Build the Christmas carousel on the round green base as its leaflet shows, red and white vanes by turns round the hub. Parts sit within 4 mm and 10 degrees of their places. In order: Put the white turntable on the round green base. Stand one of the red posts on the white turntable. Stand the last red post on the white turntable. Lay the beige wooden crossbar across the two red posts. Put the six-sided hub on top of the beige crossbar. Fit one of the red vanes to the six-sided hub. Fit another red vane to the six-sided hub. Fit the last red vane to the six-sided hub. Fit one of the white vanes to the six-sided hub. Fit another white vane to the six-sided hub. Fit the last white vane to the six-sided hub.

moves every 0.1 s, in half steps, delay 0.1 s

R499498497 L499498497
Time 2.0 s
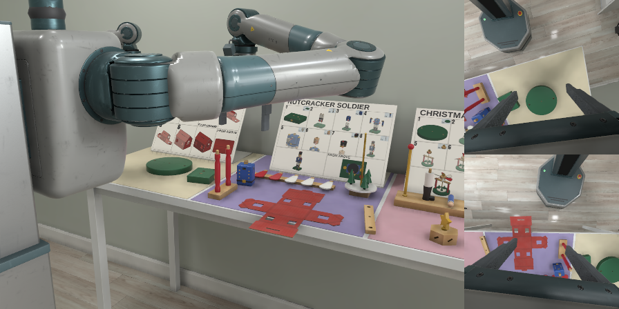C515 R505552517500600500420500559128e559509456 L412557600500600500420500559128e334521591

R499494497 L499494497
R499482497e499486502 L499482497e504486500
R499466497e499470502 L499464497e504468500
R499448497e499452502 L501446498e506452502
R499438497e499446502 L500436496e506448502
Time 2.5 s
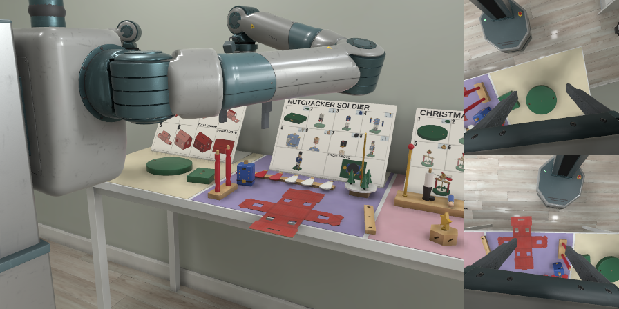C515 R505549517500600500420500559128e559506456 L412554601500600500420500559128e334519591

R499440497e499448502 L500438496e507448500
R499442497e499448502 L499442497e506448502
R499452497e499456502 L499452497e504454500
R499454497e499458502 L499454497e504456500
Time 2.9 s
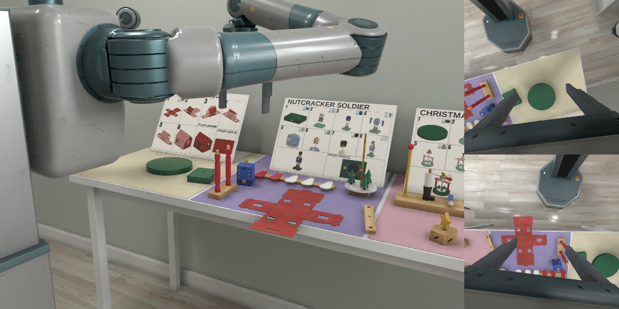C515 R505539517500600500420500559128e559497456 L412544600500600500420500559128e335510591

R499456497e499460502 L499454497e503456499
R499452497e499456502 L499450497e504454500
R499454497e500458500 L499454497e504458500
R499458497e500462500 L499458497e504462500
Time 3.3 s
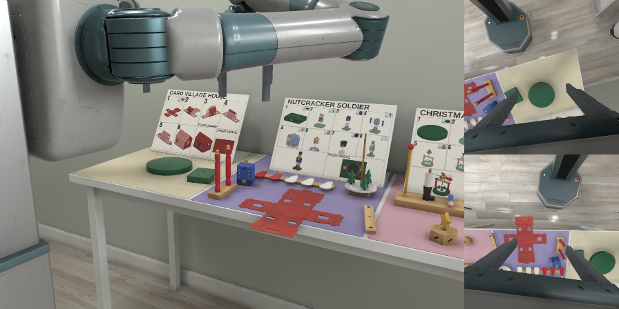C515 R505531517500600500420500559128e559489456 L412536600500600500420500559128e335502591

R499466497e500468500 L499466497e503466499
Re500478500 Le501474498
hold
hold
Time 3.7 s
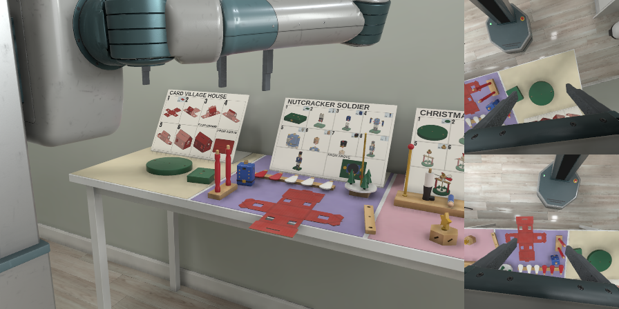C515 R505525517500600500420500559128e559483456 L412530600500600500420500559128e334495591

hold
L501496498
hold
B501500501
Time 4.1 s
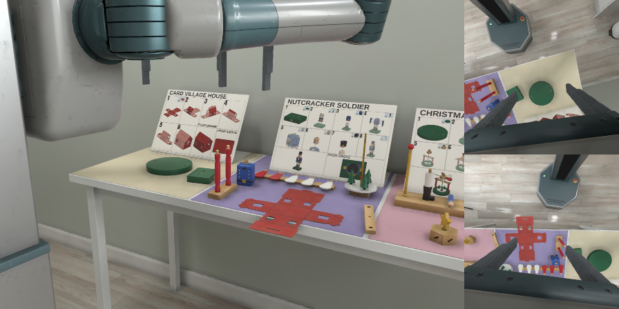C515 R505525517500600500420500559128e559482456 L412530601500600500420500559128e334495591

B506503509
B515507523
B526513540
B536517554
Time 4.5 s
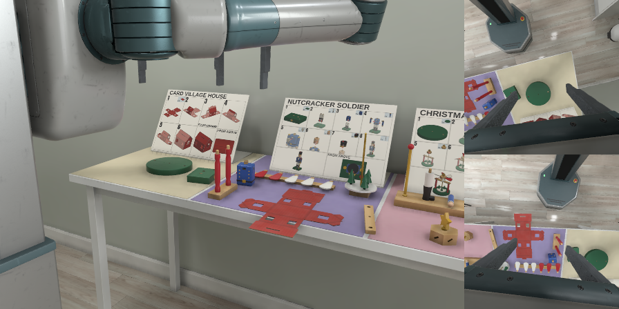C515 R503525524500600501417500556128e559482464 L406529604500600500417499556128e331495592

R496500509 B542521564
B545523569
B546524570
B543522566
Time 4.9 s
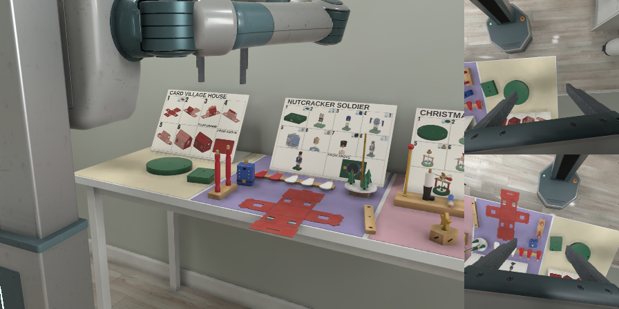C515 R487526564500600499408500539128e555482510 L378531624500600499408500539128e307495596

B537519558
B529515546
B519509531
B508504514
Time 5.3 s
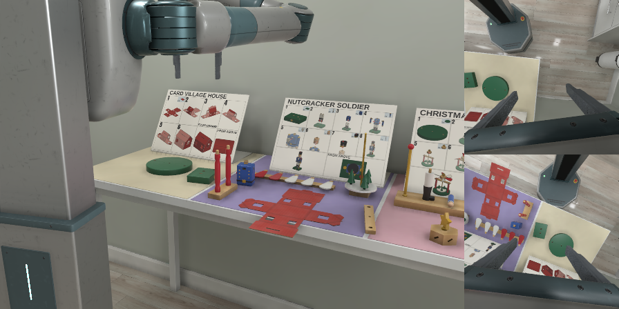C515 R468525592500600499403501524128e543482553 L350531634500600500403501524128e284494595

hold
hold
hold
hold
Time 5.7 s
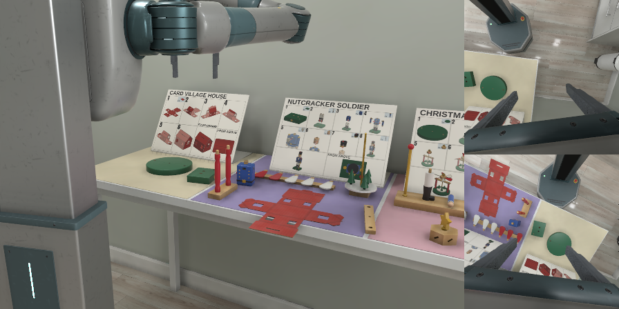C515 R467525592500600500403500523128e541482558 L349529633500600500403500523128e281494594

hold
hold
hold
hold
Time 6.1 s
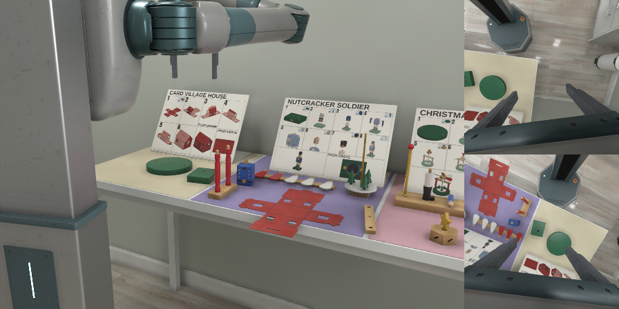C515 R467525593500600500403500523128e540482558 L349530634500600500403500523128e281495594

hold
hold
L501498498
hold
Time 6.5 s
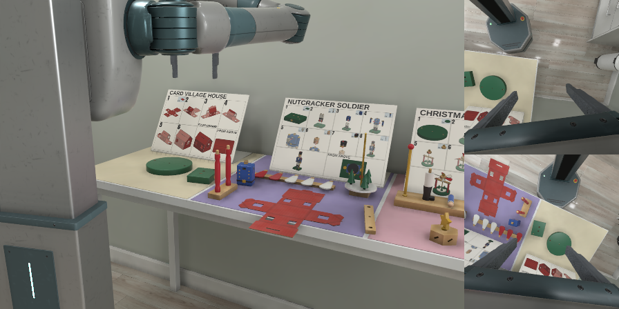C515 R467525593500600500403500523128e540482558 L349530634500600500403500523128e281495594

R514502493500504500460e514492485
R538506486500512500460e535476461
R577516476500524500460e561462425
R615524465502538501460e581480393
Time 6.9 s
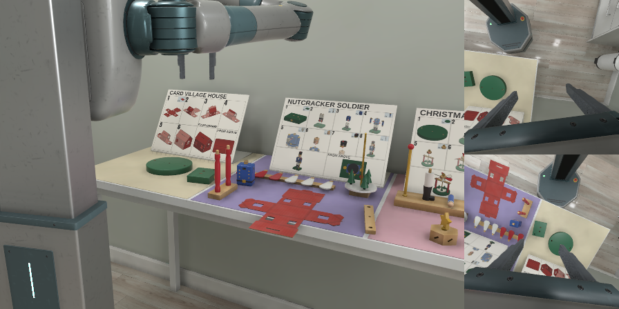C515 R470526592500600500404500527084e542480556 L349530634500600500403500523128e281494594

R644532458502548501466e591504371
R656534454500552500500
R658536455500552500500
R655536455500552500500
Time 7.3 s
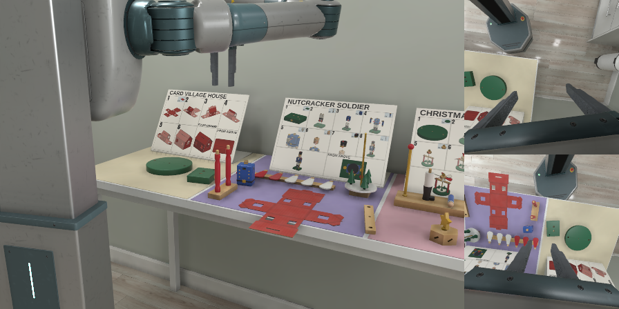C515 R494532585500600500415500552050e557479535 L349530633500600500403500523128e281494594

R655536455500552500500 L498500499
R656534454499552497500
R658536455499552497500e532518378
R656536454499552497500e523512384
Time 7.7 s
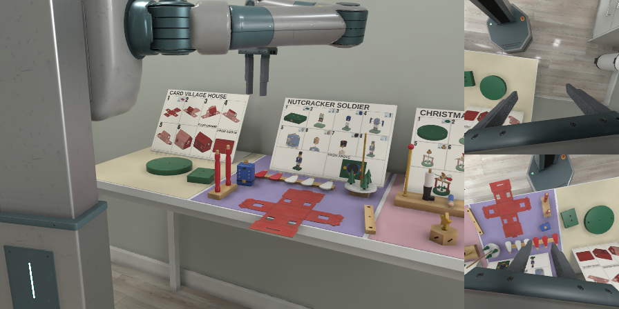C515 R521538578499600500435500576050e568485511 L349530633500600500403500523128e281495594

R658536455501552498500
R655536455501552498500
R657534456501552498500
R655534455499552497500
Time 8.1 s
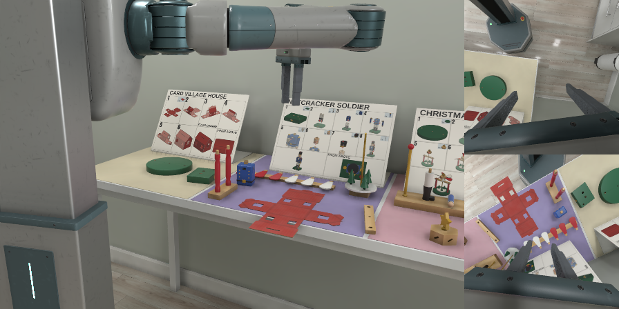C515 R549545571499600500461499592050e571487491 L349530633500600500403500523128e281495594

R655534455499552497500
R655536455501552498500
R655536455501552498500
R657536456501552498500
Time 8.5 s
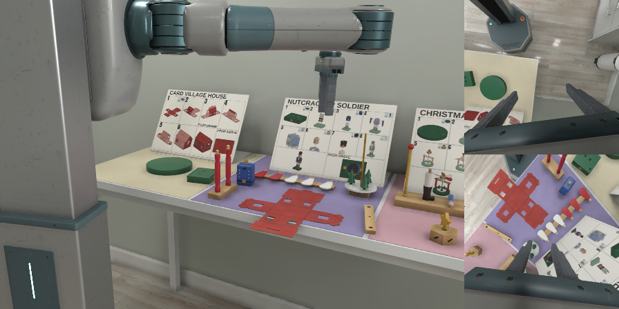C515 R576551564499600500492500600050e571488479 L349530634500600500403500523128e281495594

R643538459499548497500
R624544466499540497500
R587540476499530497500
R548526488
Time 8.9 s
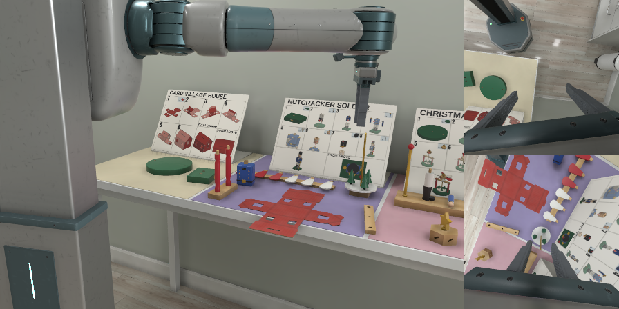C515 R600559557499600500519501598050e571490477 L349530633500600500403500523128e281495594

R515512495
R500502500
hold
hold
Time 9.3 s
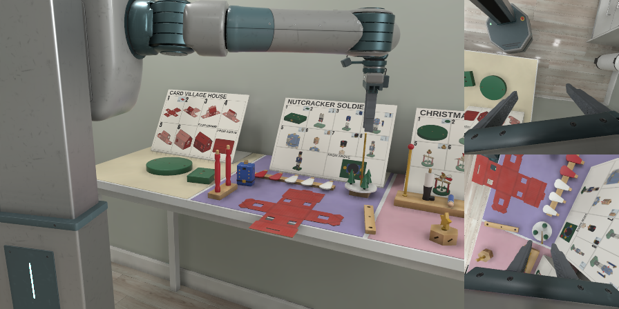C515 R604561556500600500524500597050e571490477 L349530633500600500403500523128e281495594

hold
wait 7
R495494497
hold
hold
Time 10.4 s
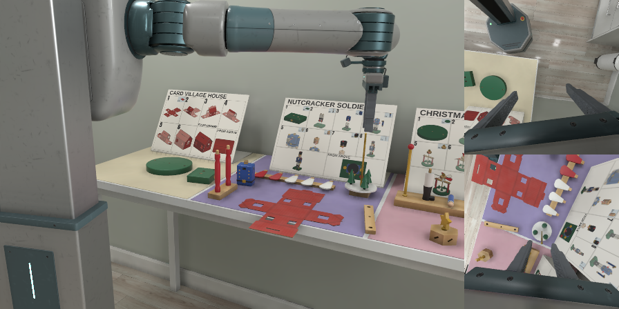C515 R604561556500600500524500597050e571490477 L349530633500600500403500523128e281495594

hold
hold
R496518500
R496542500
R493574500501500498500
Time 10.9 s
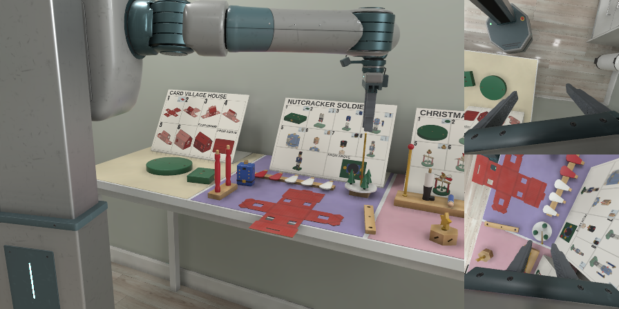C515 R604562556500600500524500597050e571490477 L349530633500600500403500523128e281495594

R496592500
R496596500
R498584499
R498556499
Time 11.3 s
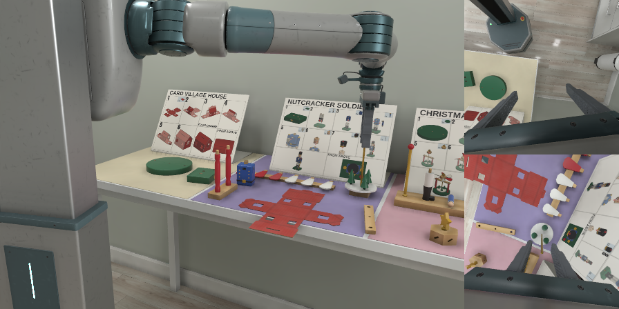C515 R603576556500600500524500597050e571493478 L349530633500600500403500523128e281495594

R497530498
R497508498
R497500498502500501460
R498496499502500501460
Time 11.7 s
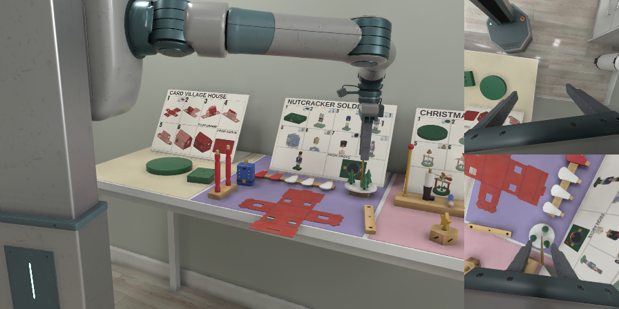C515 R603584556500600500524500597050e571495480 L349530634500600500403500523128e281495594

R498496499500500500464
hold
hold
hold
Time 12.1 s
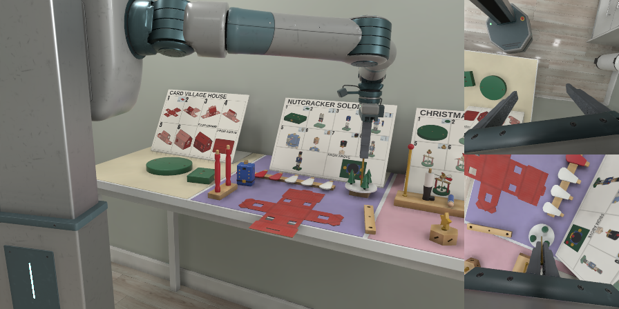C515 R603584556500600500524500597005e571495480 L349530633500600500403500523128e281495594

R498492499
R498472499
R496444500
R489408502
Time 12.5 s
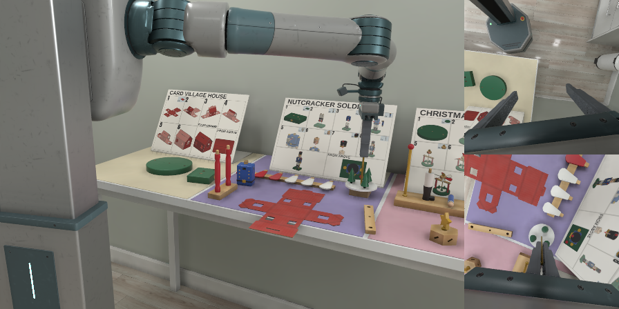C515 R604582556500600500524500597005e571495479 L349530634500600500403500523128e281495594

R474388511
R437404538e503482514
R402442563e502490537
R376476582
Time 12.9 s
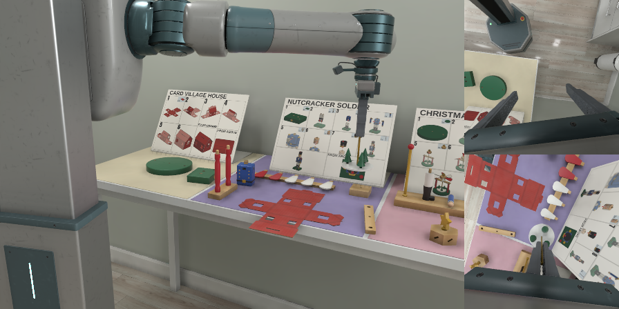C515 R597566560500600501524499597005e571491478 L349530633500600500403500523128e281494594

R366492589
R364496588
R364498588
R365498587
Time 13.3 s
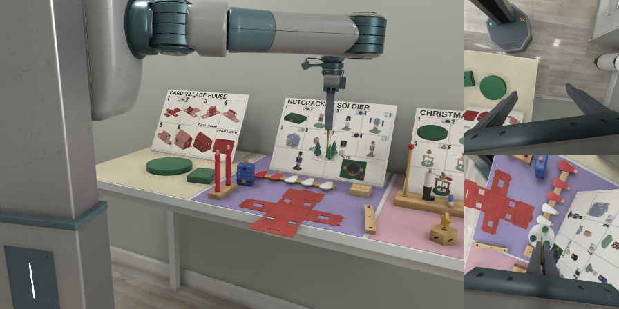C515 R575564575501600500524500597005e571492488 L349530634500600500403500523128e281495594

R364500588e486506603
R364500588
R362500587
R361498582
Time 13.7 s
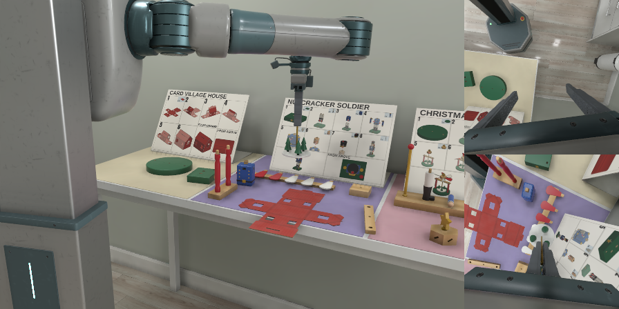C515 R552565591501600500524500597005e569493505 L349530634500600500403500523128e281495594

R358500575502500501500
R356498568
R353500562e450506613
R350500555
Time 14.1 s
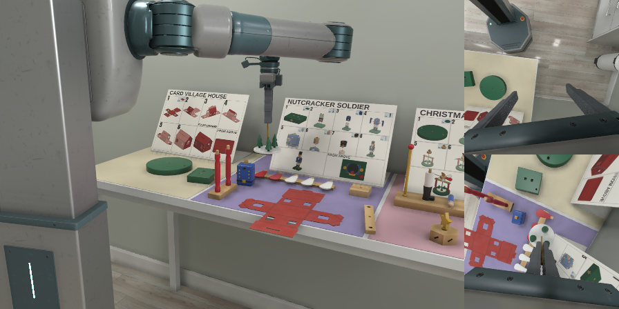C515 R528565604500600500524500597005e563495523 L349530634500600500403500523128e281495594

R347500549
R344500542
R343500536
R343500532
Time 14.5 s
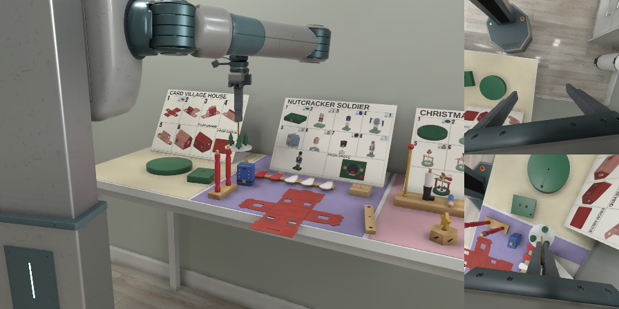C515 R501566612501600500524500597005e554496542 L349530634500600500403500523128e281495594

R343500532
R342500531
R342500531e396504597
R345500530
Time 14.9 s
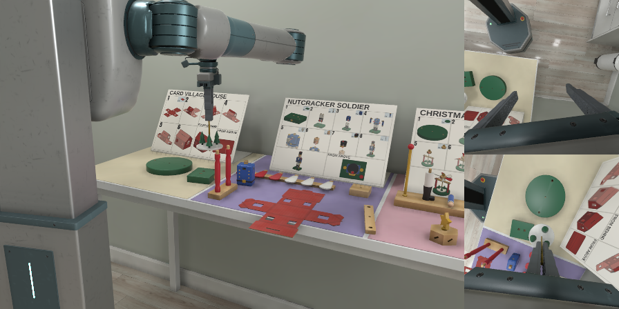C515 R474566618501600500524500597005e539498559 L349530634500600500403500523128e281495594

R345502530
R347512530
R356524528
R400548519
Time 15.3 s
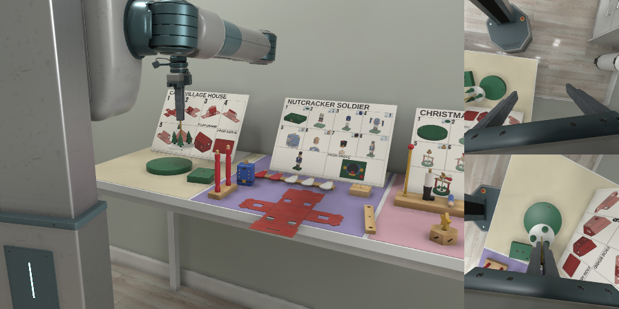C515 R447567624501600500524500597005e520499574 L349530634500600500403500523128e281495594

R450566508
R488558500
R504534498
hold
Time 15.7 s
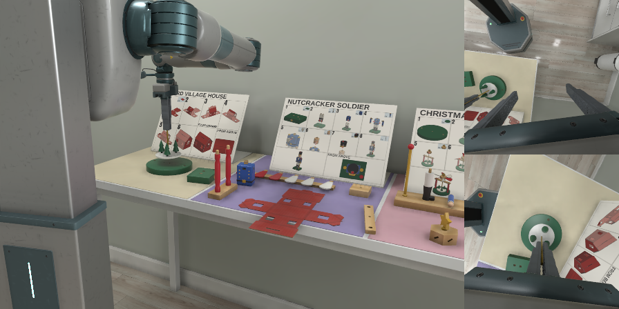C515 R437577626500600500524500597005e509505579 L349530634500600500403500523128e281495594

hold
R501498498
hold
hold
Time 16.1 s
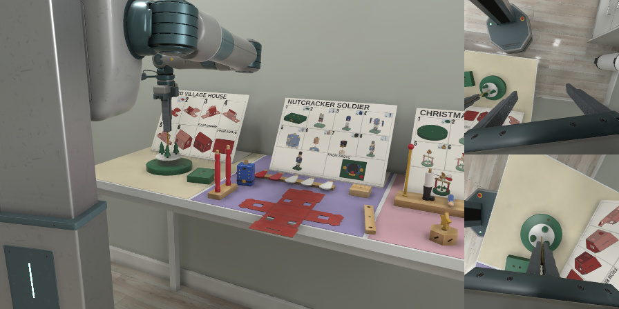C515 R438578626500600501524499597005e509506579 L349530634500600500403500523128e281495594

hold
R502498497
hold
hold
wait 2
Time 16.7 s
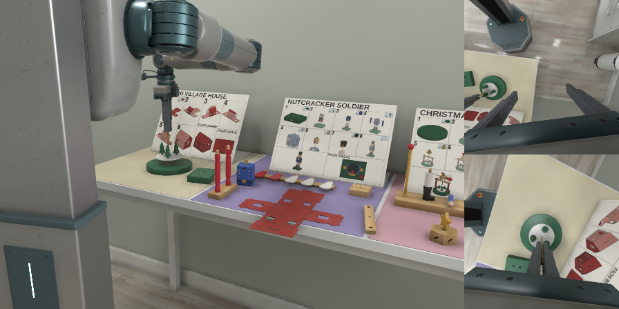C515 R438578626500600501524499597005e509506579 L349530634500600500403500523128e281495594

R505498496
hold
hold
hold
hold
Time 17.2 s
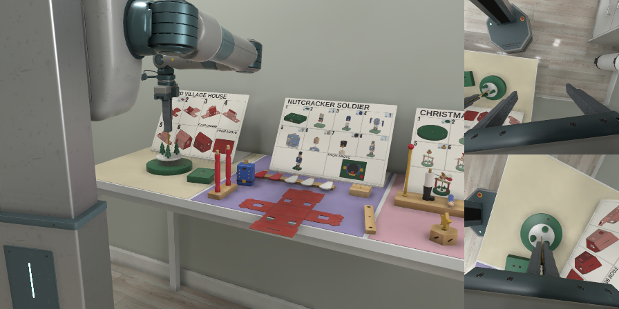C515 R438578626500600501524499597005e509506579 L349530634500600500403500523128e281495594

R502500497
R502506497
R503510495
R502510497
R502510497
R500510496
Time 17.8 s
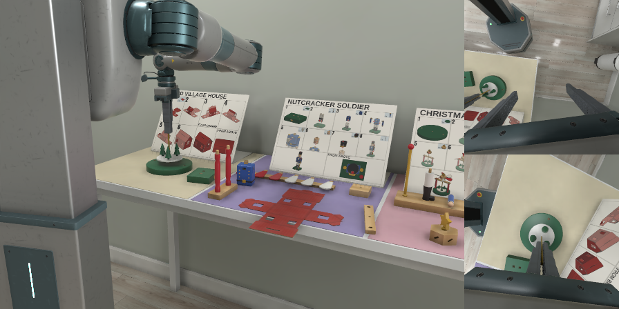C515 R438580626500600501524499597005e509507578 L349530634500600500403500523128e281495594

R500510496
R502498497
hold
hold
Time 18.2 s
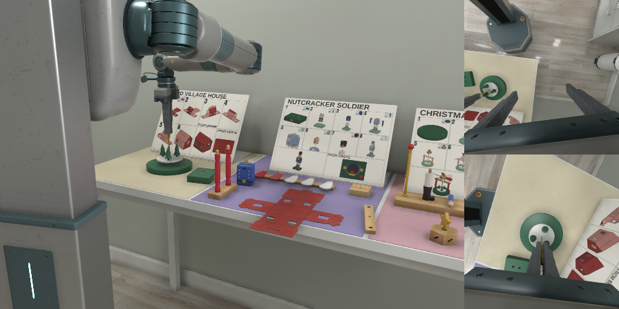C515 R438580626501600501524499597005e509507578 L349530633500600500403500523128e281495594

hold
hold
hold
R500494496
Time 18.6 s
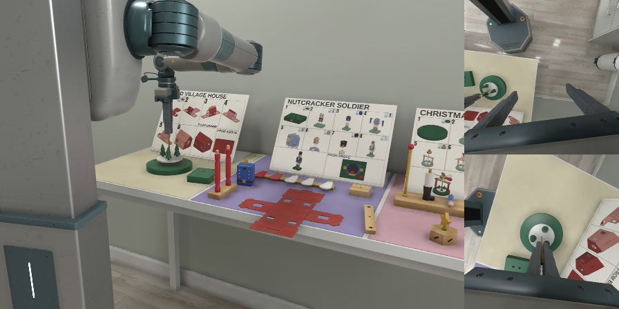C515 R439580626500600501524499597005e510507578 L349530634500600500403500523128e281495594

R499490497
R499488497
R499490497
hold
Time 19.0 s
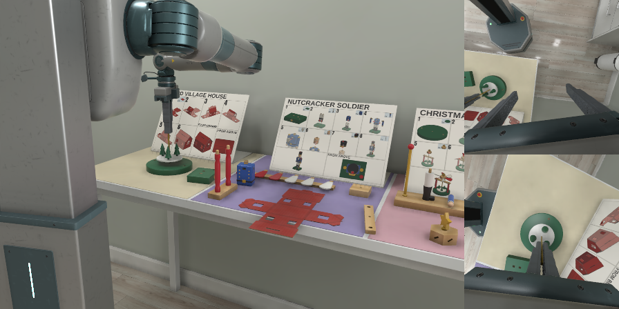C515 R438579625500600501524499597005e509507578 L349530634500600500403500523128e281495594

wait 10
R501498498
R501500498
R500504500
R499508497
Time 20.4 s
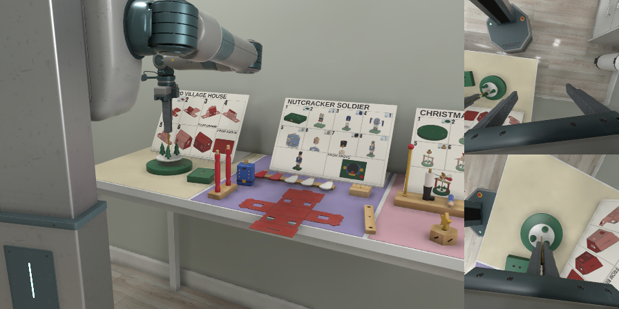C515 R438579626500600501524499597005e509507578 L349530634500600500403500523128e281495594

R499510497
R502510497
R502510497
R501510498
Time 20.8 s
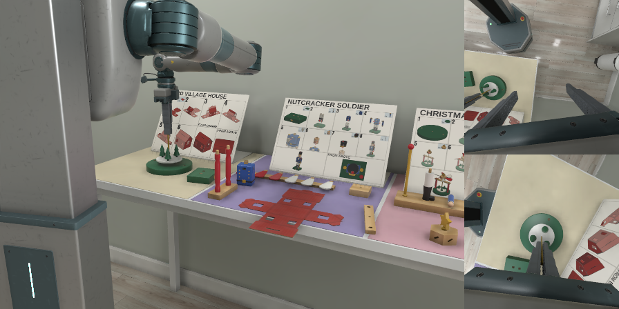C515 R438581626500600500524499597005e509508578 L349530634500600500403500523128e281495594

R501510498
R501510498
R502508497
hold
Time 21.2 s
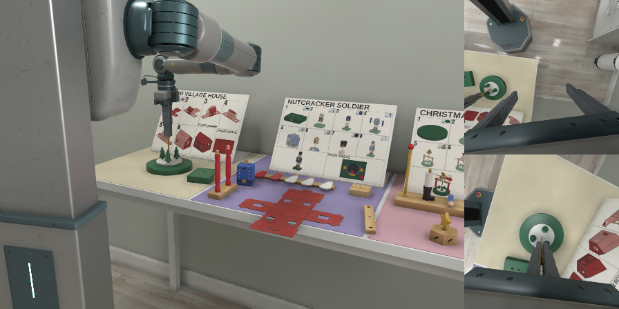C515 R438583626500600500524500597005e509509578 L349530634500600500403500523128e281495594

R502498497
hold
R501498498
hold
hold
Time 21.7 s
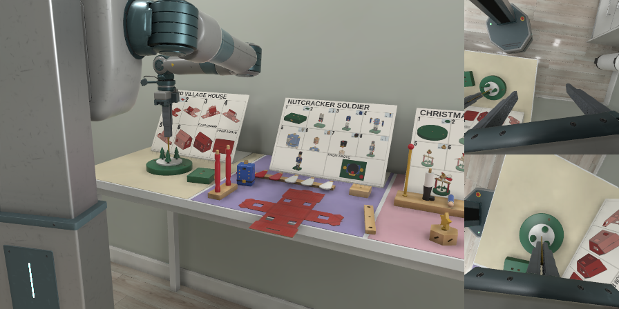C515 R438583626500600501524499597005e509509578 L349530634500600500403500523128e281495594

hold
R502498497500500500535
hold
hold
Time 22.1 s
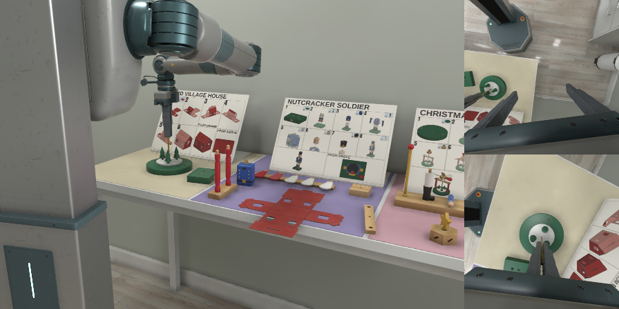C515 R438583626500600500524500597009e509509578 L349530634500600500403500523128e281495594

R501498498
R501496498
R505478496500502500500
R513456492500504500504
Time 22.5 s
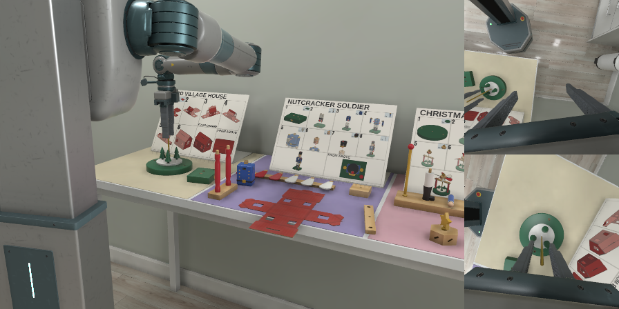C515 R438583626500600500524500597040e509509578 L349530634500600500403500523128e281495594

R552448474498516499500
R598460452494532498500
R638476434492544497500
R652486424491548496500
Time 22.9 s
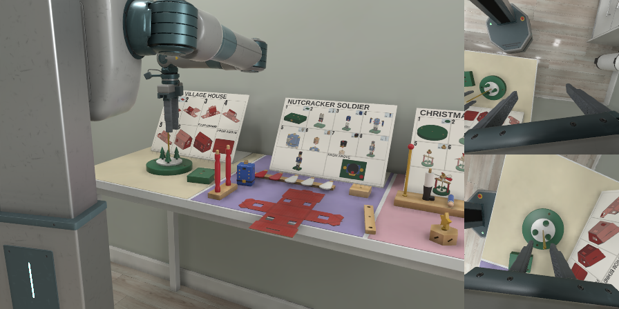C515 R445576622501600499532500595044e516505575 L348530634500600500403500523128e281495594

R646488414491550496500
R637488403490554493500
R617488383488556492500
R598488363488556492500
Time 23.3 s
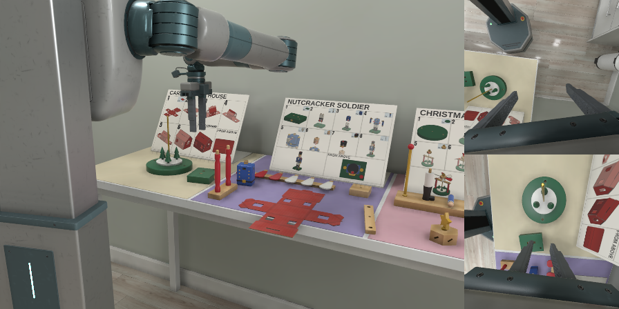C515 R470574609502600494559504581044e536504561 L349530634500600500403500523128e281495594

R570490348489556491500
R544490336489554491500e564490415
R523490329490552489500
R509492327490550489500
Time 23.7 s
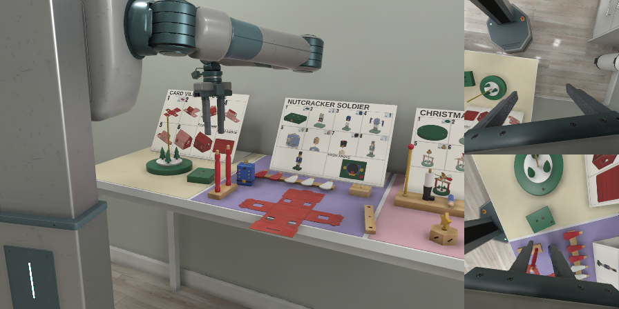C515 R484572585504599488582504557044e551503544 L349530633500600500403500523128e281495594

R502500342489544491500
R503512363491536492500
R502516408492524495500
R499514450
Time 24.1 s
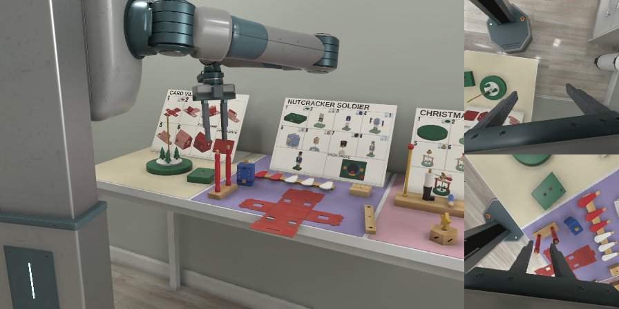C515 R486572558505598483594501533044e558503532 L349530633500600500403500523128e281495594

hold
R499502494
R499500497500500500500
hold
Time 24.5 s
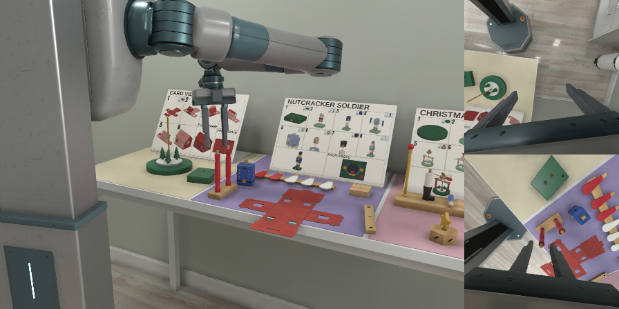C515 R486574552506598480596500528044e559505530 L349530634500600500403500523128e281495594

hold
hold
hold
hold
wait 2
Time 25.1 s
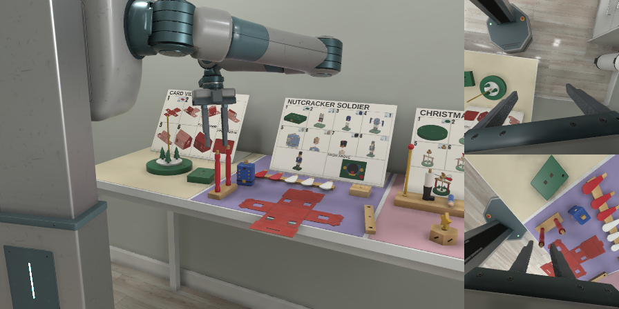C515 R486574552506598480596500528044e559505530 L349530634500600500403500523128e281495594

R500524493
R502552489
R504580483e496540488
R506584483
R504564486
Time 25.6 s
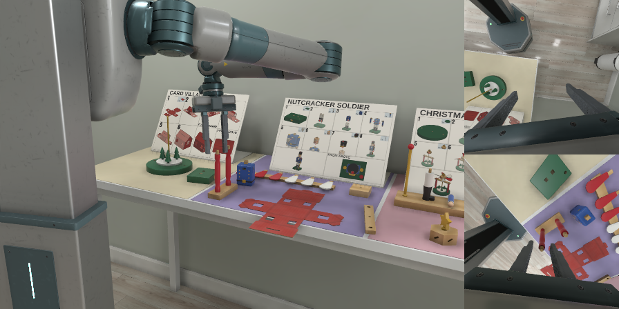C515 R486581551506598480596500528044e559509528 L349530634500600500403500523128e281495594

R504536491
R500512496
R499502497500500500464
hold
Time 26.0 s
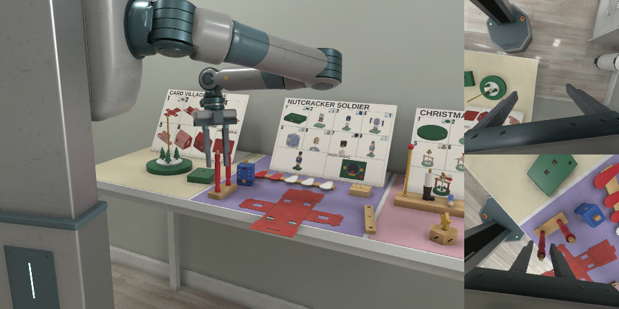C515 R487590549506598480596500528044e559513526 L349530634500600500403500523128e281495594

hold
hold
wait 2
R499494497
R499472497
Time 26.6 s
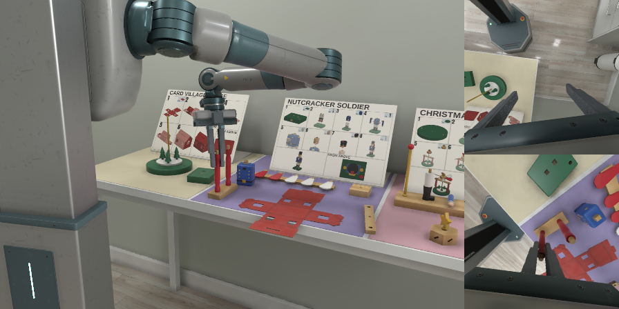C515 R487590549506598480596500528017e559513526 L349530634500600500403500523128e281495594

R494446501
R472422518
R442414538
R407428563e432474627
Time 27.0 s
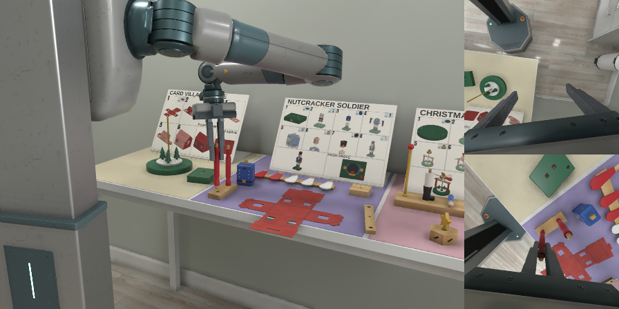C515 R486583550505598480596500528017e559510528 L349530633500600500403500523128e281495594

R384448580
R370466590
R368472593
R375472598
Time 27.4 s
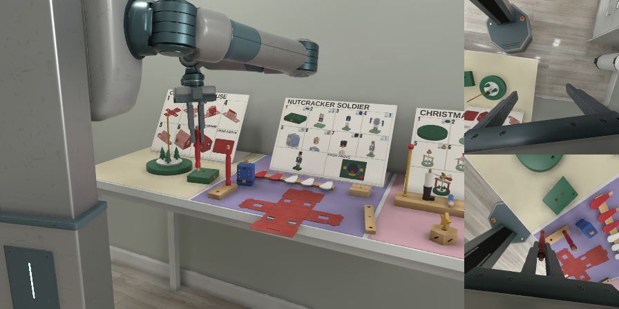C515 R468573562506598479596500528017e545507551 L349530634500600500403500523128e281495594

R382472605
R392472616
R401472624
R416472634
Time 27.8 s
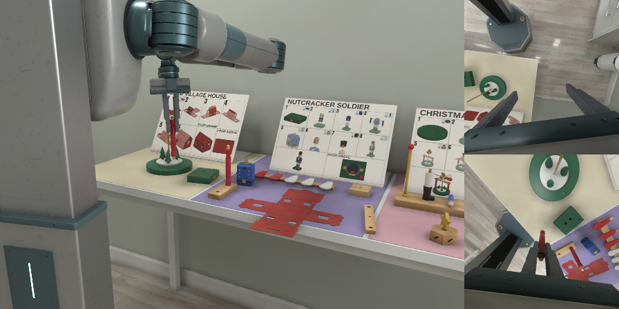C515 R447568580506598479596500528017e524505570 L349530634500600500403500523128e281495594

R426472640
R439476646
R445478651
R452490652
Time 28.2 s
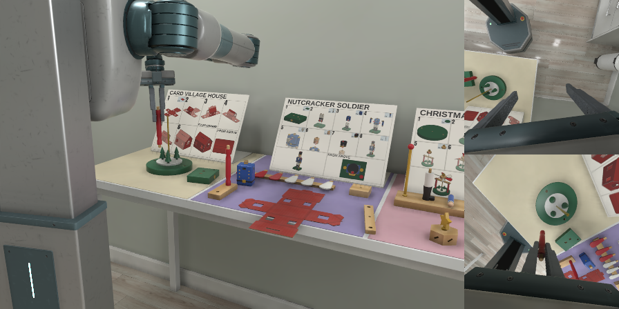C515 R432564604506597478596500528017e505501581 L349530634500600500403500523128e281495594

R453510646
R467556614
R480596575
R496614536
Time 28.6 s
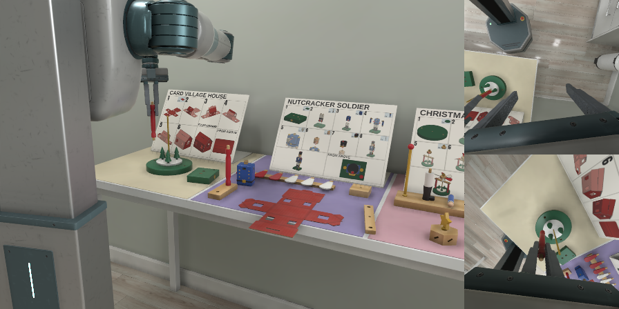C515 R423565629506597478596501528017e484499588 L349530634500600500403500523128e281495594

R503604514
R506570502
R507538497
R504512498
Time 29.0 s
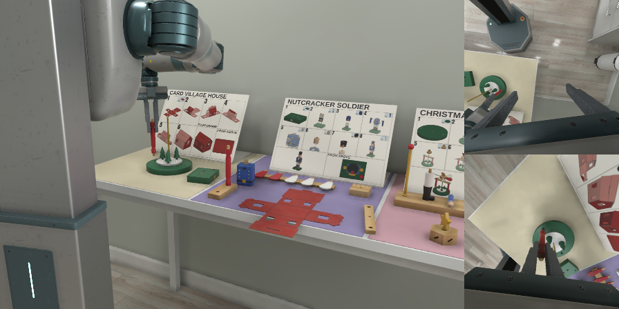C515 R422582634506598479596500528017e479508587 L349530634500600500403500523128e281495594

hold
hold
hold
hold
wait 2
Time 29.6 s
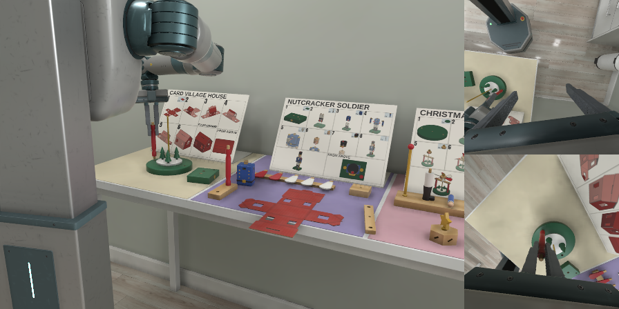C515 R422584634506598480596500528017e479509587 L349530634500600500403500523128e281495594

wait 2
R502500497
R502504497
R503508495
R502510497
R502510497
R502510497
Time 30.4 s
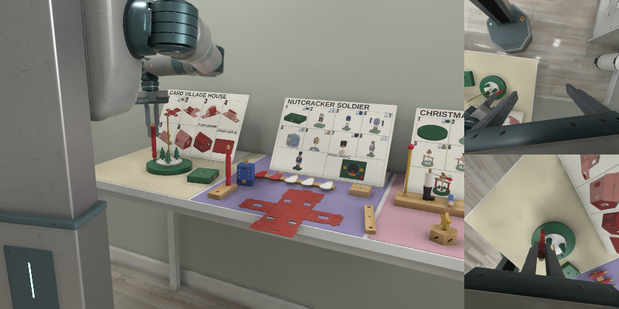C515 R423586634506598480596500528017e479510587 L349530634500600500403500523128e281495594

R502510497
R502510497
R502510497
R500510496
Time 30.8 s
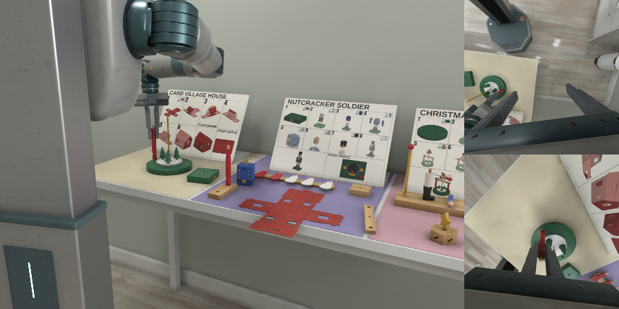C515 R423588634506598480596500528017e479511587 L349530634500600500403500523128e281495594

R499508497
hold
R502502497
hold
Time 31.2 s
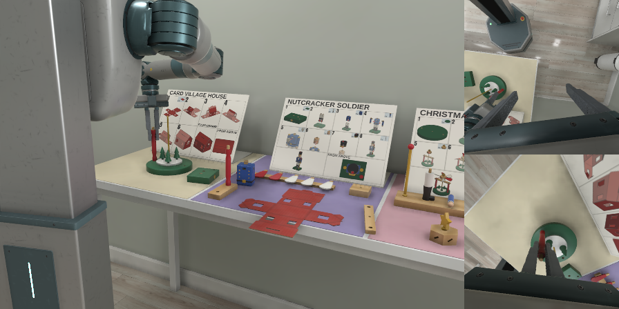C515 R423589634506598480596500528017e478512587 L349530634500600500403500523128e281495594

hold
R501498498
hold
hold
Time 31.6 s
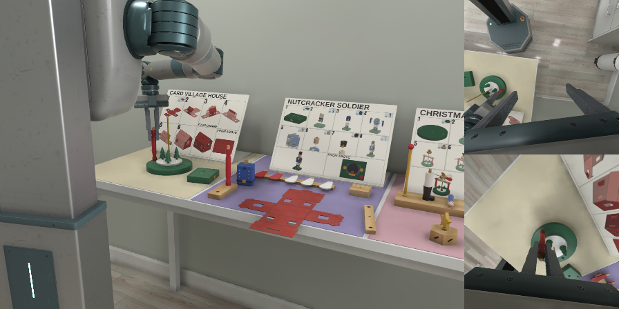C515 R423589634506598480596500528017e478512587 L349530634500600500403500523128e281495594

hold
R502498497500500500525
hold
hold
hold
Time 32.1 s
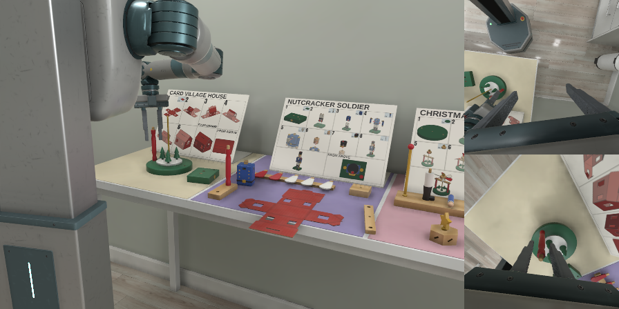C515 R423589634506598480596500528042e478512587 L349530634500600500403500523128e281495594

hold
R502480494
R503458488502500501500
R507450457504498500503
R512460415505494503500
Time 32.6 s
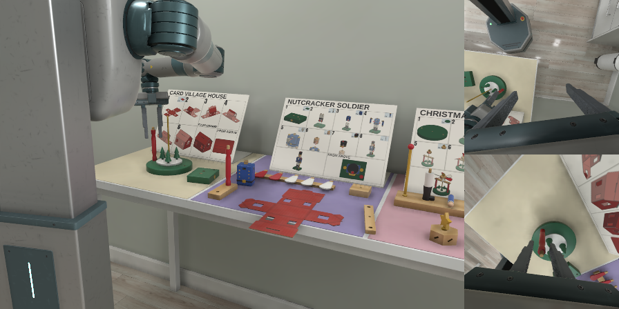C515 R423585633506598480596500528042e479510587 L349530634500600500403500523128e281495594

R517472378505492503500
R521480354505492503500
R521482342505492503500
R522484338505490503500
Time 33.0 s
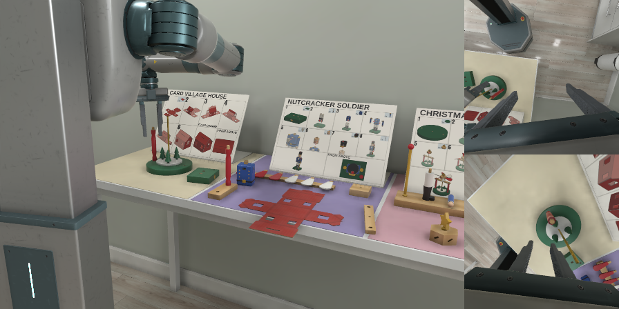C515 R425580613505599485595500532045e495509584 L349530634500600500403500523128e281495594

R531484339504490505500
R546484344502490504500
R570484355504490505500
R596482374505488503500
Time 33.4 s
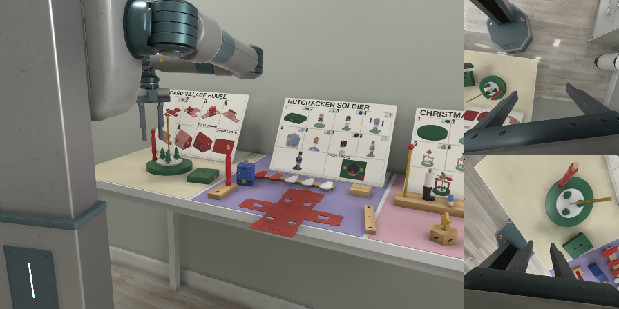C515 R431578586503599490593501538045e510510577 L349530634500600500403500523128e281495594

R620482396505488503500
R638482423505488503500
R651482448505490503500
R659484465504490500500e639466363
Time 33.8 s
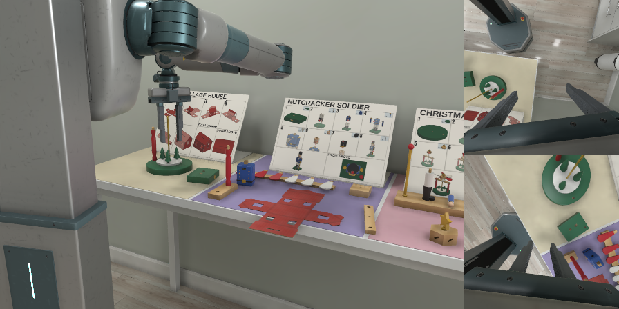C515 R452575570501600494590501544045e531509564 L349530634500600500403500523128e281495594

R663484477504490500500e632460347
R663484480506490502500e617460335
R654490483506492502500e599464336
R634500484507494500500
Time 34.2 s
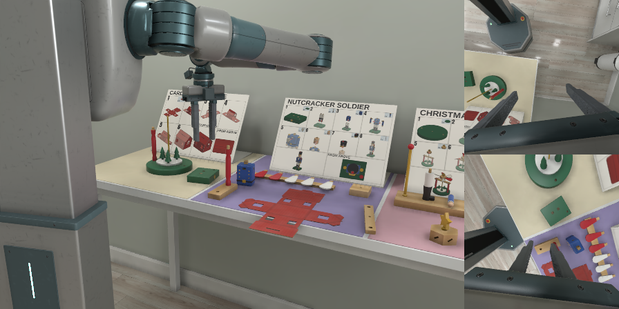C515 R479572566500600498587501549045e555503538 L349530634500600500403500523128e281495594

R600510489506494499500
R558512492
R524510496
hold
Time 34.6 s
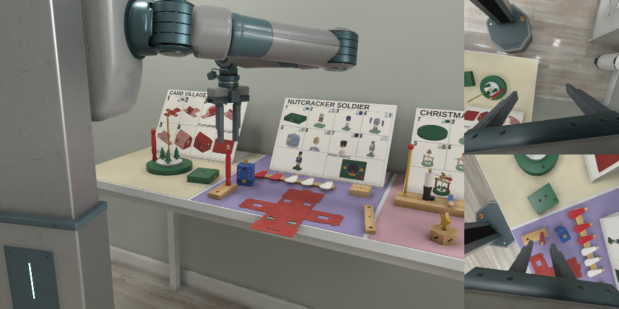C515 R496574565500600501585500552045e565500517 L349530633500600500403500523128e281495594

R498500499
hold
hold
hold
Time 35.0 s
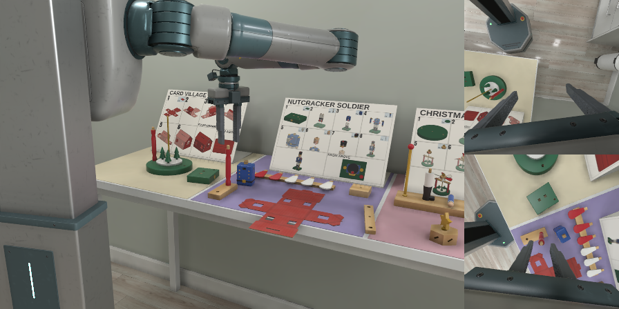C515 R496574565500600501585499552045e565500516 L349530634500600500403500523128e281495594

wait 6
R498500499
hold
hold
hold
R498524499
R498552499497500501500
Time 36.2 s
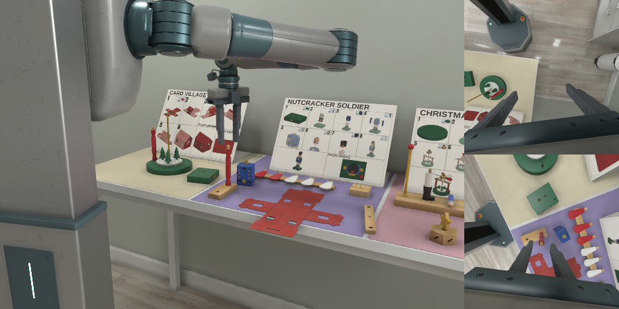C515 R495574565500600501585499552045e565500517 L349530634500600500403500523128e281495594

R497578498
R498584499
R498562499
R501534498
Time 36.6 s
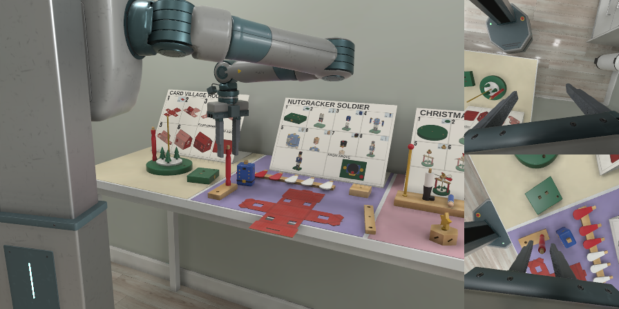C515 R495587565500600499585501552045e564506518 L349530634500600500403500523128e281495594

R499512497
R499502497502502501463
hold
hold
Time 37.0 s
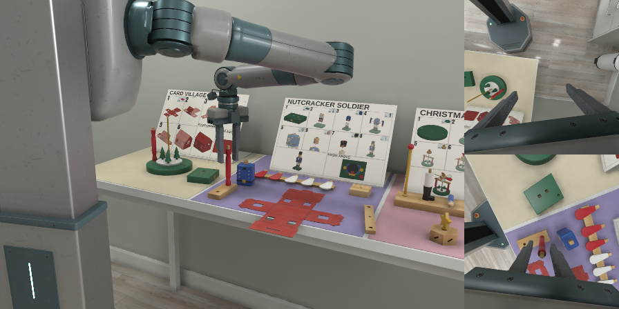C515 R495590565500600500586501552031e564509517 L349530633500600500403500523128e281495594

hold
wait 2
R499494497
R499476497
R498450499
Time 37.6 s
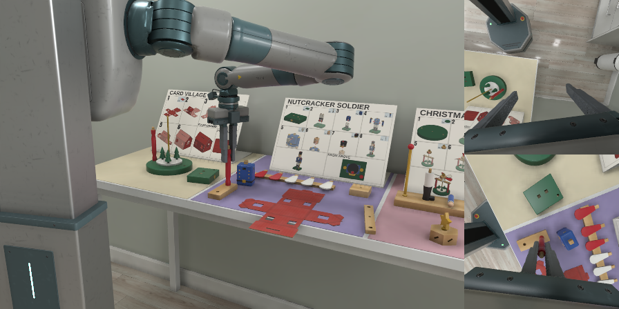C515 R495590565500600500586500551017e564509517 L349530634500600500403500523128e281495594

R495412504e504454512
R489390514
R462406547
R433444581
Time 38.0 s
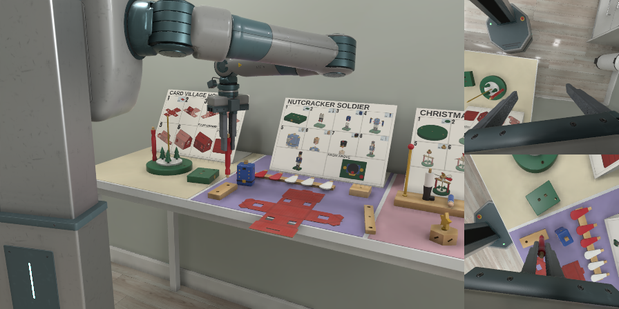C515 R495578566499600500586500551017e565502518 L349530633500600500403500523128e281495594

R412478610
R404496619
R403502621e410508635
R405502617
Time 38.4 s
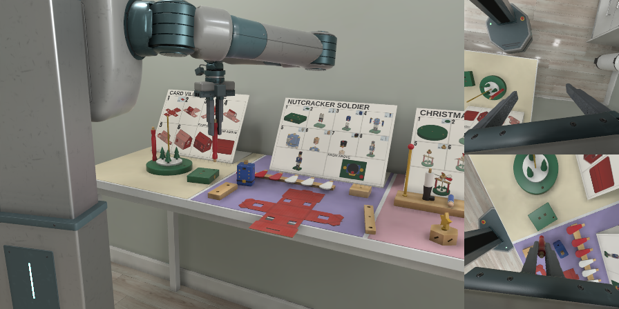C515 R482571582500600499586501551017e555502539 L349530634500600500403500523128e281495594

R405504617
R406508616
R409520615
R417534606
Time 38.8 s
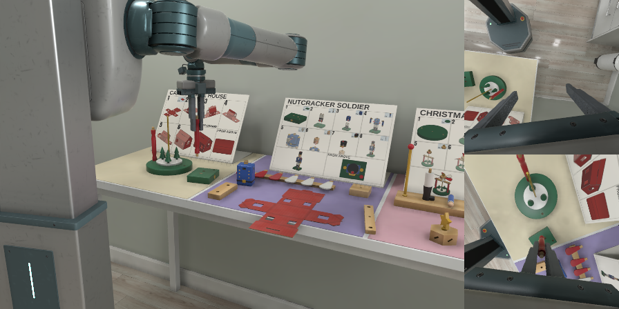C515 R465572602500600498586501551017e538503559 L349530633500600500403500523128e281494594

R443554573
R472566536
R495556508
R504534498
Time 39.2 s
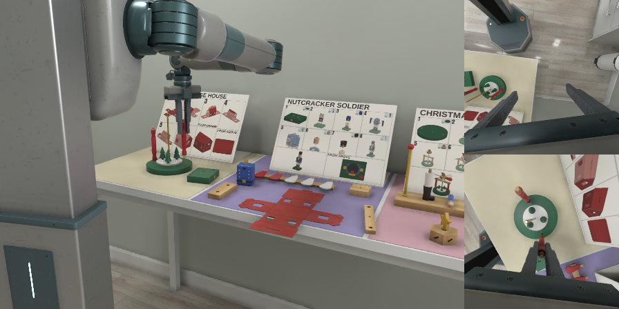C515 R453580617500600498586501551017e524507570 L349530634500600500403500523128e281494594

hold
hold
hold
hold
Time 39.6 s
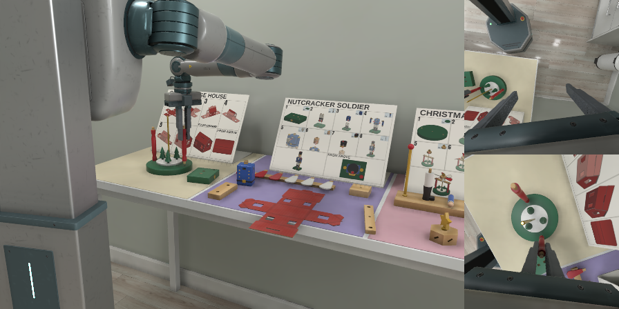C515 R454584617500600500586501551017e524510569 L349530633500600500403500523128e281494594

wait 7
R502498497
hold
hold
R502502497
R502506497
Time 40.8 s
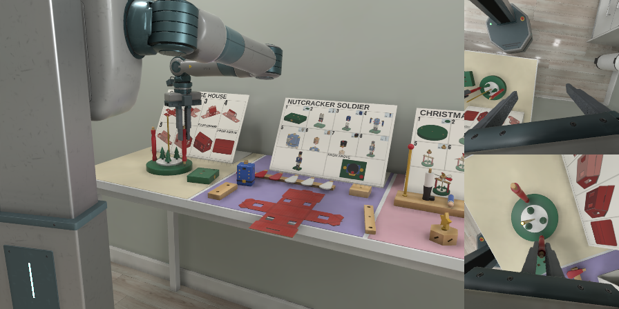C515 R454584617500600500586501551017e524510569 L349530634500600500403500523128e281494594

R504510498
R503510499
R501510498
R501510498
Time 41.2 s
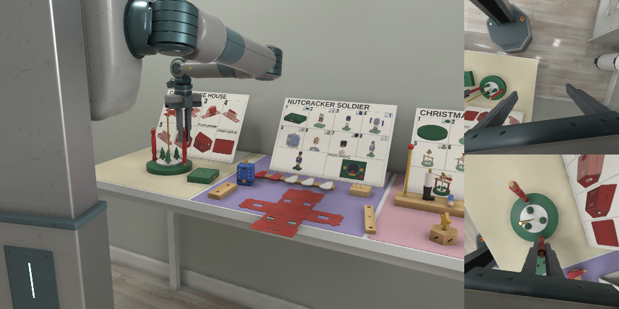C515 R454586617500600500586501551017e524511569 L349530634500600500403500523128e281494594

R502510497
R502510497
R502510497
R502510497
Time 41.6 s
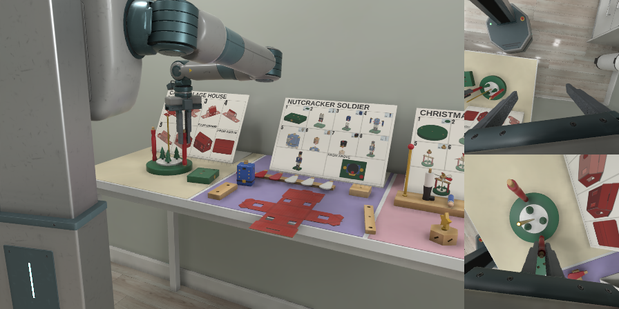C515 R454588617499600500586501551017e524512569 L349530634500600500403500523128e281494594

R502508497
hold
hold
R502504497501500498525
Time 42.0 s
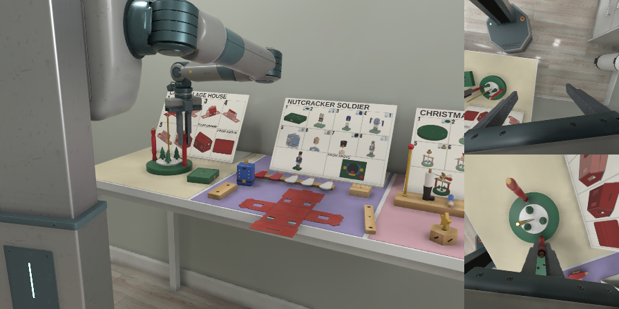C515 R454589617499600500586501551017e524513568 L349530634500600500403500523128e281494594

hold
hold
hold
R502484494
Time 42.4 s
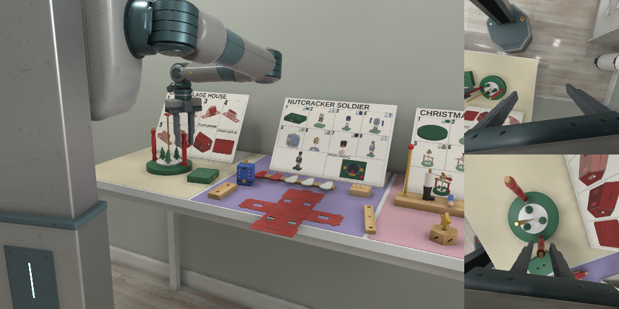C515 R454590617500600500586500551042e524513568 L349530634500600500403500523128e281495594

R507462490
R528454468500504500500
R560468429500512500500e569478452
R590490394500518500500
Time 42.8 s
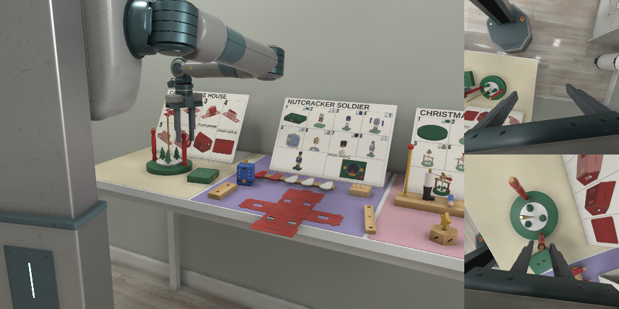C515 R456585614500600500586500550042e526511568 L349530634500600500403500523128e281494594

R605506375499522502500
R608512370497522501500
R608514370497522501500
R608514370498522499500
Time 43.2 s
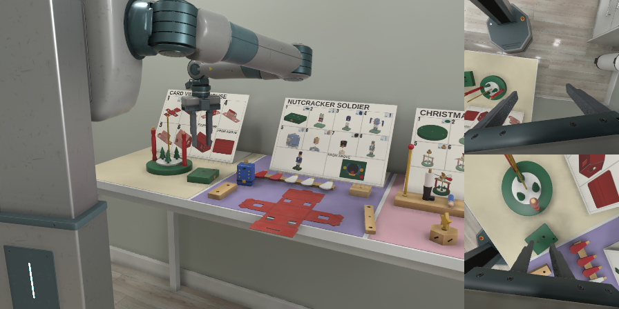C515 R474585594500600501592500539042e544510552 L349530633500600500403500523128e281495594

R608514370498522499500
R608514370498522499500e581482350
R609514373498522499500
R612514375498522499500
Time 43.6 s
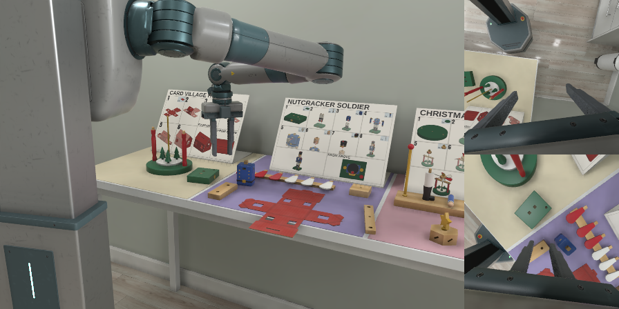C515 R493588572500600501596500527042e560509527 L349530634500600500403500523128e281495594

R614514379498522499500
R620514385498522499500
R626512391500522500500
R630512398500520500500
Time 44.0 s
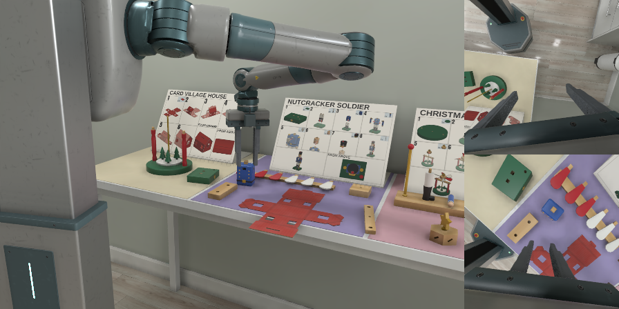C515 R513590552500600500599500514042e570503497 L349530633500600500403500523128e281495594

R636512404500520500500
R639514411498522499497
R643512416498522499500
R645512420499522497500
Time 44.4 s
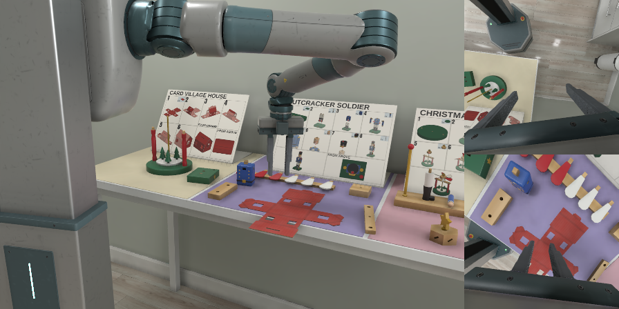C515 R536593536500600500600500501039e570494468 L349530633500600500403500523128e281495594

R647512421501522498500e479460408
R645512423501522498500e477468421
R645512423501522498500
R644512422501522498500
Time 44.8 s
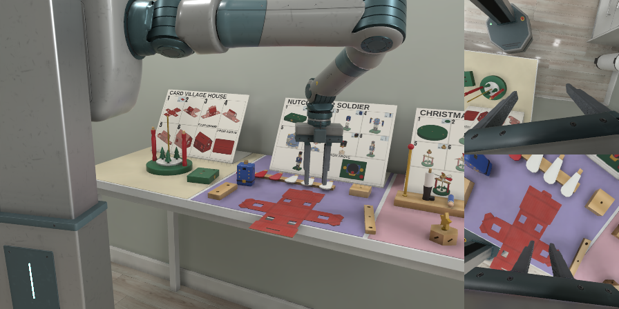C515 R562595523500600500599500488039e567486451 L349530633500600500403500523128e281495594

R645512420499522497500
R636516426499520497500
R618524436499518497500
R584526455501512498500
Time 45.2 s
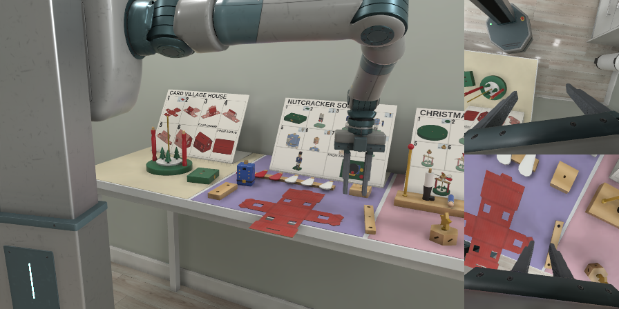C515 R586598510500600500597500476039e564482444 L349530633500600500403500523128e281495594

R547520476
R516510489
R501502498
hold
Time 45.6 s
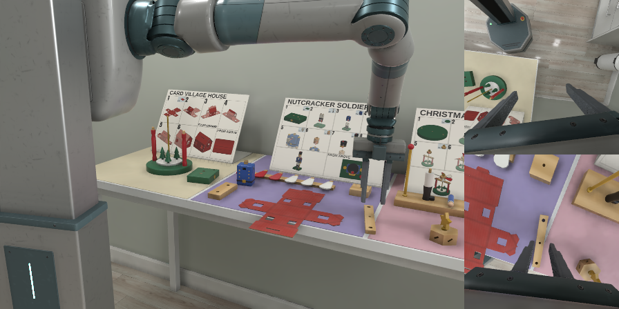C515 R595602506500600501596500472039e564483445 L349530634500600500403500523128e281495594

hold
R498498499
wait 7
R496496500
hold
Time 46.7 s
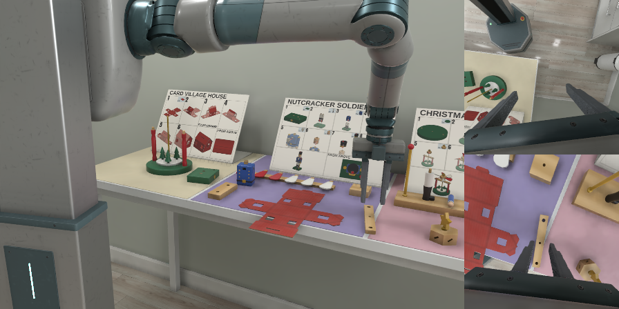C515 R595602506501600500596499472039e564483445 L349530633500600500403500523128e281495594

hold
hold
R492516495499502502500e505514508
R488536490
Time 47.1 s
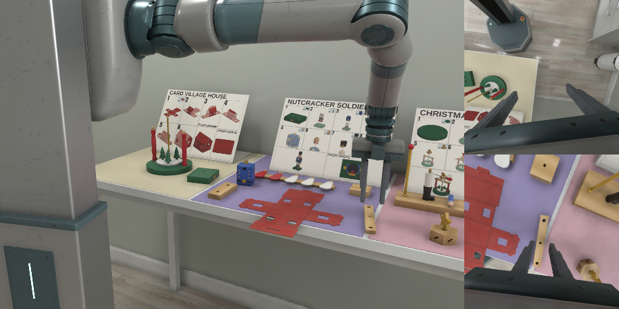C515 R594602506501600500596499472039e564483445 L349530633500600500403500523128e281495594

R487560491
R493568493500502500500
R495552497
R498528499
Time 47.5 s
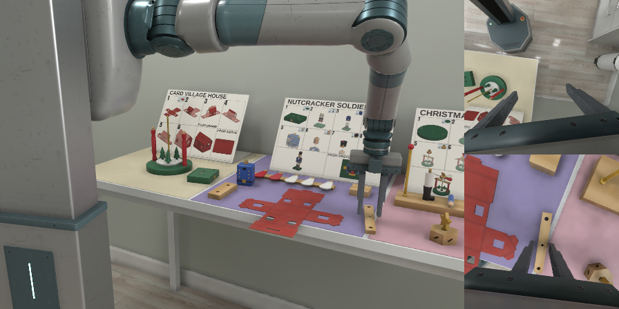C515 R593612505500600500596500471039e566486448 L349530633500600500403500523128e281495594

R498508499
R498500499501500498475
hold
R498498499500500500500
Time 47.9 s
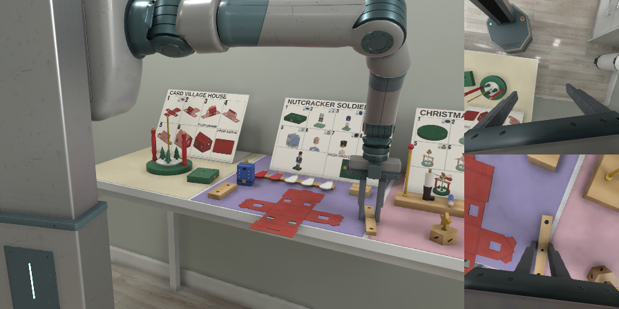C515 R593615505500600500596500470026e567487450 L349530633500600500403500523128e281495594

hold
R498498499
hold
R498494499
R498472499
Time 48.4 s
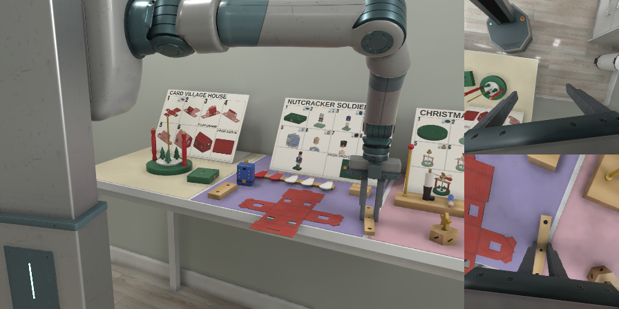C515 R593615505500600500596500470025e567487451 L349530633500600500403500523128e281495594

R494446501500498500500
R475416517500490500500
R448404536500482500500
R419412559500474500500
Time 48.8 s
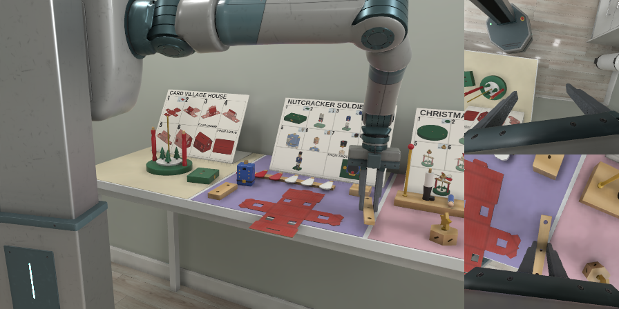C515 R591605506500600500596500473025e565484447 L349530633500600500403500523128e281495594

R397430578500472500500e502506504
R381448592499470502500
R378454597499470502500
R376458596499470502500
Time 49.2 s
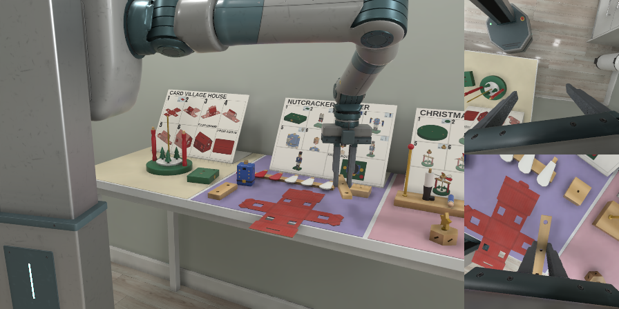C515 R574594520500600500599499490025e565484445 L349530633500600500403500523128e281495594

R376458596502470501500
R374458595502470501500
R374456595502472501500
R376458596499472502500
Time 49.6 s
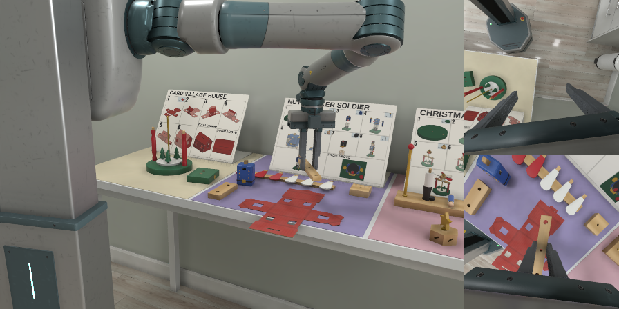C515 R553587536500600500600500508025e568488457 L349530633500600500403500523128e281494594

R375458598499470502500
R376458596499470502500
R376458596500470500500
R374458595502472501500e492530657
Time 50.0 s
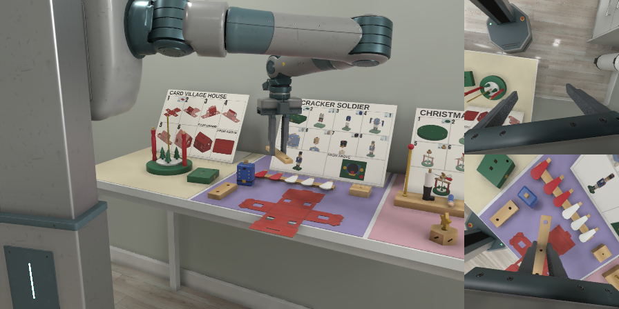C515 R531580553500600499597500525025e571495477 L349530634500600500403500523128e281494594

R374458595500470500500e483520666
R376456596502470501500
R377456594500470500500
R376456596500472500500
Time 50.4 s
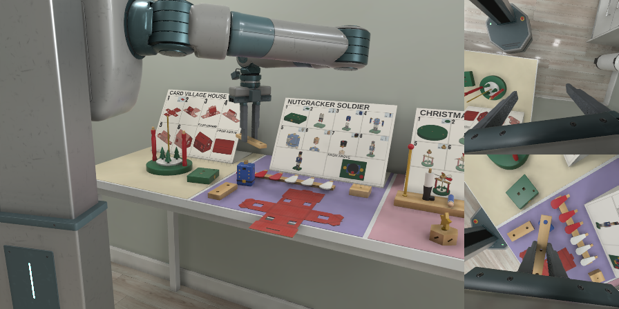C515 R510573570500600500591500542025e569499505 L349530634500600500403500523128e281495594

R376458596500472500500
R375458593502470501500e424494658
R377458594502470501500e419484648
R377458594502470501500
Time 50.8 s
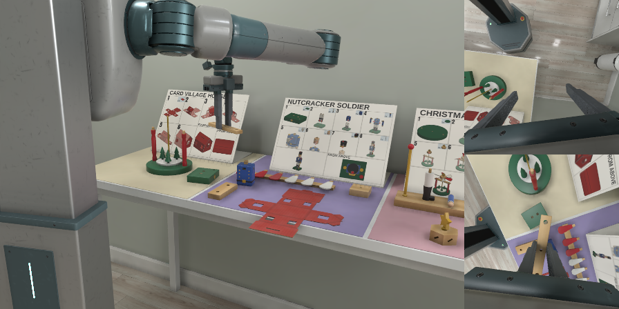C515 R489566587500600499582500557025e558500533 L349530634500600500403500523128e281495594

R377458594502470501500
R376458596502470501500
R377458594502472501500
R377458594502472501500
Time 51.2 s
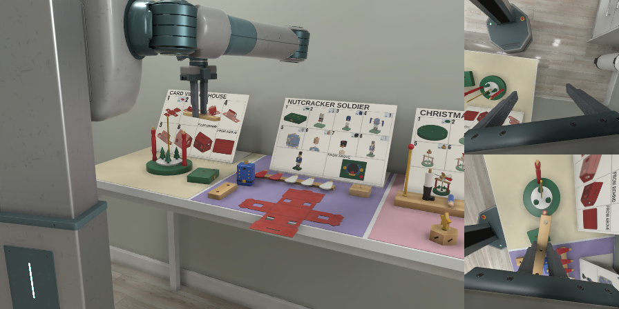C515 R467559603500600499571501571025e542497557 L349530634500600500403500523128e281495594

R377460594502470501500
R377468594503468499500
R385484590503468499500
R419522562503474499500
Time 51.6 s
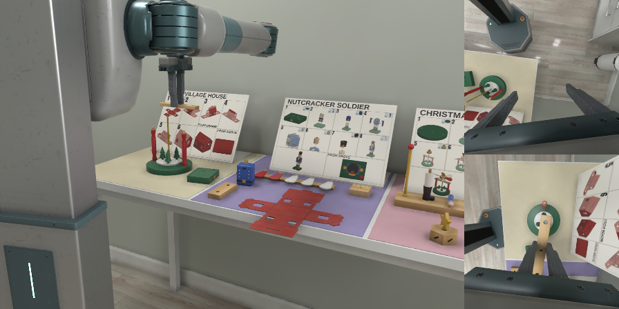C515 R446553620500600499557501582025e520493574 L349530634500600500403500523128e281495594

R460554532503484502500
R493554507503492502500
R506534499
R505512496
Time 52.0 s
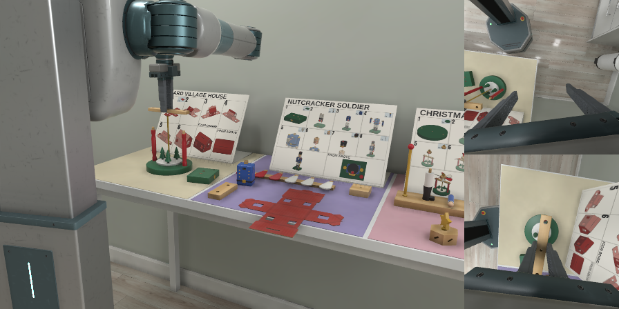C515 R438560626500600500548500587025e509496580 L349530634500600500403500523128e281495594

hold
R499500497
hold
hold
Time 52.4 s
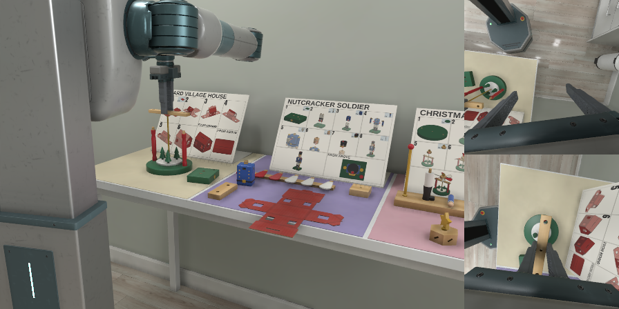C515 R438561626500600500548500588025e509497580 L349530634500600500403500523128e281495594

hold
hold
hold
hold
hold
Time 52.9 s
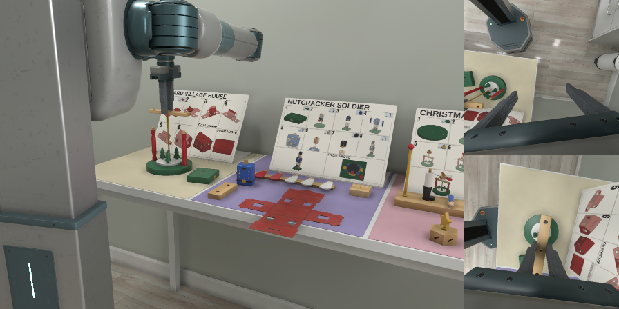C515 R438561626500600500548500588025e509497580 L349530634500600500403500523128e281495594

hold
R503498495
R505498496
hold
hold
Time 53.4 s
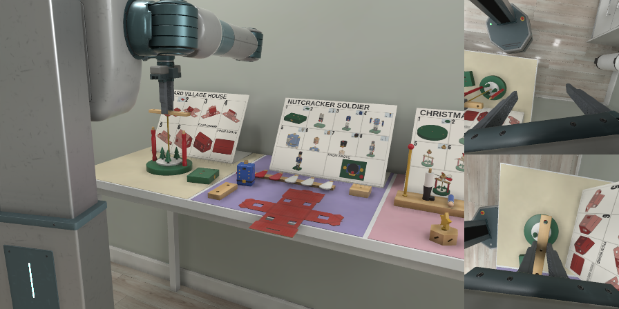C515 R438561626500600500548500588025e509497580 L349530634500600500403500523128e281495594

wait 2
R497500498
R492500497
R491500499
R494502498
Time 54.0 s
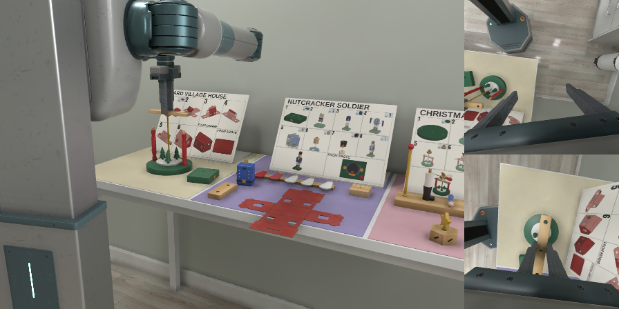C515 R438561626500600500548500588025e509497580 L349530634500600500403500523128e281495594

R498504499
R499508497
R502510497
R502512497
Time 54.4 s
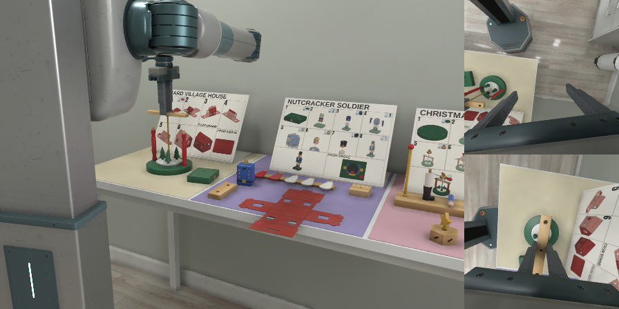C515 R437562627500600500548500588025e508498580 L349530634500600500403500523128e281495594

R502512497
R501512498
R501512498
R501512498
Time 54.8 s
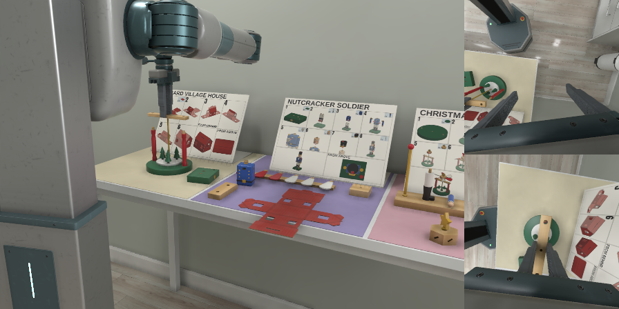C515 R437564626500600500548500588025e508499580 L349530634500600500403500523128e281495594

R502512497
R502512497
R502512497
R500510496
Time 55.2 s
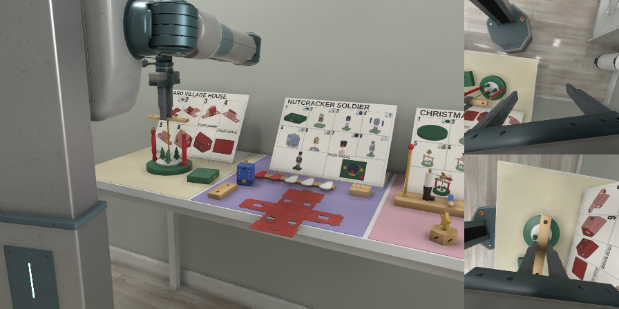C515 R437567627500600500548500588025e508501580 L349530634500600500403500523128e281495594

R500510496
R499512497
R501512498
R501512498
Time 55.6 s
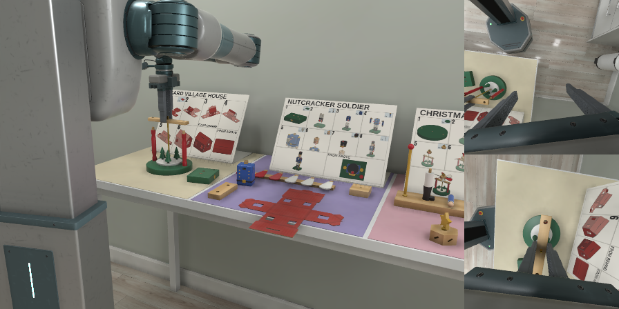C515 R437569626500600500548500588025e508502580 L349530634500600500403500523128e281495594

R502510497
R502510497
R502510497
R501512498
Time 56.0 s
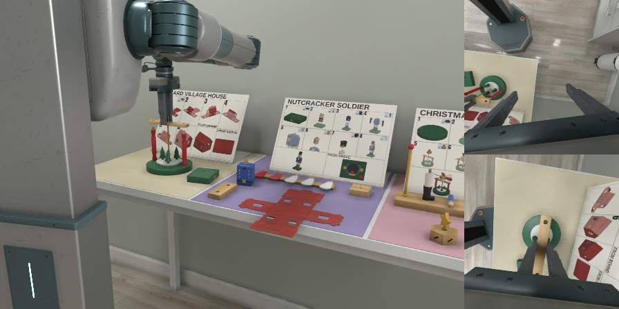C515 R437571626500600500548500588025e508503580 L349530634500600500403500523128e281495594

R501512498
R501512498
R502512497
R502512497
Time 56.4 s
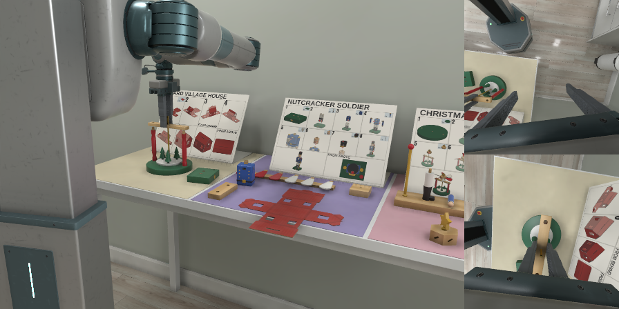C515 R437574627500600500548500588025e508505580 L349530634500600500403500523128e281495594

R502512497
R501510498
R501510498
R501510498
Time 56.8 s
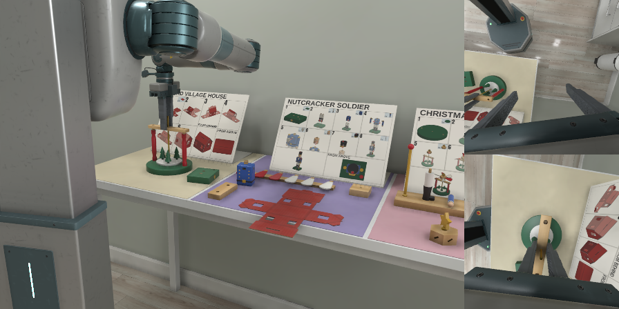C515 R437576626500600500548500588025e508506579 L349530634500600500403500523128e281495594

R502510497
hold
hold
R502502497500500500523 L524514499494488491460e502498501
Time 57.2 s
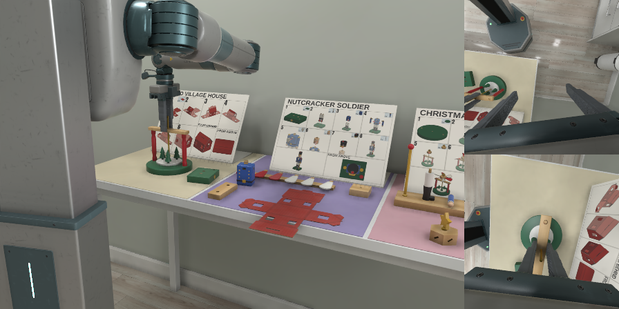C515 R437578627500600500548500588025e508507579 L349530634500600500403500523128e281495594

R501498498 L549534501485472479460e498494499
R501476498 L587560506472450463460e505510503
R504450493500504500528 L613580509458434451460e513542506
R532434473500520500500 L633590512446424448500e527570513
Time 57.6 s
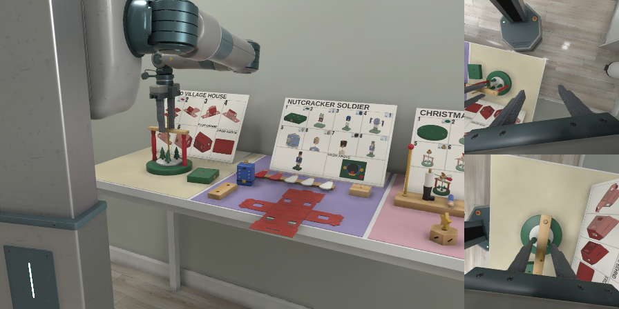C515 R437577626500600500548500588048e507506579 L356535634511599493401511509080e281494594

R565436447500536500500 L640592512436422449500e538586515
R599462421500548500500 L640592512428426453500
R619486405500550500500 L643590511421430456500
R628506397499550502500 L639588514415436459500
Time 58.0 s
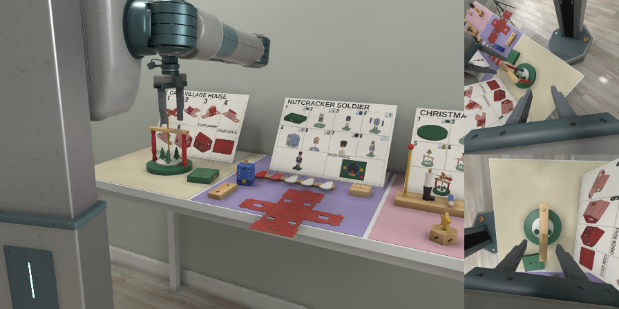C515 R445567620500600500562499578076e518502575 L378551637546584472415533459050e286507597

R631514394499550502500e621510397 L635586516411444461500
R631516394497550501500e618504388 L621578516414454468500
R629516393498550499500 L603566514424464474500
R631516394498550499500 L571542508447476482500
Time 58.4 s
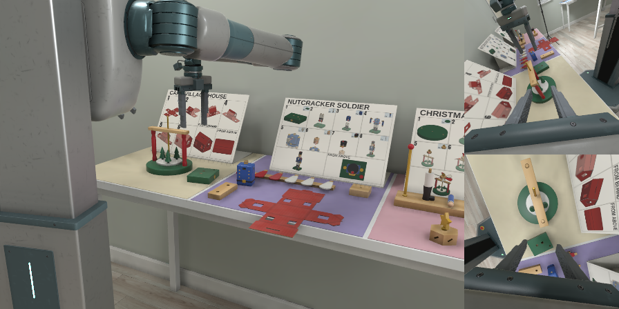C515 R467569603500600501583500556076e540503558 L401566640574552457442516420050e301526599

R629516393498550499500 L539522502470488490500
R629516393497548501500 L516506498489494495500
R628516395497548501500 L504500498
R628516395498548499500
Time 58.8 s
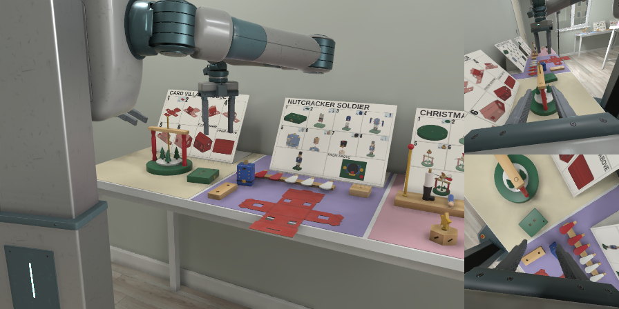C515 R490572585500600501595500530076e558503534 L410572641582534454451500413050e310535600

R628516397498548499500e557480334
R627516396498550499500e546468334
R628516397498550499500
R628516395498548499500
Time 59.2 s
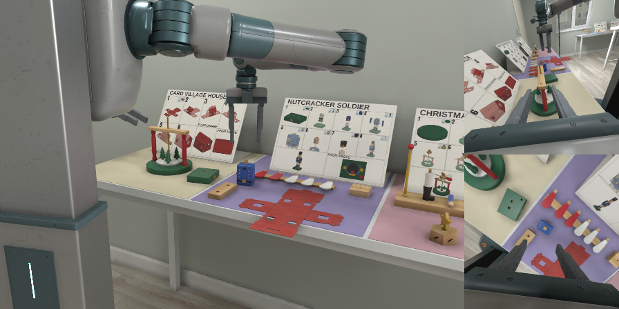C515 R512575568500600500600500501076e569500504 L410572641582534455452500412050e310535600

R627514396500548500500
R627514396500548500500
R627514396501550498500
R627514396499550497500
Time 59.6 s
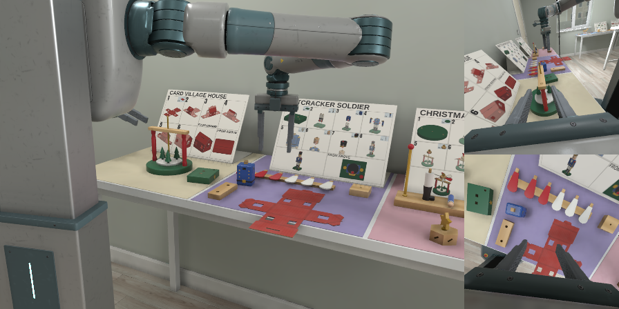C515 R534578550499600500596501472076e571494475 L410572641582534455452500412050e310535600

R627516396498548499500
R626514398498548499500
R626516398500548500500e471466405
R627514396501550498500
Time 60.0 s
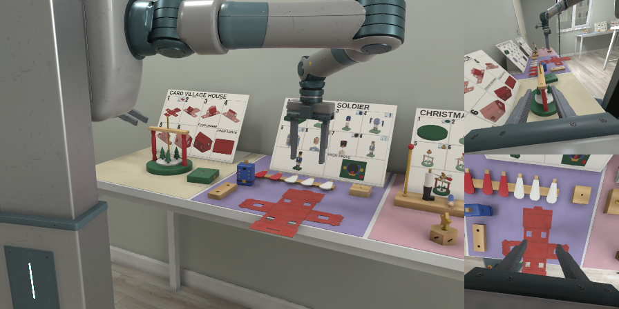C515 R557581533499600500584501445076e567486453 L410572641582534455452500412050e311535600

R627514396501548498500
R627514396499548497500
R627514396499548497500
R626514398499550497500e485492469
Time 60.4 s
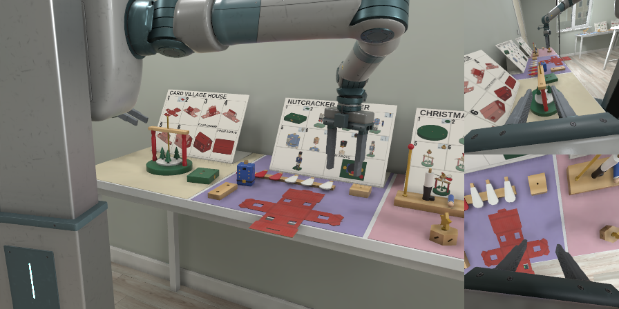C515 R579584515499600500564501423076e562481440 L410572641582534455452500412050e311535600

R626514398499550497500e490500479
R627514396498548499500e495504490
R627514396498548499500e500508500
R627514396499548497500e507512512
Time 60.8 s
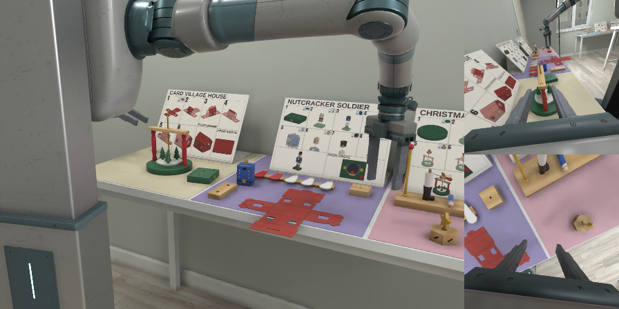C515 R601587498499600500539500408076e560480435 L410572641582534455452500412050e311535600

R622516400499548497500e512518522
R610524411499542497500e518524535
R590528427499534497500e520530539
R555526455499522497500e516522534
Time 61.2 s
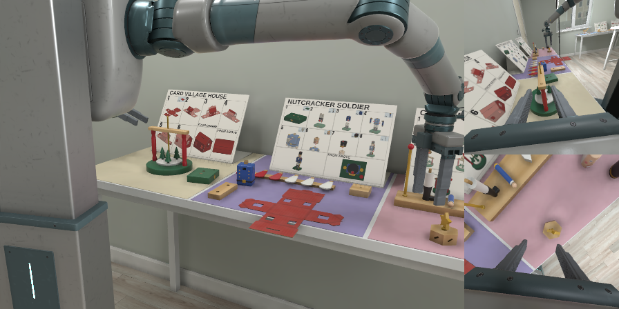C515 R623591481499600500512501401076e561482438 L410572641582534455452500412050e311535600

R526516479
hold
hold
hold
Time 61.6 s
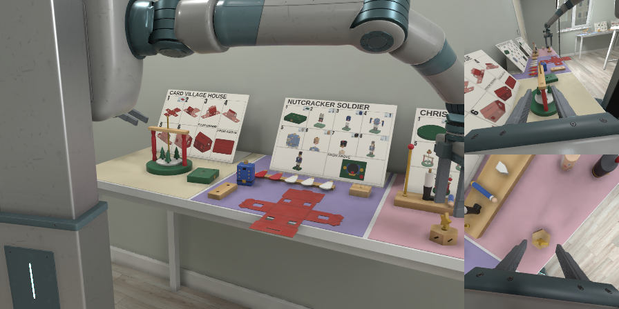C515 R630594475500600500502500400076e563485442 L411572641582534455452500412050e311535600

hold
hold
R498498499
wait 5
R494496501 L495496497
hold
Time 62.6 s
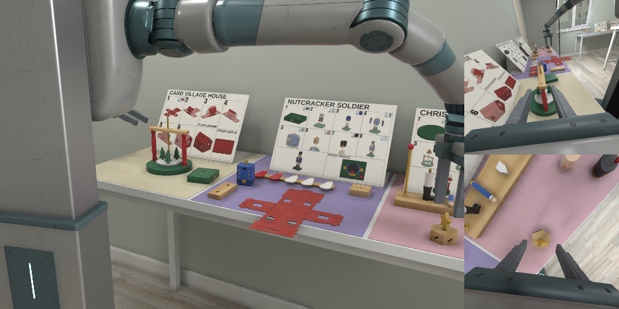C515 R630595475500600500502500400076e563485442 L410572641582534455452500412050e311535600

hold
hold
hold
R496514500
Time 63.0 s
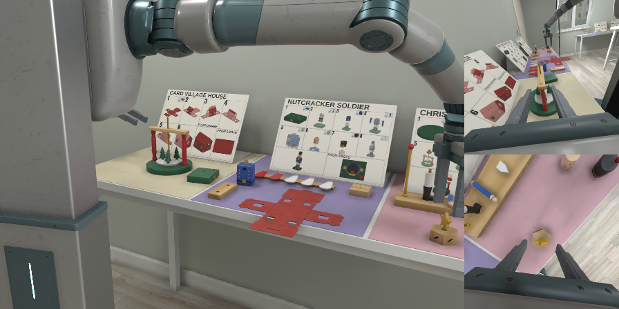C515 R630594476500600500502500400076e563485442 L410572641582534455452500412050e310535600

R496534502500498500500
R496560502
R498576503
R497580501
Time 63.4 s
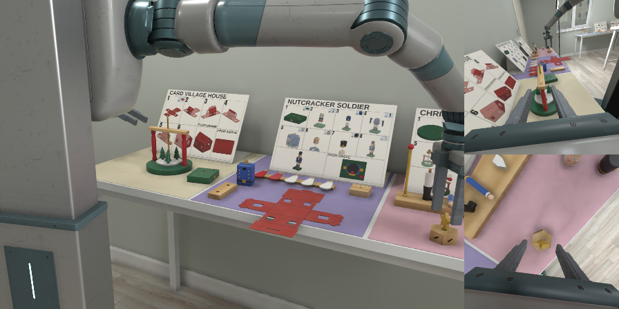C515 R629601476500600500503500400076e564486445 L410572641582534455452500412050e310535600

R497570501
R498546499
R498524496
hold
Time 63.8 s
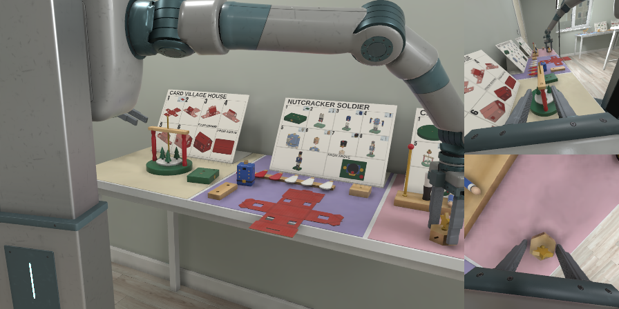C515 R629613476500600500503500400076e567491453 L410572641582534455452500412050e310535600

R497500498500498500472
hold
hold
hold
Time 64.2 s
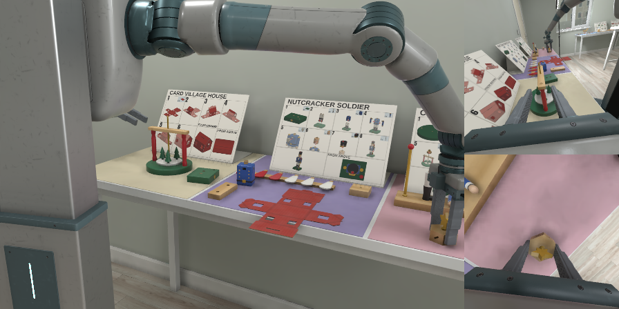C515 R629614476500600500504500400060e568491454 L410572641582534455452500412050e310535600

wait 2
R498494499
R498472499
R496444500500498500500
R486406507500482500500e479470434
R471380519500464500500e470466418
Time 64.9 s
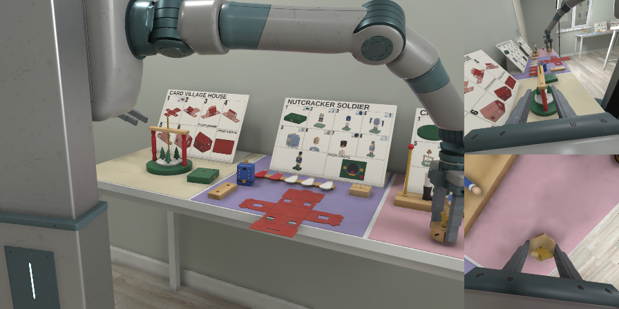C515 R629610476500600500504500400060e567490451 L410572641582534455452500412050e310535600

R442388546502448501500e468464424
R411414571502440501500e473468442
R388444592502436501500
R377460601500438500500
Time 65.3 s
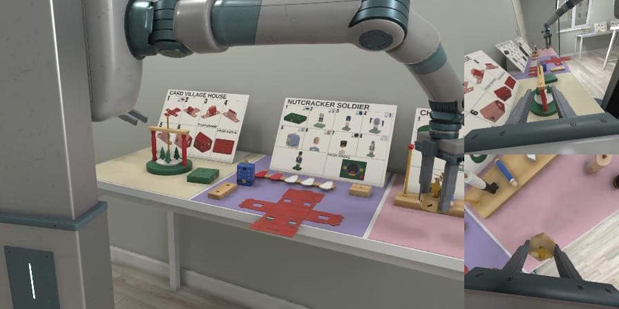C515 R621593483500600500529500404060e562483438 L410572641582534455452500412050e310535600

R373468604501440503500
R372472603501440503500e503496507
R372472603501440503500e507506514
R372474603501440503500
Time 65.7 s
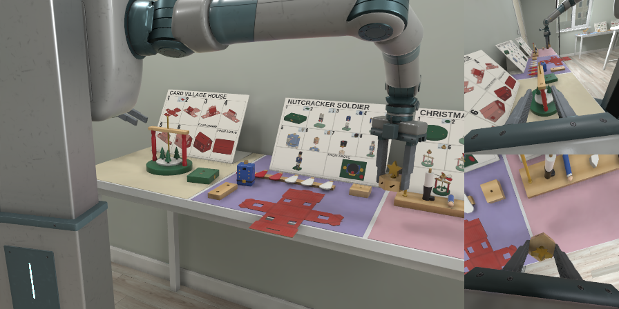C515 R601586500501600500562499421060e560480435 L410572641582534455452500412050e310535600

R372472603501442503500
R372472603501442503500
R372472603501442503500
R373474601500442500500
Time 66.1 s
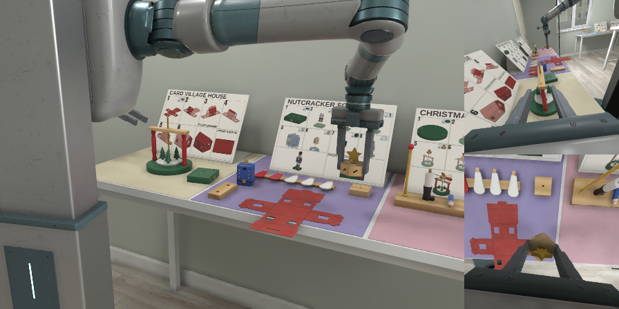C515 R579582518500600500585500447060e563482441 L410572641582534455452500412050e310535600

R373474601500442500500
R373472601502442501500
R374472602501442503500
R374472602501442503500
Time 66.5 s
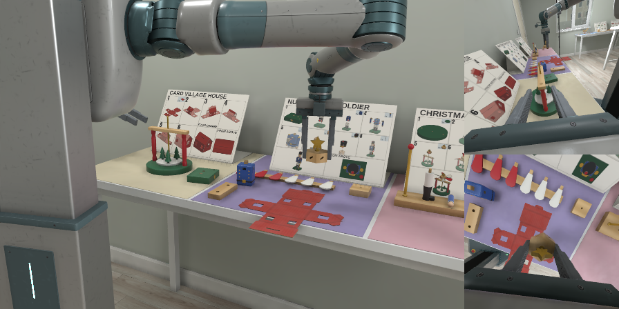C515 R558578535501600500598499480060e568486454 L410572641582534455452500412050e310535600

R374472602500442500500e523538641
R374472602500440500500
R375470600500440500500
R375470600500442500500
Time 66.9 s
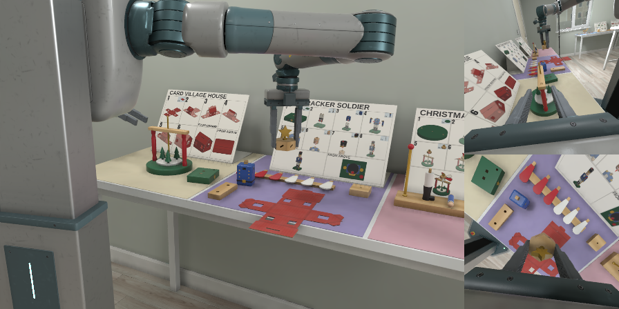C515 R536573553500600500599500515060e571493477 L410572641582534455452500412050e310535600

R374470599502442501500
R373472601502442501500
R374472602502442501500
R375472600500442500500e444510671
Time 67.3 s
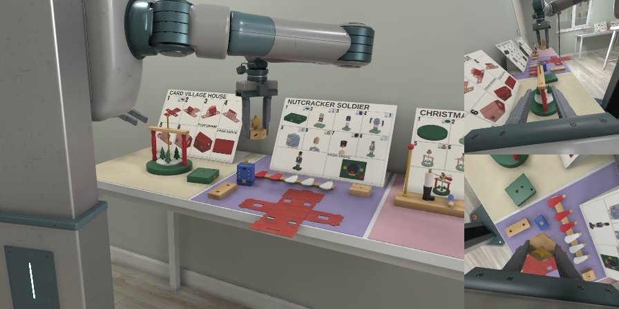C515 R515569571500600500588500548060e569498505 L410572641582534455452500412050e310535600

R375472600500442500500e437500664
R375472600502442501500
R375472600502442501500
R375470600502442501500
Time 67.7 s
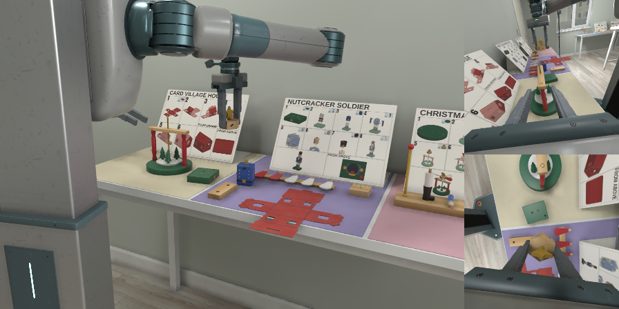C515 R494564589500600500566500575060e558499533 L410572641582534455452500412050e310536600

R375470600502442501500
R375472600503442499500
R375472600503442499500
R378472600503442499500
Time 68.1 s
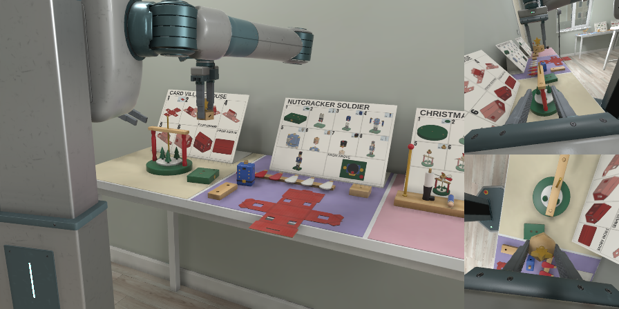C515 R472560606500600499536501593060e541498557 L410572641582534455452500412050e310536599

R389478590502448501500e384480591
R405484577502454501500
R440492549502470501500
R471500522
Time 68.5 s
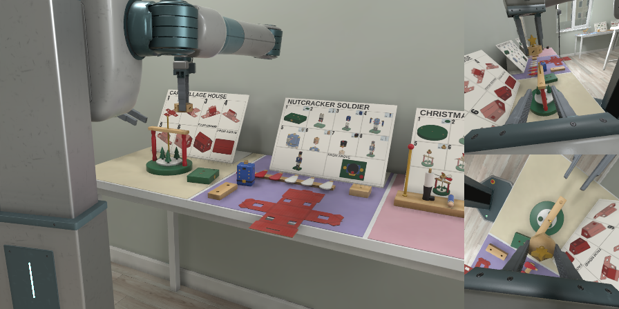C515 R452556622500600499504501600060e521494573 L410572641582534455452500412050e310535599

hold
hold
hold
hold
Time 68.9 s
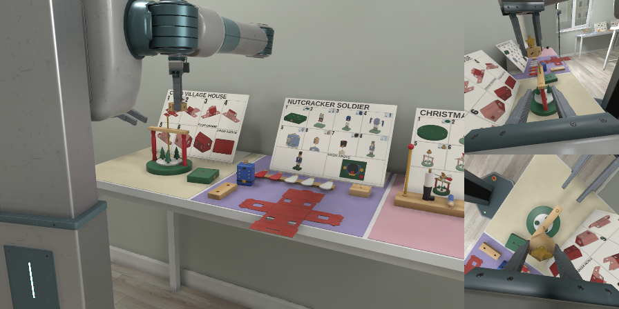C515 R449556625500600500498500600060e518494576 L410572641582534455452500412050e310535599

R501498498
hold
hold
hold
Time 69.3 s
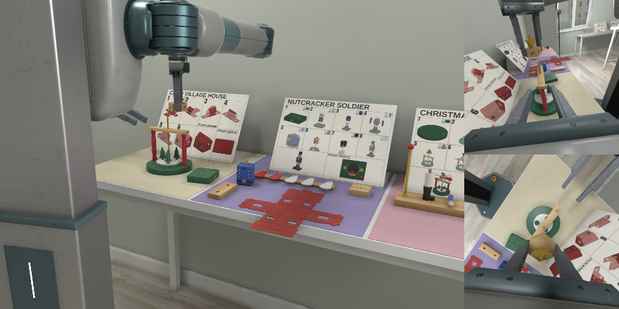C515 R449556626500600500498500600060e518494576 L410572641582534455452500412050e310535599

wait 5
R503498495
hold
hold
R502498497
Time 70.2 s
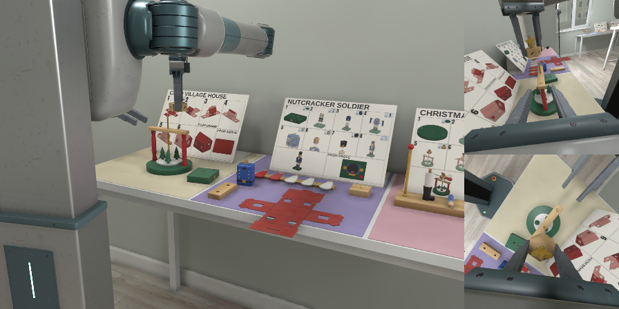C515 R449556625500600500498500600060e518494576 L410572641582534455452500412050e310535599

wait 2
R475502498
R451508499
R439518499
R448524500
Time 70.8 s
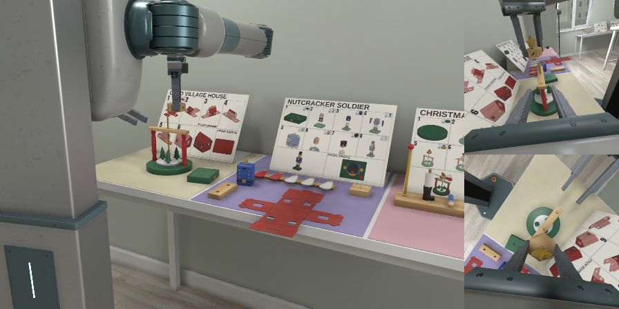C515 R446557625500600499498501600060e515495577 L410572641582534455452500412050e310535599

R471520498
R488510497502500501500
hold
hold
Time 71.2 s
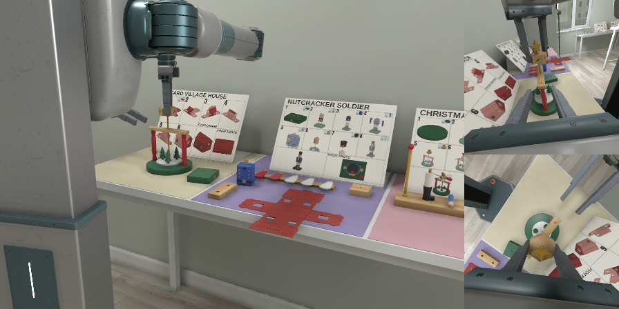C515 R439561626500600500498500600060e510497579 L410572641582534455452500412050e310535599

hold
hold
hold
R501500498
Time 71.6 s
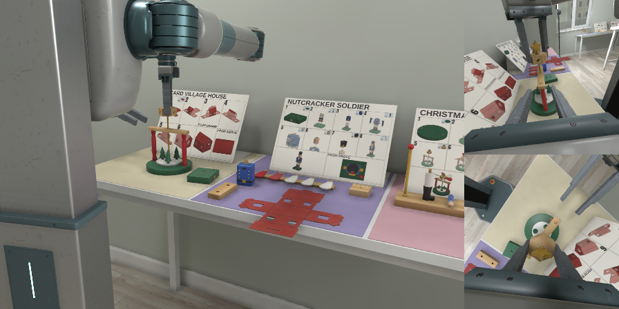C515 R439561626500600500498500600060e511497579 L410572641582534455452500412050e310535599

R501504498 L502498497
R501508498
R502510497
R502510497
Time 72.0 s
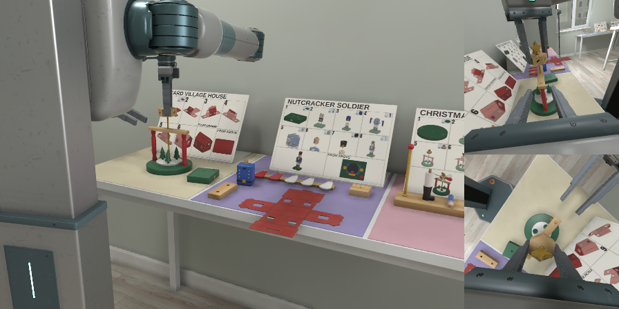C515 R439561626500600500498500600060e510497579 L410572641582534455452500412050e310535599

R502510497
R499510497
R499510497
R499510497
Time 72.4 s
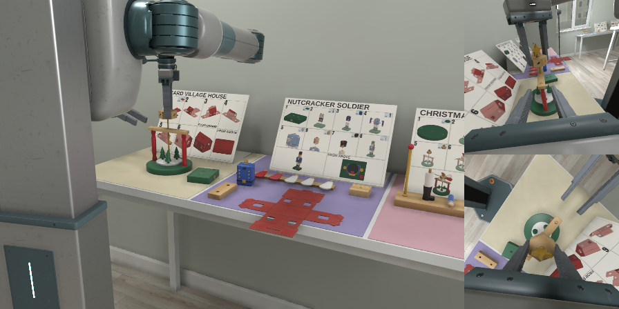C515 R439564626500600500498500600060e510499579 L410572641582534455452500412050e310535599

R502510497
R502510497
hold
hold
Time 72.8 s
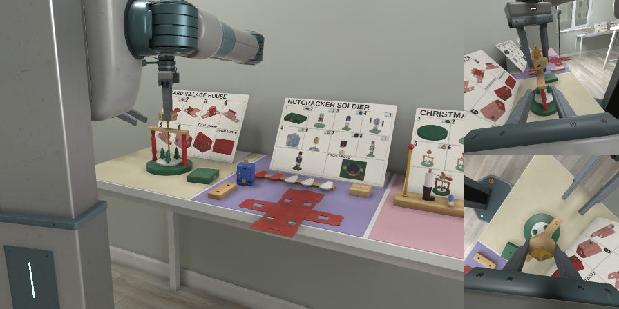C515 R439566626500600500498500600060e510500579 L410572641582534455452500412050e310535599

R502502497
hold
hold
R501498498
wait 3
R502498497500500500522 L514502490
R502494497 L528510482
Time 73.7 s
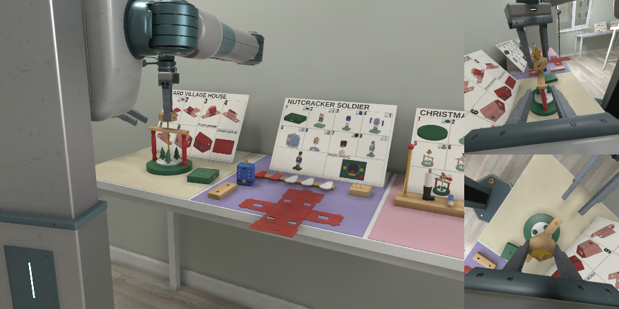C515 R439566626500600500498500600060e510500579 L410572641582534455452500412050e310535599

R502476497500502500500 L548520469
R508454495500508500500 L562524464
R534450484500534500500 L566526461
R569462471499564502500 L559522464
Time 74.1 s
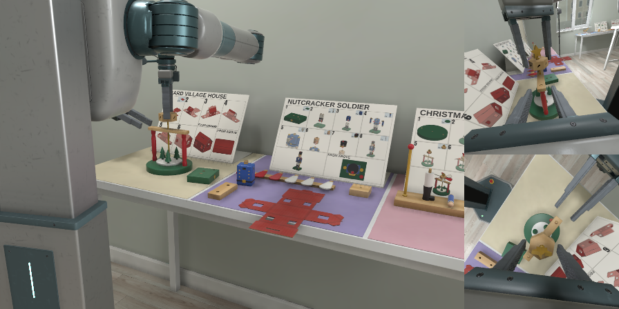C515 R439563626500600500499500600082e510498579 L416575638582534455452500412050e312538599

R606496457497584501500 L542516472
R628528449496590502467 L524506485502500501500
R637550443496590502500 L510500492
R639560444494588501500 L504498498500500500464
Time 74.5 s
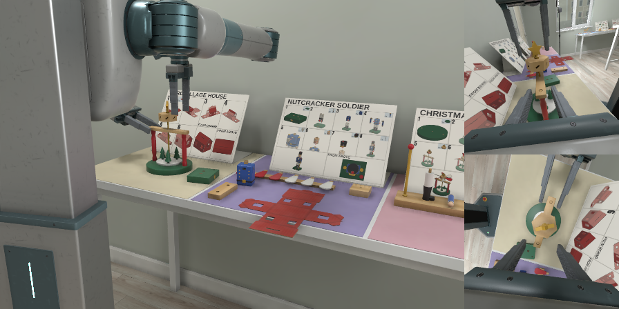C515 R454560620499600499541501591081e524498571 L424578633582534455452500412050e315541598

R639560444496586500500 L501498498500500500500
R639562444496586500500
R639562444494586498500
R639562444494586498500
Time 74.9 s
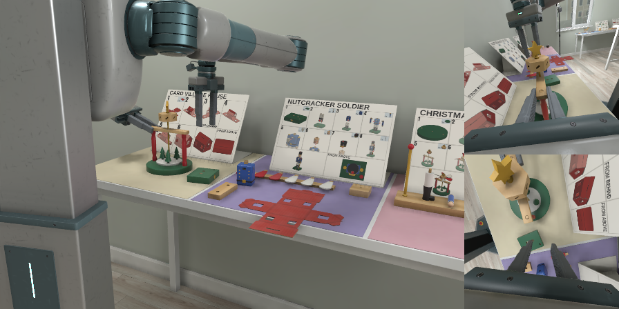C515 R478571611497600498581503559049e542504555 L425578633582534455452500412025e315541598

R636562445494586498500 L499498497
R637562443495586497500e560514400
R636562445495586497500
R639560444495586497500
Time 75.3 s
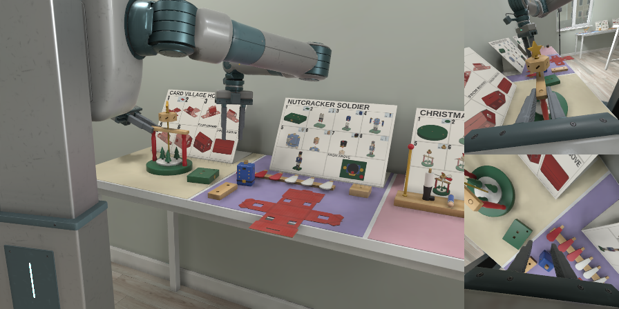C515 R502582602496600496599504510049e555509536 L425578633582534455452500412025e315541598

R637560446495584497500
R633562446495582497500
R617564452495572497500
R593562460495560497500
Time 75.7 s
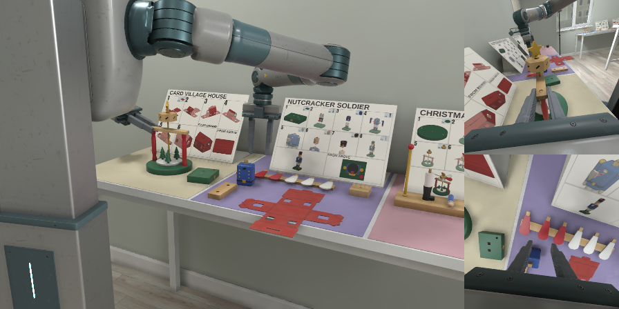C515 R526593593495600495592502460049e563510520 L425578633582534455452500412025e315541598

R557544475497538498500
R525526487
hold
hold
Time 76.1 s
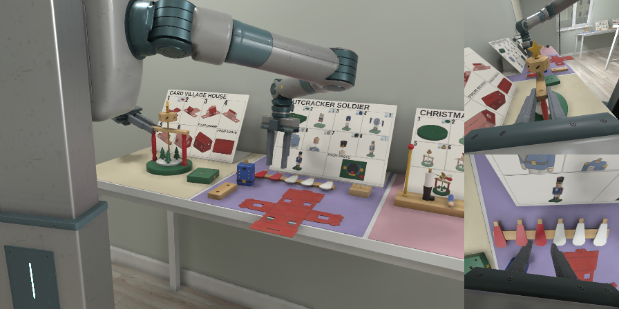C515 R538602588494600493577501437049e564512513 L425578633582534455452500412025e315541598

hold
hold
hold
hold
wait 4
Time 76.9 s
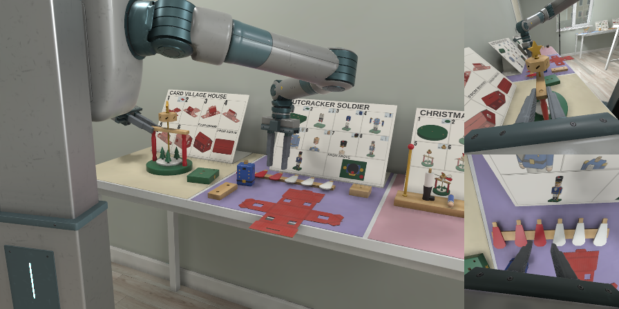C515 R538602588494600494577500437049e564512513 L425578633582534455452500412025e315541598

hold
R496496500
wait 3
R496514502
R492530505500502500500
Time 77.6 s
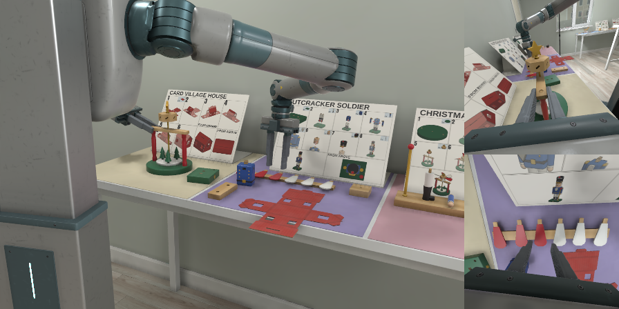C515 R538602588494600494577500437049e564512513 L425578633582534455452500412025e315541598

R491548503
R493552500
R496542495e491514513
R498524496
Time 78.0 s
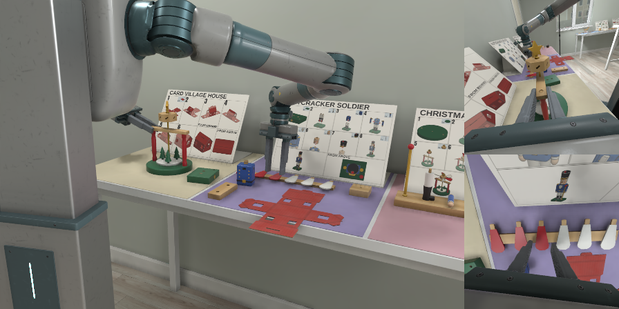C515 R537609589494600493577500436049e563516515 L425578633582534455452500412025e315541598

hold
R498500499501500498495
hold
R498498499500500500495
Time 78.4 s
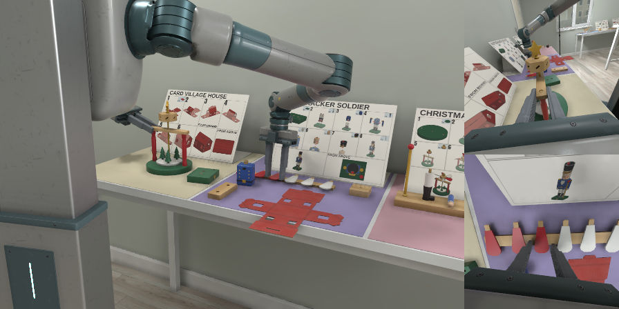C515 R537612588495600494577500436043e563516515 L425578633582535455452500412025e315541598

hold
R498498499500500500495
hold
R498498499500500500495
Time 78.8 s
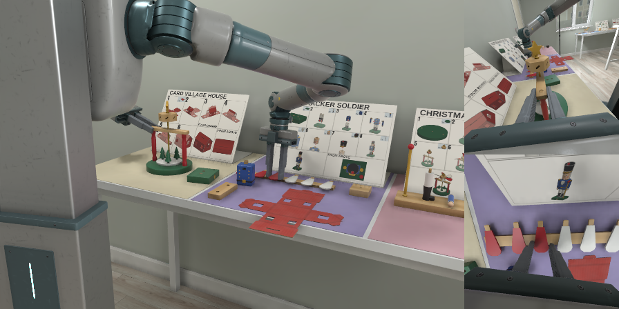C515 R537612589495600493577500436039e563516515 L425578633582534455452500412025e316541598

R498498499500500500504
R498494499
R498472499
R494444501502492501500
R481416519505462508500
R459406540509426515500
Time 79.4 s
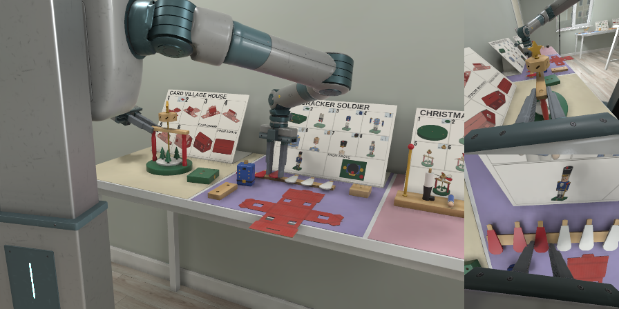C515 R537609589495600494577500437038e563515515 L425578633582534455452500412025e315541598

R436414573513396520500
R416432596518382524500
R404446612524376522500
R399450618528374523500
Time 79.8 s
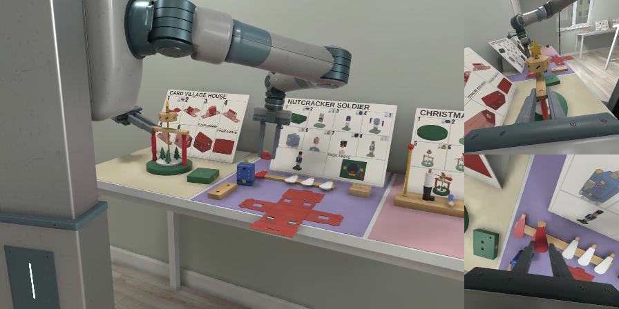C515 R528595599487599496598512484038e561511522 L425578633582535455452500412025e315541598

R395454618532374521500
R394452615535376520500
R387454608540378519500
R383454600543378518500
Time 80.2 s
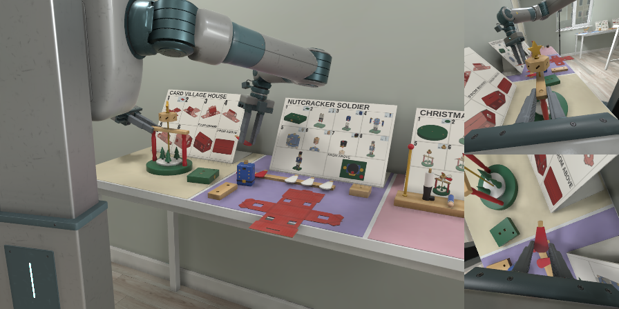C515 R510587620476597498579521557038e552513539 L425578633582534455452500412025e315541598

R376454592547378519500e431502584
R371454581548380517500e429500580
R363454571554382516500
R357452562557384515500
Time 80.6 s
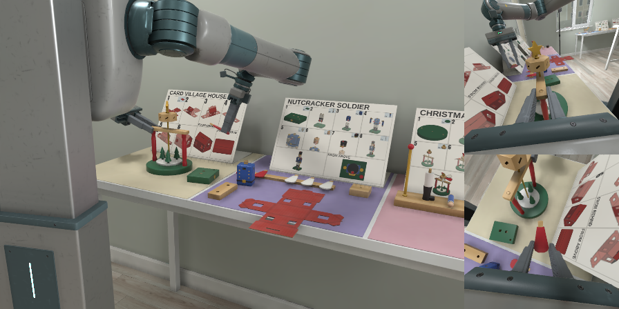C515 R490579636465594501518506598038e541513554 L425578633582534455452500412025e315541598

R353452555561384513500
R351452549563386512500
R349454545566388512500
R351456542566392512500
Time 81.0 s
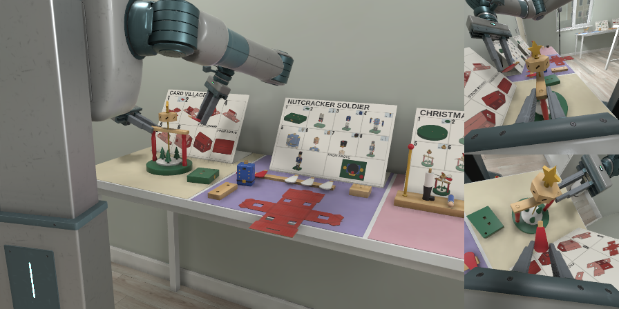C515 R465571647455589505452471583038e529514565 L425578633582534455452500412025e315541598

R367462528561406509500
R390472512552424508500
R432482499534454506500
R468492491517478504500
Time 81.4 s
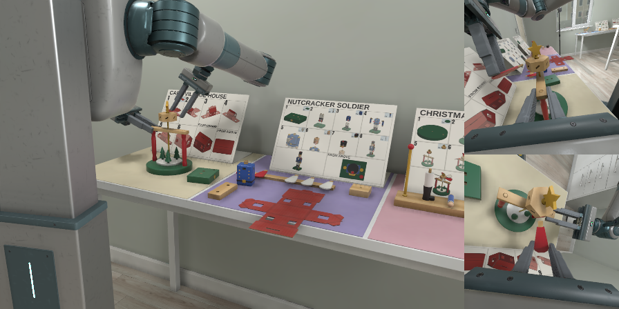C515 R441565652446584507421447529038e517516572 L425578633582534455452500412025e315541598

hold
hold
hold
hold
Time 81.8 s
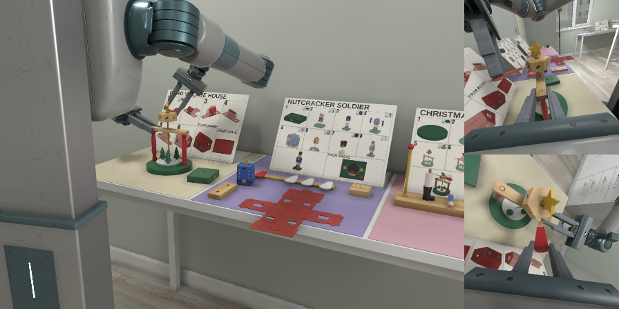C515 R437564652444583508419444517038e516517572 L425578633582534455452500412025e315541598

R499498497
hold
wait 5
R503498495
hold
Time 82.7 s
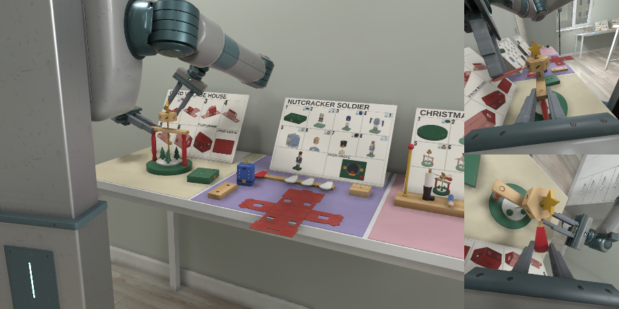C515 R437564652444583507419444517038e516517572 L425578633582534455452500412025e315541598

hold
hold
hold
R502496497503500499500
R503494495510502499500
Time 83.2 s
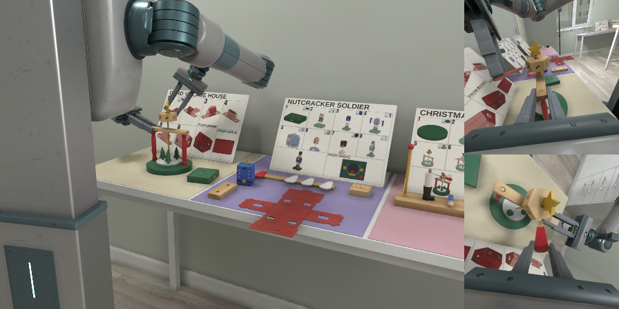C515 R437564651444583507419444517038e517517572 L425578633582534455452500412025e315541598

R505494492512504500500
R504496486
R501496484
R501496484
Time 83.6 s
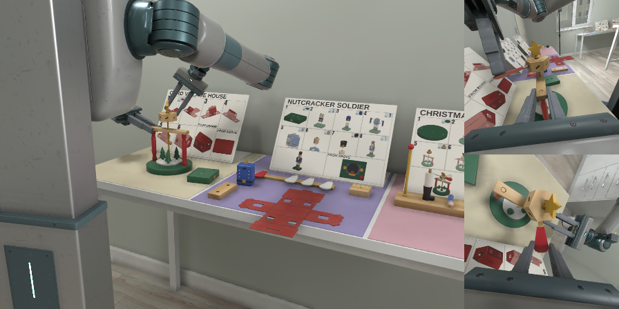C515 R438564650444582513420443516038e520517570 L425578633582534455452500412025e315541598

R500498486
R500498486
R500498486
R500498486
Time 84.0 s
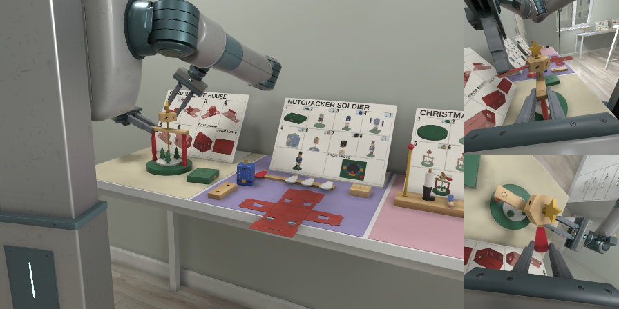C515 R438564648444582513420443516038e522518568 L425578633582534455452500412025e315541598

R500498486
R500498486
R500498488
R501498491
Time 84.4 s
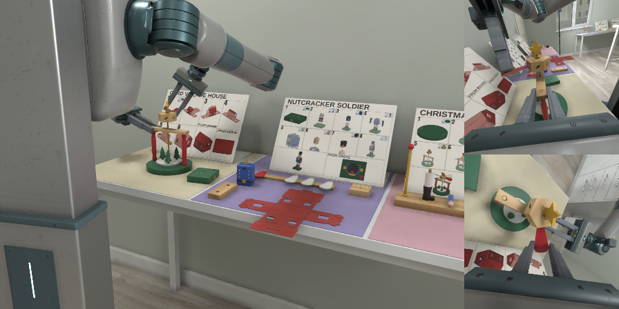C515 R438564646444582513420443516038e523518567 L425578633582534455452500413025e315541598

hold
hold
hold
R500498496501500498515
R500498496501500498514
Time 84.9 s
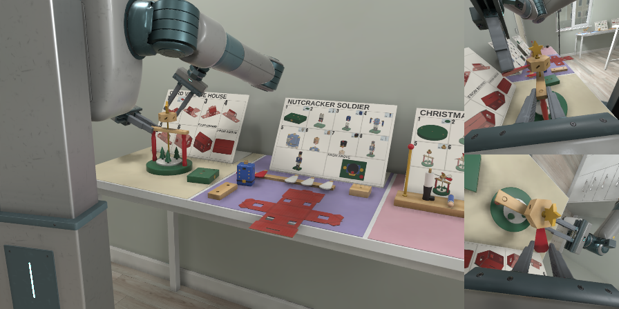C515 R438564646444582513420443516038e524518567 L425578633582534454451500413025e315541598

hold
hold
R504488498497502501500
R510466495494506501500
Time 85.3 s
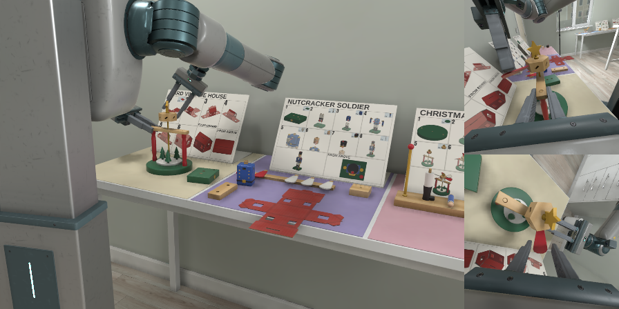C515 R438564645445582513419443516052e524518567 L425578633582534455452500412025e315541598

R531466489481526500500
R559490479461556498500
R582522470443584496500
R594540465436600496500
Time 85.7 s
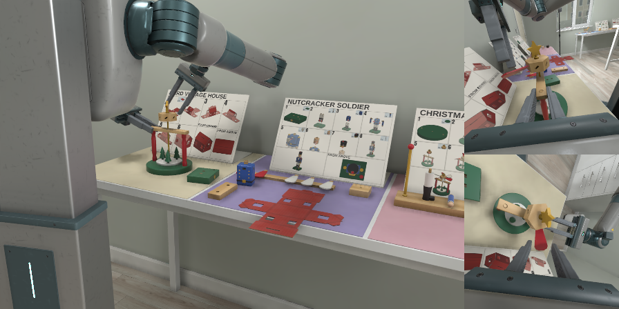C515 R442560644447584512422446532052e526515566 L425578633582534455452500412025e315541598

R597546465434606495500
R596548467437608495500
R594548465439610491500
R592548462442612491500
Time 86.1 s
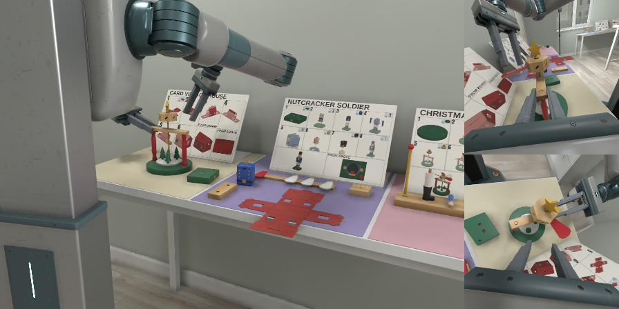C515 R458568639456589509460471587052e533514561 L425578633582534455452500412025e315541598

R589546458445612489500
R587548454450614489500e531494470
R585546450454616487500e531498467
R582546446457618486500e531498467
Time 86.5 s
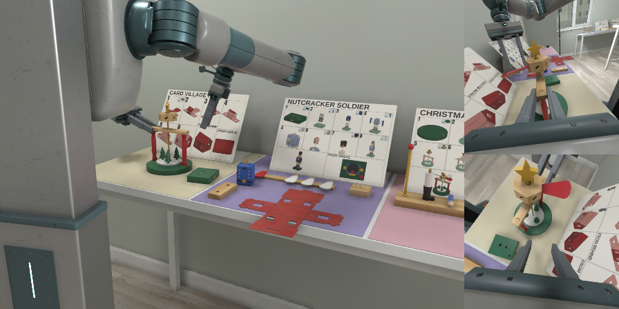C515 R474576633466594505524504597052e539514555 L425578633582534455452500412025e315541598

R580546442458618484497
R576548437461618482500
R576546435464620482500
R573546431470620480500
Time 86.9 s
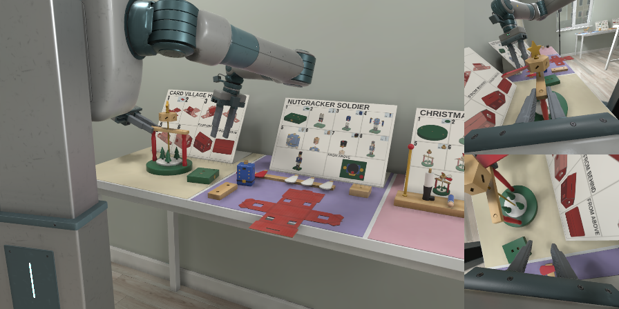C515 R488584623476597501581519555049e545514548 L425578633582534455452500412025e315541598

R573544431473622480500
R572546430476622478500
R567550434479614477500
R557554442484598480500
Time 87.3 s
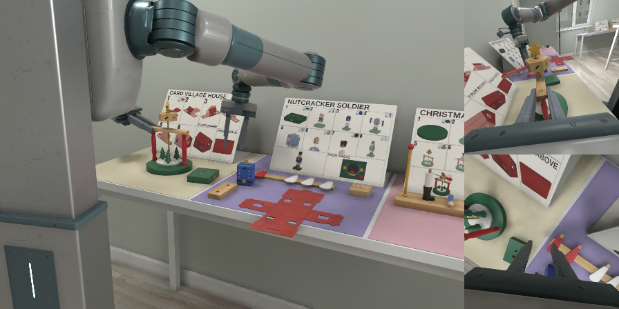C515 R501593612487599497598512484049e551516540 L425578633582534455452500412025e315541598

R540546457488572485500
R522532476494540491500
hold
R499504497
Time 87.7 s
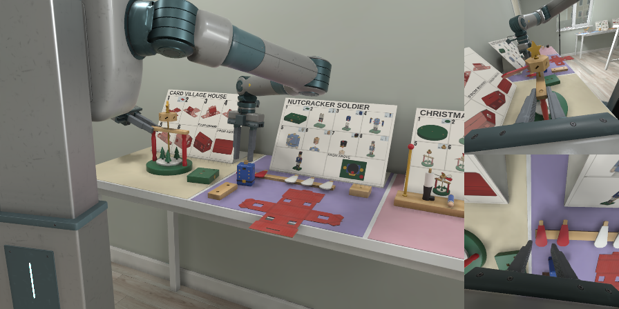C515 R509601604494600493580500440049e553519535 L425578633582534455452500412025e315541598

hold
hold
R499498497
hold
hold
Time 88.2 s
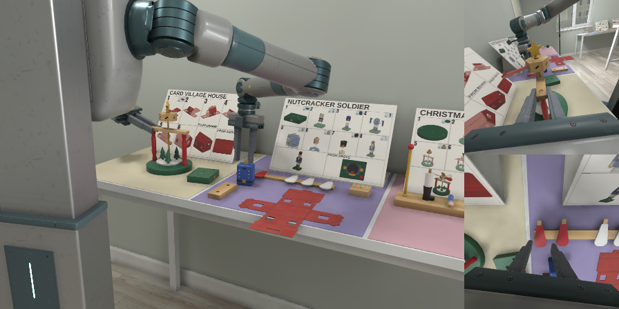C515 R510602604495600493579500439049e553519535 L425578633582534455452500412025e315541598

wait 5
R498498499
hold
hold
R496514500
R492530497502502501500
R491548496
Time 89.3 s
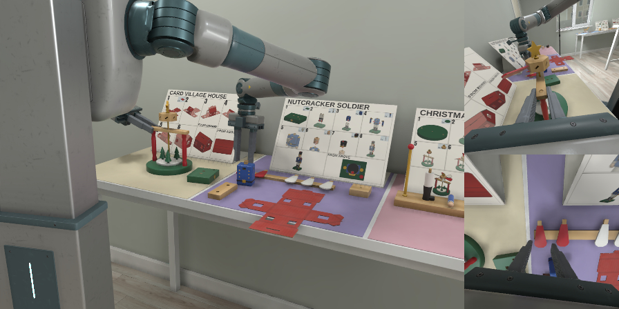C515 R509603604495600493579500439049e553519535 L425578633582534455452500412025e315541598

R493554496
R495544497
R497524498
R497508498
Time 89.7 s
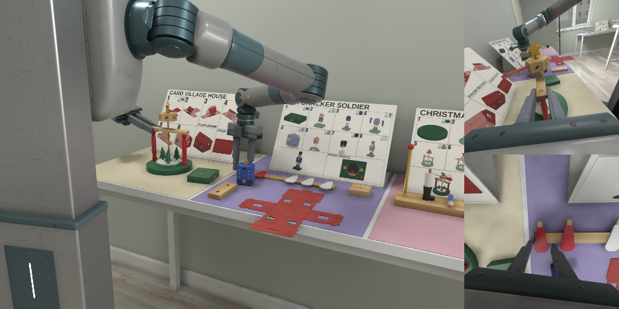C515 R508612604494600493579500438049e551523535 L425578633582534455452500412025e315541598

R498500499501500498495
hold
R499498497500500500495
R499498497500500500500
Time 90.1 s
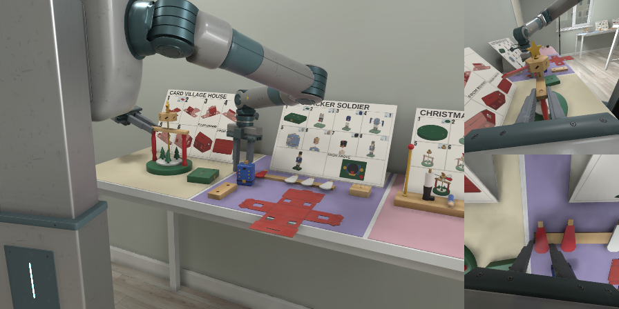C515 R508612604495600494579500438039e551524535 L425578633582534455452500412025e315541598

R499498497500500500495
hold
R498498499500500500495
R498498499500500500504
R498494499
R498472499
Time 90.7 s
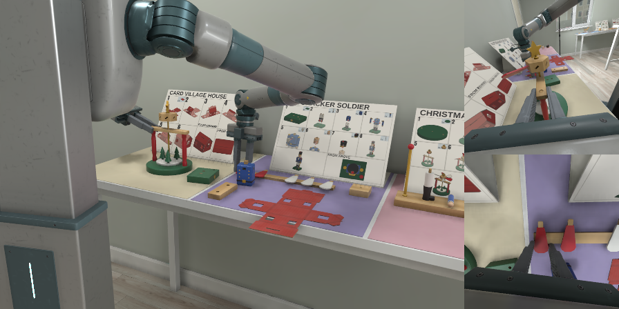C515 R508612603495600493579500438038e551524535 L425578633582534455452500412025e315541598

R491444499504492498500e507470507
R462414504512466489500
R428396508520434480500
R399388513527408470500
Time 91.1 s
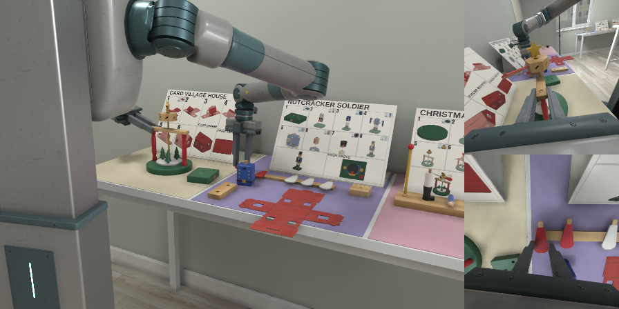C515 R506605604497600496582500443038e552520535 L425578633582534455452500412025e315541598

R385390516525396461500
R379392517521394456500
R379392517515394450500e421442615
R382390517511396443500e399428627
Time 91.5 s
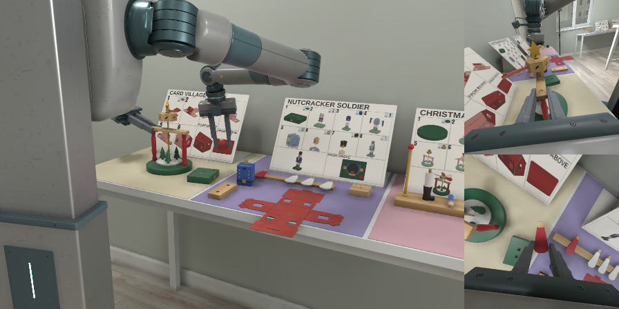C515 R488586606515598515599486496038e547512547 L425578633582534455452500412025e315541598

R382392517508402441500e383412629
R393408519503418444500e372398620
R408430521501438455500e376392599
R439460517500462471500e411414564
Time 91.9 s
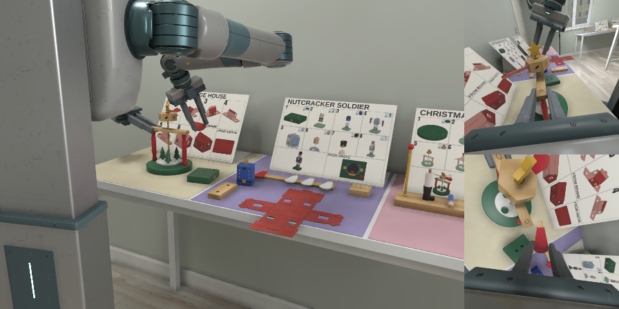C515 R468568610532588535575454548038e528498568 L425578633582534455452500412025e315541598

R467482510e449444531
Re482474510
hold
hold
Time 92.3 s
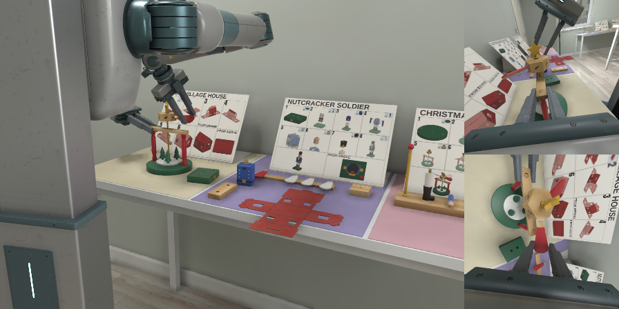C515 R460564612537584540559445559038e516486577 L424578633582534455452500412025e315541598

R501498498
hold
hold
hold
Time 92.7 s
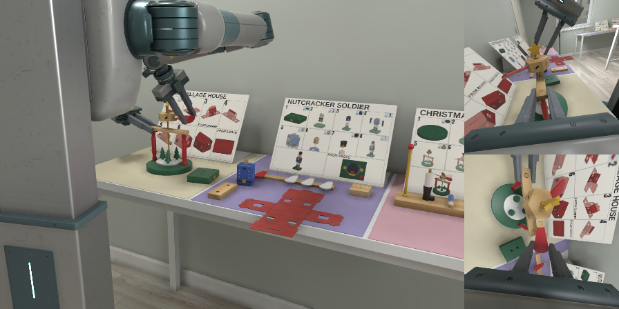C515 R460564612537584540559446559038e517486576 L425578633582534455452500412025e315541598

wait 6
R501498498498500499500
R500496500495498497500
R496494502493496496500
R491494503
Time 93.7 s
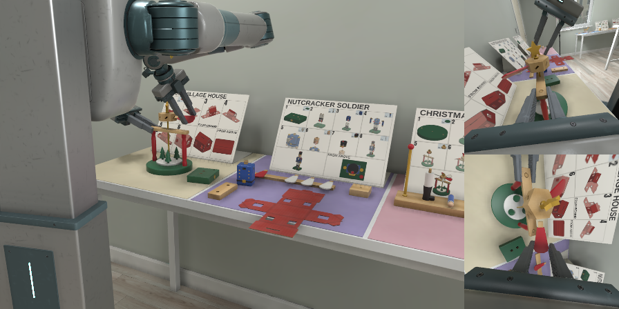C515 R460564613537584539559446560038e516486577 L425578633582534455452500412025e315541598

R488496504
R490498505
R490500505
R490500505
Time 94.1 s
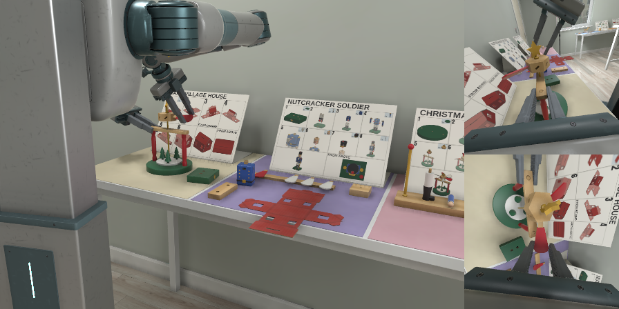C515 R458563614538584538557446562038e514485578 L425578633582534455452500412025e315541598

R490500505
R490498505
R491498503
R491500503500500500504
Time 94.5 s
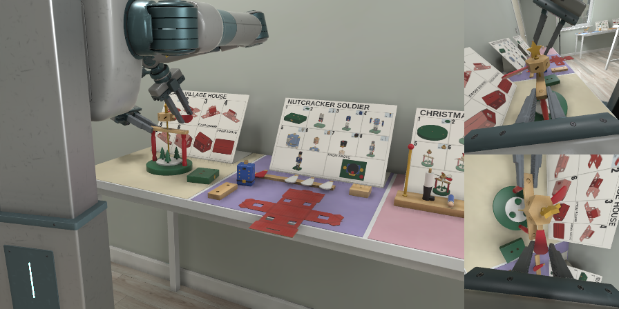C515 R457563615538584538557446562033e512485579 L424578633582534455452500412025e315541598

R493500503
hold
hold
hold
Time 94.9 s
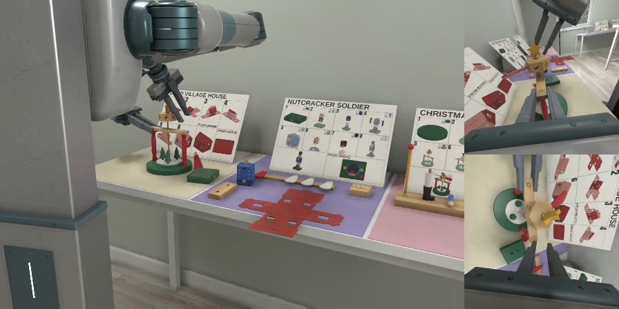C515 R455563616538584538557446562027e511486579 L425578633582534455452500412025e315541598

hold
hold
hold
hold
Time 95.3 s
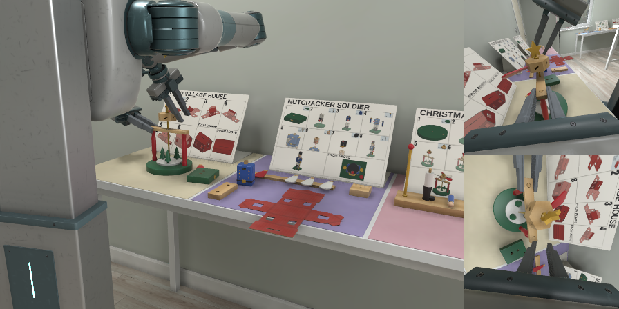C515 R455563616538584538557446562027e511486579 L425578633582534455452500412025e315541598

R521496497503518514540
R544494498508538529540
R572490506512568548540
R586490518512590563540
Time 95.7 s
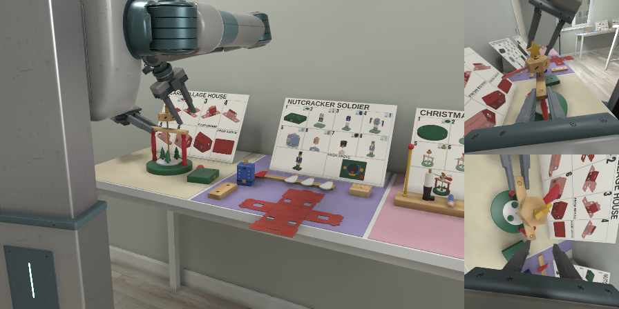C515 R459563616534587535570451553068e515486577 L424578633582534455452500412025e315541598

R577492543510608569500
R558502561506614568500e565544447
R530530560499618564500e532556469
R513560546494620561500e517570478
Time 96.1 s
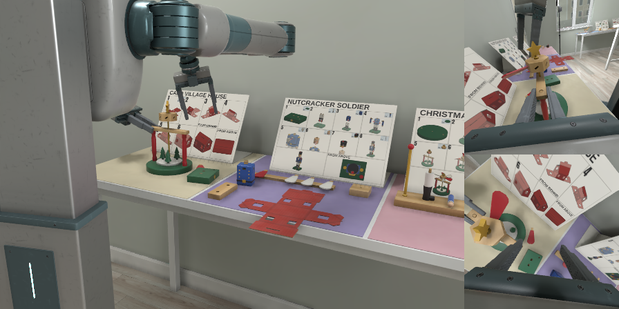C515 R471563624516596523599485495099e533493565 L425578633582535455452500412025e315541598

R501592524486622555500
R496610509481622552500
R491622499473622549500
R490626493469618544500
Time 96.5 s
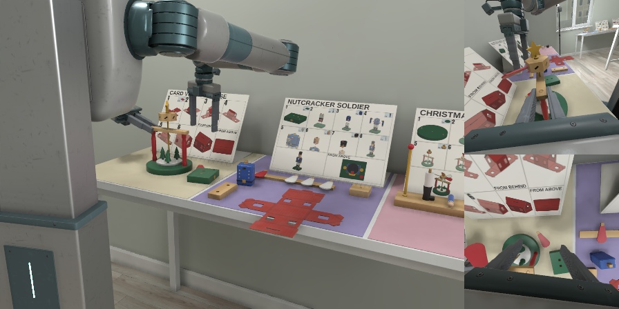C515 R472578629494599510570511429099e535507562 L425578633582534455452500412025e315541598

R487622491467606536500
R485610493468588527500
R487576494479556517500
R492540497490526508500
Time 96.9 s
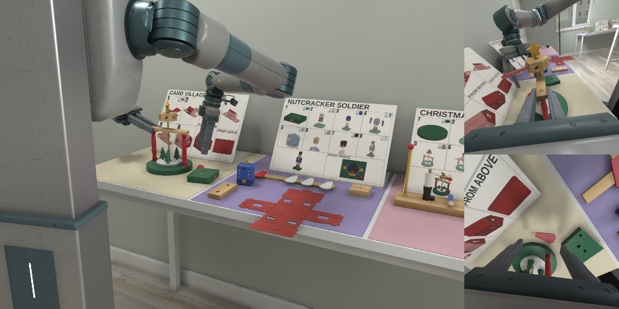C515 R470599628476597499514502401099e533523558 L425578633582534455452500412025e315541598

R497512498
R499502497
hold
hold
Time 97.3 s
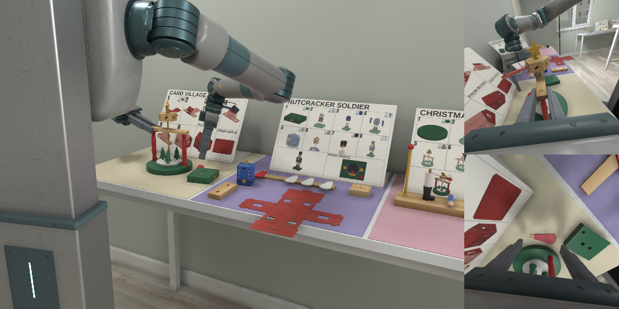C515 R469602628474597498508500400099e532527557 L425578633582534455452500412025e315541598

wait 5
R498518496
R493538496
R487560494
R483562496
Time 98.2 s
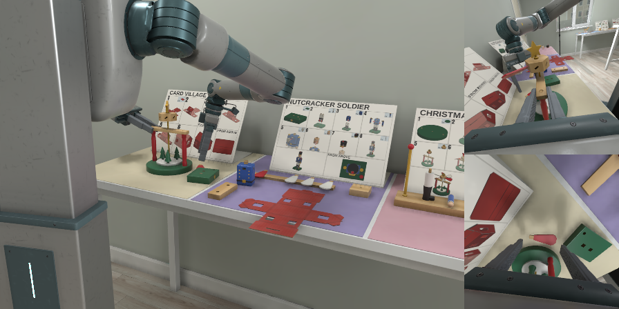C515 R469605627474597498508500400099e531528557 L425578633582534455452500412025e315541598

R486548496
R492526497
hold
R501500498500502500495
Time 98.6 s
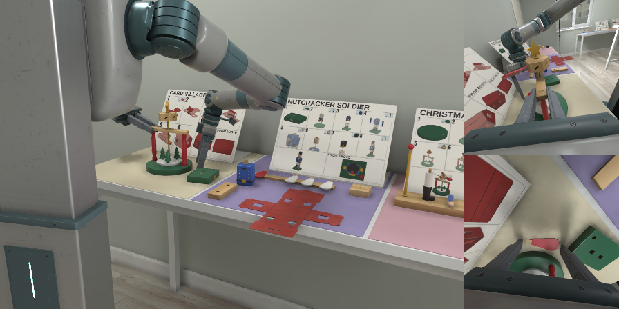C515 R466614627474597498508500400099e528533557 L425578633582534455452500412025e315541598

hold
R499498497500500500495
hold
R498498499501500498495
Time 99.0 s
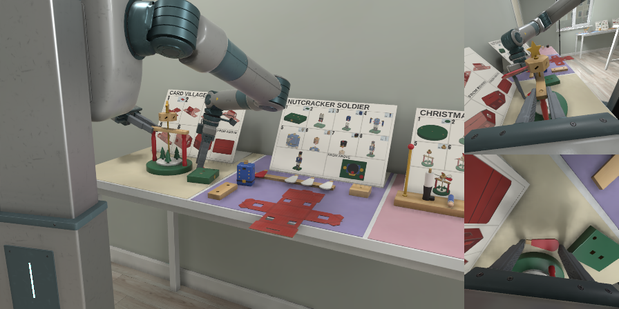C515 R467614627474597498508500400089e528533557 L425578633582534455452500412025e315541598

hold
R501498498500500500495
hold
R501498498500500500495
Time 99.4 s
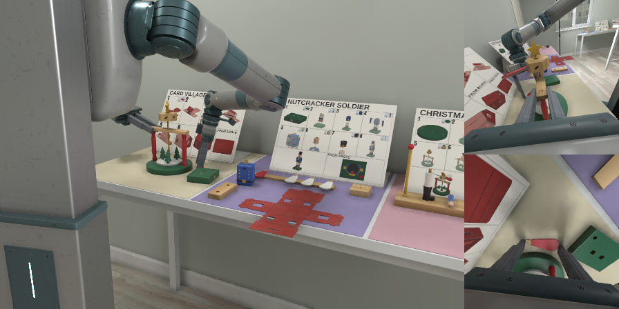C515 R466614627475597498508500400086e528533557 L425578633582534455452500412025e315541598

R499498497500500500504
R501496498
R509490497
R522482495500502500500
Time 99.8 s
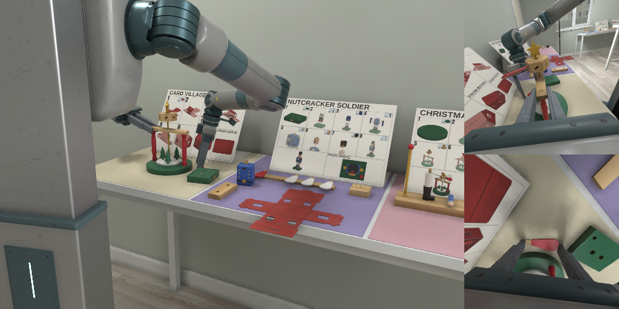C515 R467614627474597498508500400086e528533557 L425578633582534455452500412025e315541598

R545484493500504500500
R565488492500506500500
R576494492500506500500
R578498491500506500500
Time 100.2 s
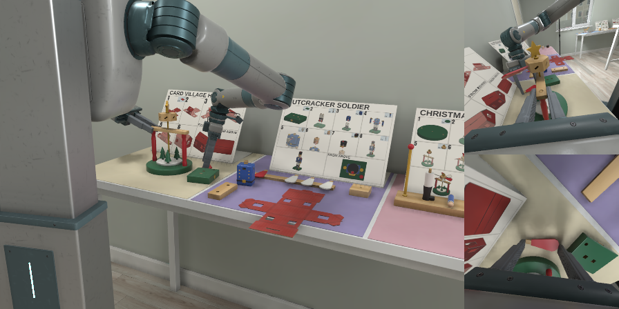C515 R475612626474597498506500400086e532531554 L425578633582534455452500412025e315541598

R568506491500506500500e526488479
R553512492e517494485
R532510495
R516506498500502500500
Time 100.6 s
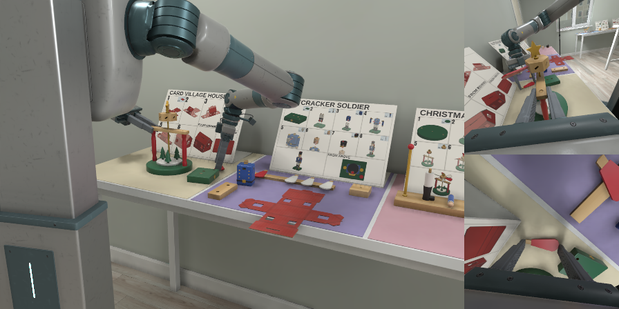C515 R486613625474597499502500400086e537529550 L425578633582535455452500412025e315541598

R506502499
R501500498500502500514
R499498497500500500513
hold
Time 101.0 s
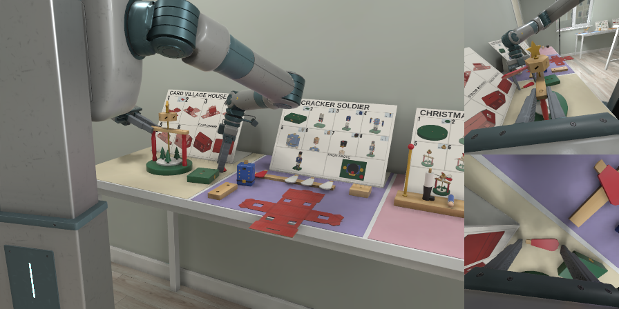C515 R487614625474597499502500400100e538530549 L425578633582534455452500412025e315541598

hold
R498494499
R499478497503494499500
R499460497505484496495
R503458492510452492500
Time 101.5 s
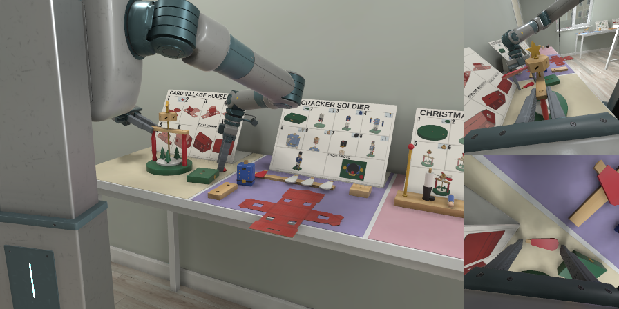C515 R487613625474597499503500400099e538529549 L425578633582534455452500412025e315541598

R503468488513420487495
R505480484514396483500
R505484484514386483495
R506484483510382485500
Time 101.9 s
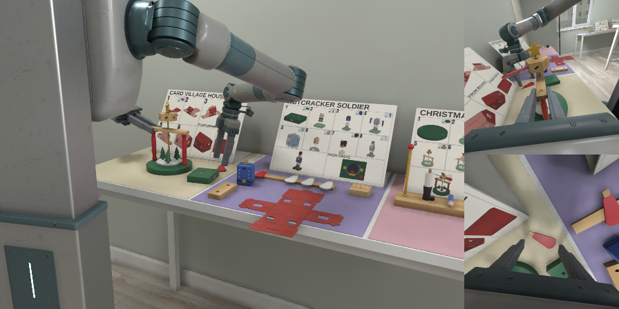C515 R488608624481598497541505409089e539525551 L425578633582534455452500412025e315541598

R506484483504382486495
R507486485503392488500
R506488487499408490495
R504490491500438493500
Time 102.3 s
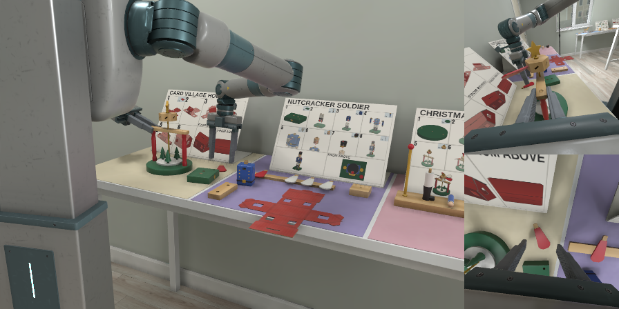C515 R489605621493600493590503456079e537521555 L425578633582534455452500412025e315541598

R500492496499466497495
hold
R500498496500498500495
hold
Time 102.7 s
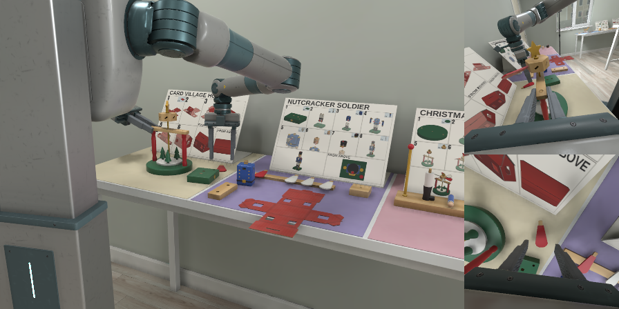C515 R489604621498600492599500483069e536519556 L425578633582534455452500412025e315541598

R499498497500500500495
hold
R498498499500500500495
hold
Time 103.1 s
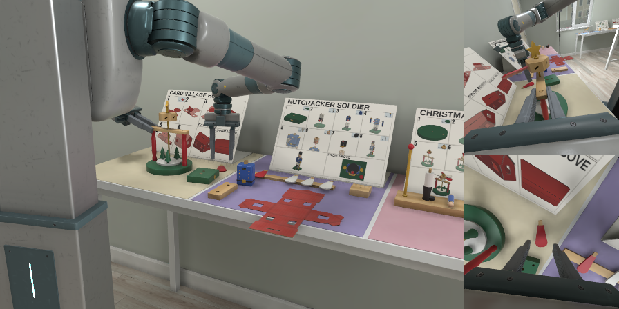C515 R489604620498600492599500483059e536519556 L425578633582534455452500412025e315541598

R501498498500500500495
hold
hold
hold
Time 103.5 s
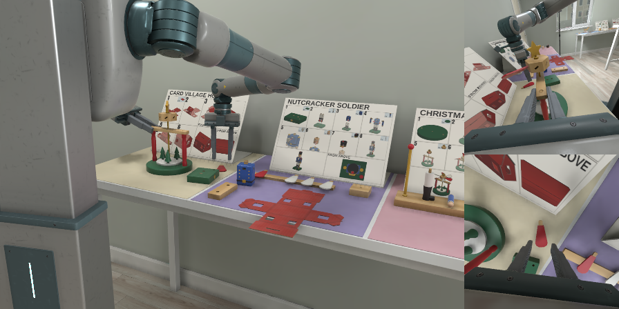C515 R489604620498600491599500483049e536519556 L425578633582534455452500412025e315541598

R499514497
R499532494501502498500
R498550492
R498556492
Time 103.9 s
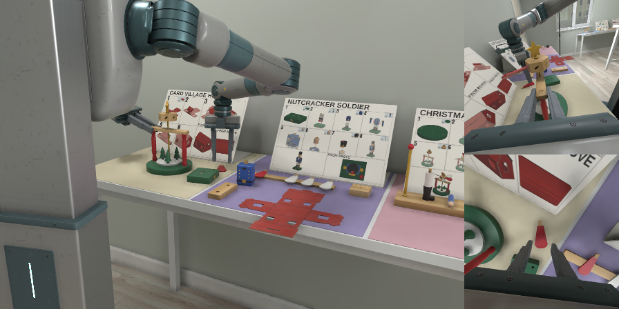C515 R489608620499600491599500483049e536520556 L425578633582534455452500412025e315541598

R499542494
R500524496
R499508497
hold
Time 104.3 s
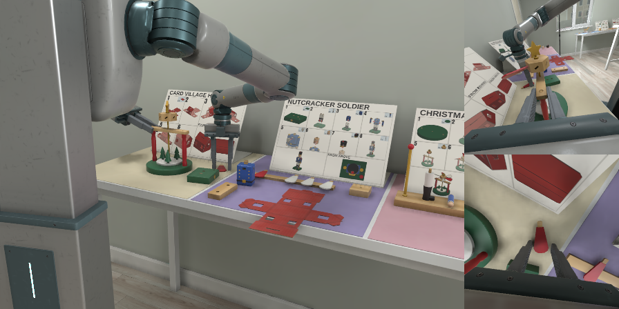C515 R489615619499600492598500483049e534524556 L425578633582534455452500412025e315541598

hold
R501498498500500500495
hold
R501498498500500500495
R498498499500500500495
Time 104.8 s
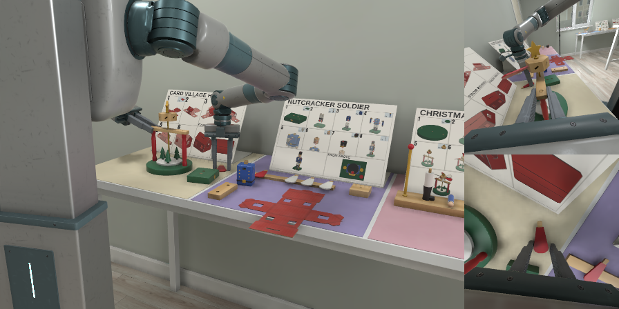C515 R489615619499600492598500483044e534524556 L425578633582534455452500412025e315541598

R498498499500500500495
hold
R499498497500500500495
R499498497500500500495
R499498497500500500504
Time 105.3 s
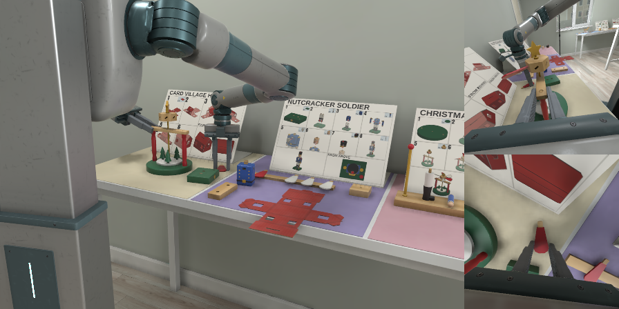C515 R489615619499600492598500483039e534524556 L425578633582534455452500412025e315541598

hold
R501494498
R499478497
R497454498503496499500
R481420492510480492500e512456508
R462396485518462483500e514438511
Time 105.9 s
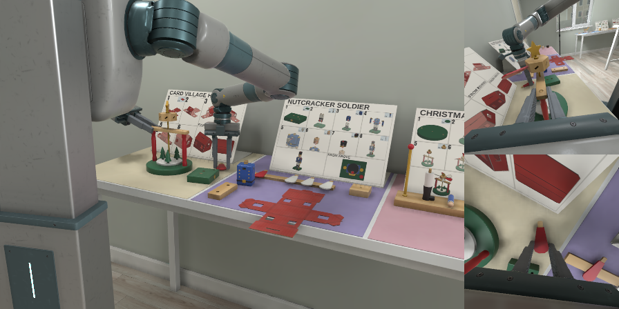C515 R489612619499600492599500483038e535523556 L425578633582534455452500412025e315541598

R443382477524442475500
R432380473525432469500
R428380472524426463500
R425378473521426456500
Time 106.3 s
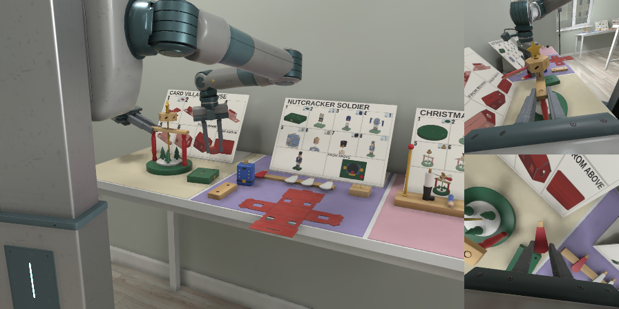C515 R481593617512599507599488511038e537512558 L425578633582534455452500412025e315541598

R425378473519428453500
R425380475517432449500e419414577
R429400485510442454500e405402577
R437424495506456461500e399392571 Le506500502
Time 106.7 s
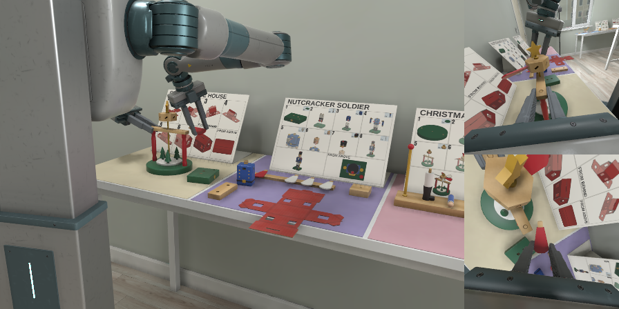C515 R468573612530591528578460547038e528499568 L425578633582534455452500412025e315541598

R457456501502476475500e424412548
R476480504e455444526
Re483474508
hold
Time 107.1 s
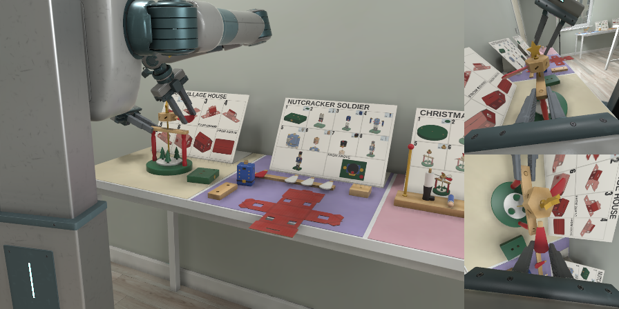C515 R460563612539584538559445559038e514483578 L424578633582534455452500412025e315541598

hold
hold
hold
hold
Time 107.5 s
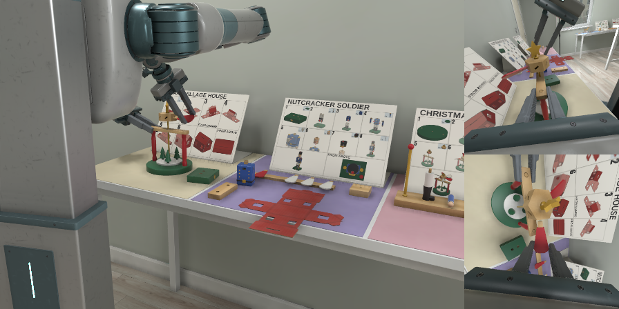C515 R460563612539584538559446559038e514482578 L425578633582534455452500412025e315542599

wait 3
R499498497502498501500
R500498500501494503500
R496498502
R495498504
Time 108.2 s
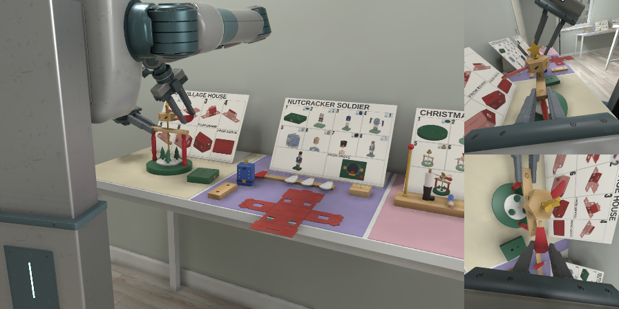C515 R459563612538584539559446560038e514482577 L425578633582534455452500412025e315542599

R491498506
R490498505
R490498505
R491498503
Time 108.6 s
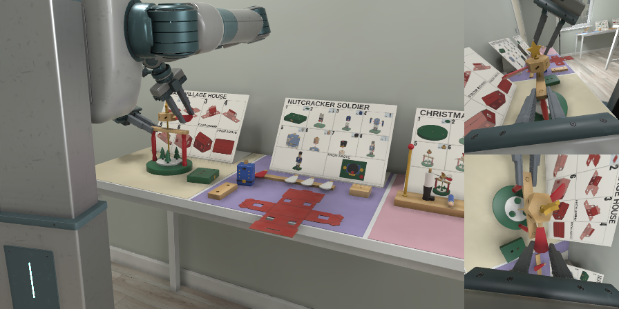C515 R458563614537584539558446561038e514482578 L425578633582534455452500412025e315542599

R491500503
R491500503
R491500503
R491498503
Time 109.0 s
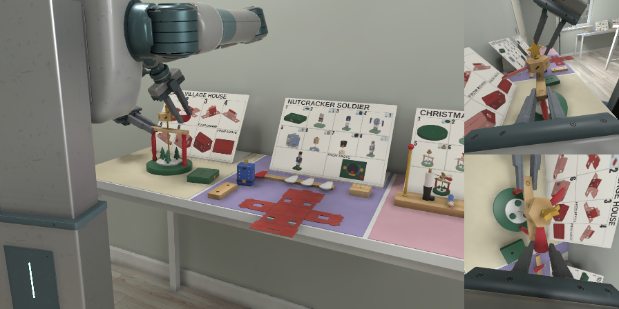C515 R456563615537584539558446561038e512482579 L425578633582534455452500412025e315542599

hold
R497498501
hold
hold
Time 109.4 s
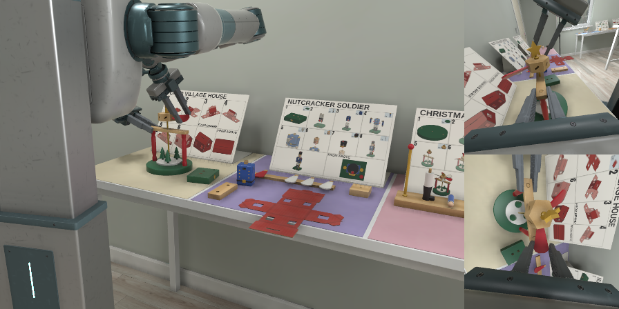C515 R455563615537584539558446561038e511483579 L424578633582534455452500412025e315542599

hold
R505498508500482500500
R511498519500464500500
R517498537500438500500
R520498551502420501500e588482445
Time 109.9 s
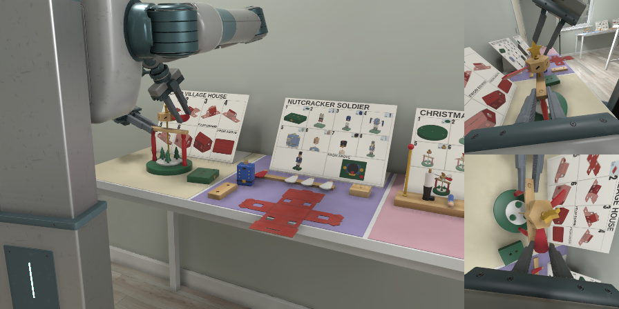C515 R455563617534584542553446566038e513482578 L424578633582534455452500412025e315542599

R513498561502408501500
R504496564502404501500
R492496564502402501500
R484496561502402501500e555484452
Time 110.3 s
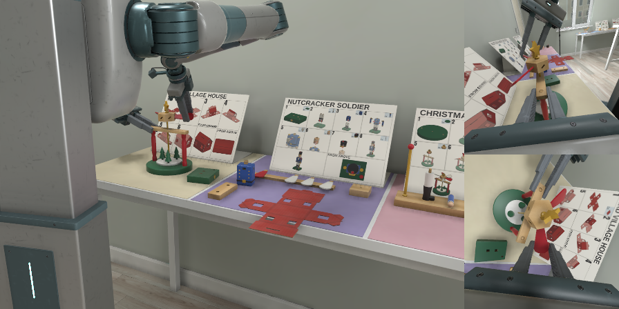C515 R458564627510585553515447583038e528479568 L424578633582534455452500412025e315542599

R477496554502408501500e528474471
R472496546500416500500e505460489
R469496540500424500500e488464504
R467496533502432501500
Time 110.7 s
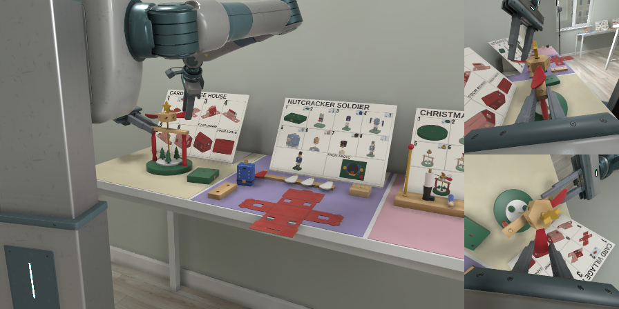C515 R455564637480585549469447579038e535475562 L425578633582535455452500412025e315542599

R468496527502438501500
R466496523502440501500
R461496520503438499500e490566520
R458496518502434501500e491604521
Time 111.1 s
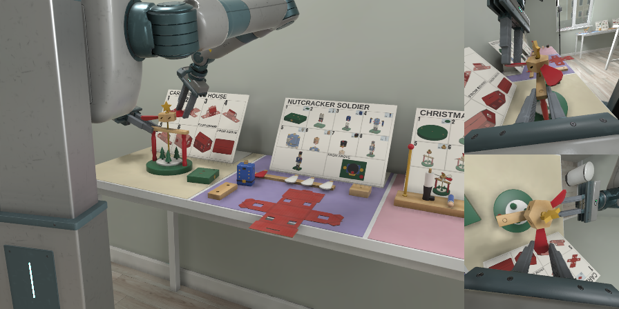C515 R449564643463585538441447561038e532472564 L425578633582535455452500412025e315542599

R456496512502432501500e484620525
R455498507502428501500
R456498502502434501500
R465498499502452501500
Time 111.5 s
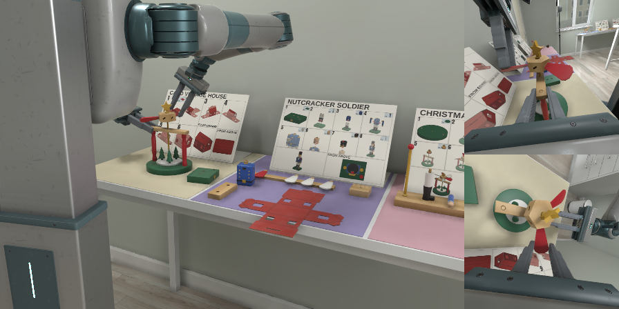C515 R442563646451585521422447533038e529489568 L425578633582535455452500412025e315542599

hold
hold
hold
hold
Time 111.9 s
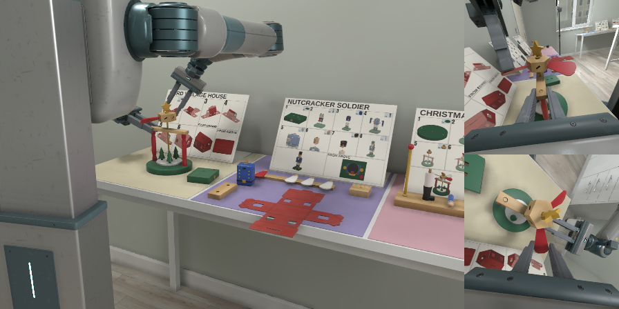C515 R437563646447584511417446516038e525493571 L425578633582534455452500412025e315542599

R499498497500498500500
hold
hold
hold
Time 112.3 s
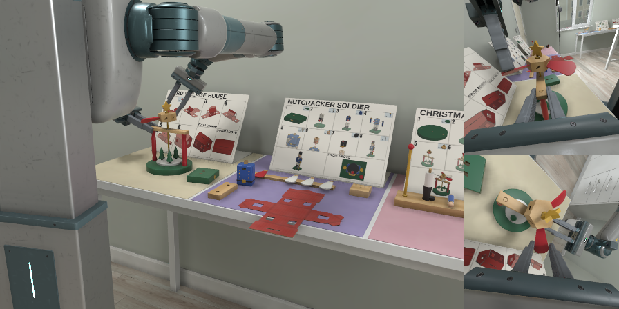C515 R437563646447584510417446515038e524493572 L425578633582534455452500412025e315542599

R501498498500500500514
hold
hold
hold
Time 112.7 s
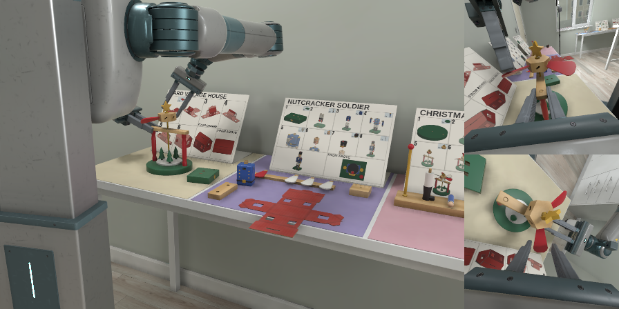C515 R437563646447584510417446515052e524493572 L425578633582535455452500412025e315542599

R503492495500502500500
R510472492496506500500
R526462486488520500497
R554480468469550497500
R581512452450580496500
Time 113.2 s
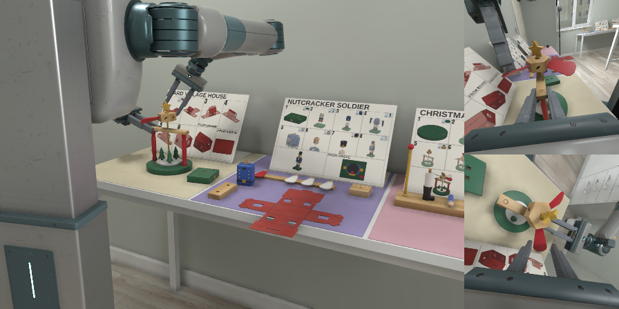C515 R439560645448585510418447520049e526491571 L425578633582534455452500412025e315542599

R599538440438600496500e544468464
R604546439437608495500e543470463
R604548439438610493500e541472462
R602548438442612491500e538478463
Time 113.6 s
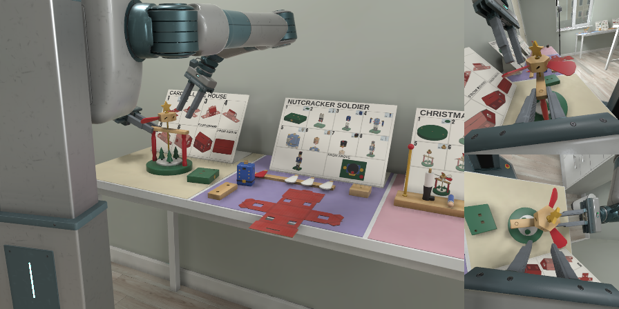C515 R454564637455589508442464573049e534485564 L425578633582535455452500412025e315542599

R602548438444614490500e536476463
R602548438448614488500e532478466
R602546438451616487500e529476466
R602548438454618487500e524478470
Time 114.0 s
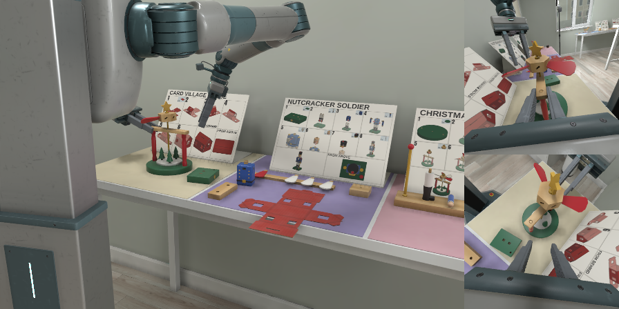C515 R472573627464593505502496600049e541480557 L425578633582534455452500412025e315541599

R602548438457618486500e525486469
R601546439459620486500e530504465
R602546438463620483500e536526459
R602548438464622482500e538536456
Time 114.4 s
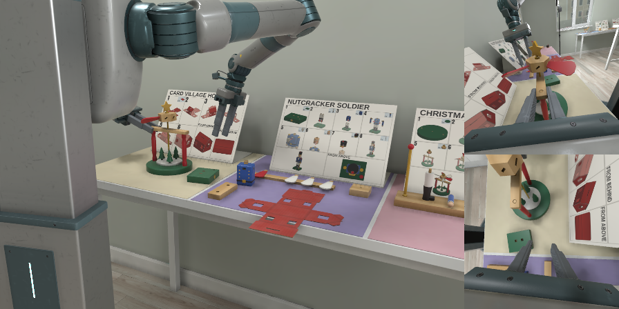C515 R489581617474596501566517573049e547477550 L425578633582535455452500412025e315542599

R602548438470622480500e534536458
R602548438473622480500e534540455
R602548438476622478500e531536456
R599548440478618479500e526534460
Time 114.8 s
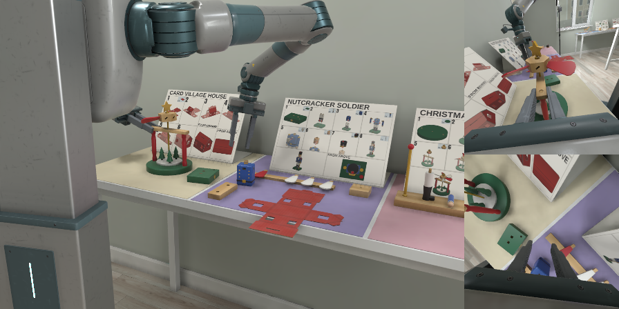C515 R507590606484599497598516506049e554483542 L425578633582535455452500412025e315541599

R584552447484606480500e522540466
R566552457489584484500e515538474
R539536473493550488500
R518518488497522493500
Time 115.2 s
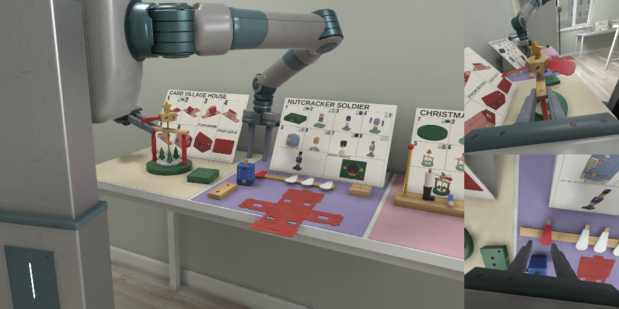C515 R523599597492600494583503444049e559489534 L425578633582535455452500412025e315542599

R503506495499506497500
R497500498
hold
hold
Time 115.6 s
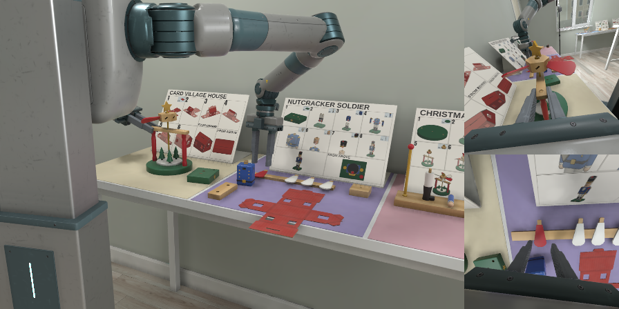C515 R525602596494600493577500436049e559490533 L425578633582535455452500412025e315542599

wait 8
R498496499
hold
hold
hold
R496514500
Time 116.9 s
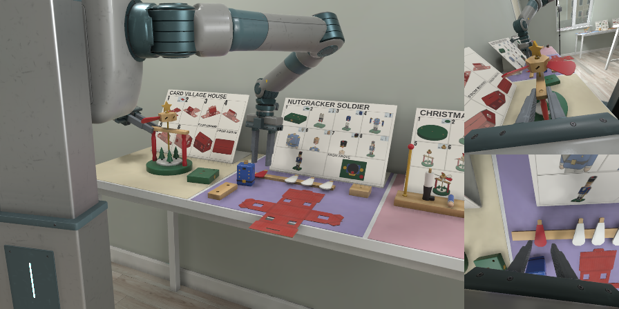C515 R525602596495600493577500436049e559490533 L425578633582535455452500412025e315542599

R493532500500502500500
R493550500
R494556498
R495544497
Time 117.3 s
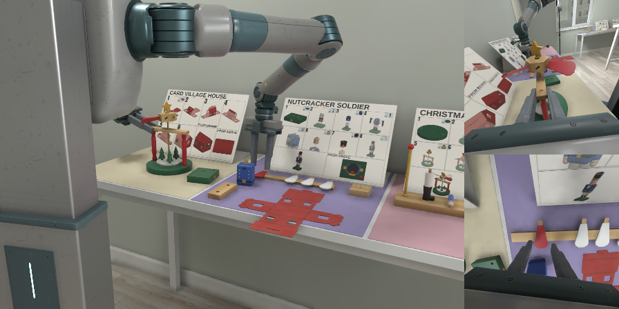C515 R524606596494600493577500436049e558493535 L425578633582535455452500412025e315542599

R497526498
hold
hold
R498498496
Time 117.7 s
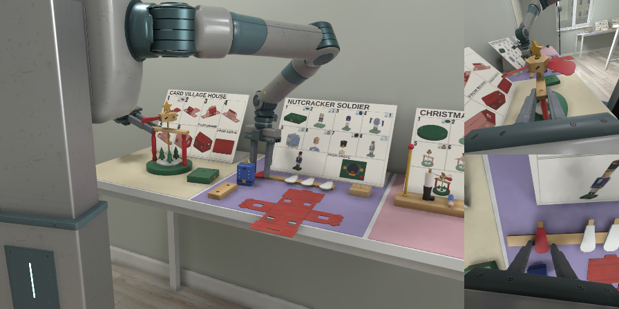C515 R524612596494600493577500436049e557496537 L425578633582535455452500412025e315542599

R498498496500500500495
hold
R498498499500500500495
hold
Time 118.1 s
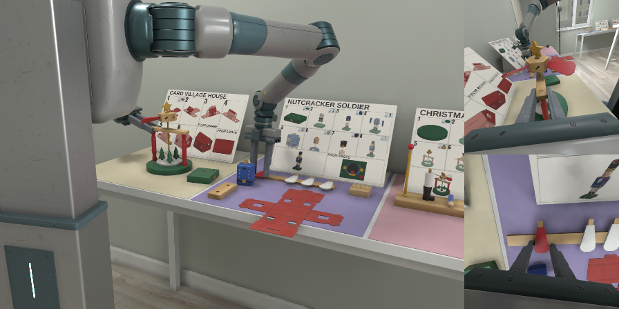C515 R524612596494600493577500436039e557496536 L425578633582535455452500412025e315542599

R498498499500500500495
hold
R499498497500500500495
R499498497500500500504
R499494497
R497472498
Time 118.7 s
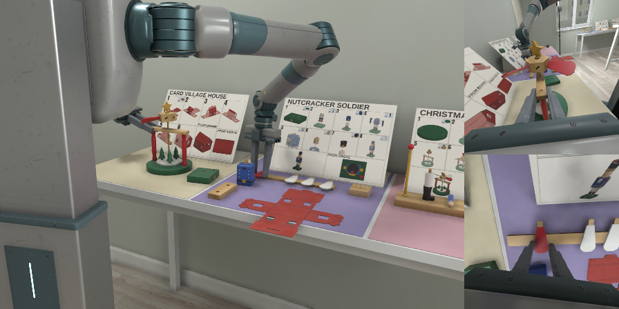C515 R524612596494600493577500436038e557496536 L425578633582535455452500412025e315542599

R489446502504494498500
R456420509511470490500
R420406517519442481500e485438526
R388404525525420473500e468432553
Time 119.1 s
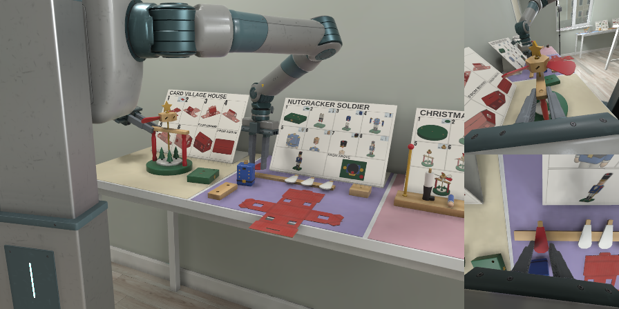C515 R520603597497600497582500443038e558492535 L425578633582535455452500412025e315542599

R373406530523412468500e447432578
R368410531521410464500e430436593
R369410529517410459500e410436606
R369408529513410454500e387430615
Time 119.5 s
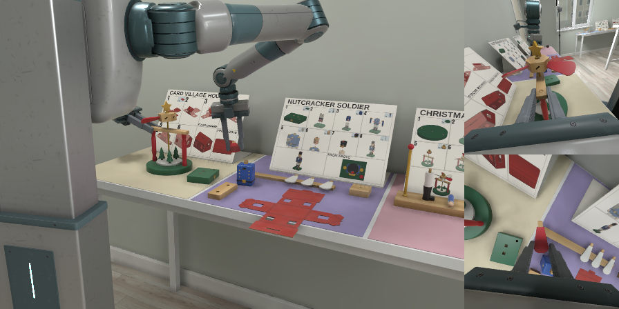C515 R499588602514598514599487491038e550481546 L425578633582534455452500412025e315542599

R369408529511410450500e363424619
R368408531507414445500e337420619
R369410529503418444500e322420606
R381424530499432450500e328432586
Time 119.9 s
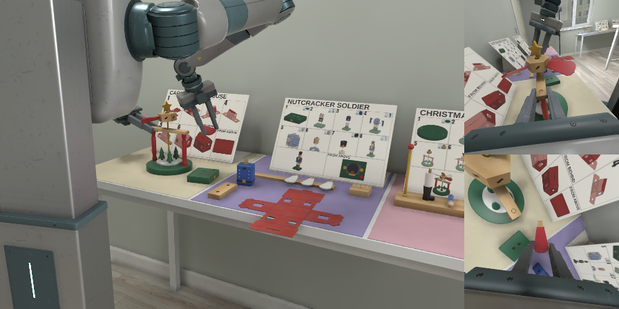C515 R477572607531589533582458539038e529468566 L425578633582535455452500412025e315542599

R401444529498450458500e354454563
R435470522499470476500e405476536
R468486513500486488500
R492496505
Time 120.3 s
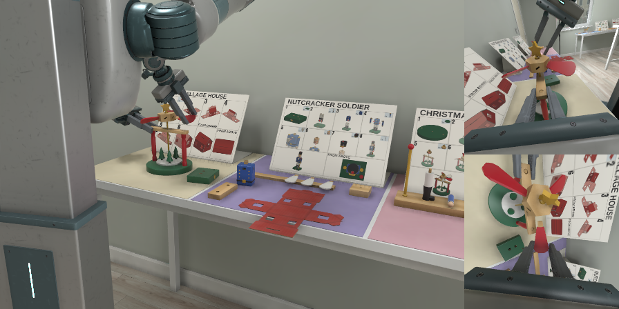C515 R460563612540581542556442559038e502458578 L424578633582534455452500412025e315542599

hold
hold
hold
hold
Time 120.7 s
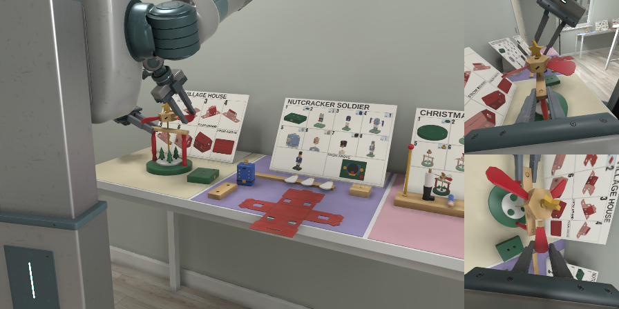C515 R460563613540581543555441560038e500457578 L425578633582535455452500412025e315542599

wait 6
R502500497
hold
hold
R501498498
R500494500498500499500
R497494501
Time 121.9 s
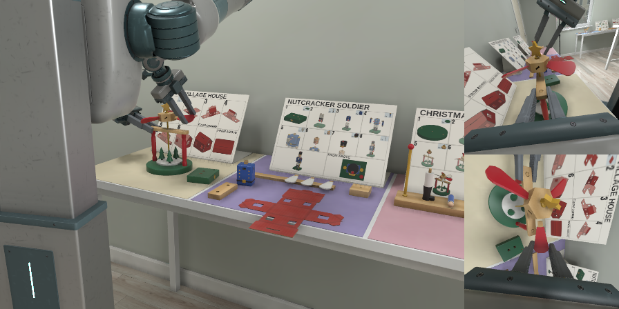C515 R460563613540581543555442560038e501457578 L425578633582534455452500412025e315542599

R493496503
R491498503
R490498505
R490498505
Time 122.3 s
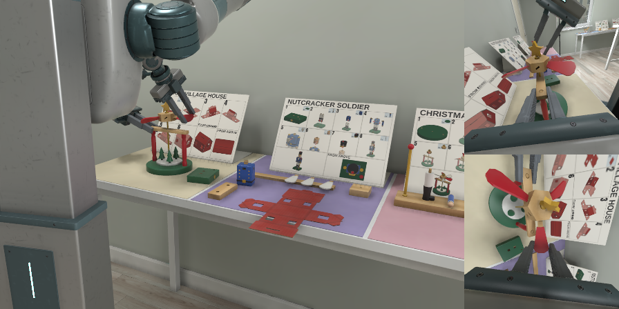C515 R459563613540581542555442560038e499457579 L425578633582534455452500412025e315542599

R491500503
R491500503
R491500503
R491500503
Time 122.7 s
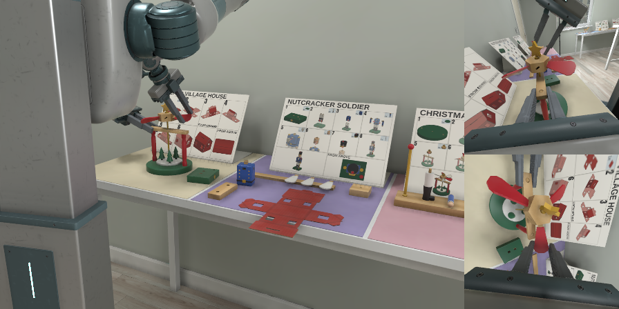C515 R457563615540581542555442560038e498458580 L425578633582534455452500412025e315542599

R491500503
hold
R497498501
hold
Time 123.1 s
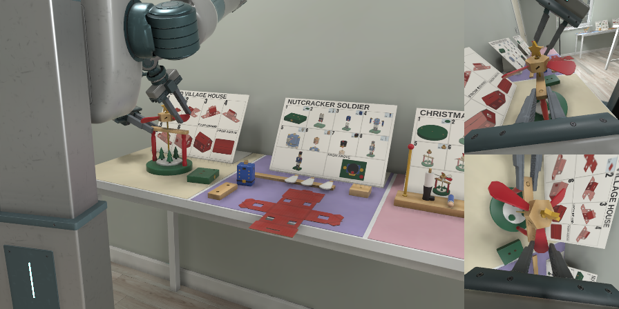C515 R455563616540581542555442560038e496458580 L425578633582534455452500412025e315542599

hold
R501498498500500500500
hold
R499498497500500500514
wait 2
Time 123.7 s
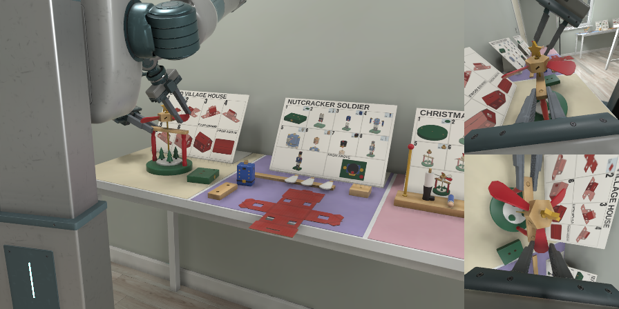C515 R455563616541581542554442560046e496458580 L424578633582535455452500412025e315542599

R502498497
R504486493
R510466485501504503500
R537466469502512511500
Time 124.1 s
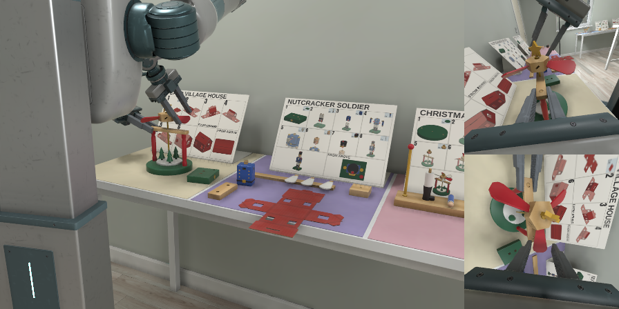C515 R455563616541581542554442560052e496458580 L425578633582534455452500412025e315542599

R579494448502526523500e606498454
R618526431504538531500e649524435
R639544421502546534500e672540414
R643550419500548536500e676550394
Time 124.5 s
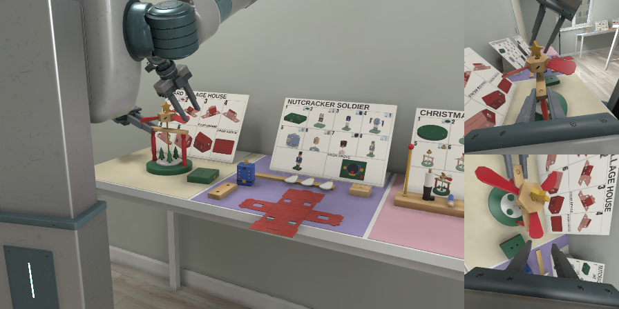C515 R466561609537585538567447552052e511456573 L424578633582534455452500412025e315542599

R641550418499550535500e668552377
R639548421500550533500e661554359
R639548421497550531500e645554346
R643548426496552528500e631554335
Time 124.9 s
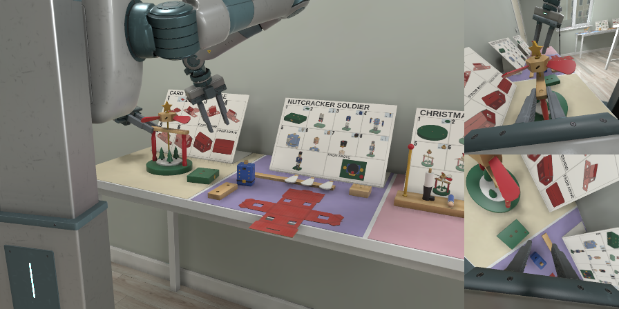C515 R490569596528592529589464529052e541465553 L425578633582535455452500412025e315542599

R644548432494552527500e608556334
R646548437494552527500e594576325
R645548441493552526500e577596326
R650548445491554525497e557594339
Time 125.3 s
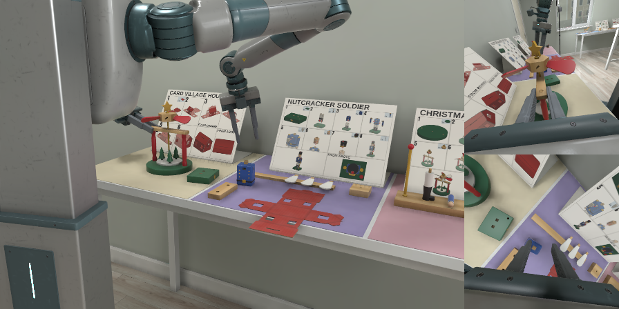C515 R515578584518597519598481501052e562475524 L425578633582535455452500412025e315542599

R652548449490554522500e534564370
R654546454490554520500e520538403
R650544459488554518500e510522437
R652544460486554517500e505516463
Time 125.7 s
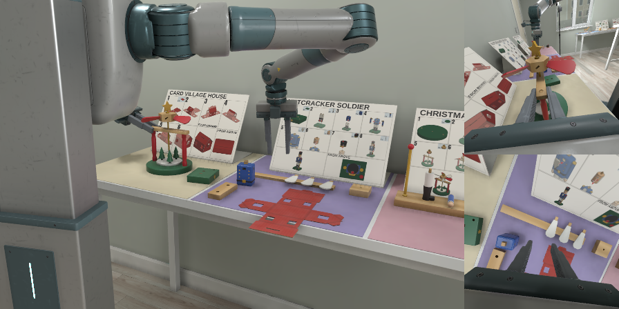C515 R541587575508599508595495470049e570488498 L425578633582535455452500412025e315542599

R652546460485554516500e503514485
R640548460484552514500e498516506
R620550466486544510500e498518522
R586544474490532505500
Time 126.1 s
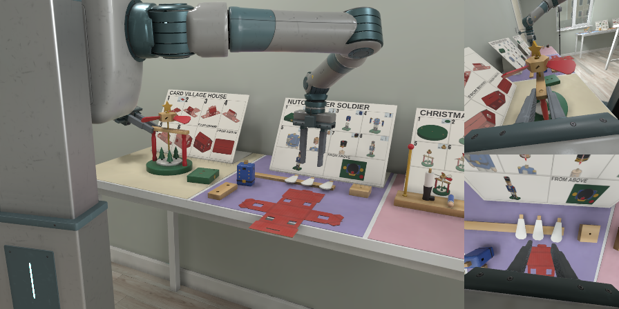C515 R568595569498600498581501441049e571490493 L425578633582535455452500412025e315542599

R545528486
R515512495
hold
hold
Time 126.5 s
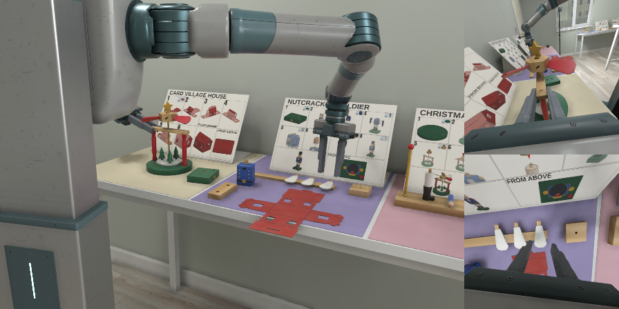C515 R579602566494600494572500430049e571493496 L425578633582535455452500412025e315542599

R497498498500500500500
hold
hold
hold
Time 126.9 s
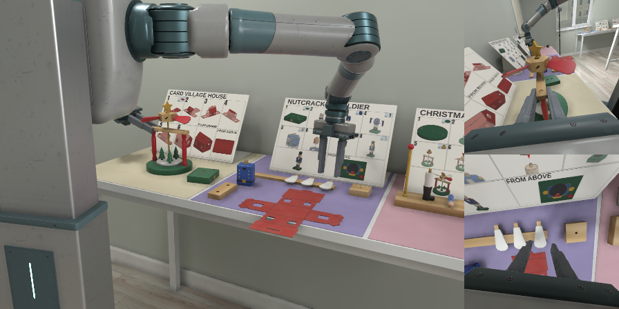C515 R579602566494600494572500430049e571493496 L425578633582535455452500412025e315542599

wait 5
R496496500
hold
hold
hold
R492512497500498500500
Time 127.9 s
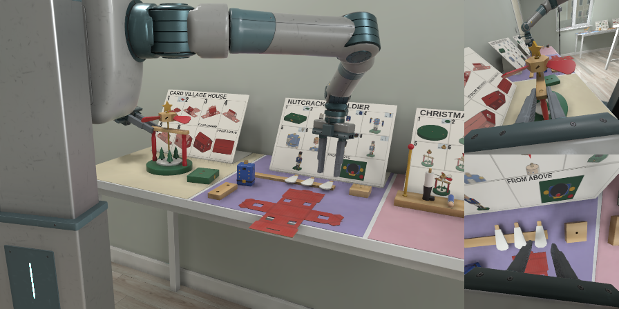C515 R579602566494600494572500430049e571493496 L425578633582535455452500412025e315542599

R488530497500494500500
R487550494
R492556495
R493544496
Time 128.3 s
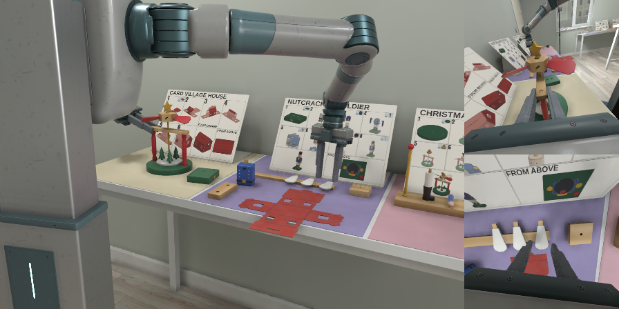C515 R577607566494600493573500432049e570494498 L425578633582535455452500412025e315542599

R495524497
R497508498
hold
hold
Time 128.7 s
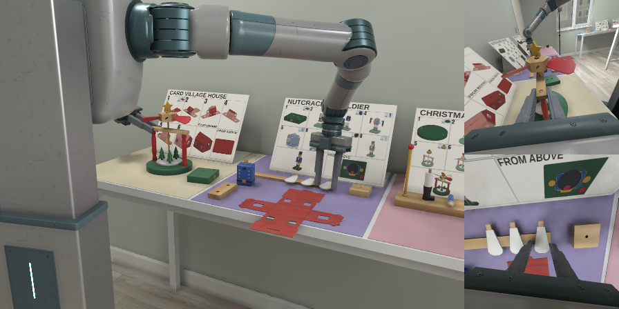C515 R577612565494600494574500432049e570496500 L425578633582535455452500412025e315542599

R498498499500500500495
hold
R498498499500500500495
R498498499500500500495
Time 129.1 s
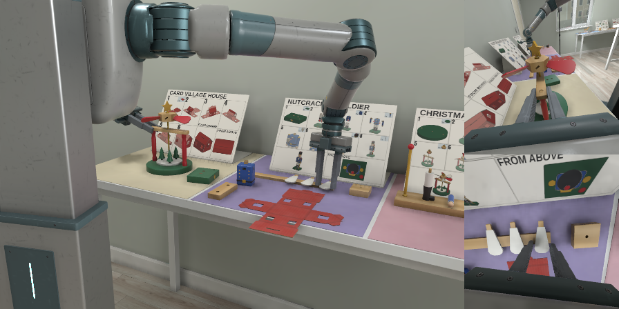C515 R577612565494600494574500432041e570497500 L425578633582535455452500412025e315542599

R498498499500500500495
hold
R497498498501500498495
R497498498501500498495
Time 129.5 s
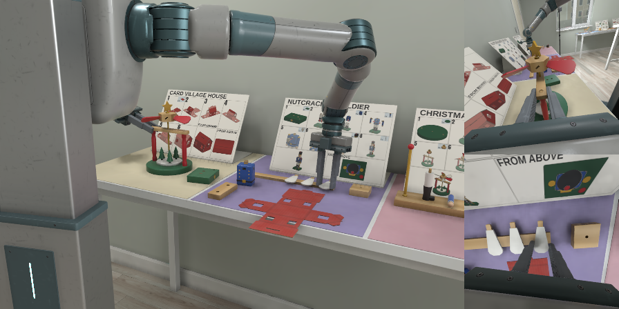C515 R577612565494600493574500432039e570497500 L425578633582535455452500412025e315542599

R497498498500500500504
R498498499500500500500
R498494499
R498474499
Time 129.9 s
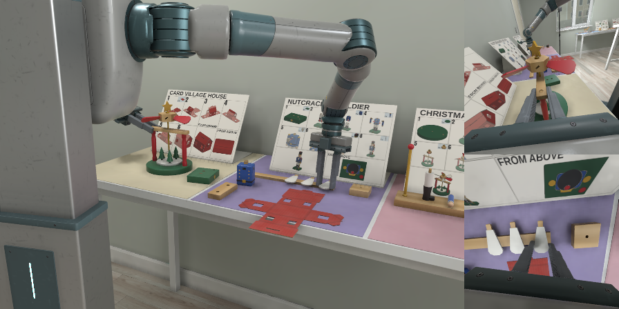C515 R577612565494600494574500432038e570497500 L425578633582535455452500412025e315542599

R494448501502496501500
R477418514508474503500
R449402531516450505500
R416412553521430504500e503472488
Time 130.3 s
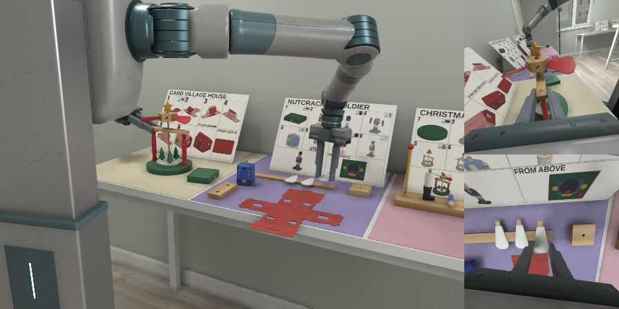C515 R575604567494600496579502438038e571494496 L425578633582535455452500412025e315542599

R389430571524420504500e499478513
R373448582525418502500e496484536
R368454586526416500500e494488546
R366458585528418497500e492490552
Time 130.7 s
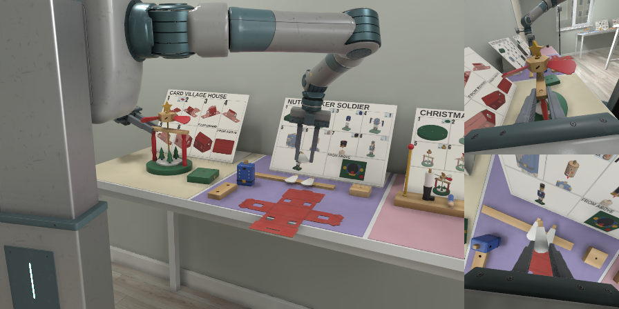C515 R557592579492599507598509481038e571490496 L425578633582535455452500412025e315542599

R366458585529418495500e490488560
R366458585530420493500
R365456587530420491500
R366458585529420488500
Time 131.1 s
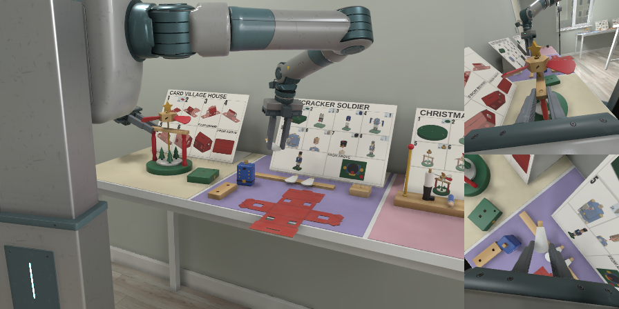C515 R534585594489598519595505531038e569488505 L425578633582535455452500412025e315542599

R365458584530420486500e473490590
R366458585531422485500e469484592
R366456585534422481500e465480594
R366456585533424478500e457484599 Le506500502
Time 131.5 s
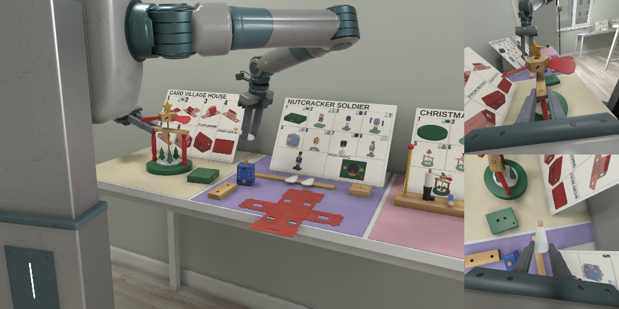C515 R511578609486594530570488571038e565486519 L425578633582535455452500412025e315542599

R367456583532424476500e451484602
R367458583533426474500e441486605
R366454585535426472500e439480601
R366456585535428468500e431480603
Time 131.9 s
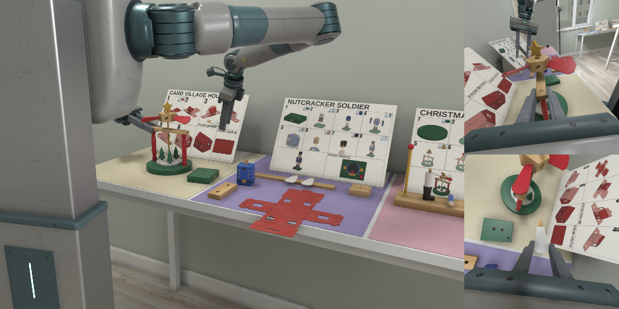C515 R489571623483590541529465589038e557483536 L425578633582535455452500412025e315542599

R368458582535430468500e422478602
R379466565530442472500
R397476545524456477500
R431486522513474487500
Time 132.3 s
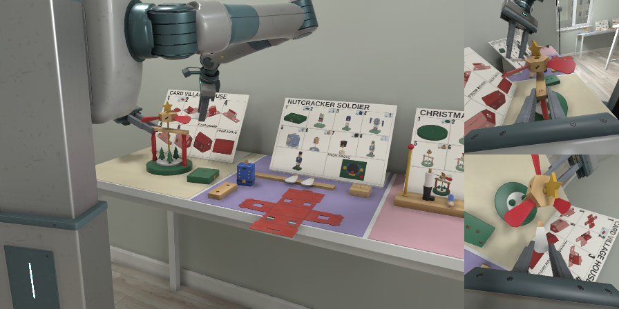C515 R467565637481584551486447583038e545479553 L425578633582535455452500412025e315542599

R463494505
R488498497503496499500
hold
hold
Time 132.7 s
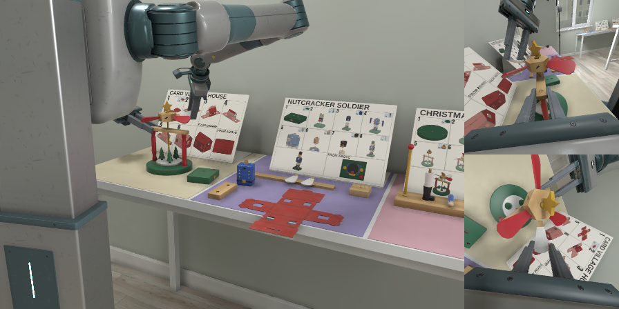C515 R460564639480583553477444579038e540478558 L425578633582535455452500412025e315542599

R501498498
hold
hold
hold
hold
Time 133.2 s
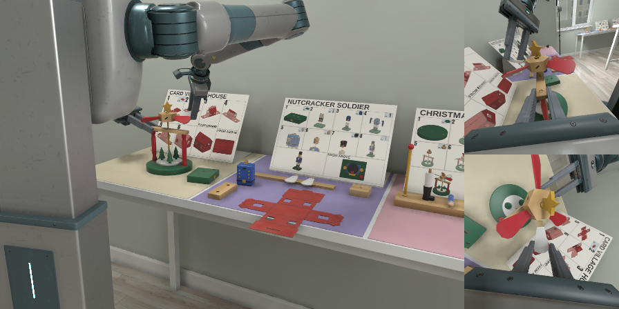C515 R460564639480582553477444579038e540479558 L425578633582535455452500412025e315542599

hold
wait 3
R500500496
hold
hold
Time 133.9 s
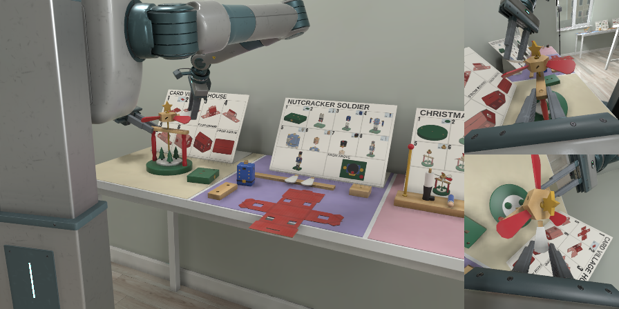C515 R460564639480582553477444579038e540479558 L425578633582535455452500412025e315542599

hold
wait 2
R498496496499500497500
R496496495
R493496493499502497500
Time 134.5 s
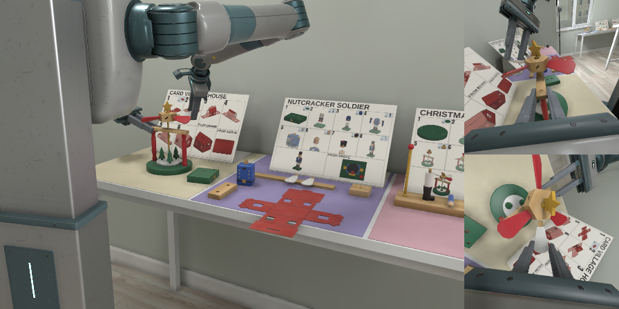C515 R460564638481583553477444579038e540479558 L425578633582535455452500412025e315542599

R491498492
R488498492
R488500492
R488500492
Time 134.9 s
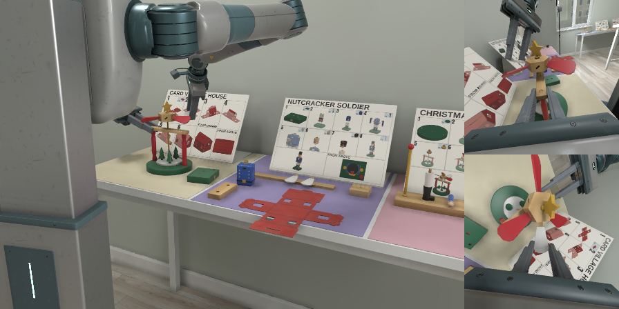C515 R459564637482583553477444580038e539479559 L425578633582535455452500412025e315542599

R491500492
R491498492
R491498492
R488498492
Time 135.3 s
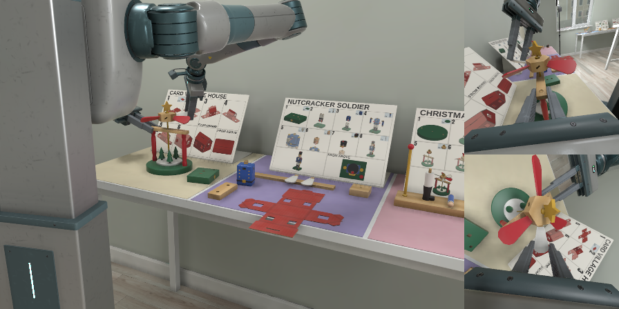C515 R457564636482583553477444580038e538479560 L425578633582535455452500412025e315542599

hold
R493498496
R498498496
hold
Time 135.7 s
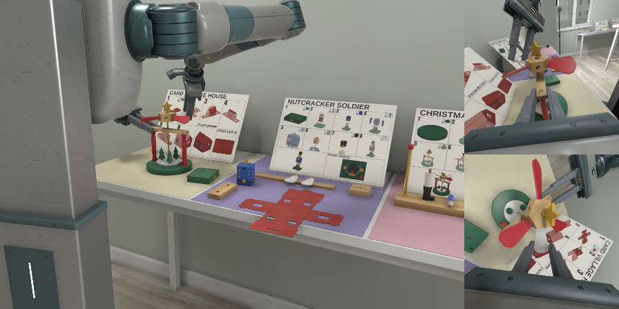C515 R456564636482583553477444580038e537479560 L425578633582535455452500412025e315542599

hold
R499498497500498500514
hold
hold
hold
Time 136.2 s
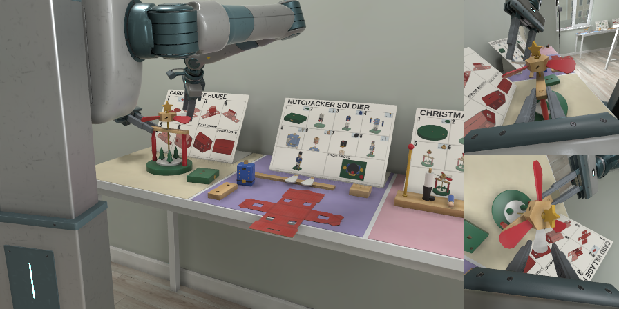C515 R456564636481583553476444580052e538479560 L425578633582535455452500412025e315542599

R502494497500502500500
R511478490499506502500e504482493
R525464483493514507500
R567482467480540520500
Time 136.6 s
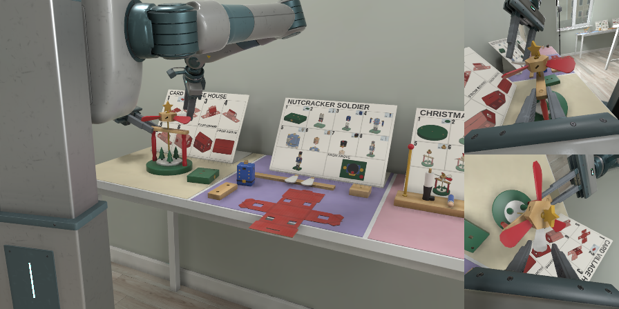C515 R457562635482583553478445580052e538478560 L425578633582535455452500412025e315542599

R610516455468566534500
R643546445459586540500e575536417
R654558442457596541500e568534418
R653562440457600537500e558530421
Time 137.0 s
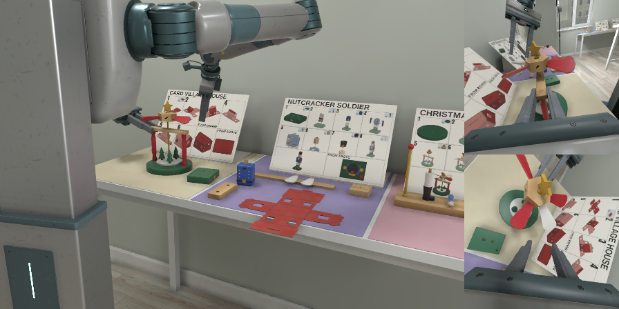C515 R475565628484589543521460589052e547479550 L425578633582535455452500412025e315542599

R651560436458602532500e552534424
R648560429460602529500e546532425
R644558424460604524500e540530431
R643560416461606520500e534524434 Le509502501
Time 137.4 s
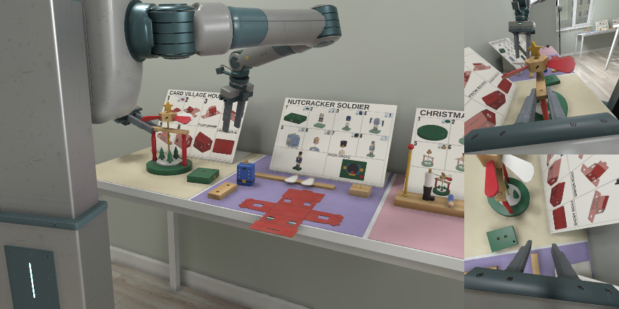C515 R501576617487595528575491565052e558485535 L425578633582535455452500412025e315542599

R639560411461606515497e530520436
R636560404462608511500e526522441
R631556404464608508500e523518446
R630556398465608503500
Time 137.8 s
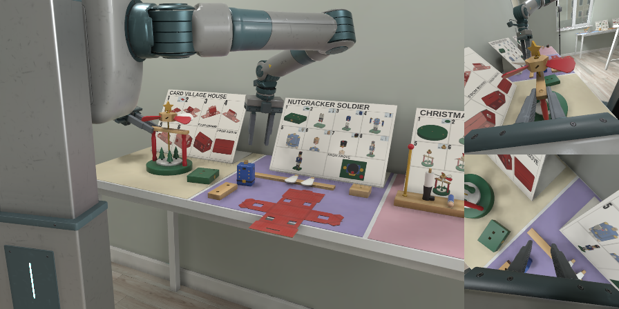C515 R525586602490599513599509507049e564488523 L425578633582535455452500412025e315542599

R626558398465606499500
R612560408470594495500
R589558424476576494500
R555544452484548495500
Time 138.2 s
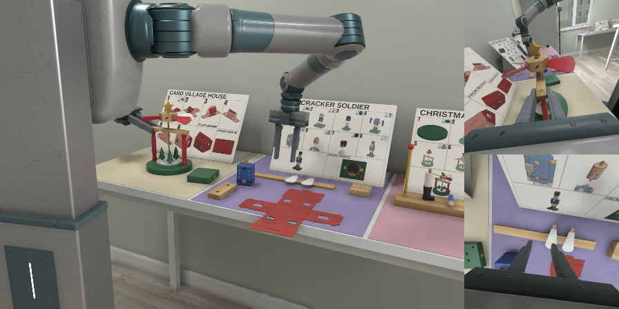C515 R547597586493600498585504447049e567492513 L425578633582535455452500412025e315542599

R524524477
R504508493
hold
hold
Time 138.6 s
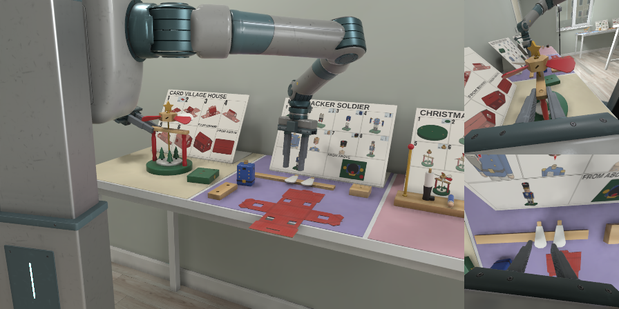C515 R552602582494600494576500435049e567494512 L425578633582535455452500412025e315542599

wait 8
R497496498
hold
hold
hold
R492514497
R489530495500498500500
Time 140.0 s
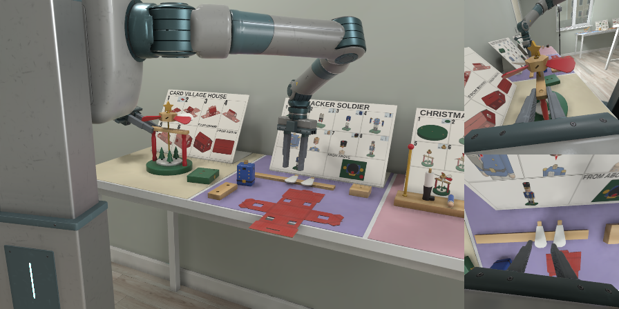C515 R552602582495600494576500435049e567494512 L425578633582535455452500412025e315542599

R488550492e492520523
R490556493e491522525
R494544494e492516523
R495526497
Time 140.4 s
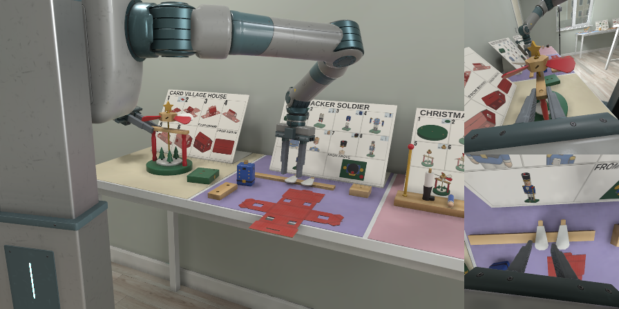C515 R550609581494600493577500436049e567497514 L425578633582535455452500412025e315542599

hold
hold
hold
R498498499500500500495
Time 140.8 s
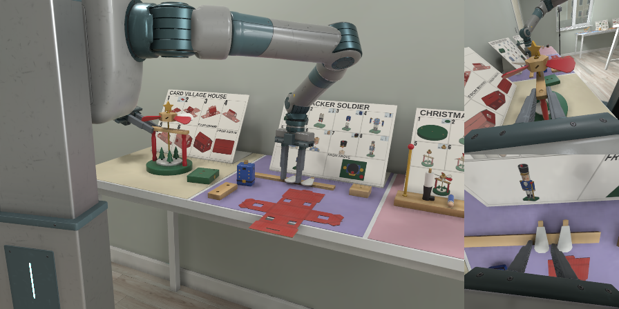C515 R550612581495600494577500436049e566498515 L425578633582535455452500412025e315542599

hold
R498498499500500500495
hold
R499498497500500500495
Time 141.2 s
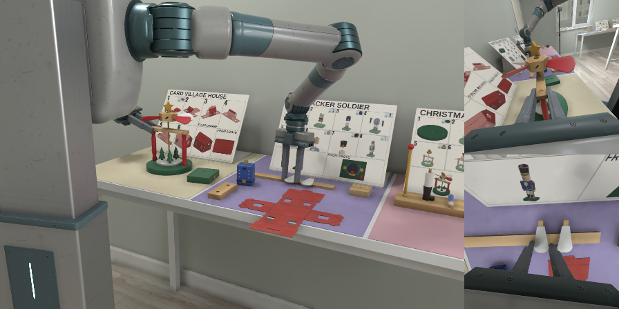C515 R550612581494600493577500436039e566498515 L425578633582535455452500412025e315542599

hold
R499498497500500500495
R498498499500500500504
R498494499
R498472499
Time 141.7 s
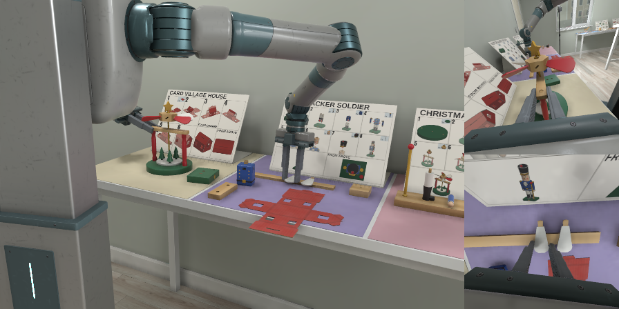C515 R550612581494600493577500436038e566498515 L425578633582535455452500412025e315542599

R497442498501500498500
R485402497500494493500
R467380493499490487500
R426386485498484482500
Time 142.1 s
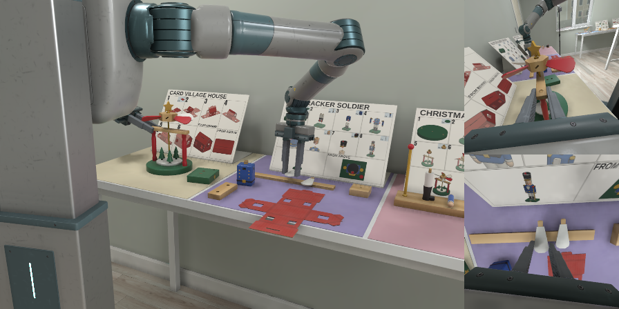C515 R550605581496600494577500436038e567494512 L425578633582535455452500412025e315542599

R389410480497482479500e489458536
R360436476495482478500e479468565
R349450476494482480500e468468594
R344460475493484481500
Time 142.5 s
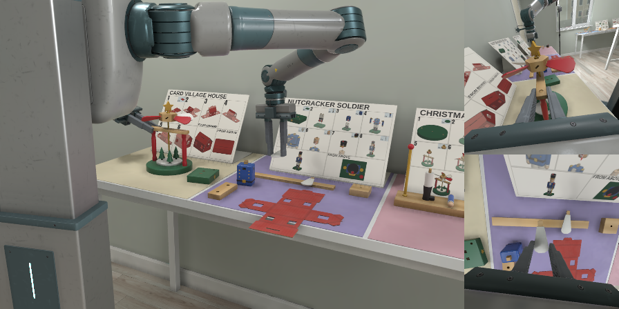C515 R534588579508599493582490444038e567487515 L425578633582535455452500412025e315542599

R342460479493484481500
R343462484493484481500e419482650
R344462494493482481500e397478662
R344460509493482481500e375478667
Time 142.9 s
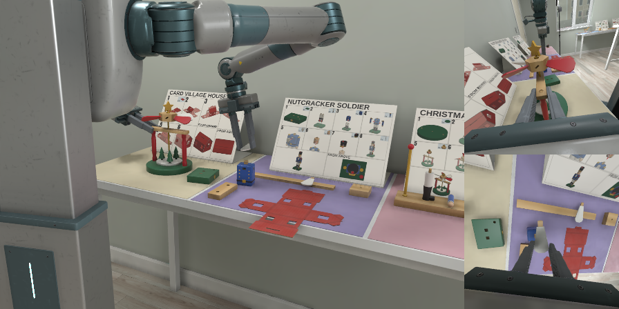C515 R508581575521597492585478453038e558483535 L425578633582535455452500412025e315542598

R344458520493484481500e356476664
R348458533493484481500e339478653
R351460542493484481500e331478636
R354460553490484482500e324480617
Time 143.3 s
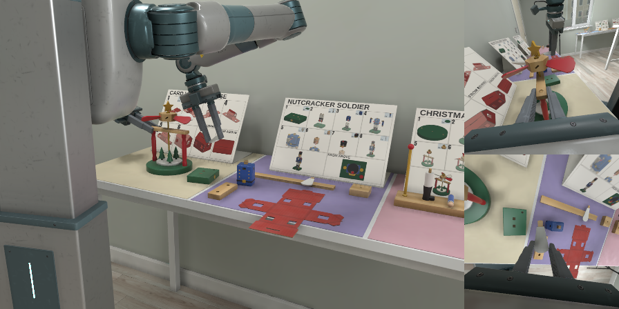C515 R481574578533594491586466463038e534479563 L425578633582535455452500412025e315542599

R357462560490484482500
R357460562490486482500
R362462563492486483500
R382468561495488485500
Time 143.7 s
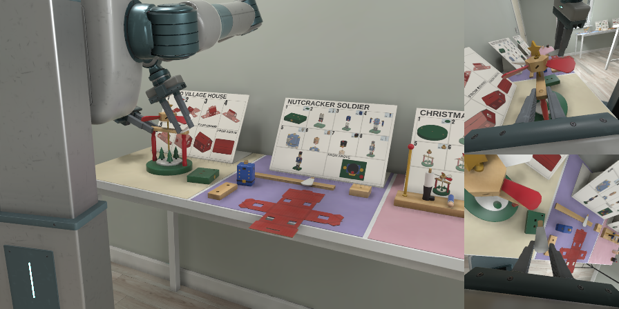C515 R456568588545589488585454473038e503476582 L425578633582535455452500412025e315542599

R410478558496488488500e372492529
R448488543e415482514
R481496526e452476505
R498500511
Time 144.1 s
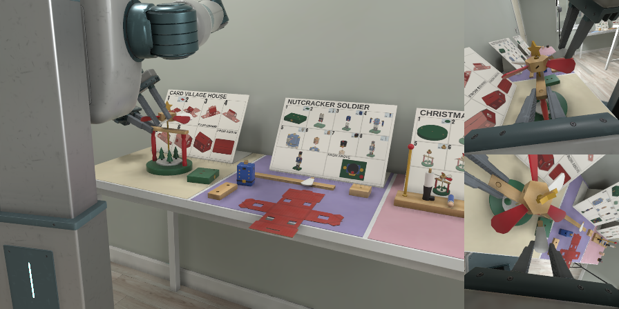C515 R438563598553584488582446481038e479474588 L424578633582534455452500412025e315542599

hold
hold
hold
hold
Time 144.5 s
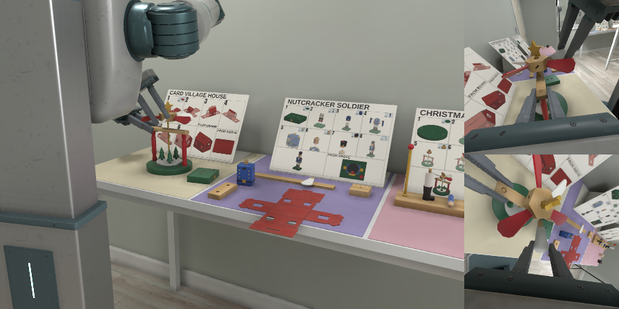C515 R438564600553584489582446481038e477471588 L425578633582535455452500412025e315542599

hold
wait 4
R502498497
R505498496
hold
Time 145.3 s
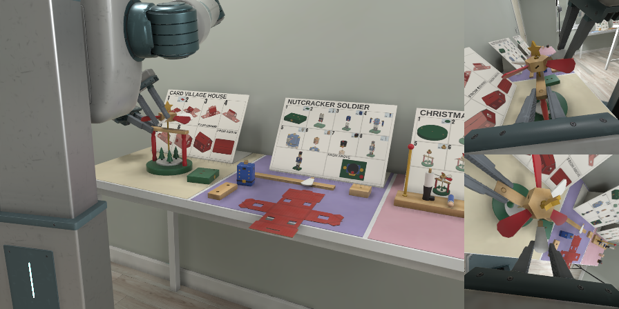C515 R438564600553584489582446481038e477471588 L425578633582534455452500412025e315542599

hold
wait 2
R503498499498500499500
hold
R502496504497500498500
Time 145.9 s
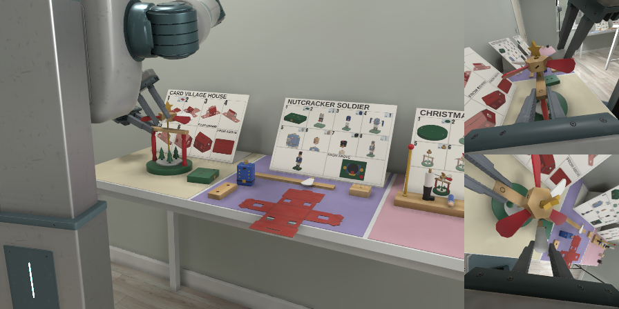C515 R438564600553584489582446481038e478471588 L425578633582534455452500412025e315542599

R503498507
R502498511
R502498511
R502498511502500501500
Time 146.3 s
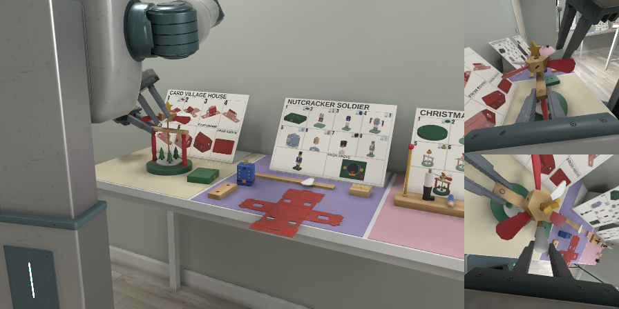C515 R438563601554583487582445482038e477472588 L425578633582534455452500412025e315542599

R502498511
R502500511
R502500511
R502498497500500500500 L502498497500500500500
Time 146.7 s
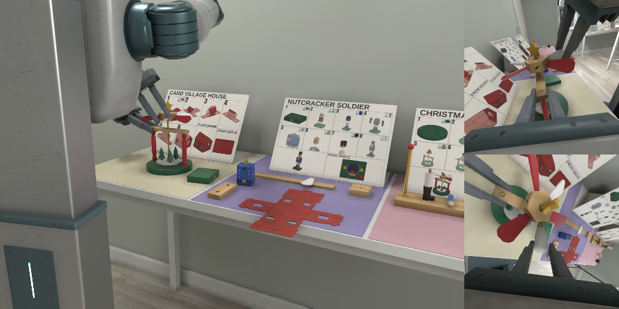C515 R439563603553584487582445482038e477472588 L425578634583534456453500412025e314542598

R502498494
hold
hold
hold
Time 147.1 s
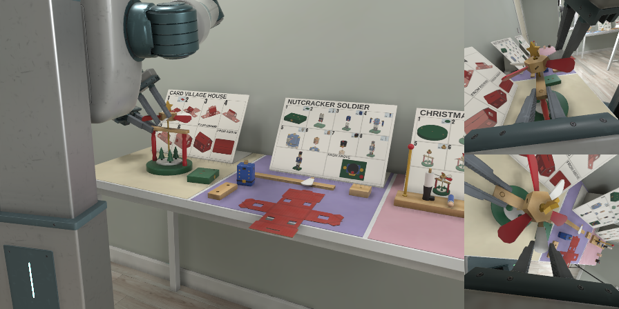C515 R439563603553584487582445482038e477472588 L425578634583534456453500412025e315542598

hold
R501498484502500501500
R503496473
R503496473
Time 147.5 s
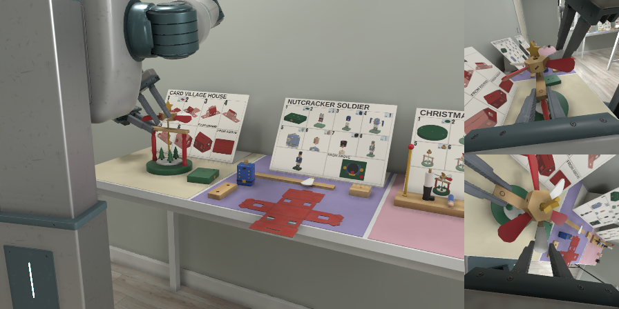C515 R439563602553584488582445482038e477472588 L425578634583534456453500412025e315542598

R501496479
L500498496
L500498493
L499498490
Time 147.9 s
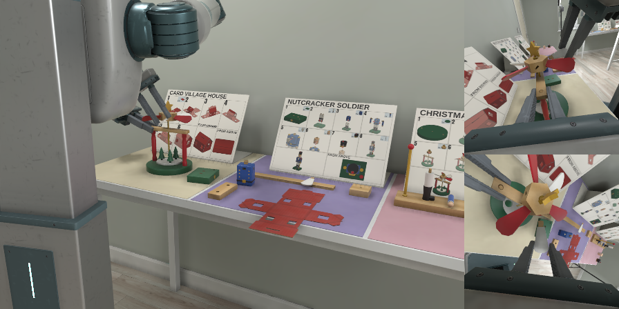C515 R439563599553584488582446482038e478471588 L425578634583534456453500412025e315542598

L500498488
hold
L502498494
hold
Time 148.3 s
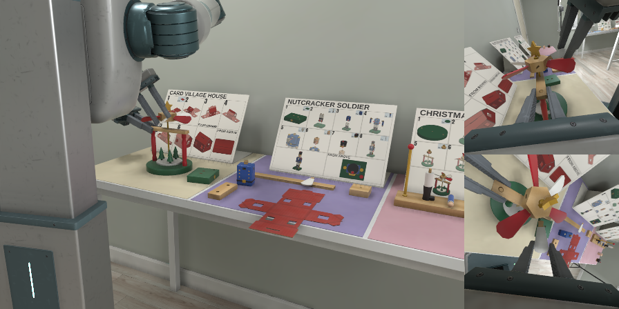C515 R439563599553584488582446481038e478471588 L424578632583534456453500412025e313542598

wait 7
L502498497
L505498496
hold
hold
hold
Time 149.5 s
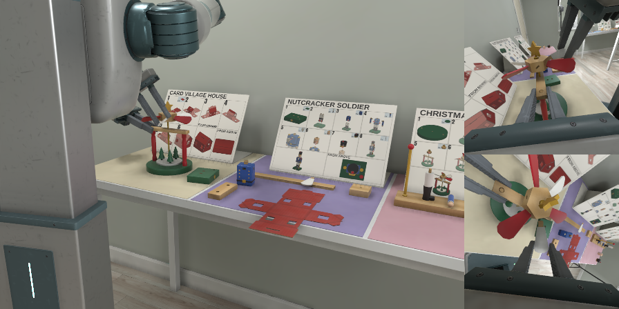C515 R439563599553584488582446481038e478471588 L425578632583534456453500412025e314542598

R504500498500498500500
R506500502497490501500
R508500505497484501500
R507500507497484501500
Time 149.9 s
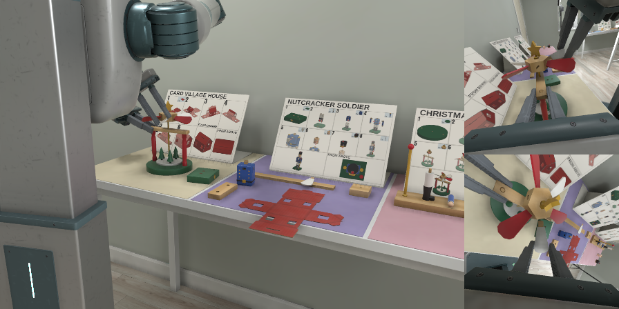C515 R439563600553584489582446484038e478471588 L425578632583534456453500412025e314542598

R505498510
R502498511
R501498513
hold
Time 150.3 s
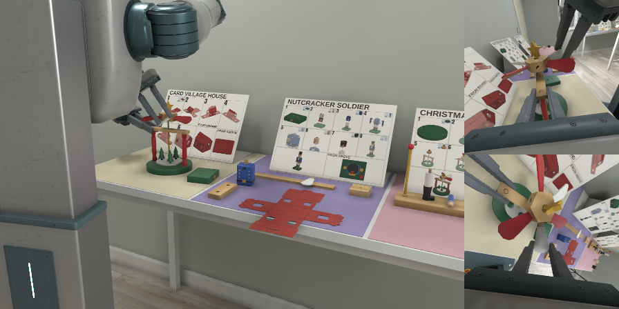C515 R440563602554584491583445490038e478471588 L425578632583534456454500411025e314542598

hold
hold
hold
R501498498501502503500
R501500498501504503500
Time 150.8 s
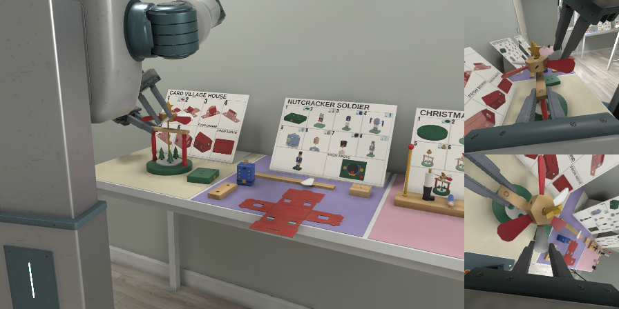C515 R440563603554584491583445489038e478472588 L425578632583534456453500412025e314542598

R502500501501504503500
R501500506
R502498508
R501498510
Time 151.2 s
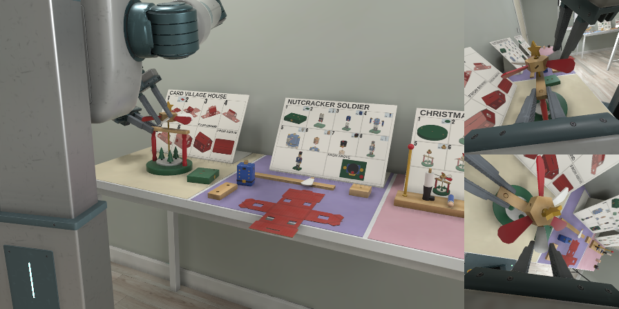C515 R440564604552585490584447488038e479472588 L425578632583534456453500412025e314542598

R501500510502500501500
R501500510
R502500508
R501498506
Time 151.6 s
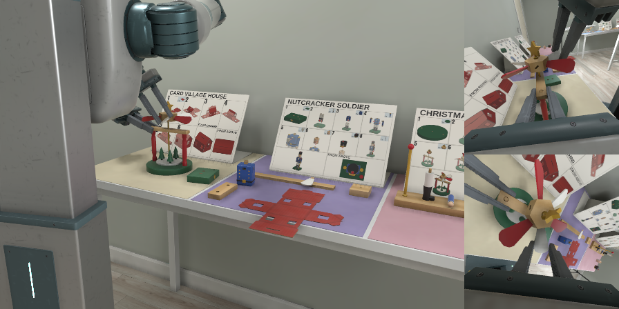C515 R439564606552585490584447487038e478472588 L425578633583534457454500411025e313542598

hold
hold
hold
R512498500502484501500
R525498502502466501500
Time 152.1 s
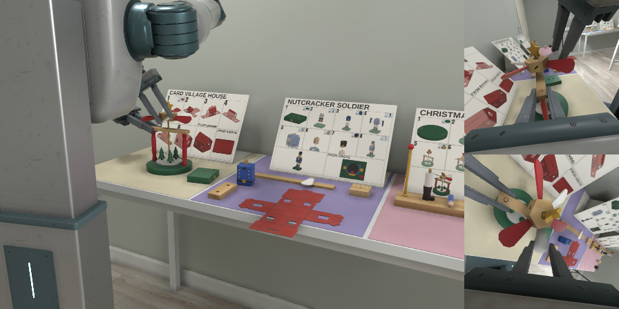C515 R439564606552585490584447487038e478472588 L425578633584535458455500411025e313542597

R542498508502440501500
R555498514500422500500
R560498522500410500500
R557498530500406500500
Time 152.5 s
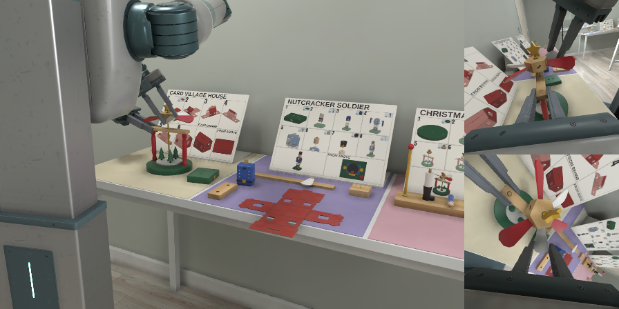C515 R445564608552585505584447512039e484469586 L425578633584534457455500411025e313542598

R552496538501404498500e587472468
R544496545501404498500e592468462
R537496550501404498500e595474457
R529496555500406500500e601482451
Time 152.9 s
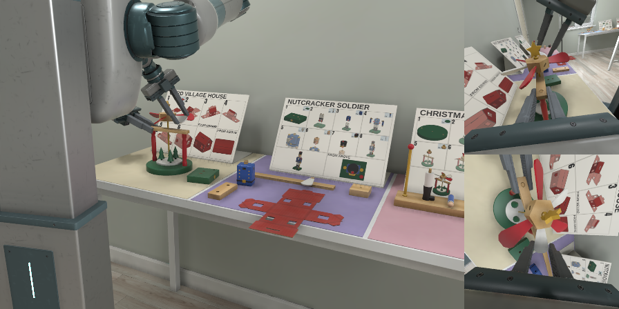C515 R454564614542585533564447555038e499464581 L425578633583534457454500411025e313542598

R520496558502406501500e600490448
R513496561502406501500e595492445
R501498560502406501500e584494447
R492496559502406501500e572498451
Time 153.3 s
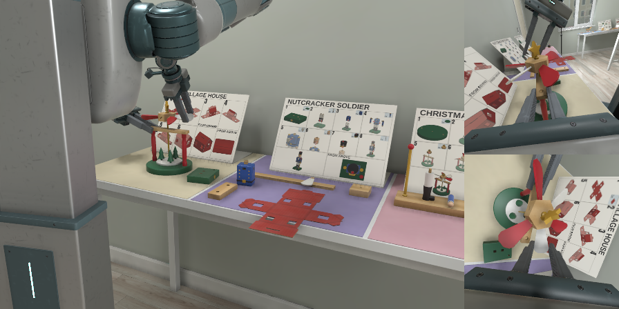C515 R458564624518585550525447581038e515461573 L425578632583534456454500411025e313542598

R484496554502412501500e564516460
R481496547502424501500e556528469
R485496531502448501500e541538481
R492496516502472501500e525532490
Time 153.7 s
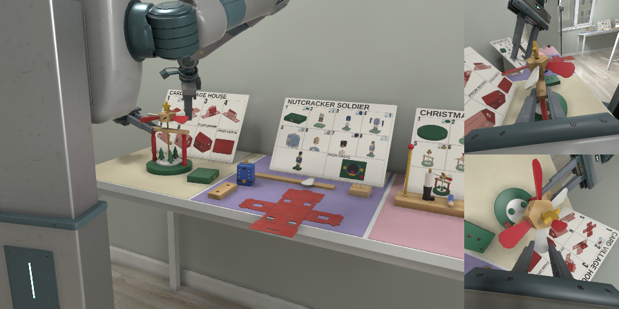C515 R456564634490585552480447583038e527462565 L425578632583535456453500412025e313542598

hold
hold
hold
R499498497500500500500
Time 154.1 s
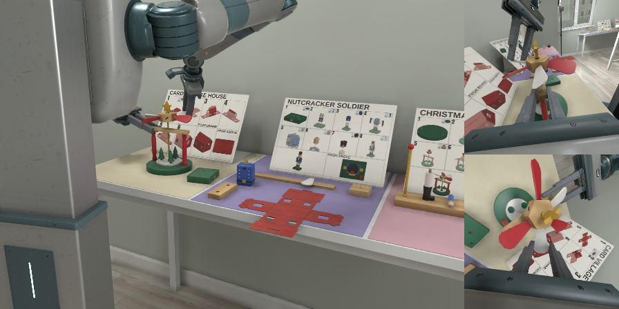C515 R455564636484585551470447579038e530466564 L425578632583535456453500412025e313542598

hold
hold
R499498497500500500514
hold
hold
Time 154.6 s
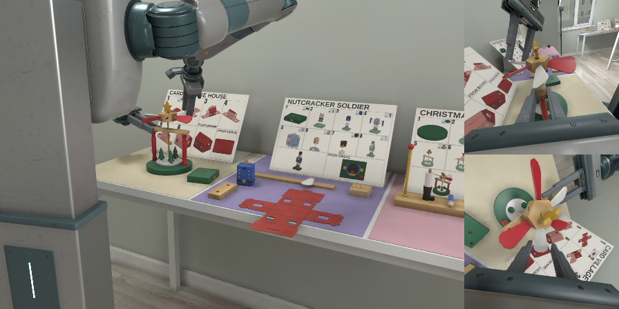C515 R455564636484585551470447579052e530465564 L425578632583535456453500412025e314542598

hold
R502496497
R507478493499502502500
R519462486497508505500
R560474477487530516500
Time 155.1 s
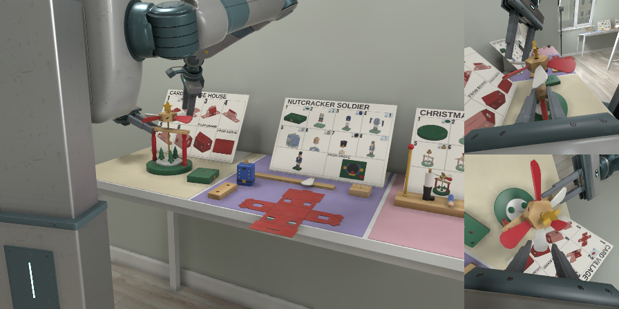C515 R456562636484585551471447579052e531465563 L425578632583534456453500412025e314542598

R603504469476554525500e563510443
R635534464469570533500e578530431
R648546463467578536500e575536429
R649550461467580533500e569538430
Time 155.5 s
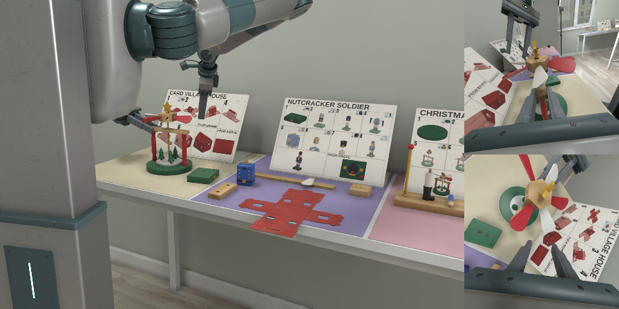C515 R473563631485589544504456590052e540465554 L425578632583534456453500412025e313542598

R648550460468582531500
R645550456468582527500e558556433
R644550450468584524500e553556432
R641550441467586522500 L499498497
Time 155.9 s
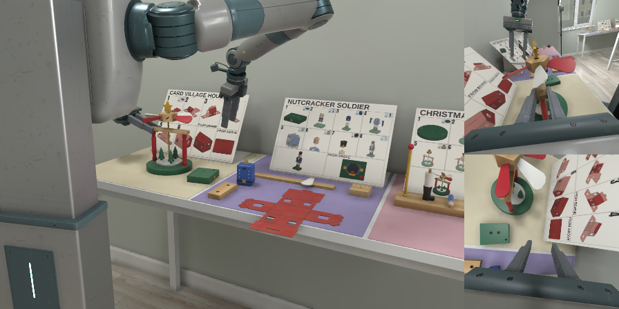C515 R498572625487594533554479582052e552472542 L425578632583535456453500412025e314542598

R638548434468586520500
R631548423469588515500
R628550413470588514497
R620548404470588509500e531534434
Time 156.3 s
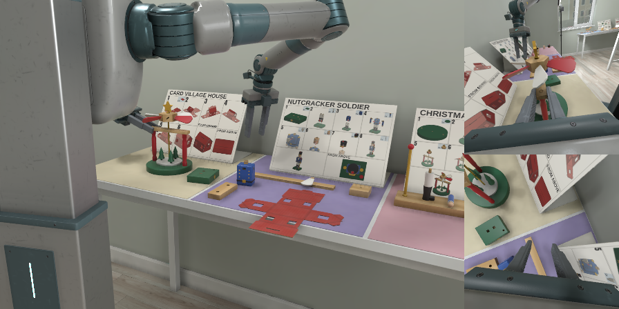C515 R522581614489597520589501545051e560480530 L425578632583535456453500412025e313543598

R616548399471588508500
R612546394471588505500
R609546390472588503500
R608546389472588499500
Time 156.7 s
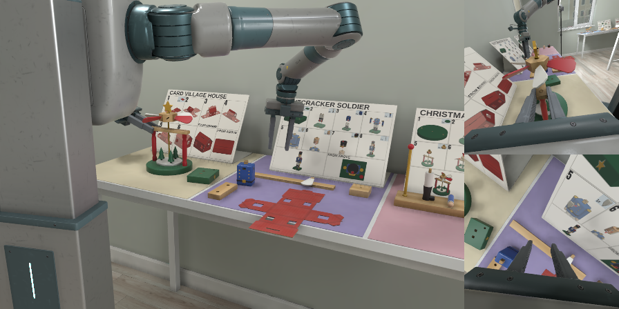C515 R543589596491599508599509493049e566485517 L425578632583535456453500412025e313543598

R605548389473586497500e516532446 Le509500501
R592552402477576495500
R573550421482560495500
R543538452489538495500
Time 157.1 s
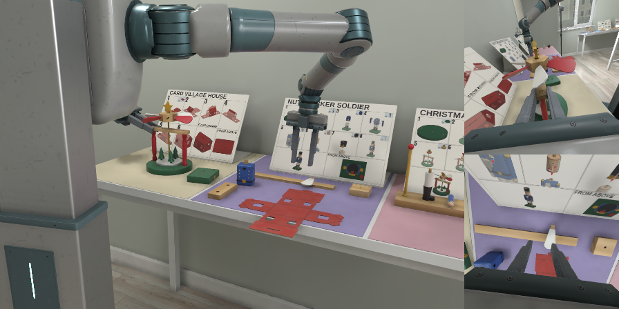C515 R560598579493600497584504445049e569490506 L425578632583535456453500412025e314543598

R518520476
R503506492
R498500496498500499500
hold
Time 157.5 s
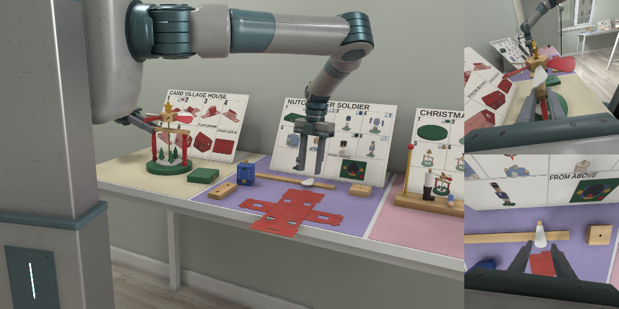C515 R565602574494600494576501436049e569492504 L425578632583535456453500412025e314543598

hold
hold
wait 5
R497496501
R494496501
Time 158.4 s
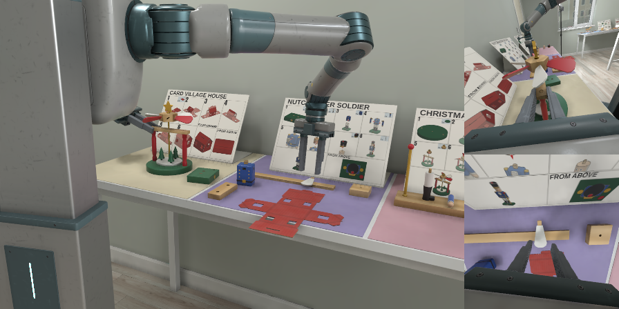C515 R565602574494600493577500436049e569492505 L425578632583535456453500412025e314543598

hold
hold
hold
R494512498
R492528497
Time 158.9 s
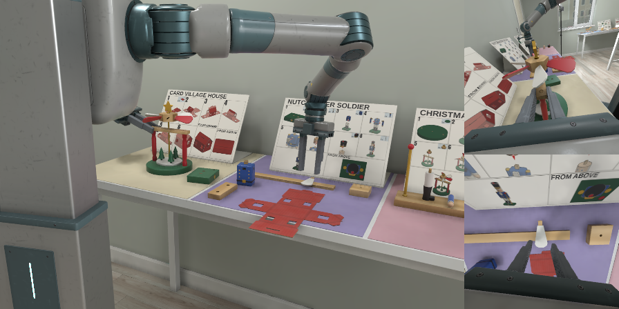C515 R564602575494600493577500436049e569492505 L425578632583535456453500412025e314543598

R491546496
R492552495
R493540496
R495522497
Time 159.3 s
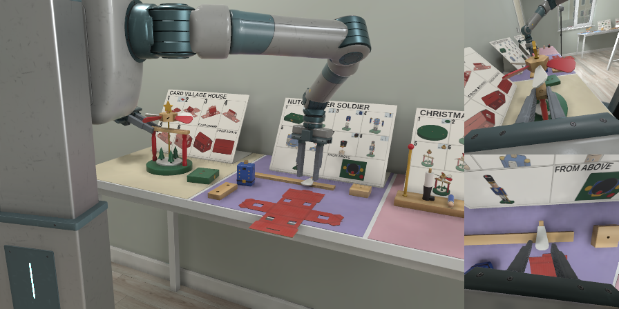C515 R563609574494600493577500436049e569495507 L425578632583535456453500412025e314543598

R497506498
hold
hold
R498498499501500498495
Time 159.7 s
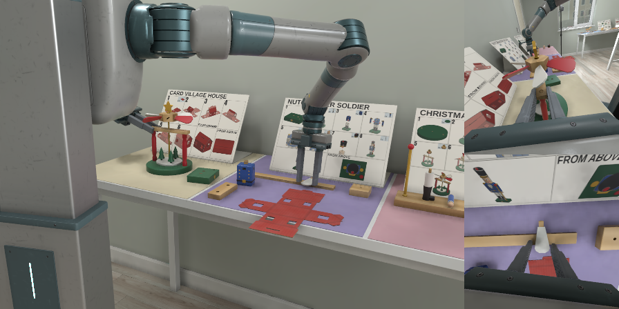C515 R563612574494600493577500436049e568496508 L425578632583535456453500412025e314543598

hold
R498498499500500500495
hold
R498496499500500500495
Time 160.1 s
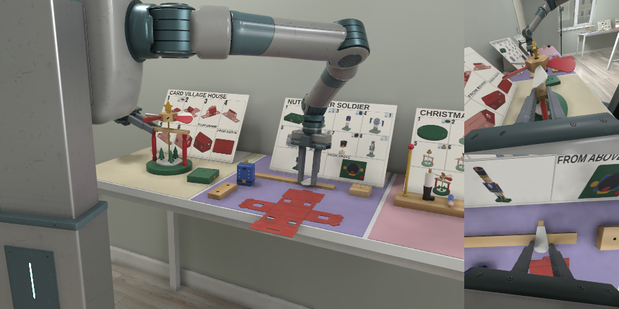C515 R563612574495600494577500436039e568496508 L425578632583535456453500412025e314543598

hold
R498496499500500500495
R498498499500500500504
R498494499
R497474498
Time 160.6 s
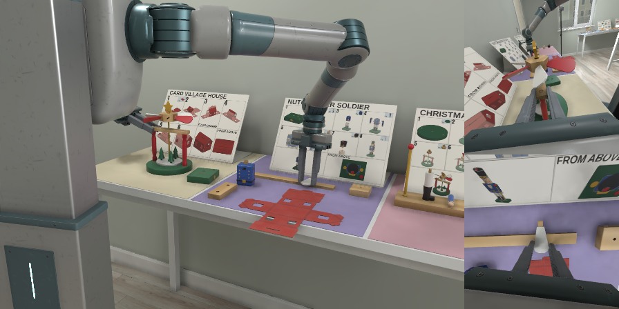C515 R563612574494600493577500436038e568496508 L425578632583535456453500412025e314543598

R497444498501498498500
R488406500502494494500e507460478
R474382500500488488500
R433388500499484483500
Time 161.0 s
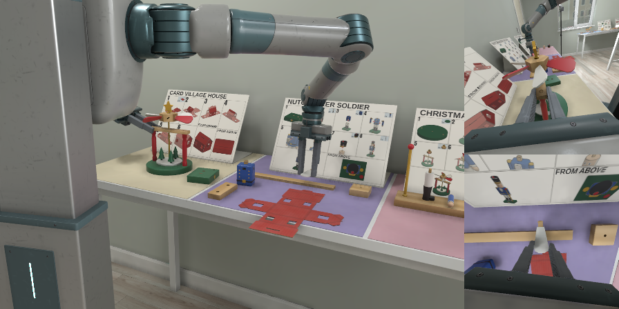C515 R562602574496600494578499437038e569493505 L425578632583535456453500412025e314543598

R395412501499482480500
R367438502497482479500
R355452504497482479500e481474578
R349460505496482481500e471470603
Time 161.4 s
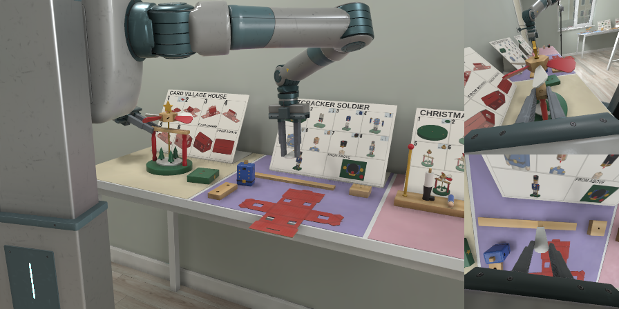C515 R545588575509599494583489446038e569486505 L425578632583535456453500412025e314542598

R347464504498482482500e461468620
R348464506496482483500
R349466509495482482500
R350464515495482482500e410476661
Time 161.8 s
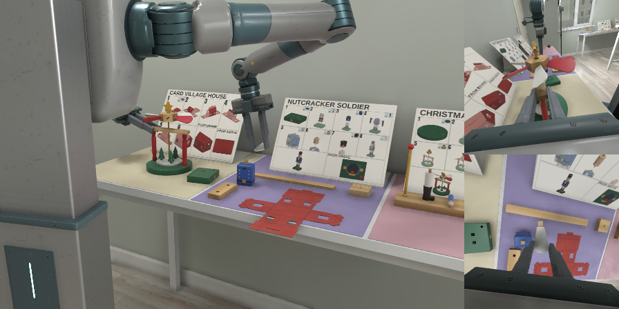C515 R519581576521598495587479455038e563481524 L425578632583535456453500412025e314542598

R349464519495482482500e391474665
R351464525495482482500e374474661
R353464529493482481500e357478655
R354464534493482481500
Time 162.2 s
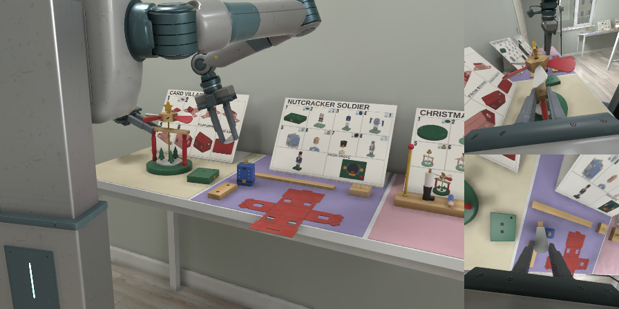C515 R494576580533594495588467466038e546477551 L425578632583535456453500412025e314543598

R355464540493484481500
R356464542493484481500
R356464542493484481500
R356464542493484481500e320486579
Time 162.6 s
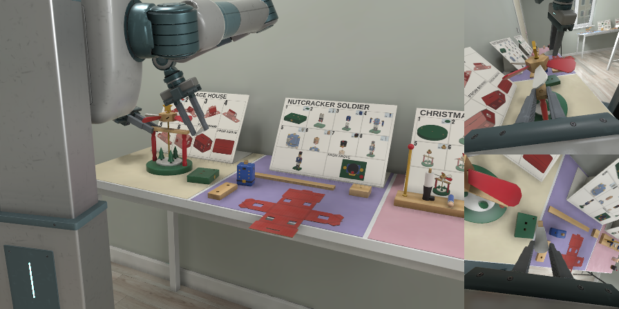C515 R469570587544589494586456476038e518474574 L425578632583534456453500412025e314543598

R360464543493484481500
R381470547494486484500
R407480547496488488500
R447490537
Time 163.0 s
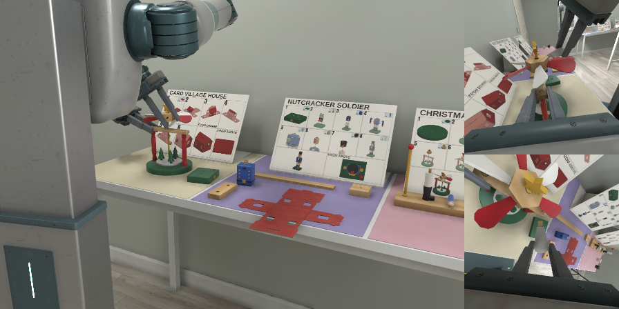C515 R445564595555584494582445486038e488472586 L425578632583534456453500412025e314543598

R479496522
hold
hold
R501500498500500500500
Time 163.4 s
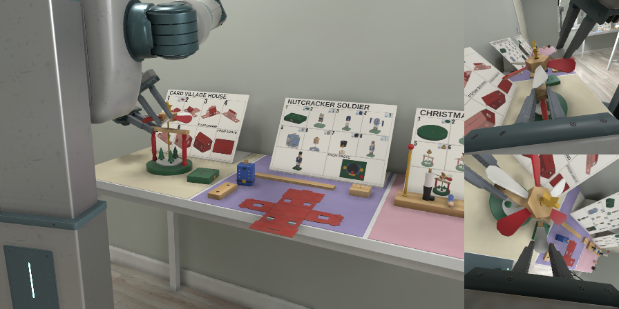C515 R441563599556583495582444488038e479472588 L425578632583534456453500412025e314543598

hold
hold
R502498497
hold
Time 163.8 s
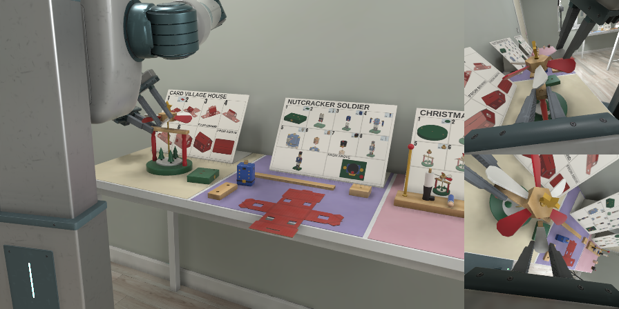C515 R440564599556583495582444488038e479473588 L425578632583534456453500412025e314543598

hold
hold
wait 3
R505500496
hold
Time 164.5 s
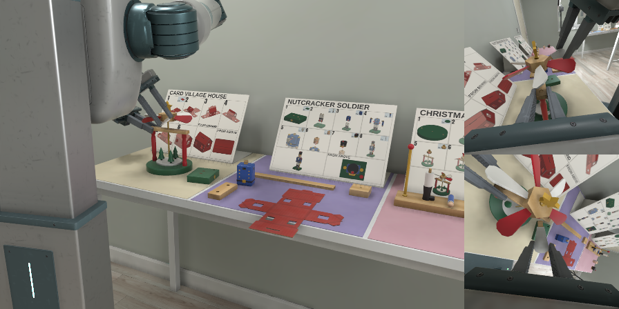C515 R441563599556583495582444488038e479473588 L425578632583534456453500412025e314543598

hold
hold
hold
R501498498497500501500
R501496503496500500500
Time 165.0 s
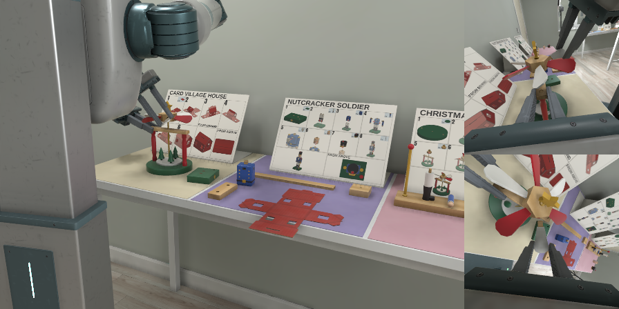C515 R441564599556583495582444488038e479473588 L425578632583534456453500412025e314543598

R500496507494500501500
R501496510
R501498510
R501498513500498500500
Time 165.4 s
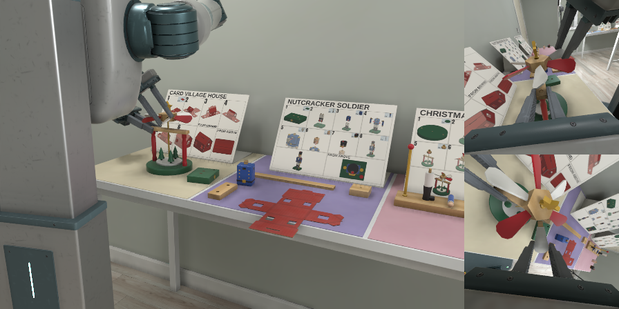C515 R441563600556583493582444490038e479473588 L425578632583534456453500412025e314543598

R501498513
R501498510
R501500510
R500500507
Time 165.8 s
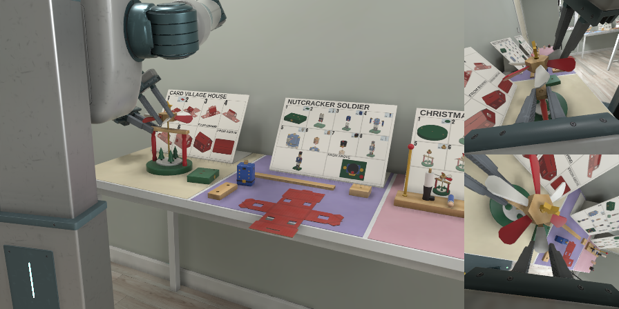C515 R441563603556583493582443490038e479473588 L425578632583534456453500412025e313543598

R502500508
R500498507
R500498507
hold
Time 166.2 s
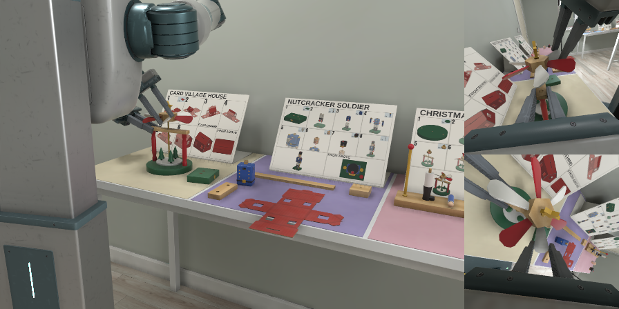C515 R441563605556583493582444490038e478474588 L425578632583534456453500411025e313543598

R502500501
hold
hold
R501498498500502500500 L500498496500502500525
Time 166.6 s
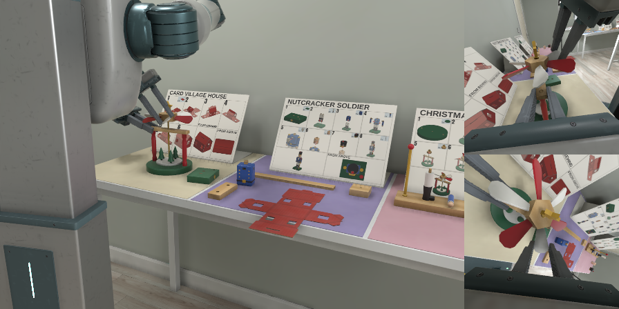C515 R441564605556583493582443490038e478474588 L425578632583534457454500411025e313543598

R499498497500504500500 L498496496
R497498498500506500500 L481490507
R493498496500508500500 L460480522
R492498497500510500500e484498502 L425466539
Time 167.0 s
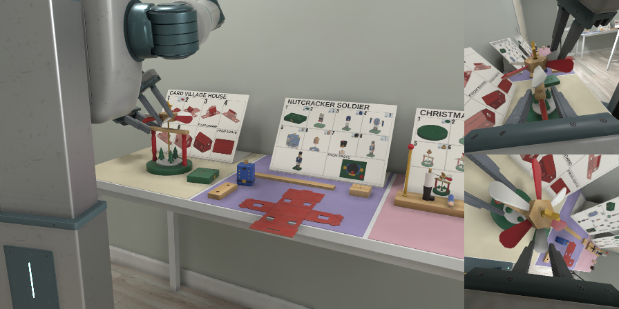C515 R440564605556582492582443488038e477474588 L423578633583534456453500412050e313542598

R492498497500510500500e483492501 L400454552
R495498497500508500500e481484500 L390450555
R498500496500506500500e484484499 L401456550
R499498497e488490500 L435468534
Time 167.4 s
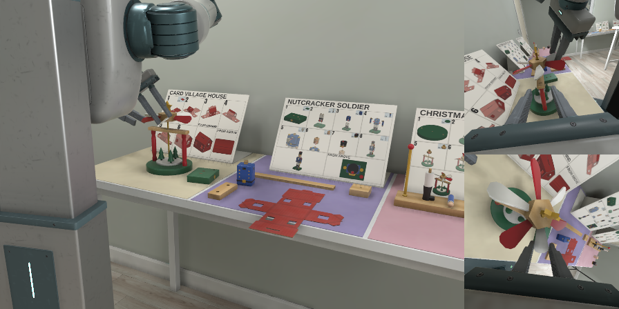C515 R439564605556582489581443484038e475473588 L406571642583534456453500412050e308537598

L467482517
L491492503
R502498497502500501514
hold
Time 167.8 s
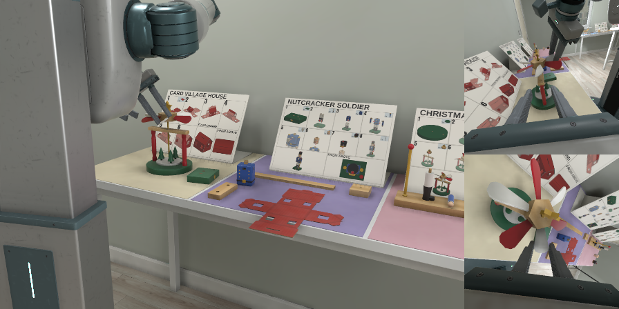C515 R439564605556582488581443483039e474471588 L400568645583534456453500412050e306534599

hold
hold
R499496497
R488480500
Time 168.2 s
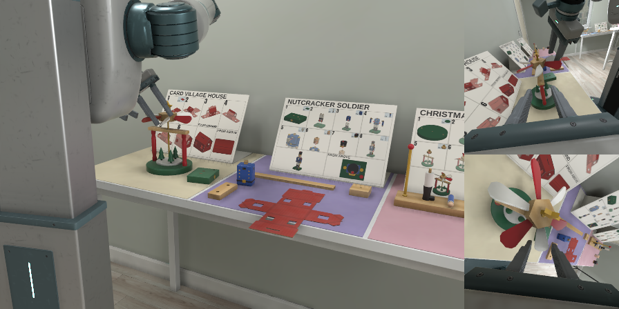C515 R438563605555583488581444483052e474471588 L400568645583534456453500412050e306534599

R473456501
R449422505
R432396506e436438489
R426388507e421422482
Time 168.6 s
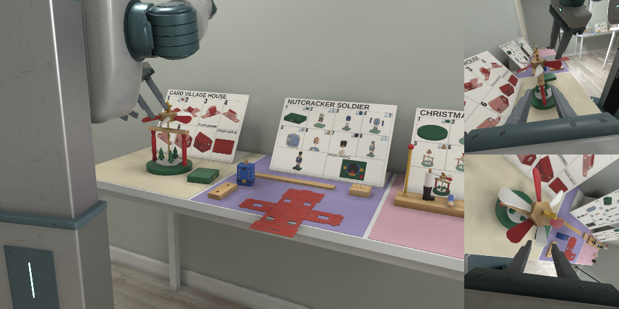C515 R433555606555583489581444483052e471467588 L400568645583534456453500412050e306534599

R433400504e429432480
R457432501
R478462500
R496486500
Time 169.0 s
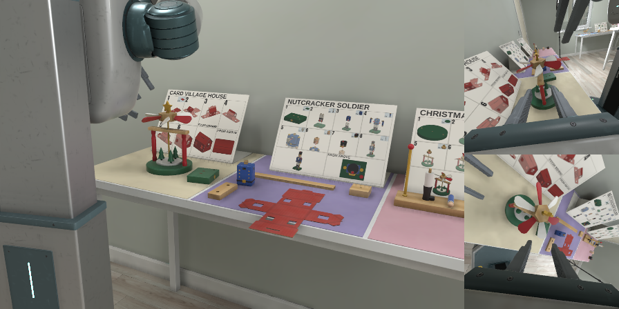C515 R422540607555583489581444483052e460455584 L400568645583534456453500412050e306534599

hold
hold
hold
hold
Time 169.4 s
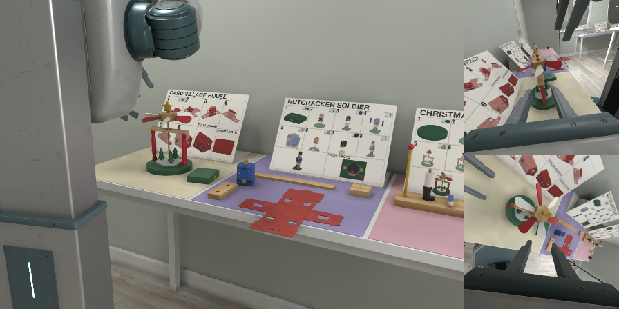C515 R422539607555583488581444483052e459454584 L400568645583534456453500412050e306534599

hold
R513514494
R528534494504498500500
R549564491509498501500
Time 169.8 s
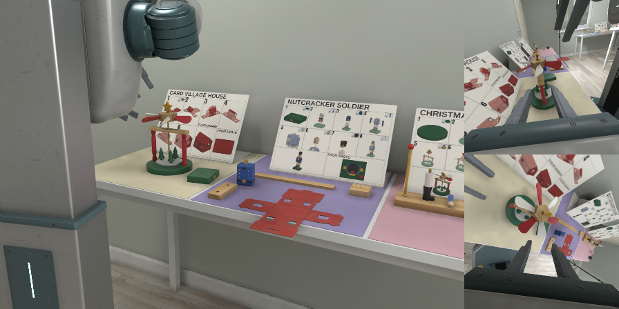C515 R422540607555583489581444483052e459455584 L400568645583534456453500412050e306534599

R564586489512496500500
R573598487512496500500
R570598488509496501500
R559582490
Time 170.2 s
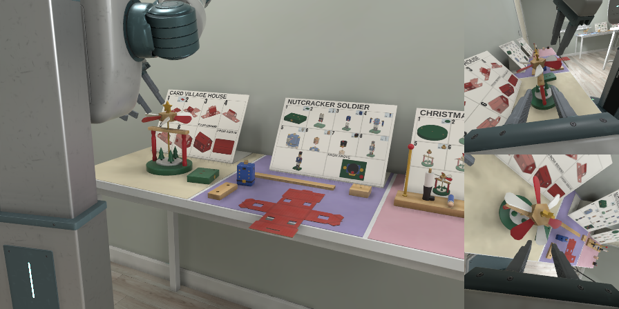C515 R433555606556583495581445481052e467459586 L400568645583534456453500412050e306534599

R543562492
R527536496
R512518496
R507504497
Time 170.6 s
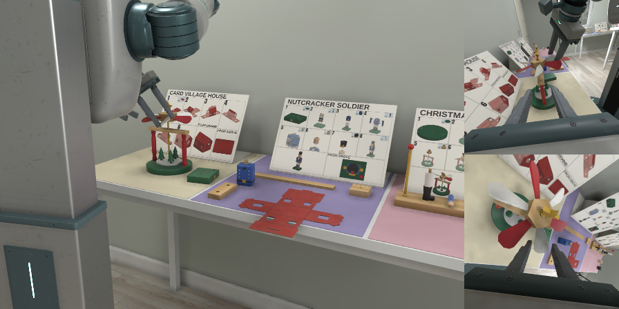C515 R440565605555583496581445481052e473465587 L400568645583534456453500412050e306534599

hold
hold
R501498498502500501495
hold
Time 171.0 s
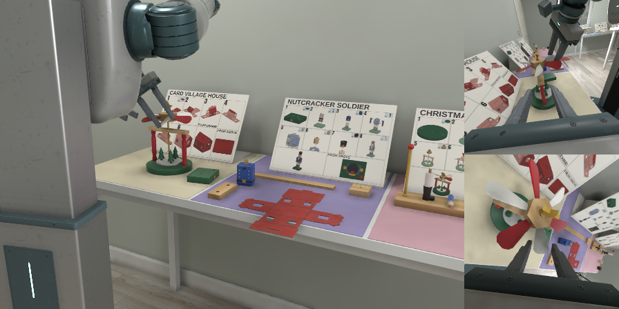C515 R440566605555583496581445481052e473466587 L400568645583534456453500412050e306534599

R501498498500500500495
hold
R502498497500500500495
hold
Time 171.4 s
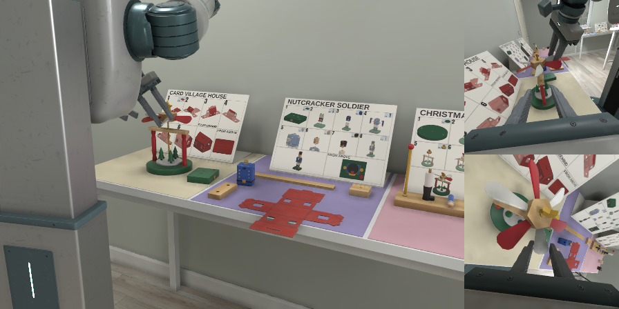C515 R440566605555583497582445481039e473466587 L400568645583534456453500412050e306534599

R502498497500500500495
hold
R499498497500500500495
R499498497502500501504
hold
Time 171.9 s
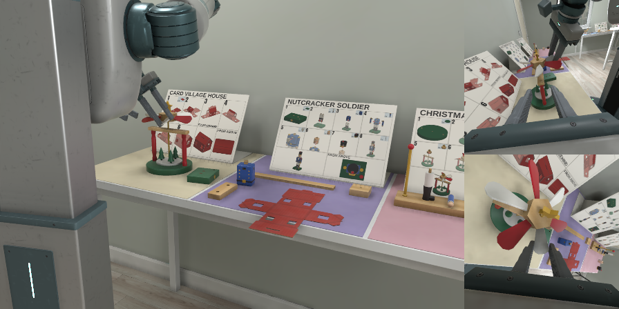C515 R440566605555583496582445481039e473466587 L400568645583534456453500412050e306534599

R500498496
R500498496501502498500
R498498496
R496498495500504500500
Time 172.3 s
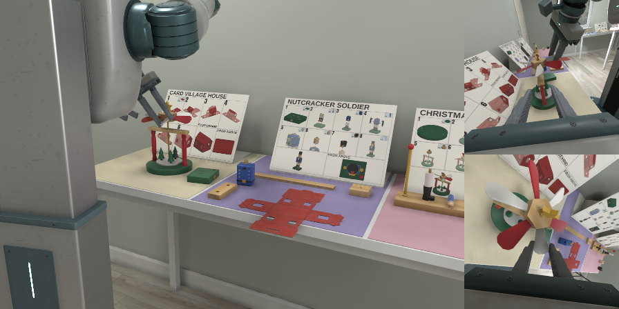C515 R440566605555584497582446481039e473466587 L400568645583534456453500412050e306534599

R498498496500502500500
hold
hold
R502498497500500500514
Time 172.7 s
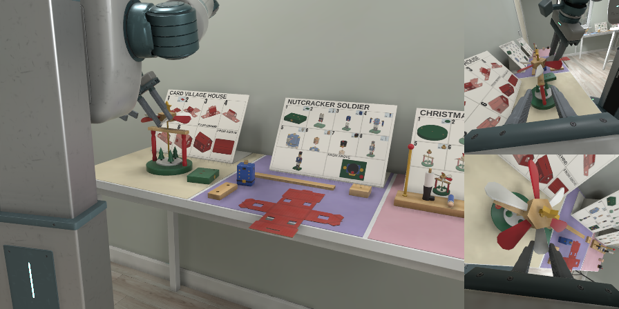C515 R439566605555583496581445480039e473466587 L400568645583534456453500412050e306534599

hold
hold
hold
R499496497
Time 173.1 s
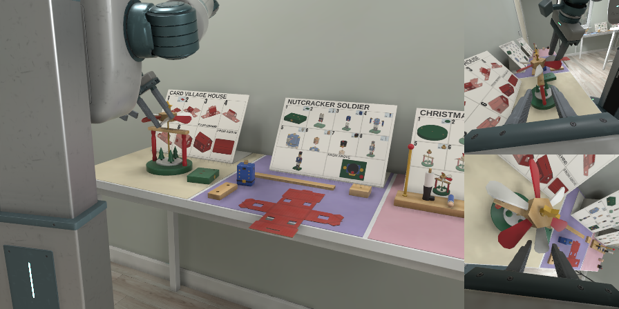C515 R439566605555583496581445480053e473466587 L400568645583534456453500412050e306534599

R488480497
R472456499
R450420501
R433396504
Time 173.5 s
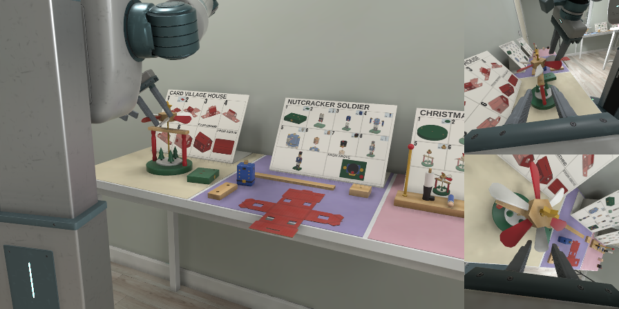C515 R438563605555583496581445480053e471464587 L400568645583534456453500412050e306534599

R427388503
R435400501
R457430501
R478462500
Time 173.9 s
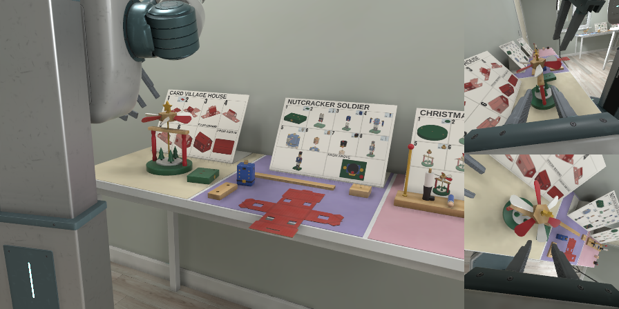C515 R426545606555583496581445480053e463455585 L400568645583534456453500412050e306534599

hold
hold
R502498497
hold
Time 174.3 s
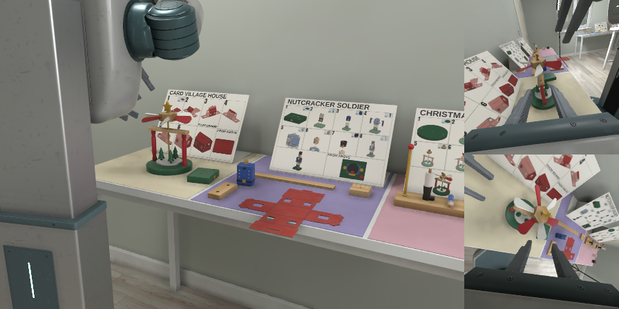C515 R423541606555583496581445480053e461453584 L400568645583534456453500412050e306534599

hold
hold
hold
hold
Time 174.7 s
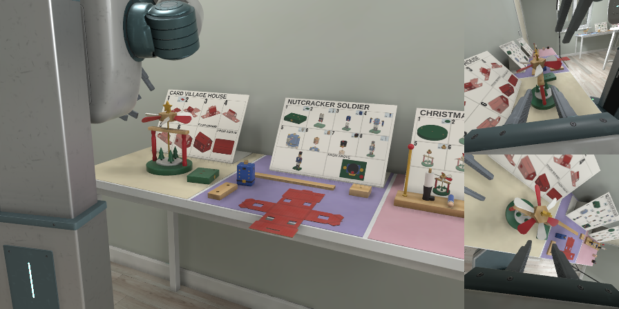C515 R423541606555583496581445480053e461453584 L400568645583534456453500412050e306534599

hold
hold
hold
hold
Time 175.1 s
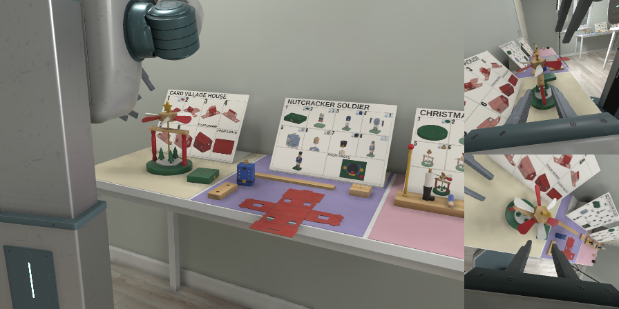C515 R423541606555583496581445480053e461453584 L400568645583534456453500412050e306534599

hold
hold
hold
hold
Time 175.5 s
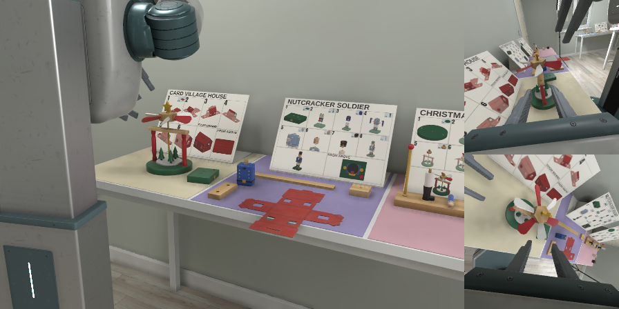C515 R423541606555583496581445480053e461453584 L400568645583534456453500412050e306534599

done
